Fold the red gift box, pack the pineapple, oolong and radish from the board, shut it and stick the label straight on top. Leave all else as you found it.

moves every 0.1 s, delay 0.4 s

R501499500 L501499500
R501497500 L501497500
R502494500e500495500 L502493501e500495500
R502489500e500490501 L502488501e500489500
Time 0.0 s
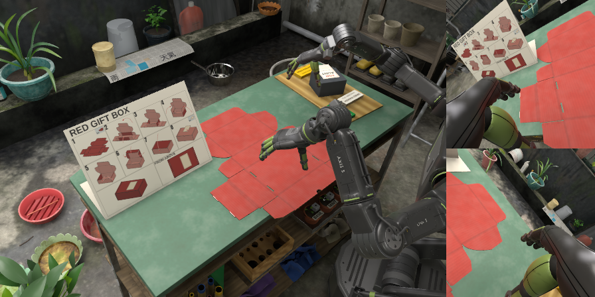C543 R575692552500600500413500550096t515488623i521606624m504606625r487607622l472604602e659679566 L542689441501600500587499451096t515512623i521394624m504394625r487393622l472396602e587684372

R502483501e500484500 L502483501e500484500
R501479501e500481499 L501479500e500481501
R501475501e499478498 L501475500e499479503
R501475500e499479499 L502475501e499479502
R502477500e500479500 L502477501e499479501
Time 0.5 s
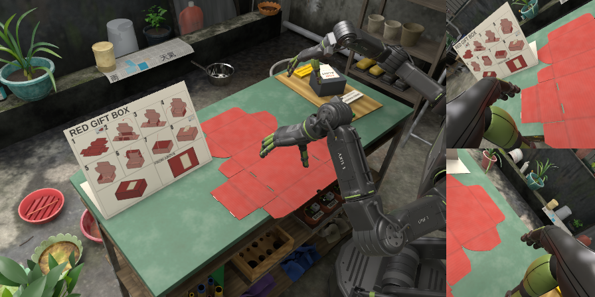C543 R575688552500600500413500550096t515488623i521606624m504606625r487607622l472604602e659676566 L542685441501600500587499451096t515512623i521394624m504394625r487393622l472396602e587682372

R502479500e500479500 L501478500e500479500
R502479501e500480500 L501479500e500480500
R501478501e500480500 L502478500e500480500
R501478501e500479500 L502478500e500479500
R502478500e500479500 L501477500e500479500
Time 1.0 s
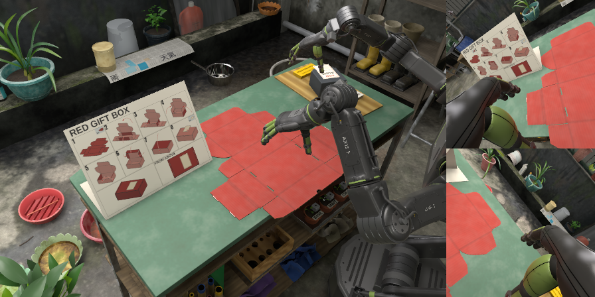C543 R575676552500600500413500550096t515488623i521606624m504606625r487607622l472604602e659664565 L542673441501600500587499451096t515512623i521394624m504394625r487393622l472396602e586670373

R502478500e500480500 L501477500e500479501
R502479500e499481500 L502479501e500480500
R502479501e500480500 L502479501e500480500
R501479501e500480500 L502479500e500480500
R501478500e499479499 L502477500e500479501
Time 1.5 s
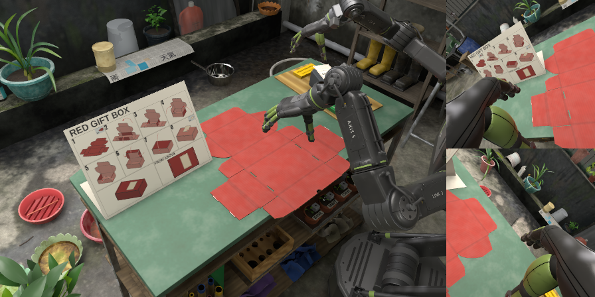C543 R575664552500600500413500550096t515488623i521606624m504606625r487607622l472604602e659653565 L542661441501600500587499451096t515512623i521394624m504394625r487393622l472396602e587659373

R502478500e499480499 L501478500e499480501
R502480500e500481500 L501480501e499481501
R502480501e500481500 L502479501e500480500
R502479501e499481500 L502479501e500480500
R502479501e499480500 L502479500e500480500
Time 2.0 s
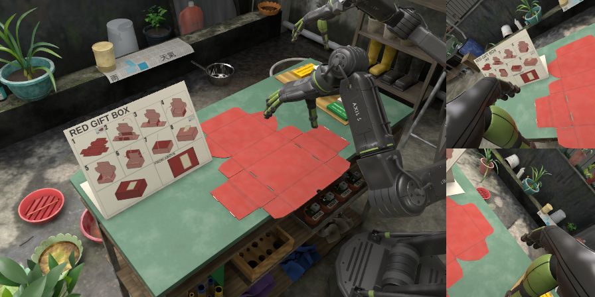C543 R575653552500600500413500550096t515488623i521606624m504606625r487607622l472604602e659641565 L542650441501600500587499451096t515512623i521394624m504394625r487393622l472396602e587647373

R502482500e500481501 L502481500e500481499
R502486500e500485501 L502486500e500484498
R501492500e499491500 L502491501e500491499
hold
R502499500
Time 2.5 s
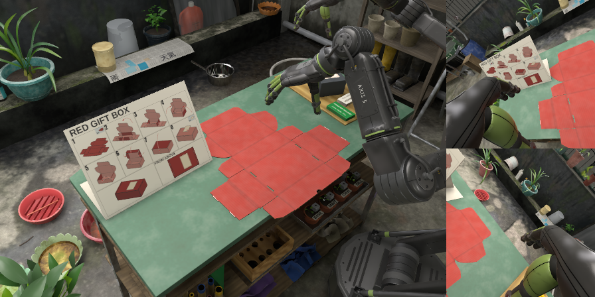C543 R575642553500600500413500550096t515488623i521606624m504606625r487607622l472604602e659630565 L542639441501600500587499451096t515512623i521394624m504394625r487393622l472396602e587636373

hold
hold
hold
B500501499
B498506497
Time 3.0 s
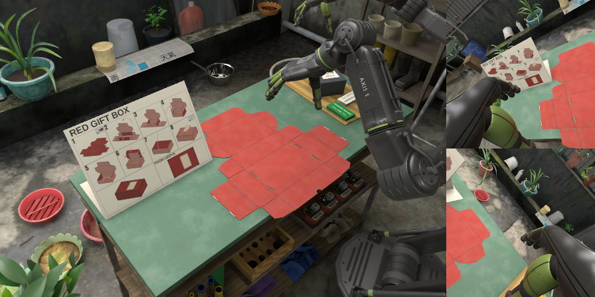C543 R575639552500600500413500550096t515488623i521606624m504606625r487607622l472604602e659626566 L542636441501600500587499451096t515512623i521394624m504394625r487393622l472396602e587632372

B496513492
L501499497 B494522486
B492530481
B490538477
B489544474
B488549471
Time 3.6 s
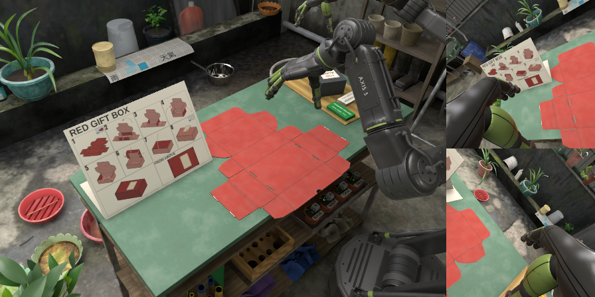C543 R576639552500600500414500551096t515488623i521606624m504606625r487607622l472604602e660626563 L542636442501600500587499450096t515512623i521394624m504394625r487393622l472396602e585632371

B487553468
B486557465
B486558464
B486558464
B486557465
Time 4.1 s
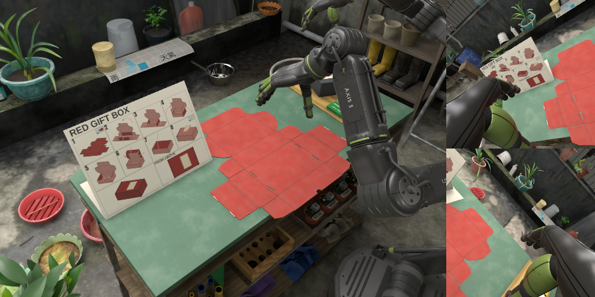C543 R579639540500600500419500558096t515488623i521606624m504606625r487607622l472604602e664626544 L535636433501600500582499442096t515512623i521394624m504394625r487393622l472396602e572632359

B487556466
B488551469
B488547472
B489541475
B491535478
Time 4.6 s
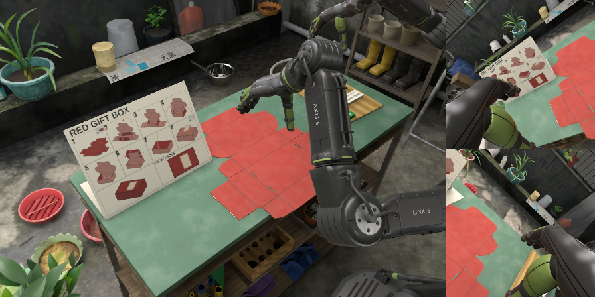C543 R581639523500600500428500569096t515488623i521606624m504606625r487607622l472604602e666626516 L523636423501600500573499432096t515512623i521394624m504394625r487393622l472396602e550632345

B493527483
B495519488
B497511493
hold
hold
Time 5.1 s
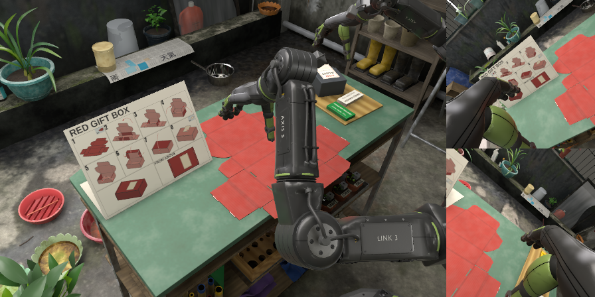C543 R581639509500600500435500576096t515488623i521606624m504606625r487607622l472604602e665626494 L513636416501600500566499424096t515512623i521394624m504394625r487393622l472396602e531631336

hold
hold
hold
hold
hold
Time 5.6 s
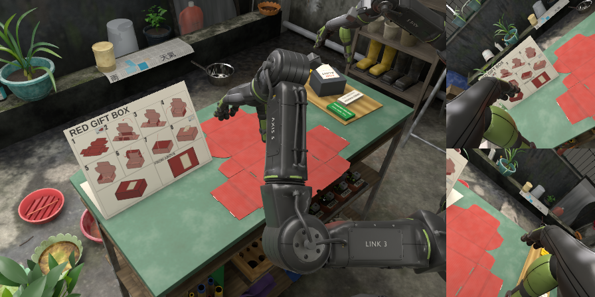C543 R581639507500600500437500578096t515488623i521606624m504606625r487607622l472604602e665626489 L511636415501600499564499423096t515512623i521394624m504394625r487393622l472396602e527631335

hold
hold
R502499500
R500499499500500501500
R497500498499501503500
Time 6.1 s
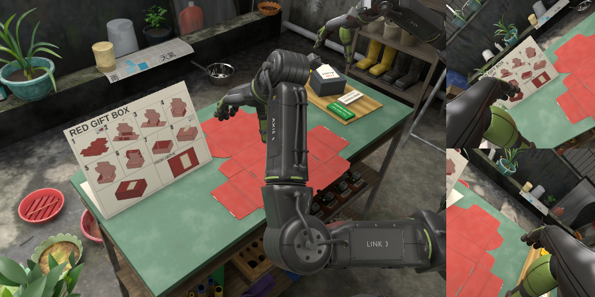C543 R581639506500600500437500578096t515488623i521606624m504606625r487607622l472604602e665626489 L510636415501600500564499423096t515512623i521394624m504394625r487393622l472396602e527632334

R494501497497501505500
R491501496496502508500
R488501495495503510500e500504501
R485502493493503512500e502506502
R483501491491503514500e500508502
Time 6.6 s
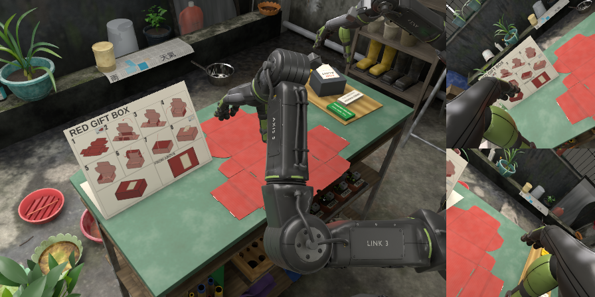C543 R580639506498600499438499578096t515488623i521606624m504606625r487607622l472604602e665626489 L511636415501600500564499423096t515512623i521394624m504394625r487393622l472396602e527632334

R480500490489504516500e500509502
R479499489487505518500e500510502
R478497487484505520500e501512503
R478496485481505521500e500513503
R478492483479505522500e501514503
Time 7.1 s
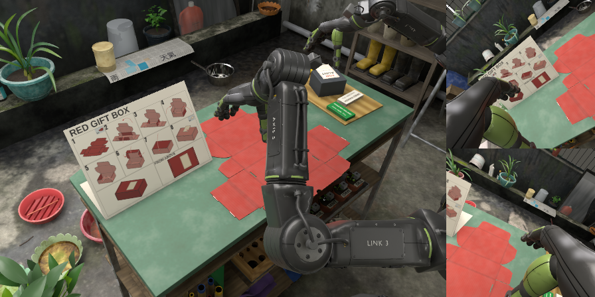C543 R571640503478597488442496581096t515488623i521606624m504606625r487607622l472604602e665629490 L511636415501600500564499423096t515512623i521394624m504394625r487393622l472396602e527631334

R479490482475505523500e502516503
R481486481472504523500e501517502
R484484482469504523500e501518502
R488480483466503523500e502518502
R493477485463502523500e504518502 Le499500502
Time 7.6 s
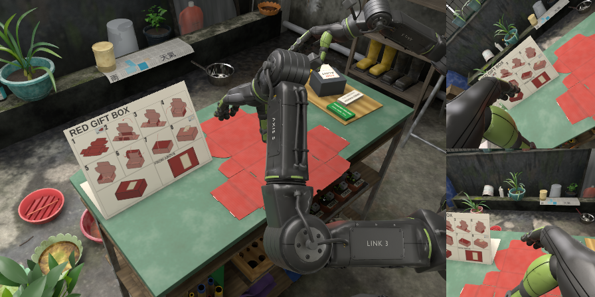C543 R556638494443574465451503587096t515488623i521606624m504606625r487607622l472604602e666636491 L511636415501600500564499423096t515512623i521394624m504394625r487393622l472396602e527632334

R497477487460500523500e505519502
R502473491457499523500e504520501
R507475494454496521500e503523500
R512474497452493521500e504519500
R516478502448490519500e504520499
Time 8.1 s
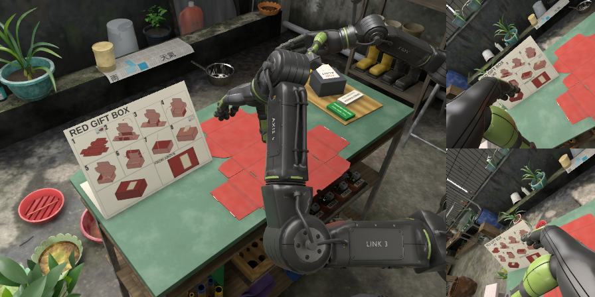C543 R546626484419512442448533579096t515488623i521606624m504606625r487607622l472604602e667645492 L511636415501600500564499423096t515512623i521394624m504394625r487393622l472396602e527632335

R519482506444487517500e504520499
R519487512440484516500e505519499
R518495518436481514500e504518498
R517502524434480513500e503519497
R515510528433479514500e502520496
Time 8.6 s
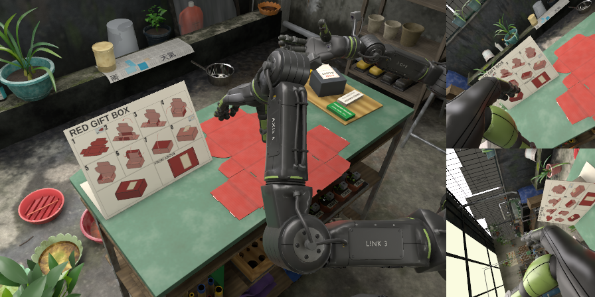C543 R550610482436433463423558528096t515488623i521606624m504606625r487607622l472604602e670656493 L511636415501600500564499423096t515512623i521394624m504394625r487393622l472396602e527632335

R512520531433479514500e502521495
R511529532434481515500e502519495
R510537530435484515500e503518495
R508545528436487515500e503517495
R508550523438490516500e503515495
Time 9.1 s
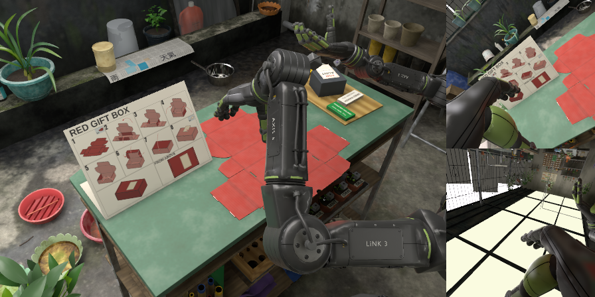C543 R560609497458421546417513446096t515488623i521606624m504606625r487607622l472604602e673665492 L511636415501600500564499423096t515512623i521394624m504394625r487393622l472396602e527632335

R508553518441493516500e504513496
R509556513444496516500e504514495
R511559510445500515500e504514495
R514558506448504513500e505513495
R516557503452506510500e505514494
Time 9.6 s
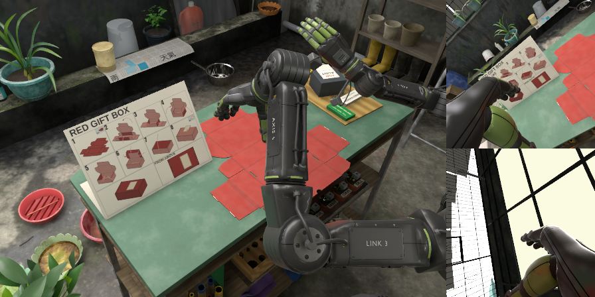C543 R565634515451500587444423468096t515488623i521606624m504606625r487607622l472604602e675675489 L511636415501600500564499423096t515512623i521394624m504394625r487393622l472396602e527632335

R517553501458507507500e508514494
R518547500463507505500e509512495
R519542499468506503500
R519536498472505501500
R518530498476504501500
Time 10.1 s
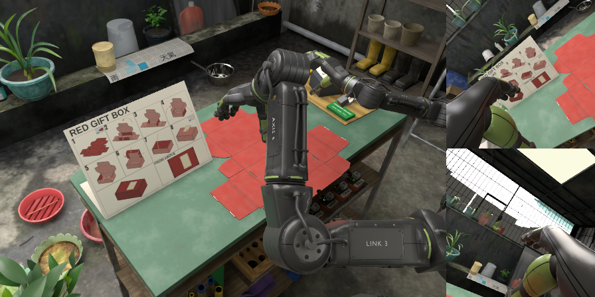C543 R571670518443561555471422556096t515488623i521606624m504606625r487607622l472604602e679683486 L511636415501600500564499423096t515512623i521394624m504394625r487393622l472396602e527632335

R516526498480504501500
R515522497483503500500
R513517496485502500500
R512513497488502500500e505506496
R510510497490502500500e504506496
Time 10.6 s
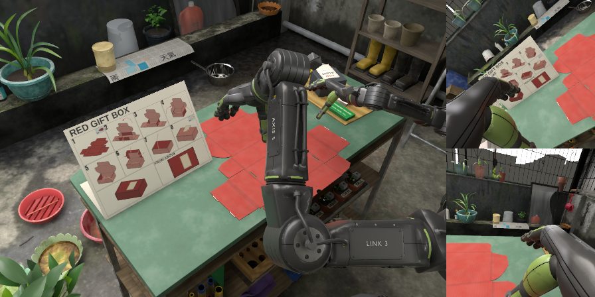C543 R580693516442579519484466593096t515488623i521606624m504606625r487607622l472604602e685689483 L511636415501600500564499423096t515512623i521394624m504394625r487393622l472396602e527632335

R507507497493501500500e503504497
R505504499496501500500
R503502499498500500500
R502500499499500500500 L501499499
hold
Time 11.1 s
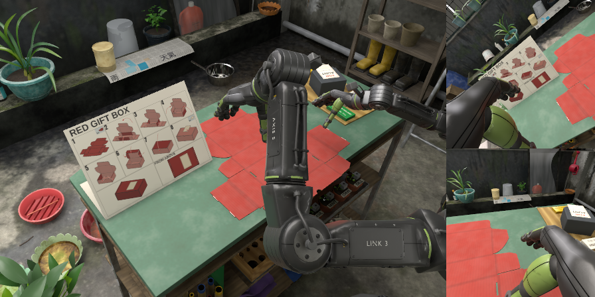C543 R586703513442581500489492599096t515488623i521606624m504606625r487607622l472604602e689693481 L511636415501600500564499423096t515512623i521394624m504394625r487393622l472396602e527632335

hold
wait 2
R501498500
R502498500
R502498500
hold
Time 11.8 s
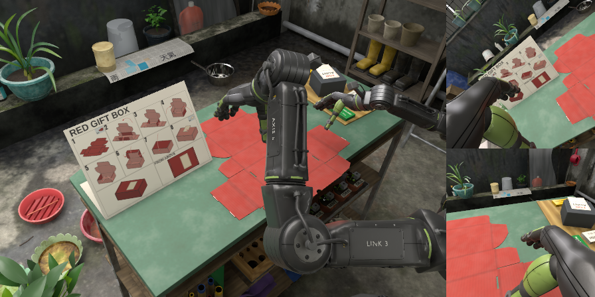C543 R588704513442581497489497599096t515488623i521606624m504606625r487607622l472604602e690694480 L511636415501600500564499423096t515512623i521394624m504394625r487393622l472396602e527632335

hold
R498504503 L502505504501499499500
R494511508500500501500 L502514510503497498500
R489520514 L501527517506495497500
R486525518 L501537524508493496500e499513496
R488521515 L502544528509491495500e498516500
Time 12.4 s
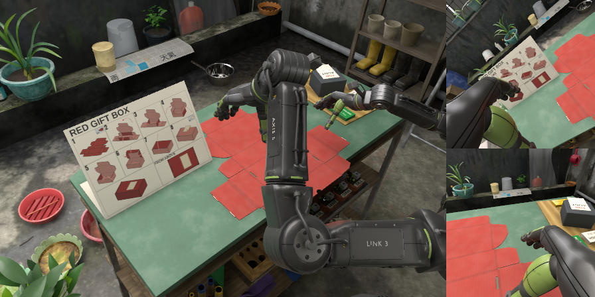C543 R588704513442581497489496599096t515488623i521606624m504606625r487607622l472604602e690693480 L511636415501600500564499423096t515512623i521394624m504394625r487393622l472396602e527632335

R492514510 L503546529510490495500e497520504
R497506505 L503547530510490495500e498518504
L503548530510491495500
L503548530510491495500
L503547531510490494500
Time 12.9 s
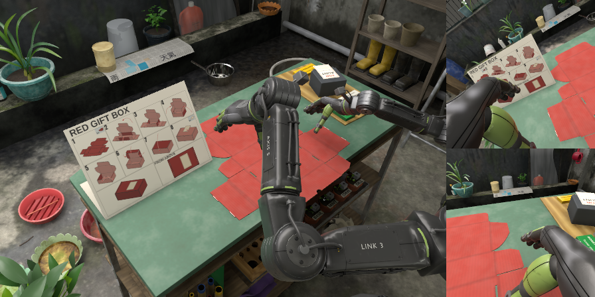C543 R581715521441581496489497599096t515488623i521606624m504606625r487607622l472604602e685695479 L511656428508599513573503432096t515512623i521394624m504394625r487393622l472396602e526639334

L502549531510490494500
L501548531510490495500
L502549531510490495500
L503548530510490495500
L502546529510491495500e506528523
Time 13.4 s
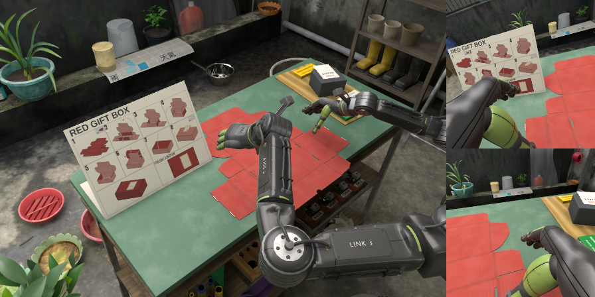C543 R581716521441581497489496599096t515488623i521606624m504606625r487607622l472604602e684696478 L513683445514593533585505447096t515512623i521394624m504394625r487393622l472396602e525650339

L502541526509492496500e507525522
L502530519507493498500
L501518512504495499500
L500507506502498499500
hold
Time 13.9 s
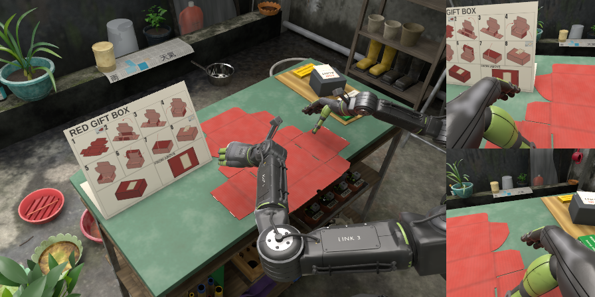C543 R581716521441581497489496599096t515488623i521606624m504606625r487607622l472604602e684696478 L514709462517584551593504464096t515512623i521394624m504394625r487393622l472396602e527665351

hold
hold
hold
hold
L501497499
hold
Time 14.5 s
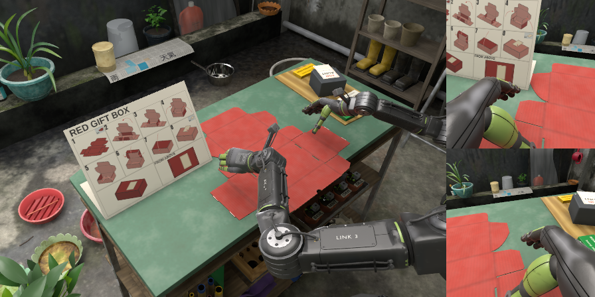C543 R581717521441581497489496599096t515488623i521606624m504606625r487607622l472604602e684696478 L514717467516581557595503469096t515512623i521394624m504394625r487393622l472396602e529672356

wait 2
R500504500 L501504500
R500511502 L500511501
R499520503 L499520503
R499525504 L497526504
R499525503 L498526504501499501500
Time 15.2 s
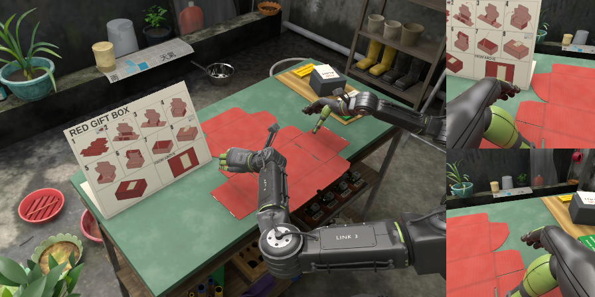C543 R581717521441581497489496599096t515488623i521606624m504606625r487607622l472604602e684696478 L514716467516581557595503469096t515512623i521394624m504394625r487393622l472396602e529671356

R500523502 L499523502
R501517501e499503497 L501518500e504506505
R501513499e499502498 L501513499500500500500e502503504
R501508499e499502498 L500507499
R501505499 L501505499
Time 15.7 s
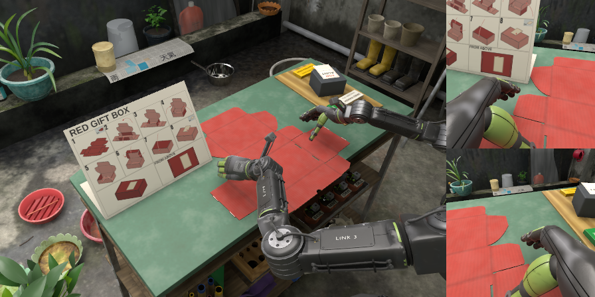C543 R580728523441581496489497599096t515488623i521606624m504606625r487607622l472604602e683699476 L513728469515581557595504469096t515512623i521394624m504394625r487393622l472396602e532677358

hold
hold
hold
R500501499r498499500 L502501500
R499501496 L504501499r498501500
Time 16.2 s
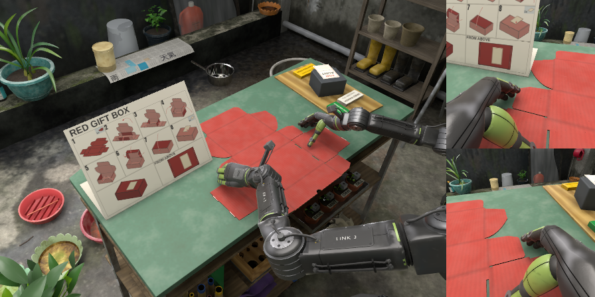C543 R580734523441581497489496599096t515488623i521606624m504606625r488607621l472604602e683701474 L513734469515581557595504470096t515512623i521394624m504394625r488393621l472396602e533680359

R499501493 L507501499
R498501490 L509500498r498503501
R498500487r498496502 L512500496
R499500485r498495502 L515500494r498505502
R503501484 L517500491499500498500r498505502
R508501484r499495502 L519501488r498505502
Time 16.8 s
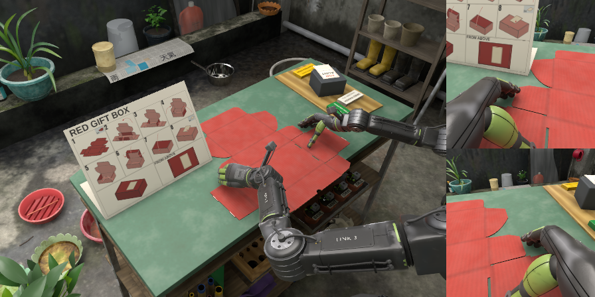C543 R580735522441581497489496599096t515488623i521606624m504606625r488610620l472604602e683701474 L514735469514581557595505470096t515512623i521394624m504394625r488390620l472396602e533680359

R514501483r499494502 L521501485r499506502
R519501482498499500500 L523501484500500499500r499507502
R521501481r499492502e523502498 L524502483r499508503e500502488
R522502482499499500500e524501498 L524502484r499509503
R521502483 L521502485
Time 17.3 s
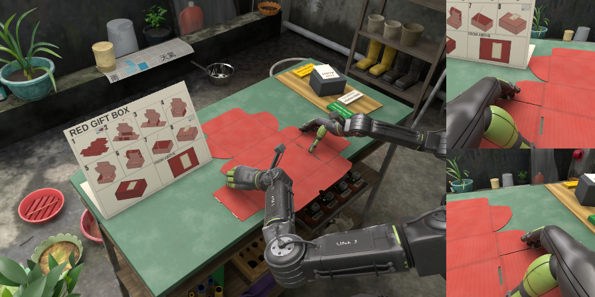C543 R580735515441581497489495599096t515488623i521606624m504606625r487610621l472604602e685704471 L521735465515581557595504470096t515512623i521394624m504394625r487390621l472396602e533682355

R518502486r498494502 L518502487499499498500r499509502
R513502489r498494502 L514502491
R509502493 L509502494r498509502
L506503497
R502502497
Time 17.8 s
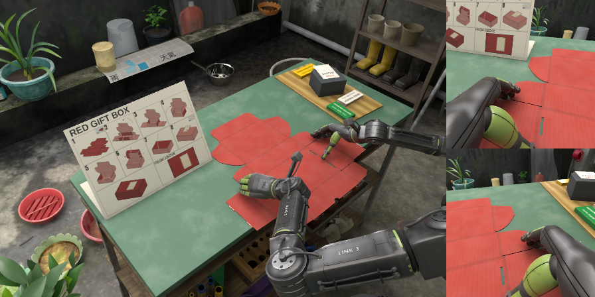C543 R591734506441581497488495599096t515488623i521606624m504606625r488607621l472604602e697706469 L532734457514581557595505470096t515512623i521394624m504394625r488391622l472396602e533683348

hold
hold
R500499500t500505501i500495501m500494500r498497501l500496502 L502500500
R498496500499499500500t500511501i500488501m500488500r499499500l500491505 L500497501500501498500
R495491497500497498500t500515501i500486501m500488500 L495491502500503497500
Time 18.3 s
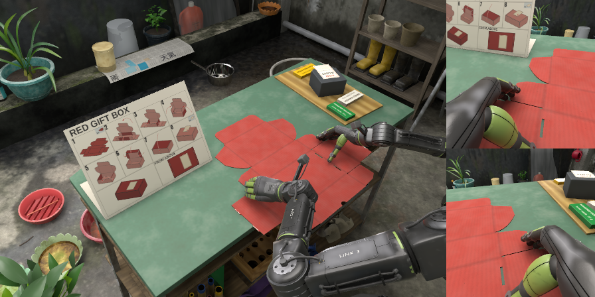C543 R594734503441581497488495599096t515488623i521606624m504606625r488607622l472604602e701706468 L535734454513581557596505471096t515512623i521394624m504394625r488393622l472396602e534684347

R492486490502494496500t500513500i500488500m500488500r501501500l501494503 L491485501500506495500r499505501
R489487478504489493500t500505501i500499500m500498500r501500500l501495502 L486480496500511493500r500499500
R487490469505485490500t500517500i500492500m500494500r501498500l501494502 L485479491500516490500r501494499
R487492467505484489500t500506500i500498500m500499500r500489500e483491510 L486481490501516489500r502494498
R489494470504486490500t500514499i500493500m500496500r500482500l500498501e483491509 L487483490501514490500r501496499
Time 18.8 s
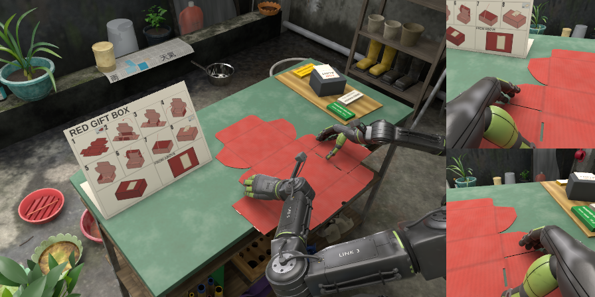C543 R593732503443582495484495599078t515501624i521592626m504594625r487606622l472596607e700705469 L534732455518581556595502468096t515512623i521394624m504394625r486400623l472396602e533683346

R491495472503487491500t500493500i500502500r500487500 L488485491500513491500
R491496472503487491500t500492500r500492500 L489485492501512492500r500499500
R491496473504488491500r500498500 L490485493501512492500
R491496472504488491500 L489485493500513492500e501505502
R490499472503489492500 L489483492501515490500e502514507
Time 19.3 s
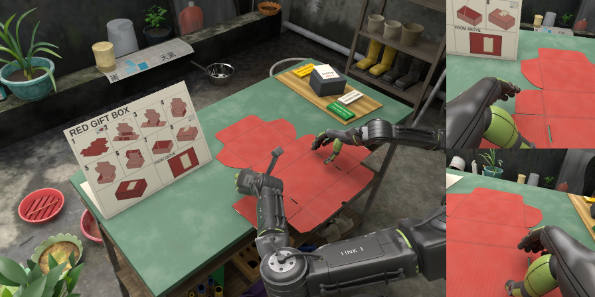C543 R586728487461591489458493591056t515516625i521585626m504588625r488592622l473590609e692701474 L527723451546575548582486444096t515512623i521394624m504394625r487394622l472396602e528668339

R490503471502491494500 L489483491501517489500
R491508474501494496500 L492485493501514492500
R492511478 L496489496501509495500
R494513482 L499494498500504497500
R496513485 L501497499500502499500
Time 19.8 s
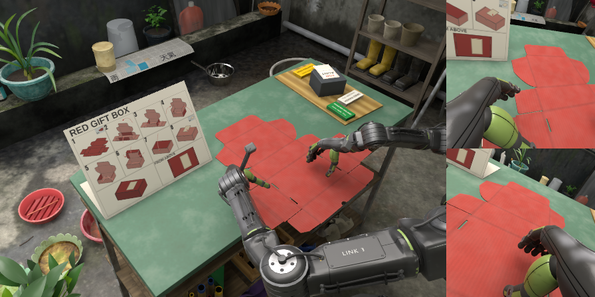C543 R581728471479597488438496579066t515506625i521588626m504587625r488588622l473590609e681699475 L520714446568564534562474426096t515512623i521394624m504394625r487393622l472396602e527666339

R498512490
R499511495
R501509498500500500500
R501511498e501500500
Rm500501501
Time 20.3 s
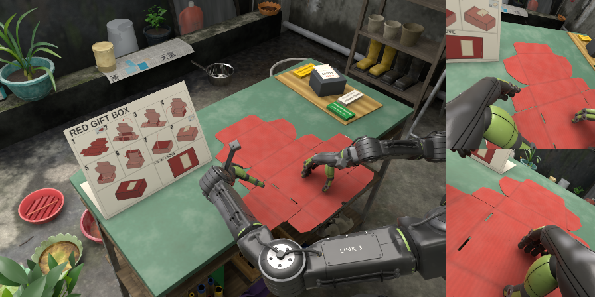C543 R577735461482598488435497576067t515506625i521588626m504587625r488588622l473590609e674703470 L518711444577559526550470419096t515512623i521394624m504394625r487393622l472396602e527668344

hold
Rt501502500
R502511498m500502501
Rm500503501
Rt502503500
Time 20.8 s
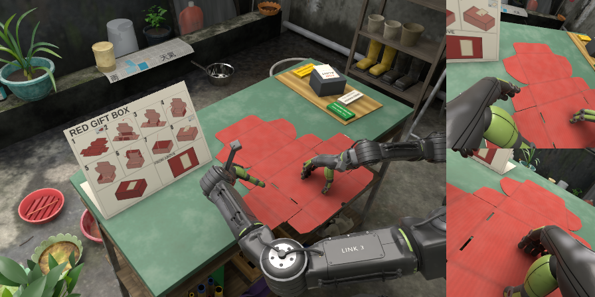C543 R576735461481598490436495576068t514505624i521588626m504586625r488588621l473590609e673703470 L519711444577559526550470419096t515512623i521394624m504394625r487393622l472396602e528668345

Rr500501500
Rt502503500 L500500501
Rm501503502
Rt502504501m501503502
hold
Rm501504502
R502511498499500500500t503504501
R502511498501500501500t503504500r499501501
R502512498504499503500
R502512497507500506500t503504500m500504502
R502512497509500508500m500505502
R502513498510500509500t503505501
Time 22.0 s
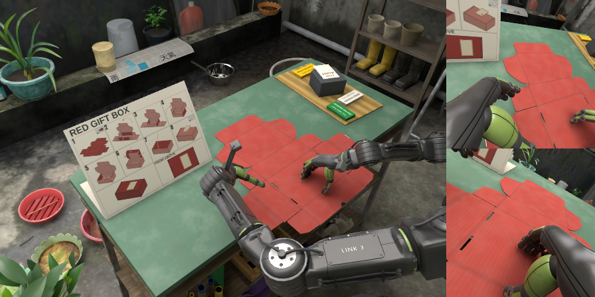C543 R576735461480598490436495577067t514505624i521588626m504587625r488588621l473590609e674704469 L519711444577559526550470419096t515512623i521394624m504394625r487393622l472396602e528668345

R502513499510500510500r500501500
R502513499510500510500
R501513500510500510500t503505500
R500513501511500510500e511507492
R500513501511500509500t504505500m500505501r500500499
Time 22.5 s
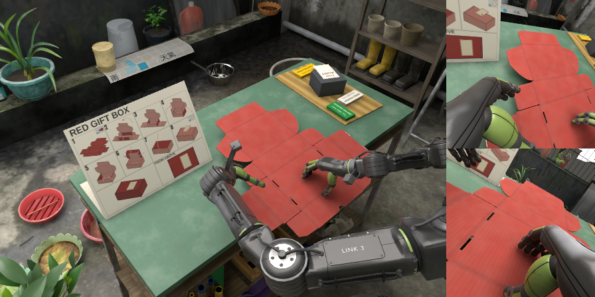C543 R577735460468595506438474574067t514505624i521588626m504587625r487588622l473590609e678707467 L519711444577559526550470419096t515512623i521394624m504394625r487393622l472396602e528668345

R499512502511500509500
R499512503511500510500r500499500
R499511504511500510500
R498511504510500510500 L502500503500500499500
R498510505510500509500 L505500507502502497500
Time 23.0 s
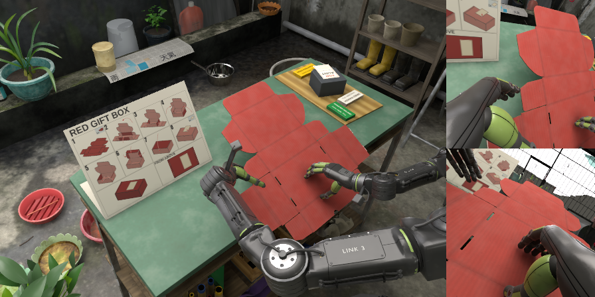C543 R577737459451583526445447565067t514506624i521588626m504588625r487589622l473590609e685712462 L519711444577559526550471419096t515512623i521394624m504394625r487393622l472396602e528668345

R497509505509500508500e497502497 L510501513503504495500
R497508506506500506500 L516502518504506493500
R496507506503500503500t503503501m500503502 L521501522504508492500
Rt503502501 L523500523504507492500
Rm500502501r501499500 L523499522503505493500
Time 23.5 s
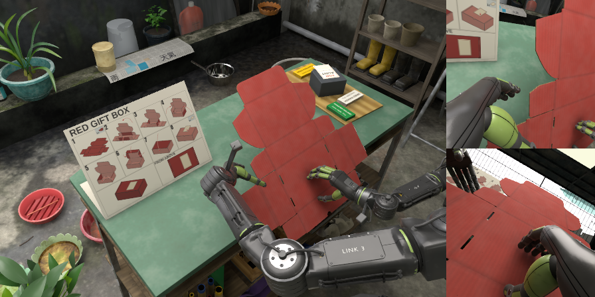C543 R578738458437565543457425550066t515507624i521588626m504589625r487589622l473590609e688715456 L520710445578557526549471418096t515512623i521394624m504394625r487393622l472396602e528669346

R496505507499500500500t503501500r500499500 L522499521502504495500
Rm499501501 L519498518501503497500
Rt501502500i500499500m499500501 L513499512
Rt500506500i500497500m500498500 L508499507500501499500
hold
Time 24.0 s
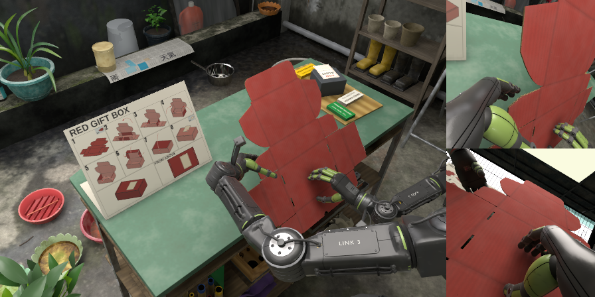C543 R578739458433557548462419544066t515508625i521588626m504589626r487588622l473590609e688716455 L532710455588544520535471411096t515512623i521394624m504394625r487393622l472396602e530675357

Rt500504500 L500500502
Rt500503500
Rt500502500i500501500
Rt500501500
hold
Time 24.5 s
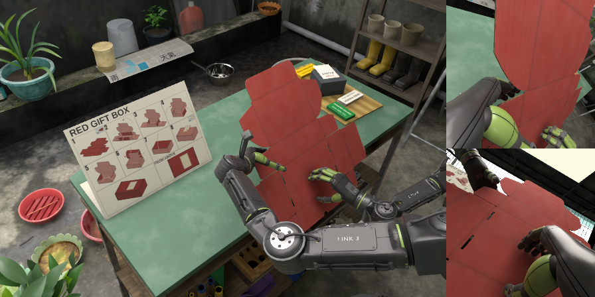C543 R578739458433557548462419544065t515508625i521585626m504589625r487588622l473590609e688716455 L539709460590540517530471409096t515512623i521394624m504394625r487393622l472396602e532676361

Ri500501500 L499501502
Rt500501500 L499502503
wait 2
Rr500501500 L499500501
Rt501500500
R496504507496499497500i500501500 L501498500
R496504507493499494500 L502496498e497495494
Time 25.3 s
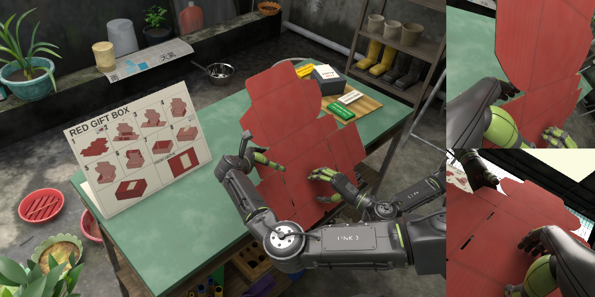C543 R578738458433557548462419544066t515507624i521586626m504588625r487588621l473590609e688716455 L539710461590540517530471409096t515512623i521394624m504394625r487393622l472396602e532676362

R496504507491500492500m500499501 L500500500500500501500
R495504508489500491500 L498504503
R495504508488499490500 L497507504501500501500
R495505508486499488500 L497508504501500502500
R495506508485500487500t500501500r500501501 L498509504500501502500
R495507508484499487500e489490513 L499509503500501502500
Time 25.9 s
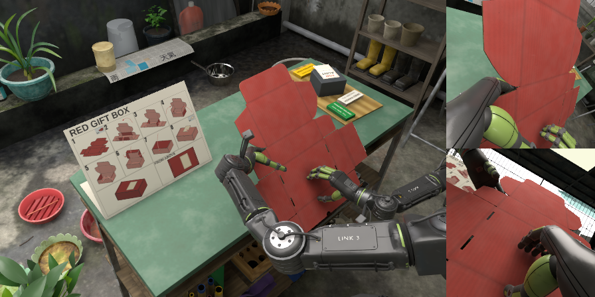C543 R578738458438567542456427552066t515507624i521587626m504589624r488588621l473590609e688715456 L539709460589541517531471409096t515512623i521394624m504394625r487393622l472396602e531675361

R496508507483499486500e488488515 L500510502501501502500i501503501
R496510507482499485500 L501511501501501502500i501504502
R497511506482499485500 L502511500501501503500i501505502
R498513505483499486500 L502511500502501503500
R498514504484499487500 L502511499502502503500i501505502
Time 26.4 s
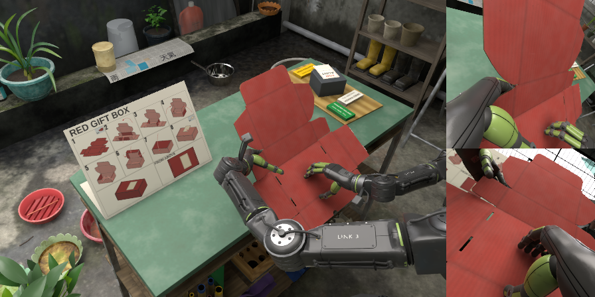C543 R577736459453585524445450567065t515506624i521587626m505586624r488586620l473590609e685713460 L537714461588544517531473409096t515512623i521391623m504394625r487393622l472396602e532676363

R499514503485498488500 L503510498501502503500i501505502
R500515502486498489500 L503508498501502503500
R500516501488499490500 L503506498502502502500
R501516500491499493500 L505502496503503504500
L507499492505504507500
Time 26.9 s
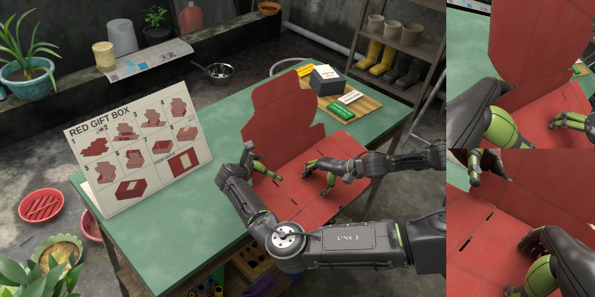C543 R576735460472596502438480575066t515506624i521587626m505586624r488585620l473590609e677708466 L538720461586548517531477408096t515512623i521393624m504394625r487393622l472396602e533679363

R503517498 L508497491505506510500i502503501
L507497491504508511500
L505498494503506507500
hold
hold
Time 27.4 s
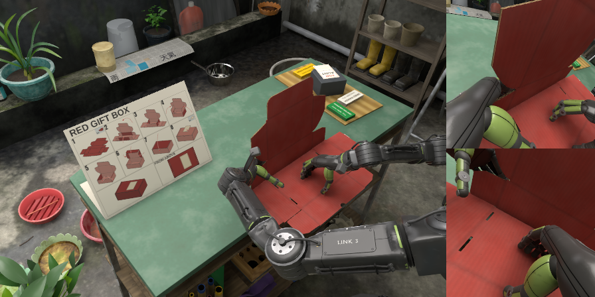C543 R576735461480598492436493576066t515505624i521587626m504585624r488585620l473590609e674705468 L540723458583554515527484405096t515512623i520395624m504394625r487393622l472396602e533681360

Li502501501
Rr500503501 L501500500500501501500
R504517497t500497501i500504500m500506502r500507502l500503499 L502500497501503504500
R505517496497500498500t500489501i500509501m500511501r500512502l500508497 L504500495502506507500
R506517495497500499500t500485500i500516499m500518501r500520501l499513494 L505500493502508508500
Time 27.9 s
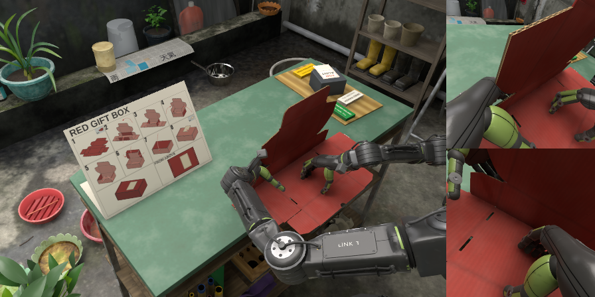C543 R576735461480598492436493576066t515506624i521587626m504586624r488585620l473590609e674705468 L541723456579560512523489403096t515512623i521396625m504394625r487393622l472396602e533680357

R506518495497499499500t499481498i500511499r500521500 L505501493502509509500i501506502
R505517496t499485496i500508498m499515500r500520499l499507496 L505501494502510510500
R504516497497499499500t499489496r499519498 L504502494502510511500i501506502
R505515497t499492497e506501501 L504503494503510511500i501506502e497494496
R506514496498499498500m500505502r499499501 L504504493504509511500
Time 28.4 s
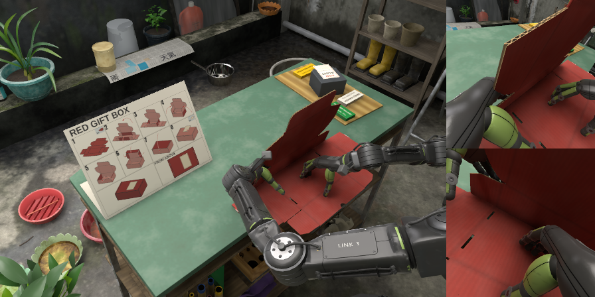C543 R577735459479597493436492577089t516496625i521600626m505598625r488591622l472600605e674705467 L541723453573568507516494401096t515512623i522392623m504393625r487393622l472396602e532679356

R506513496498499498500t498499499r500496501 L505504493504508512500i500507502
R506513496r500496501 L506505492505508512500i500508503
R505513496498499498500t499501500 L506506493505507511500
R505513496t499502501m499499502r500499500 L506507494505506510500i501510503
R506513496t498504501 L506507494505505508500i501510503m500502500
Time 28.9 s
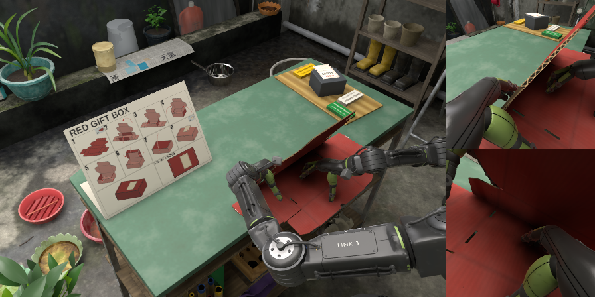C543 R578737458477597494436489576096t516483621i521605624m504608624r487610621l472601604e676706467 L542725450558582502500502400096t515512623i522392623m504393625r487393622l472396602e531677354

R506512496497500498500t498504501m499496503 L506507494504504507500i501510503m500501500
Rt500504501m499494503r500498501 L505507494502503505500i501510503
R504512498m499491503 L504507495501503503500
Rt501504501m499489503r500497501 L505508495500502502500i501510503
Rt500505501m499487503r500496501 L505508494i501511503
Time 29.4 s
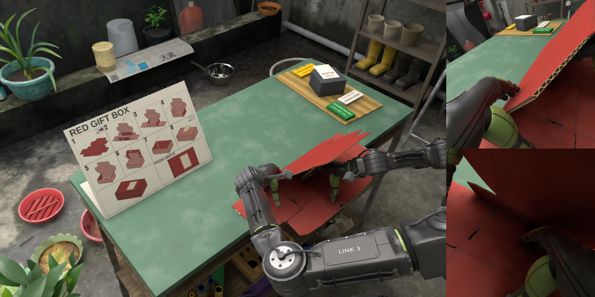C543 R579737457476597495436488576096t516487622i521605624m504613624r487609621l472601604e678707467 L543729448543590507490512401096t515512623i521393624m504394625r487393622l472396602e531678349

Rm499486503r500496502 L505507495i501512503
Rt499503500m499484503r500495502 L505506496498502500500i501514504
Rm499482502 Li501516505
Rt498504500m499481502 Li501518505m501502501
Rt498505501m499481502r500494502 Li501517505
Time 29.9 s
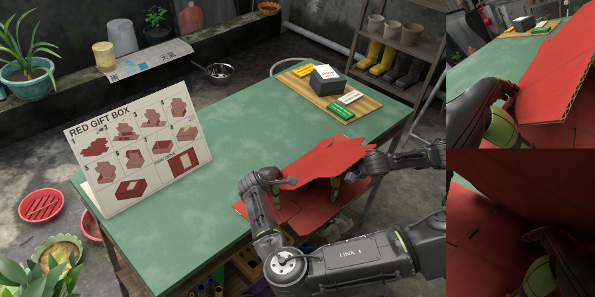C543 R579737456476597495436488576096t516489623i521605624m504614624r488609621l472601604e678707466 L543730447539592510488516402096t515512623i521391623m504392625r487393622l472396602e531678346

Rm499481502
Rm499481502 Li502516504
Rr500495501
Rt498506501m499482502r500495501
Rm499482503
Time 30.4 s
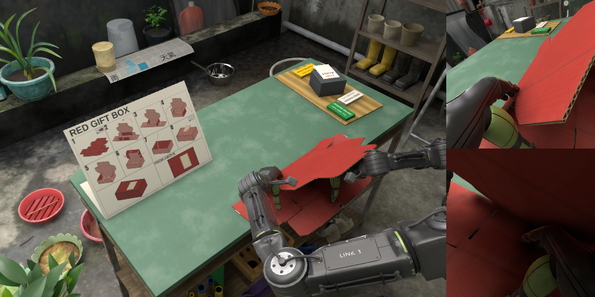C543 R579737456476597496436487576096t516488622i521605624m504610624r488608622l472601604e678707466 L544730447539591510488516402096t515512623i520393624m504393625r487393622l472396602e531679346

Rt498506501
Rm499481503
hold
R504513498497500497500
Rm499481503
hold
Rm499480503
Rt497505501r500497501
R504513498r500498500
hold
Rt497506501m499480503r499499500 Lm499500500
Lm499500499
Rr499501500
Rr500501500
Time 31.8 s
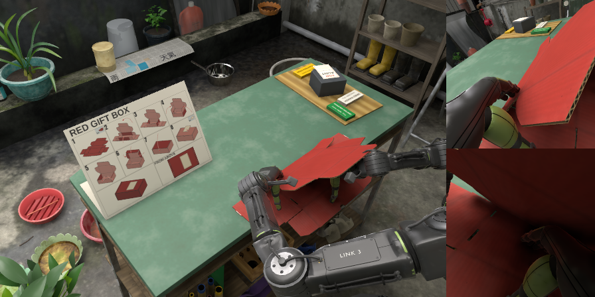C543 R579737456475597496436487576096t515488622i521605624m504607625r487605622l472602604e678707466 L544730447539591510488516402096t515512623i521394624m504394625r487393622l472396602e531679346

Rm499479502
Rr500501500 Lm501500501
Rr500501500
hold
Rm499478502
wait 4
Rm499478502l500502499
hold
Rm499477502 L504505496
L503503497496501499500m500500499
L502499500494500496500
L499495503492498492500
L497491506490495487500
L495490508490492483500
L495490509490489481500i499506501m500500501
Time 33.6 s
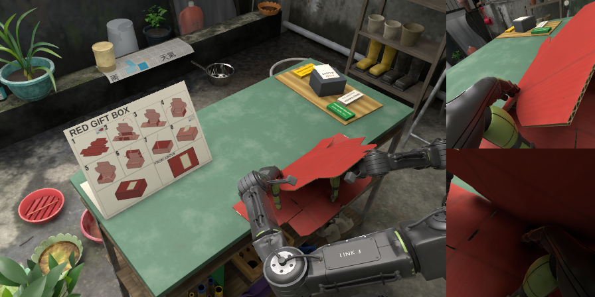C543 R579737456475597496436487576096t515488622i521605624m504607625r487606622l472604602e678707466 L544730447541591509489515402096t515512623i522394624m504394625r487393622l472396602e531678346

L496492510492487481500
Rm500476502 L496494511494486481500i499502500e501500508
L496496511495485482500i499500500e501502506
L494497512495485483500
L491500511495488485500i499498500
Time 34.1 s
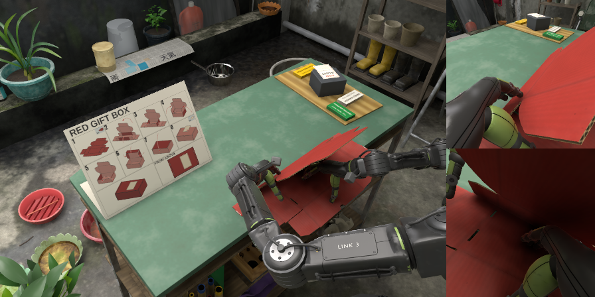C543 R579737456475597496436487576096t515488622i521605624m504607625r487606622l472604602e678707466 L542725451565576503506498400096t515512623i522406627m504394625r487393622l472396602e531678354

L486501507494490488500i499496499
L479501498494491493500i500492498
L475500489495492498500i500490498
L472499480496492503500
Rm499476501 L472499476496492507500i500496499
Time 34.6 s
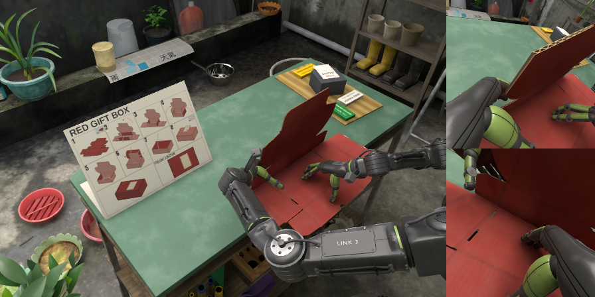C543 R579737456475597496436487576096t515488622i521605624m504607625r487606622l472604602e678707466 L539723457583553515528482406096t515512623i521405627m504394626r487393622l472396602e533680359

L477497475496492510500
L484495476496493514500e492481467
L496494479498498518500e494480468
L506493483501503521500e497483471
Rt498505501 L512491486502507521500
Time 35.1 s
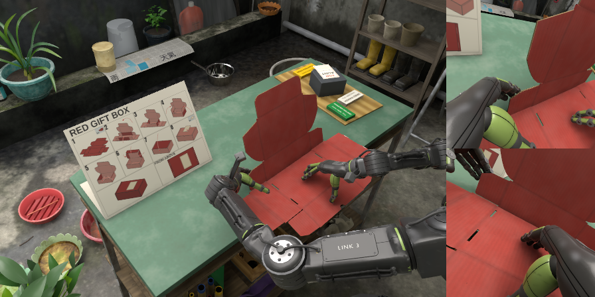C543 R579737456475597496436487576096t515488622i521605624m504607625r487606622l472604602e678707466 L524723449579557523544475414096t515512623i521394624m504394626r487393622l472396602e531677353

L514492488502508519500
Rm499477502 L511494492502506515500
L507496495502503509500
L504498498501502504500
Rt499505501
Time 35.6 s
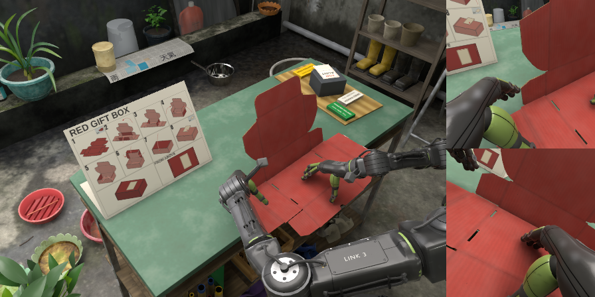C543 R579737456475597496436487576096t515488622i521605624m504606625r487606622l472604602e678707466 L523720439554581523548493412096t515512623i521394624m504394626r487393622l472396602e528668336

hold
hold
Rm499478502
hold
L501499499
L502498499
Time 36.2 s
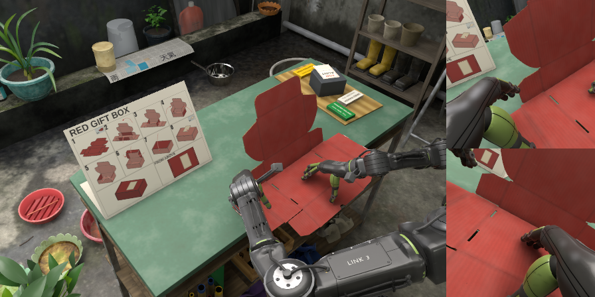C543 R579737456475597496436487576096t515488622i521605624m504606625r487606622l472604602e678707466 L525720437545586522543500410096t515512623i521394624m504394626r487393622l472396602e528665332

Rt499505501m500478503
hold
hold
hold
Rm499479502
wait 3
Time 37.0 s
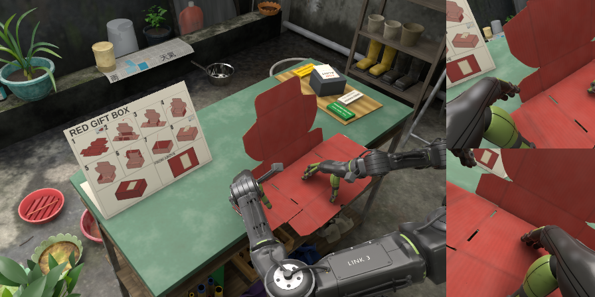C543 R579737456475597496436487576096t515488622i521605624m504606626r487606622l472604602e678707466 L525719437545586522544500410096t515512623i521394624m504394626r487393622l472396602e528665331

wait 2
Li499500500m500514500r500506501l500501501
Rm499480501 Li497500500m500540489r500534498l502518507
Li495500500m501556466r502562473l505549500
Lm502545453r502555452l507562474
Lm502522462r503530452l505543454
Lr501506473l503516459
Lm500501494l500501480
Lm500500498l500500494
Rt498506502i500498501m499481502r500499500l500499500 Lt500499500i499501500r500499496l500499498
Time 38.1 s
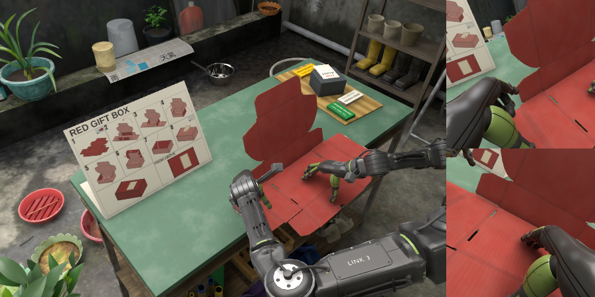C543 R579737456475597496436487576096t515488622i521605624m504606625r487606622l472604602e678707466 L525719437545586522544500410074t515512623i516396624m505451594r489454597l476446602e528665331

R504511498497500497500t499511503i500492501m499490501r500490500l500493504 L502500502500502502500t500488501i499512501
R504507498t500510502i500491501m500494500 L504500504500505504500t500486502i500512501r500500497
R504499499498500499500i500497500m500494500r500496500 L508500507500509507500t500485501i500510500
R505490500500500501500r500495500 L512501510499514511500t500494501i500501500
R512483502505500504500i500500499m500494501 L516502511499518514500t500490500i500508500m500500498r500500499l501500499
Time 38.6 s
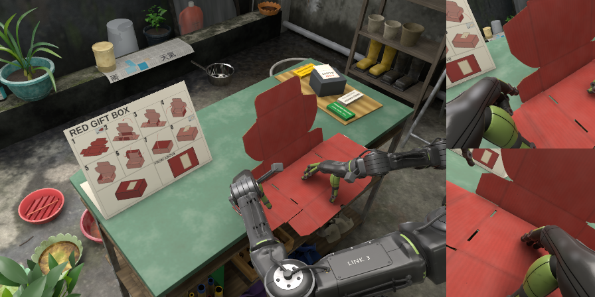C543 R579737456475597496436487576096t515488622i521605624m504606625r487606622l472604603e678707466 L525719437545586522544500410070t515512623i515397625m506457575r490460569l478461560e528665331

R522478503510500507500t500503501i500500499m500499500 L518502512500520515500t500497500i500503500m500500499r500499500l501500500
R532481502514500509500t500515501i500493501m500496500 L519501512500521515500t500499499m500500501r500500501
R539484501517500510500t500499500i500499500e539498504 L518501512500521515500t500498500i500503500m500500501r500500501
R540493496519500512500t500496499e543500498 L517503512500520515500t500484499i501517499m500500498r500500498l500500498
R536503490519501514500e543505488 L517503512499520515500t499500500i500499500m500499500r500500499l500501500
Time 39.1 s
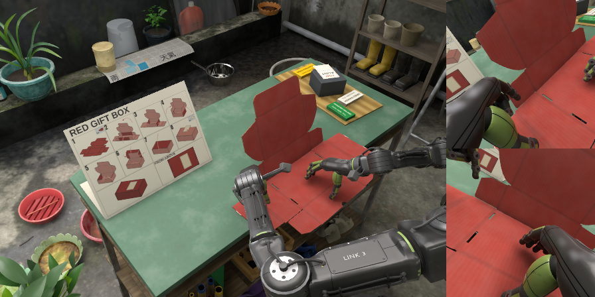C543 R581732457473596499436483575087t515497624i521598626m504600625r487597621l472597606e680707467 L529721441534593513523505403046t515495625i515411626m506456574r490460566l479461560e528666337

R529513486518501514500e536508481 L520504515500520512500t500503500i500495500m500500501
R521523484516500514500t500499500e527509480 L523506518500520509500t500508500r500500501l500500501
R511528488513499511500 L526509522500520506500
R502525497509499507500 L529510526500520503500e507507537
R497518503505500505500 L528513525500518501500e509508536
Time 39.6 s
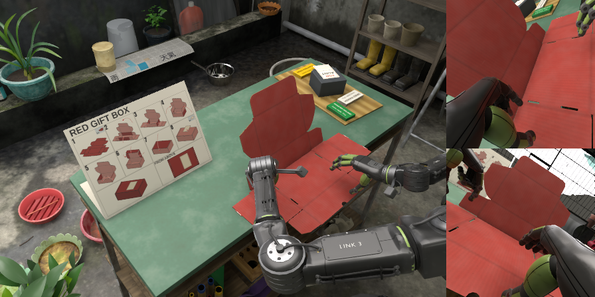C543 R600726456455584529444448564082t515498624i521595625m504596625r487597621l472597606e701708466 L538723447510599504481506402029t515484625i516423626m506456573r490460565l479461559e527668347

R496511504 L524514521500515500500e511510531
R498504503 L517516513500510500500e510511521
L509517506501505500500e507510511
L503517501
L500514500
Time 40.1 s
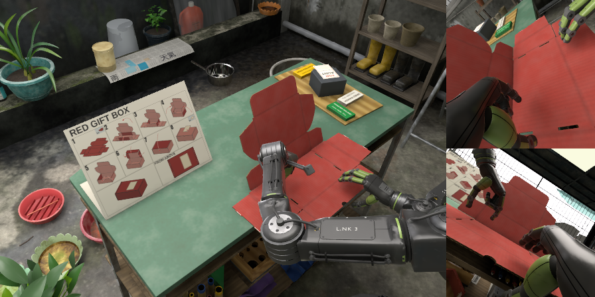C543 R604738453441567545455426550084t515497624i521596625m504596625r487597621l472597606e708711459 L552728459502600502446503416041t515492625i515414626m506456575r490460566l479461560e531671365

L500514498
L500516497
L499517497t499497500
hold
Lt499495501
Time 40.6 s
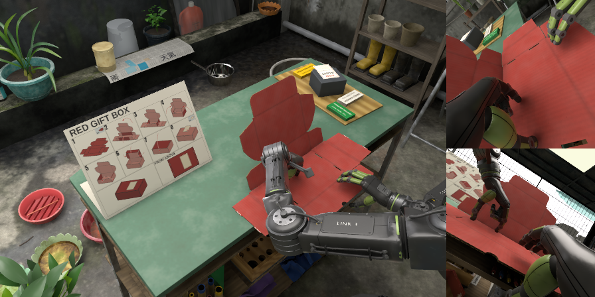C543 R603739454441566545455426550084t515497624i521596625m504596625r487597621l472597606e708711459 L556735464502600503438503422043t516494624i515414626m506456575r490460566l479461560e534676372

hold
Lt499491501i500505500m500500498r500500499l500500499
Lt499487500i500509499m500500497r500500497l501500497
Lt500482499i501514499m500500497
R497501501 Lt500484500i501510500m500500497r500500497l501499497
Lt499489500i500503500m500500497r500500497l501500497
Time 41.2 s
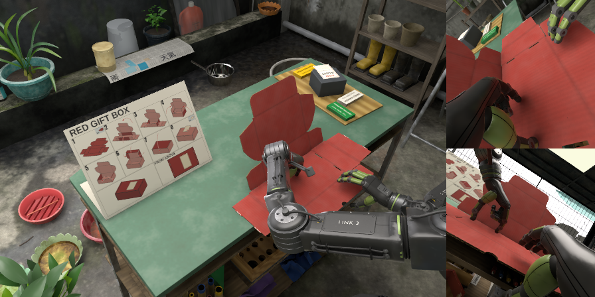C543 R603739454441566545455426550084t515497624i521596625m504596625r487597621l472597606e708711459 L557736464500600502438501422045t516495624i515414626m506456575r490460566l479461560e535675373

R498501502 Lt499492500i500499500m500500497l500500498
Lt499494500i500497500m500500497r500500497l500500498
R499500501 Lt499495500i500496500m500500497r500499498l500499499
Lt499496501i500494501m500500499r500499500l500499500
L501515497t499497501i500494500m500500501r500499502l500500501
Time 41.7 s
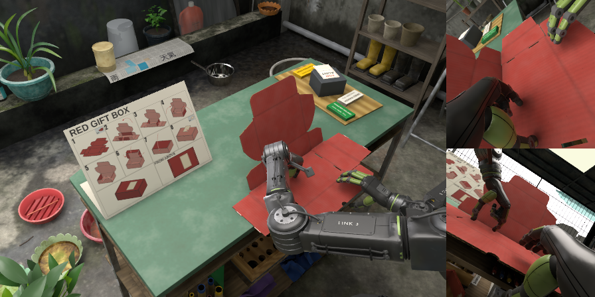C543 R603739454441566545455426550084t515497624i521596625m504596625r487597621l472597606e707712459 L556736464500600502438502421038t516492624i515423625m506456570r490460561l479460555e535675373

L501514497500500499500i500494500m500500503l500501502
L500514497499500499500m500500503r500500503l500501502
Lm500500503l501500502
Lt499497500l501500502
Li500497500m500500502r500500501
Lr500500501
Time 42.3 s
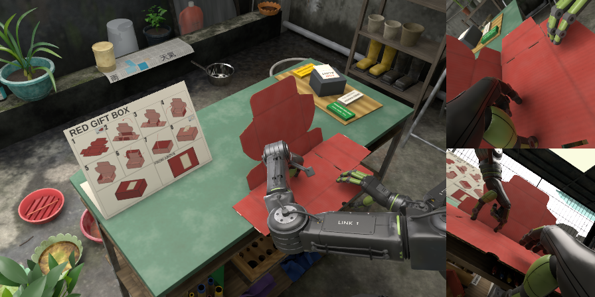C543 R603739454441566545455426550084t515497624i521596625m504596625r487597621l472597606e707712459 L556736464500600501438501421041t516494624i515419625m506456568r490459561l478460555e535675373

R498498502 Ll500500501
R496496504 Lm500500501
R495491506 L500513497r500500501
R495486506
R495481505499500499500
R496477505498500498500
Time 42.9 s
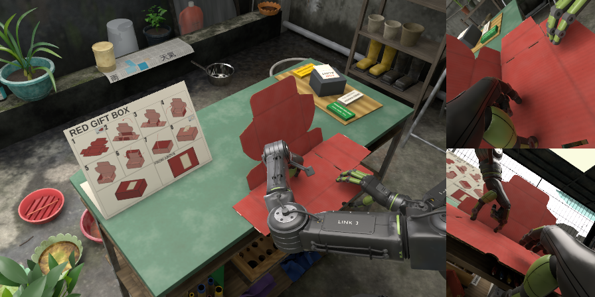C543 R602738454441567545455426550084t515497624i521596625m504596625r487597621l472597606e707712459 L556736464500600501438501422041t516494624i516418625m506456572r490459564l479461558e535675373

R495477507496500497500e495493510
R492477510494499496500e492491514
R489478513490498495500t500505501e492488517
R486480516487496495500e491485520
R484483518485496495500t501507502e490482522
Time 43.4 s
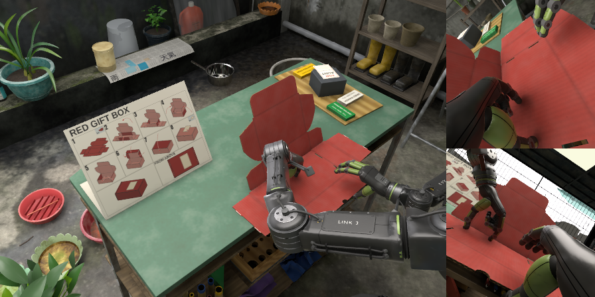C543 R600729457442569543454428552086t515495624i521596625m504596625r487597621l472597606e706710461 L556736464500600501438501421041t516494624i515418625m506456573r490459565l479461558e535675373

R484486519484496494500t502508502
R483489519483496494500t502509502
R483492519483497494500t502509502
R483495520484498494500t502509501
R482497521486498495500t502509501
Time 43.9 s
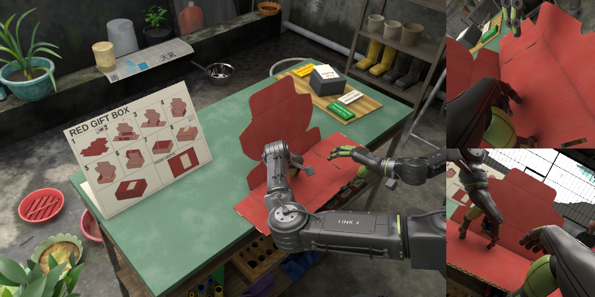C543 R595721464448582523444446563088t514493623i521596625m504596625r487597621l472597606e702703471 L556736464500600501438501421042t516493624i515417625m506456573r490459565l479461558e535675374

R481499523489499496500t502510501
R480501523492500497500t503510501
R482504521495500498500e487492506
R484506517e489495504
R488507513e492499501
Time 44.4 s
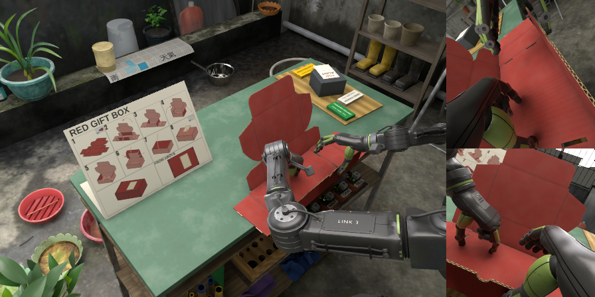C543 R586719473456590495436473572085t514496624i521596625m504596625r487597621l472597606e696693480 L556736464500600501438501421042t516493624i515417625m506456573r490459565l479461558e535675373

R491507510500501500500
R494505507t500508501
R496503504
R498502503t499507501
hold
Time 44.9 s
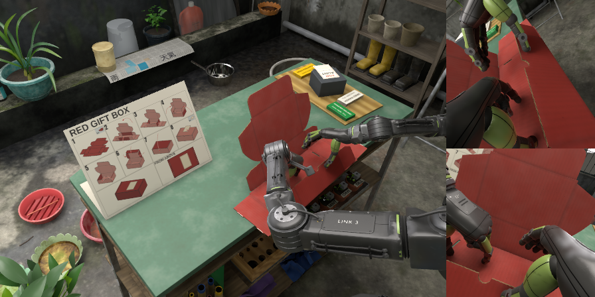C543 R579722481459591489435479573083t517498624i521596625m504596625r487597621l472597606e690690483 L556736464500600501438501421042t516493624i515416625m506456573r490459565l479461558e535675374

hold
Rt498508501
hold
hold
hold
hold
Rt498508501
hold
Rt497508501
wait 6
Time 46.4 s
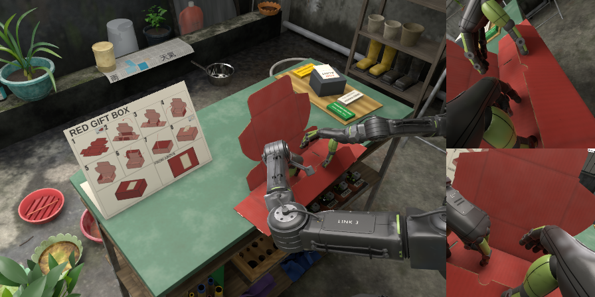C543 R578723482459591489435480573083t515498624i521596625m504596625r487597621l472597606e689690483 L556736464500600501438501421042t516493624i515416625m506456573r490459565l479461558e535675374

hold
hold
hold
Rt497508501
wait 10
R503499499
R507495494
R515491486
R521489478
R524491474t499501500
R523492475501500499500t499499499e512499499
R517486483501501497500t500497499
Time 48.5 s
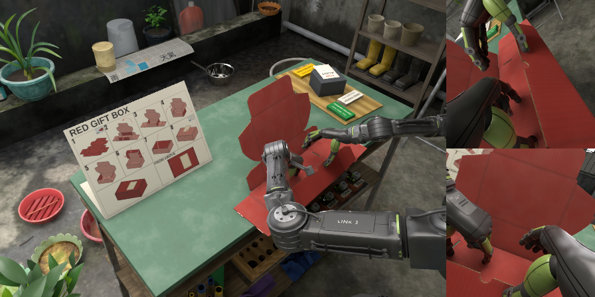C543 R580721480459591489435479573079t514502625i521596625m504596625r487597621l472597606e690690483 L556736464500600501438501421042t516493624i515416625m506456573r490459565l479461558e535675374

R511479493501501496500t502495499
R511480508499500497500t502495500
R513485522496500498500
R516491532493499499500
R519497538491499500500
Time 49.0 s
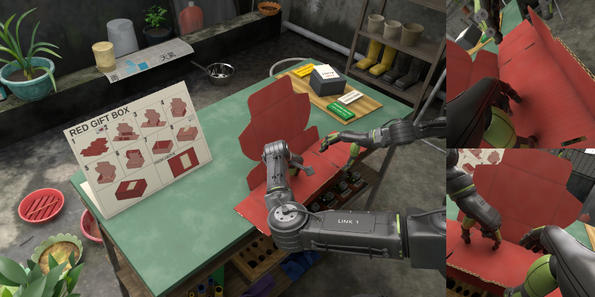C543 R591713469460591491436479574079t513502625i521596625m504596625r487597621l472597606e696690482 L556736464500600501438501421042t516493624i515416625m506456573r490459565l479461558e535675374

R521501540490499500500
R520503540491499501500
R517506539492500502500
R514512538492500502500e516488499
R511518537494500502500
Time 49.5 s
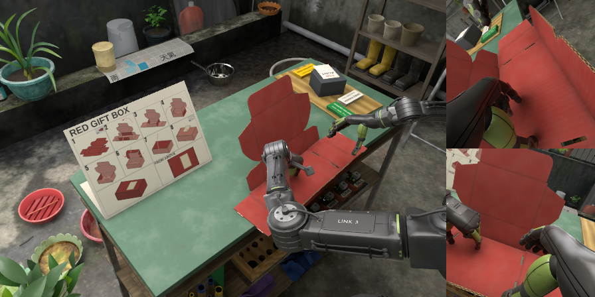C543 R600708483463591481434489575083t515498625i521596625m504596625r487597621l472597606e707680486 L556736464500600501438501421042t516493624i515416625m506456573r490459565l479461558e535675374

R509522536496501502500
R507525533496501502500
R506523530496500502500
R504517523497500502500
R502510514
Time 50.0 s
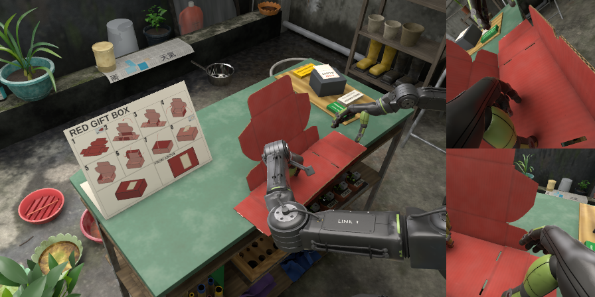C543 R609715504460586467434498575083t515498625i521596625m504596625r487597621l472597606e718673485 L556736464500600501438501421042t516493624i515416625m506456573r490459565l479461558e535675373

R501505506
R500501501
hold
hold
hold
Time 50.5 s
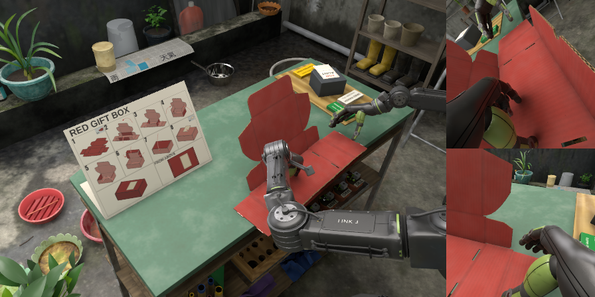C543 R612725516458583463434500575083t515498625i521596625m504596625r487597621l472597606e717676484 L556736464500600501438501421042t516493624i515417625m506456573r490459565l479461558e535675373

hold
R500499498
hold
hold
R499499499
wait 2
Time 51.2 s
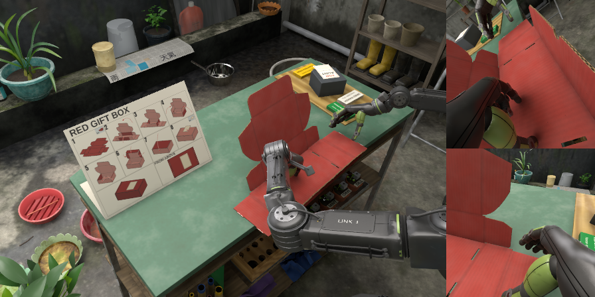C543 R612725516458583463434500575083t515498625i521596625m504596625r487597621l472597606e717676484 L556736464500600501438501421042t516493624i515417625m506456573r490459565l479461558e535675374

L500514495500500500500
L500514495499500500500
L500514495
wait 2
Rt500499500m500499500
Rt500497500i498503500m500486498r500492500l501498501
Rt500494499i496507499m500461482r501467492l503480504
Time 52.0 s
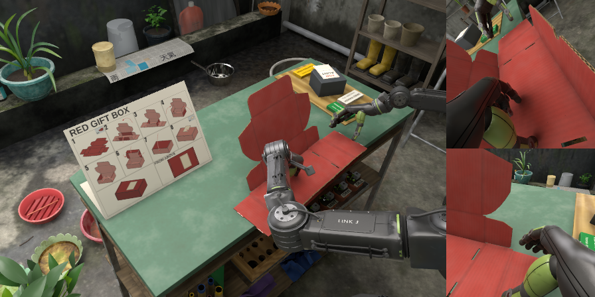C543 R612725516458583463434500575083t515498625i521596625m504596625r487597621l472597606e717676484 L556736464500600500438500421042t516493624i515417625m506456573r490459565l479461558e535675374

Rt500492499i495508499m501454464r502448470l506452493
Rt500493499i496506499m502465458r502455454l507444467
Ri498503499m502485471r502478456l503466453
Rm501496487r501495478
Rm500499494l500502483
Rm500500495r500500496
Rt500506501i499497501l501500497
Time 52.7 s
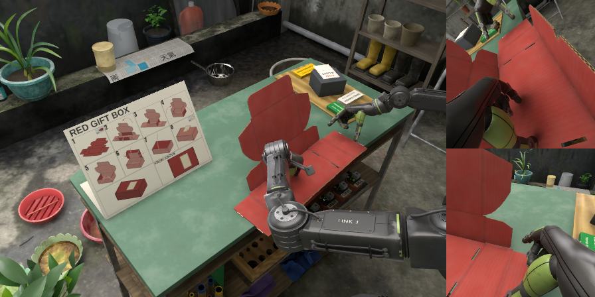C543 R612725516458583463434500575072t515489623i516605624m505548591r489545593l478548598e717676484 L556736464500600500438500421042t516493624i515417625m506456573r490459565l479461558e535675374

R496501503499500501500t500516501i499488501
R491503507497499503500i500488501
R482505514495498505500t500512500i500490499
R475508521493497507500i500491499
R471509518493498508500t500507500i500497500
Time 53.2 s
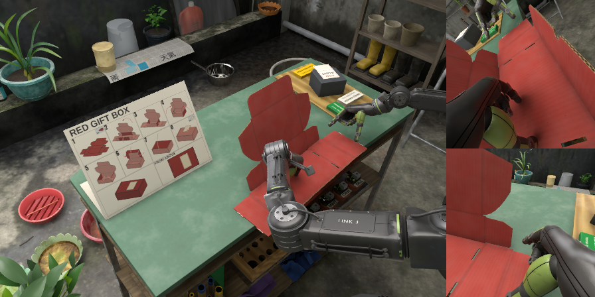C543 R612725516458583463434500575069t515490623i515602625m506543575r490540567l479539561e717676484 L556736464500600500438500421042t516493624i515417625m506456573r490459565l479461558e535675374

R472508511494498507500t500503500i500498500
R475505499496499505500t501510500i501492500m500500499r500501498l500500499
R478502487t500502500i500498500m500501500r500500499
R487501479500500500500t501510500i501491500m500500498r500500498l500500498
R496500477500500500500t500497500i500502500m500500501r500500501l500500501e511498500
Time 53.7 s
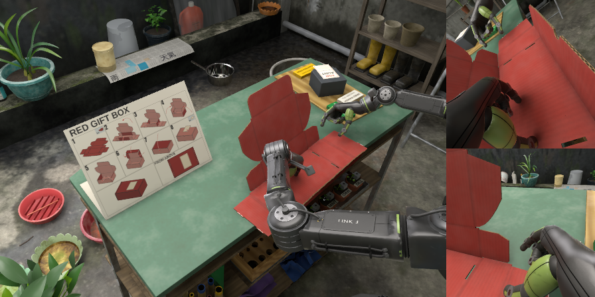C543 R602728523451573453431500573042t515507624i515585625m506543574r490540567l479539560e703684485 L556736464500600500438500421042t516494624i515417625m506456573r490459565l479461558e535675374

R505500477l500500501
R511500477
R511501475501500499500
R507501473501500498500
R502501471502502497500i500498500
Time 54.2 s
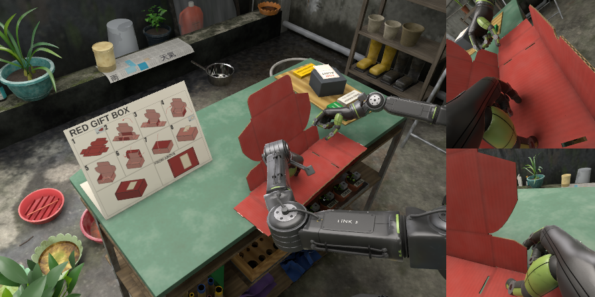C543 R592730517448569450430500572030t515516624i516579625m506544573r490540565l479539559e698687484 L556736464500600500438500421042t516493624i515417625m506456573r490459565l479461558e535675374

R497502471504504495500
R493501473504507494500
R490501476503510494500i500497500
R487502479504512494500
R485501481504515494500e482522491
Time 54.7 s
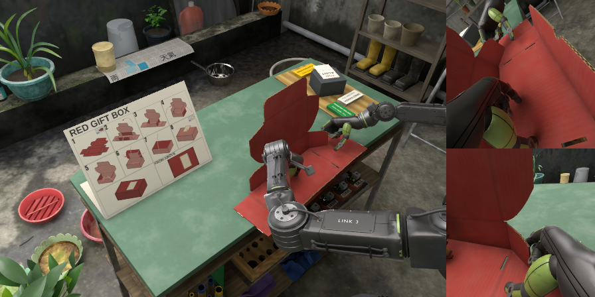C543 R597730503449572453432500573038t515511624i515585625m506544574r490540566l478539560e708684484 L556736464500600500438500421042t516494624i515417625m506456573r490459565l479461558e535675374

R482500484504516493500
R480500487503516493500
R479501489502516493500
R478501491502516494500i501499501
R476501494502514495500
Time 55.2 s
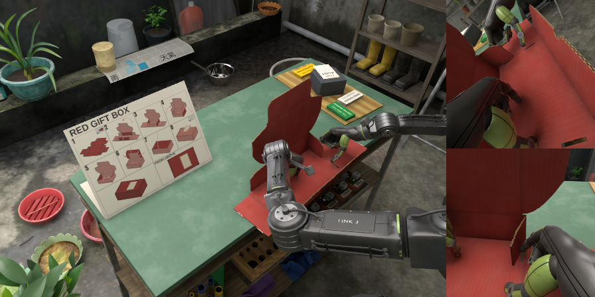C543 R591731492450581469448500586038t515511624i514583625m506544574r490540566l478539560e705690481 L556736464500600500438500421042t516494624i515417625m506456573r490459565l479461558e535675374

R476501497501512496500
R479500500501509498500i501500500
R484500502500505499500i501501500
R491500502i501502499
R500500501
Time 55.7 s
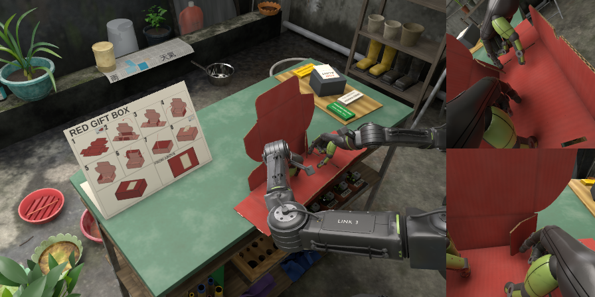C543 R580732487452587488475500597037t515511624i515581626m506544574r490540566l478539560e685700475 L556736464500600500438500421042t516493624i515416625m506456573r490459565l479461558e535675374

R510500500500498501500i500503499
R520500500500494502500i499502500
R526500502499489503500i499502500
R528500506498484505500e546486513
R526499510498481506500
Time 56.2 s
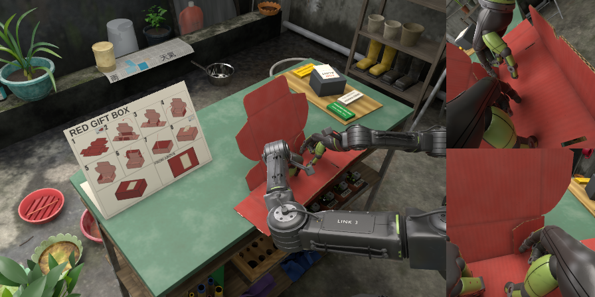C543 R573732488453588492484500599037t515511624i516581625m506544574r490540566l478539560e676701473 L556736464500600500438500421042t516493624i515416625m506456573r490459565l479461558e535675374

R524499512497480507500
R519498512497484506500i500499500
R512497510497489505500
R506498506498494503500
R502500503
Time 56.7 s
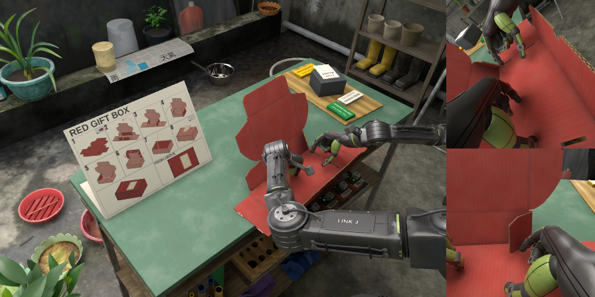C543 R586732489450584479462500592038t515511624i515584625m506544574r490540566l478539560e696696478 L556736464500600500438500421042t516493624i515416625m506456573r490459565l479461558e535675374

hold
hold
R505499504500498501500
R511498509500496502500
R521497516499494502500
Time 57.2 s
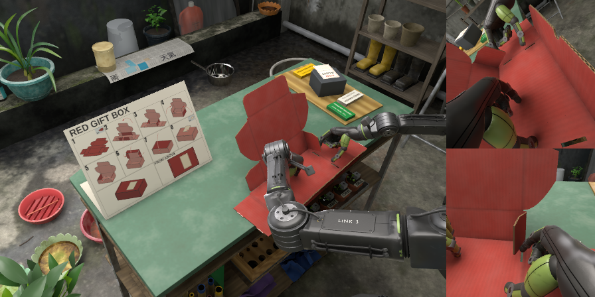C543 R593731493449580467445500584038t515511624i515583625m506544574r490540566l478539560e706689481 L556736464500600500438500421042t516493624i515416625m506456573r490459565l479461558e535675374

R528496522499493503500
R531496524499493504500
R531497523499493504500e521482501
R531497514501494503500e523490495
R533498501503495502500
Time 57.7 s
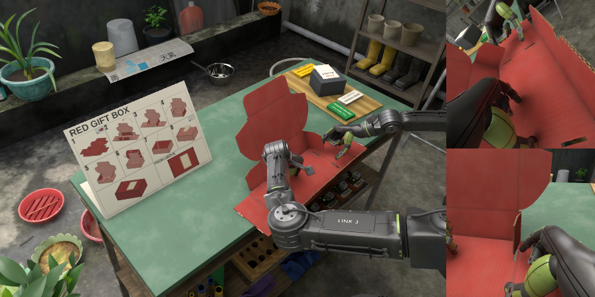C543 R598731496450578463441500580038t515511624i515583625m506544574r490540566l478539560e711684482 L556736464500600500438500421042t516493624i515416625m506456573r490459565l479461558e535675374

R533500486505497502500
R532503476507499501500
R528505472507500501500
R523505474506500502500
R519505476506500503500
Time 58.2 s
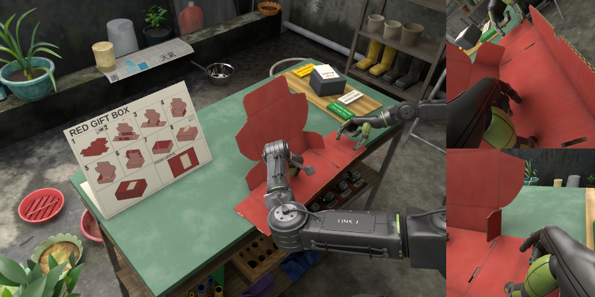C543 R616729505450576458432495573038t515511624i515583625m506544574r490540566l478539560e725675481 L556736464500600500438500421042t516494624i515417625m506456573r490459565l479461558e535675374

R515505477506500503500
R513506477505499502500
R511506478504500502500
R504505478504500502500
R495505477e505523481
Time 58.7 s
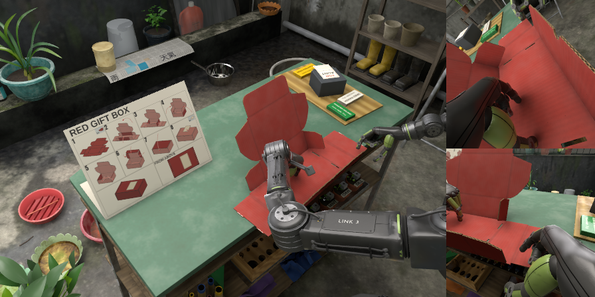C543 R631731492447579468432483571038t515511624i515583625m506544574r490540566l478539560e740668474 L556736464500600500438500421042t516494624i515417625m506456573r490459565l479461558e535675374

R486503484501500500500e496522490
R480502494e489519499
R478500504500500499500e484513509
R478499513500500497500
R477496514499501493500
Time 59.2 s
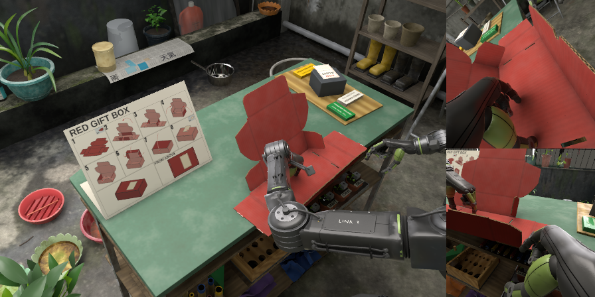C543 R634734480444579474432475569038t515511624i515583625m506544574r490540566l478539560e747678461 L556736464500600500438500421042t515493624i515417625m506456573r490459565l479461558e535675374

R474492511498502489500
R472487505497501486500
R473484500498500484500i500502501
R474483495498500483500
R475483490498500482500
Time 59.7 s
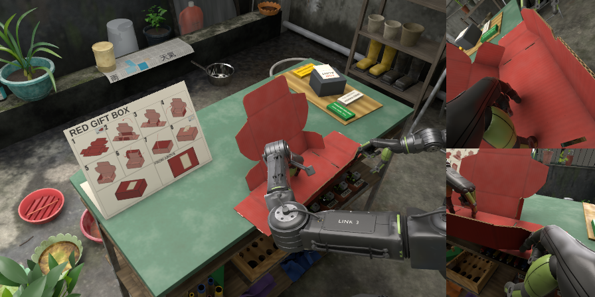C543 R623734483448582475432478570037t515511624i515582625m506544574r490540566l478539560e738685466 L556736464500600500438500421042t516493624i515417625m506456573r490459565l479461558e535675374

R476485486500500482500
R477488483503499483500
R481492479504499486500
R486495475505499490500
R492498475504499494500i501500499
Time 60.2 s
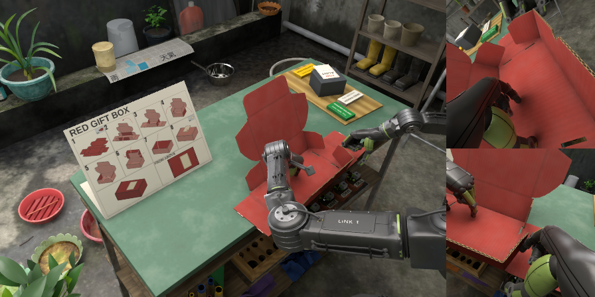C543 R610727482474592471430503571038t515511624i515583626m506544574r490540566l478539560e716690477 L556736464500600500438500421042t516493624i515417625m506456573r490459565l479461558e535675374

R498499477502499497500
R501500482
R502500487i500499500
R500500493501500500500
R497500499i500498500
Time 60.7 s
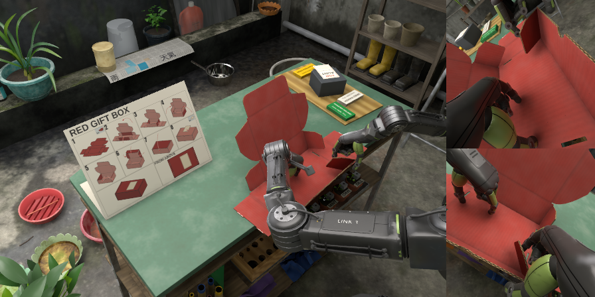C543 R602723471495597477431514571038t515511624i515584626m506544574r490540566l478539560e693693481 L556736464500600500438500421042t516493624i515416625m506456573r490459565l479461558e535675374

R492499504
R488499508501500501500
R486499509502500502500
R486499510502500502500
R486498510502500502500
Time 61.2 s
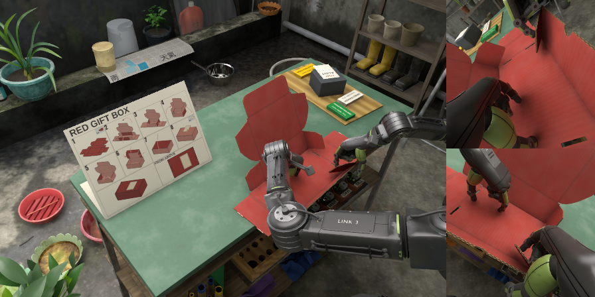C543 R602723466496598478431513571038t515511624i515584625m506544574r490540566l478539560e691695480 L556736464500600500438500421042t516493624i515416625m506456573r490459565l479461558e535675374

R488497508502500502500
R492492505
R497486503501500501500t500501500
R502480501
R505475501t500502500e499488508
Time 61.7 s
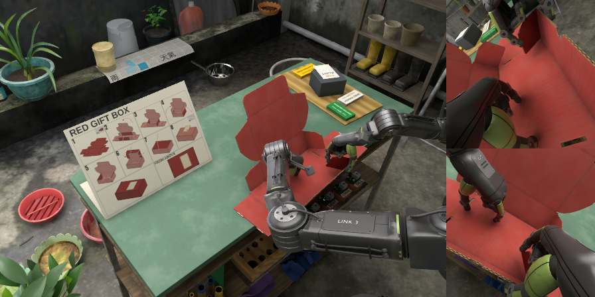C543 R595722471494598481431509571038t515510624i515583625m506544574r490540566l478539560e687694480 L556736464500600500438500421042t516493624i515416625m506456573r490459565l479461558e535675374

R505478501t500501500
R503484501
R501491500
R500496500
hold
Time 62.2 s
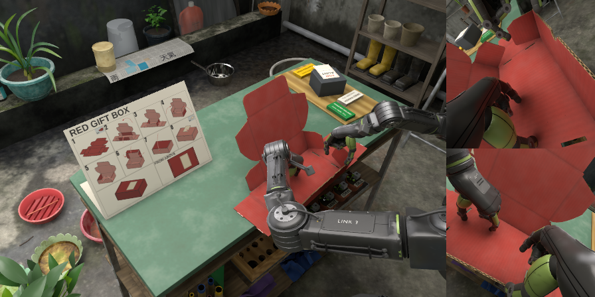C543 R594714472492598483430507572038t515511624i515583625m506544574r490540566l478539560e684691482 L556736464500600500438500421042t516493624i515416625m506456573r490459565l479461558e535675374

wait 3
R500500501
hold
hold
R500500500 Lt499495501i500502501
L500511496t499492501i500505501m500500499r500500499
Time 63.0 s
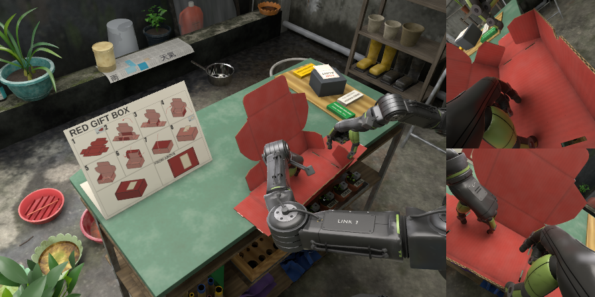C543 R595709473492598483430507572037t515511624i515583625m506544574r490540566l478539560e684689483 L556736464500600500438500421042t516493624i515416625m506456573r490459565l479461558e535675374

L500507496t499491500i500506500m500500498r500500498l500500498
L500499497500500500500t500488500i501509500m500500497r500500497
L500491499500499500500t500484499i501514499m500500497l501500498
L499484498501496498500i501509499m500500497r499500497l501499498
L497482494501491497500t500507500i500492500m500500504r499500502l500500502
L493488489501485495500r500500502l500501503
L494494491501489496500m500500505
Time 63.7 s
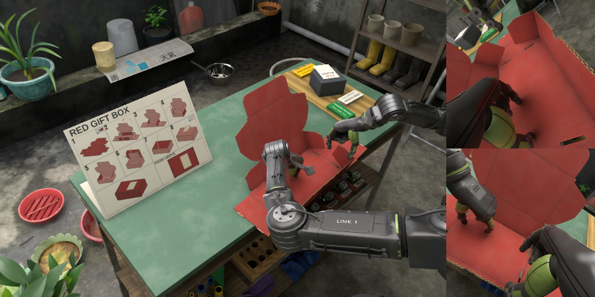C543 R595710473492598483431507572037t515511624i515583625m506544574r490540566l478539560e684689483 L556735464500600500438500421030t515485624i515423625m506456570r491459562l479461557e535675373

L498499496500496498500r500500502l500500502
Lr500500502
hold
hold
L499497495500496499500
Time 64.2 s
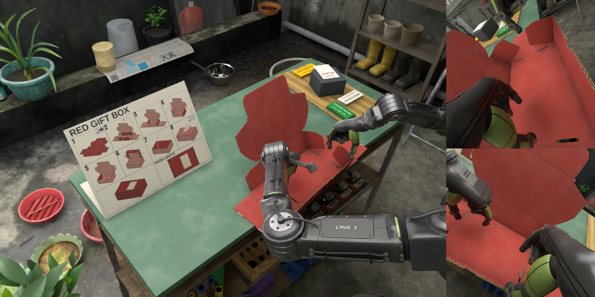C543 R595709473492598483431507572037t515511624i515583625m506544574r490540566l478539560e684689483 L554729461506600502452504412036t515488624i515418625m506457574r490459564l479461559e532673366

R502498498 L495497491500490497500
L491498486500483495500
L489498484501478492500
R499500500500498501500 L488498482501476491500
R495501501501496501500 L487498482501476491500
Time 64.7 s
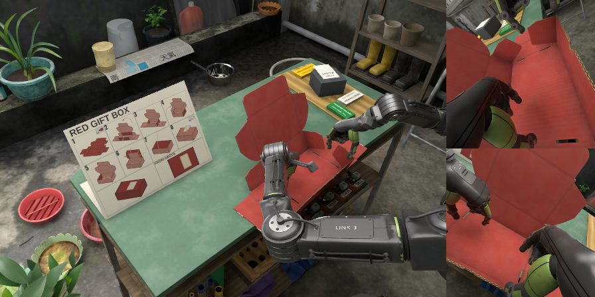C543 R595709473492598483430507572037t515511624i515583625m506544574r490540566l478539560e684689483 L553729460508600502457505410037t515489624i515417625m506457574r490459565l478461560e531673365

R488501504502491503500 L487498482500475491500
R481503506502486505500 L488498482500475491500
R479508508502484506500 L488499482501475491500
R479514507501485506500 L488499482501475491500
R485525506501490504500 L488498482500475491500
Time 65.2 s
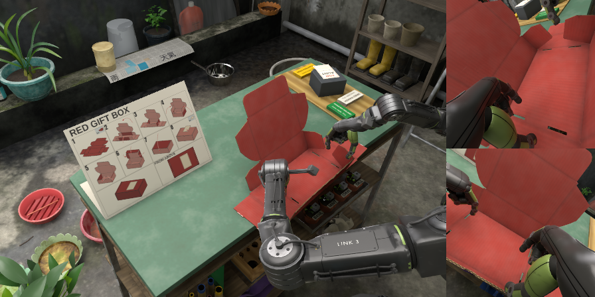C543 R593710473492598483427506568037t515511624i515582625m506544574r490540566l478539560e684689483 L547728451521598508499509400037t515489624i515417625m506457574r490459565l478461560e529673351

R492533505501495503500 L488498481500476491500
R496535503 L486498482501477491500
R499533502500499501500 L483499484501480492500
R500528501 L476499488502486493500e501494487
R501523500 L471499491503492494500e499490491
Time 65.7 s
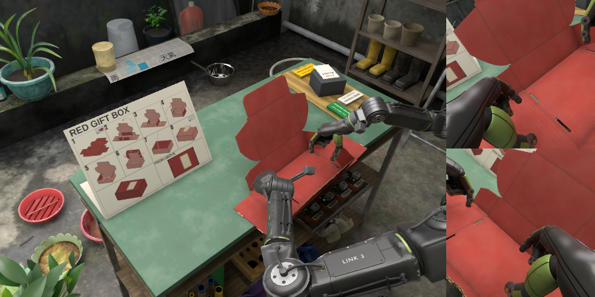C543 R583719477488598483412498548037t515511624i515582625m506544574r490540566l478539560e683690482 L539728442530593521547505412037t515489624i515417625m506457574r490459565l478461560e530673336

R501517500 L474499494503497496500
R501512500 L483499497502499498500
R502510500t500501500 L492498498501500499500
R502512500 L498499500
hold
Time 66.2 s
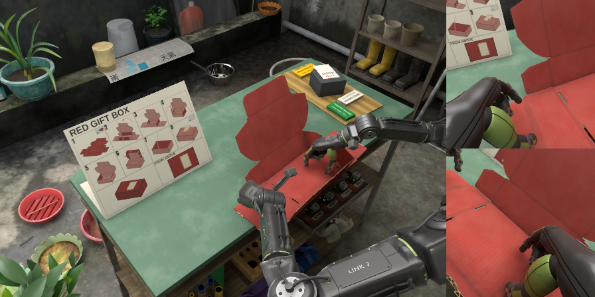C543 R582735478488598483412497547037t515511624i515582625m506544575r490540566l478539560e685696478 L527728436535588533569500428037t515489624i515417625m506457574r490459565l478461560e531671327

R503512499
Rt500503501
hold
Rt499504501
R503512499500501500500
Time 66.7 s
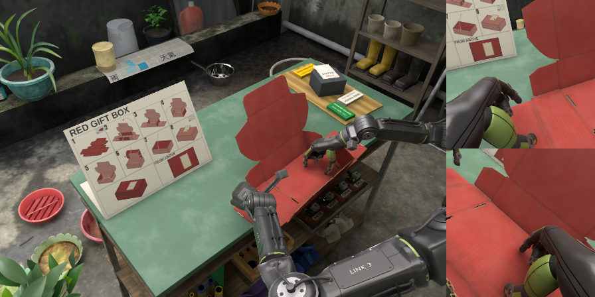C543 R581735478488598482412497547039t515509624i515582625m506544575r490540566l478539560e684697478 L523727435536587534569500428037t515489624i515417625m506457574r490459565l478461560e531669327

R502512499499501499500t499504501
R502511499500500499500
hold
Rt499504500
Rt499505500
hold
R503511499500501500500
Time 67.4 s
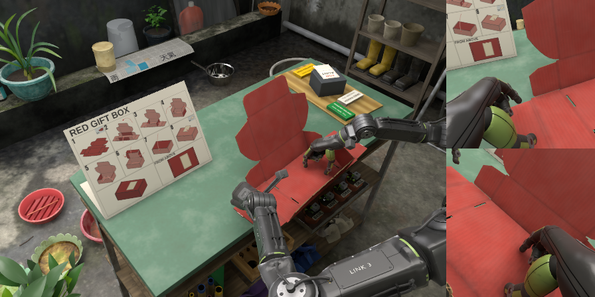C543 R581735478491598481412500547039t515509625i515582625m506544575r490540566l478539560e683696478 L523727435536587534569500428037t515489624i515417625m506457574r490459565l478461560e531670327

R502511499499501499500
R502511499t499505500
R503511499500500500500
Ri500501501
Rt499506500i500501501
L500500501
L496501505502500498500
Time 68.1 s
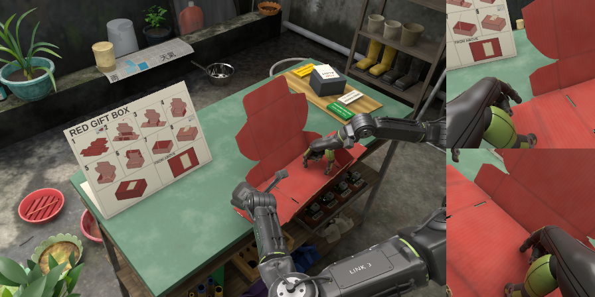C543 R581736478492598480412502547038t515510624i515582625m506544575r490540566l478539560e682696478 L523727435536587534569500428037t515489624i515417625m506457574r490459565l478461560e531670327

Ri500502500 L492502512505500494500
Rt499506500 L486504520509500490500
L483505527511500489500
Rt499506500 L489504529510500491500e505524523
L500503527508500493500
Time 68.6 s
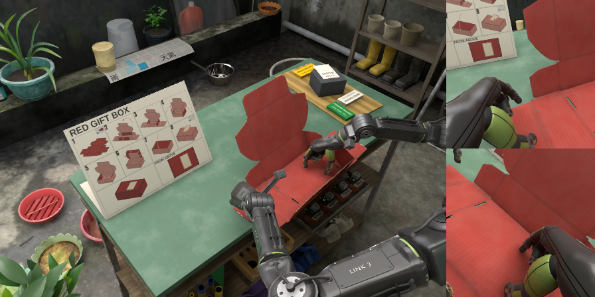C543 R581736478491598481412501547038t515510624i515582626m506544575r490540566l478539560e683696478 L522728436538585536569500428037t515489624i515417625m506457574r490459565l478461560e531670327

L512502521504500496500
Rt499507500 L520500515
L524500504
Ri500502500 L524501495
L524501489
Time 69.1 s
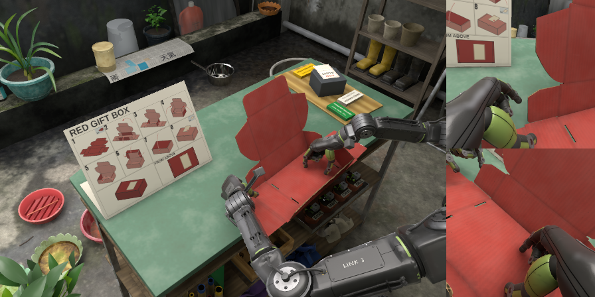C543 R581736478491598481412502547038t515510624i515582625m506544575r490540566l478539560e683696478 L519730451552570549569500428037t515489624i515417625m506457574r490459565l478461560e532679338

R502511499i500503501 L525501488499500500500
L527501492498499501500
L529501498497498503500i500502501
L529502504495495504500i500503501
Rt500507500 L528502509493491505500
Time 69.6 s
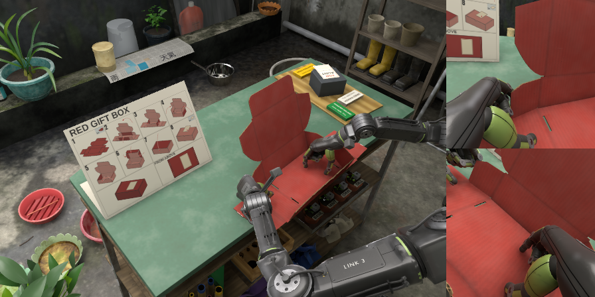C543 R581736478492598480412502547038t515510624i515582625m506544575r490540566l478539560e683696478 L531730450552570549569500428038t515489624i515416625m506457574r490459565l478461560e532679336

Ri500503500 L524502513493487505500i500503500
Rt500508500 L520501515494484505500i500503500
Ri500504499 L518501517493483505500e514525532
L516501520493483504500i501502500
L513500522493484503500
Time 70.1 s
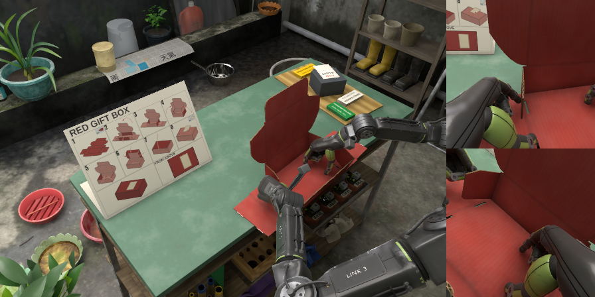C543 R581735478491598481412501547038t515510625i515582626m506544575r490540566l478539560e683696478 L546731450541577548576499436038t515489624i515416626m506457574r490459565l478461560e536687335

L511501522493484502500
L508501524494485502500
L504500525495487502500i501500500
L501500523497491501500
L499500519499495500500
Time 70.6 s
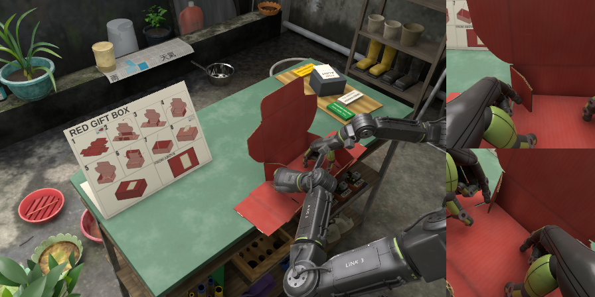C543 R581736478492598480412502547038t515511624i515583625m506544575r490540566l478539560e683696478 L554732459520585548593500463037t515489624i515418626m506457574r490459565l478461560e545700352

L498500511i500498499
L498500503
Rt499507499i499502500 L500500492500502500500
Ri499502501 L500500482501505500500i500498500e490499479
Rt499506499 L498501475503510499500e484496464
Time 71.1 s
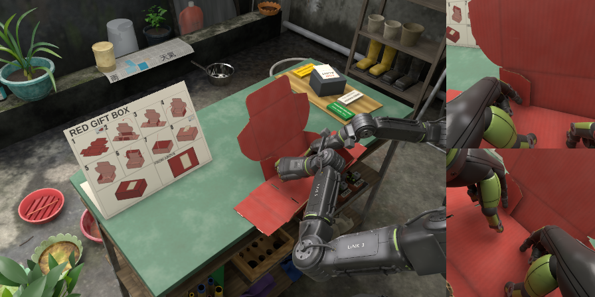C543 R581736478492598480412502547038t515511625i515583625m506544575r490540566l478539560e682696478 L555732471509588546598500480036t515489624i516419626m506457574r490459565l478461560e553703371

Ri500502501 L494501472505515498500i499498501e480492452
L489500472506519497500
Rt499505500 L485499476507521496500i500500501
L478497485508520495500i500501500
Ri500503500 L472494495508519494500
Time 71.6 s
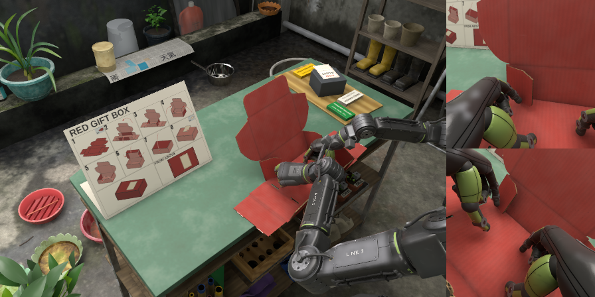C543 R581736478491598481412501547036t515512624i515583626m506544575r490540566l478539560e683696478 L554732463515587547595500469037t515489624i516417625m506457574r490459565l478461560e550702363

L467492505507516494500
Rt499504501 L465491512507513494500
L467491515506511495500
L470491516505510496500e492487517
L475492517505509496500e500502521
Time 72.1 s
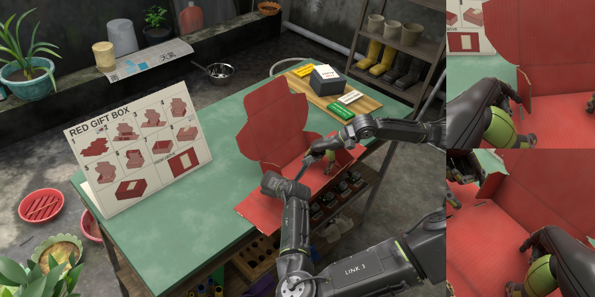C543 R581736478491598481412501547036t515512624i515583626m506544575r490540566l478539560e683696478 L544730454540578548578499437038t515489624i515417626m506457574r490459565l478461560e538691340

Rt499504500 L488493519504510497500e506511524
Rt499503500i500504500 L501496518502510498500
L510498513501508499500
Rt499503500 L515499506501506500500
Rt499502500i501503500 L517499498500505501500
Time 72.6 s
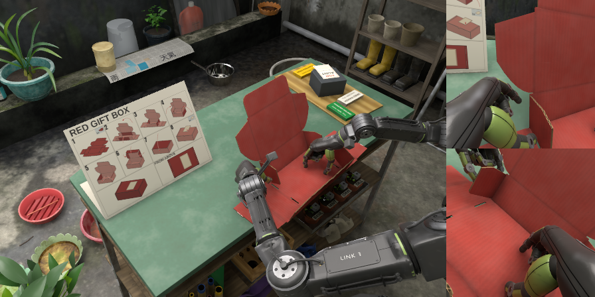C543 R581735478491598481412502547036t515512625i515582626m506544575r490540566l478539560e683696478 L529726463556569546564499423038t515489624i515417625m506457574r490459565l478461560e533683347

L517499492500505501500
Rt499501500 L516499488500504501500i501501500
Ri501501500 L515500488500504501500
Rt499500500i501500500 L513500489499504500500
Ri501499500 L510500491499503500500
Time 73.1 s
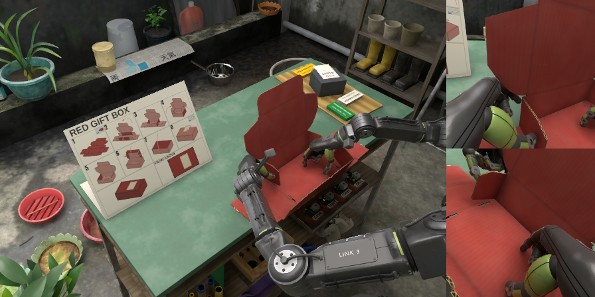C543 R581736479491598481412502548037t515513624i514585625m506544575r490540566l478539560e683696478 L534725465563567540554500416038t515489624i514417625m506457574r490459565l478461560e535686353

Rt499499500 L504500495i501505500
L497500498499499500500
Rt500500501 L488500494499494500500i501508500
Ri500500501 L481500487500490500500
L484499485500490500500i500502500
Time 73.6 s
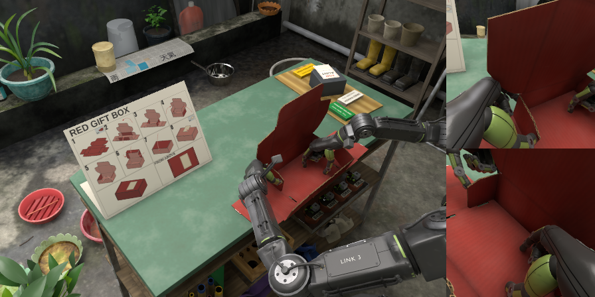C543 R581736479492598481412502547038t515511624i516584625m506544575r490540566l478539560e683696478 L539725460565567537550500413040t515489624i515412625m506457574r490459565l478461560e535686347

Ri500499500 L489499487500492500500i499498500
L495500493500496500500
Rt501505500i500495500m500500499r500500499l501500499
Rt501509499i500491499m500500497r500500497l501500497 Li500499500
Rt501508500i500492500
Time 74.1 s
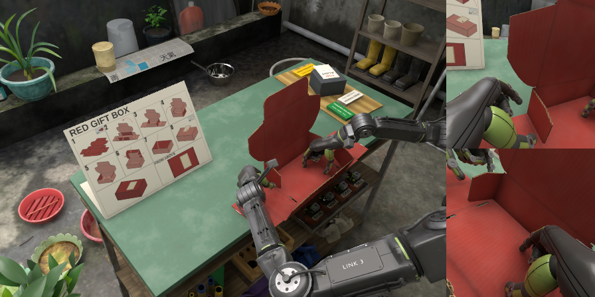C543 R581735479491598481412502547037t515512625i516584626m506544575r490540566l478539560e682696478 L532725455559567545561500420036t515489624i516420625m506457574r490459565l478461560e534685342

Rt501506500i500494500m500500497r500500497l501500497 L501499499
Rt500504500m500500497r500500497l500500498 L502500494499499501500
Rt500503500i499499500m500500497l500501498 L502502486499498502500
Rt500502500i499500500r500501498 L503504474499498504500
Rt500501500r500501500l500501500 L505505464498497505500e500484466
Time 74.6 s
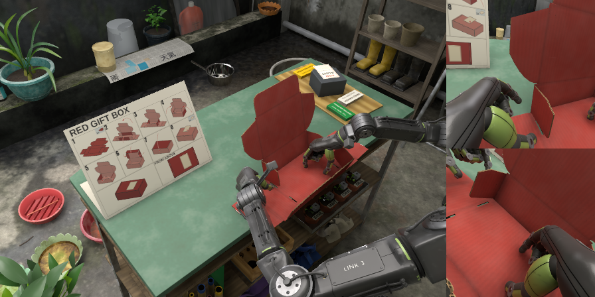C543 R581736479492598480412502547035t515512624i516580625m506544572r490540564l479539557e682696478 L531725454558567546562500422037t515489624i515417625m506457574r490459565l478461560e534684339

Ri500501500m500500501r500501501l500500501 L508505460498497505500e501480463
Rm500500502r500500502l500499502 L512506459498498506500
Ri500502500m500500503r500500502 L518506461498498507500
Rt501500500l501500502 L523504464500499507500
Rr500500501 L527504468501499507500
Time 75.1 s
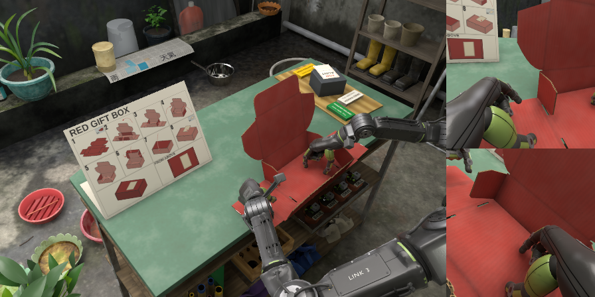C543 R581736478491598481412502547035t514512624i515580625m506544569r490541561l479540555e682696478 L532727441551572547566502425037t515489624i515417625m506457574r490459565l478461560e534679329

Rm500500501r500500501 L527504471502499507500
L527506473502500507500e517498473
Rm500500501r500500501 L526508476503500507500e517500477
L526508479504500507500e520505479
Rl500499501 L527507485503500506500e523513482
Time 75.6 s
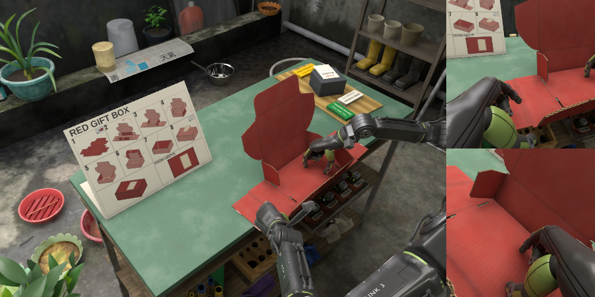C543 R581736478491598481412502547035t515512624i515580625m506544572r490541564l479540558e683696478 L543730420540578548567511427037t515489624i515417625m506457574r490459565l478461560e539672309

L526506494502499505500e522519488
L522505506
L516503516500500501500
Rt500499501 L503501521
L493500523498501500500
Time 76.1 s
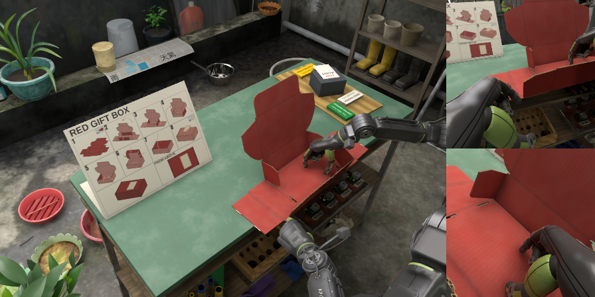C543 R581736478491598481412501547035t515512624i515581625m506544573r490541565l479539558e683696478 L556734409530579553565524428037t515489624i515417625m506457574r490459565l478461560e550675296

L488498524495500499500
L487494525492499499500
L491490525488498499500
L497486526485499499500
L504483527483500498500
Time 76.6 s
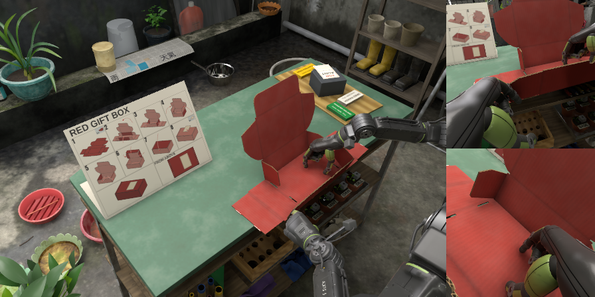C543 R581736478492598481412502547035t515512624i515581625m506544573r490541565l479539559e683696478 L560735418529580552565524428037t515489624i515417625m506457574r490459565l478461560e551684301

L508482526482500498500i500498500
L512482524482500500500
L516484523483501502500
L520488521485501504500e496505558
L523492517488501505500
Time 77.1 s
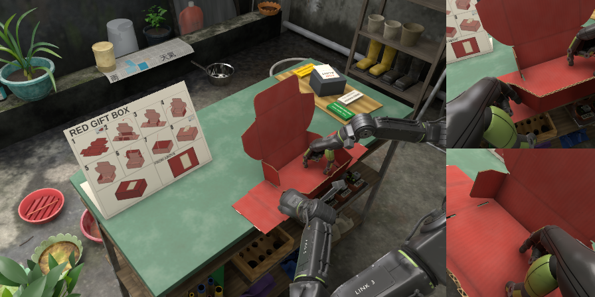C543 R581736478492598481412502547035t515512624i515580625m506544573r490541565l479539559e682696478 L557729431530590531567503426037t515489624i515418625m506457574r490459565l478461560e540686321

L525495511492501505500i501500500
L526498505495501504500
L522499500i502501501
L516500498i501501501
L510500498
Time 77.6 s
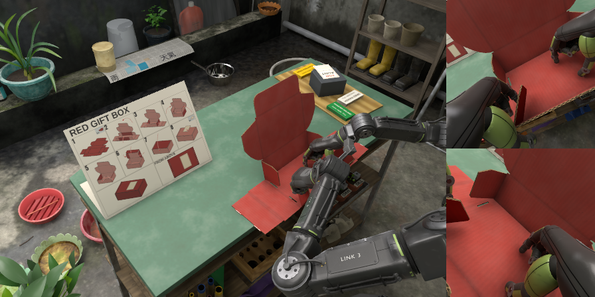C543 R581736479492598480412502547035t515512624i515580625m506544573r490541565l479539559e682696478 L567723440525597504566486427038t515489624i514416625m506457574r490459565l478461560e538690351

L505500501501500500500i500502500
L499499505501500501500
L494499509501500501500
L492499513502500501500
L491499515502500502500i500501500
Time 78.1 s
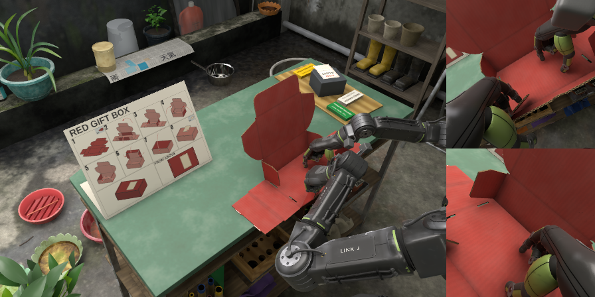C543 R581736479492598480412502547035t515512624i515580625m506544573r490541565l479539559e682696478 L576723440522598501566486426038t515489624i516416626m506457574r490459565l478461560e541693360

L490498515502500502500
L491497514502500502500
L494494510
L497490505501500501500
L498483500i500499500
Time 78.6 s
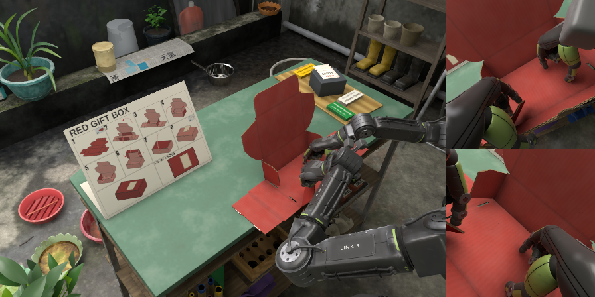C543 R581736479492598480412502547035t515512624i515580625m506544573r490541565l479539559e682696478 L572723447519598504567490426038t515489624i515417626m506457574r490459565l478461560e541693363

L498476495501500501500
L495475490501499501500
L490478484502498502500e489487488
L483484475503497505500
L479489469504497506500
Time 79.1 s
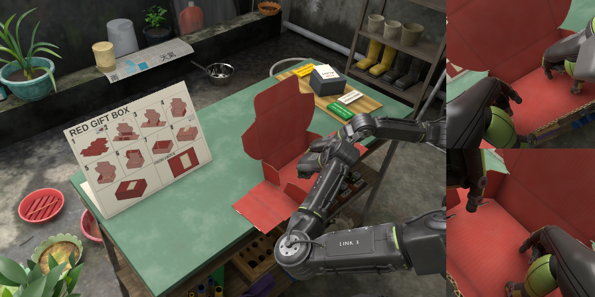C543 R581736479492598480412502547035t515512624i515580625m506544573r490541565l479539559e682696478 L570717450517598506567493426038t515490624i515417626m506457574r490459565l478461560e541691366

L477492467504496507500
L478494469504496507500
L484497477503497505500
L490498486502498503500
hold
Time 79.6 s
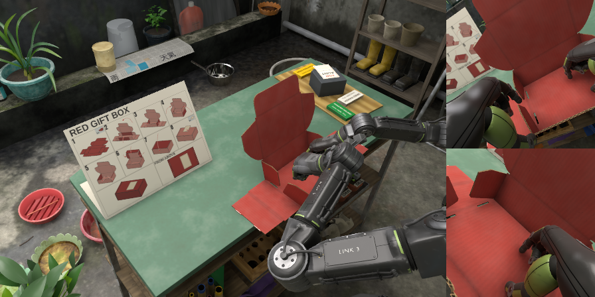C543 R581736479492598480412502547035t515512624i515580625m506544573r490541565l479539559e682696478 L561707438509599513570503429038t515489624i515417626m506457574r490459565l478461560e535685355

L499499499
hold
hold
L496504496503501498500t500499500
L490509490506502495500t500493500i500506499m500500499l500500499
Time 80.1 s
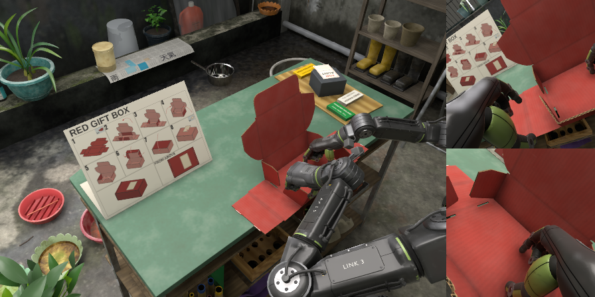C543 R581736478492598480412502547035t515512624i515580625m506544573r490541565l479539559e682696478 L554706429502598517573511432038t515489624i515417626m506457574r490459565l478461560e533682341

L482515482510502491500t500497500i500503499m500499500l501500500
L475521476514503489500t500491500i500507500m500500499l501500499
L472523472516503488500t500501500i500499500m500500501l500500501
L472523472516503487500e515458449
L472523473516504487500e512463466
L472524474516504488500
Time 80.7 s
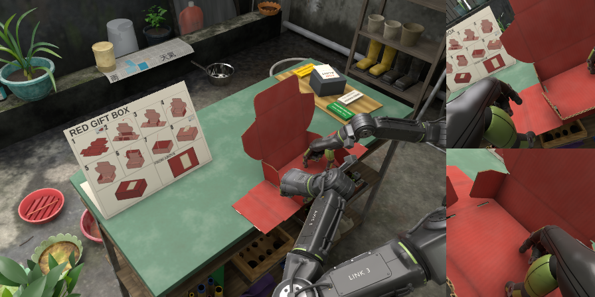C543 R581736479492598480412502547035t515512624i515580625m506544573r490541565l479539559e682696478 L550710425510596525572511432032t515485624i515421625m506456574r490459565l479461559e534678326

L474525476516504488500
L479530480515504487500
L485536485513504488500
L494538495511503490500
L504534505508502492500
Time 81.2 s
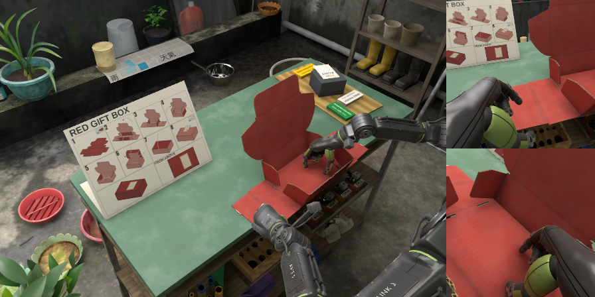C543 R581736478492598480412502547035t515512624i515581625m506544573r490541565l479539559e682696478 L535723411533580550571514431033t515486624i515420625m506456575r490459566l478461560e540658301

L512523512504501496500
L516511516502501499500
L516499515
L513488512501501501500
L508479508501502503500
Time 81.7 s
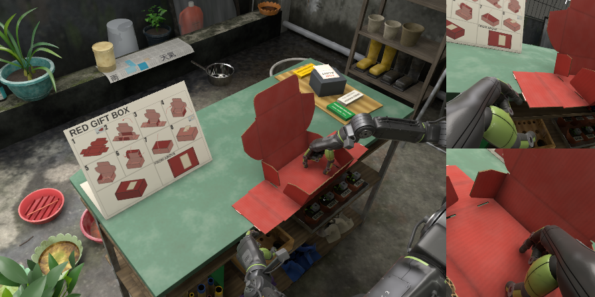C543 R581736478492598481412502547035t514512624i515580625m506544573r490541565l479539559e682696478 L529741405552558563569515430033t515486624i515420625m506456575r490459566l478461560e543674303

L505473506502503504500
L503470508502504504500
L501469511502504504500i500500501
L500469514501503504500
L499470517500503503500i499499500
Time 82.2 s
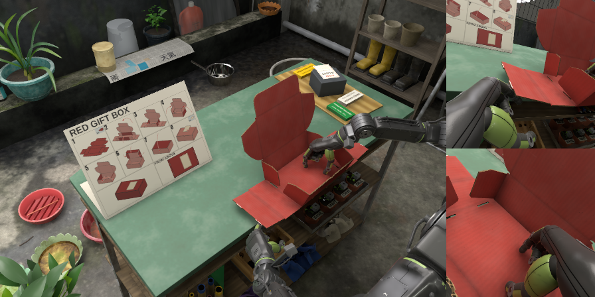C543 R581736478492598481412502547035t515512624i515580625m506544573r490541565l479539559e682696478 L536739412553556564568518428033t515486624i515420625m506456575r490459566l478461560e544677304

L498473521499502503500
L498476524498501502500
L499480523497500501500
L499483520497500502500
L499485518497500502500i501499500
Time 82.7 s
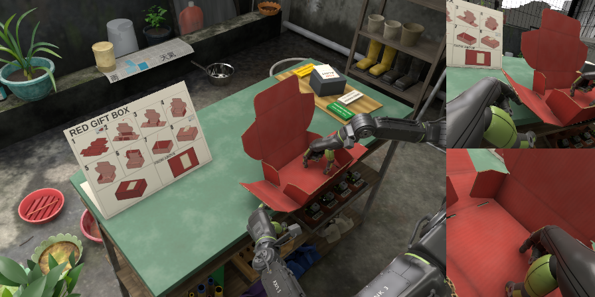C543 R581736478492598481412502547035t515512624i515580625m506544573r490541565l479539559e682696478 L537723418553558562561524425033t515486624i515420626m506456575r490459566l478461560e540668305

L499487514i501498500
L499491510
L500496505499500500500
L500498502
hold
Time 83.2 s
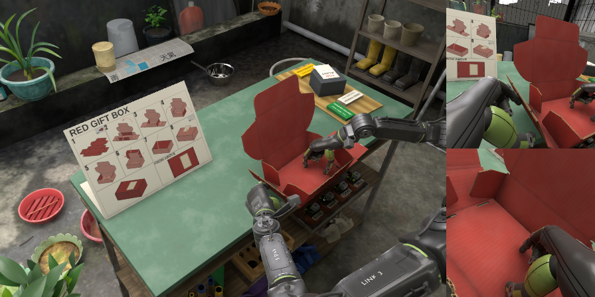C543 R581736478492598481412502547035t515512624i515580625m506544573r490541565l479539559e682696478 L536713429551563558560522423033t515486624i514420625m506456575r490459566l478461560e533661314

hold
L503498503498497499500
L504496505495493497500
L505495505494492495500
L504495505493491495500i501500501
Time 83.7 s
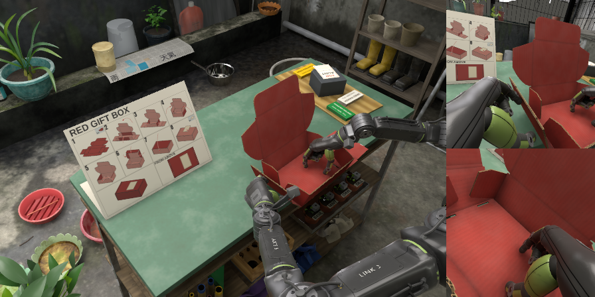C543 R581736478492598481412502547035t515512624i515580625m506544573r490541565l479539559e682696478 L535711431551564558560521423033t515486624i515419625m506456575r490459566l478461560e532658316

L503495505492490495500
L504495505491489494500e496478513
Re503501499 L505495506490488493500i500501499e496481515
L507493508487484491500i499501499e496481521
L508491510485480489500e495482523
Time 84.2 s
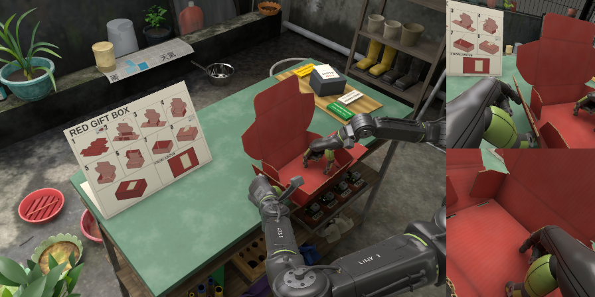C543 R581736478492598480412502547035t515512624i515580625m506544573r490541565l479539559e682696478 L537709433548565558570511430034t515486624i515419625m506456575r490459566l478461560e529649320

L509494511484479488500e495491527
L509494513485479487500e495498530
L509498515487479486500t502500501e496498535
L508499517488478486500
L508500518488477487500
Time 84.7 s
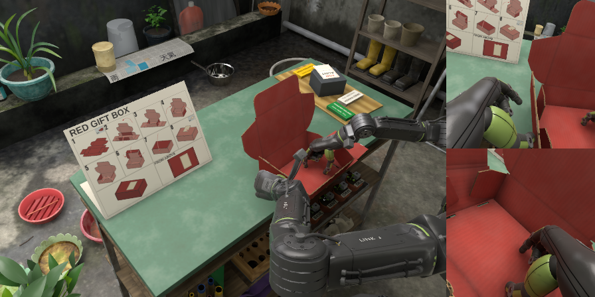C543 R581736478492598480412502547035t515512624i515580625m506544573r490541565l479539559e682696479 L539706437542571557587485453033t514487624i515420625m506456575r490459566l478461560e527638330

L511501518488477488500t501501500
L514504518488477489500t501501500
L516507518489481493500
L516509516492488498500
L514512513494493503500e510499536
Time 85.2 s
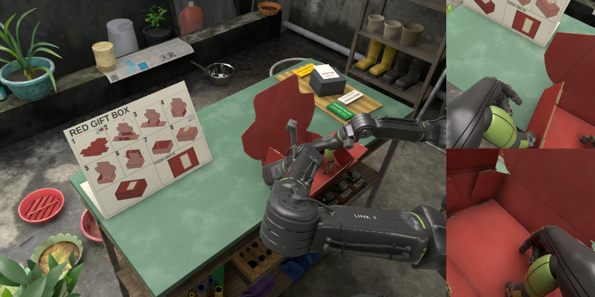C543 R581736479492598480412502547035t515512624i515580625m506544573r490541565l479539559e682696479 L543706444537575555590456499033t515486625i515420625m506456575r490459566l478461560e526634349

L510517509494496505500e510500532
L507518506494498506500
L503516503495498505500t500500499
L501511500497499504500t500498499
L500506499t499496499
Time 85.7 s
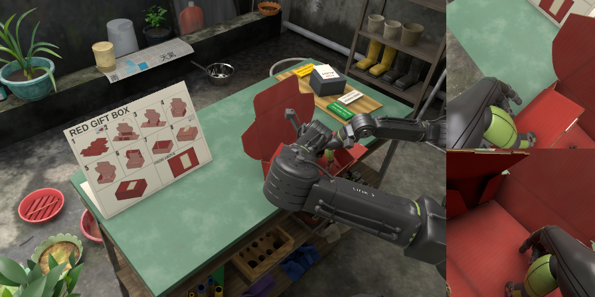C543 R581736479492598480412502547035t515512624i515580625m506544573r490541565l479539559e682696479 L550710452528581551581451533034t516487625i515420625m506456575r490459566l478461560e530633371

L500503499499500501500t499494500
Lt498492500
Lt498491500
Lt498490500
Lt498489500
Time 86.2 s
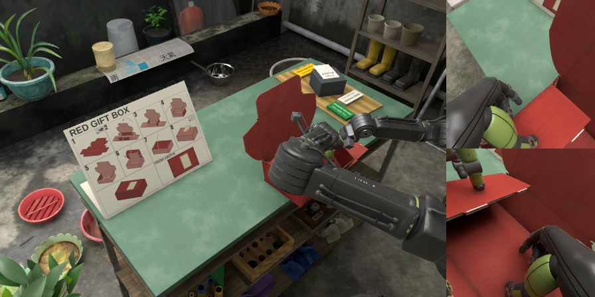C543 R581736479492598480412502547035t515512624i516580625m506544573r490541565l479539559e682695479 L552717454521586546583460538039t517492624i515420625m506456575r490459566l478461560e533634380

Lt497488500
L499503499t497488500
hold
Rt500499500i500502500 Lt497488499
R503507499t500493501i499507501m500500501
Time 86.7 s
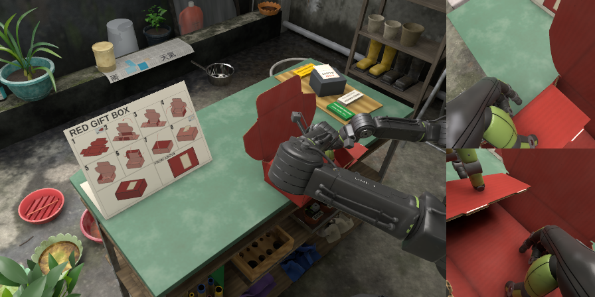C543 R581736479492598480412502547035t515512624i516580625m506544573r490541565l479539559e682695479 L552717454521586546583459539038t516491624i515420625m506456575r490459566l478461560e533634380

R504502499501501501500t500483501i499517501r500500501
R504493499502502502500t500480500i499524499m500500501l500500501 Lt497489499
R503483499501502502500t499478497i500518498m500500501 Lt498489499
R502470499501501503500
R502465499501501503500t500494498
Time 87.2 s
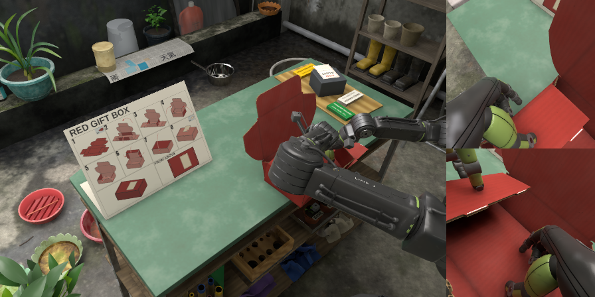C543 R581736479492598480412502547035t515513624i516581625m506544573r490541565l479539559e682695479 L552716454521586546583459539035t515488625i515420625m506456575r490459566l478461560e533634380

R502462500t500499500 Lt499489499
R504461502498500502500
R510468507494501506500
R517478512489501510500
R524488517485501513500
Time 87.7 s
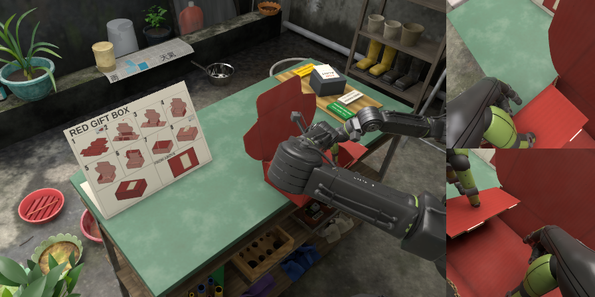C543 R582725479487598483413497550072t515487623i515604624m506544574r490541566l479539560e685693480 L552717454521586546583459539034t515487624i515420625m506456575r490459566l478461560e533634380

R528493521482501516500
R528496522482501516500
R525496521483501515500 Lt499491499
R518497515487501512500
R511498509492501507500 Lt499492499
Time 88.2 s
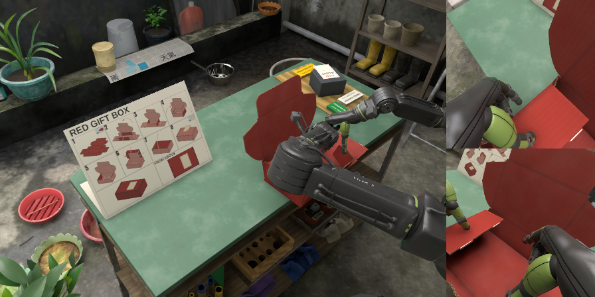C543 R589710483473591469415492552071t515488623i515604624m506544574r490541566l479539560e696690483 L552717454521586546583459539033t515486624i515420625m506456575r490459566l478461560e533634380

R505499503496501503500 Lt499493499
hold
hold
Lt499493499
hold
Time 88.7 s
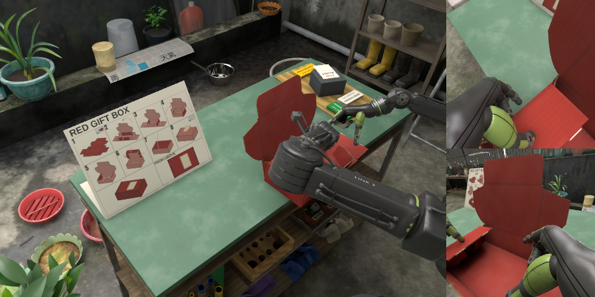C543 R600708492452571448418486556071t515488623i515604624m506544574r490541566l479539560e712691478 L552717454521586546583459539032t515485624i515420625m506456575r490459566l478461560e533634380

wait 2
R499498498
Lt499493500
R500499498
Lt499494500
hold
Rt499491496i507508497
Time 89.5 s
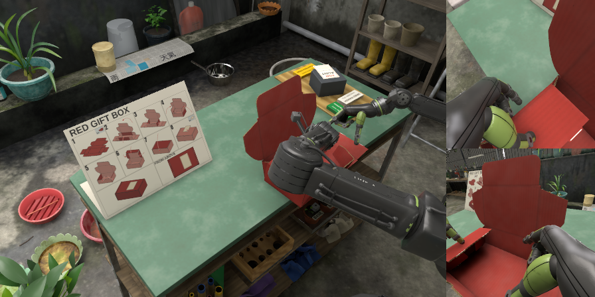C543 R600708492451570448419486557071t515488623i515604624m506544574r490541566l479539560e713691478 L552717454521586546583460539033t515486624i515420625m506456575r490459566l478461560e533634380

Rt498484492
Rt499483491
Rt499489494i502507497
hold
Ri501507497
Ri501507497
Ri500507496
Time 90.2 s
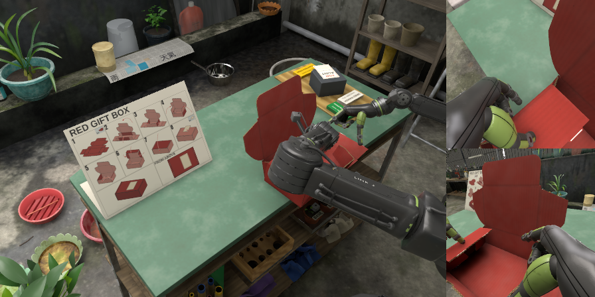C543 R600708492451570448419486557087t513474616i521608623m506544574r490541566l479539560e713691478 L552717454521586546583460539033t515486624i515420625m506456575r490459566l478461560e533634380

Ri500504498
Lt499495499
hold
Lt499495500
hold
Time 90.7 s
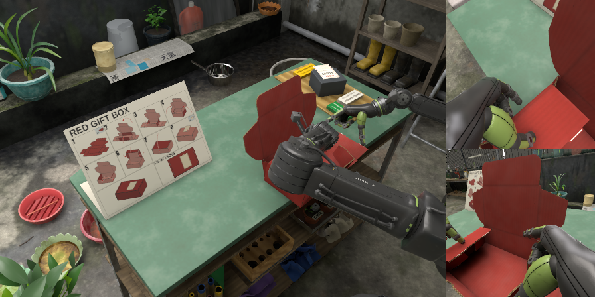C543 R600708492451570448419486557096t513469614i522616620m506544574r490541566l479539560e713691477 L552717454521586546583460539033t515486624i515420625m506456575r490459566l478461560e533634380

R499500499499499501500e500499501
R498502500496499503500
R497506501492499506500
R495510501487498509500
R494512503483497512500
R492515503481497513500
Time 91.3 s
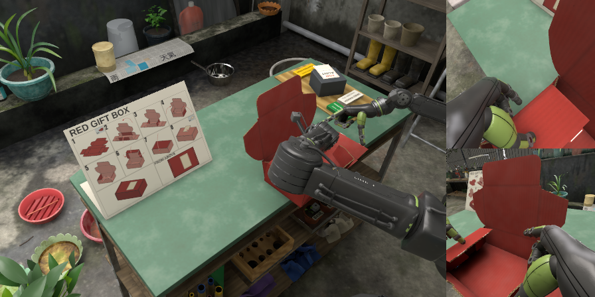C543 R600708492451569447419486556096t513469614i522618619m506544574r490541566l479539560e713691478 L552717454521587546583460539034t515487624i515420625m506456575r490459566l478461560e533634380

R492516502482497512500
R493516501485498510500
R495515500489499508500
R498515499494499504500
R500513499497499501500
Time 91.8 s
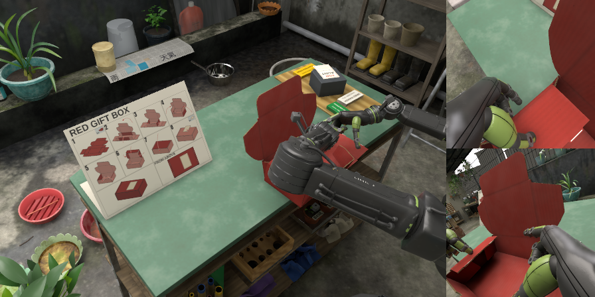C543 R597713493443543430419486557096t513469614i522618618m506544574r490541566l479539560e706701472 L552717454521587546583460539033t515487625i515420625m506456575r490459566l478461560e533634380

R500511499
R501509498
R502507497
R503506496500501500500
R504506494i497500499 Lt499495499
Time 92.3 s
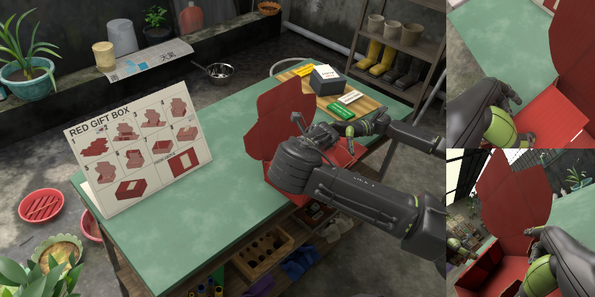C543 R595721493441522422419486557096t513469614i522618618m506544574r490541566l479539560e696708466 L552717454521587546583460539034t515487625i515420625m506456575r490459566l478461560e533634380

R504506493i494502498
R505507493i491503497
R505507494i490506495
R505508494499501498500 Lt499497500
R504508495i490506495 Lt499498500
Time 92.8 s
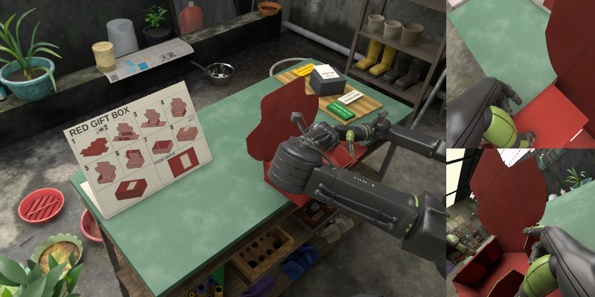C543 R596724491441522423420485558096t513469614i525620618m506544574r490541566l479539560e697710464 L552717454521587546583460539033t515486624i515420625m506456575r490459566l478461560e533634380

R503508496
R503508497i490501498 Lt499499500
hold
Lt499500500
Lt499501501
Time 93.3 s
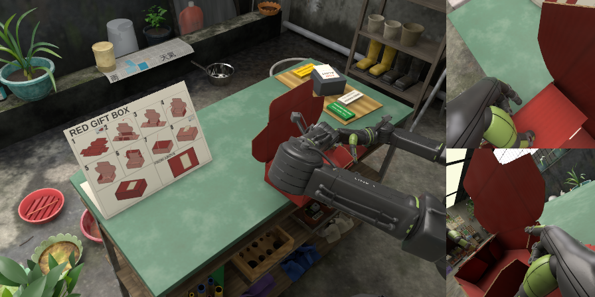C543 R598725489440522423420483558096t513469614i524625614m506544574r490541566l479539560e699711462 L551717454521587546583460539031t515484624i515420625m506456575r490459566l478461560e533634380

Lt499502501
R500505500t501512507i492492504
R500503500t502519509i493476511 Lt499503500
R501499499498500497500i493473511
R501493499i493477508 Lt500504500
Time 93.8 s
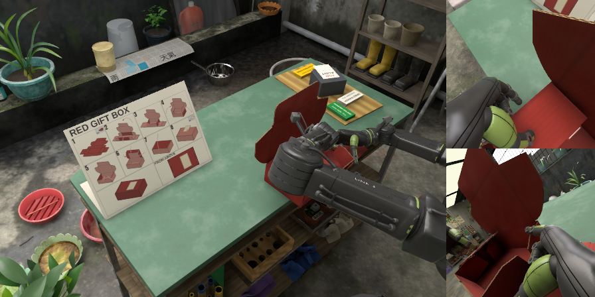C543 R598726488440522423420483558096t513469614i524625615m506544574r490541566l479539560e700712461 L551717453521587546583460539031t515484624i515420625m506456575r490459566l478461560e533634380

R502487498499500497500i493484504
R502480499504501495500i494492501e515487512 Lt501503501
R503476500509501493500t501501501i497506498 Lt500502501
R504475500514502490500i500512497
R504476499518503487500i502511497
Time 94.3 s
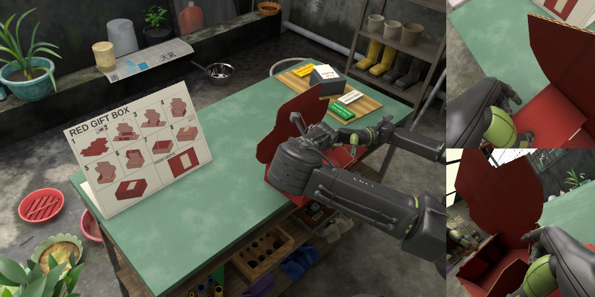C543 R598724488440522423420485558070t514487622i519600626m506544574r490541566l479539560e701711462 L551717453521587546583460539032t514485624i515420625m506456575r490459566l478461560e533634379

R504477497520502485500
R503478496519502484500i501502499 Lt499500500
R500481490516503482500 Lt499499500
R497486483511504480500
R494489478507506478500
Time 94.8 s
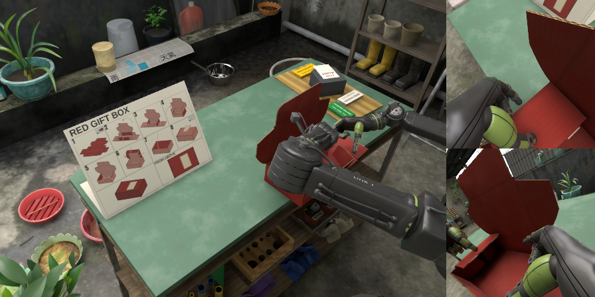C543 R600714489443547432420486558071t515488623i514603624m506544574r490541566l479539560e712700471 L551717454520587545583460539035t515488625i515420625m506456575r490459566l478461560e533634380

R492491475505507476500 Lt499499499
R490492474505507476500
R491494474504507476500
R493501478503506479500 Lt498498499
R495509483503504484500
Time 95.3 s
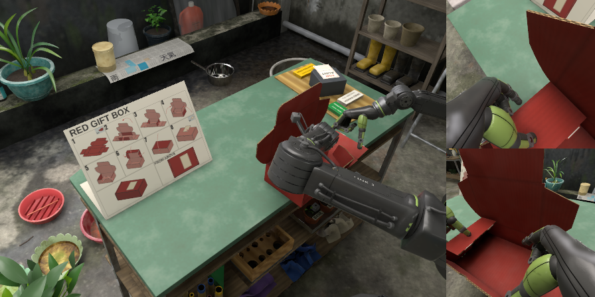C543 R600707483464579451421501561069t515488623i515601625m506544574r490541566l479539560e711685482 L552717454520587545583460539035t516488625i515420625m506456575r490459566l478461560e533634380

R497520489502502490500 Lt498497500
R498530495501501496500
R499531499 Lt498496500
R500526501 Lt498496500
R499520501
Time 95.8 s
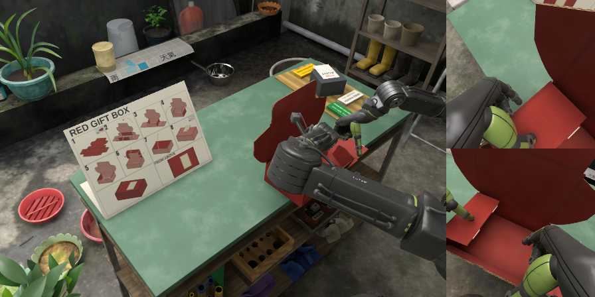C543 R596707472493591460434526571069t515488623i515601625m506544574r490541566l479539560e688681488 L551717454521587545583460539035t515489624i515420625m506456575r490459566l478461560e533634380

R499516501
R498514501 Lt498496500
R499514501
R499512501
R499510501 Lt498496500
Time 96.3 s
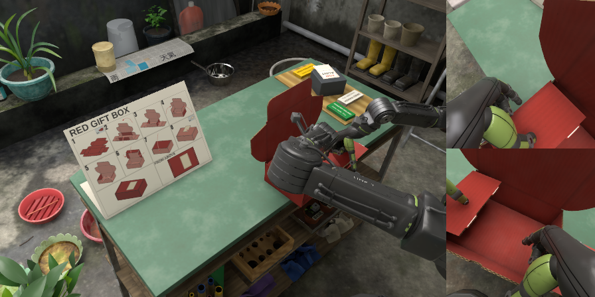C543 R596722471496592461436528571069t515488623i515601625m506544574r490541566l479539560e688687485 L552717454521587545583460539034t515487624i515420625m506456575r490459566l478461560e533634380

R499509500
R500509500t500501500
R500509501
R499508501
R499506500
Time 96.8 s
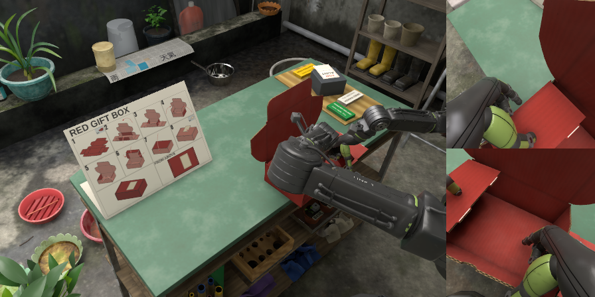C543 R595729472496592461435528571070t515487623i515601625m506544574r490541566l479539560e688690483 L552717454521587545583460539034t515487624i515420625m506456575r490459566l478461560e533634380

R500506499t499502501i500506498
Ri501508497
R501506499t499503501i501509497
Ri500510496
Rt499505501i500510496 Lt499499500
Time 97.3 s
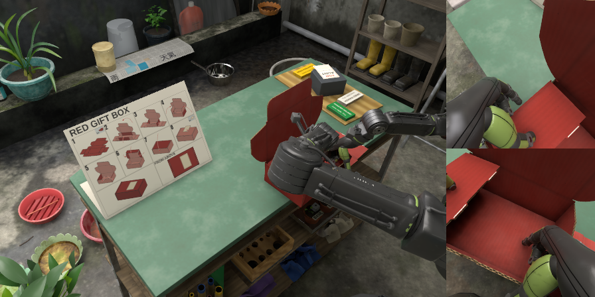C543 R594733473495592461435527571070t516487622i515600626m506544574r490541566l479539560e688691482 L552717454520587545583460539033t515486624i515420625m506456575r490459566l478461560e533634380

hold
R501506499t499504501i500509497
Ri500509496 Lt499499500
Ri500509496
Rt500502500
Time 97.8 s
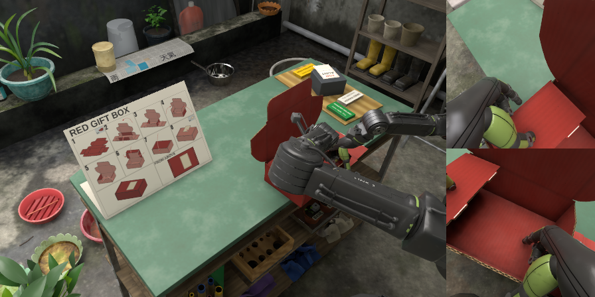C543 R594733473495592461435526571072t515487623i516603625m506544574r490541566l479539560e688691482 L552717454521587545583460539033t515486624i515420625m506456575r490459566l478461560e533635380

hold
Rt500504500i499503499 Lt499499500
Ri499502499
Rt500502501i499501500
Rt500501501i499500500 Lt500500499
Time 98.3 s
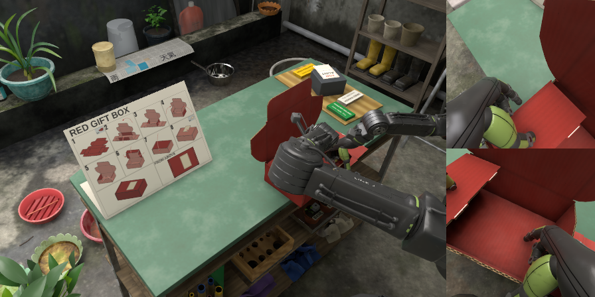C543 R594733473495592462435526571073t515489623i516609622m506544574r490541566l479539560e688691482 L552717454520587545583460539033t515486625i515420625m506456575r490459566l478461560e533635380

Ri499499500
Ri499498500
Lt500499500
Ri498497501
Rt499502500i498496501
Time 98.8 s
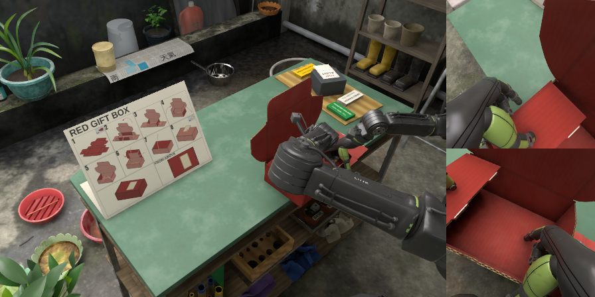C543 R594733473495592461435526571072t515489623i516610622m506544574r490541566l479539560e688691482 L551717454521587545583460539033t515486624i515420625m506456575r490459566l478461560e533635380

Ri498495502
Ri499493502
Ri499491503
Ri499489503 Lt500498501
Ri499488503
Rt500501500i499487503
Ri499487503
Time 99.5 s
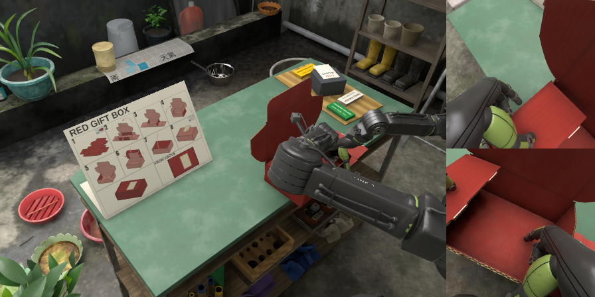C543 R594733473494592462435526571069t515492623i515608622m506544574r490541566l479539560e688691482 L551717454521587545583460539034t515487624i515420625m506456575r490459566l478461560e533634380

Ri499488503
hold
hold
hold
Lt500498499
hold
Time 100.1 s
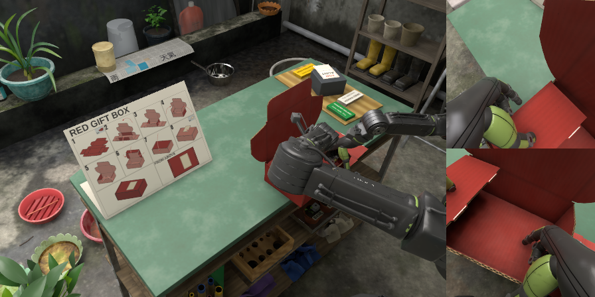C543 R594733474494592462435525572065t516492623i515600625m506544574r490541566l479539560e688691482 L551717454521587545583460539034t515487625i515420625m506456575r490459566l478461560e533634380

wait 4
Ri500492502
hold
Rt499500500
Lt501498500
Rt498500500 Lt500496500i500502500
L499502500498500502500i500504500
Ri499493501 L498505501496499504500t501488499i501511499m500500498r500500499l501500498
Ri500494501 L498507501493498508500t502475495i503523495m500500497r500500497l501500497
L499508500490497511500t503462489i504533489m500500497
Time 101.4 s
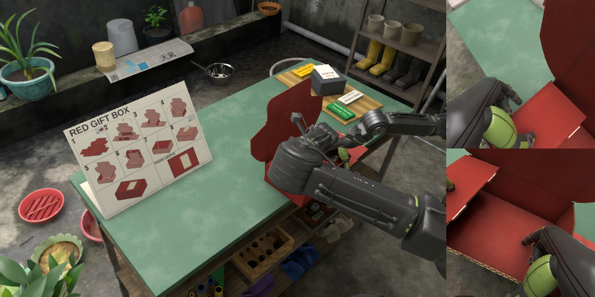C543 R594733474494592462435525572065t516492623i515599626m506544574r490541566l479539560e688691482 L552717454521587545583460539034t515487624i515420625m506456575r490459566l478461560e533634380

L500510500489496513500m500500497r500500497l501500497e515511528
L503512501488496513500t501480494i503521493m500500497r500500497e518517531
L504513501490497511500t500486496i502516496m500500497l500500498e517517527
L504514501492498508500t500492498i501508499m500500497r500500497l500500498e513516519
L504514500495499504500t500498500i501503500m500500497l500500498e509514513
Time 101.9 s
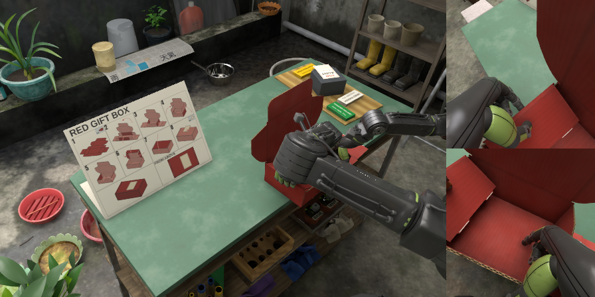C543 R594733474494592462435525572065t515492623i515599625m506544574r490541566l479539560e688691482 L550721453507593535586477545004t517467621i516438622m506456572r490459563l479461557e537635387

Lt498502502i500500501m500500497r500499497l500499498e504509506
Ri499493501 Lt497505502i500498501m500500497l500499498
Rt500501500i499493501 Lt497505502i500497501m500499498
Lt498504501i500497501m500499500r499499500l500499500
L501501499i499497501m500500502r499500502l500500501
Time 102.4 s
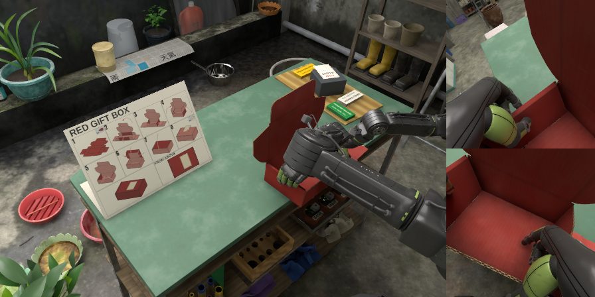C543 R594733474494592462435525572065t515492623i516600625m506544574r490541566l479539560e688692482 L550724453490597522586497551003t519465621i516439623m506456567r490460559l479461554e544641398

Ri499492502 Lt498502500i499497500m500501504r500500503l500500502
Lt498504500i499496500m500501511r500501508l501502507
Lt498504500m499500511r500501507
Lt498503501m499499511
Lt499500500i500503500m500499506l500500501
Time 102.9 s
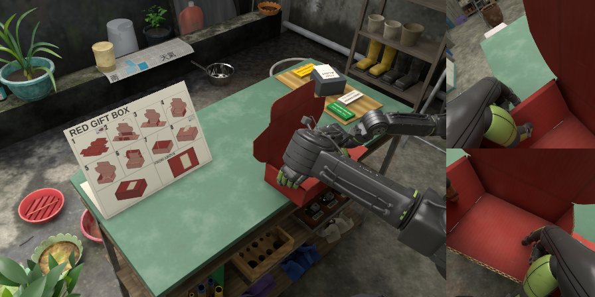C543 R594733474494592462435525572064t516493623i516599625m506544574r490541566l479539560e688691482 L550725453491597521586497551013t517473624i515434625m507456565r490459559l478459553e544642399

Ri499493501 L500505499m500499504
hold
L501506499t499499500i500504500
Ri499494501 Lt499500500
Li500504500
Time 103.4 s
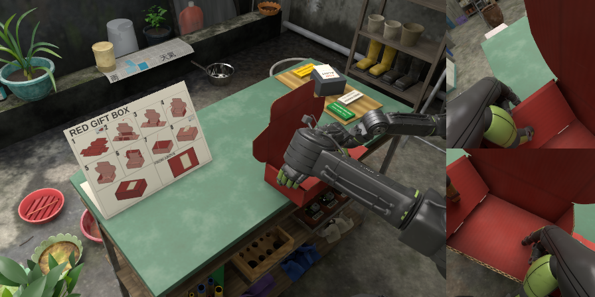C543 R594733474494592462435525572064t516493623i516599626m506544574r490541566l479539560e688691482 L550724453490597521586497551018t516478625i515431625m506458571r490460566l479461560e544641399

Ri499493501 L501506498t500492499i501506499m500499503r500500499
L500506498m500499502r500500498l500499499
Lt500491498i501507498m500499501l500499498
L500506498t500491498i501508498m500499501r500500498
Ri499492501 Lt500490498i501509498r500500498l501500498
Ri499492502 L500506498t500490498m500499501
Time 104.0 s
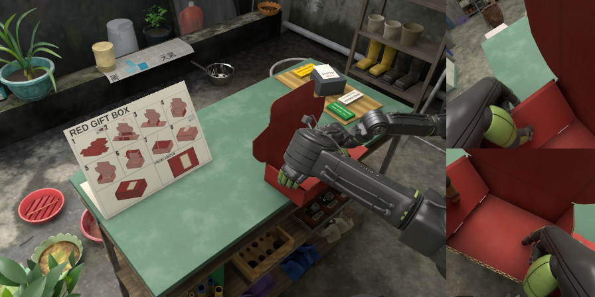C543 R594733474494592462435525572064t516493623i515599625m506544574r490541566l479539560e688691482 L550725453490597521586497551016t516477624i515435625m507458570r490460566l479461559e544642399

L500505498t501490498i502510497r500499498l500500498
L501503498502500498500t501489498i502511497
L500501498503501497500t501488497i502512496m499500502
L500499498503501497500t501487497i502513496m499500501r500500499
Ri500494501 L500498498503501497500t501486496i502514495
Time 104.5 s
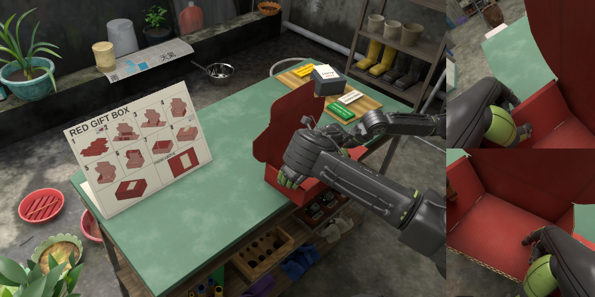C543 R594733474494592462435525572064t516493623i515599626m506544574r490541566l479539560e688691482 L550725453490597521586498551010t515473624i515438625m507457567r490460563l479460557e544642399

Ri500495500 L500498498505502495500t501486496i502514495r500500499l501499499
L500498498507503493500t501485496i502515495m500499499r500499498l501499498
Ri499496500 L500498498507503493500t501484495i502516494m500499498
Ri499495501 L499498499507502493500t501483495i503518494r500499498l500499498
L499498499507502492500t501481494i503519493m500500498
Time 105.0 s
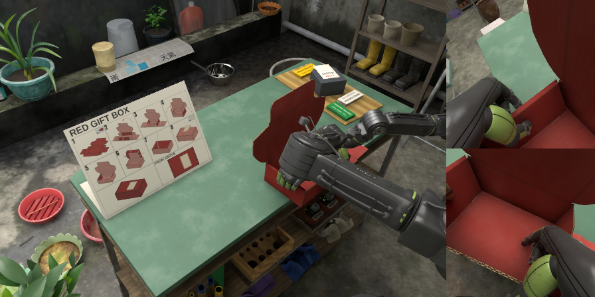C543 R593733474494592462435525572063t516493623i515598626m506544574r490541566l479539560e689691482 L549725452496597525586491550005t516469624i516441624m506457568r490459561l478460555e542641396

Rt500499500i499493502 L500498499505502494500t502480493i504520492
Ri500493502 L500498499503502497500t502479492i504521491
Lt502478491i504522490
Lt499476491i500523490
Lt499476490i501524489
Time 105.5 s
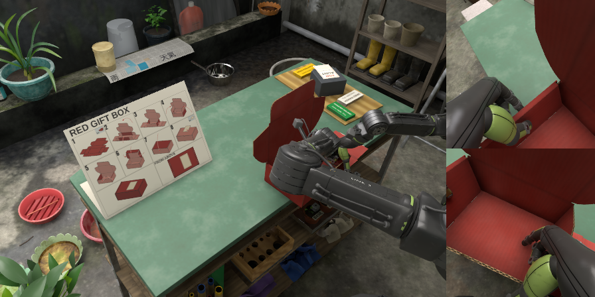C543 R594733474494592462435525572064t515493623i515599625m506544574r490541566l479539560e689691482 L549725452510592537586473544005t516468624i516441625m506456565r490458558l478459553e535642386

Lt501475490i504524489
Ri500494501 Lt501473489i502525488r500500499
Ri500495501 Lt501472488i503526487
L502499501498499502500
Ri500496500 L504499502493497507500t503471487i506527486m500499499l500500499
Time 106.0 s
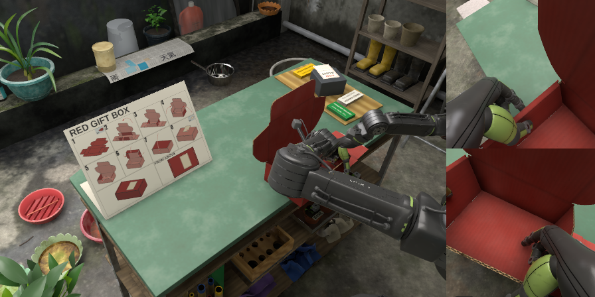C543 R594732474494593463435525572064t516491623i515598626m506544574r490541566l479539560e689691482 L549725452511592538586472543005t518469624i519442625m506456565r490458558l478459553e534642384

L506500503489496511500t503470486i506529485r500499499
Ri500496501 L506501504488496513500e524499535
L506501504490497511500t503470486i507532483m500500499
Ri500495501
L502502500t503474488r499500499l500500499
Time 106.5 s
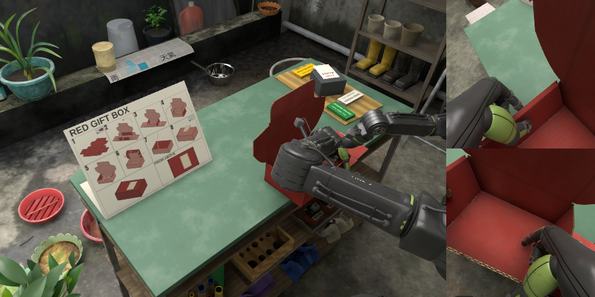C543 R594733474494593463435525572065t516491623i515598625m506544574r490541566l479539560e689691482 L549725452503595532586481547004t517467624i516441625m506455564r490458557l478459552e536642388

Ri500495501
L501503500
Ri500494501 L501503499i508535481
Ri500494501
L500503499
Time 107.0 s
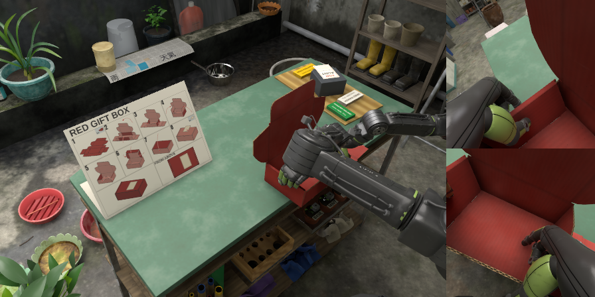C543 R594733474494593463435525572065t516491623i515599625m506544574r490541566l479539560e689691482 L550725453491597522586497551002t517464622i515439625m506455563r490457556l478459551e544642398

hold
Ri500493502 L500501499501501499500
L499499498502501498500
L499498498502501497500
L499497498503501497500t502476489i507533482m500500499
Rt499501500i500495501 L499497498505501495500t501481493i505528487l500499500
L499497498506502493500t501477491i506530485
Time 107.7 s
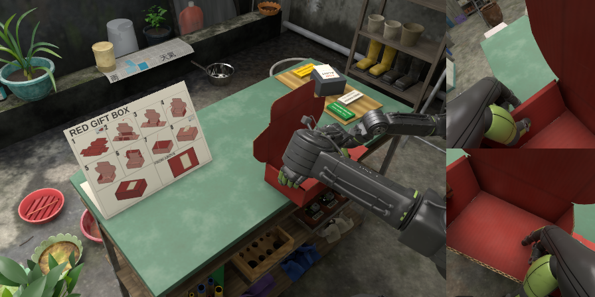C543 R594733474494592463435525572065t516491623i516598626m506544574r490541566l479539560e689691482 L550725453491597522586496551003t517465623i515439625m506455563r490457556l478459551e543642398

Ri499497500 L499497498507503493500t502473488i506532482
Rt499500500 L499497498507503493500t502470487i506533482l501500500
Ri499498500 L499498498506502493500
L499498498505502494500t502469486
L500498499i506531483
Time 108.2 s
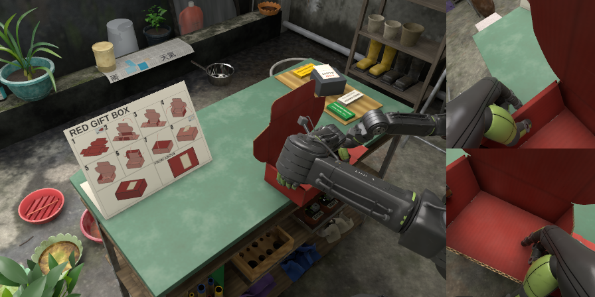C543 R594732474494593463435525572064t516492623i516598626m506544574r490541566l479539560e689691482 L550724452500596529586485548004t517467623i516441625m506455562r489457556l478458551e539641392

Rt501500500
hold
hold
Rt501500500i500497501
Rt501500500
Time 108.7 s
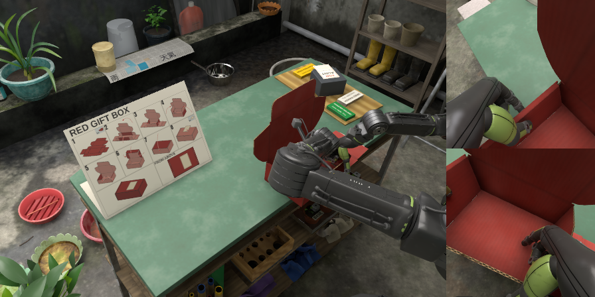C543 R594732474494593463435525572064t515492623i515598626m506544574r490541566l479539560e689691482 L549724452511592538586472543005t517469624i516443624m506455562r489457556l478458551e534642384

hold
Rt501500500
Rt501500500
Ri499498500
Rt501500500i500499500
hold
Ri500499500
Rt501500500
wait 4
Ri499498500
hold
hold
Ri500497501
Ri500496501
Ri500495501
hold
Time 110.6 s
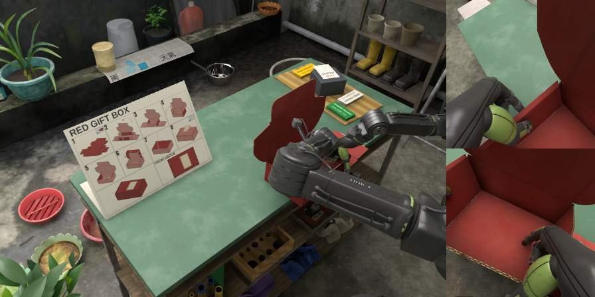C543 R594732474494592462435525572065t518491622i515599625m506544574r490541566l479539560e689691482 L549724452511592538586472543005t517469624i516443624m506455562r489457556l478458551e534642384

Ri499495501
Ri499494501
hold
Ri499493501
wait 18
Lt501467485
hold
hold
hold
hold
Rt500501500
hold
hold
hold
hold
hold
hold
hold
hold
L502498500500500501500
L502499500498499502500t501474489i505524488
L502500501497499502500t499480493i503518493
Ri500493501 L502500501497500503500t499484495i503514495
L503500501494500506500t499488496i502512496
Ri500493502 L503500502491500508500t499491497i502511496e515496523
Rt499500500 L503500502490500509500t499493498i501510497
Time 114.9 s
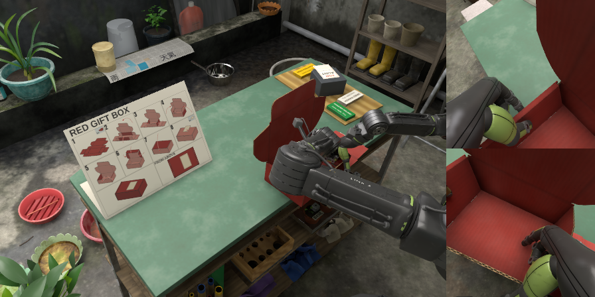C543 R594732474494592463435525572064t518492622i515598625m506544574r490541566l479539560e689691482 L549724452508593536586475545005t517468624i516442624m506455562r489457556l478458551e535642386

L503501502489500509500t498495498i501509497
L503502502489500509500t498496499i501509497e516509521
Ri500494501 L503503502489500509500t498497499i501508497e515517519
L503504501489500510500
Ri500495501 L503504501490500509500t499498500m500500501
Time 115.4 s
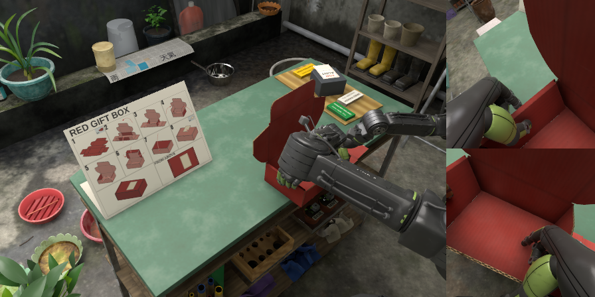C543 R594733474494592463435525572064t518492622i515598626m506544574r490541566l479539560e689691482 L550724453496597523588493547005t516467623i516440625m506455562r489457556l478458551e541641395

L502504501493500506500
L501505500496501503500t498499500
Ri499496500 Li502509498m500500501l500501501
L500504499499500500500r500500501
hold
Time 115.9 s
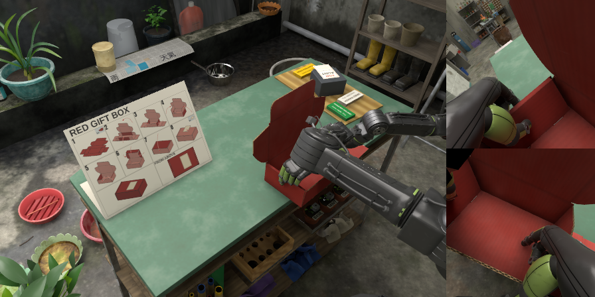C543 R594733474494593463435525572064t518492622i516598626m506544574r490541566l479539560e689691482 L550725453479598504587516547006t516467623i515438625m506455563r489457556l478458551e550646405

hold
Ri499495501
Ri499494501
Ri499493502 Lt499494499i502516495m500500502r500501501l501500501
Lt500482494i504527488
Ri500493502 Lt502471487i507537480m500500501
Rt499500500 Lt502471487m500500499r500499499l500500499
L500503499m500500498
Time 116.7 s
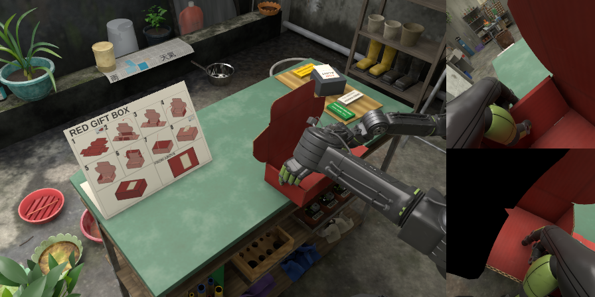C543 R594733474494592462435525572065t517492622i515599625m506544574r490541566l479539560e689691482 L550725453478597502587519546007t516468623i516438626m506455564r490457557l478459552e552647406

Ri500494501 Lr500499498
Ri499495501 L500503499500501499500
Ri499496500 L499502498504501496500
L499502497507501493500
Ri499497500 L498502497508501492500
L498501497508501492500
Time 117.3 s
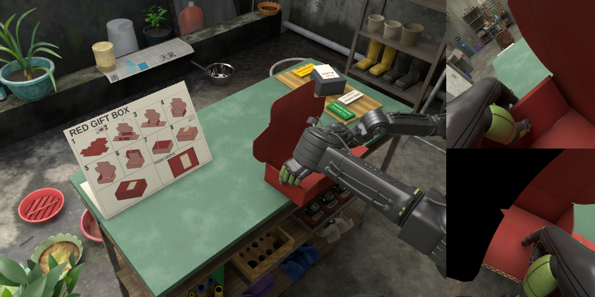C543 R594733474494592463435525572065t517491622i516598626m506544574r490541566l479539560e689691482 L550725453478597502587519546004t517466623i516439625m506455564r490457557l478459552e551647406

Ri500496501 L499501497509501491500
Ri500495501 L499501497509501491500
L500500498508501491500e487496482
Ri500494501 L500500498508501491500
L501500498509501491500t502471487i506530483l501499499
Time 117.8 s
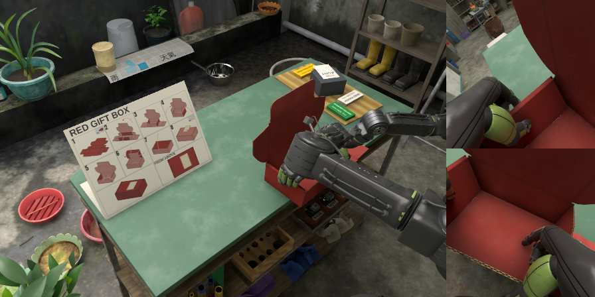C543 R594733474494592462435525572065t517491622i515599625m506544574r490541566l479539560e689691482 L550725453489598514589503546004t517467623i516441625m506455563r490457556l478459551e545645399

L501499499509501491500
Ri500494501 L501498499509501491500
L501498498509501491500
L501498498510501491500
L501498499509502492500
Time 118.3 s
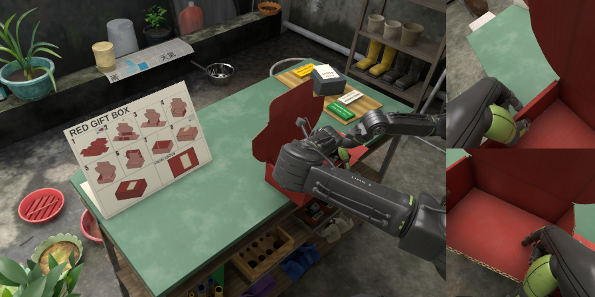C543 R594733474494593463435525572064t516491622i515597625m506544574r490541566l479539560e689692482 L549726452505595529588482544000t516465623i517446623m506455563r490457556l478459551e537644389

hold
L501497500503501497500
Ri501494502
hold
Rt501500500 L502497499
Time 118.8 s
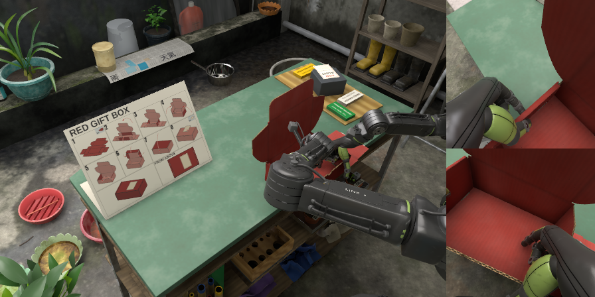C543 R594733474494592462435525572064t516491622i515597625m506544574r490541566l479539560e689692482 L549725452518588543584464539000t517466623i516445623m506455563r490457556l478458550e531646378

hold
Ri500496500
Ri500497500
Ri500498500
hold
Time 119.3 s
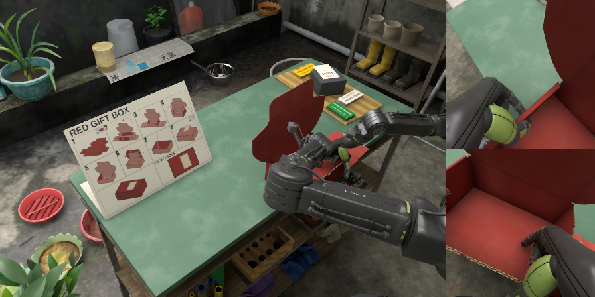C543 R594733474494593463435525572064t517491622i515596626m506544574r490541566l479539560e689692482 L549725452518588544584463539000t517466623i516445623m506455563r490457556l478458550e531647378

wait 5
Ri500497501 Li506528485
hold
hold
Ri501497501
Ri501497500
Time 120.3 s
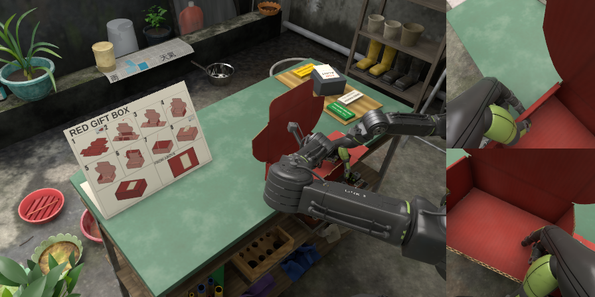C543 R594733474494592463435525572064t517491622i515597626m506544574r490541566l479539560e689692482 L549725452518588544584463539000t517466623i516445623m506455563r490457556l478458550e531647378

Ri501498500
hold
Ri500499500
Ri500498501
hold
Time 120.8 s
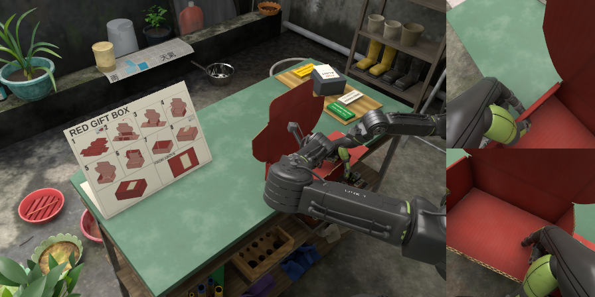C543 R594733474494593463435525572064t517491622i515597626m506544574r490541566l479539560e689692482 L549725452518588544584463539000t517465623i516445623m506455563r490457556l478458550e531647378

hold
hold
hold
Ri501500500
hold
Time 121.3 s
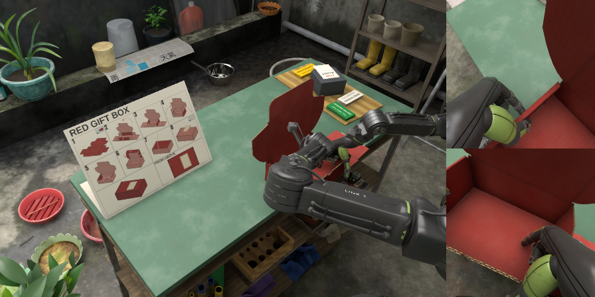C543 R594733474494593463435525572064t517491622i515597626m506544574r490541566l479539560e689692482 L549725452518588544584463539000t517465623i516445623m506455563r490457556l478458550e531647378

Rt500503502
R502504496t498509503i500489500 L501497500500501500500t500478491i505523489m500499499
R503501496t498508502i500490499 L502497500496500503500t499483494i503518492
R503493496498500498500t498505501 L503497500494499506500t499486495i503515494e508493517
R503484496t499502500 L503498500493499507500t499489496i502512495
R503475496t500505501i500501501m500500499l500500499 L502498500492498508500t498490497i499510496
R504471496t500514501i500493501m500500497r500500497l500500498 L501499499492498508500t498491498i499508497
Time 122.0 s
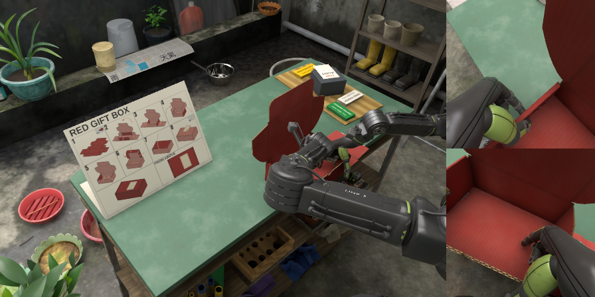C543 R594732474494592462435525572063t517492623i516598626m506544574r490541566l479539560e689692482 L549725452517589543585464540000t517465623i516445623m506455563r490457556l478458550e531646379

R503468497t500514500i500490500l501500497e496485507 L501499499492498509500t499494498i500505498
R502463498t500511500i500490500m500500497r500500497l501501497 L501499500492498509500t499499500i499501500
R503462499500500500500t500500499i499501499m500500503r500500503l500500502 L502499501492498509500t500501500i499500500m500501502r500500501l500501501
R505464500501500501500t500499500m500500503r500500502l500500502 L502500500491498509500m500501503r500501502l500501502
R512471506503499505500 L502499500490499508500t500498500i500503500
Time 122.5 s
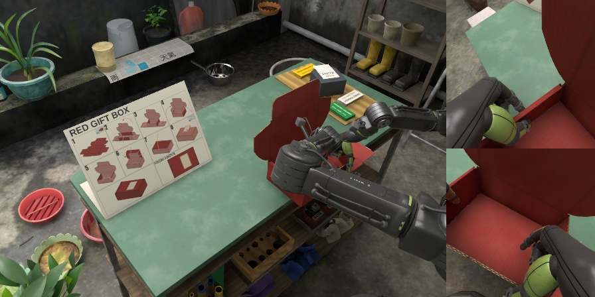C543 R595724472495592461436527572048t515503625i516587626m506544573r490541565l479539559e688689484 L549725452503595530587483546001t516466623i517445623m506454562r490457556l478458550e537644389

R521483513505497510500i500502500r500500501l500500501 L502499500489502508500m500500502r500501502l501501502
R528495518507496513500 L502499501488503508500
R532501521508496515500 L502499501487503508500t500496499i500503499m500500501
R527503517507497513500 L501501501489502507500i500504499
R518502511505498508500 L501503500493502505500
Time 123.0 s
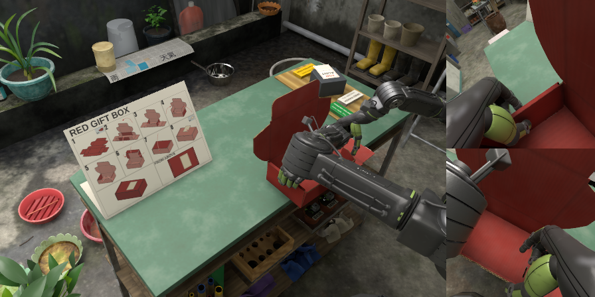C543 R598705473492593463435523572038t515510625i515582625m506544574r490541565l479539559e689681488 L549725452486598513587505550003t516467624i516444624m506456565r490458558l478459552e545645400

R508501505503499504500 L500504499495502503500t500498500m500500501
R502500501501499502500 L499505499495501502500t500497500i501507498
L499506500495501502500t500496499i501508497m500500499r500500499l500499500
L499508500497501502500t500494498r500499498l500499499
L499508499498501501500t500492498i501509497m500500498l500499498
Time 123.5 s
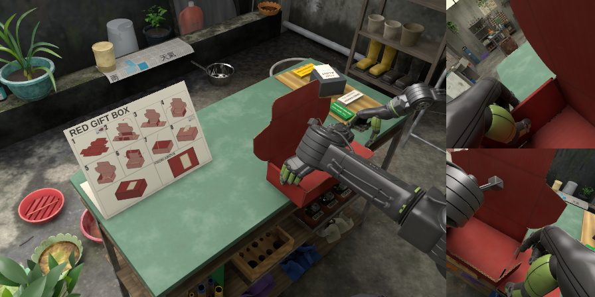C543 R612705483474593474428499569038t515511625i515583625m506544574r490540566l479539560e716679483 L550725453473596495587527542001t516465623i516444625m507456566r490458559l479460553e554647408

Lt501491498r500499498
Li502510497
Li502510496m500501499
hold
hold
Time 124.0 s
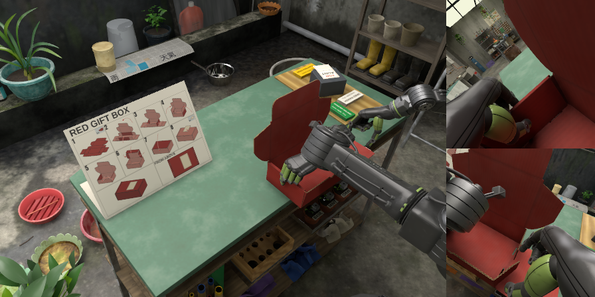C543 R613705483472593475427497569038t515511625i515583625m506544574r490540566l479539560e718679483 L550726453469594488586533538002t516466624i516445625m507454564r490458557l478459552e557649411

hold
R499499500
hold
hold
hold
L500505498501500499500t500496499i500504498
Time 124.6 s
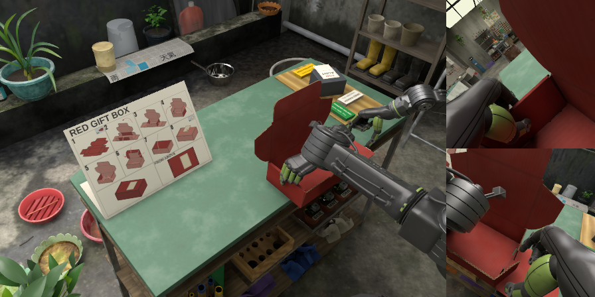C543 R612705483472593475427497569038t515511625i515583625m506544574r490540566l479539560e718679483 L550726453469594488586533538001t516466624i516445625m507454563r490457556l478459551e557649411

L500504498502501499500t500501500i500499500m500500501
L500501497504502498500t500503500i500498500m500500501e494494495
L500497497506502496500t500505500i500496500
L501492496509501494500t499512500i499487500m500500502r500501502l500501501
L500487496513500492500t499524500i499472499m500502507r500503504l501503503
L499481495517499489500t499523500i499473500m500501504r500502506l501502505
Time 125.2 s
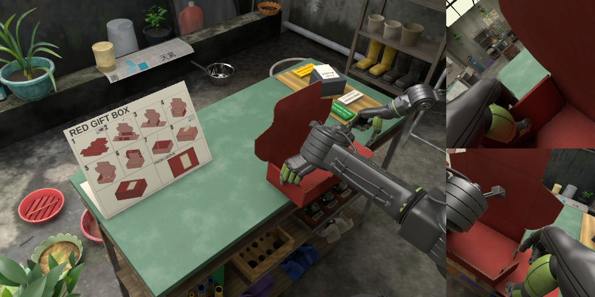C543 R612705484472593475427497569038t515511625i515583625m506544574r490540566l479539560e718679483 L550726453470595489587532538002t516466624i516444625m507454562r490457556l478459551e556649410

R499499498 L497475495519499485500m500502507r500500504e470479464
R496499495501499499500 L495472494518502484500m500501505r500500503
R492500490502498499500 L492473493517508486500r500500502l500500502
R485501482504496497500 L488478492515516490500m500500502r500500502
R477502474505494496500 L484485491514522495500r500500502l500500502
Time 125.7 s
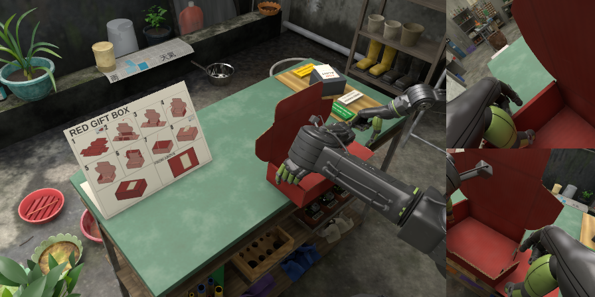C543 R612705484472593474427497569038t515511625i515583625m506544574r490540566l479539560e718678483 L550721452483598509590512541036t515488624i515418625m507456568r490460560l479461554e546642401

R472503470507493495500e455511505 L482491490514525498500r500500502
R470504471507493495500e453508504 L481494489513527499500l500500502
R470504482505495496500 L481494490513528499500
R471507495504496497500 L482493491514528499500e495508442
R473511508 L482494492514527499500e499507449
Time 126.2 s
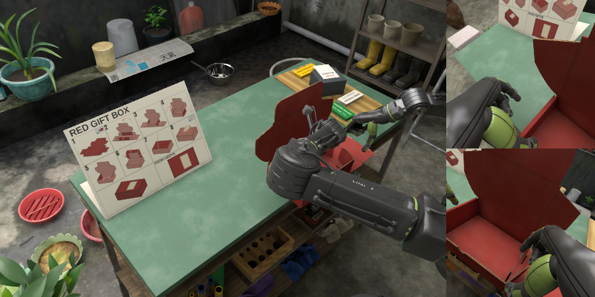C543 R606706477477595478423497564038t515511625i515583625m506544574r490540566l479539560e708683484 L546709450511592538596481520046t515495624i515412625m507457574r490459564l478461558e530635374

R477514517 L482494493513526500500e502505460
R487515514 L486495494510520500500e503501475
R495515507 L491496496507513500500e502498487
R498513504 L494496497506510500500e501492496
R499513503 L494497497505510500500e501490500
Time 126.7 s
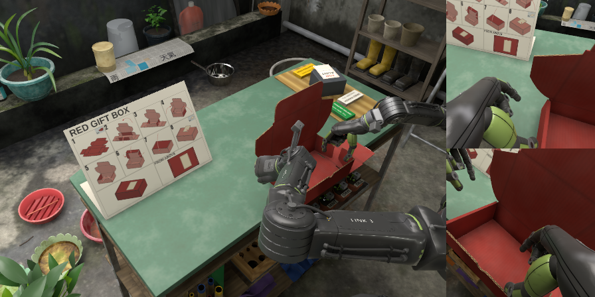C543 R589710471486598484417497556038t515511625i515583625m506544574r490540566l479539560e687686485 L536705446537579548591480464045t515495624i515412625m507457574r490459566l478461560e525639343

R499514503 L493497497505510500500e501494500
R499515502 L492498500505510500500e500504499
R499515502 L491497503505509500500
R500517501 L492497504504509500500
R501517501 L492497504504509500500
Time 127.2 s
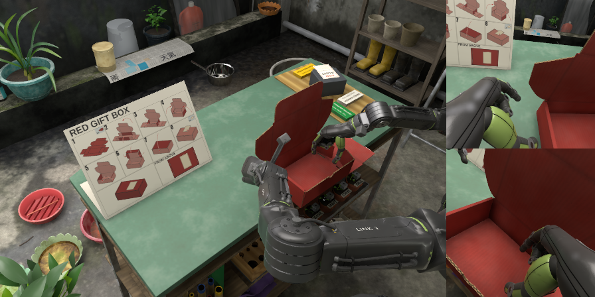C543 R585719476486598484417497556038t515511625i515583625m506544574r490540566l479539560e686688484 L531703444551572547577487437045t515495624i515412625m507457574r490459566l478461560e526636335

R501518501 L489498511504508500500
R501520500 L485499522503505500500
R501519500 L487499523
R501515501 L491499517
R501510500 L496498509
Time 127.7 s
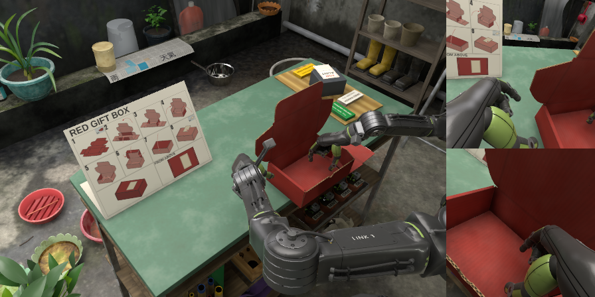C543 R584728477486598484417497556038t515511625i515583625m506544574r490540566l479539560e687692481 L526702445559568544565492424045t515495624i515412625m507457574r490459566l478461560e526645334

R503511499
L500500501
R502512499t500502499
Rt500503499 L500500501500501500500
hold
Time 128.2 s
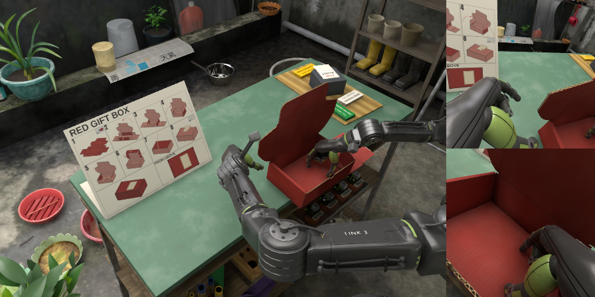C543 R583735477485598484417496556039t515509625i515582625m506544574r490540566l479539560e687695479 L519702454561567542561494421045t515495624i515412625m507457574r490459566l478461560e525651344

hold
R503511499500501499500t499505501i500501500
hold
R502511499500500499500t499505501
Rt499506501
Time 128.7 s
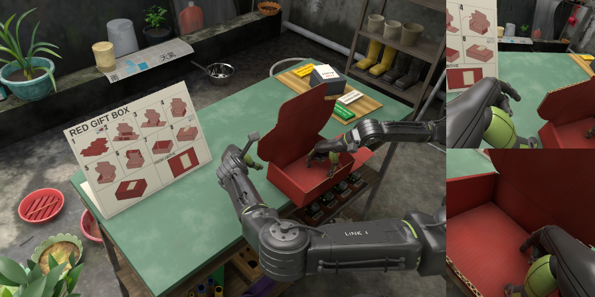C543 R583735477486598484417497556040t515508623i515582625m506544574r490540566l479539560e686695479 L519703454561567542561494421045t515495624i515412625m507457574r490459566l478461560e525652344

hold
R503511499
Rt499507501i500501501
R503511499500500500500
R503510499499500499500
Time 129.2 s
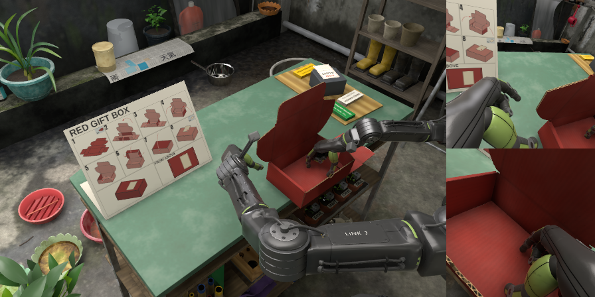C543 R583735477488598483417499556039t515509624i515583625m506544574r490540566l479539560e686694480 L519703454561567542561494421045t515495624i515412625m507457574r490459566l478461560e525652344

hold
Rt500506500i501500500
hold
hold
R502511499500501500500
R502511499500501499500t499506499
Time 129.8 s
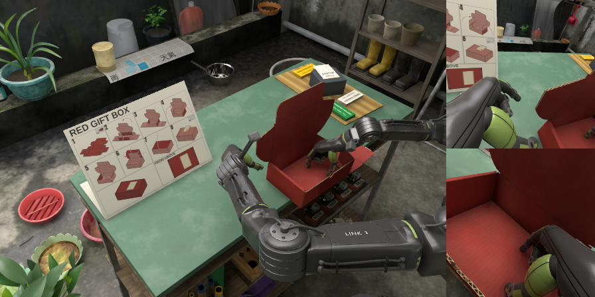C543 R583735477489598482417501556038t515510625i515583626m506544574r490540566l479539560e685694480 L519703454561567542561494421045t515495624i515412625m507457574r490459566l478461560e525652344

R502511499500500499500i500500499
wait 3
Rt499507500i500499500
Ri500499501 L501499501e501504498
Rt499508500 Le501511498
Le502516496
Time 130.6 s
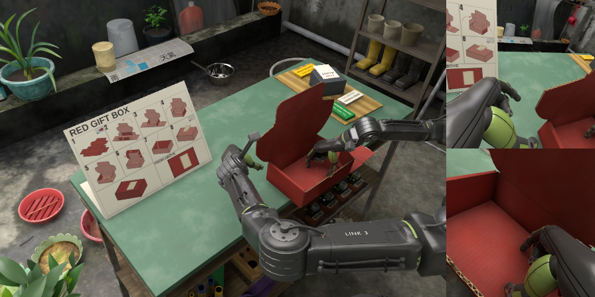C543 R583736477490598482417502556039t515510624i515584625m506544574r490540566l479539560e685694480 L519703454561567542561494421045t515495624i515412625m507457574r490459566l478461560e525652344

Le502517497
Rt500508500i501499500 Le503516496
Le503518498
Ri501498500 Le504518498
Le504518500
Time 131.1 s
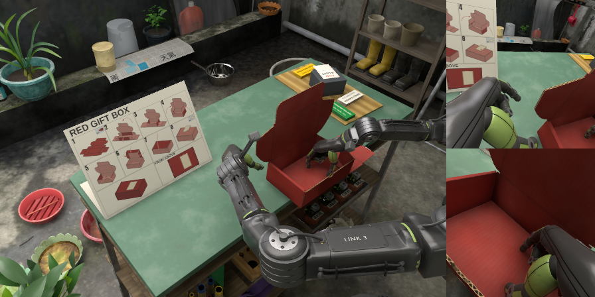C543 R583735477489598482417501556039t515510624i515583625m506544574r490540566l479539560e685694480 L519702454561567542561494421045t515495624i515412625m507457574r490459566l478461560e525656343

Rt499509500 Le505519500
Ri500498501 Le506521500
Le506520501
L501499501e507520503
Ri500498500 Le508521504
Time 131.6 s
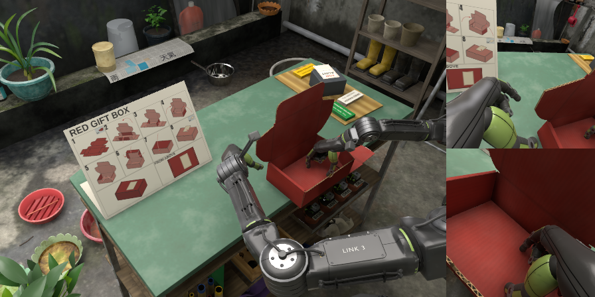C543 R583736477489598482417502556039t515510624i515583625m506544574r490540566l479539560e685694480 L519702454561567542561494421045t515495624i515412625m507457574r490459566l478461560e527665343

Le509522505
Le510522507
Le511522508
Rt499510500 L502500501501500501500e509518507
L507500503e506511503
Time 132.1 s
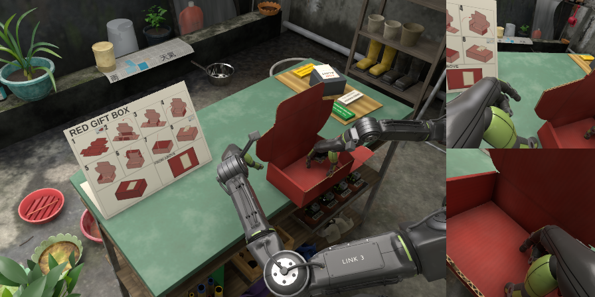C543 R583735477489598482417501556038t515510624i515583626m506544574r490540566l479539560e685694480 L519702454561567542561494421045t515495624i515412625m507457574r490459566l478461560e530677344

L512499506501500501500
L519499509502500502500
L524500508502499502500
Rt500510499 L525500501502499501500
L524500493
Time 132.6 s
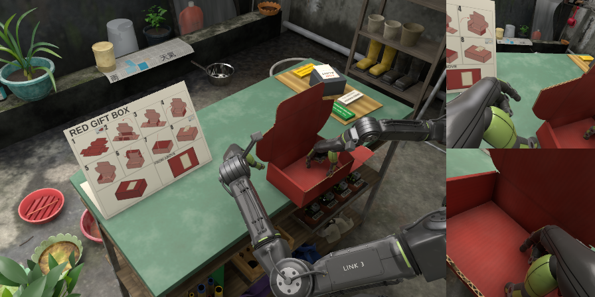C543 R583735477489598482417502556038t515510625i515583626m506544574r490540566l479539560e685694480 L521702455561567543561496421045t515495624i515412625m507457574r490459566l478461560e535687347

Ri500497500 L523500487
L523500485
L525500487500500501500i500502501
L527500493500497501500
L530500500499494500500i501507501m499500501
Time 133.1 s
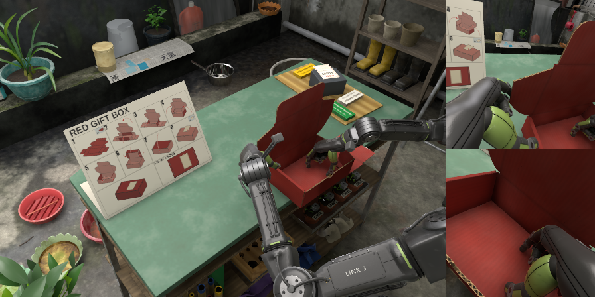C543 R583735477489598482417501556038t515511624i515583625m506544574r490540566l479539560e685694480 L534702455558567546562500421046t515495624i515411625m507457574r490459566l478461560e537689344

L530500506498491500500i502508501
Ri501497500 L528499510499487501500i503507501
L524500513499484501500i503507501
L522499516499483500500
L520499519499483500500
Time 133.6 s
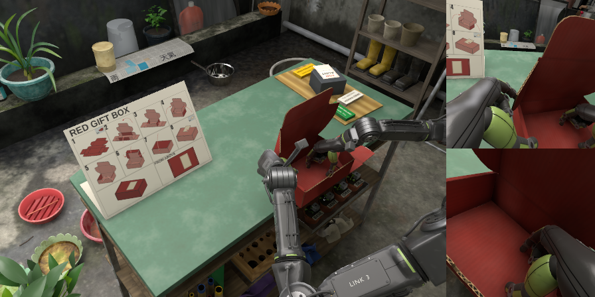C543 R583735477489598482417501556037t515511624i514583625m506544574r490540566l479539560e685694480 L546703450554568550568500427047t515495624i513409625m506457574r490459566l478461560e539691335

Rt500508500 L517499521499482501500i502504500
L513499523499483501500
L509499525499486500500i501501500
Rt500507500 L504500526499490500500
L499500525499494500500i500499500e505498527
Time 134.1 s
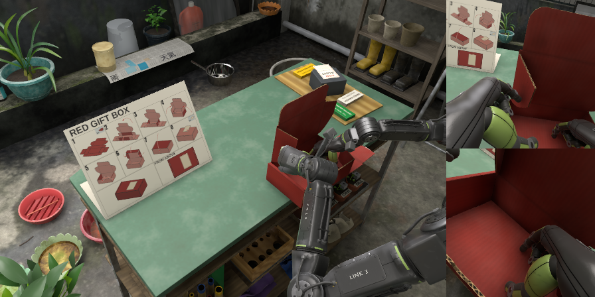C543 R583736477489598482417501556037t515512624i515583625m506544574r490540566l479539560e685694480 L557703458535570563588500452044t515495624i515414626m506457574r490459566l478461560e547702347

Ri500496500 L496500521i500498500
L494499514i500497500
Rt499506500 L496499508i500496500
Ri500496500 L498499504
Li499496500
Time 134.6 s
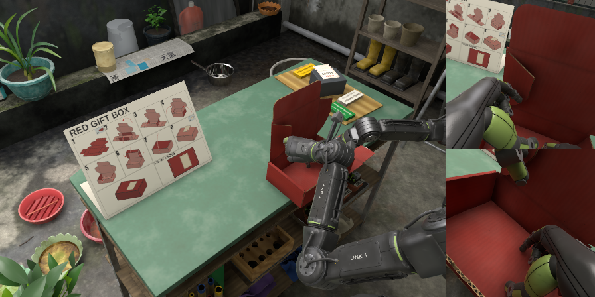C543 R583736477489598482417501556037t516512624i515584625m506544574r490540566l479539560e685694480 L559702471521571567596500471043t515495624i516416626m506457574r490459566l478461560e555707366

Rt500506501 Li499496500
Ri500495501
Rt500505501 Li500496499
Li500496499
Ri500497500
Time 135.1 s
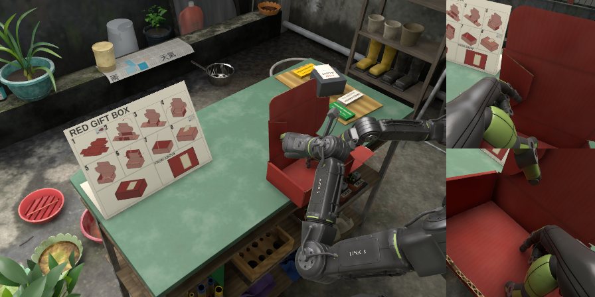C543 R583736477489598482417501556037t516512624i515583625m506544574r490540566l479539560e685694480 L558702474521571567596499471044t515495624i515414626m506457574r490459566l478461560e556706370

hold
Rt500504499
Ri500498499
hold
Ri500499500
Rt499504500 Li500496500
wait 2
Rt499503500 Li500497500
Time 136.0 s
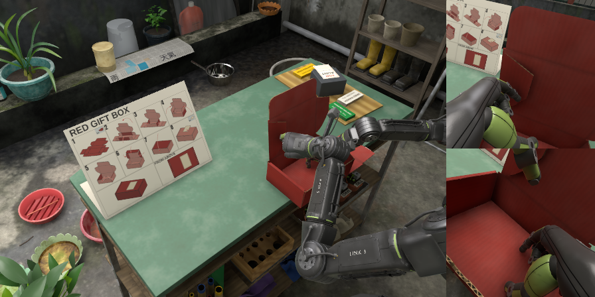C543 R583736477489598482417501556037t516511624i515582625m506544574r490540566l479539560e685694480 L558702474521571567596500471045t515495624i515412625m506457574r490459566l478461560e556706370

hold
Ri499499500
Li500498500
hold
Rt499502500 L500500499
Ri500499500 L502500496
Rt499502501i500500501 L504500489
Ri500501500 L504500482501502500500
Ri500501500 L502500475501507500500i500499500
L497501471500512500500
L490500472500517500500
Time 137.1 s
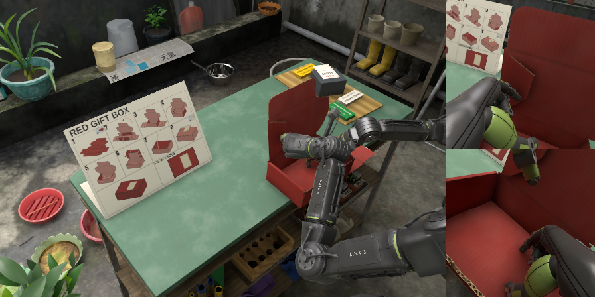C543 R583736477489598482417501556037t515511624i515582625m506544574r490540566l479539560e685694480 L558702473521571567596500471046t515495624i515411626m506457574r490459566l478461560e556706369

Rt499501500i500501500 L485500474501521499500i500501500e473477451
L480500475501523498500i500502500
L477499475502522498500
L475499474502520498500
Rt499501500i500502500 L477499476502516499500
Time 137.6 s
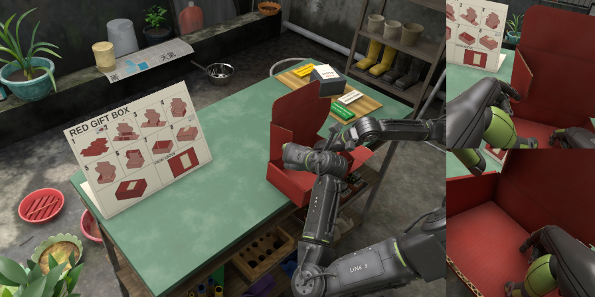C543 R583735477489598481417502556036t515512625i515582625m506544574r490540566l479539560e685694480 L557703460532571563589500455046t515495624i515410626m506457574r490459566l478461560e550705352

L483498482502511499500
Rt499500500 L490499489501506499500
hold
L500500500500501500500
Ri500502501
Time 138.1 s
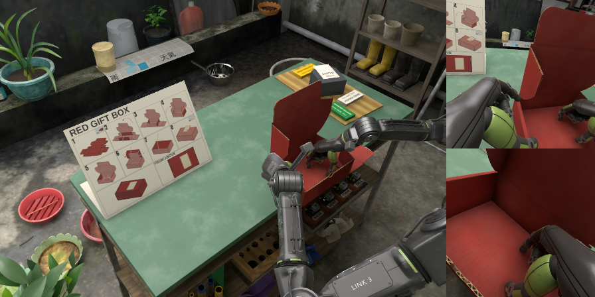C543 R583735477490598482417502556037t515511625i515582625m506544574r490540566l479539560e685694480 L546703445555568548566500425045t515495624i515412626m506457574r490459566l478461560e538688330

hold
R503509499t499511500i500490500 L502499500499500501500t500495501i500504500
R503505499t500512500i500488500 L505500498497501504500
R503498499500500500500 L511501494494502509500t500496500i500504500
R502488499501499502500t500505499i501495499 L518502489490502515500t500494500i500505500m500500499l501500499
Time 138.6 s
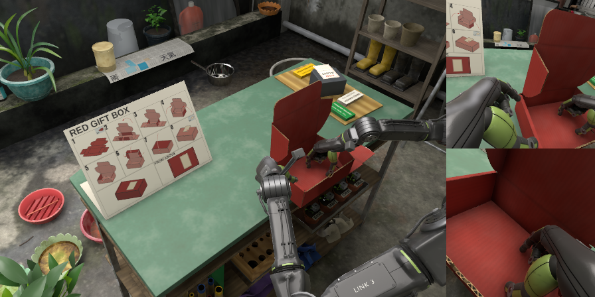C543 R583736477489598482417502556037t515511624i515582625m506544574r490540566l479539560e685694480 L544703442559567546561500421045t515495624i515412626m506457574r490459566l478461560e537685327

R502475498502499503500t501518496i502481495m500500498r500500498l500500498 L524502486488503518500t500499500i500502500m500499500l501500500
R503466498502499503500t502530491i504471490m500500497r500500497l501500497e500487508 L527502487488504520500t500495500i500507500m500500499l500500499
R503462498t499499501i499501501m500500501r500500501l500500501e498484510 L529502495489506519500t500502500i500499500m501500500l500500501
R504459498500500501500t499488503m500500502l500500502e496484510 L530503508491508515500l500500501
R509462499500502501500l500500502e501486509 L531504519493510512500m500500501l501500500
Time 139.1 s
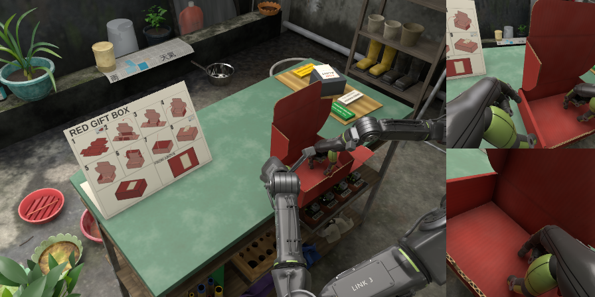C543 R583734477489598482417500556021t515522624i515572625m506544574r490540566l479539560e685694480 L547704439550578538559501420037t515489624i515417626m506457574r490459566l478461560e536684327

R519470502500505501500 L533503526495511510500
R529478505500508501500 L529503530496511508500
R538488508501510502500i500501500 L519505532497509506500
R544494510501512502500 L507508533498505504500
R545496511500513502500 L495512531499502502500
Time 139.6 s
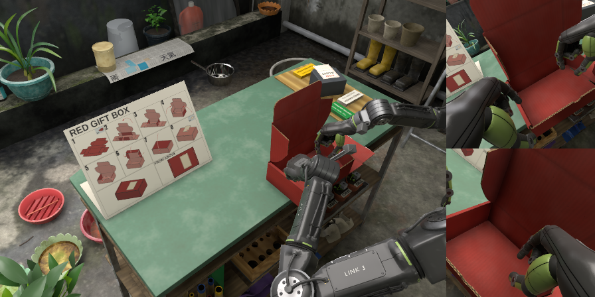C543 R585714476485598485417496556016t515525624i515568625m506544574r491540566l479539560e686686485 L562707439526595518548504412037t515489625i515418626m507457574r490459566l479461560e535686341

R543497511500513502500 L489518526
R541497510501513502500 L489528517
R535497507501511502500 L492535510
R525497505500508501500 L495537504
R514498503500504500500 L497534501501500500500e506510493
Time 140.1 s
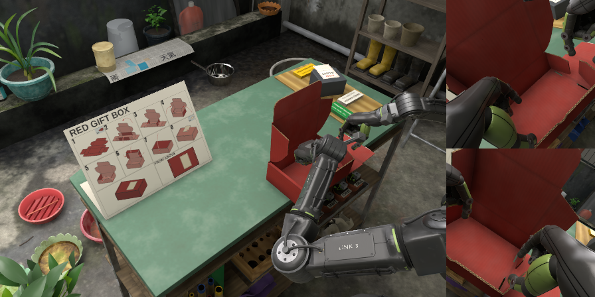C543 R606707481478597490431492572018t515523624i515570625m506544574r490540566l479539560e705683485 L569711457518598509535503406038t515489625i515417626m506457575r490459566l479461559e539690363

R506499501 L499529500e505507494
L499522499
L500517499
L500511499
L500512498
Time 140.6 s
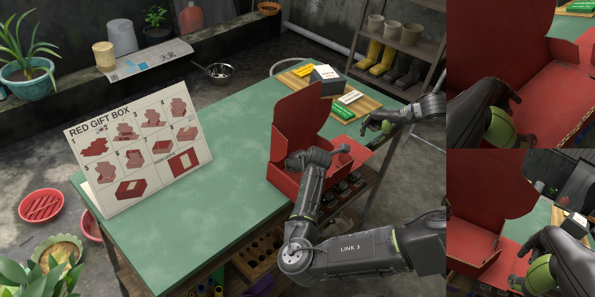C543 R622706485474596495445489583018t515523624i515570625m506544574r490540566l479539560e722678481 L566729463518598509535502406038t515489625i515417626m506457575r490459566l479461559e543695363

L500513498t500498500i500499500
Lt500497500
hold
hold
Lt500496501i500498500
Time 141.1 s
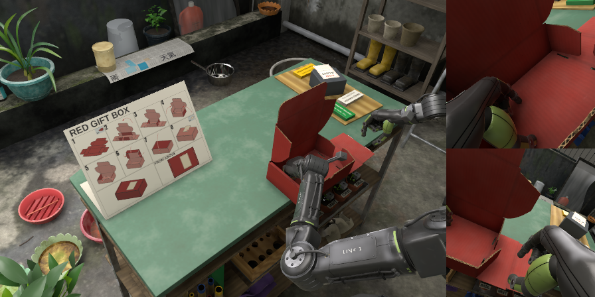C543 R622706485474596495445489583018t515523624i515570625m506544574r490540566l479539560e722677481 L565735463518598510535503406039t515491624i515418625m506457575r490459566l479461559e544697362

Lt499495501
R499500501
hold
R499500501 Lt499495500i500498500
hold
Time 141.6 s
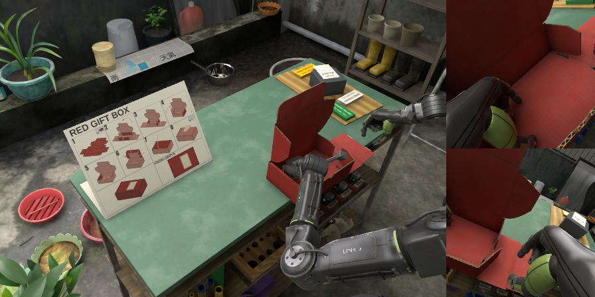C543 R622706485474596495445489583018t515523624i515570625m506544574r490540566l479539560e722678481 L565735463518598509535503406039t515491624i515418625m506457575r490459566l479461559e544697363

Lt499494500
hold
Li500498500
L500512498499500500500t499494501
L500511498t499493501
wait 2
Lt500496500i500503500m500500499
Lt500493499i500508500m500500497r500500498l500499498
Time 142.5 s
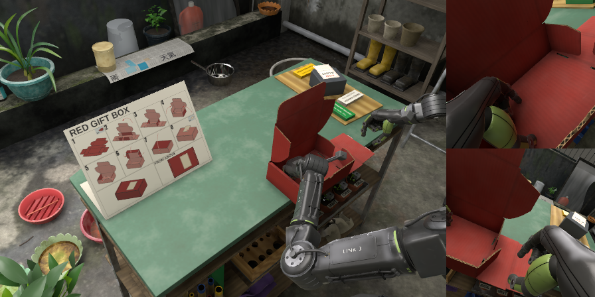C543 R622706485474596495445489583018t515523624i515570625m506544574r490540566l479539560e722678481 L565735463519598508535501406039t515490624i515417625m506457575r490459566l479461559e544697363

L500511498500499499500t500489499i501512499r500500497l500500497
L500511498499499499500t500489499i501510499m500500497
L500511498499500500500t500491500i500503500m500500497r500500497l500500497
Lt501493500i500497501m500500497r500500497
L500511498500500500500t500495500i500496501m500500497l500499498
Lt500496500i500495500r500499498
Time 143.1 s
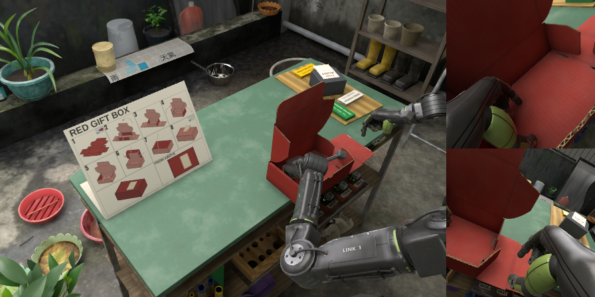C543 R622706485474596495445489583018t515523624i515570625m506544574r490540566l479539560e722678481 L565735463519598507535500406036t515490624i515422625m506457572r490459564l479461558e544696363

Lt500497500i500494500r500499500
R500502501499500501500t500489500i500511500 Lt500498500m500500502r500500502l500500501
R501508500499499503500t500487500i500513500 Li500494500l500500502
R503517500497497507500 L500510498m500500503r500500503l500501503
R504527499495496511500 Li499495501m500500502
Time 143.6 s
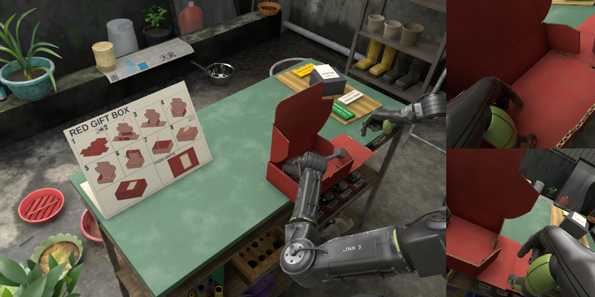C543 R622706485474596495445489583018t515523624i515570625m506544574r490540566l479539560e722678481 L565736463520598506534499406034t515490624i516425625m506456568r490459560l479460554e544696364

R505534498495495513500 Lm500500502
R504537497495494514500e523496485 Lr500500501
R501535496495495512500 Lt500498500m500500501
R496531494496497507500 Li500496500m500500501l501500501
R489523494497499502500
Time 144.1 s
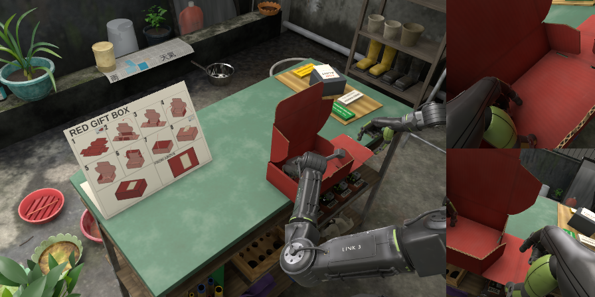C543 R623715485463592488442487581037t515511624i515583625m506544574r490540566l479539560e730676477 L565736463520598506534499406036t515490624i516422625m506457571r491459563l478461557e544696364

R483510496498500496500 Lr499500501
R479499498497501490500
R475490498496501485500
R474485495496500483500
R475483491497499482500
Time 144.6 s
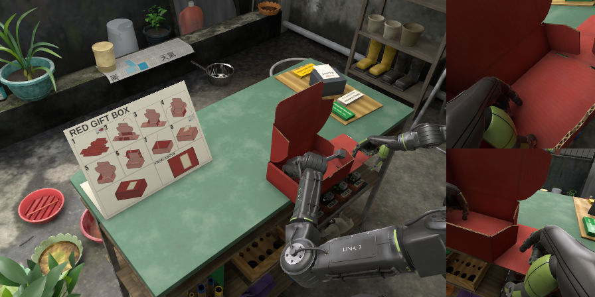C543 R621731482452585479439485578038t515511624i515583625m506544574r490540566l479539560e735681471 L565736463520598506534499406036t515490624i515422625m506457573r491459564l479461558e544696364

R476486487500499482500
R477489482502499484500
R482493479503499488500
R488496476504499492500
R493498476503499495500e474503500
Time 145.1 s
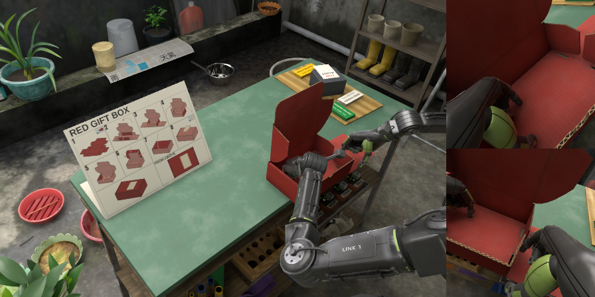C543 R609725479478594474439507579038t515511624i515583625m506544574r490540566l479539560e714687480 L565736463520598506534499406036t515491624i515422625m506457573r490459565l479461559e544696364

R497499479e485502499
R500500485501500499500
R500500491
R498500497
R495500503500500501500
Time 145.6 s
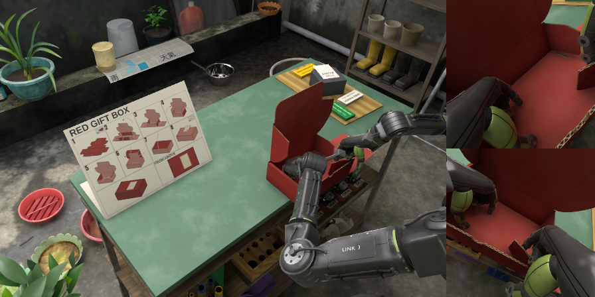C543 R602723467495597478439514578038t515511624i515583625m506544574r490540566l479539560e691690483 L565736463520598506534499406036t515491624i516422625m506457573r490459565l479461559e544696364

R491499507501500502500i501499500
R488498509502499502500
R487498511503500502500i501498500
R487498511
R490496508502500501500i500499500
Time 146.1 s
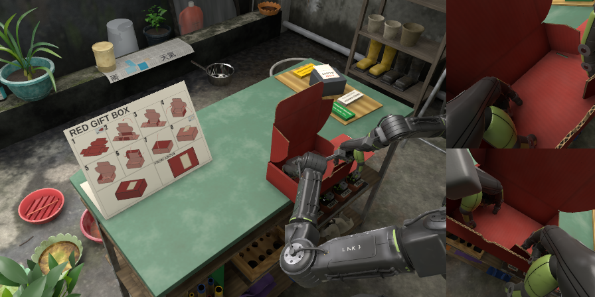C543 R601723465494598479439513579038t515511624i515584625m506544574r490540566l479539560e688691482 L565736463520598506534499406036t515491624i516422625m506457573r490459565l479461559e544696364

R494490505
R499484502501500501500i499501500
R504477501
R510475503501500501500
R516478506503501501500
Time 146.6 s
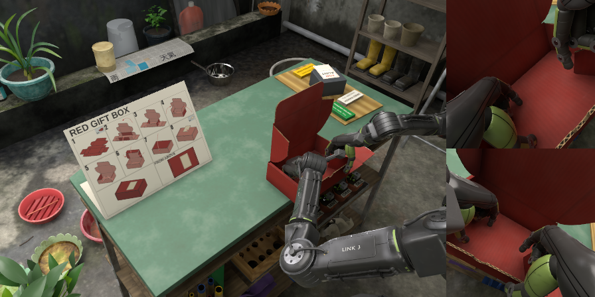C543 R594721470492598483439508579038t515510624i516582625m506544574r490540566l479539560e685690483 L565736463520598506534499406036t515491624i516422625m506457573r490459565l479461559e544696364

R523484511504503502500
R529489515505503503500e533489506
R533493517507503503500
R533494518507504503500
R528495515506504503500
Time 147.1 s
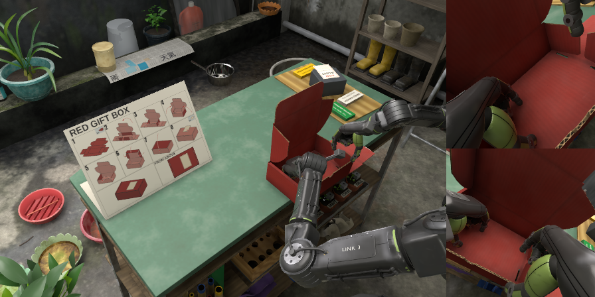C543 R599710473489599487440504580038t515510624i515583625m506544574r490540566l479539560e686686485 L565736463520598506534499406036t515491624i516422625m506457573r490459565l479461559e544696364

R519497510504502502500
R511498506502501501500
hold
hold
hold
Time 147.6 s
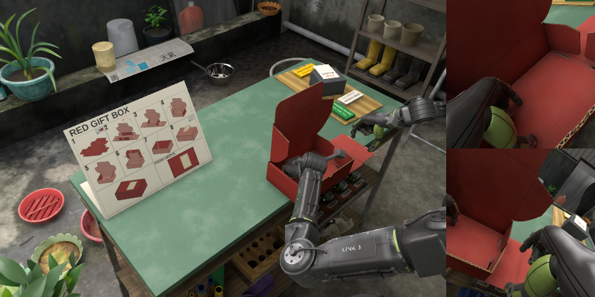C543 R616706481483599500445491583038t515510624i515583625m506544574r490540566l479539560e706681486 L565736463520598506534499406036t515491624i516422625m506457573r490459565l479461559e544696364

hold
Re498504498
Re497515493
Re495525488
Re493529485
Re491529483
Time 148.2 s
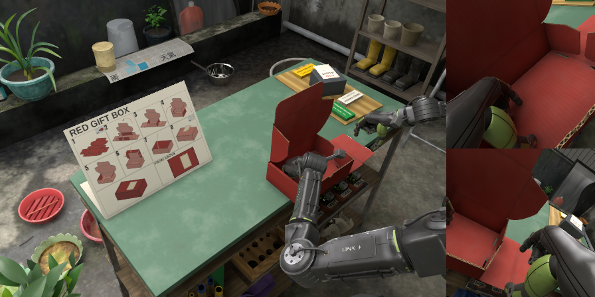C543 R618706483482598501446490583038t515510624i515583625m506544574r490540566l479539560e710679485 L565736463520598506534499406036t515491624i516422625m506457573r490459565l479461559e544696364

R499500500501500500500e490529481
Re488529479
Re486529478
R500500501t500504500i500496500e486527477
R504502504499500502500t500512500i500488500e500518481
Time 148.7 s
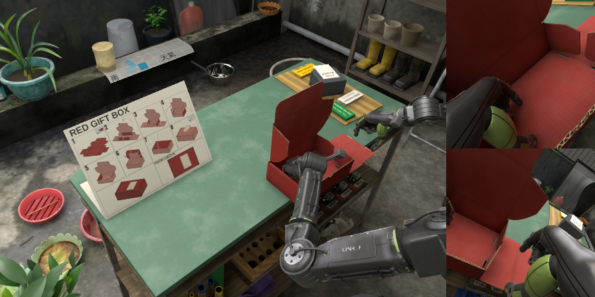C543 R618706482482598500446490583038t515510624i515583625m506544574r490540566l479539560e707692479 L565736463520598506534499406036t515491624i516422625m506457573r490459565l479461559e544696364

R509507508497499505500t500512500i500488500
R518514516494498510500t500502500i500498500
R527520523491497515500t501511498i502488498m500500498r500500498l500500498
R532524527489496518500t500502500i500497500m500500501r499500500l501500500
R533525529489496519500t500503500m500500501l501500500e558485467
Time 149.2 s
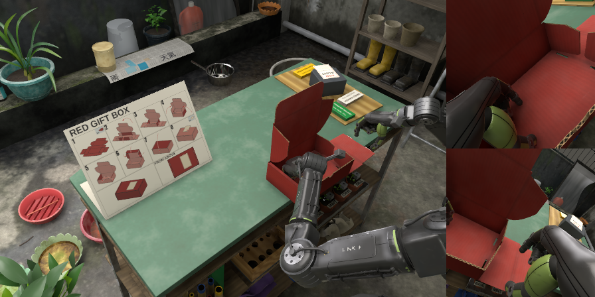C543 R618706483481598500446490583032t515514624i515578625m506544574r490540566l479539560e702706468 L565736463520598506534499406036t515491624i516422625m506457573r490459565l479461559e544696364

R534525530489496520500t500505499i500494499m499500500r499500500e544485472
R533526531489497520500t500500501i500501500m499500500e523497475
R529529529489497519500m500501500e503510478
R523532523490497517500i499505501m500500501r501500500e490517484
R512536513491498514500
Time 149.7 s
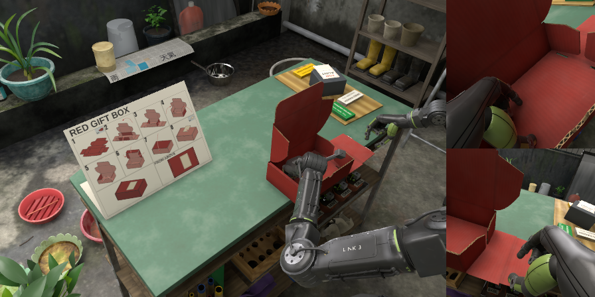C543 R632718494456588482443489581017t515524624i515568625m506543574r490540566l479539559e733702454 L565736463520598506534499406036t515490624i516422625m506457573r490459565l479461559e544696364

R501538503493498511500
R491531495495498507500
R485520489497498503500
R483507487499499501500
R484497487501499501500
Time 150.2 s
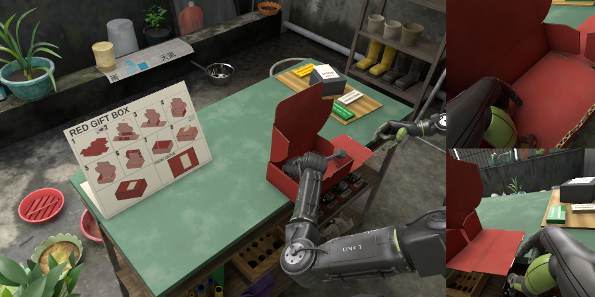C543 R646734506432563463443485581018t515524625i515570625m506544575r490540566l479539559e734706443 L565736463520598506534499406036t515490624i515422625m506457573r490459565l479461559e544696364

R487487490502499501500
R491479493503498501500
R493473496504497501500
R492471497504496501500
R489470497504496501500
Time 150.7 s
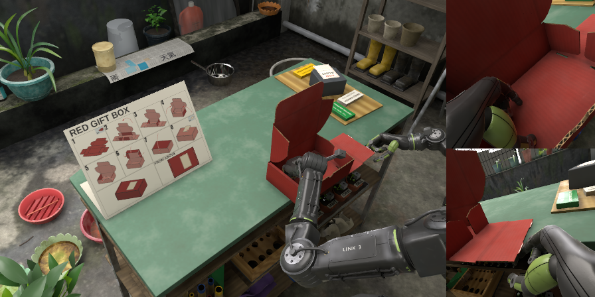C543 R639742501428556458442484580018t515524625i515570626m506544575r491540566l479539559e727713440 L565736463520598506534499406036t515490624i515422625m506457573r490459565l479461559e544696364

R486470497504496501500
R481472498503497500500
R477476500502498498500
R474480501502499496500
R473484502502500496500
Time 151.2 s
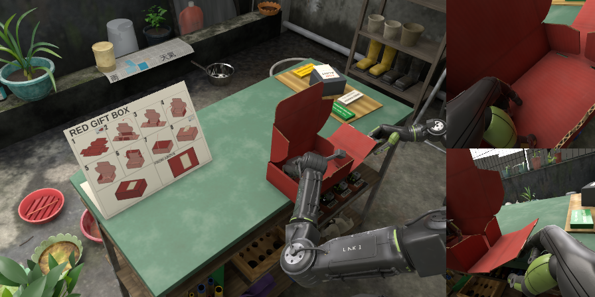C543 R634729498429557458438478575018t515524625i515569626m506544575r491540566l479539559e729710442 L565736463520598506534499406036t515490624i515422625m506457573r490459565l479461559e544696364

R478488501501501497500
R485492501500501498500
R492495501
Ri500502500
hold
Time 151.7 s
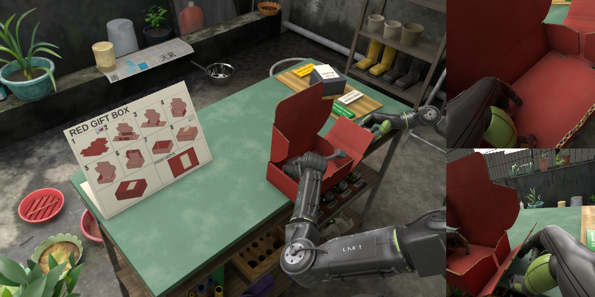C543 R622717499433562459435477572017t515524625i515569625m506543575r491540566l479539559e725707453 L565736463520598506534499406036t515490624i515422625m506457573r490459565l479461559e544696364

hold
R496498499498504497500
R493497497494508493500
R490496496490513490500
R487495496488517488500
R486493496487519487500
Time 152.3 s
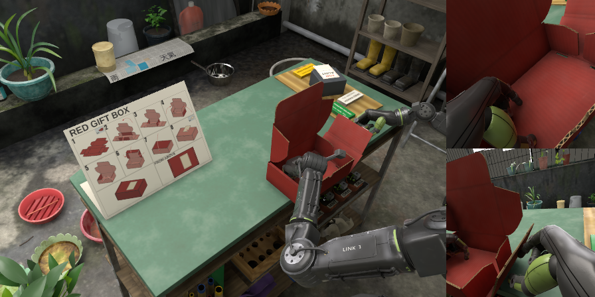C543 R619715499434563460435479573018t515524625i515570625m506543575r491540566l479539559e723707456 L565736463520598506534499406036t515490624i515422625m506457573r490459565l479461559e544696364

R486493497486520486500t501500499i499500500
R486494496486521486500i500499500
R486495495487521487500
R485496494487521487500
R484498492487522487500
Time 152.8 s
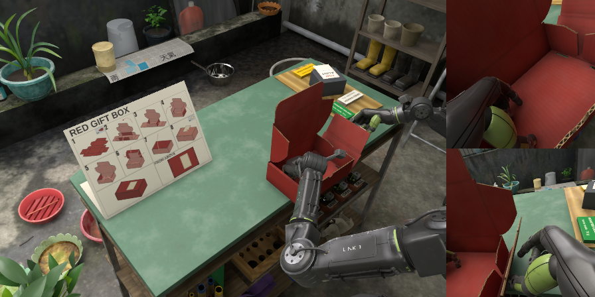C543 R614713498436569465455504589018t514524625i515571625m506543575r491540566l479539559e718707460 L565736463520598506534499406036t515490624i515422625m506457573r490459565l479461559e544696364

R484499491488522488500t502499500
R484500491488522488500
R482503490488522488500t502499501
R481505489490522489500e455493499
R483509489493519490500e473485511
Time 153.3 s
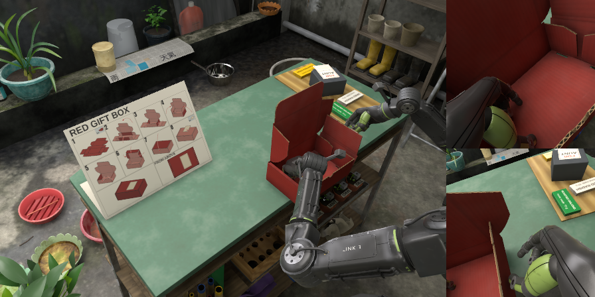C543 R607710496440575473499533594018t514524624i515570625m506543575r491540566l479539559e696708466 L565736463520598506534499406036t515490624i515422625m506457573r490459565l479461559e544696364

R486514490497514490500e489476523
R492517494502509489500t501496501e495474524
R496516496506505489500e495474521
R497515496509503488500e492469522
R497513497510504486500e485462522
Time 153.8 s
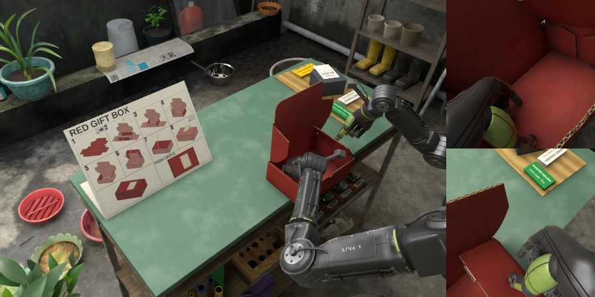C543 R598712492446582482543545578016t515526624i515570625m506543575r491540566l479539559e674704469 L565736463520598506534499406036t515490624i516422625m506457573r490459565l479461559e544696364

R499513498510504486500e480462517
R499514498510504487500e477466510
R500514498508503489500t500501500e479475504
R501510499506502492500t499502499e483483501
R501508499502501495500e491494499
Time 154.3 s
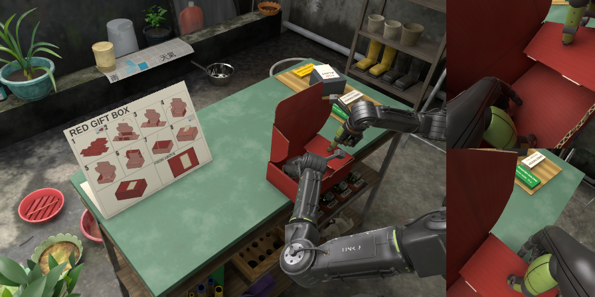C543 R596720490464593499560524577020t516522625i515570625m506543575r491540566l479539559e670687482 L565736463520598506534499406036t515490624i516422625m506457573r490459565l479461559e544696364

Rt499503499e496501498
Rt499504500m500500503
Rt498505500
Rt499501500i500495500
R500506498500499499500t499500500m500500502
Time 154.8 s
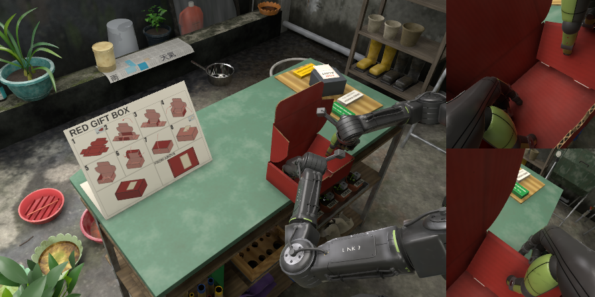C543 R596724490480597514566503575021t516521624i515570625m506543572r491540566l479539559e661674485 L565736463520598506534499406036t516490624i516422625m506457573r490459565l479461559e544696364

R500506498501499498500i500495500e496498499
R500506497501499497500t499500500i500495500e494495499
R500506496500499497500i500495500e495497499
R500506496500499497500i500495500e495499498
R500507497t499507499i501494498e495500498
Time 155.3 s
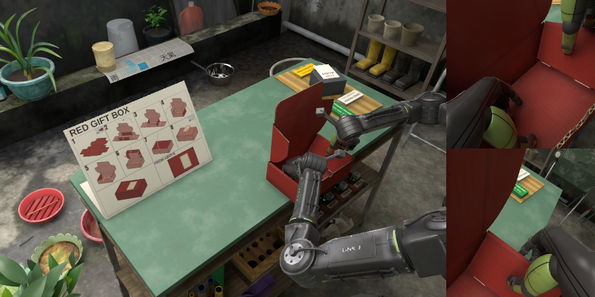C543 R596724490481597514566502575019t516521625i516566626m506544572r491540566l479539559e660674485 L565736463520598506534499406036t515490624i516422625m506457573r490459565l479461559e544696364

R500507497500499498500t499510498i501493497m500500501r499500499l500500499
R500507497500499498500m500500499r499500498l500501498
R499507497500499498500
R499506497500499498500i501494499r500500498
R499506496500499498500t500509499i501493499l500500499e496499498
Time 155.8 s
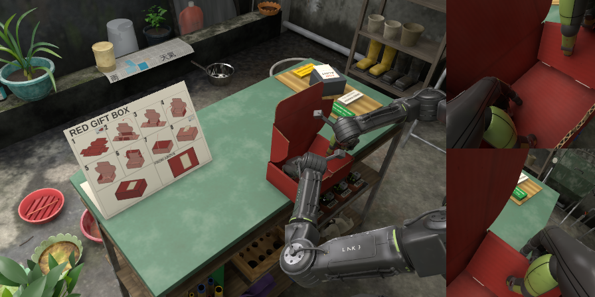C543 R596724490485598516566498575017t517520625i516562626m506544572r491540566l479539559e658671485 L565736463520598506534499406036t515490624i516422625m506457573r490459565l479461559e544696364

R499506496501499498500t500510498i501492498m500499500r500500498l500500499e497498499
Rt500512498i501490497l500500499
R499506496499499500500t500513497i502489496m500499500r500501498l500500499
R500505497496498503500t500514497i502488496m500499500
R500504497494498507500t500514497i502487496l501500499
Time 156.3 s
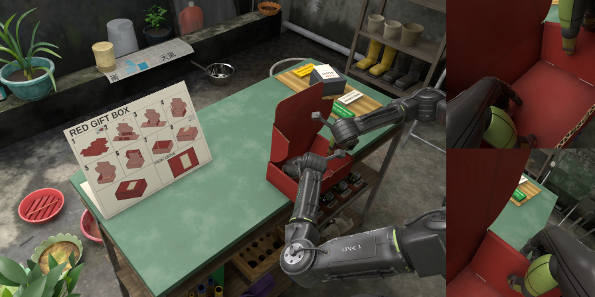C543 R597725490488598517565495575014t516523624i516559625m506545570r490540563l479540557e656670485 L565736463520598506534499406036t515490624i516422625m506457573r490459565l479461559e544696364

R501504497493498508500i502486495m500499500
R501503498493497508500t501513496i503484494r500500499
R501503498493497508500t501514496i503484494l500501499
R500502498493497509500t501516495i503484493m500500499
R500501498493497509500t500517494i502483493r500500499
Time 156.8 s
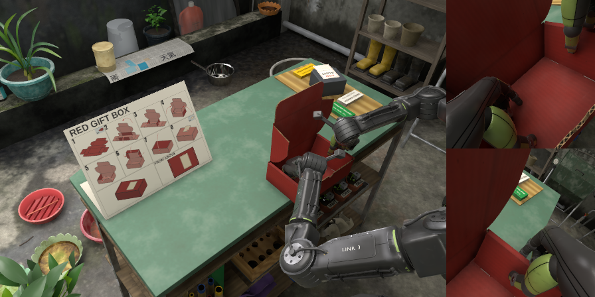C543 R597725491484598514565500576008t516528624i516558625m506544568r490541561l478540556e659670486 L565736463520598506534499406036t515491624i516422625m506457573r490459565l479461559e544696364

R500500498493497508500t500519494l500500499
R499500498492497508500t500520494i501482493r500501499
R499500498492497509500t500521493i502481492r500501499e519500504
R500499498493497509500t501522492m500501499
R500499498493497509500t502524492i504480491r500500499l500500499
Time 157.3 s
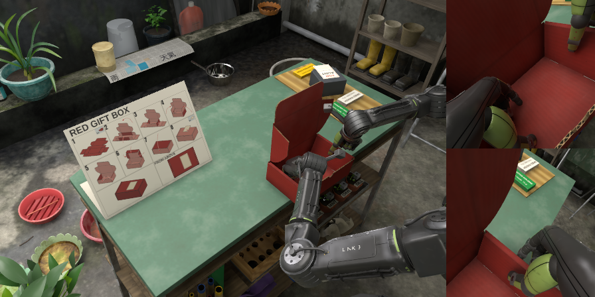C543 R598725491469595503561518577008t517527624i518556624m506544567r490541560l478541555e669671489 L565736463520598506534499406036t515491624i516422625m506457573r490459565l479461559e544696364

R500499498493497509500
R500498497493497509500t501526491i504478490m500500499r500500499
R499498497t502526490i505477489
Rt502527489i505476488m500500499r500501499l501501499
Rt502529489i505476488m500500499
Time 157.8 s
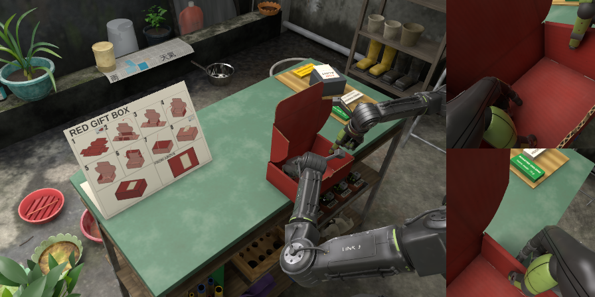C543 R598725491456589491555535575007t517528624i516555624m506544566r490542559l478541554e679671491 L565736463520598506534499406036t515491624i516423625m506457573r490459565l479461559e544696364

R498498496499498502500t502530488i505475487
hold
Rt502532486i506473486m500500499r499500499l500500499
R498498496499499501500t502529488i505475488
R497497496502499497500t501523492i504481492m500500498r500501498
R497497495505500494500t500518494i503486494
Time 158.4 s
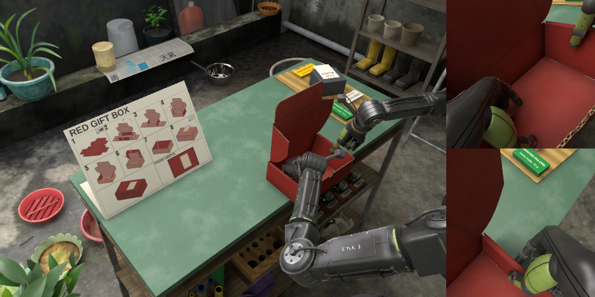C543 R598725491450585486552543574007t517528624i516555624m506545565r490543558l479541552e683672491 L565736463520598506534499406037t515491624i516423625m506457573r490459565l479461559e544696364

R497498495506501493500t500514496i502489496
R497498495506501492500t499511497i501491497
R497499495506501491500t499508497i501492497
R497500495506501491500t499506498i501493498
R497501496507500490500t499505498i501494498
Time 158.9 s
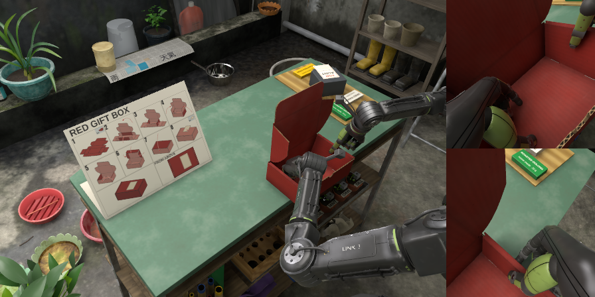C543 R598725491454588490554537575007t517528624i516556624m507545563r490543556l478542551e680672491 L565736463520598506534499406037t515491624i516423625m506457573r490459565l479461559e544696364

R497502496507500490500t499504499i501494498
R497503496507501490500i501495498e476497493
R497503496507501489500t499503500
R497504496506500489500
R497504496506500490500m500500501
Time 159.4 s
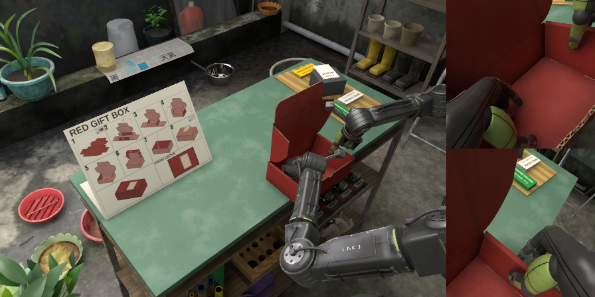C543 R598725491470595504562517577007t517529623i516557625m507545563r490543556l478541551e669671489 L565736463520598506534499406036t515491624i516422625m506457573r490459565l479461559e544696364

R498505497504500493500i500495499r500499501e484498493
R499506497502499496500t498503499
R500506498500499498500i501494498
R500505498i501493498l500500501
Rm500500501
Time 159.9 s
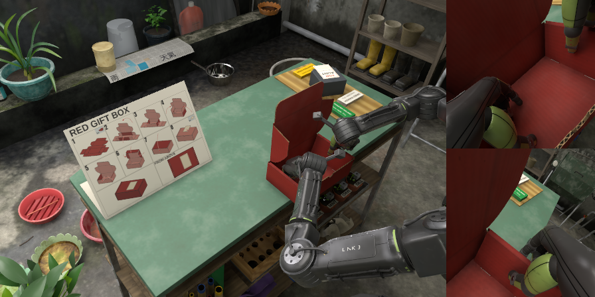C543 R597725491489598517564494576008t517528624i516558625m507545563r490543556l478541551e657669485 L565736463520598506534499406036t515491624i516422625m506457573r490459565l479461559e544696364

hold
Rt499506499i502490497m500500502r500500501
Rt500517495i504480492l501499501
Rt501529489i506469484
Rt501531488i505467482m500500501r499500499l501500500
Rt501531487i505466481m499500500l500501499
Rm500500499
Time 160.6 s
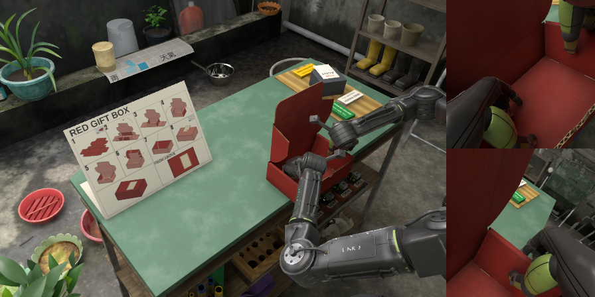C543 R597726491492598519564490576008t517528623i516558625m507545563r490542557l478541552e654668484 L565736463520598506534499406036t515490624i516422625m506457573r490459565l479461559e544696364

Rt501531487r500501499l500501499
R501504499496499503500
R502503499494498507500
R502503499493497508500
R502502499492497508500
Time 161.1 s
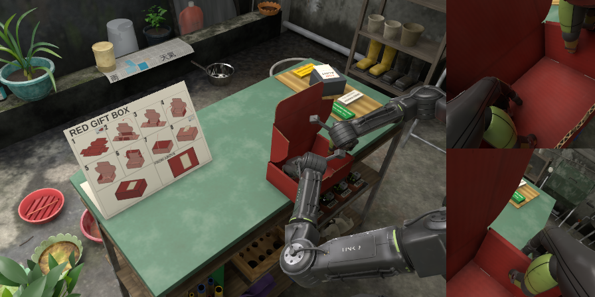C543 R597726490492598519564490576006t518530623i516558625m506545563r490542557l478542552e655668484 L565736463520598506534499406036t515490624i516422625m506457573r490459565l479461559e544696364

R502501499492498508500
R501501499492498509500
R501500499492497509500t501533486i507469483
R501499498493497509500
R501498498493498509500e519500505
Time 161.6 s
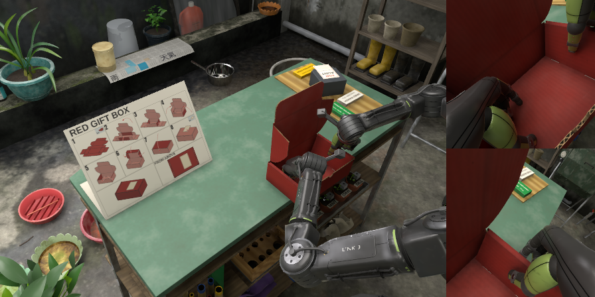C543 R597726491479597509563506577007t518529624i516556625m507545563r490543556l478542551e662669487 L565736463520598506534499406036t515491624i516422625m506457573r490459565l479461559e544696364

R500497498492497510500
R500496498492497510500
R500496498493497510500
R500495498493497510500
R500494499492497510500
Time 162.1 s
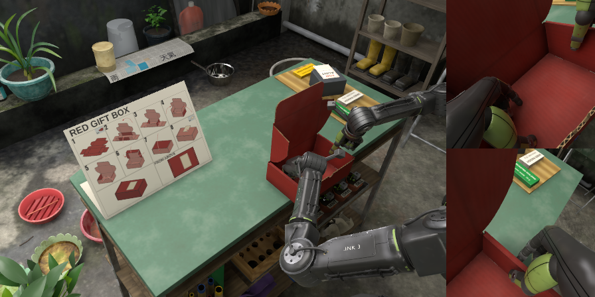C543 R598726491464593497559525577001t517533623i517552624m507545563r490543556l478542551e672670490 L565736463520598506534499406037t515491624i516423625m506457573r490459565l479461559e544696364

R500494499494498508500
hold
hold
hold
R499495499495497506500
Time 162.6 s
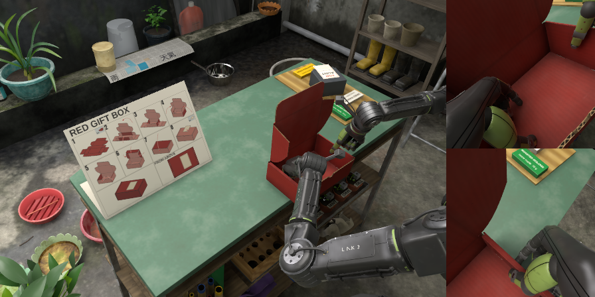C543 R598726491452587487553540575004t518531623i516554624m507545563r490543556l478542551e682671491 L565736463520598507534499406037t515491624i516423625m506457573r490459565l479461559e544696364

R500495499494496509500
R500495499493496510500
R500496499493496509500
R500496499493496509500
R500496499493496510500
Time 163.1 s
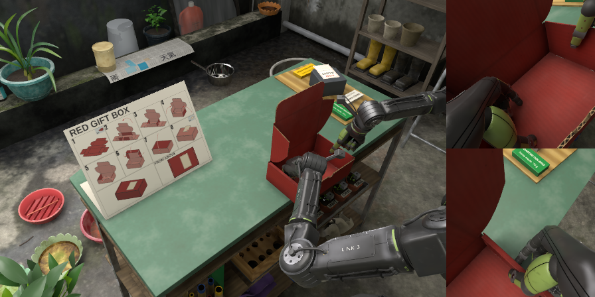C543 R598726491450585485552543574004t518530623i516555624m507545563r490543556l478542551e683671491 L565736463520598507534499406037t515491624i516423625m506457573r490459565l479461559e544696364

R500496499494496508500t498534485
hold
R499496499
hold
hold
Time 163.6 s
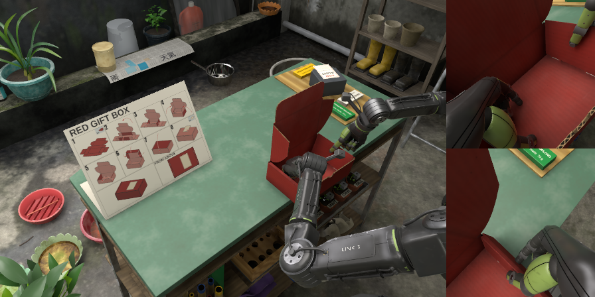C543 R599726491443579479546552572008t520527624i516556625m507545563r490543556l478542551e689672491 L565736463520598507534499406037t515491624i516423625m506457573r490459565l479461559e544696364

R499496498499498502500
R499496498502500498500e494497501
R498496498503500497500e492494502
R499496497504500496500t497532486i506468482
R499497497504501495500
R499497497504501495500
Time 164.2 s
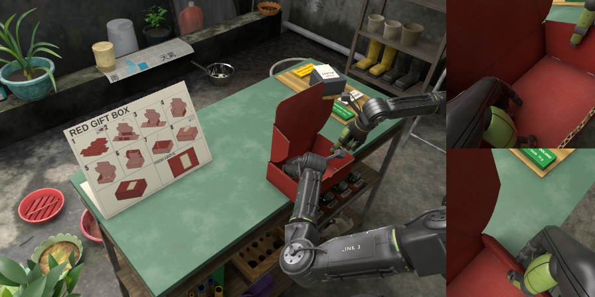C543 R598725491445581480547550573007t519529624i516556625m507545563r490543556l478542551e688672491 L565736463520598507534500406037t515491624i516423625m506457573r490459565l479461559e544696364

R499497497505501495500
R498497498505501495500t498528488i506468481
R499497498503500497500
hold
hold
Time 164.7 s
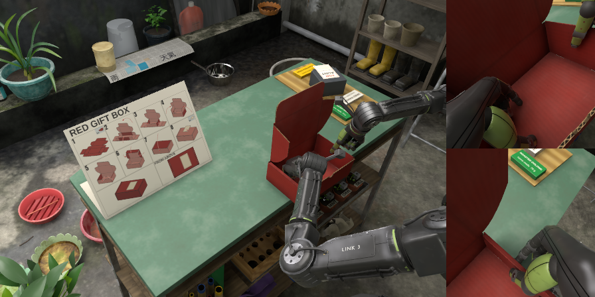C543 R598725491455589491555536575002t517533623i517555625m507545563r490543556l478542551e680670491 L565736463520598507534499406037t515491624i516423625m506457573r490459565l479461559e544696364

R499498498501500499500t499522490i506472484r500500499 L501507497500499500500
R499499498502500497500t498516494i504477489 L501502497
R499499497503500496500t497512496i503481492 L500494498501500500500
R499500497503501496500t497509497i503484493 L501483499503500501500
R501500498504501495500t497508497i501487494 L502472499t500500501i500498500m500500502r500501501l500500501
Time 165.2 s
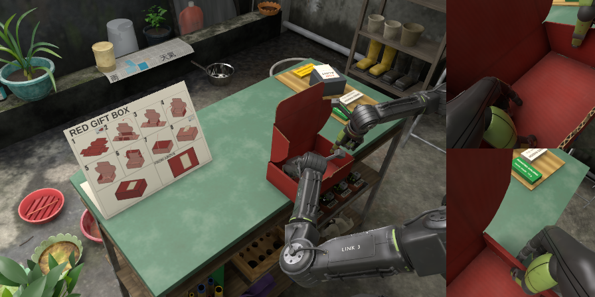C543 R598725491460591496558529576000t517535622i517555625m507545563r490543556l478542551e676670491 L565736463520598507534499406037t515491624i516423625m506457573r490459565l479461559e544696364

R501499498505501494500t497508497i498490495 L502467498502500501500
R501499499504501494500t499507498i500492497 L502471497
R501499499t500502500i500497499 L502485498
R501499499501500499500t500499501i500499500m500500501r500500501
Rm500500502r500499502l501499501
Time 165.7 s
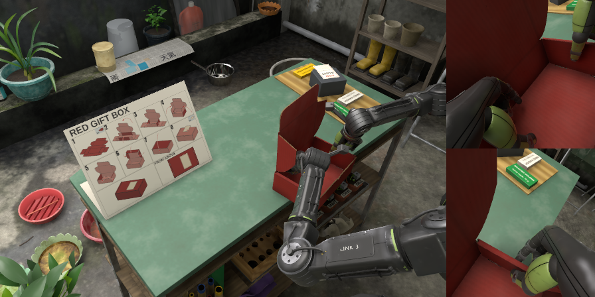C543 R597725491468595502561519577002t515532623i518552624m507545563r490543556l478542551e670670490 L565728463519598509535502406037t515489624i515418625m506457574r490460565l479461559e543695363

Rt500503500i500496500l501499502
Rt501504499m500500502r500499502
R502499499499500501500i501496499m500499502 L500504500
R502499499499499502500t501505499i501495498 L500505500
R501499498502500499500r500500501 L502489498
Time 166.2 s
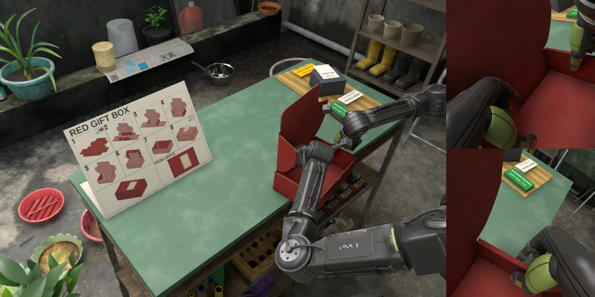C543 R598725491472596505563514577004t514530624i517554625m507545564r490542557l478541552e667670489 L566722463518598510535503406037t515489625i515417625m506457575r490460566l479461559e542693364

R500498498504501495500i500496499l500500501 L505470495
R499498498505501493500t501505499 L508466487
R500499499506501492500 L511472479
R500499498506501492500 L510480471500499499500
R500499498505501492500 L506487466501497497500
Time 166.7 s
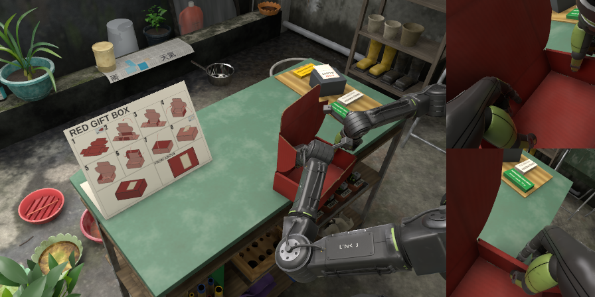C543 R598725490473596506563512577002t515531624i517552625m507544566r490542559l479541553e667670489 L566719463518598510535503406037t515489625i515417625m506457575r490460566l479461559e542693364

R500499499505500492500e484493495 L494492464502494495500
R499499499504498491500e484487496 L481494466503491494500
R499500499504498491500e482485495 L473495469504490492500
R499500499504498491500t502504499m500500501e482484494 L472496472504490492500
R500500499504498491500e483486493 L478497479502492494500
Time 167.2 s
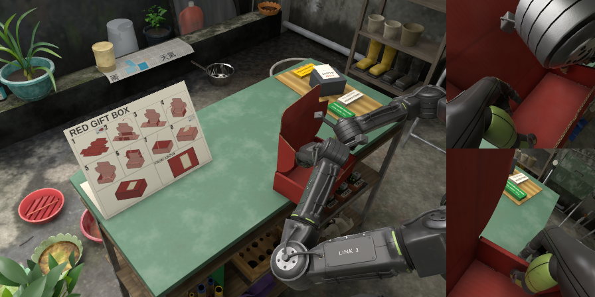C543 R598725490488598516564495576002t515532624i516553625m507544566r490542559l478541554e659669486 L570708449521597512538504408037t515489625i515417625m506457575r490460566l479461559e538690358

R500500499504498491500t502505499i501494498e484489492 L486497487501495497500
R500502500503498492500t501506499i501493497m500500499r500500499l500500499 L494498495501498499500
R501504500502499494500t501507499i501491497m500501498r500500498l500500498e489497493 L500499499
R501505500502499494500t501508498m500501497e488497492
R501506500502499494500t501510497i502490496r500501498l500501498e489499492
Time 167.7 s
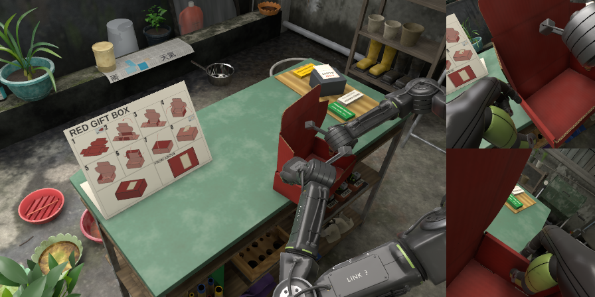C543 R598725490504597524559479578002t516532624i516553626m507544567r490542559l478541554e649661483 L556705434529593522554503416037t515489625i515417625m506457575r490460566l479461559e535685334

R501507500501499496500i502489495
R501508501501499497500m500500499
R502508501i502489496r500501499
R502508501
hold
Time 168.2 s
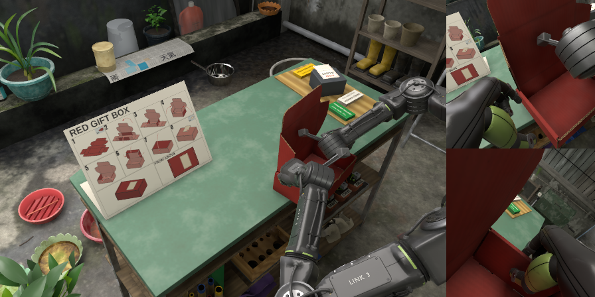C543 R597725490515595528554468578001t517533624i516553625m507545564r490542557l478542552e642658479 L555705433530593523555504416037t515489625i515417625m506457575r490460566l479461559e536684331

Rt499509498
Rt500513496i503485494r500499500
R503507501499499501500t501524491i505475487m500499501r500499501l501499501
R503505501498497503500t503532485i506467480
R504503501496495506500t502532485i505466479m500499501r499500500l501500500
R505501501496493509500
R506499500496493510500
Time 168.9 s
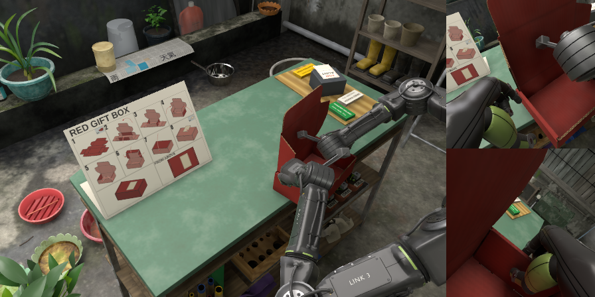C543 R597726490516594529553467578002t517533623i517553625m507546563r490543556l478542551e641659478 L555705434529593523555504416037t515489625i515417625m506457575r490460566l479461559e535684331

R505497499496495508500
R503497499498496505500
hold
R501498499500499501500
hold
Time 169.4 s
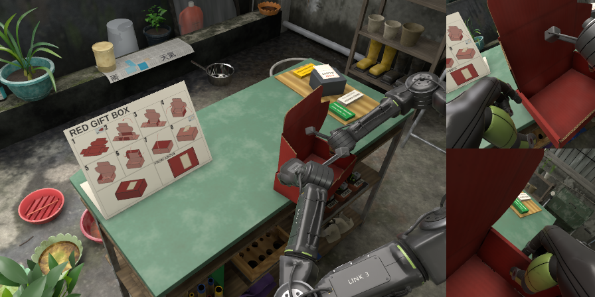C543 R598726490502597524549478585000t517534623i517552625m507545563r490543557l478542551e649657484 L555705434530593523555503416037t515489625i515417625m506457575r490460566l479461559e535684331

Rt500526490i505473486m500500499r500501499l500500499
Rt499518494i503481491m500501498r500501498
Rt499514496i503485494
Rt500516494i503483492
Rt499521492i501479490m500499501r500500501
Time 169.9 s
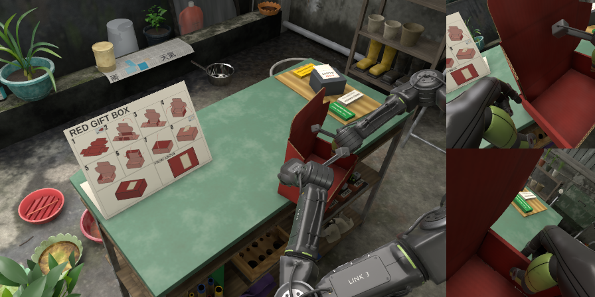C543 R598725490497598522546482587000t517534623i517552625m507545563r490543557l478542551e652656486 L555705434530593523555503416037t515489625i515417625m506457575r490460566l479461559e535684331

Rt499524490i501476487
R502499500t500517495i503483493r500501500
R503499500t500515495i503485493
Rt500519493i503481491r500500499
Rt500522491i501477488r500499500
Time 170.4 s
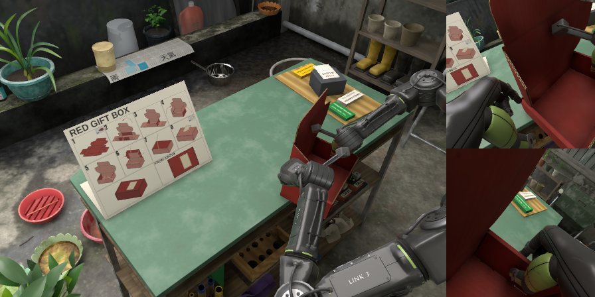C543 R598725490497598522546482587001t516533624i516552625m507546562r490543555l478542550e652656486 L555705434529593523555503416037t515489625i515417625m506457575r490460566l479461559e535684331

Rt500526489i501475486
Rt501524491i504476488
Rt501516495i503484493m500501499r500501499 L502499499500499500500
R501499500500501500500t501515495i503485494
R501499501500502500500 L504499498500499500500
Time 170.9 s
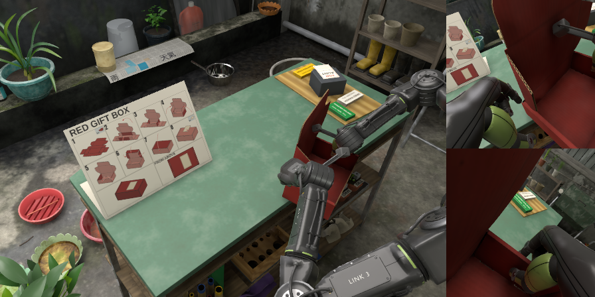C543 R598725490497598522546482587000t517533624i518552625m507545563r490543555l478542550e653656486 L555705434529593523555503416037t515489625i515417625m506457575r490460566l479461559e535684331

R500499502500502500500r500499500 L505499497500498500500
R498499503500503500500t499519493i499481491m500499501 L506499497500497500500
R498499503500504500500t499522491i499477488 L505499499
R498499504500504501500t500525489i500474486 L503499501500499500500
R498499505500504501500t503528488i503471484 L501499502
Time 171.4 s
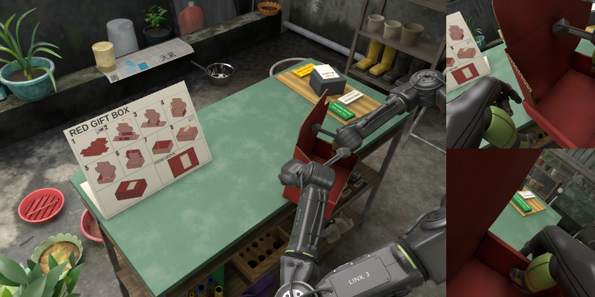C543 R598725490497598522548482586001t517533624i520552626m507546562r490544555l478542550e652656486 L556705433529593524556503417037t515489625i515417625m506457575r490460566l479461559e536684331

R497499505500504500500t504527488i504473485 L499499504
R497498504500504500500t504519493i503481491m500501499r500501499 L496499506
R498498504500504500500t504515495i502485493 L494499507500501500500
R498499503500503500500 L493498508500502500500
R499499502500502500500t505515495i503485494r499500500e496497498 L494498507
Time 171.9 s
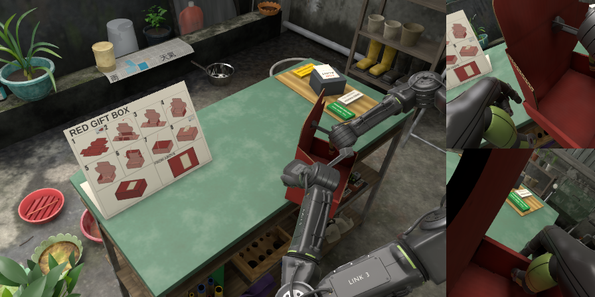C543 R597725492498598522554482582000t514534623i517552625m507545563r490543555l478542550e651657485 L557705433529593525558503419037t515489625i515417625m506457575r490460566l479461559e536685331

R500499501500502500500 L497499505500501500500
L499499502
hold
R501499500 L501498500
hold
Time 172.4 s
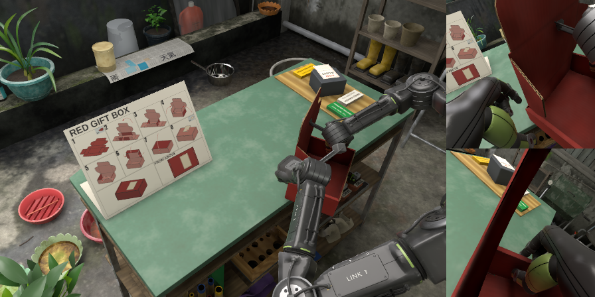C543 R595725494500598522559482579000t513533623i517552625m507546562r490544555l478542550e648657483 L553705437529593524557503418037t515489625i515417625m506457575r490460566l479461559e535685334

hold
Rt505515495m500499501r500500501 L505499495499498500500
L509499489497495500500
L515498480495490499500
Rt506518494i501481491 L522498473493487499500e500498499
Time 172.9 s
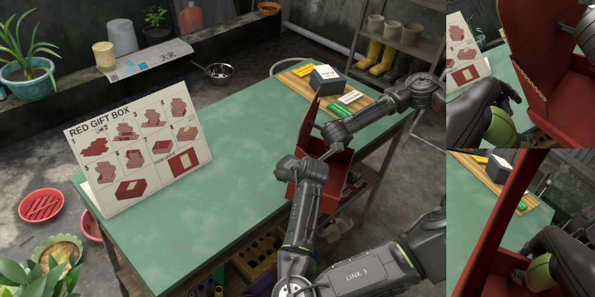C543 R595725494501598522560482578000t515534623i519552626m507546562r489543555l478542550e648657483 L553705438530593524556503417037t515489625i515417625m506457575r490460566l479461559e535685335

Rt507522492i502477489 L527499475492487499500e500502508
Rt507524491i503476488 L529500482492488498500e502508521
Rt508521492i504481491 L534501494492491498500e504515537
Rt508525490i505478489 L537503505493494499500
Rt508528488i505475486 L537503514495496500500e508514552
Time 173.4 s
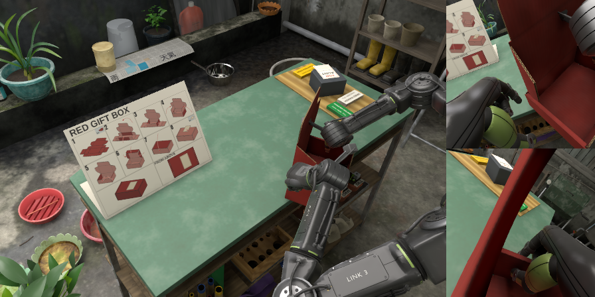C543 R595725494501598522560482578000t515533624i517552625m507545563r490543556l478542550e648657483 L560705428527594520569496428037t515489625i515417625m506457575r490460566l479461559e535685334

Rt509531486i506472484 L535504519497498500500e506503549
Rt509534483i507469481 L528506525500499501500e502494541
Rt509531486i506472484 L522507529503501501500e504495532
Rt508524490i504478489r500500499 L517509529505502502500e508503523
L513512526506501502500e510508515
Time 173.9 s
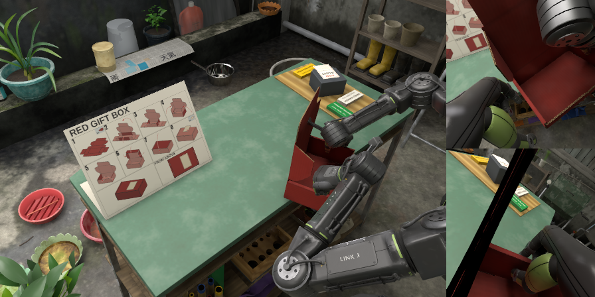C543 R595725494501598522560482578000t514533624i517551625m507545563r490543556l478542550e648657483 L578707429527595514578487439037t515489625i515417625m506457575r490460566l479461559e539692353

Rt509527488i505475487 L509518518505501502500e508509503
Rt509531486i506472484 L505522510505501502500
Rt508524490i504478489 L503523504505500502500
R501499499t508527488i505475487 L501523501504500502500
Rt509531486i506472484 L501518500503500501500
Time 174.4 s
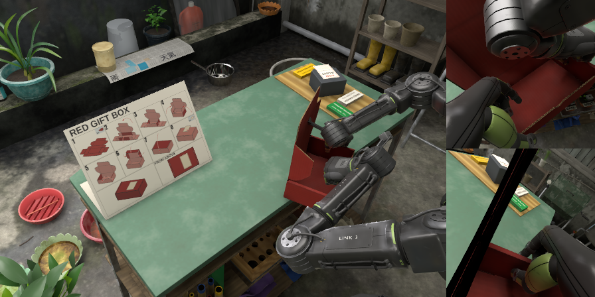C543 R595725494500598522560482578000t515534623i517552625m507545563r490543555l478542550e648657483 L588713444525595520578493437037t515489625i515417625m506457575r490460566l479461559e543692370

Rt509534483i507469481 L501511500
L501504500
hold
hold
hold
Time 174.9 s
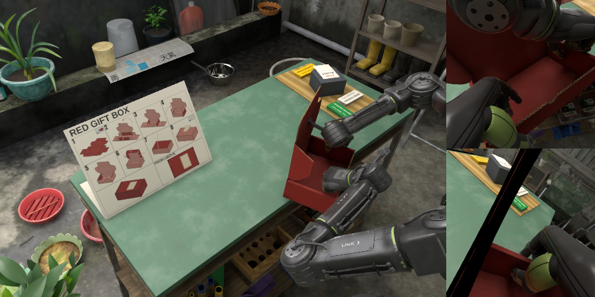C543 R595725494500598522560482578000t515534623i517552625m507545563r490543555l478542550e648657483 L589725446522594526577499436037t515489625i515417625m506457575r490460566l479461559e545697365

hold
L498499500
L494499501501502500500
L489499502501505500500
L485499503500507500500
Rt509527488i505475487 L483499504500509500500
Rt508519493i503483492m500501499l500501500 L483499505500511500500e485483488
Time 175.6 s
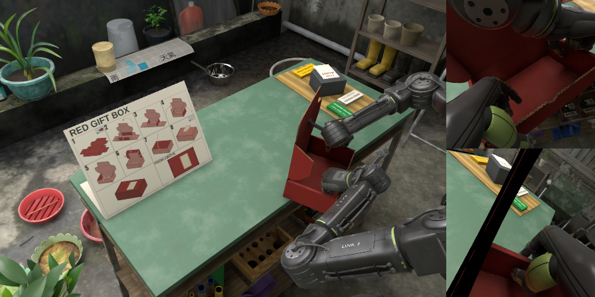C543 R595725494500598522560482578000t515534623i517552625m507545563r490543555l478542550e648657483 L588725446522594526577500436037t515489625i515417625m506457575r490460566l479461559e546698364

Rt507515495i502487495 L483499505500511500500
Ri502486494 L482498505500511500500
L483498506500511500500
Rt505517494i503484493m500499501l501499501 L483499507500511500500
Rt504516495i502486494 L484499508501511500500
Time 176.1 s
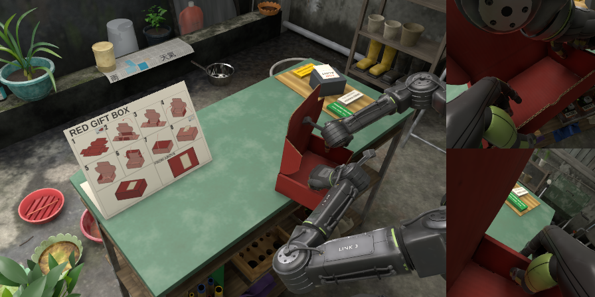C543 R595725494500598522560482578000t518534623i518552625m507545562r490543555l478542550e648657483 L580726448526594522565500424037t515489625i515417625m506457575r490460566l479461559e539691358

Rt503516495 L486499508501510500500
L490499506500507500500
L493498503500504500500
L497498501
hold
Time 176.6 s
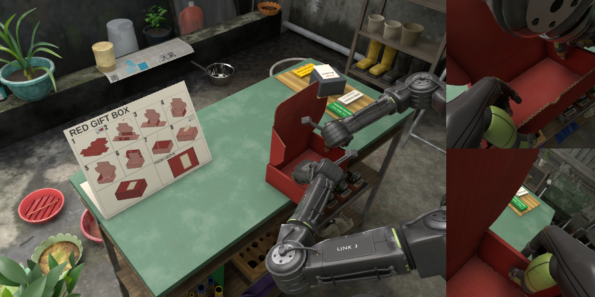C543 R595725494501598522560482578000t519533624i517552625m507545563r490543555l478542551e648657483 L570725452530594516548500412037t515489625i515417625m506457575r490460566l479461559e534684354

Rt501516494 L501499500
hold
Ll501500501
B501495504
Rt500516495 B502487510
B504478517
Rt500518494i503484493 B505470523
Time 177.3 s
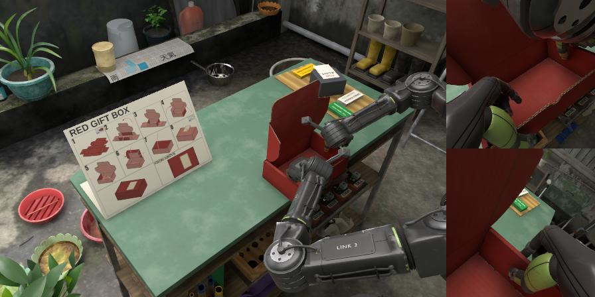C543 R595725494500598522560482578000t519533624i517552625m507545563r490543555l478541551e648657483 L568725454531594515543500410037t515489625i515417625m506457575r490460566l479461559e533682354

Rt500522492i504481491 B507462529
Rt500520492i503482492 B509454535
Rt500521492i504481491 B510448540
Rt499516494i502486494 Ll500500499 B511444544
Rt499519493i502482492 B512440547
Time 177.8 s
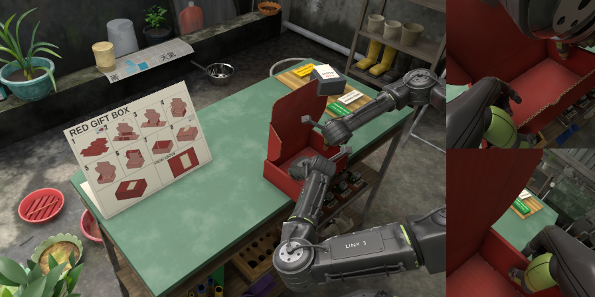C543 R595725498500598522556482581001t519533624i517552625m507545563r490543555l478541551e649657490 L569725456530594516547500412037t515489625i515417625m506457575r490460566l479461560e540682356

Rt500523491i504479490 B513437549
Rt500526489i505476488 B514435550
Rt500529487i504472485 B514435550
Rt500528488i505474486 B513437549
Rt499520493i504482492m500501499l500501499 Ll500500501 B512439547
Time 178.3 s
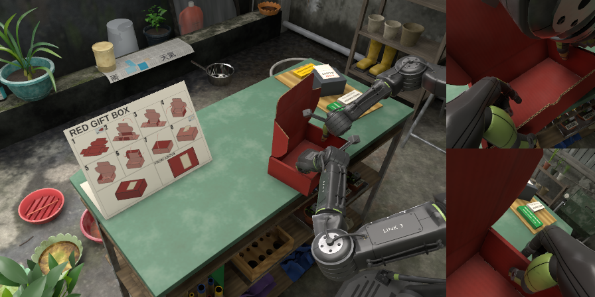C543 R594725511496598521543482589000t519533624i517552625m507545563r490543555l478541551e648657511 L576725466527594521560500420037t515489625i515417625m506457575r490460566l479461559e562682361

Rt498517494i503484493l500501500 B512442545
B511447541
Rt498516495i503486494 B509453537
Rm500499501 B507461531
B506468525
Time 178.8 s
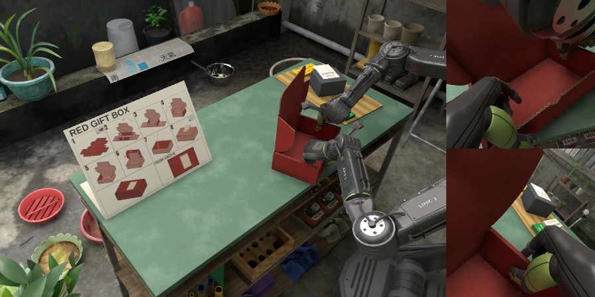C543 R590725527492598520525482595000t519533624i517552625m507545563r490543555l478542551e643657537 L581725479523594525574500433037t515489625i515417625m506457575r490460566l479461559e588682373

Rt497520493i501482492 B504476518
Rt498523491i502478490 B503485512
Rt498528488i502473486 B501494505
Rt499531486i504470483
Rt499530486i505471484 Ll500500499
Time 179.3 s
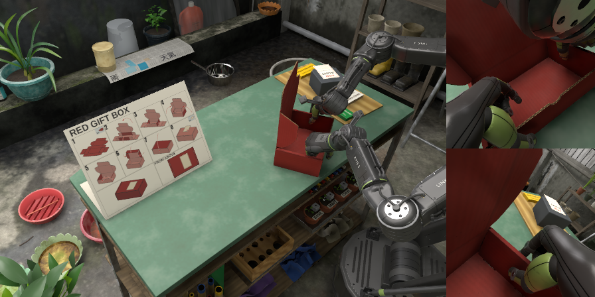C543 R586725537489598519512483598001t519533624i519552626m507545563r490543555l478542550e637657553 L583725488519594528583500444037t515489625i515417625m506457575r490460566l479461560e604682384

Rt499530486i506471483
Rt500533483i507468480
hold
hold
Rt499533484
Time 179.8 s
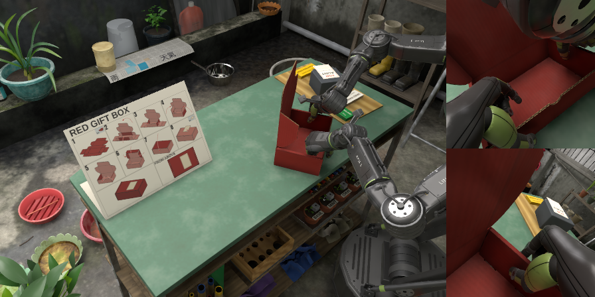C543 R585725538489598519510482598000t518534624i517552625m507545563r490543555l478542550e636657556 L583725489519594529584500446037t515489625i515417625m506457575r490460566l479461560e606682386

Ll500500501
hold
Rt499527488i506473485
Rt499511497i502489496
Rt500499500i500501500
Rt500497500i500503500
Rt500496500i499505500
Rt498486500i498519499m500500502r500499502l501498502
Rt497472499i499526500m500499507r500498506l501497504
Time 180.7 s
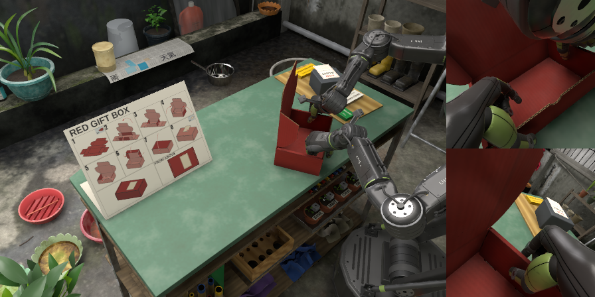C543 R585725538489598519510482598001t518533624i516553625m507545563r490543555l478542550e636657556 L583725489519594529584500446037t515489625i515417625m506457575r490460566l479461560e606682386

Rt498474500i499529500m500499505r500498504l500498504
Rt498487500i500518500m499499507r500498506l501499506
Rm499500506r500499505
Rm499500507l501500504 Ll501499500
Rm500500504
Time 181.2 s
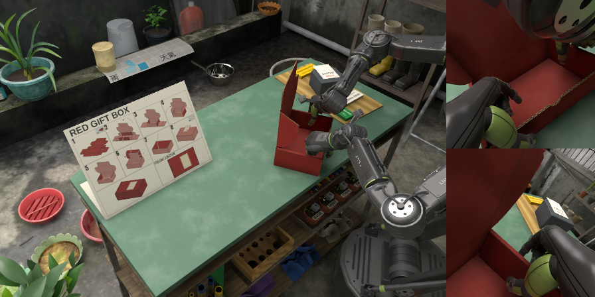C543 R585725538489598519510482598032t516512624i515575625m507544567r490542559l478540553e636657556 L583725489519594529584500446037t515489625i515417625m506457575r490460566l479461560e606682386

R502500500499500501500m500501505r500500502l500500501 L501499501l501500499
R503497500496501502500
R504492500494502504500
R506484501490502506500m500499500 L502496500
R507477501486502508500m500499498 L503492501
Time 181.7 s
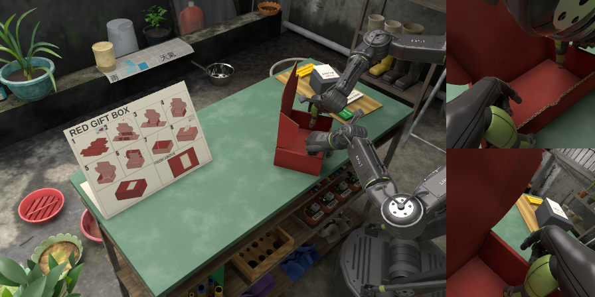C543 R585724538489598519510482598046t515505624i515588625m506543573r490540565l479539559e636657556 L583725489519594529584500445037t515489625i515417625m506457575r490460566l479460560e606682386

R508471505482500509500 L503485502500501500500
R508468511480497508500 L504479504
R512468519479495507500e541488545 L501477506499502501500l500500501
R515471525479494507500e550490546 L496479508498503503500
R517472530479493507500e557493543 L488486512495504505500
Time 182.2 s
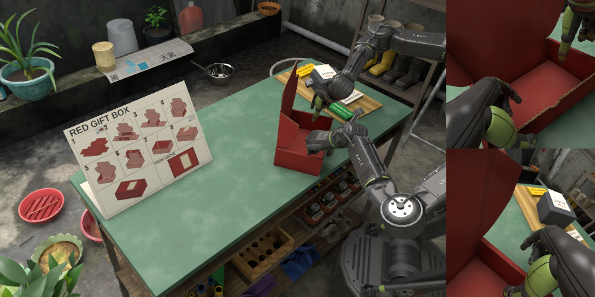C543 R587717537478598501514502599046t515505624i515588625m506543575r490540566l478539559e641654565 L583723489519594529584500445037t515489625i515417625m506457575r490460566l479461559e606681386

R517474530480493506500e558496536 L482496515494504507500
R511475527480496504500 L482510513495503506500
R502478522480500500500 L485525508496502504500
R492482515481506495500 L490533503
R485484509482510492500 L495535500500501501500
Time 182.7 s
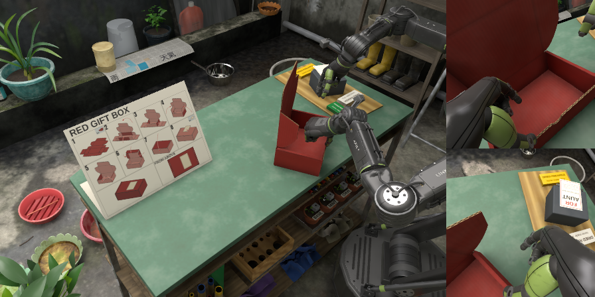C543 R594701548467586461501541591046t515505624i515588625m506543575r490540566l478539559e666648589 L580714494515596523581502441037t515489625i515417625m506457575r490460566l479461560e602677391

R483485507482512490500 L497531499
R483485508481513490500 L500524499e504509502
R482485508481513490500 L502518500e503506501
R482486508482512490500 L501513500e503505502
R482485507482512490500 L501511499
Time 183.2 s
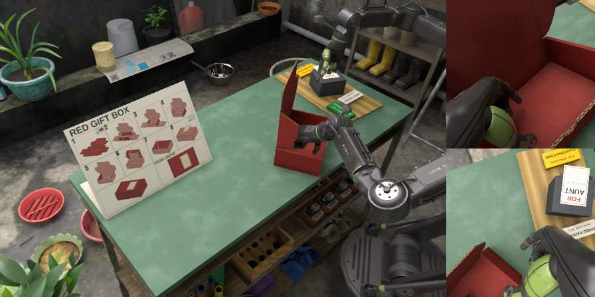C543 R591690557466568436512571569046t515505624i515588625m506543575r490540566l478539559e678648595 L573730497511598518578503438037t515489625i515417625m506457575r490460566l479461560e601681398

R482486507482513490500 L501513498
R482488507483513490500 L502513498500499500500
R483489507484511491500 Lt502497500
R488491505488508494500 Lt502496500
R492493503492506496500
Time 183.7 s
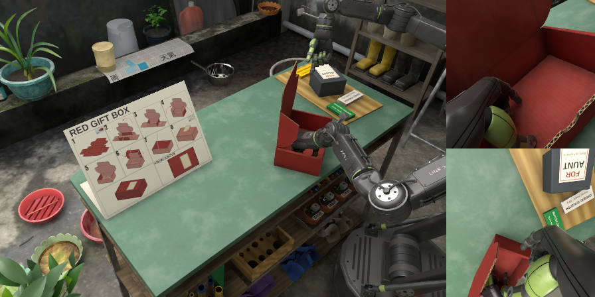C543 R581681562460550423540585534046t515505624i515588625m506543575r490540566l478539559e667647589 L573735498510598518578503438040t514491625i515417625m506457575r490460566l479461560e603684399

R497496501496503498500 Lt502495500
L503512498t502494500
R500499500
hold
Lt502494501
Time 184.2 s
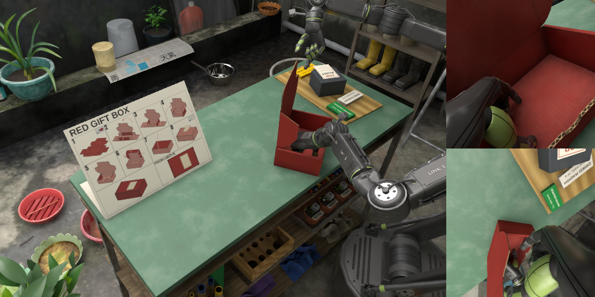C543 R574676564452537420555584506046t515505624i515588625m506543575r490540566l478539559e656646582 L573735498511598517579502438040t515492624i515417625m506457575r490460566l479461560e602684399

L502512499500500500500t502493501
L502511499499500499500
hold
Lt501493501
Lt501492501
hold
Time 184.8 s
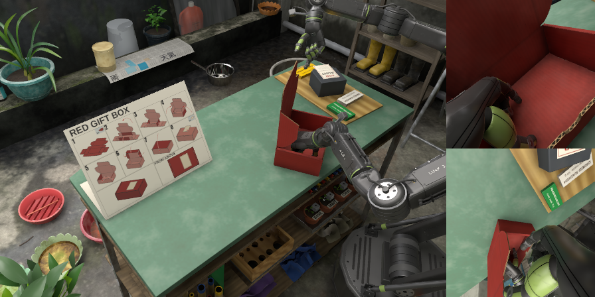C543 R574676564452537420555584506046t515505624i515588625m506543575r490540566l478539559e656646582 L573735498513598516578500438039t515491624i515417625m506457575r490460566l479461560e602684400

L503511498501499501500
L502511498500499500500t502492500
L502511499499499499500t502492500
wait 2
Lt502492500
Li500499501
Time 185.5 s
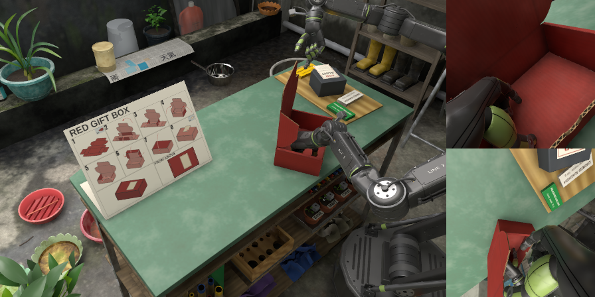C543 R574676564452537420554584506046t515505624i515588625m506543575r490540566l478539559e656646582 L573735498514598515578498438038t515490625i515418625m506457575r490460566l479461560e602683400

hold
R499499496 Li499498501
R497499491 L502511498500500499500
R495500484 Lt502491499
R493500477500501500500 L502511498
R492499473 Li500497500
R492499472 Lt501495500
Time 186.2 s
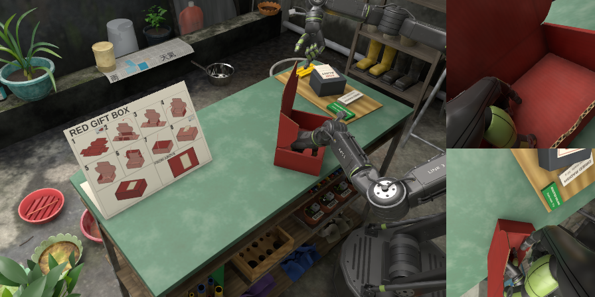C543 R574676563452537420554584506046t515505624i515588625m506543575r490540566l478539559e656646582 L573735498514598515579499438038t515490625i515418626m506457575r490460566l479461560e602683400

R492500472 Lt500497500i500496500
R492500472e493499494 Lt500498500i500496500
R492499473e493498493 Lt499500500i500495500
R492499473500501501500e494500494
R495500478501500505500 Lt499501501
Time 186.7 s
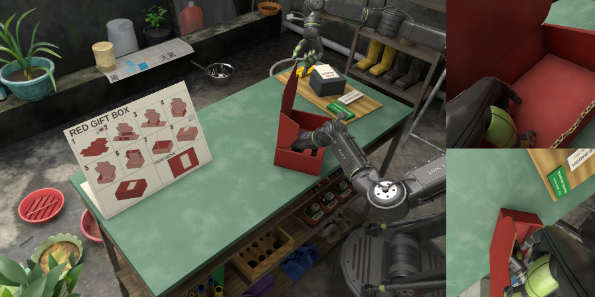C543 R569676550451537421554584506046t515505624i515588625m506543575r490540566l478539559e653647580 L573735498513598516579500438032t517485624i515419626m506457575r490460566l479461560e602683400

R497500486503500509500 Lt498502501
R500501494505500513500 Lt498503501i500494500
R502503498505500515500 Lt498504500
R503503499506500517500 Lt497505500
R504502499506499517500 Lt497506500i500494500
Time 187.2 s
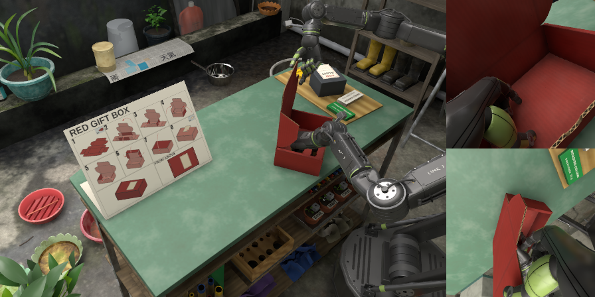C543 R565676536449536421550586507046t515505624i515588625m506543575r490540566l478539559e651648577 L573735498514598516579499438032t517485624i515419625m506457575r490460566l479461560e602684400

R506502498506499517500t500501500 Lt497506500i500493500
R506503498506499517500 Lt497507500
R506504498506498517500 Lt497508500
R506505498507498518500t497502500i502501500
R506507498507497518500t496503500i503501501 Lt496509500
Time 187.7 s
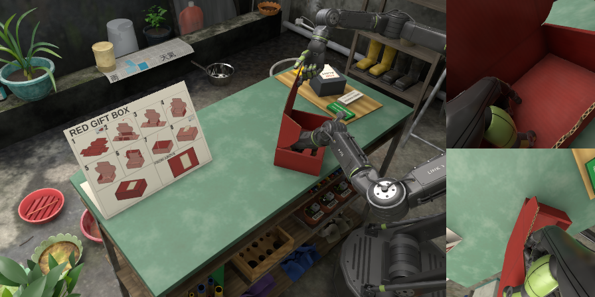C543 R566677535440528425522596517046t516504624i514588625m506543575r490540566l478539559e660651585 L573735498514598516579499438033t516485624i515418625m506457575r490460566l479461560e602684400

R505510499507497518500i504502501e519508509 Lt496510500
R504513499507497517500t495504500 Lt496511500
R505516499507497517500t495504500 Lt496512500
R504521500507497515500i503506500
R503524501506498512500t496505500 Lt496513500i500497500
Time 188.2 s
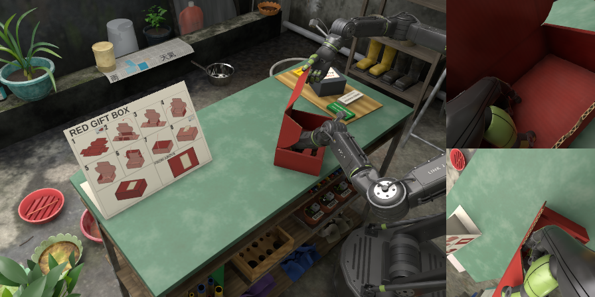C543 R569679534437517425490595530046t518504624i513586625m506543575r490540566l478539559e670656591 L573735498514598516579499438034t516486624i515416625m506457575r490460566l479461560e602684400

R501525501i501506499
R500525501500500500500t496506500 Lt496513500i500498500
R498522501499501497500t497507500i500505499 Li500499500
R498517502498502495500t497508501i499503500
R501509506t497509500 Lt497511499i500500501
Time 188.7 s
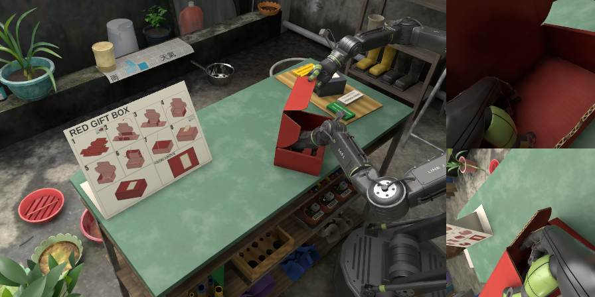C543 R572687533437510423464585539047t515503624i517586626m506543575r490540566l478539559e678661593 L573735498514598516579499438037t515487624i515414625m506457575r490460566l479461560e602683401

R505500510t498510500i499502500 Li500501500
R510493517t500507500i499496500
R514489523t503510500i500488500m500500497r500500498l501500498e519489509 Lt498504500i500502500
R516489530t503514500i501483500r500500497e523486510 Lt498502500
R518491534t502500500i500502500m500500501r500500501l500500501e526490509 Lt499501500i500503500
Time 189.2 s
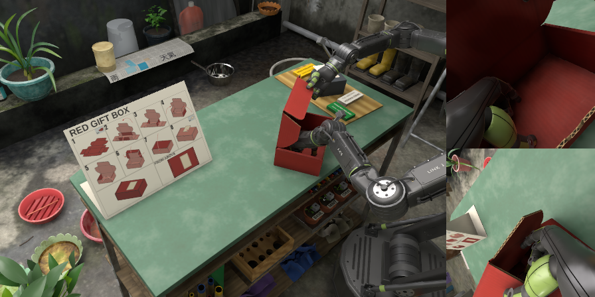C543 R572694534437510423468587537049t513503624i516591625m506543575r490540566l478539559e678665593 L573735498514598516579499438044t514494624i515415626m506457575r490460566l479461560e602683401

R519494535m500500502r500500502 Lt499499500
R518496534 Lt499498500i499504500
R514497528 Lt500497500
R509498518 Lt500495500i499505500
R504498508 Lt501494500i500506500
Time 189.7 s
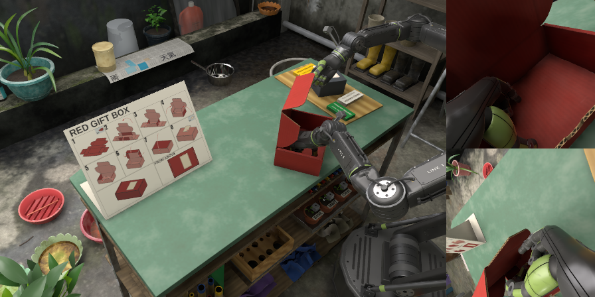C543 R581689549437511423469587537036t515512624i516582626m506543573r490540565l479539559e690660597 L573736498514598516579499438046t514496624i515415625m506457575r490460566l479461560e602683401

Lt501493500
Lt502492500i500508500
Lt502491500
Lt502490500i500509500
Lt503488500
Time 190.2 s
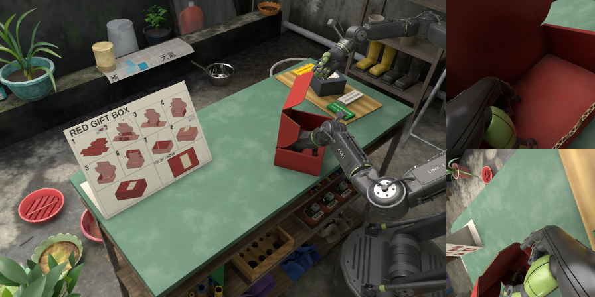C543 R586688560437510423469587537045t516506624i515588625m506543574r490540566l478539560e699658599 L573736498514598516578499438045t513496624i515414625m506457575r490460566l479461560e602684400

R500499498 Lt503488500i500510500
R499500497 Lt503488501i500510501
Lt503488500
Lt503489500i500510500
Lt503490500
hold
R500499499502499501500 Lt501494500
R501500499504498502500 Lt500495500
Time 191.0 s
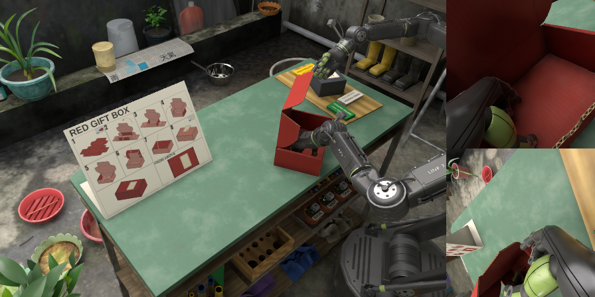C543 R586689559437510423469587537045t516506624i515588625m506543574r490540566l478539560e699659599 L573735498514598516578499438038t516489624i515416626m506457575r490460566l479461560e602684400

R501502500508495505500 Lt500496500
R502505501513491508500 Lt500497500
R502506501517488510500 Lt499498500
R502506500519487511500
R502507500519487511500 Lt498499500
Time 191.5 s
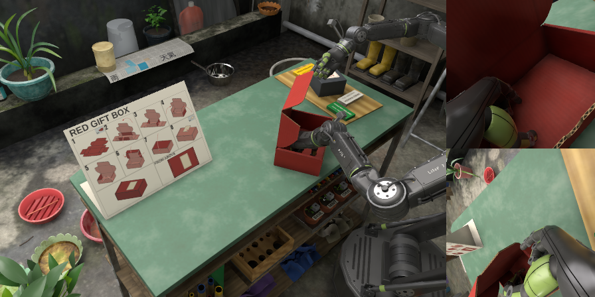C543 R586689559439512422466585540045t516506624i515588625m506543574r490540566l478539560e699659599 L573735498514598516578499438033t518485624i515418626m506457575r490460566l479461560e602684400

R503507500519487511500 Lt498500500
R503507499519487512500
R503507499519487512500 Lt497501500i500506500
R503506500519487512500
R503506500519487511500e501500500 Lt497502500
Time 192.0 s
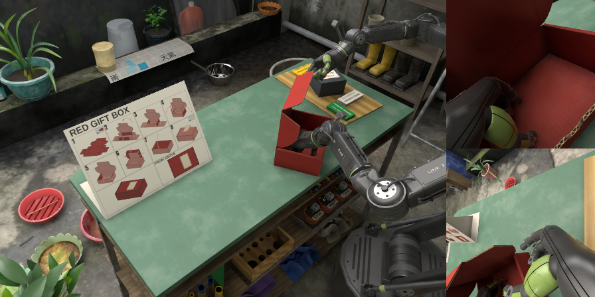C543 R588694560455529416440560553045t516506624i515588625m506543574r490540566l478539560e700660599 L573735498514598516578499438034t518486624i515418626m506457575r490460566l479461560e602684400

R503507499519487511500e501500500
R503507498519487512500e502501500 Lt496503500i501505500
R500506499518488511500
R492504501515490508500 Lt496503500
R482503502510493506500 Lt495504500i501504499
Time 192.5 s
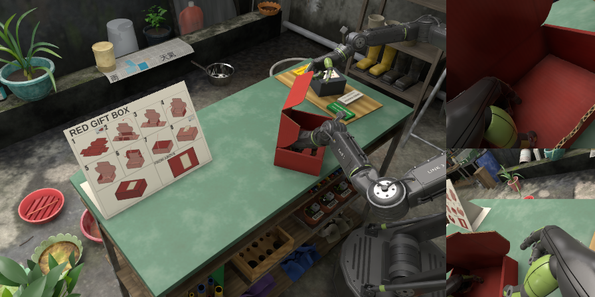C543 R590699561468551420417525550045t516506624i515588625m506543574r490540566l478539560e701661598 L573735499513598516579500438034t517486624i514418626m506457575r490460566l479461560e602684400

R473501502505496503500
R471499497502499501500 Lt495505500
R475498487 Lt495506500i500501500
R485498479 Lt495506500i501500501
R497499476 Lt494507500i500499501
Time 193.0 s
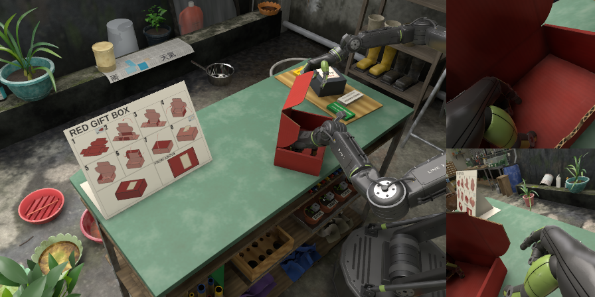C543 R585703562473566430407500536045t516506624i515588625m506543574r490540566l478539560e697664598 L573736499514598516579499438033t517486624i515420625m506457575r490460566l479461560e602684400

R508499477 Li500498501
R517499481 Lt494507500i500497501
R522500482 Lt494508500
R522500481 Li500496500
R519501477500501499500i500498500 Li500495500
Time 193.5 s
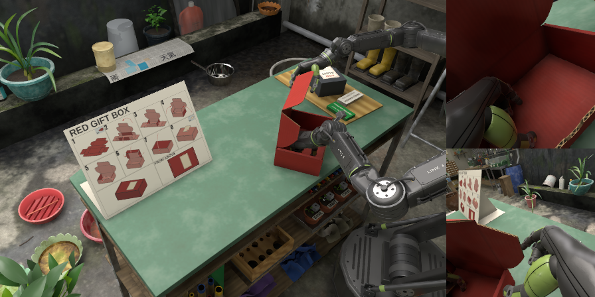C543 R577702554473567431407499536045t516506624i515588625m506543574r490540566l478539560e687666595 L573735499514598516579499438033t517487624i515421625m506457575r490460566l479461560e602684400

R514501473501504499500 Li500494500
R509501469501507499500t499500500i501493501e496508497 Lt496507499i500493500
R503500468501511498500e489516493 Lt498505500i500493500
R497500470501514499500i502493501e482523489 Li500493500
R493500472501516499500i502494501 Lt499505500i500492500
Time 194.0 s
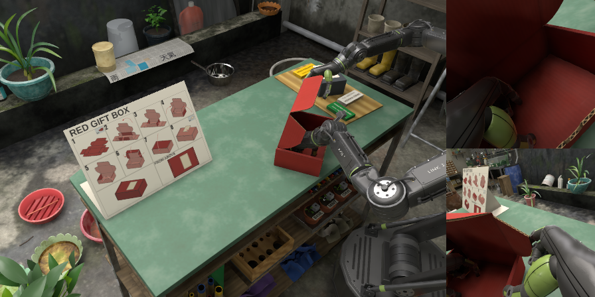C543 R587703544470567432408499539048t516506624i514593625m506543574r490540566l478539560e693665597 L573735499514598516579499438036t513490624i515421625m506457575r490460566l479461560e602684400

R491500474501517499500
R487500476500518499500 Li499494500
R484500478500517499500i502496500
R481500481501516499500 Lt499504500
R479500485501513499500 Lt500504500
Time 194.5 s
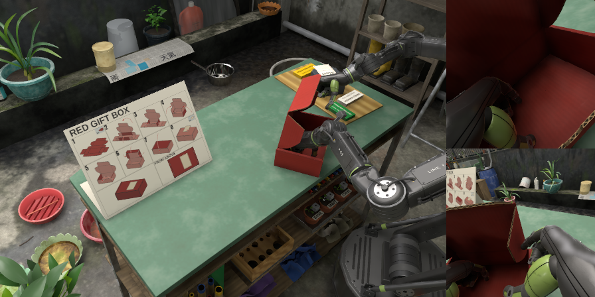C543 R586703531455569444421499562045t515506624i514588625m506543574r490540566l478539560e687675592 L573735498514598516579499438038t513490624i516418625m506457575r490460566l479461560e602684401

R476499489500508499500i501500500 Li499494500
R477499494i501502500e480498486 Lt500504501
R482499499500501500500 Lt501504501
R489499501i500504500
R495500501i500504500 Lt500503500
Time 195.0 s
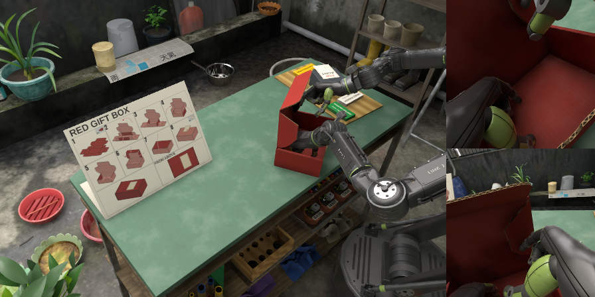C543 R576702522441570459442499582043t515506624i516584625m506543574r490540566l478539560e668685579 L573736498514598516578499438038t514490624i515417625m506457575r490460566l479461560e602684401

Ri500505500
Ri500505500 Lt501503500
Li499498501
Ri499506500
Li499499501
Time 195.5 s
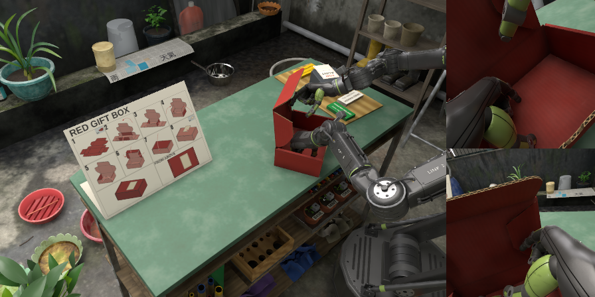C543 R569702522440570460444499583043t515506624i516585625m506543574r490540566l478539560e662685575 L573735498514598516578498438039t515490624i515415625m506457575r490460566l479461560e602683401

Lt502502501i499499500
Ri499505499
Ri500505499
Lt502502500i499500499
hold
Li499501499
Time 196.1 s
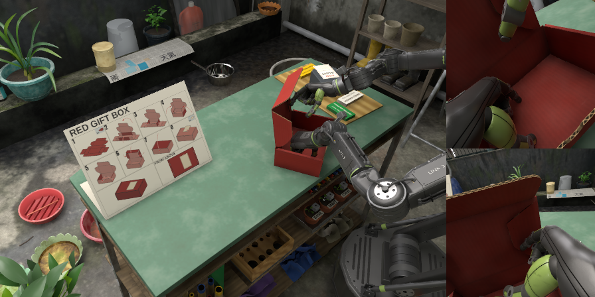C543 R569702522440570460444499583045t515506624i515587626m506543574r490540566l478539560e662685575 L573735498513598516578500438039t515490624i515415626m506457575r490460566l479461560e602684400

hold
Lt503501500
Li499502500
hold
Li499503501
hold
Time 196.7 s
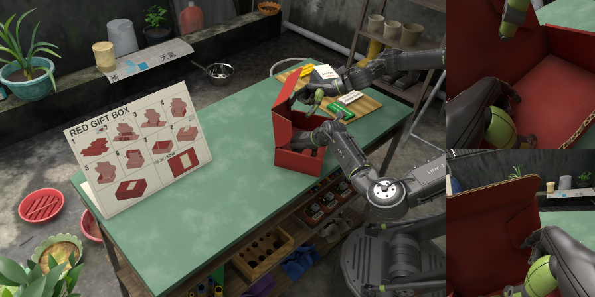C543 R569702522440570460444499583045t515506624i515588625m506543574r490540566l478539560e662685575 L573736498514598516578499438039t515490624i515415625m506457575r490460566l479461560e602683401

Lt502500501
Lt502499501i499503500
hold
R504499500
R511500500 Lt503499500i500504500
R519500501500498500500 Lt503498500
R525500505500494500500i499502500
R526500511500488500500e531490526
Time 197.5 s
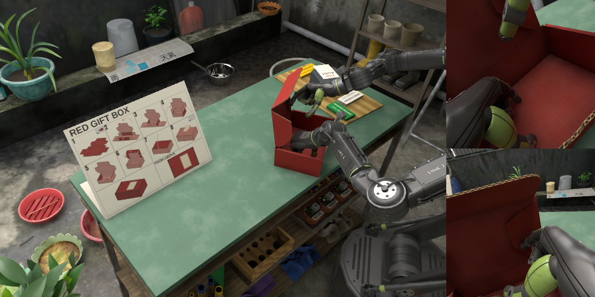C543 R569702522440570460444499583045t515506624i515588625m506543574r490540566l478539560e662685575 L573735498514598516578499438039t515490624i515416626m506457575r490460566l479461560e602683400

R524500518500482501500i499500500e540481533
R521499523499479501500i500499500e545476533 Lt502497500
R519499526499477501500i501497500e545471530 Li499505500
R517499529499478501500e541466525
R518499533498480501500 Li500505500
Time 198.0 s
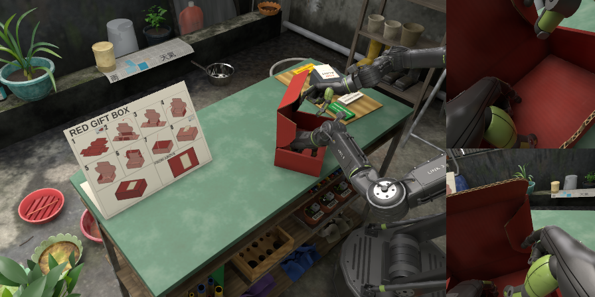C543 R579703524444570455437499577047t515506624i514592625m506543574r490540566l478539560e672684582 L573735498514598516578499438039t516490624i515416625m506457575r490460566l479461560e602683400

R516497531498483502500i500499500
R511497523498489502500 Lt503496501
R506497514499494501500 Li500506500
hold
R500499500 Lt503495500
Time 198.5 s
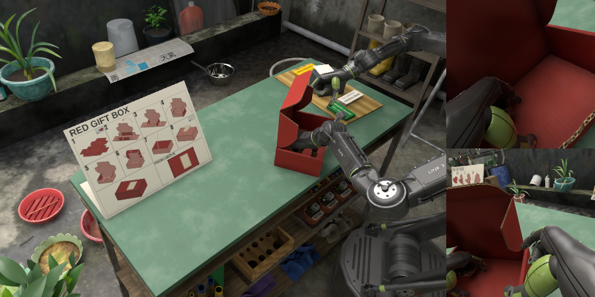C543 R591703538466569436411499546045t515506624i515589625m506543574r490540566l478539560e695668596 L573735498514598516578499438039t515490624i515416625m506457575r490460566l479461560e602683400

hold
hold
Rt500499500
Rt500496501i501505501m500501510r500500503
Rt500490500i503511500m499508529r500500521l501497512
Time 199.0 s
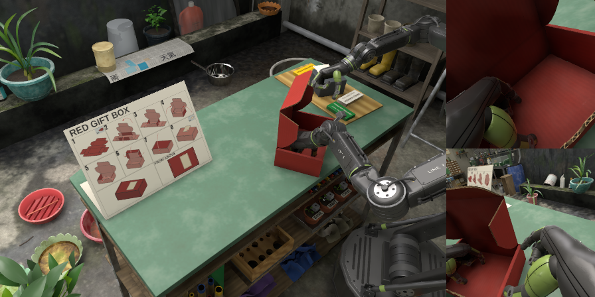C543 R595703544473567431407499536045t515506624i515588625m506543574r490540566l478539560e700662598 L573735498514598516578499438039t516490624i515417625m506457575r490460566l479461560e602683400

Rt500486499i505512500m498535546r497523548l500508536 Li500506500
Rt501487499i505511499m498554539r497556550l494539547 Lt503494500
Ri503507499m499548520r497559531l492561530
Rt500496499m500532504r500542508l493555506
Rr501519499l499525496
Rr501509499l501509496 Li500507500
Rl500505497
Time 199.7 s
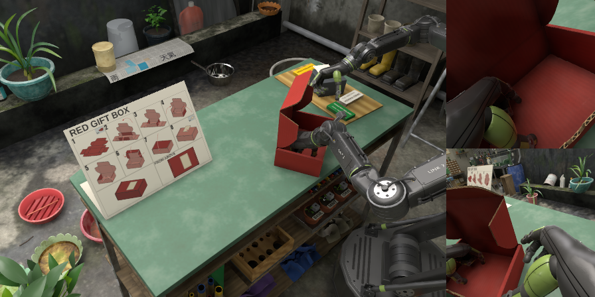C543 R595703544473567431407499536081t515492624i520602625m504574622r487561615l478547597e700662598 L573735498514598516578499438039t516490624i515417625m506457575r490460566l479461560e602683400

R501499504501501499500t500511501i500485501m500489499r500490499l500495503 L504509497t503500500i500501500
R503498510504502498500t500511502m500489500l500494503 L504505497500500500500i501500500
R506497520508504496500t500509501m500489500r500490499 L504498496t502501500i500499500
R510495532512507494500t500507500m500495500r500495500l500496502 L504488495501501501500t502503500i500499500
R512494541514509493500t500503500m499500500r500496500 L504475496502501503500t500504500i500498500
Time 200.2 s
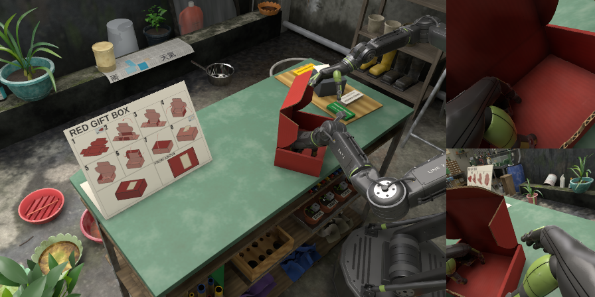C543 R595703544473567431407499536096t515488623i521606624m504606626r488606622l472602604e700662598 L573735498514598516578499438039t516490624i515417625m506457575r490460566l479461560e602683400

R513494545516509492500t500507501i500496501m500499500 L504467496502501503500t498504500i500497500
R511496547515509492500t500502500i501500500m500498500 L505464496t497503500i500497500
R507498549512509493500t500501500 L505461495501501500500e493481494
R504500549509509494500i500502500m500498500 L511463493e495482491
R501501550506508495500 L521470487500500500500e499486488
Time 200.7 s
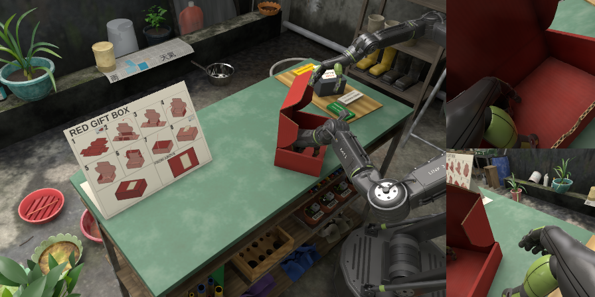C543 R599702560473580446411500545075t515502624i521590625m504593625r488592621l472593608e706657599 L574731497512598517578501437041t518492624i515415625m506457575r490460566l479461560e602682397

R500501550505508496500 L526477478500498500500
R500502550505508497500 L525485468501496499500
R500501549505508497500 L518491459503493497500
R500502549504508496500e492499500 L508494451505490496500
R499502550505508497500e489498500 L500495448505488496500
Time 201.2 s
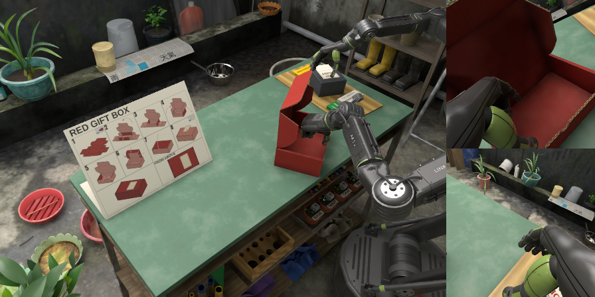C543 R603702588477592467420501560072t515504625i521591626m504591625r488591621l472593608e710654600 L579711493511598518577504436045t515494624i515412625m506457575r490460566l479461560e600674392

R499501551505508497500 L495496447505488494500
R500502550505507497500 L490496448506490492500
R500502548504507497500 L486495451507492490500
R500501538504506497500 L487495461506493491500
R499500526503505498500 L490497473504495493500
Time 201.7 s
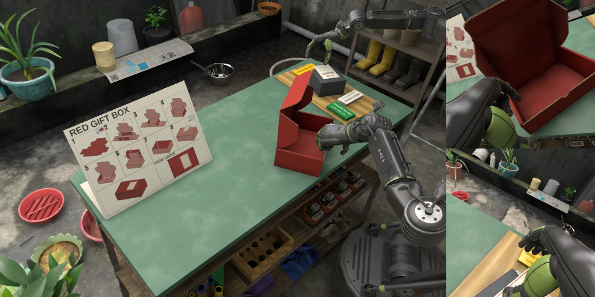C543 R603704617480595478430501571072t515504625i521591626m504590625r488591621l472593608e706653600 L586706471511596526586504449045t515494624i515412625m506457575r490460566l479461560e611669370

R500499515502503499500 L494498484502498496500
R501499506 L498499493
hold
hold
hold
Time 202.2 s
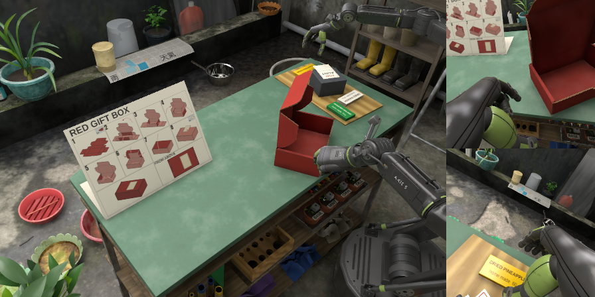C543 R603705640484598486438501579072t515504625i521591626m504590625r488591621l472593608e697655599 L580704449521590538593494463045t515494624i515412625m506457575r490460566l479461560e626658352

hold
L501499499
L501499498
hold
L501500499
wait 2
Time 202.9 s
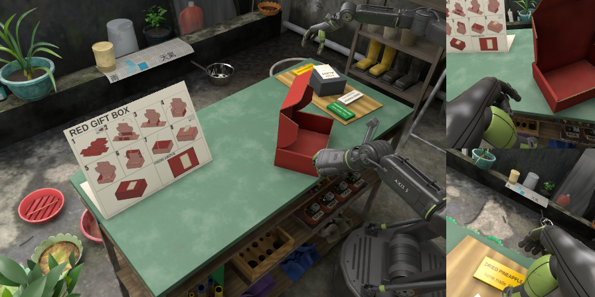C543 R603706642484598487439500579072t515504625i521591626m504590625r488591621l472593608e697655599 L579704447522590538593493463045t515494624i515412625m506457575r490460566l479461560e627657351

R502502501
R505507503
R508515506
R510523508500501500500
R508528506
R506531504
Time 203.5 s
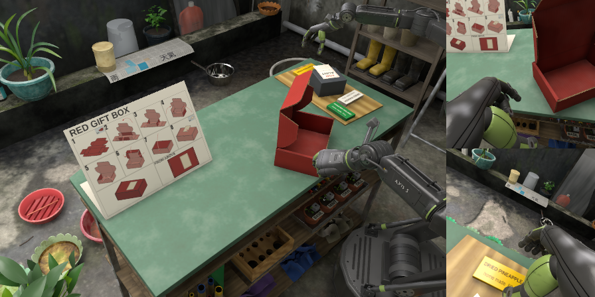C543 R604707642484598487439500579072t515504625i521591626m504590625r488591621l472593608e697655599 L579704447522590538593493463045t515494624i515412625m506457575r490460566l479461560e627657351

R503531501
R501528500
R500522499e493506498
R500517499
R501511500
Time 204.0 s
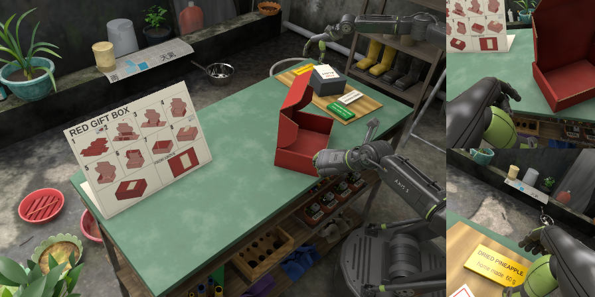C543 R608721646484598487440501580072t515504625i521591626m504590625r488591621l472593608e697659598 L579704447522590538593493463045t515494624i515412625m506457575r490460566l479461560e627657351

R501507499
R501502499
hold
hold
hold
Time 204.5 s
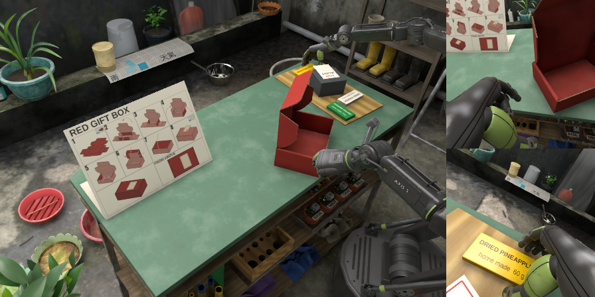C543 R608732646484598487440501580072t515504625i521590626m504590625r488591621l472593608e695663597 L579704447522590538593493463045t515494624i515412625m506457575r490460566l479461560e627657351

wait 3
R501498500
hold
R501498499
hold
Rt500505500i500496500m500494500r500493500l500496501
Rt500511500i500490500m500488500r500487500l500489501
Rt500511500i500490500m500488500r500487500l500486501
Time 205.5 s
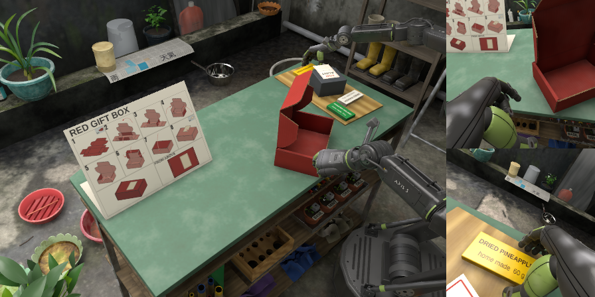C543 R608733646484598487440501580072t515504625i521590626m504590625r488591621l472593608e695664597 L579704447522590538593493463045t515494624i515412625m506457575r490460566l479461560e627657351

Rt500511500i500490500m500490500r500494500l500490500
Rt500498500i500496500m500498500r500495500
Rt500499500i500499500r500500501l500497500
Rt500505499i500498499m500498499
Rt500513499i500495499m500497499r500499500
Rt500516498i500494499m500496499r500497499
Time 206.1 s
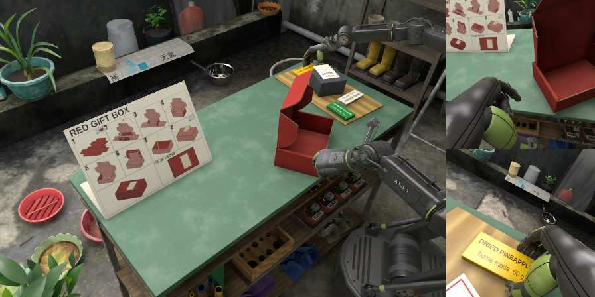C543 R608733646484598487440501580052t515512625i521580626m504579626r488579621l472578609e695664597 L579704447522590538593493463045t515494624i515412625m506457575r490460566l479461560e627657351

Rt500514498
Rt500515498i500492499m500493499l500498500
Ri500491499
hold
Ri500492499
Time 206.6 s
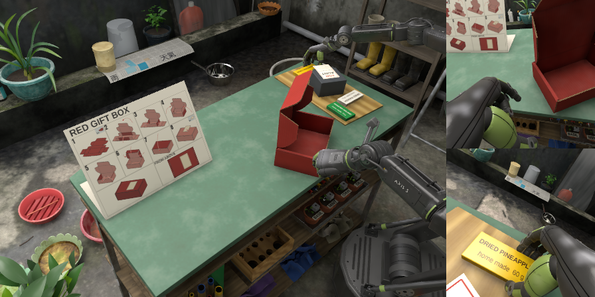C543 R608733646484598487440501580051t515513624i521579625m504579625r487578622l472576609e695664597 L579704447522590538593493463045t515494624i515412625m506457575r490460566l479461560e627657351

hold
R500497499
R500494499
R501489499
R501480499
R501470499
R502460499i500498500
R501453498
R501453494500499500500
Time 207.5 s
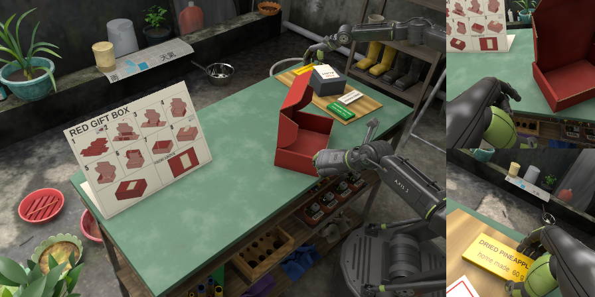C543 R607731646484598487440501580050t516513624i521578625m504578626r487578622l472574609e695663598 L579704447522590538593493463045t515494624i515412625m506457575r490460566l479461560e627657351

R502458486500497500500
R502472473500493500500
R503485460500490500500
R503495452500488500500t498514498m501492498e518494501
R503499448500487500500e514493501
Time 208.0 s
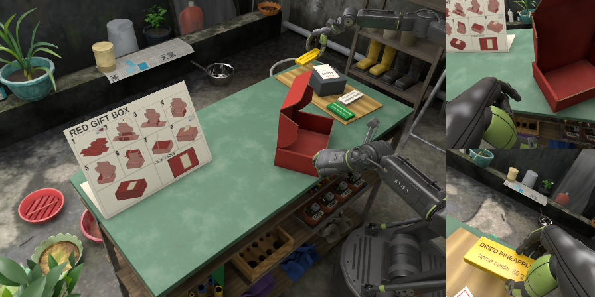C543 R608710645484598487439500580047t516514624i521574625m503579626r487578622l472574609e700656599 L579704447522590538593493463045t515494624i515412625m506457575r490460566l479461560e627657351

R503501445499487500500e512497500
R503501445499487500500
R503501445499487500500
R503500446500487500500
R504501446500487500500
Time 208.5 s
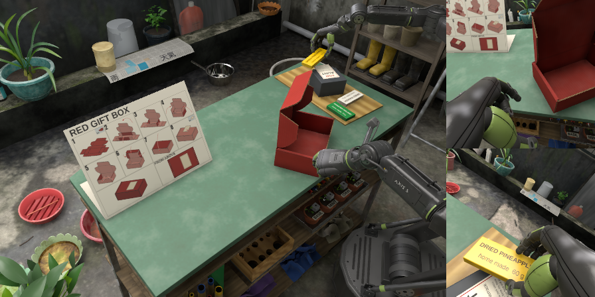C543 R608702623486598485426500567047t516514624i521574625m504579626r487578622l472574609e709652600 L579704447522590538593493463045t515494624i515412625m506457575r490460566l479461560e627657351

R504501446499488500500
R505502446499490500500
R506503446500493500500
R507504446500496500500
R508505447499498499500t497514498l501500500e484504500
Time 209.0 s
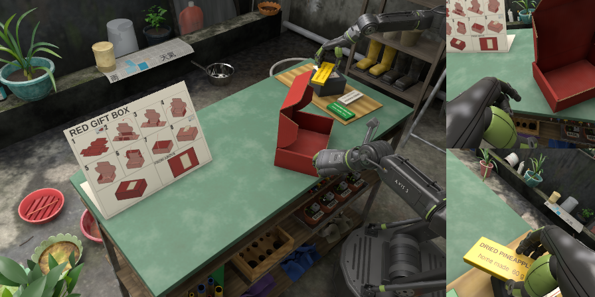C543 R609703593490598482412499547047t516514624i521574625m504579626r487578622l472574609e712652600 L579704447522590538593493463045t515494624i515412625m506457575r490460566l479461560e627657351

R509505447
R507504447
R501504448
R494503448
R487502449
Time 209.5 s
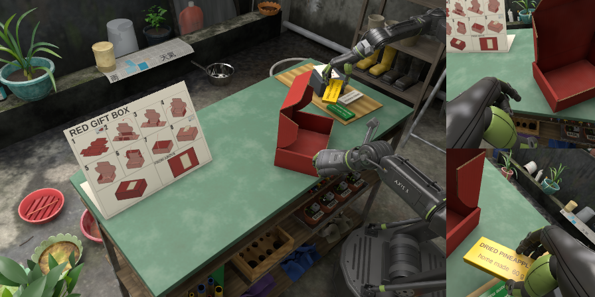C543 R612705564492598481407500537047t516514624i521574625m504579626r487578622l472574609e707655600 L579704447522590538593493463045t515494624i515412625m506457575r490460566l479461560e627657351

R483502450e443512479
R480502451
R478501454
R473502463
R466503472
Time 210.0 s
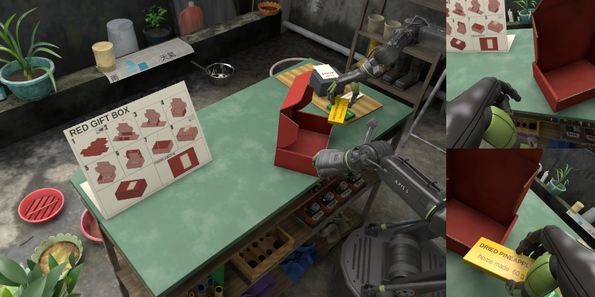C543 R610707535492598480407500537047t515514624i521574625m504579626r487578622l472574609e685662596 L579704447522590538593493463045t515494624i515412625m506457575r490460566l479461560e627658351

R462507483e472502476
R462512492
R470521499
R481529502
R489533504
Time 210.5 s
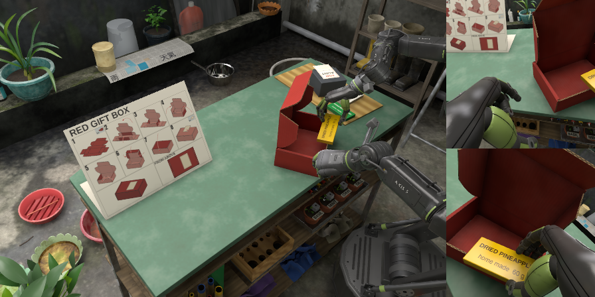C543 R594710513493598481407500537047t515514624i521574625m504579626r487578622l472574609e659668580 L579704446522590538593493463045t515494624i515412625m506457575r490460566l479461560e627657351

R494533505t499513498i499499500m501491497l499499500
R497528503e502511496
R499521502
R500513502500500500500
R501508501t502514498i500494499m500493499l501498500
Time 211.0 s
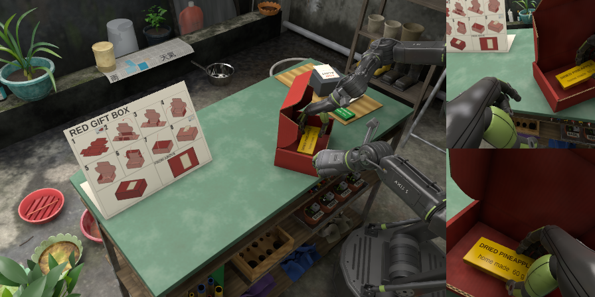C543 R580723511493598480407501536047t515514624i521574625m504579626r487579622l473574609e653673573 L579704447522590538593493463045t515494624i515412625m506457575r490460566l479461560e627657351

hold
hold
hold
Rt501511499m500495500
Rt500504500m500498500r500499500
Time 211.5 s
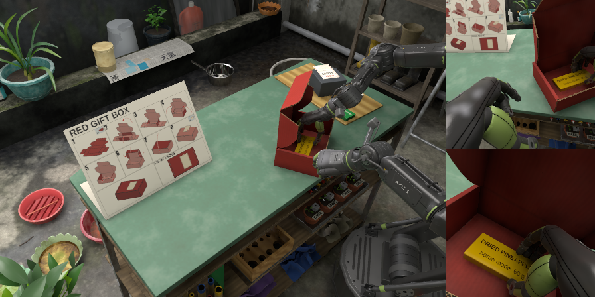C543 R578732511491598481407499536044t514516624i520572625m504577624r487577621l472573609e654677572 L579704446522590539593493463045t515494624i515412625m506457575r490460566l479461560e627657351

R502505502t500499500i500502500m500501500r500501500l500501500
R502503501t500497500i500504500m500504500r500504500l500504500
R503502501t500496500i500506501m500506501r500506500l500506500
R503500501t501487500i500522501m500517502r500514500l500517499
R502496502t501490500i501526501m500512501
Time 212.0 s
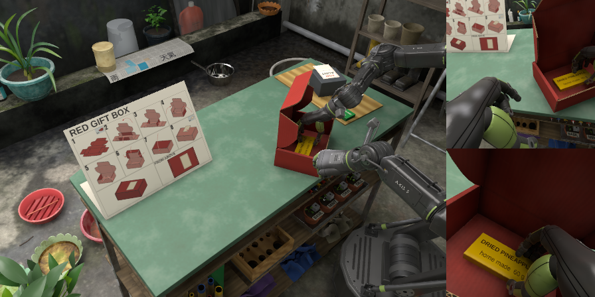C543 R578732511491598481407498536043t514515624i520568624m504576624r488576621l472572609e654677572 L579704446522590539593493463045t515494624i515412625m506457575r490460566l479461560e627657351

R502492502t501494500i501527499m500506500l501510499
R503483501i501506500r500502500
R505474500i500496500
R510465498i500493501e497483506
R516461498l500501500e498479508
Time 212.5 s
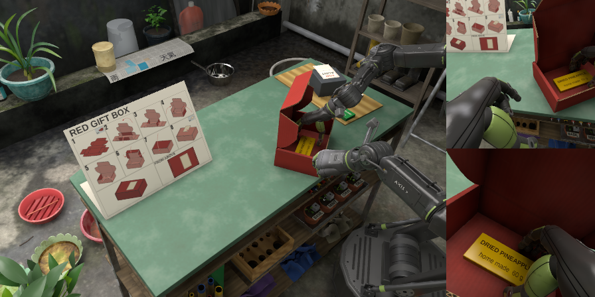C543 R578731512493598481407500536073t515503624i521591625m504591625r487590621l472589609e654677572 L579704447522590538593493463045t515494624i515412625m506457575r490460566l479461560e627657351

R525465500e504484511
R534473504l500502500
R540484510
R541492518
R536496529
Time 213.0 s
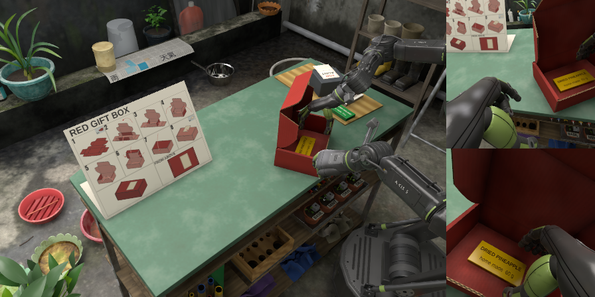C543 R583715511492598481407500537072t515503624i521591625m504590625r487591621l473591609e653670575 L579704446522590539593493463045t515494624i515412625m506457575r490460566l479461560e627657351

R529497538e543490530
R524497544500499500500e548487527
R521497546500497500500e554487525
R520498543500491499500e556484521
R518499539500484500500e556482516
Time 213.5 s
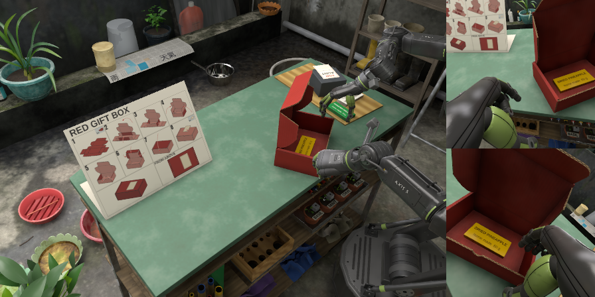C543 R603708520492598480407500537072t515503624i521590625m504590625r487591621l473590609e666667586 L579704447522590539593493463045t515494624i515412625m506457575r490460566l479461560e627657351

R515499534500477500500
R513499529500473500500
R512498527500472501500
R512499526501472501500
R512499526501472501500
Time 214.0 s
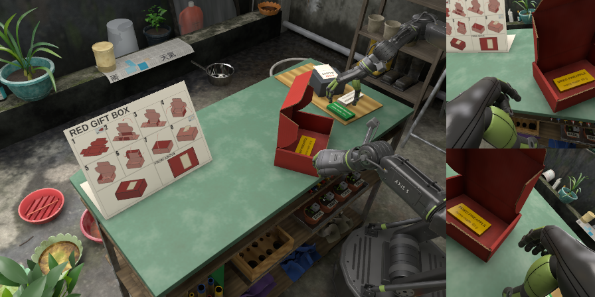C543 R614708543497598480402501519072t515503624i521590625m504590625r487591621l473590609e696658598 L579704447522590538593493463045t515494624i515412625m506457575r490460566l479461560e627657351

R512499525500471501500
R510499520500476501500
R507499513500483500500
R505500506500490500500
hold
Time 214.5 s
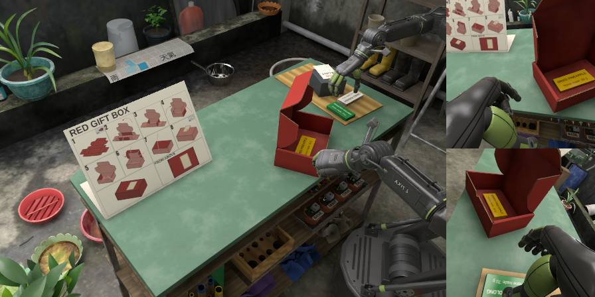C543 R622708558507598481406500466072t515503624i521590625m504590625r487591621l473590609e711653600 L579704447522590538593493463045t515494624i515412625m506457575r490460566l479461560e627657351

hold
hold
hold
hold
R501500500
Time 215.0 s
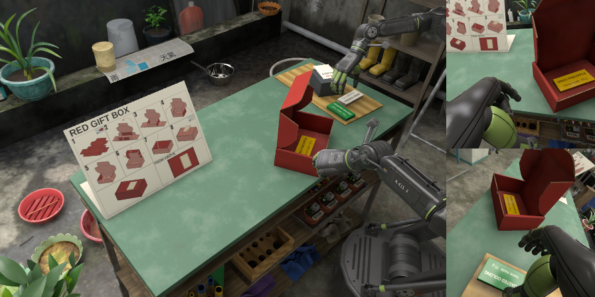C543 R624708563511598482416499446072t515503624i521590625m504590625r487591621l473590609e711653600 L579704447522590538593493463045t515494624i515412625m506457575r490460566l479461560e627657351

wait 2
R501500500
R501505499
R501512498500499500500
R502523497
R503531497
R503534497501499500500
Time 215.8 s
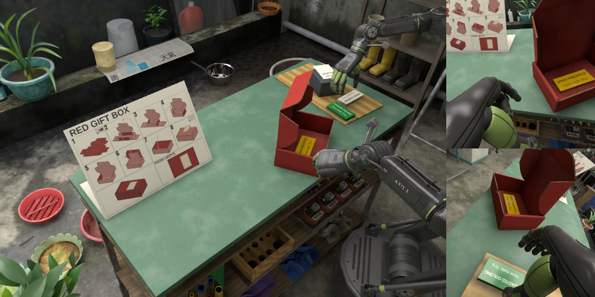C543 R624708563511598482416500446072t515503624i521590625m504590625r487591621l473590609e711653600 L579704447522590538593493463045t515494624i515412625m506457575r490460566l479461560e627657351

R502533497
R501528498
R501522499
R501515499e496501500
R501508499
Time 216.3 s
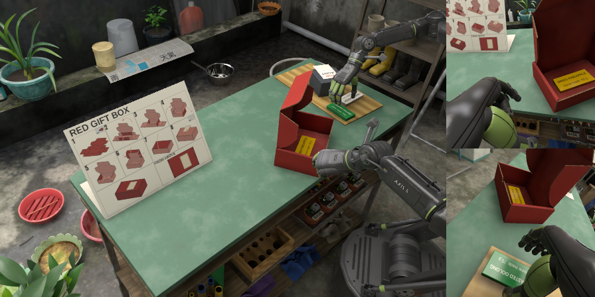C543 R625722562512598483417500445072t515503624i521590625m504590625r487591621l473590609e709657599 L579704447522590538593493463045t515494624i515412625m506457575r490460566l479461560e627657351

R501503500
hold
hold
hold
Rt500513500i500488500m500488500r500487500l499489500
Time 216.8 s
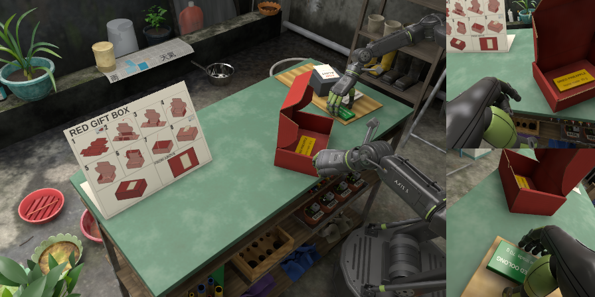C543 R625733561512598483417500444072t515503624i521590625m504590625r487591621l473590609e707660599 L579704447522590538593493463045t515494624i515412625m506457575r490460566l479461560e627657351

hold
Rt500512500i500488500m500488500r500488500l500489500
Rt500501500i500499500m499500500r500496500l500498500
Rt500507500i500499500m500501500r500499500
Rt500513499i500497500m500500499
Rt500515498i500495499m500498499r500499500
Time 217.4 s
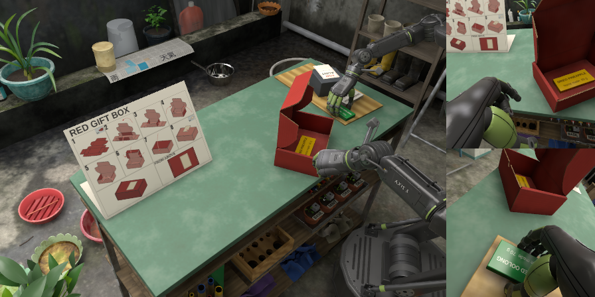C543 R625733561512598483417500444054t515512624i521581625m504581625r487581621l473581609e707660599 L579704447522590538593493463045t515494624i515412625m506457575r490460566l479461560e627657351

Rt500515498i500491499m500495500l500497500
Rm500494500l500500499
Rt499514498
Rl500499500
Rl500497501
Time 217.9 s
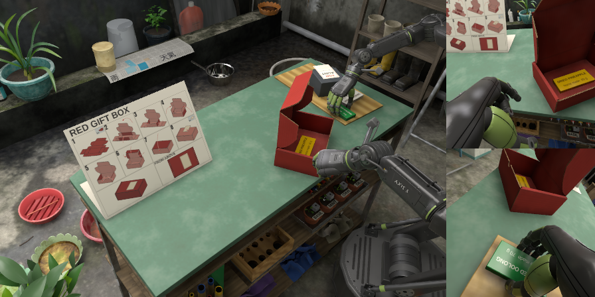C543 R625733561512598483417500444051t516515624i521580625m504581625r487580622l472579609e707660599 L579704447522590538593493463045t515494624i515412625m506457575r490460566l479461560e627657351

hold
R501497500m500496499l500499500
R501493500
R500485500
R500476499
R501466499
R501457499
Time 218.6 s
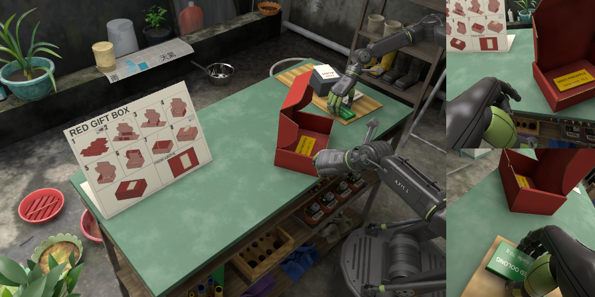C543 R625733561512598483417500444050t516514624i521579625m504579625r487579622l472578609e707660599 L579704447522590538593493463045t515494624i515412625m506457575r490460566l479461560e627657351

R500456496499503500500
R497463490499509500500
R493475483500516499500
R489487476500523499500
R488496472499526499500
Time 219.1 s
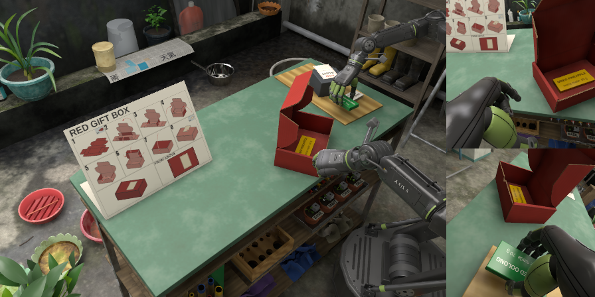C543 R625718561511598483417500445050t516514624i521579625m504580625r487579622l472578609e710656599 L579704447522590538593493463045t515494624i515412625m506457575r490460566l479461560e627657351

R488499472499527500500
R487499472500527500500
R486500470500529500500
R485500466499531500500e452522490
R483500462499526500500e443524484
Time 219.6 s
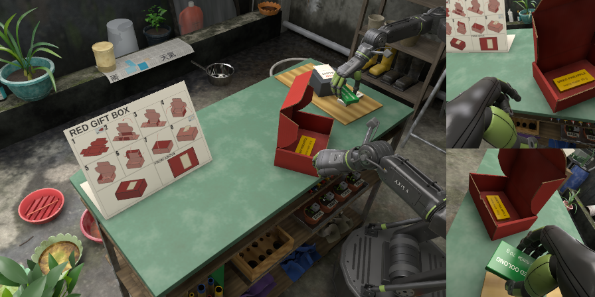C543 R620707552506598480403501475050t516514624i521579625m504580625r487579622l472578609e709654600 L579704447522590538593493463045t515494624i515412625m506457575r490460566l479461560e627657351

R481500458500519500500e438521478
R481500455501510500500t498515498r501498500l501499500e439517471
R481501452500504500500e444512467
R478502454500501500500
R474501458
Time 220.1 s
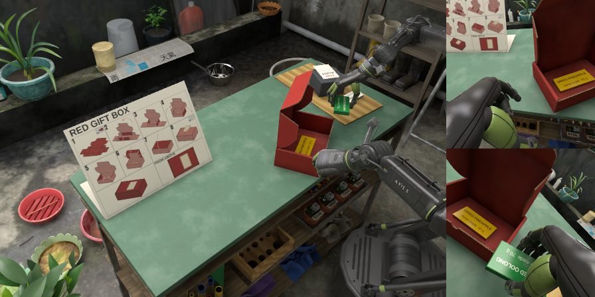C543 R610708534495598479404501527050t516514624i521579625m504580625r487579622l472578609e687662596 L579704447522590538593493463045t515494624i515412625m506457575r490460566l479461560e627657351

R468502468
R461504480
R461510490
R466517497e489505485
R477525502e496508491
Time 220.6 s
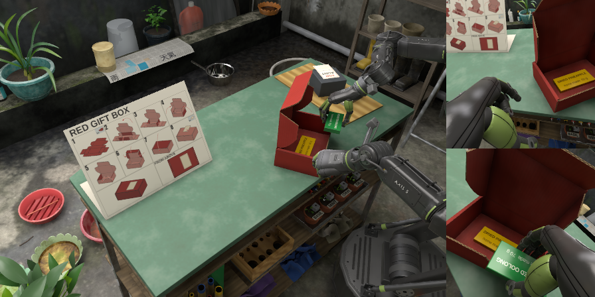C543 R597709509493598481407500537050t515514624i521579625m504580625r488580622l473578609e657669578 L579704447522590538593493463045t515494624i515412625m506457575r490460566l479461560e627657351

R486530504e501513494
R493529504e503514496
R497524503t500515498l499499500e503511497
R499516502
R501509502
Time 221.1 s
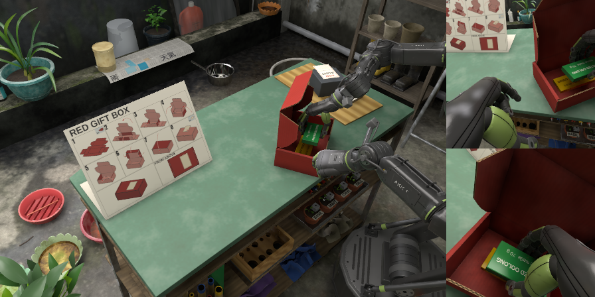C543 R578717503493598481407501536050t515514624i521579625m504580625r488580622l473578609e648672568 L579704447522590538593493463045t515494624i515412625m506457575r490460566l479461560e627657351

R502504501
hold
hold
hold
hold
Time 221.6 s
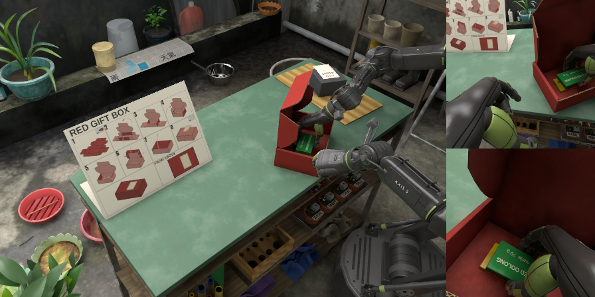C543 R575729504493598481407501536050t515514624i521579625m504580625r488580622l472578609e649677566 L579704447522590538593493463045t515494624i515412625m506457575r490460566l479461560e627657351

R501498501
Rt501515498i499492499
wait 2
R501501501
R501503501
R502503501
hold
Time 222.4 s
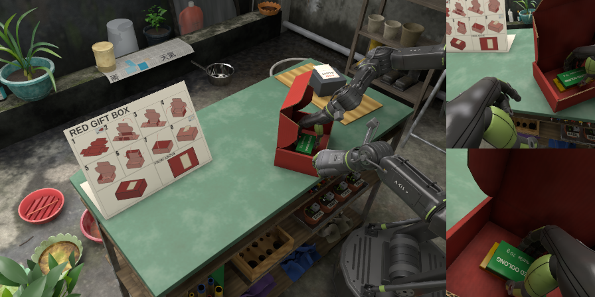C543 R575729504493598481407500536050t515514624i521579625m504580625r488580622l472578609e649678566 L579704447522590538593493463045t515494624i515412625m506457575r490460566l479461560e627657351

hold
hold
hold
hold
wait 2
Rt500508499i500496500m500498500r500499500
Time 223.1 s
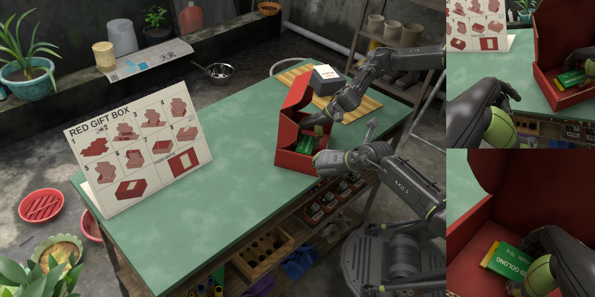C543 R576730504493598481407500536050t515514624i521579625m504580625r488579622l472578609e649678566 L579704447522590538593493463045t515494624i515412625m506457575r490460566l479461560e627657351

Rt501500500i500499500m500499500r500499500l500499500
Rt500498500i500502500m500502500r500502500l500502500
Rt500496500i500504500m500504500r500505500l500503500
Rt499492500i500509500m500509500r500509500l499512500
Ri500507500m500506500l501508500
Rt500496500i500504500l501504500
Rl501501500
Rt500501500l500501500
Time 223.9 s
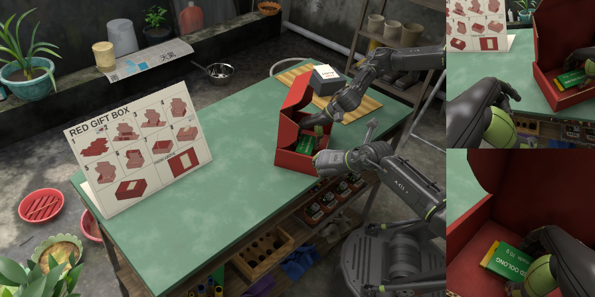C543 R576731504493598481407500536055t516511625i521582625m504582625r488581622l472580609e649678566 L579704447522590538593493463045t515494624i515412625m506457575r490460566l479461560e627657351

R501498501l500501500
R501497500l499501500
R501496500
R502492500
R502485501
R505475500
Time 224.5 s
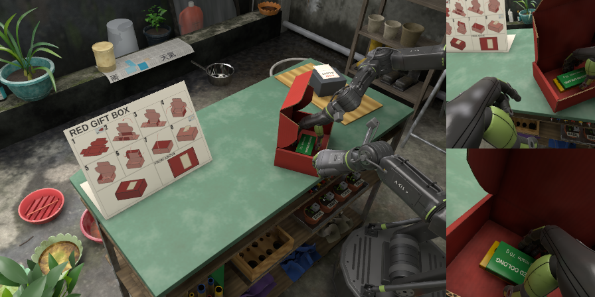C543 R576730504493598481407500536067t515506625i521588626m504587625r488588622l473589609e649678566 L579704447522590538593493463045t515494624i515412625m506457575r490460566l479461560e627657351

R510466498e496484505
R518464498e499484508
R529468501e504486512
R538477506
R543486513
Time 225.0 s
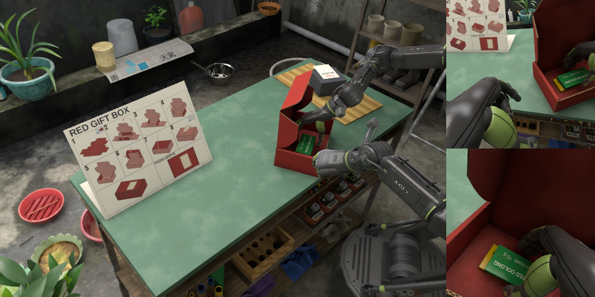C543 R576724504493598481407500537067t515506625i521588626m504587625r488588622l472590609e649676567 L579704447522590538593493463045t515494624i515412625m506457575r490460566l479461560e627657351

R541493523
R534496535
R528498543e543491535
R524498548e549487534
R522498550500501500500e554485532
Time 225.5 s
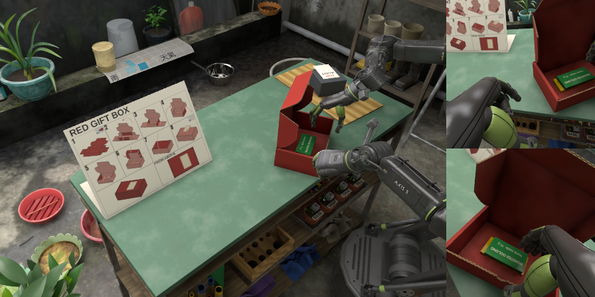C543 R592709506492598481407500537067t515506625i521588626m504587625r488588622l472590609e654670575 L579704446522590539593493463045t515494624i515412625m506457575r490460566l479461560e627657351

R523498550500502500500
R525497549499504500500
R527498547499508500500
R528499546499511500500
R529498546499512501500
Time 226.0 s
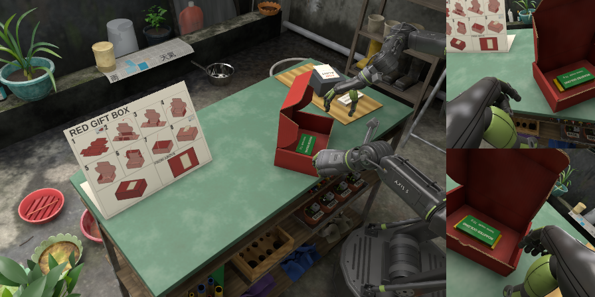C543 R608708529492598481407500537067t515506625i521588626m504587625r488588622l472590609e678665593 L579704447522590539593493463045t515494624i515412625m506457575r490460566l479461560e627657351

R529498545499513501500
R530499545499514501500
R529499545499513501500
R529498545499513501500
R529498545499513500500
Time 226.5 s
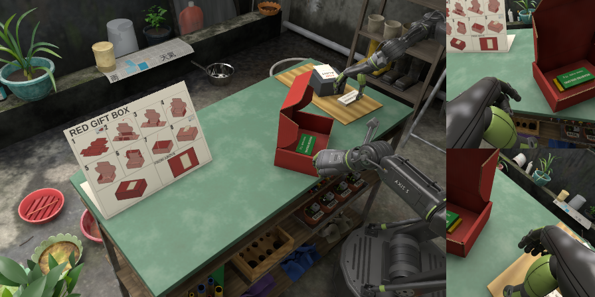C543 R623707555488597481414500551067t515506625i521588626m504587625r488588622l472590609e710656599 L579704447522590538593493463045t515494624i515412625m506457575r490460566l479461560e627657351

R528499543499513500500
R523499535499510501500e528487487
R516499524500507500500
R509499513500504500500
R504500505500502500500
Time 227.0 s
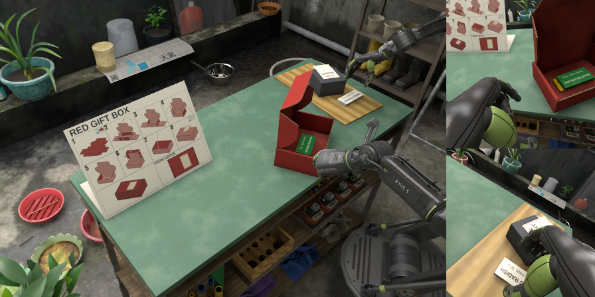C543 R639707580482597482430500571067t515506625i521588626m504587625r488588622l472590609e737643594 L579704447522590538593493463045t515494624i515412625m506457575r490460566l479461560e627657351

hold
hold
hold
hold
hold
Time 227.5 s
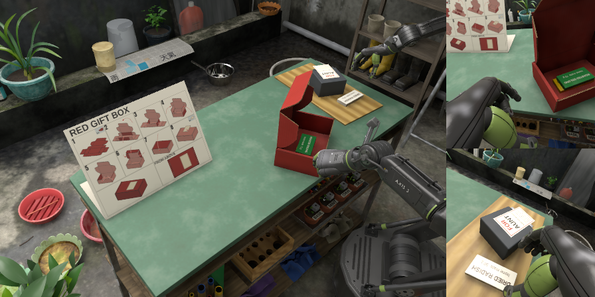C543 R647707592479596484439500579067t515506625i521588626m504587625r488588622l472590609e745639589 L579704447522590538593493463045t515494624i515412625m506457575r490460566l479461560e627657351

R499499499
hold
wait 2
R500505499
R500514499501500499500
R500525499501500498500
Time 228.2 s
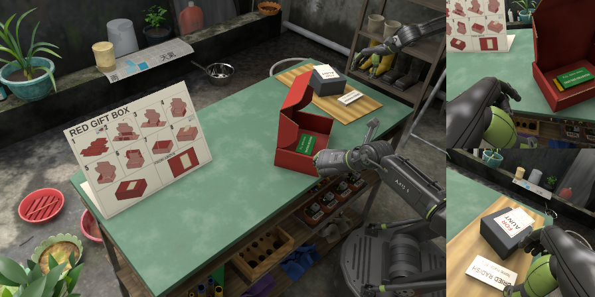C543 R646706592479597484439500579067t515506625i521588626m504587625r488588622l472590609e745639590 L579704447522590538593493463045t515494624i515412625m506457575r490460566l479461560e627657351

R500534499502501498500
R500537499502501498500
R500535499501500498500
R500529499501500499500
R500523499
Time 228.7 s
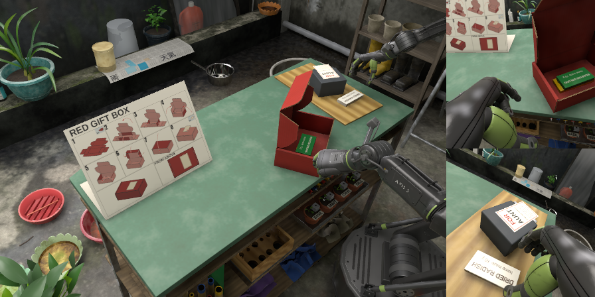C543 R646715591481597485439500579067t515506625i521588626m504587625r488588622l472590609e742640591 L579704447522590538593493463045t515494624i515412625m506457575r490460566l479461560e627657351

R501516500
R501510499
hold
R501501499500500499500
hold
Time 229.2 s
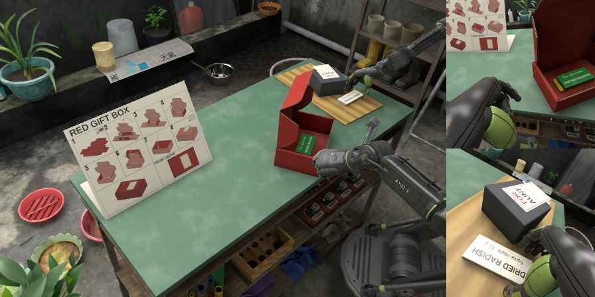C543 R646732591483598487439500579067t515506625i521588626m504587625r488588622l472590609e734646595 L579704447522590538593493463045t515494624i515412625m506457575r490460566l479461560e627657351

Rr499500500
Rt500505500i500495500m500494501r499494500l500495500
R500500499t500511500i500489500m500488501r500488500l500489500
R501499499t500511500i500489500m500488500r500488500l500489500
R501499499t500510500i500488500m500488500r500489500l500491500
Rt500501500i500499500m500499500r500495500l500496500
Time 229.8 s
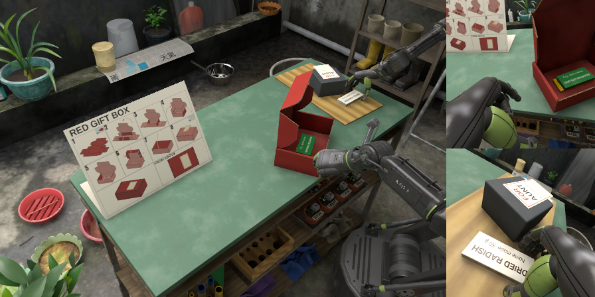C543 R646733591483598488439499580067t515506625i521588626m504587625r488589622l472590609e733647596 L579704447522590538593493463045t515494624i515412625m506457575r490460566l479461560e627657351

Rt500507499i500498499m500500499r500499500
Rt500514498i500497499m500500499r500499500
Rt500515497i500495499m500499499
Rt500515497i500492499m500495499r500498499l500497500
Ri500491499m500494499
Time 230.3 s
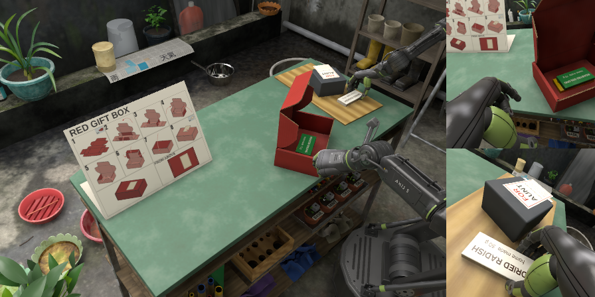C543 R646733591483598488439500580047t515514625i521576626m504576626r487575622l472576609e733647596 L579704447522590538593493463045t515494624i515412625m506457575r490460566l479461560e627657351

R501495499t499514498
R502490498
R503481496
R505473495
R507464492
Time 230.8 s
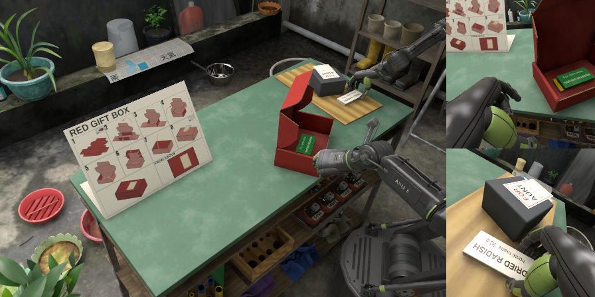C543 R646733591484598488439500580045t516517624i521577625m504577625r487576622l472573609e733647596 L579704447522590538593493463045t515494624i515412625m506457575r490460566l479461560e627657351

R508458489
R503460483500497500500
R495467478500494500500
R482480471500491500500
R472492464499488500500
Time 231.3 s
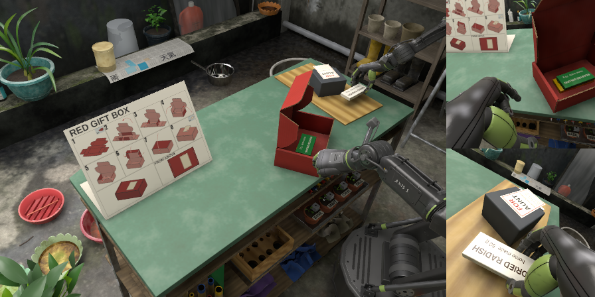C543 R648721589484598488440500580045t515516624i521576625m504576625r487576621l473573609e739642593 L579704447522590538593493463045t515494624i515412625m506457575r490460566l479461560e627657351

R467498461499486500500
R465499461500485500500
R465499460500485500500
R466499459500485501500
R466499459500485501500
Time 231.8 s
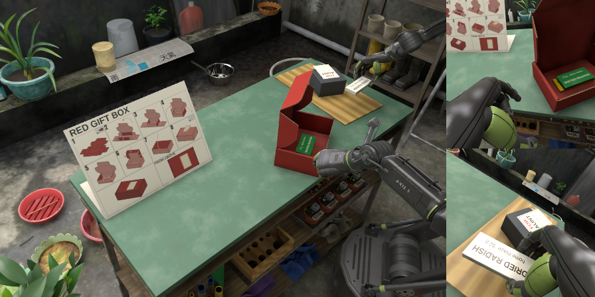C543 R642707575485598485430500571045t515516624i521576625m504576625r487576621l473573609e736643594 L579704447522590538593493463045t515494624i515412625m506457575r490460566l479461560e627657351

R467499459500486501500e447516498
R469500458500489500500
R473500456500492500500
R477500453
R479501452500499501500
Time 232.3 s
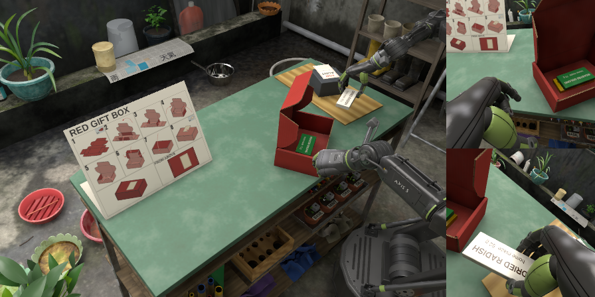C543 R622707553490598482412500548045t515516624i521576625m504576625r487576621l473573609e708657599 L579704447522590538593493463045t515494624i515412625m506457575r490460566l479461560e627657351

R479501454e447512474
R476502458
R468502468
R462503478
R462508488
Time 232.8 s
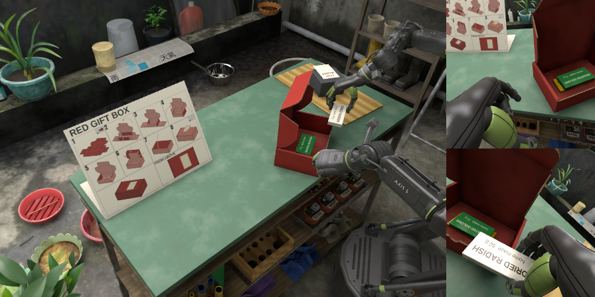C543 R607708528492598480407500537045t515516624i521576625m504576625r487576621l473573609e677666592 L579704447522590538593493463045t515494624i515412625m506457575r490460566l479461560e627657351

R465515496
R474522502e492507489
R484526504e498508494
R492524504
R498520503
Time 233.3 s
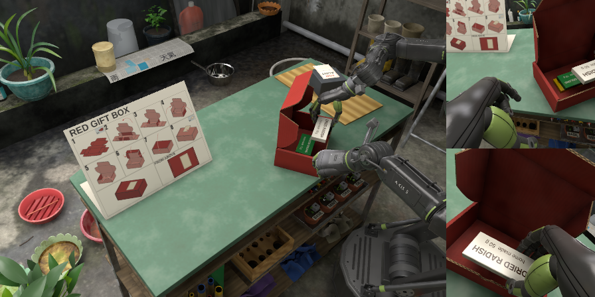C543 R588711512493598481407500537045t515516624i521576625m504576625r487576621l473573609e656670578 L579704446522590538593493463045t515494624i515412625m506457575r490460566l479461560e627657351

R500513502
R501507501
R501502501
hold
hold
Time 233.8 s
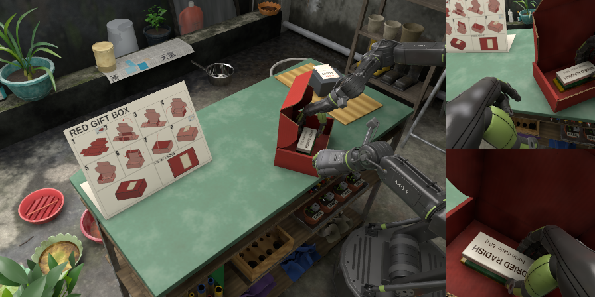C543 R579724513493598481407500537045t515516624i521576625m504576625r487576621l473573609e655675574 L579704447522590538593493463045t515494624i515412625m506457575r490460566l479461560e627657351

hold
Rt499515498m501496500r501499500
R502499502
R503499502
hold
hold
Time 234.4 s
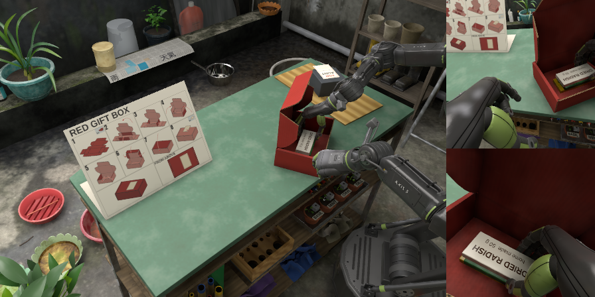C543 R579726513492598481407500537045t515516624i521576625m504576625r487576621l473573609e655676573 L579704446522590538593493463045t515494624i515412625m506457575r490460566l479461560e627657351

hold
R501500501
R501501501
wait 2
R501500500t501511498i500494499m500497499
Rt500504500i500498500m500499500r500499500
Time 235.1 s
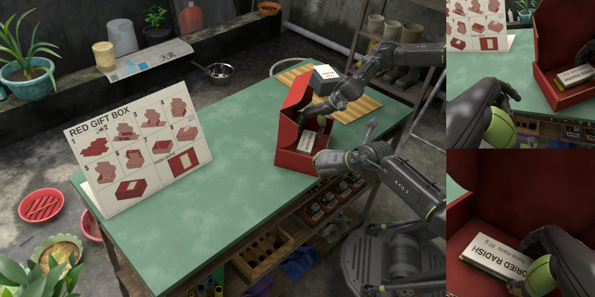C543 R579726514492598481407500537046t514516624i521576625m505577626r488577622l473573609e655676574 L579704447522590538593493463045t515494624i515412625m506457575r490460566l479461560e627657351

Rt500499500i500501500m500501500r500501500l500501500
Rt500497500i500503500m500503500r500504500l500504500
Rt500495500i500505500m500505500r500506500l500506500
Rt500486500i500514500m500514500r500513500l500517499
R501498501t500489500i500512500m500511500
Rt501493500
Rt501499500i500501500
Rl500501500
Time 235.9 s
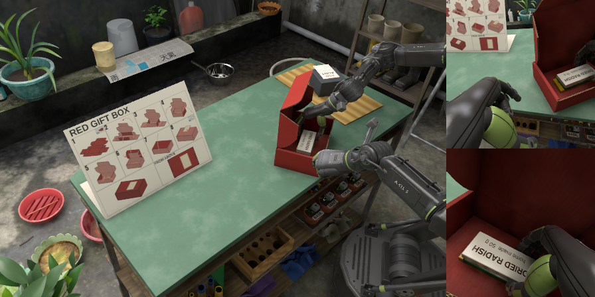C543 R579727514492598481407500537054t514511624i521581625m505581626r488582622l473578609e655676574 L579704447522590538593493463045t515494624i515412625m506457575r490460566l479461560e627657351

hold
Rl500501500
R501498500
hold
Rl500501500
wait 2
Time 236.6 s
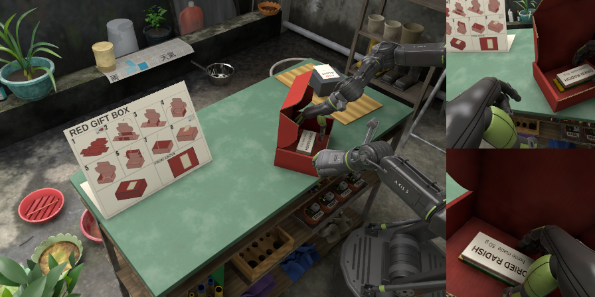C543 R579727514492598481407500537073t515502625i521590626m505591626r488591622l472592608e655676574 L579704447522590538593493463045t515494624i515412625m506457575r490460566l479461560e627657351

hold
R501501501
R501506500
R502511500501500501500
R502514500501500502500
R501516500
R500515500500500501500
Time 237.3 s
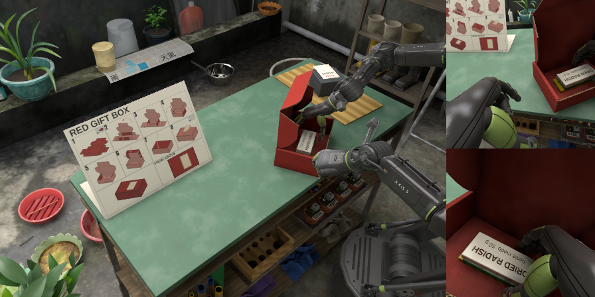C543 R579727514492598481407500537073t515502625i521590626m505591626r488591622l473592608e655676574 L579704447522590538593493463045t515494624i515412625m506457575r490460566l479461560e627657351

R501513500
R501509500
R502510500t500501500m499501500
Rm499502500e500501499
hold
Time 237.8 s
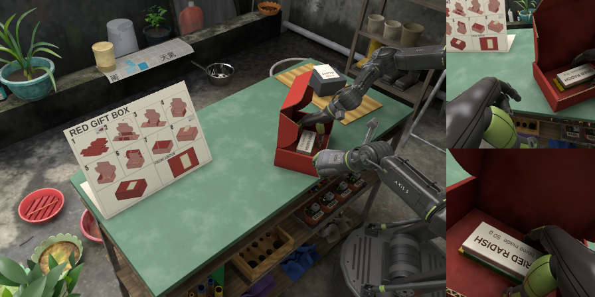C543 R579735513490598482407497537073t515502625i521590626m504590625r488591622l473592608e657681572 L579704447522590538593493463045t515494624i515412625m506457575r490460566l479461560e627657351

Rt500502500
Rm500503501r499500500
R503510501500500500500 L500499502
Rt500503501 L495499505503500499500
Rm500504502 L489498510507500499500
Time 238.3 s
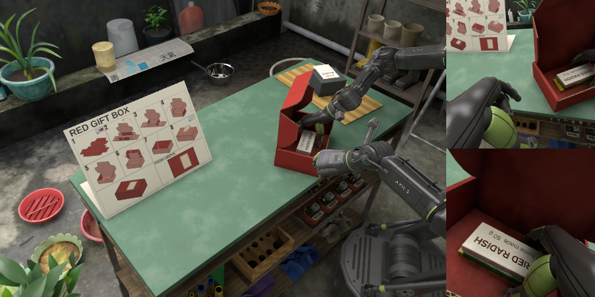C543 R579735513490598482407497536073t515502624i521590626m504589624r488591621l473592608e656680572 L579704446522590539593493463045t515494624i515412625m506457575r490460566l479461560e627657351

L480498517512499498500
Rt500503500 L472498522516499497500
Rm500504501 L468499526517499496500
Rr501500500 L470499528517499497500e482517519
Rm500505501 L480499529513498498500
L490499529508497499500
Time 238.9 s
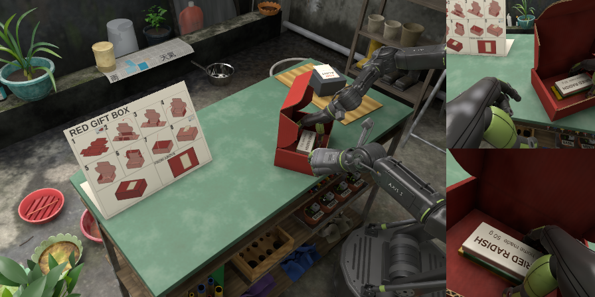C543 R579735513490598482407497536073t515502625i521590626m504590625r487591621l473592608e656680572 L575703451523585548593495463045t515494624i515412625m506457575r490460566l479461560e625660353

Rt500504501 L500499529503496500500
Rm500506501 L507499527500495501500
L511499526499491501500
Rt500504500 L512500524498487500500
Rt500504500m499506501 L511499523499484500500
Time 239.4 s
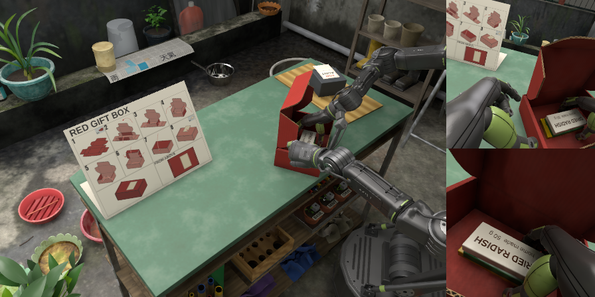C543 R579735513489598482407497536073t515502624i521590626m504590625r488591621l473592608e656681572 L562703467526568569594500465045t515494624i515412625m506457575r490460566l479461560e616669363

L509499523499482500500
Rm499506501 L506499524499481500500
R502510501 L503499525499481500500
Rm500506501 L499500526499482500500
L496500525499484500500e488514542
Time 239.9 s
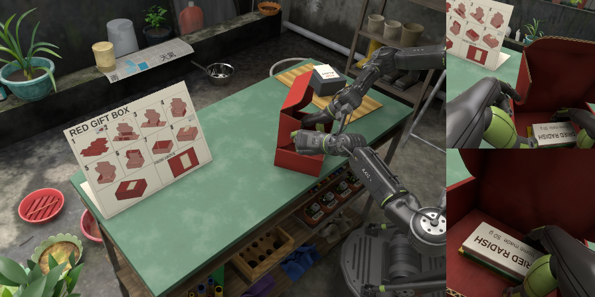C543 R579735513489598482407497536073t515502624i521590626m504590625r488591621l473592608e656681572 L567703480512569571599500483045t515494624i515412625m506457575r490460566l479461560e613676371

L491500523499489500500
L487499521499493500500
Rt500504501 L486500516
L487500511
L492500505
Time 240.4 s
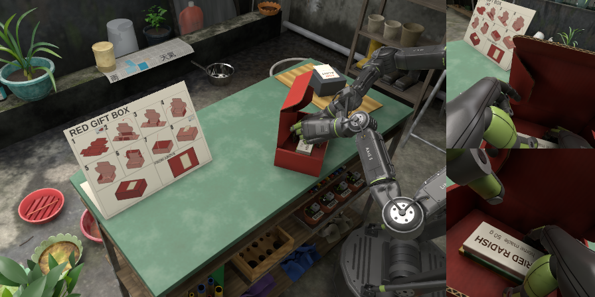C543 R579735513489598482407497536073t515503624i521590626m504591625r488591621l473592608e656681572 L567702493488570570599500517045t515494624i515412625m506457575r490460566l479461560e608688391

Rm499506501 L497500502
hold
Li501498500
Rt500503500
hold
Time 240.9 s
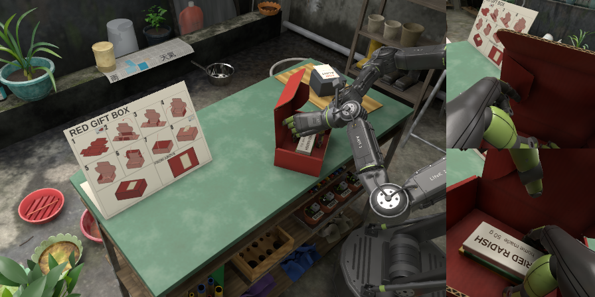C543 R579735513490598481407497536072t515503625i521590626m504591625r488591621l473592608e656681572 L561702501484571569597500524045t515494624i515413625m506457575r490460566l479461560e605689401

Rm500506501 Li501498500
hold
Li501498500
Rt500502500
Li501497500
Rt499502500
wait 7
Li500497500
hold
hold
hold
hold
Rt499501501
hold
Rm499506501
L501500499i500498499
Rt500502500i500499500m500501500 L505500496
Rt500506500i500496500m500498500 L510500491
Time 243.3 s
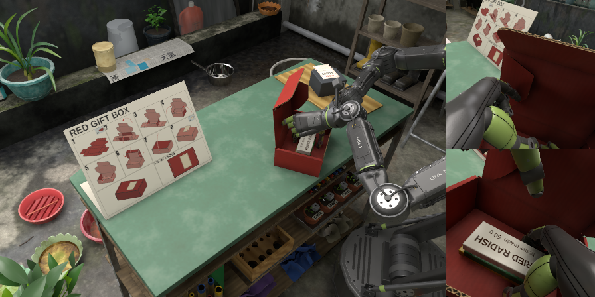C543 R579735513489598481407497536073t515503624i521590626m504591625r488591621l473592608e656681572 L561702501484571569597500523046t515495624i515412626m506457575r490460566l479461560e605689401

Rt500511500i500494500m500497500 L514500483500504500500
Rt500511500i500496500 L515500476500509500500
Rt500509500i500499500 L510500472501515500500e511484452
Rt500507500i500502500m500498500 L504501470501520500500i500499501
Rt500505500i500503500 L498500468501523500500i500501501
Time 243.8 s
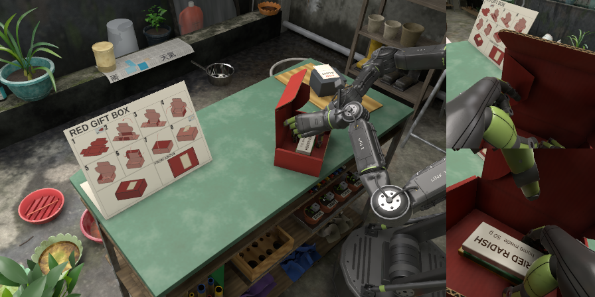C543 R579735513490598481407497536072t515503625i521589625m504591625r488591621l473592608e656681572 L563702499484571569597500523046t515495624i515411625m506457575r490460566l479461560e606689399

Rt500504500i500503500m500499500 L494499468502523499500
Rt500503501 L493499468502520499500i500502500
Ri500502500 L493499468502517500500
L493498472502513500500
Rt500502500 L494498479502509500500
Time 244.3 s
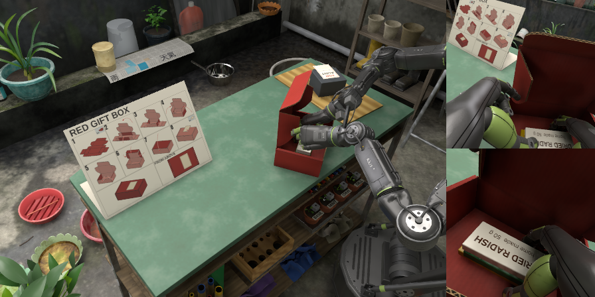C543 R579735513490598481407497536071t515503624i521587626m504591625r488591621l473592608e656681572 L568703484505570571600500493047t515495624i515410625m506457575r490460566l479461560e612680375

Rt500503500 L497499488501506500500
Rt500504500i500499500
hold
Rt500503500
Ri500501500
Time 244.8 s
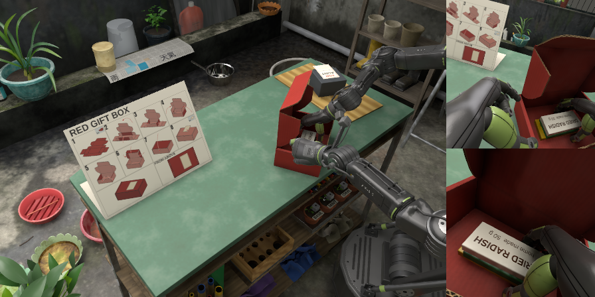C543 R579735513490598481407498536073t515502625i521590626m504591624r488591621l473592608e656680572 L565702468525567570594500465046t515495624i515412625m506457575r490460566l479461560e617667362

hold
hold
Rt500502501 L500498502
hold
L500499502
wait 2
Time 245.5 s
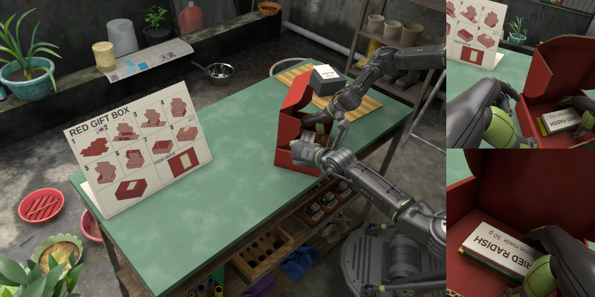C543 R579735513490598482407497536073t515502624i521590626m505591624r488591621l473592608e656681572 L565703467527567569593500463046t515495624i515412625m506457575r490460566l479461560e617667362

R503505500t500507500i500496500m499497501r499494500l500495501 L502500493498500501500
R503498500t500519500i500490500m500494501l500495501 L504501485494499503500
R503486500t501532497i499483499m500490500 L506502473489499506500
R503473499t502537493i499480498m500487499l499501499 L508503462485499509500
R504464498t502522495i500486498r500495500l499498499 L510504455482499511500
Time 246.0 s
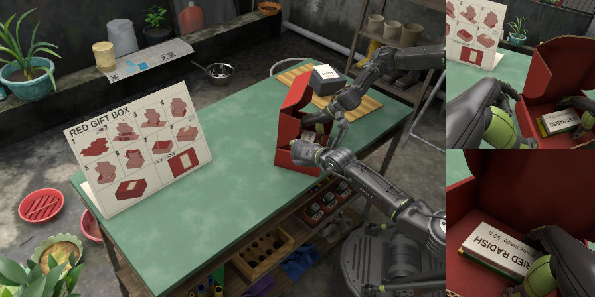C543 R579735513490598481407498536073t515502624i521590626m505591624r488591621l473591608e656681572 L565703467527567569593500463046t515495624i515412625m506457575r490460566l479461560e617667362

R507461497501500500500t502516496m500491499r500490500l499494498e493481503 L511506453481499510500
R512458493502500499500t501507499i500490499m500493500r500493500e490478501 L509506455481500510500
R518458489502500497500t500499500i500495500m500497500r500501500e488478498 L508506459483500509500
R524459486502500495500t498496500i500501500m500499500r501500500 L506504469487499507500
R528460484502500493500 L504502481492499504500
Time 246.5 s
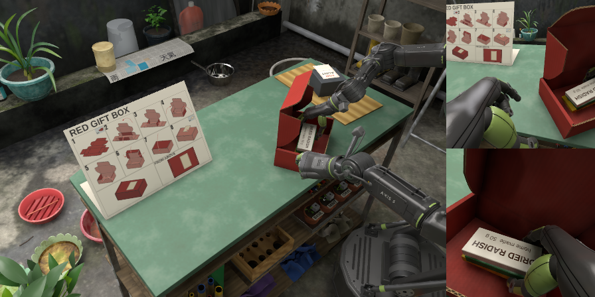C543 R580724513490598482407497537050t515518624i521583626m504583625r487583621l473582611e655677573 L567705447514586549593505464046t515495624i515412625m506457575r490460566l479461560e625660353

R527460485501500491500t499498500r501500500 L503500492496500502500
R522460488501500491500t500496500i500505500m500503500r500504500l500509500
R511456491500499492500 L501499501
R502462496500499494500
R499481499
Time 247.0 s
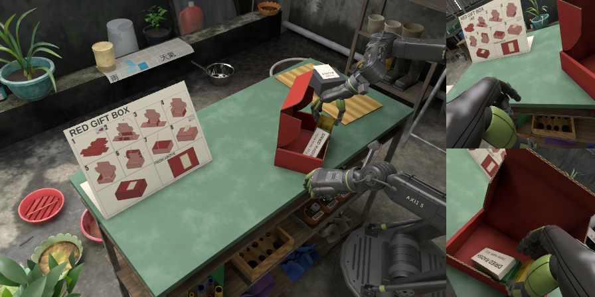C543 R591701505498599486407503537052t515513624i521579625m504581625r488581622l473577609e649666572 L569709428502596528593509464046t515495624i515412625m506457575r490460566l479461560e636651346

hold
hold
R501495501
R500488501499500499500e499485501
R493472501499500497500e496471498 L501499501
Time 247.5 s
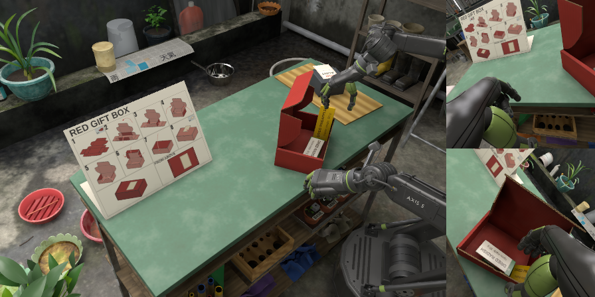C543 R595685502508599486408513536059t515510624i521583625m504584625r488584622l473586609e643656568 L569709428502596527593509463046t515495624i515412625m506457575r490460566l479461560e636651346

R486457502499500496500e495460493
R481452502498500497500e495460490
R479457504498500497500e496468489
R472468508
R464481512499500499500
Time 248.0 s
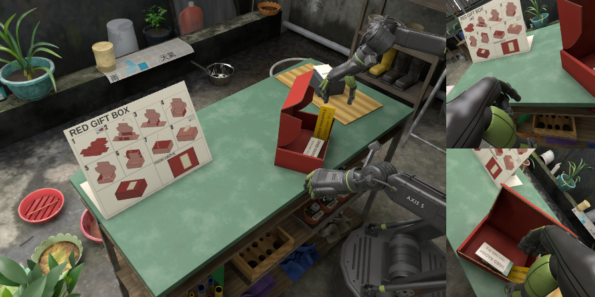C543 R592677503511598485408516536059t515510624i521583625m504584625r488584622l473586609e643649568 L569709428502596527593509463046t515495624i515412625m506457575r490460566l479461560e636652346

R458492516
R456499518
R460506517
R466511515
R477517510
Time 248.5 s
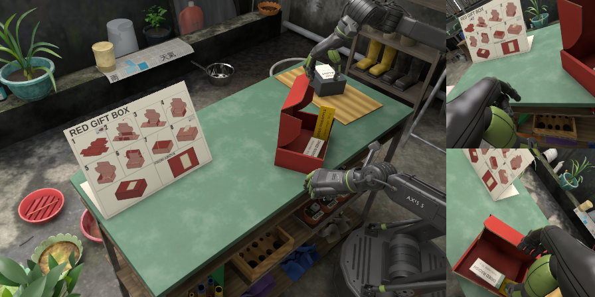C543 R576660507516597482409522536059t515510624i521583625m504584625r488584622l473586609e639634561 L569709428502596527593509463046t515495624i515412625m506457575r490460566l479461560e636651346

R486521507
R493518504
R497511503
R500505501
hold
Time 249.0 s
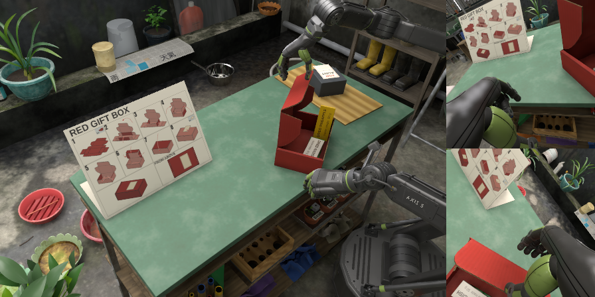C543 R557666514516597482409522536059t515510624i521583625m504584625r488584622l473586609e635635553 L569709428502596527593509463046t515495624i515412625m506457575r490460566l479461560e636651346

hold
hold
hold
Li500499500
Lt500504500i501495500m500499511r500501505l500501501
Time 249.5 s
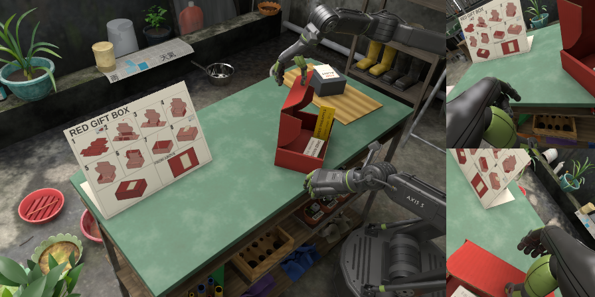C543 R555670515516597482409521536059t515510624i521583625m504584625r488584622l473586609e634639553 L569709428502596527593509463046t515495624i515412625m506457575r490460566l479461560e636651346

Lt500510500i504491500m499488532r499497527l501503513
Lt500515499i505489500m498459547r498471551l499491537
Lt500513499i505488499m498446538r498444549l494458546
Lt500508499i503492499m499456517r499444527l491438529
Li501496499m500477502r500464505l494449506
Lm500487499r500481498l499472493
Ll501489495
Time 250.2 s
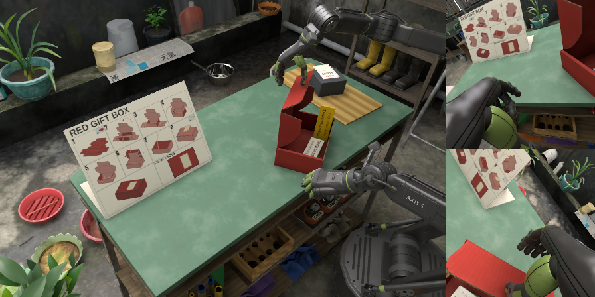C543 R555670515516597482409521536059t515510624i521583625m504584625r488584622l473586609e634639553 L569709428502596527593509463075t515507624i519401625m504433618r489448608l479460587e636651346

Lt500496501i500502501m500503500r499499499l501500500
L504498505501500499500t500491501i500511501r500508500l500506503
L507497512503500498500t500491501m500505500r500505500
L511495523505500497500t500494500i500505500m500505500r500505500
L515494534507500495500t500497501i500499500m500502500r500503500
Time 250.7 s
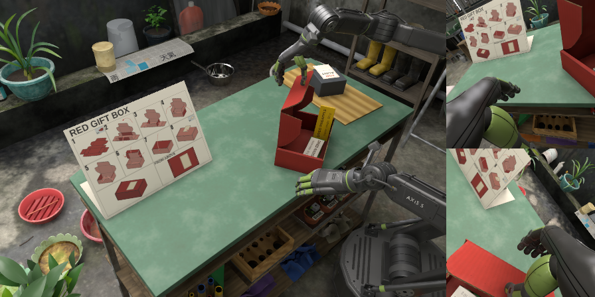C543 R555670515516597482409521536059t515510624i521583625m504584625r488584622l473586609e634639553 L569709428502596527593509463096t515512623i521394624m504394625r488395622l472397603e636651346

L518493541509501494500t500493501i500502500m500504500r500503500
L520492543510501493500t500499500i500501500
L521492544510501493500i500501500
L520493545510501493500
L518494545511500494500
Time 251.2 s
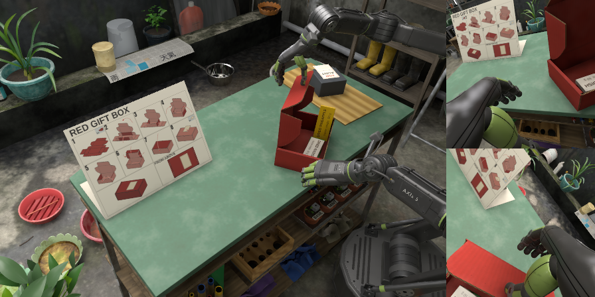C543 R555670515516597482409521536059t515510624i521583625m504584625r488584622l473586609e634639553 L575707441508593536593506464084t515502625i521404626m504403625r488403622l472403606e632654348

L516495546511500494500
L514497547511500495500e479522525
L512498548511500495500
L510498548511500496500
L509499548512500496500
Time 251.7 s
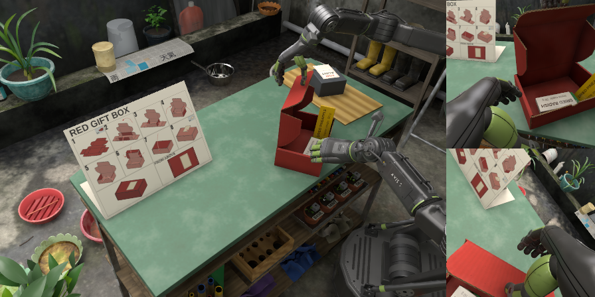C543 R555670515516597482409521536059t515510624i521583625m504584625r488584622l473586609e634639553 L585703466520582553593501464081t515501624i521405626m504405625r488404622l472403606e622664356

L509501546511500496500
R502499501 L508502544509500497500
L507503541508500498500
L505505538506500498500
L504507534505500499500e498518531
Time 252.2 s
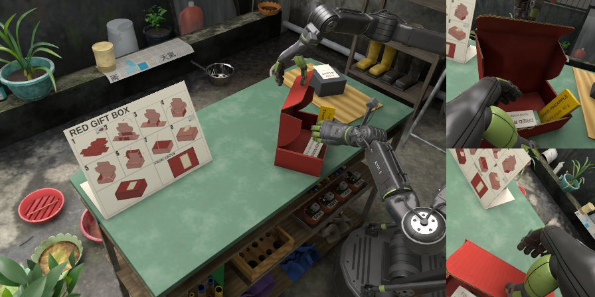C543 R555670515516597482409521536059t515510624i521583625m504584625r488584622l473586609e634639553 L591702493528567569593500463081t515501624i521405626m504405625r488404622l472403606e612679373

L503507532505499499500e499516529
L503505526504499499500
L503503518502500499500
L502501509
L501500503
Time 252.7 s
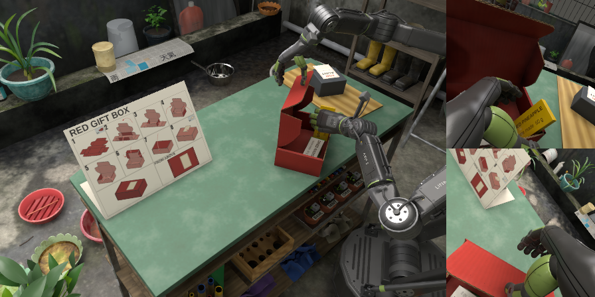C543 R555670515516597482409521536059t515510624i521583625m504584625r488584622l473586609e634639553 L594705514531556577593500463081t515501624i521405626m504405625r488404622l472403606e610692392

hold
hold
R501499500
hold
hold
L501498499
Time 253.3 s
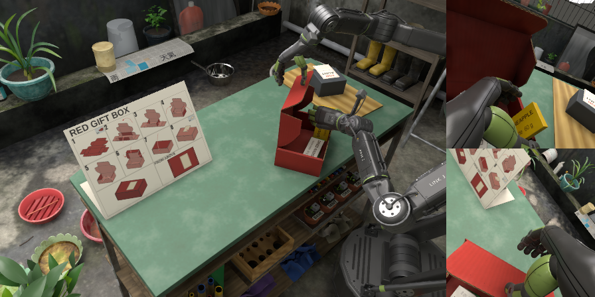C543 R555670515516597482409521536059t515510624i521583625m504584625r488584622l473586609e634639553 L595707521531553579593500463081t515501624i521405626m504405625r488404622l472403606e610696400

hold
L501499499501500500500
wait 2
L502500503499500500500
L503502506
L505505509499500501500
L506508512498500501500
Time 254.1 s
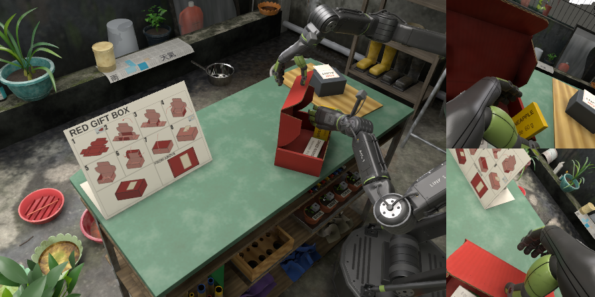C543 R555670515516597482409521536059t515510624i521583625m504584625r488584622l473586609e634639552 L595707520531553579593500463081t515501624i521405626m504405625r488404622l472403606e611696399

L506509514497500501500
L505508513
L504505510498500501500
L503503506
L502501502
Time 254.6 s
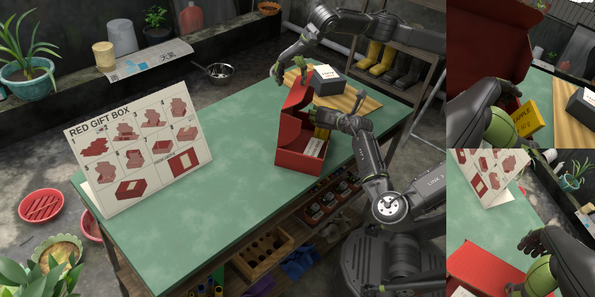C543 R555670515516597482409521536059t515510624i521583625m504584625r488584622l473586609e634639552 L596709524531555578593500463081t515501624i521405626m504405625r488404622l472403606e611698403

hold
hold
hold
Lt500488500i500511500m500512500r500511500l500520503
hold
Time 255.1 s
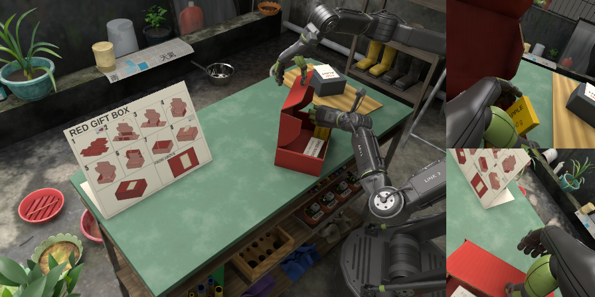C543 R555670515516597482409521536059t515510624i521583625m504584625r488584622l473586609e634639552 L598713529530557576593500463081t515501624i521405626m504405625r488404622l472403606e612700408

Lt500489500i500511500m500512500r500511500
Lt500490500i500511500m500511500r500512500
Lt500501500i500499500m500499500r500506500l501496500
Lt500494500i500502500m500501500r500504500l500497500
Lt501486498i500504499m500501499
Lt501483498i500508499m500505499r500503499
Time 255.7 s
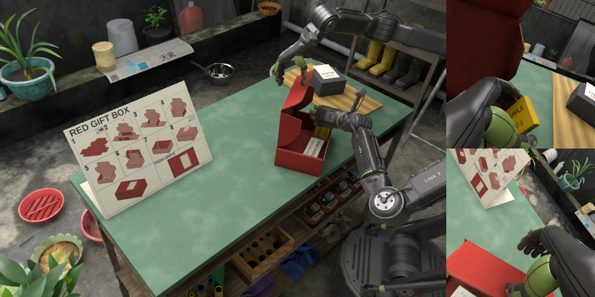C543 R555670515516597482409521536059t515510624i521583625m504584625r488584622l473586609e634639552 L598713529530557576593500463059t515490624i521416626m504417625r488415622l472423609e612700408

hold
Lt500483497i500511499m500507499l500504500
hold
hold
Li500509499
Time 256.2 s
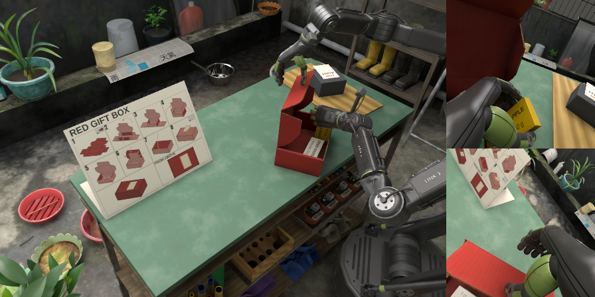C543 R555670515516597482409521536059t515510624i521583625m504584625r488584622l473586609e634639552 L598713529530557576593500463051t516485624i521420625m504419625r487420622l472420609e612700408

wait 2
L501496500
L501492500
L501485499
L500480497498500501500
L497479494494500502500e485481501
L495480492490500504500e482476502
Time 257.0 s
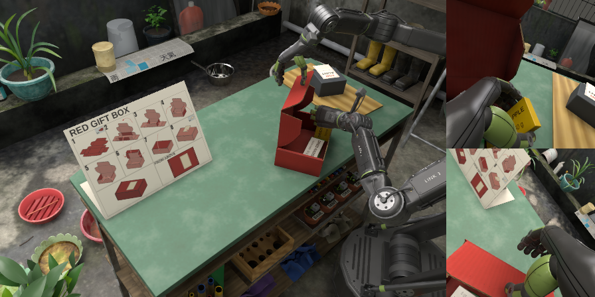C543 R555670515516597482409521536059t515510624i521583625m504584625r488584622l473586609e634639552 L598712529530557576593500463050t515486624i521421625m504420625r487420621l472424609e612700408

L493489490485500506500e482475505
L492498489481500507500e483475509
L491504490479500508500e485477513
L492508491478500509500e487478516
L492510492478500509500e489480519
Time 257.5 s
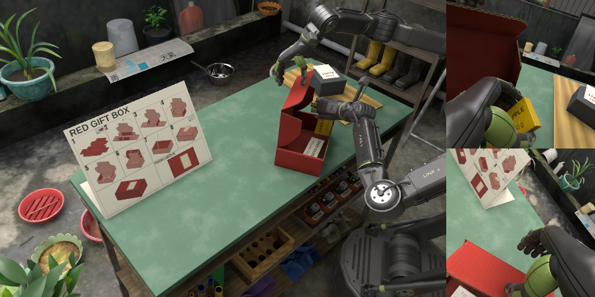C543 R555670515516597482409521536059t515510624i521583625m504584625r488584622l473586609e634639553 L596703526528564571593500463050t515486624i521421625m504420625r487420621l472424609e606693409

L492512493478500509500e491482522
L493514494478500508500e493484524
L494514494478500508500
L495516495478500509500
L495518496478500509500
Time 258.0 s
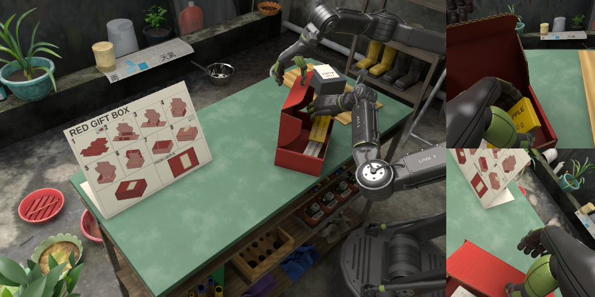C543 R555670515516597482409521536059t515510624i521583625m504584625r488584622l473586609e634639553 L590707520516590541593500463050t515486624i521421625m504420625r487420621l472424609e598680416

L497520498481500507500
L499520499486500506500
L500517500492500504500
L500513499496500502500
L501508499
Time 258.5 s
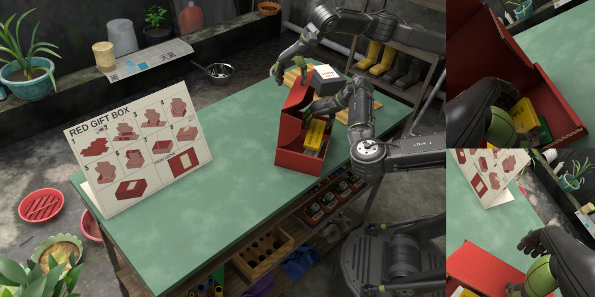C543 R555670515516597482409521536059t515510624i521583625m504584625r488584622l473586609e634639553 L586717515500600500593500463050t515486624i521421625m504420625r487420621l472424609e597674430

L501505499
L501502500
hold
hold
hold
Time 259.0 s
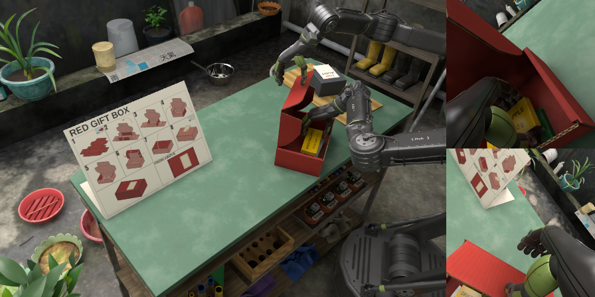C543 R555670515516597482409521536059t515510624i521583625m504584625r488584622l473586609e634639553 L585726515494599485593500463050t515486624i521421625m504420625r487420621l472424609e598675436

L501500499
L501501499
L501501499
hold
hold
hold
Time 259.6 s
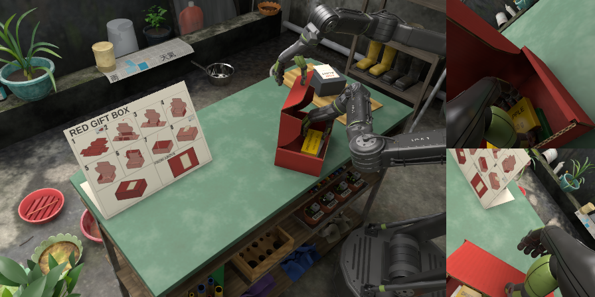C543 R555670515516597482409521536059t515510624i521583625m504584625r488584622l473586609e634639553 L585727515494599486593500463050t515486624i521421625m504420625r487420621l472424609e599676436

L500500500
L500502500e500498502
hold
L501502499
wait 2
L501499500
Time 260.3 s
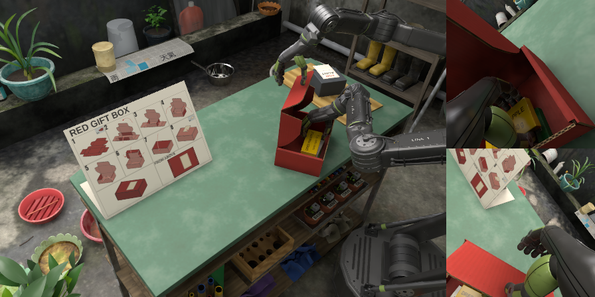C543 R556670515516597482409521536059t515510624i521583625m504584625r488584622l473586609e634639553 L585728515494599486593500463050t515486624i521421625m504421625r487420621l472424609e599676436

hold
hold
L501499499
hold
Lt500488499i499506500m500504500r501502500
L501501499t500497500i500501500m500501500r500501500
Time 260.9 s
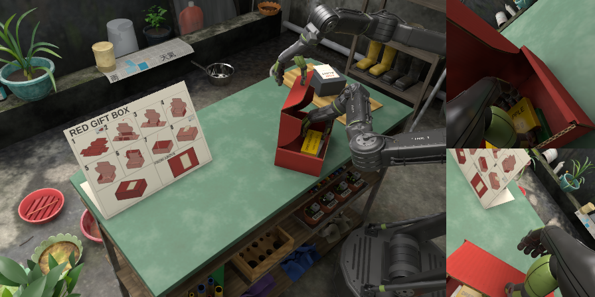C543 R555670515516597482409521536059t515510624i521583625m504584625r488584622l473586609e634639553 L585728515494599485593500463050t515486624i521421625m504421625r487420621l472424609e599676436

L501502499t500502500i500499500m500499500r500498500l500498500
Lt500504500i500497500m500496500r500496500l500496500
Lt500507500i500494500m500493500r500493500l500491500
Lt500512500i500489500m500490500r500491500l500486499
Lt500512500i500493500m500494500
Lt500511500r500497500
Ll501499500
Lt500503500
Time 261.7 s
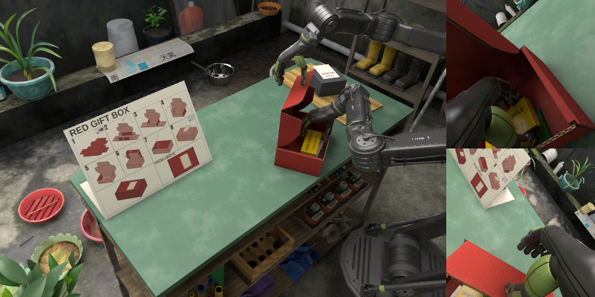C543 R555670515516597482409521536059t515510624i521583625m504584625r488584622l473586609e634639553 L585728515494599486593500463059t515489624i521415626m504415626r487415622l472417609e599676436

hold
Lt500501500
Lt501500500
L500499500
L500498500t500499500
hold
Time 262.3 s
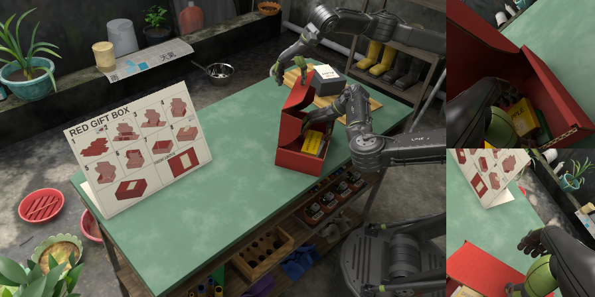C543 R555670515516597482409521536059t515510624i521583625m504584625r488584622l473586609e634639553 L585728515494599486593500463074t515499624i521410626m504410626r487410621l473408608e599676436

Lt500498500
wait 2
L500496499
L500493499t499499500
L501487499
L501481498502500499500
L502475495505499498500
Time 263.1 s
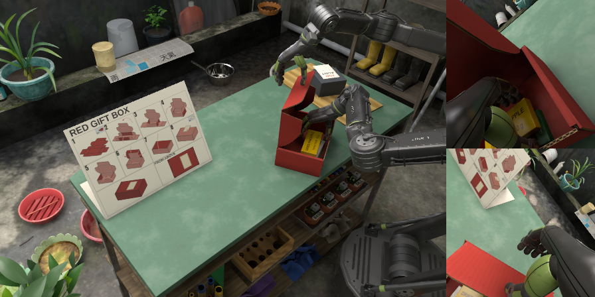C543 R555670515516597482409521536059t515510624i521583625m504584625r488584622l473586609e634639553 L585728515494599486593500463072t516497624i521410626m504410626r487410621l473408608e599676436

L504472490507499497500
L509470480511500496500e493494467
L513472470514501495500
L518480461514501495500
L520489454511500495500
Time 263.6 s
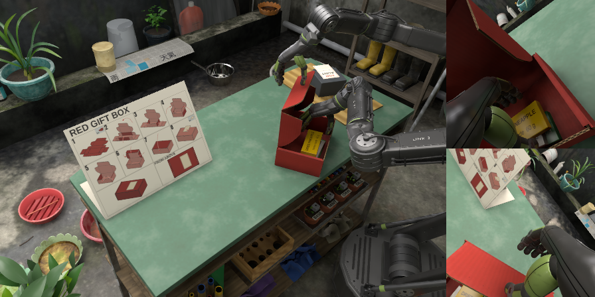C543 R555670515516597482409521536059t515510624i521583625m504584625r488584622l473586609e634639553 L585719514496599491593500463072t515497624i521410626m504410626r487410622l473408608e597673434

L514494451508500496500
L506496451506500497500e513497438
L497497450504500497500e518491437
L491498449503500498500e524488437
L487498448503500499500e530484439
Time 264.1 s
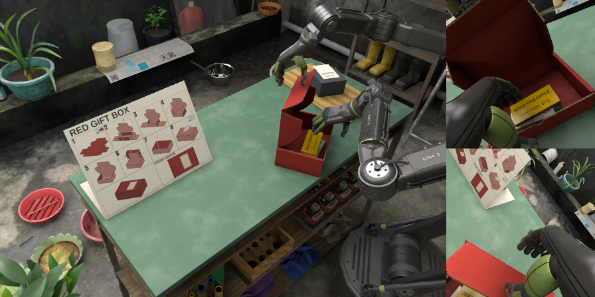C543 R555670515516597482409521536059t515510624i521583625m504584625r488584622l473586609e634639553 L593708495504599513593501463072t515496624i521410626m504410626r487410622l473408608e596674409

L486498449503500499500e535481442
L484498450503500500500e538478449
L482500452502500501500e538477457
L480502453502500502500
L478502454502500503500
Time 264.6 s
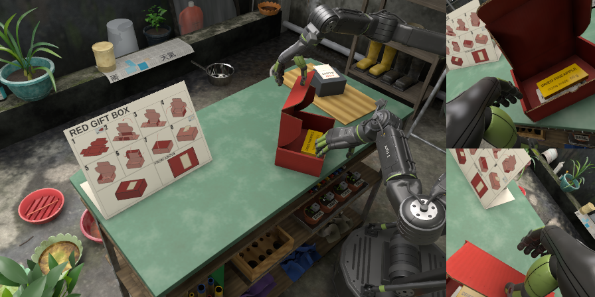C543 R555670515516597482409521536059t515510624i521583625m504584625r488584622l473586609e634639553 L588707467508597521593501463072t515496624i521410626m504410626r487410622l473408608e607669374

L478502456502500504500
L481501461502500503500
L487501471501499502500
L492500483
L497500493500500501500
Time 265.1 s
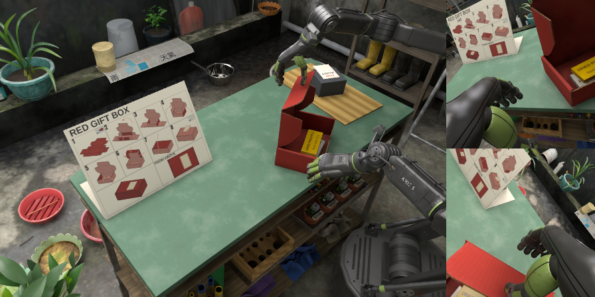C543 R555670515516597482409521536059t515510624i521583625m504584625r488584622l473586609e634639553 L576708440504597525593505463072t515496624i521410626m504410626r487410622l473408608e628656351

hold
hold
hold
hold
hold
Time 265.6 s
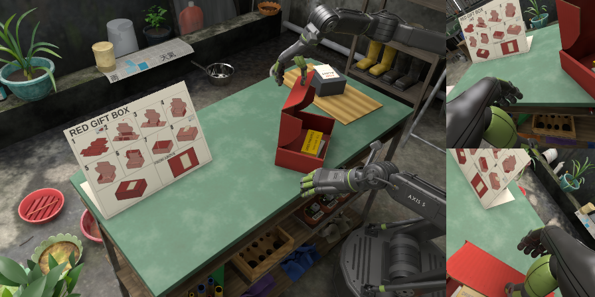C543 R555670515516597482409521536059t515510624i521583625m504584625r488584622l473586609e634639553 L570708429502596527593509463072t515496624i521410626m504410626r487410622l473408608e636651345

L502499502
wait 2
R504502501t500503500i500497500m500498500r500498500l500497500
R507506501500501501500t501505500i500498500m500499500r500496500
R512512500t501511500i500495500m500497500
R515516498500501500500t500503500i500498500m500499500r500498500
R516519498t500498500i500499500m500498500
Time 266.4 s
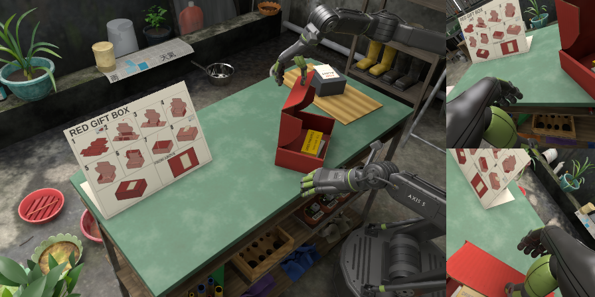C543 R555670515516597482409521536059t515510624i521583625m504584625r488584622l473586609e634639553 L571709429501596527593509463072t515496624i521410626m504410626r487410622l473408608e636651346

R516521496501500501500t499494500i500501500
R517522495501500502500
R520523494501500503500
R524524493502500505500
R527525492503500506500
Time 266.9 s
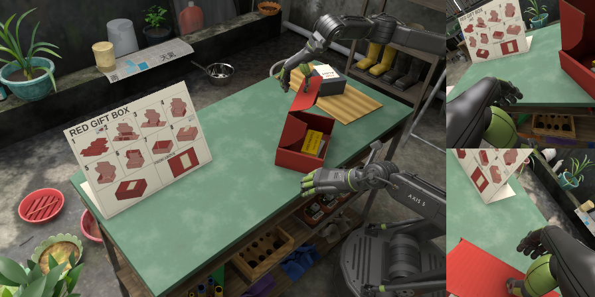C543 R561677514515597482409520537050t516516624i521579625m504582625r488581622l473583609e637644558 L571709429501596527593509463072t515496624i521410626m504410626r487410622l473408608e636651346

R527526491503500507500t498504500e509514512
R524525492503500507500t498506500
R518520495503500506500t498508500
R511514498502500504500t498509500
R506507499501500502500t499507500
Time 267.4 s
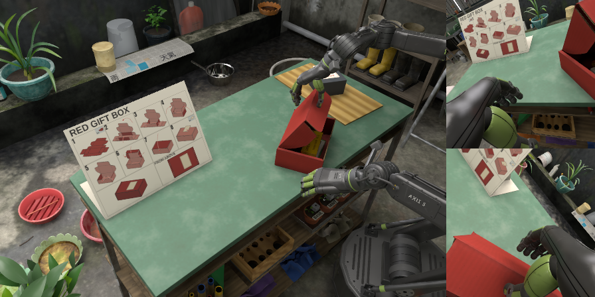C543 R572689509507599486408512538058t516508624i521580625m504581625r488581622l473583609e641652565 L571708429501596527593509463072t515496624i521410626m504410626r487410622l473408608e636651346

hold
R501500501
hold
Rt500497500i500506500m500506500r500506500l500505500
R501499502499500497500t500488501i500513500m500512500r500513500l500509499
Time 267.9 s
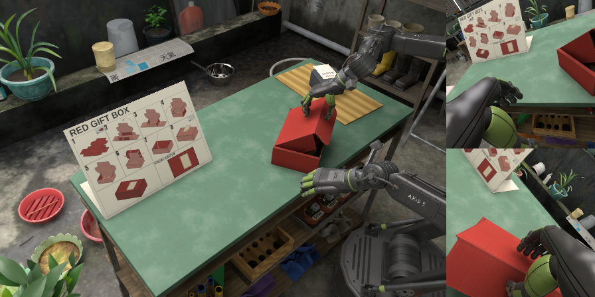C543 R580698506498599489408502538052t514513624i521580625m504581625r488581622l473583609e644657568 L571709429502596527593509463072t515496624i521410626m504410626r487410622l473408608e636651346

R502498502497500493500t500486500l500508499
R503497501496500492500t500487500
R503496501497500492500t501492499
R503496501498500494500l500501500
R503496500499500497500i500498500r500496500l500499501
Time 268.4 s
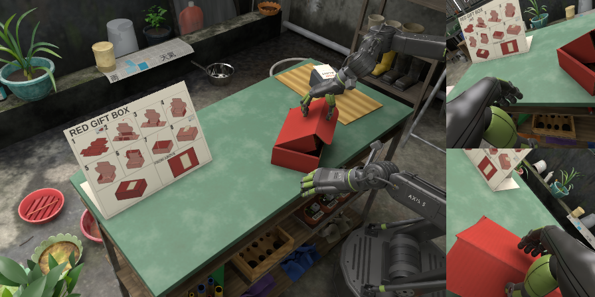C543 R580698506502599488408506538067t514507625i521589625m504589625r488590622l473590608e644657568 L571709429501596527593509463072t515496624i521410626m504410626r487410622l473408608e636651346

R504496500499500498500t500506501i500496500m500497500r500493500l500496501
R503496500499500498500t500509501i500495500
R503498500
R504499499r500499500
R503499500500500501500r500499500
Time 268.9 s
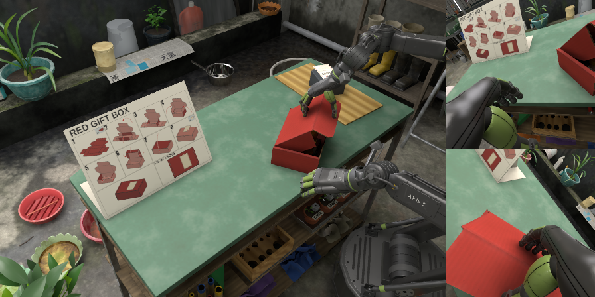C543 R582696506513598484409518537082t515497624i521592625m504594625r488592622l473592608e643656567 L571709429501596527593509463072t515496624i521410626m504410626r487410622l473408608e636651346

Rt500499500i500501500
Rt500497500m500499500
Rt500496500i500502500
R502500501500500501500t500499500i500500501
R503502500503500507500t500503500i500499500m500499500r500499500
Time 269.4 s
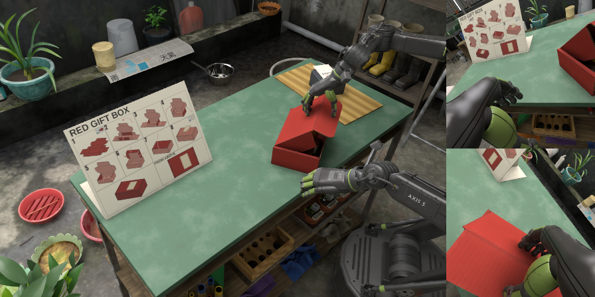C543 R583695506513598483409519537070t515505625i521588625m504592625r488588622l473589609e643656567 L571709429501596527593509463072t515496624i521410626m504410626r487410622l473408608e636651346

R505504499506500513500i500498500
R504505500506500516500t500505500i500497500m500497500r500499500l500498500
R502505501506500516500t500507500i500496500m500496500r500499500l500497500e503504503
R500506501506500516500t500508500i500495500m500496500r500499500e502503502
R499506501506500515500t500505500m500497500l499497500
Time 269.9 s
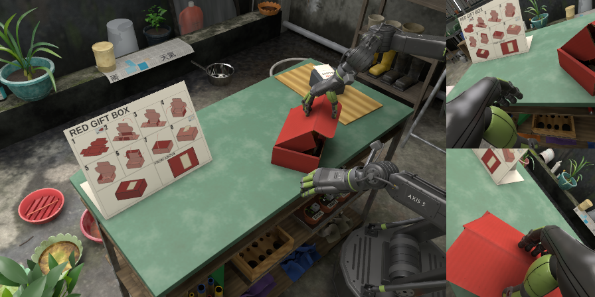C543 R583696506506599487408511538072t515503625i521589626m504591625r488587622l473589609e643656568 L571709429501596527593509463072t515496624i521410626m504410626r487410622l473408608e636651346

R500504501503500509500t500505500i500497500m500496500r500499500l499496500
R500501501t500505500i500497500m500496500l500496500
Rt500505500i500497500m500496500r500499500l500497500
R501499501t500506500i500497500m500497500l500497500
Ri500497500r500499500
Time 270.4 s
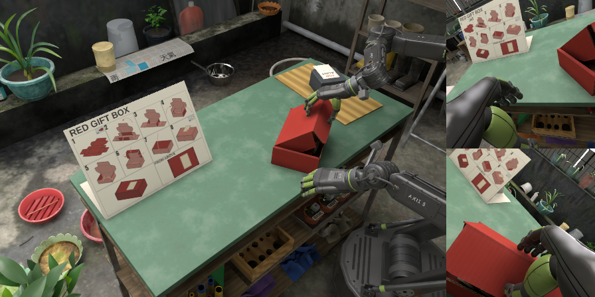C543 R582699506478598498409481537061t515508625i521583625m504586625r488586622l473584609e645658569 L571709429501596527593509463072t515496624i521410626m504410626r487410622l473408608e636651346

Rt500506500i500496500m500497500l500498500 L500499501
R499501501501500503500
R498504502503500508500r500499500
R498507502504500511500t501507499l500499500
R498509502504500510500t501508500i500498500m500498500l500498500
R499509502503500507500t501507499i500496499m500497499r500499500l500497500
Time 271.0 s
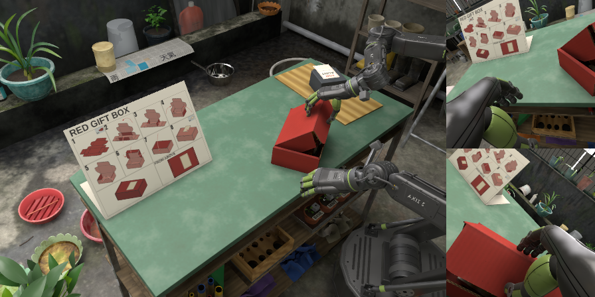C543 R582699506477597498409479537057t515510625i521580626m504582625r488585622l473579609e645659569 L570709429502596527593509463072t515496624i521410626m504410626r487410622l473408608e636651346

R501509501502501506500t500507499i500495499m500496499
R502507500502501504500
R502504500501500502500r500499500
R501502501m500498500
hold
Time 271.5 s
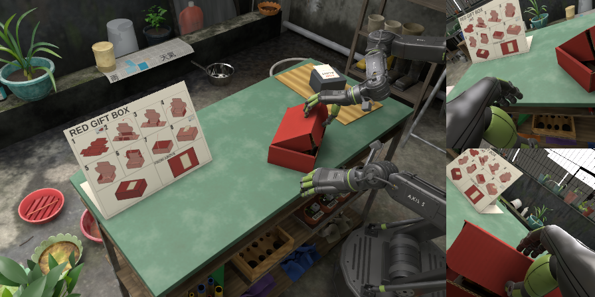C543 R580702507462592504414463535053t515512625i521579625m504580625r488584622l473576609e646663569 L570709429501596527593509463072t515496624i521410626m504410626r487410622l473408608e636651346

Rr500499500
R500502501501500502500t501508500
R500504501503500507500e499502498
R501505501504500510500r500499500
R502506501504500511500t500506500
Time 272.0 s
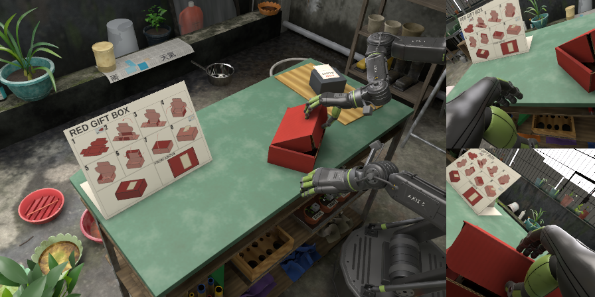C543 R580704507459591505415460535052t515512624i521578625m504579625r488583622l473576609e646664569 L570709429501596527593509463072t515496624i521410626m504410626r487410622l473408608e636651346

R502508500504500510500t500506500i499495500m500497500l500498500
R503508499503500508500m500496500l500497500
R504508500503500507500r500499500
R504508500503500507500t500506499
R504508500503500506500m500498500
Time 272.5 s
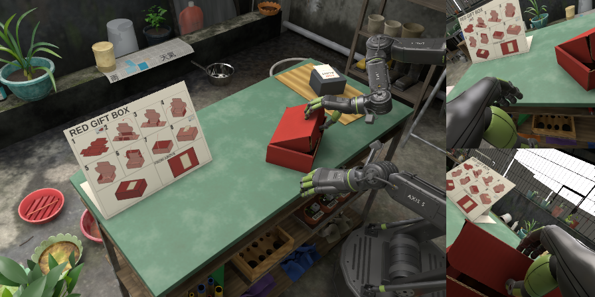C543 R580706507446584511422446532048t516515624i521577625m504578625r488581622l473576609e646667568 L570709429501596527593509463072t515496624i521410626m504410626r487410622l473408608e636651346

R503508500502500506500t500508499i500495500m500497500l500499500
R503506500501500505500t500507499r500499500e498504495
hold
Ri500495499
Rm500497499
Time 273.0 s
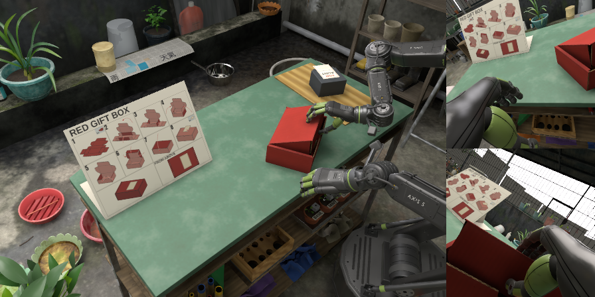C543 R581710506436575515430435528046t515515624i521576625m504577625r488581622l473573609e646672566 L570709429501596527593509463072t515496624i521410626m504410626r487410622l473408608e636651346

Rr500499500
R501498500499501496500t500503500i500498500m500498500
R502495500496501489500t500501500i500500501m500500501r500501500
R503494500493501485500t500498500i500502500m500502500r500503500l500502500
R504496500493501484500t500498500i500503500m500503500l500504500
R504498499493500483500t500498500r500501500e499489504
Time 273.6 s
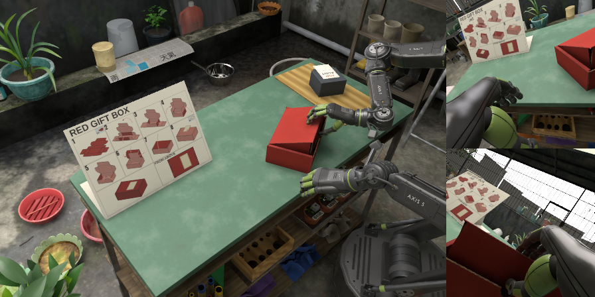C543 R581711506434574516431433528046t515515624i521575625m504577625r488579622l473572609e646672565 L570709429501596527593509463072t515496624i521410626m504410626r487410622l473408608e636651346

R504499499493500483500t500499500r500499500
R503500500493500483500
R502502500493500483500m500497499
R501502500493500484500m500496499
R502503500493500484500m500495499
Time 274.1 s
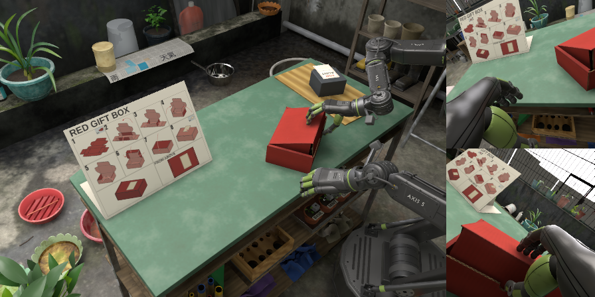C543 R583710506459591506416459536054t515513624i521580626m504582626r488582622l473576609e646669567 L570709429501596527593509463072t515496624i521410626m504410626r487410622l473408608e636651346

R501503501493500484500
R500504501494500485500
R500504501495500487500m500497500e497495498
R500505501495500490500
R500505501496500492500
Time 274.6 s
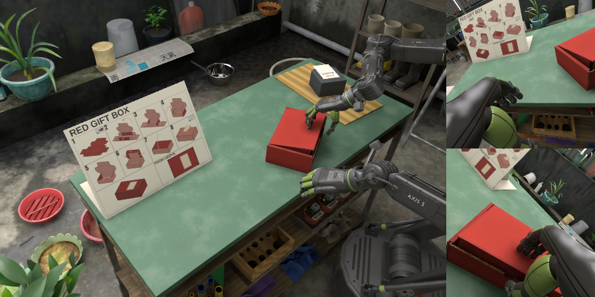C543 R585712505489599493408493539053t515513624i521580626m504581625r488581622l473576609e646666568 L570709429501596527593509463072t515496624i521410626m504410626r487410622l473408608e636651346

R501504501497500494500
R501502501m500501500
R501501501500500499500m500501500
hold
Rm500502501
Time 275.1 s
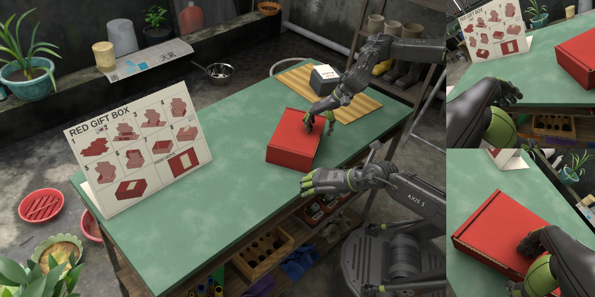C543 R585715505510598484409515539052t515513624i521580626m504578625r488581622l473576609e645665568 L570709429501596527593509463072t515496624i521410626m504410626r487410622l473408608e636651346

hold
R501498501
R501495501500500501500m500503501
R501489503
R501481506500502502500i500501500l500506500
R504476515501505501500m500500499
R507473526501508500500l500505500
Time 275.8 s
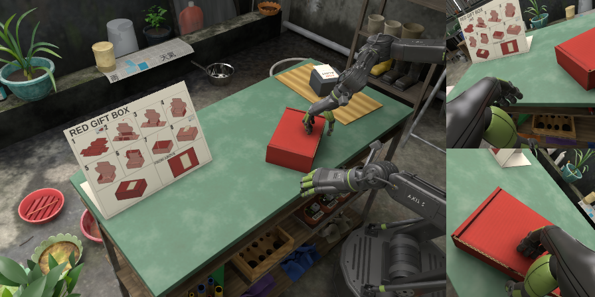C543 R585715505512598484410517539052t515513624i521580626m504579625r488581622l473576609e645665567 L570709429501596527593509463072t515496624i521410626m504410626r487410622l473408608e636651346

R508473535501511499500t500501500
R509473540501513498500e514483520
R508477536500511497500
R506483526500508498500 L501499500
R504490514501505499500
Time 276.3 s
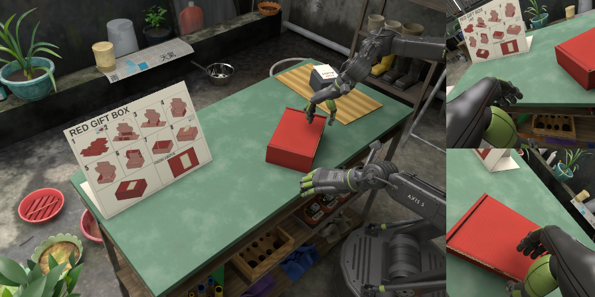C543 R586705511509598484412515546053t515513624i521580626m504581625r488581622l473582609e647661571 L570709429501596527593509463072t515496624i521410626m504410626r487410622l473408608e636651346

R502495505
hold
hold
hold
B500500503
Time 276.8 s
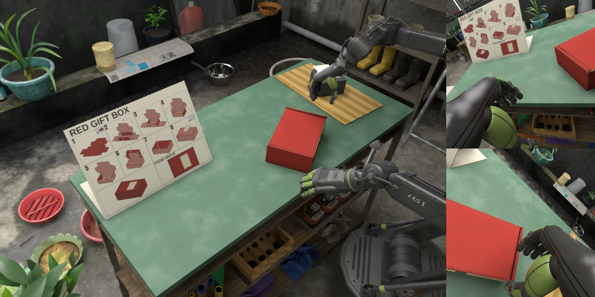C543 R589695527509598484422517561052t515513624i521581626m504581625r488581622l473582609e653655579 L570709429501596527593509463072t515496624i521410626m504410626r487410622l473408608e636651346

B499500512
B499500525
R502499500 B499499537
B498499548
B497499558
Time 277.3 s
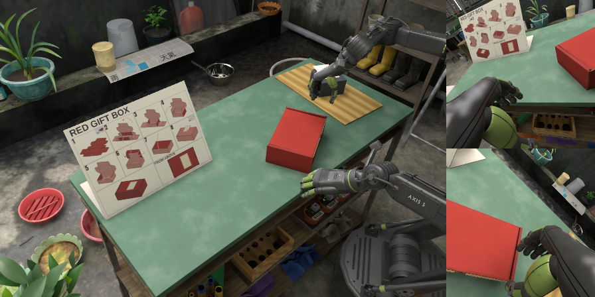C543 R589695527509598484422517560052t515513624i521581626m504581625r488581622l473582609e652655578 L571709428501596527593509464072t515496624i521410626m504410626r487410622l473408608e636651345

B497499565
B497499571
B497499573
B497498574
B497498572
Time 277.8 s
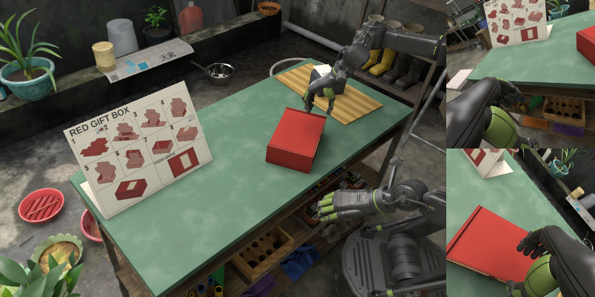C543 R581695507512598486413517546052t515513624i521581626m504581625r488581622l473582609e637655570 L580709407497596527598509481072t515496624i521410626m504410626r487410622l473408608e657651337

B497499569
B498499562
B498499554
B498499544
B498500532
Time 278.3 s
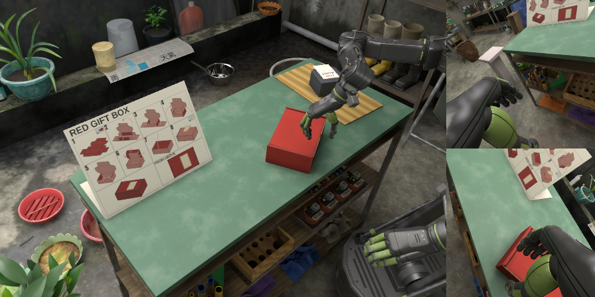C543 R576695473515598490404517520052t515513624i521581626m504581625r488581622l473582609e612655550 L603709377489596525599509509072t515496624i521410626m504410626r487410622l473408608e695651331

B499500520
hold
hold
B500500500
Rt500499501i500501500m500498500
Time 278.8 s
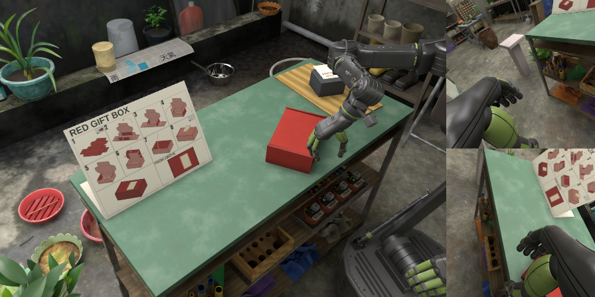C543 R578695452517598493402517503052t515513624i521581626m504581625r488581622l473582609e599655532 L621709362485596523596509526072t515496624i521410626m504410626r487410622l473408608e722651333

Rt499493501i498508501m500487495r500493498l500498500
Rt500484501i496517500m501469476r500473486l502482498
Rt500479499i495520498m501469462r501463466l506460481
Rt501482497i498515497m500478462r502470453l506460460
Rt500490498i498510498m500493475r501486464l503477457
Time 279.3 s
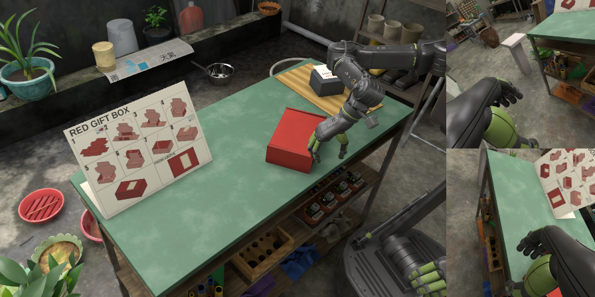C543 R578695451517598493402517502053t515513625i521581626m504580625r488581622l473582609e598655530 L621709361485596523596509526072t515496624i521410626m504410626r487410622l473408608e724651334

Ri498504499m501497491r501497482l500497473
Rm501499494
Rr501500498l500500496
R501499502t500506501i499497501r500501496l501500497
R502499509500501500500t500516501i500489501
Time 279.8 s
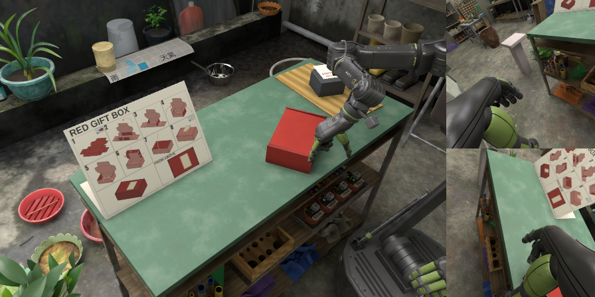C543 R578695451517598493401517502071t515489623i517605624m505544579r489540572l479538567e598655530 L621709361485596523596509526072t515496624i521410626m504410626r487410622l473408608e724651334

R504499518500504499500i500488501
R506499534500507498500t500512500i500487500r500500499
R509498549500509498500t500512500i500488500
R510498558499511498500t500514500i500487500
R511498561499512497500t500513500i500487500
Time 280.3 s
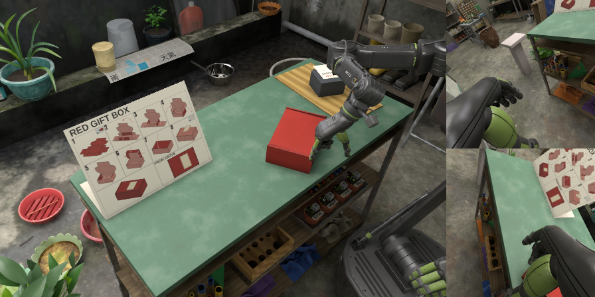C543 R578695453517598493402517504056t515499625i515597625m506543575r490541567l479539560e598655532 L621709361485596523596509526072t515496624i521410626m504410626r487410622l473408608e724651334

R512499563500513497500t500511500i500488500e527494551
R512499563500513497500t501500500i500498500e533492551
R511498562500513497500t501511498i501488498m500500498r500500498l500500498e538493549
R511498562500512497500t500502500i500496500m500501499r500499500l500499500e544491547
R511499562500512496500t500503500r500500501
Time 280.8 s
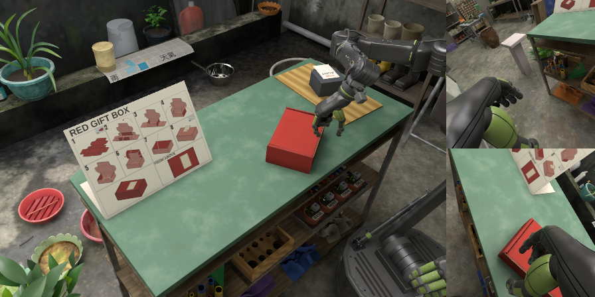C543 R584694482519597488405521523027t515518624i515578625m506543575r490540566l479539560e606655554 L622709361485596523596509526072t515496624i521410626m504410626r487410622l473408608e724651334

R511499562500513497500t500508499i501493499m500500499r500500499l501500500
R511498561500513497500t499500500i499500500m500500501r500501500l500501500
R512498562500512497500
R511498562500512497500i499504501r500500501l500500501
R511498562499513498500
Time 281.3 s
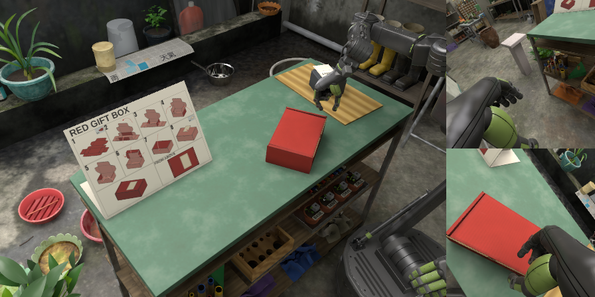C543 R590694516520596482415526545018t515524624i515570625m506544574r490540566l479539560e630651581 L621709361485596523596509526072t515496624i521410626m504410626r487410622l473408608e724651334

R511498562499513498500t500499500e554490511
R511499562499512498500e547492505
R511499562498512498500e543492502
R511499562498513498500e536495500
R511499561499513498500
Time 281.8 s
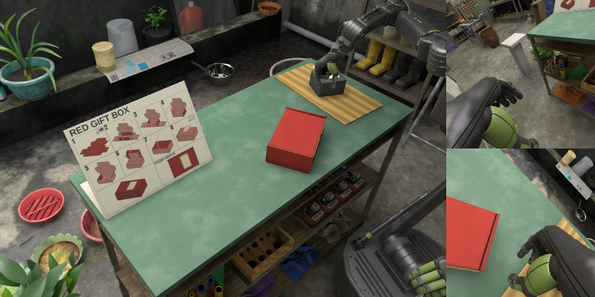C543 R597693550520595476430531564017t515524624i515570625m507544574r490540566l479539560e661642594 L622709362485596523596509526072t515496624i521410626m504410626r487410622l473408608e724651334

R511499562499513498500
R511498561499512498500
R511498561499512498500
R511499561499513498500e503503500
R511499561499513499500
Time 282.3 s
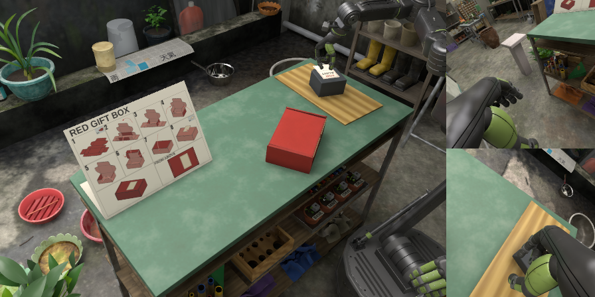C543 R604693584517593468448536578018t515524624i515570625m507544574r490540566l479539560e683639595 L622708362485596522596509526072t515496624i521410626m504410626r487410622l473408608e724651334

R510499559499512499500
R510499556499511498500
R507499542500509498500
R504499527500506499500
R501498513501503500500
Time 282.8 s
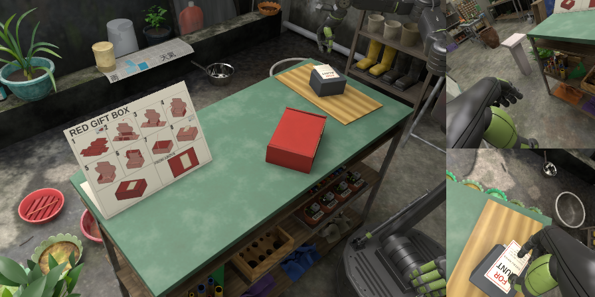C543 R611692618512591461469541586018t515524624i515570625m507544574r490540566l479539560e687639594 L622708362485596522596509526072t515496624i521410626m504410626r487410622l473408608e724651334

R500498503501501500500
hold
hold
hold
hold
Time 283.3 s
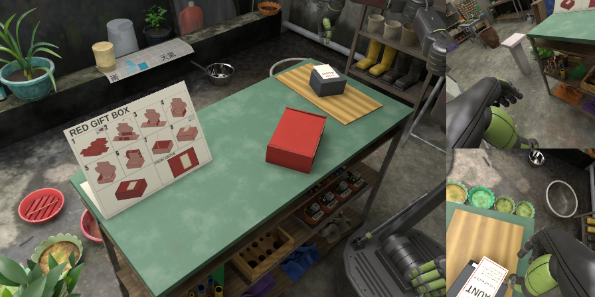C543 R614692635508590458481543588018t515524624i515570625m507544574r490540566l479539560e682639595 L622708362485596522596509526072t515496624i521410626m504410626r487410622l473408608e724651334

hold
R499499497
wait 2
R500500499
R499504499498500499500
R499510498495500499500
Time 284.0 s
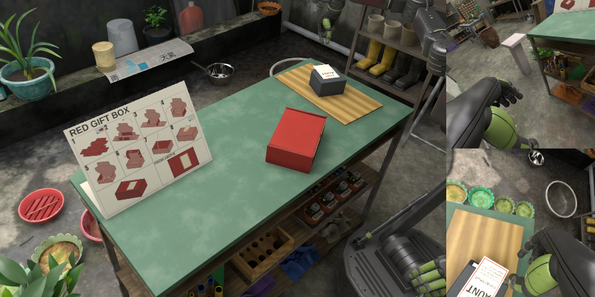C543 R614692634509591458481542588018t515524624i515570625m507544574r490540566l479539560e682639595 L622708362485596522596509526072t515496624i521410626m504410626r487410622l473408608e724651334

R498520497490500498500
R497529497486499497500
R497533496485499496500
R498533495486499496500
R499528493490500497500
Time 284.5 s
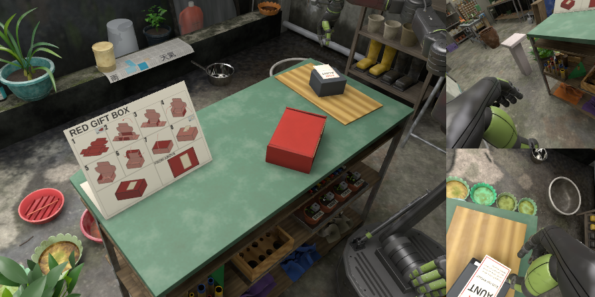C543 R614695634510588453482548586018t515524624i515570625m507544574r490540566l479539560e680640595 L622708362485596522596509526072t515496624i521410626m504410626r487410622l473408608e724651334

R501522492494500499500
R503515490496500499500
R503508489
R502503490
R502500494500500500500
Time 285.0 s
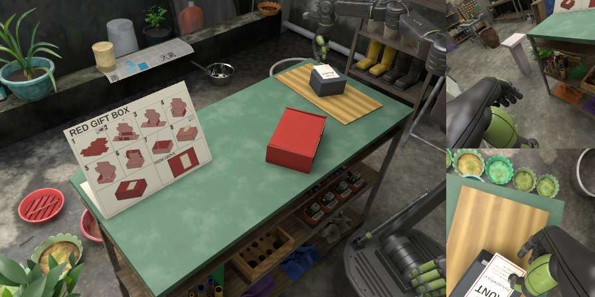C543 R613712630515573433484569571018t515524624i515570625m507544574r490540566l479539560e666645595 L621708362485596522596509526072t515496624i521410626m504410626r487410622l473408608e724651334

R501499497
hold
R500498499
R500498499
Rt500504500i500495500
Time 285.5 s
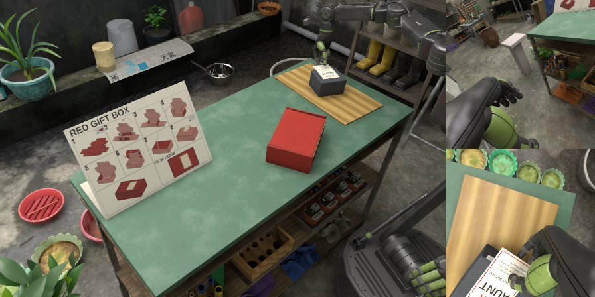C543 R614716626515571431485571569018t515524624i515570625m507544574r490540566l479539560e668646595 L622708362485596522596509526072t515496624i521410626m504410626r487410622l473408608e724651334

hold
Rt500504500i500495500
Rt500504500i500495500
Ri500495500
Rt500503500i500495500
Rt500503500i501494500
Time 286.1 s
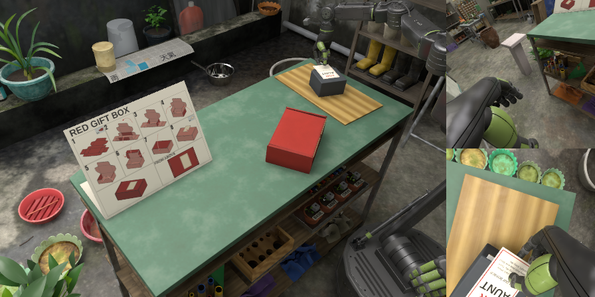C543 R614716626515571431485571569013t515527624i515566625m507544574r490540566l479539560e668646595 L622708362485596522596509526072t515496624i521410626m504410626r487410622l473408608e724651334

Rt500503500i501494500
Rt500504500i501494500
Rt500504500i501494500
Rt500504500
Rt500504500
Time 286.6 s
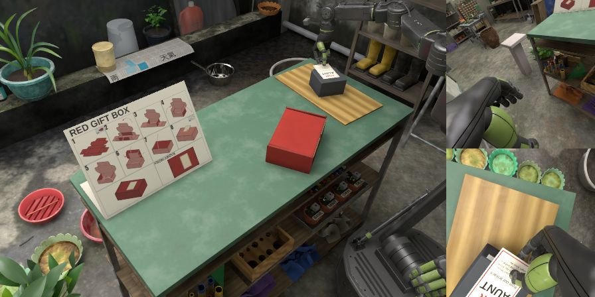C543 R614716626515571431485571569005t515531624i516559626m507544574r490540566l479539560e668646595 L622708362485596522596509526072t515496624i521410626m504410626r487410622l473408608e724651334

Rt500501500i500497499
Rt501506498i501491497m500500498r500500498l500500499
Rt501512496i502487495m500500497r500500497l500500497
Rt501514495i502487495m500500497l501500497
Rt501516495m500500497r500500497
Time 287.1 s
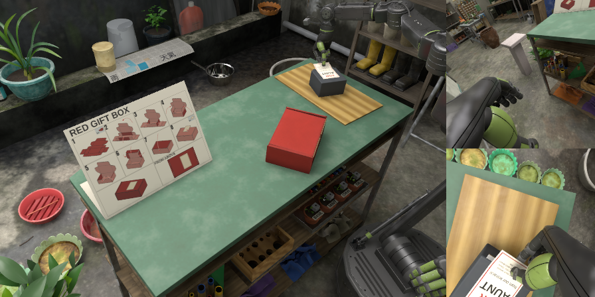C543 R614716626515571431485571569000t515536624i517552626m507544574r490540566l479539560e668646595 L622708362485596522596509526072t515496624i521410626m504410626r487410622l473408608e724651334

Rm500500497r500500497l501501497
Rt501514495m500500497
Rm500500497r500500497l500500498
Rm500500497r500500497l500500498
hold
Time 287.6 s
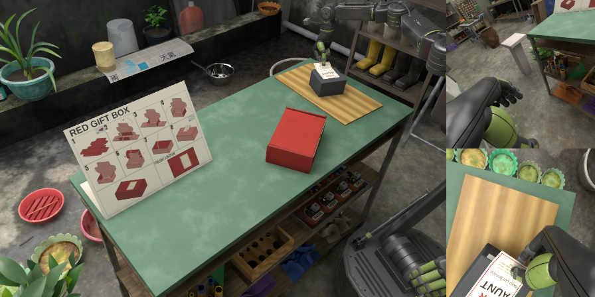C543 R614716626515570431485571569000t515536624i517548625m507544571r490540563l479539557e668646595 L622708362485596522596509526072t515496624i521410626m504410626r487410622l473408608e724651334

R500498498m500500497r500501498l500501498
R500495497
R501490494t502515495i502490496m500501497r499501498l500501498
R502485492
R503480489t501516495i502488495r499501499l500501499
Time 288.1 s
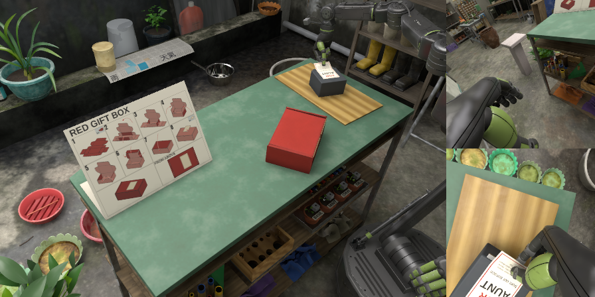C543 R614716626515570431485571569000t515536624i517548625m507544566r491540559l479540553e668646595 L622708362485596522596509526072t515496624i521410626m504410626r487410622l473408608e724651334

R503478486
R504476486498500500500
R503474489497499499500t502514495r500502499e508498499
R501472491496498499500e501500500
R499472491494496499500
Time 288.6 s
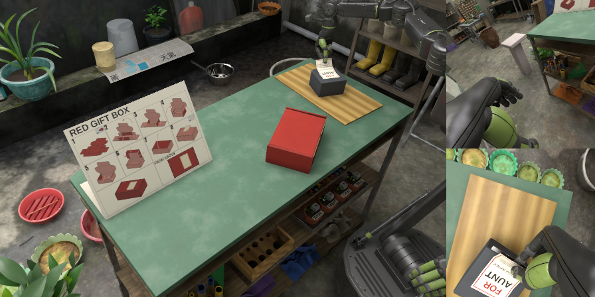C543 R615710623515571431485571569000t515538624i517548625m507545563r490541556l478541551e673644595 L622708362485596522596509526072t515496624i521410626m504410626r487410622l473408608e724651334

R496478487495490498500
R492487481497483498500
R489494476498477499500
R488498473499473500500
R488499472500472500500
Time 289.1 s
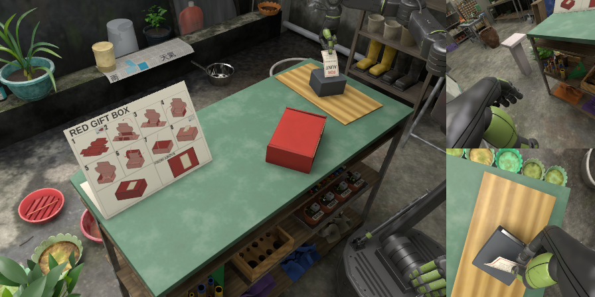C543 R616695617518567428483575565000t515538624i517548625m507545563r490543556l478542551e676642595 L622708362485596522596509526072t515496624i521410626m504410626r487410622l473408608e724651334

R488499471500472500500
R488500471500472500500
R489500471500473500500
R489500471500473499500t503515494i502488495
R489499471500472499500
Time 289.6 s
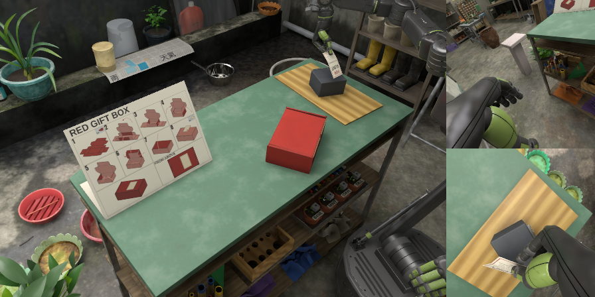C543 R611692605549564440460577549000t515539624i517548625m507545563r490543556l478542551e669642595 L622708362485596522596509526072t515496624i521410626m504410626r487410622l473408608e724651334

R490499471500472500500
R491500471500473500500
R491500470500473499500
R491500470500472499500
R492499471500472500500
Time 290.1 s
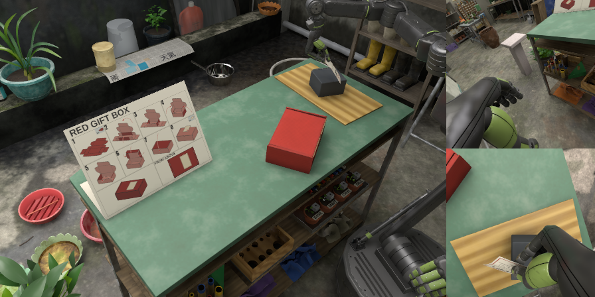C543 R605692591574562474441578522000t515539624i517549625m507545563r490543556l478542551e659644594 L622708362485596522596509526072t515496624i521410626m504410626r487410622l473408608e724651334

R492499471500473500500
R493500471500473500500
R493500471500472500500
R493500471500472500500
R494500472501473500500e481503491
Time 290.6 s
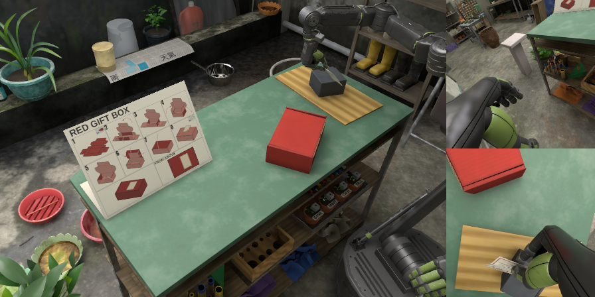C543 R600693577577562515439579489000t515539624i517549625m507545563r490543556l478542551e649647591 L621709362485596522596509526072t515496624i521410626m504410626r487410622l473408608e724651334

R495500472501473500500e482501491
R494499472501473500500e481501489
R494499473500472500500
R495500474500472500500
R496500474501473500500
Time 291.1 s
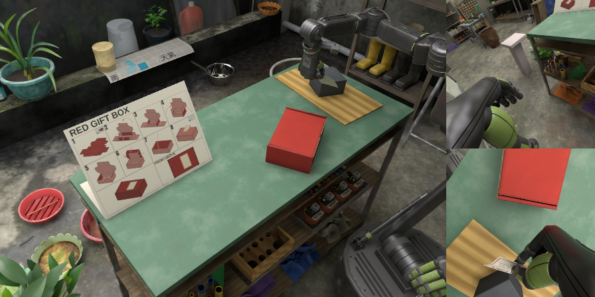C543 R594693562559561553454579460000t515539624i517549625m507545563r490543556l478542551e638649586 L621709362485596522596509526072t515496624i521410626m504410626r487410622l473408608e724651334

R495500474501473500500
R495500474500472500500
R495500475500472500500
R496500476501473500500
R496500476501473501500
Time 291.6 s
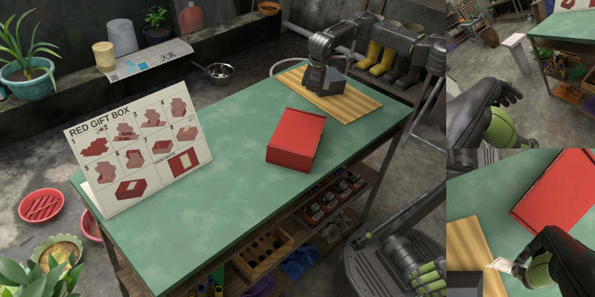C543 R589694548524560576482580443000t515539624i517549625m507545563r490543556l478542551e629651580 L621709361485596522596509526072t515496624i521410626m504410626r487410622l473408608e724651334

R495500476500472501500
R495499477500472501500
R495499478501473500500t504515494i502489495e491498491
R495500478501472501500
R495500478500472501500
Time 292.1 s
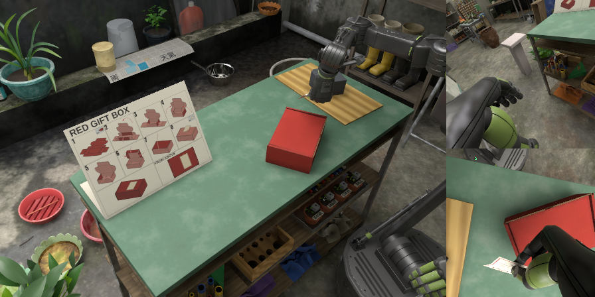C543 R584694534482559579513581443000t515539624i517549625m507545563r490543556l478542551e621652574 L621709361485596522596509526072t515496624i521410626m504410626r487410622l473408608e724651334

R494499478500473501500
R494499479500474501500
R494500482500476500500
R495500487500481500500
R498499491500488501500
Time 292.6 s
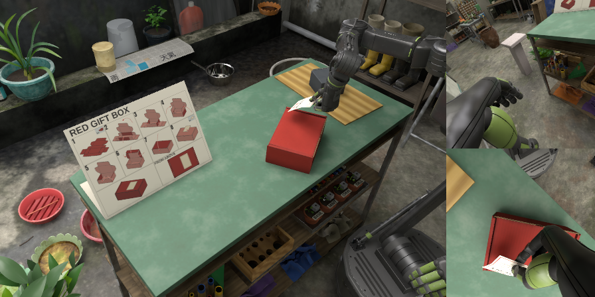C543 R579694520443558559540581458000t515540623i517549625m507545563r490543556l478542551e617652569 L621709361485596522596509526072t515496624i521410626m504410626r487410622l473408608e724652334

R500499496500494501500
hold
hold
hold
hold
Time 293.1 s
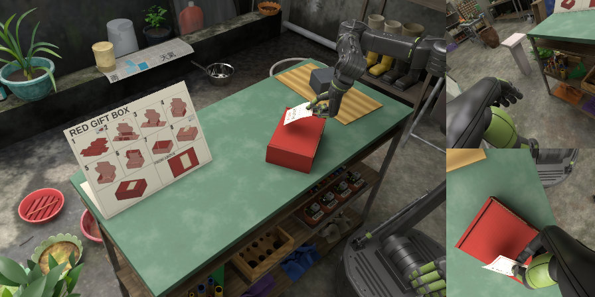C543 R575694510425557533553582477000t515540623i517550625m507545563r490543556l478542551e615653567 L621709361485596522596509526072t515496624i521410626m504410626r487410622l473408608e724652334

R501499502
R502500503
hold
R501499501
hold
hold
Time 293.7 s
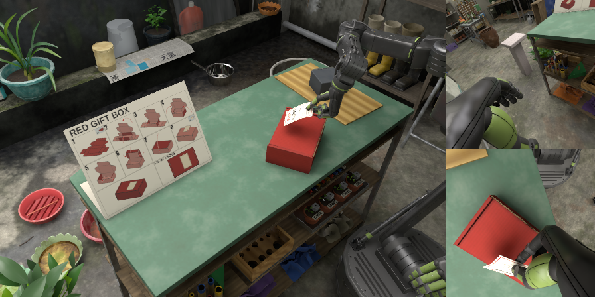C543 R575695510424557531553582478000t515540623i517550625m507545563r490543556l478542551e615653567 L621709361485596522596509526072t515496624i521410626m504410626r487410622l473408608e724652334

R500502501499502500500
R499505501498504500500
R498510500496507501500
R498514499494508502500
R499515499494507502500
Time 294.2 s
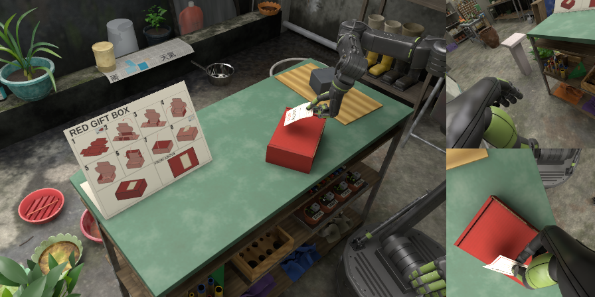C543 R575695510424557532553582477000t515540623i517550625m507545563r490543556l478542551e616653568 L621709361485596522596509526072t515496624i521410626m504410626r487410622l473408608e724652334

R501515500496506502500
R505516499497504501500
R507515498
R507515498
R507515498
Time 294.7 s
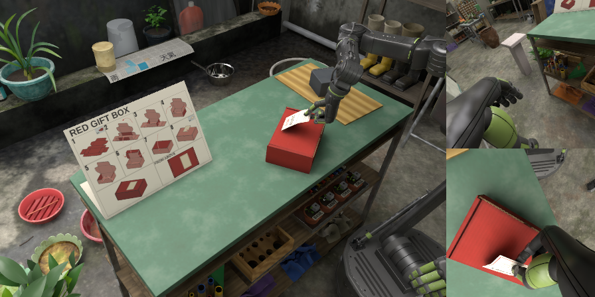C543 R574702510427558536547581464000t515540623i517550625m507545563r490543556l478542551e616656568 L621709361485596522596509526072t515496624i521410626m504410626r487410622l473408608e724652334

R506514498
R505512499
R503508500e500500499
R502504500
R501502500
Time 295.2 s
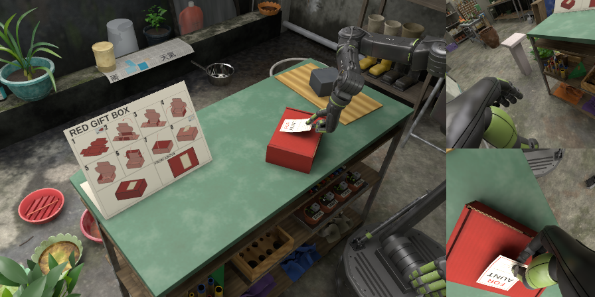C543 R577711509428558537546581462000t515540623i517550625m507545563r490543556l478542551e617659568 L621709361485596522596509526072t515496624i521410626m504410626r487410622l473408608e724652334

hold
hold
hold
hold
hold
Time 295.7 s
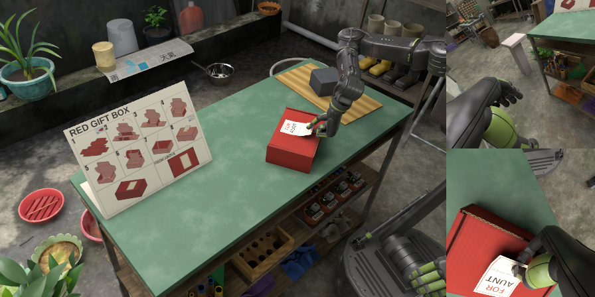C543 R578715508428558537546580462000t515540623i517550625m507545563r490543556l478542551e617660568 L621709361485596522596509526072t515496624i521410626m504410626r487410622l473408608e724651334

R501498500
hold
hold
hold
R498497502497498493500t502507498i501494498
R495495503494496485500t499500500i500499500
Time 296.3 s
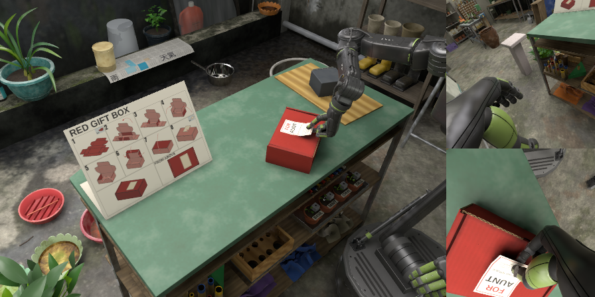C543 R578714508428558537546580462000t515540623i517550625m507545563r490543556l478542551e617660568 L621709361485596522596509526072t515496624i521410626m504410626r487410622l473408608e724651334

R494494505493495483500t500498500i500502500
R494495505492495483500t500496500i499504500
R493496505493496482500t501489500i499514499m500499503r500499502l500499501
R493497504494496482500t501475500i498530499m500499506r500496503l501497503
R494498503494496483500t500470500i498542496r500499505l500499504
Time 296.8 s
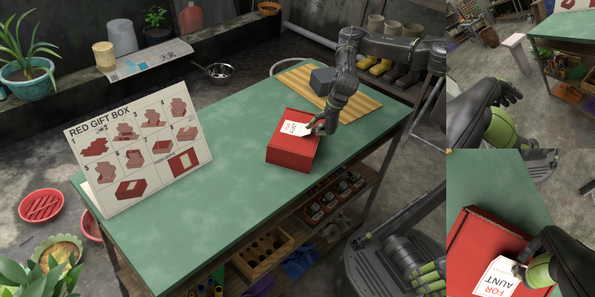C543 R577714508434568532555573460000t515539624i517550625m507545563r490543556l478542551e618659569 L621709361485596522596509526072t515496624i521410626m504410626r487410622l473408608e724651334

R494498503493496483500t500480500i500538494m500500507r500499504l500499503
R494499503494496482500m500500506r500501505l500501504
R494501503495497482500i501512497r500499505l501499504
R494501502495497482500i501503500l501499504
R494501502495497483500i500499502r500500502
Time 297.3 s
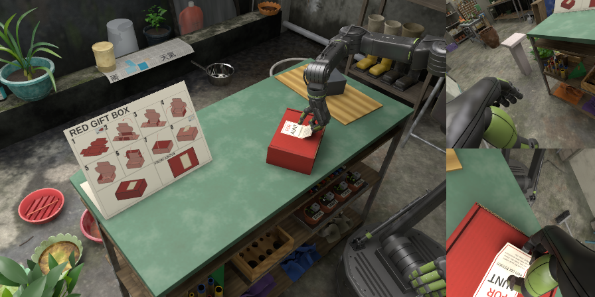C543 R574713510459590517579544457029t515516624i515576624m507544568r490540559l478540554e617658568 L621709361485596522596509526072t515496624i521410626m504410626r487410622l473408608e724651334

R495502503495498486500i500496503r500500501
R496504504495499488500i499493503
R496505504495500489500i500490504
R496506504496500490500i500488504
R498505503i500487503
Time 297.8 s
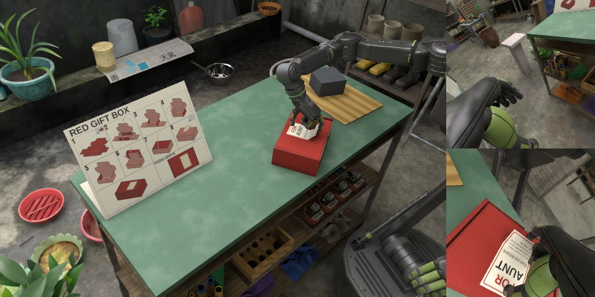C543 R572714511492600504591509460050t515507624i516600620m507544574r490540565l479539559e610661559 L621709361485596522596509526072t515496624i521410626m504410626r487410622l473408608e724651334

R502505502501500498500i500494501
R504505501i500498500
R504505501500500499500t500499501
R504505501
R505505501
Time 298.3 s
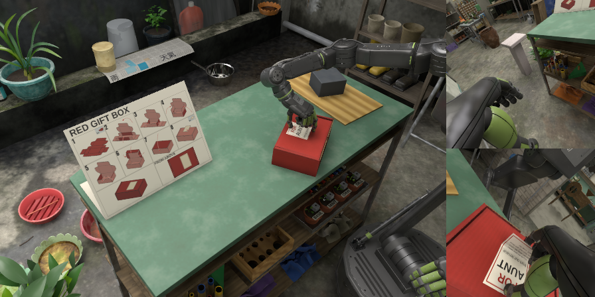C543 R571715511510599495591488460043t516508624i515588625m507544574r490540566l479539559e607663552 L622709361485596523596509526072t515496624i521410626m504410626r487410622l473408608e724651334

R505505501
R504505501t500502500i500499500
R503505501t500507500i500494500m500500499r500500499l500500499
Rt501513500i501489500m500500497r500500497l500500498
Rt501517500i501488499l501500497
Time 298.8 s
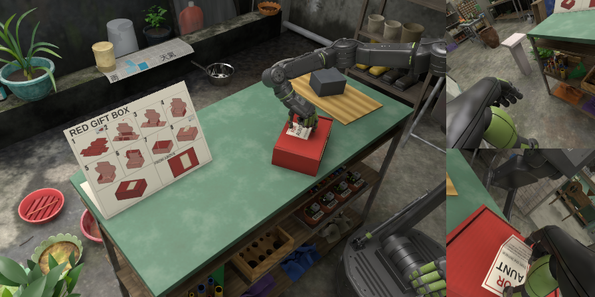C543 R572715511510599495591489460046t515504624i515586626m507544574r490540566l479539559e607663553 L622709361485596523596509526072t515496624i521410626m504410626r487410622l473408608e724651334

Rt501514500i500495500m500500497r500500497l501501497
R503504500t501509500i500502500m500500497
R505503498t500500501i499508501m500500499l501500500
R507501496500501499500t500490501i499516501m500500503r500500502l500500502
R511502495t499484500i499519500m500500505r500501503l500499503e503499506
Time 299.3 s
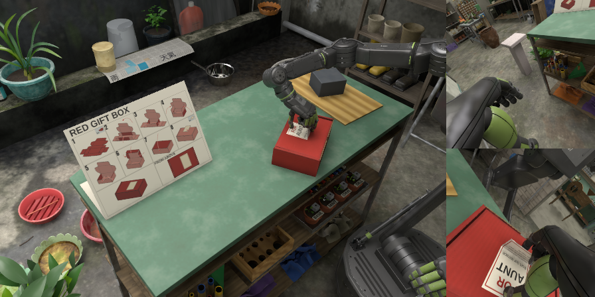C543 R572715511510599495591489460038t514507624i516576625m507544571r490540564l479539558e607663553 L621709361485596522596509526072t515496624i521410626m504410626r487410622l473408608e724651334

R515502494500501499500t499486499i500515499l500500502
R517502494t498488498r500500502l500500502
R518502493
R519502493
R519501494
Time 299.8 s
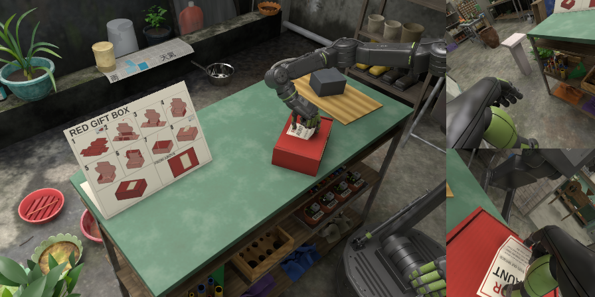C543 R575715509510599495591489460048t516504625i515591626m507544572r490540564l479539558e608663555 L622709361485596523596509526072t515496624i521410626m504410626r487410622l473408608e724651334

R513500496t500503501
Rt500505501
Rt501505502
Rt501506502
hold
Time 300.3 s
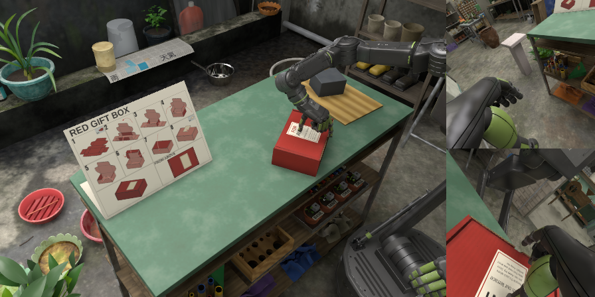C543 R584715505510599495591489459066t514490623i515598625m507544574r490540566l479539559e611664559 L621709361485596522596509526072t515496624i521410626m504410626r487410622l473408608e724651334

R503501500t501506501
R505501499t501506501
R509502498t501506501
R514502496t501506501
R517503494
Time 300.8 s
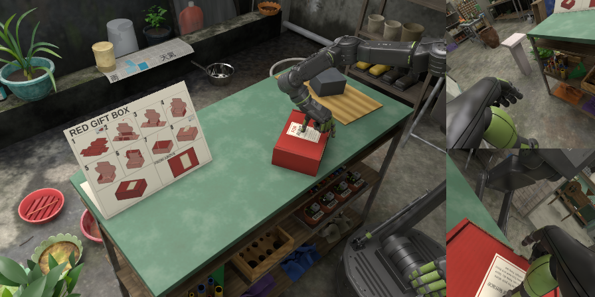C543 R585715504511599495590488459063t514493624i515598625m507544574r490540566l479539559e612664560 L621709361485596522596509526072t515496624i521410626m504410626r487410622l473408608e724651334

R519503493
R519503493t501507501
R518503494
R514503496
R509503498t500507501
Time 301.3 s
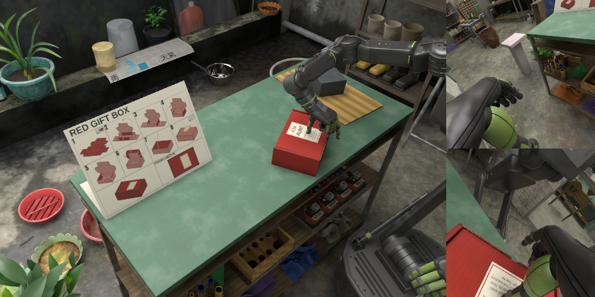C543 R589715502510599495591489459062t515494624i515598625m507544574r490540566l479539559e613664562 L622709361485596522596509526072t515496624i521410626m504410626r487410622l473408608e724651334

hold
R504502500t500508501
hold
Rt500508501
R501502501
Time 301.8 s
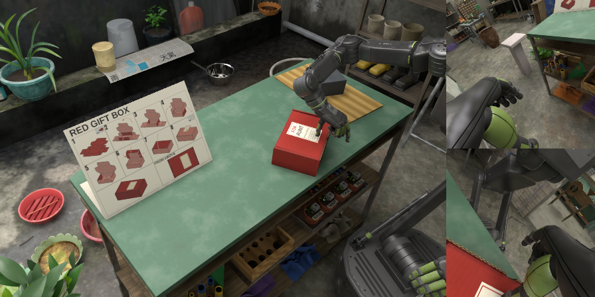C543 R596715499509599496591490459062t515494624i515598625m507544574r490540566l479539559e615665564 L622709361485596522596509526072t515496624i521410626m504410626r487410622l473408608e724651334

R498502503
R494502504
R488502507
R481502510t501500500
R477502512t500495500e494498492
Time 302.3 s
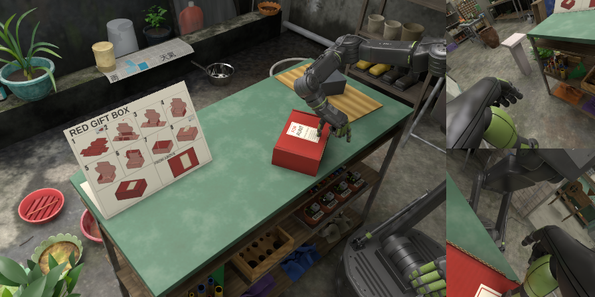C543 R597715499510599495591489459059t515497624i515598625m507544574r490540566l479539559e615665564 L622709361485596522596509526072t515496624i521410626m504410626r487410622l473408608e724651334

R476502512t500492499e493496491
R475502512t500489499
R475502512t500489499
R476501512t500488498
R478501511t500489498
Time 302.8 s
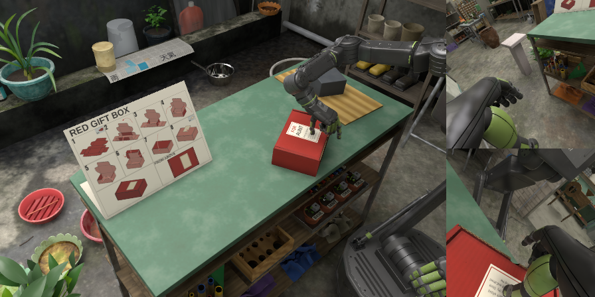C543 R588715503511599495591488459050t515506625i515598625m507544574r490540566l479539560e613664561 L622709361485596522596509526072t515496624i521410626m504410626r487410622l473408608e724651334

R484500508t500494499
R491501506
R496501504
Rt501499500
Rt501500500
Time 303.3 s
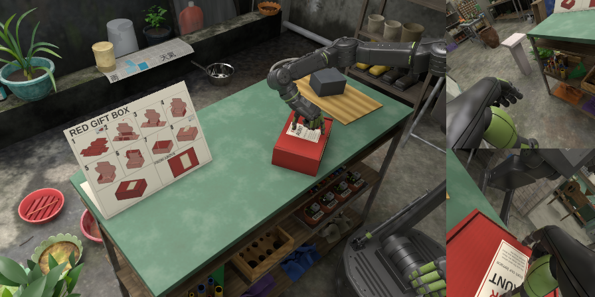C543 R575715508511599495590488459062t515494624i515598625m507544574r490540566l479539560e609663555 L621709361485596522596509526072t515496624i521410626m504410626r487410622l473408608e724651334

Rt501501500
Rt501494499i500506499
R501497501t501492498i500508499
R501493501t501491498
R503487502500502500500t500496499
R507482505501506501500t499501501
R515480512502513501500t499503501
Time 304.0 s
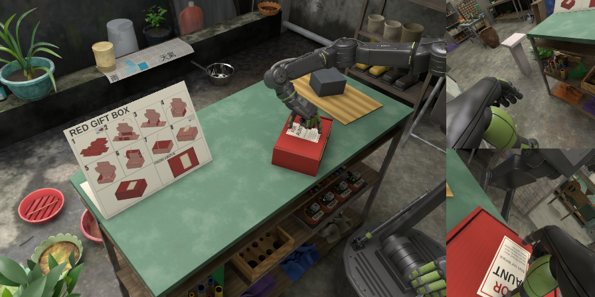C543 R574715509511599495590488459067t515491624i515602625m507544574r490540566l479539560e608663554 L621709361485596522596509526072t515496624i521410626m504410626r487410622l473408608e724651334

R524480518503520501500
R530481523503526502500
R534481525503529502500
R535481526504531502500
R535482526504531502500
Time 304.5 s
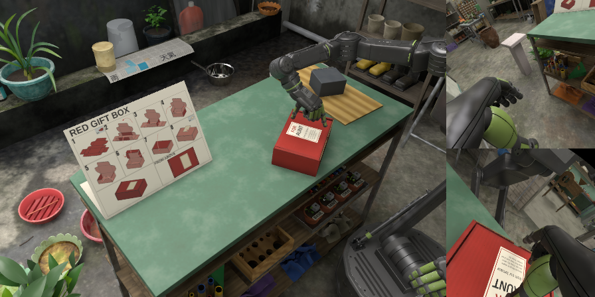C543 R578707513509600497584491446073t515487622i515605624m507544574r490540566l479539560e611661561 L621709361485596523596509526072t515496624i521410626m504410626r487410622l473408608e724651334

R534482525504531502500
R534482525504531502500
R533483524504529502500e564478520
R530484522503526502500e561481512
R522488517502520502500e548487506
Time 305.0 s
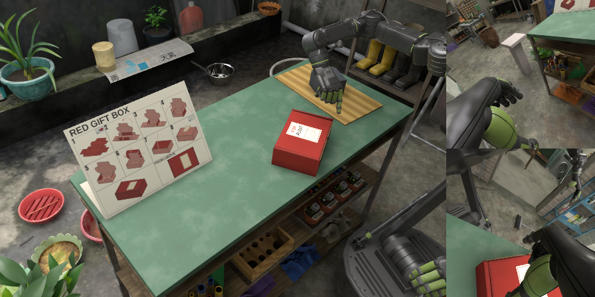C543 R596697526503600502542501409072t515487623i515605624m507544574r490540566l479539560e638651586 L622709362485596522596509526072t515496624i521410626m504410626r487410622l473408608e724651334

R514493511502513501500
R506497505501506500500
hold
hold
hold
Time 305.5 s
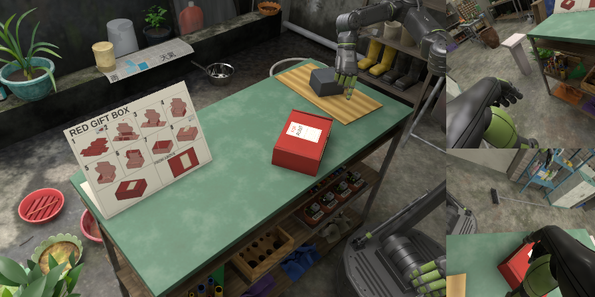C543 R611689538500600508496508400072t515487623i515605624m507544574r490540566l479539560e671639595 L622708362485596522596509526072t515496624i521410626m504410626r487410622l473408608e724651334

hold
hold
hold
hold
hold
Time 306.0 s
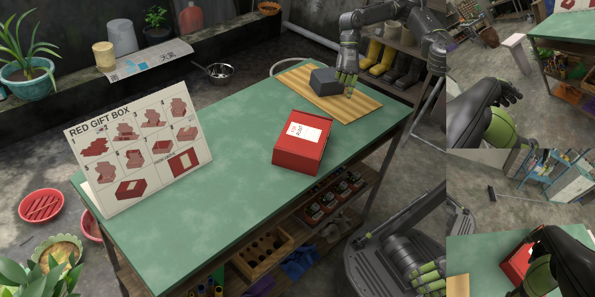C543 R612689538501600509493509401072t515487623i515605624m507544574r490540566l479539560e675638595 L622709362485596522596509526072t515496624i521410626m504410626r487410622l473408608e724651334

hold
hold
hold
hold
hold
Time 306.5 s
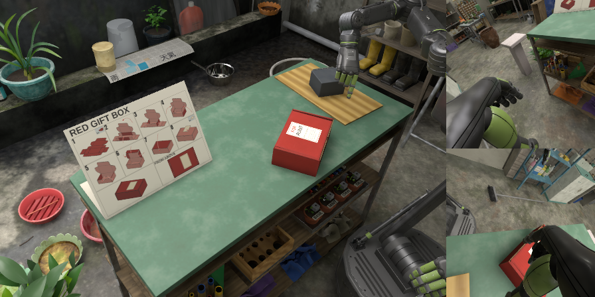C543 R612689538501600509493509401072t515487623i515605624m507544574r490540566l479539560e674638595 L622709362485596522596509526072t515496624i521410626m504410626r487410622l473408608e724651334

hold
hold
hold
hold
hold
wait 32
done
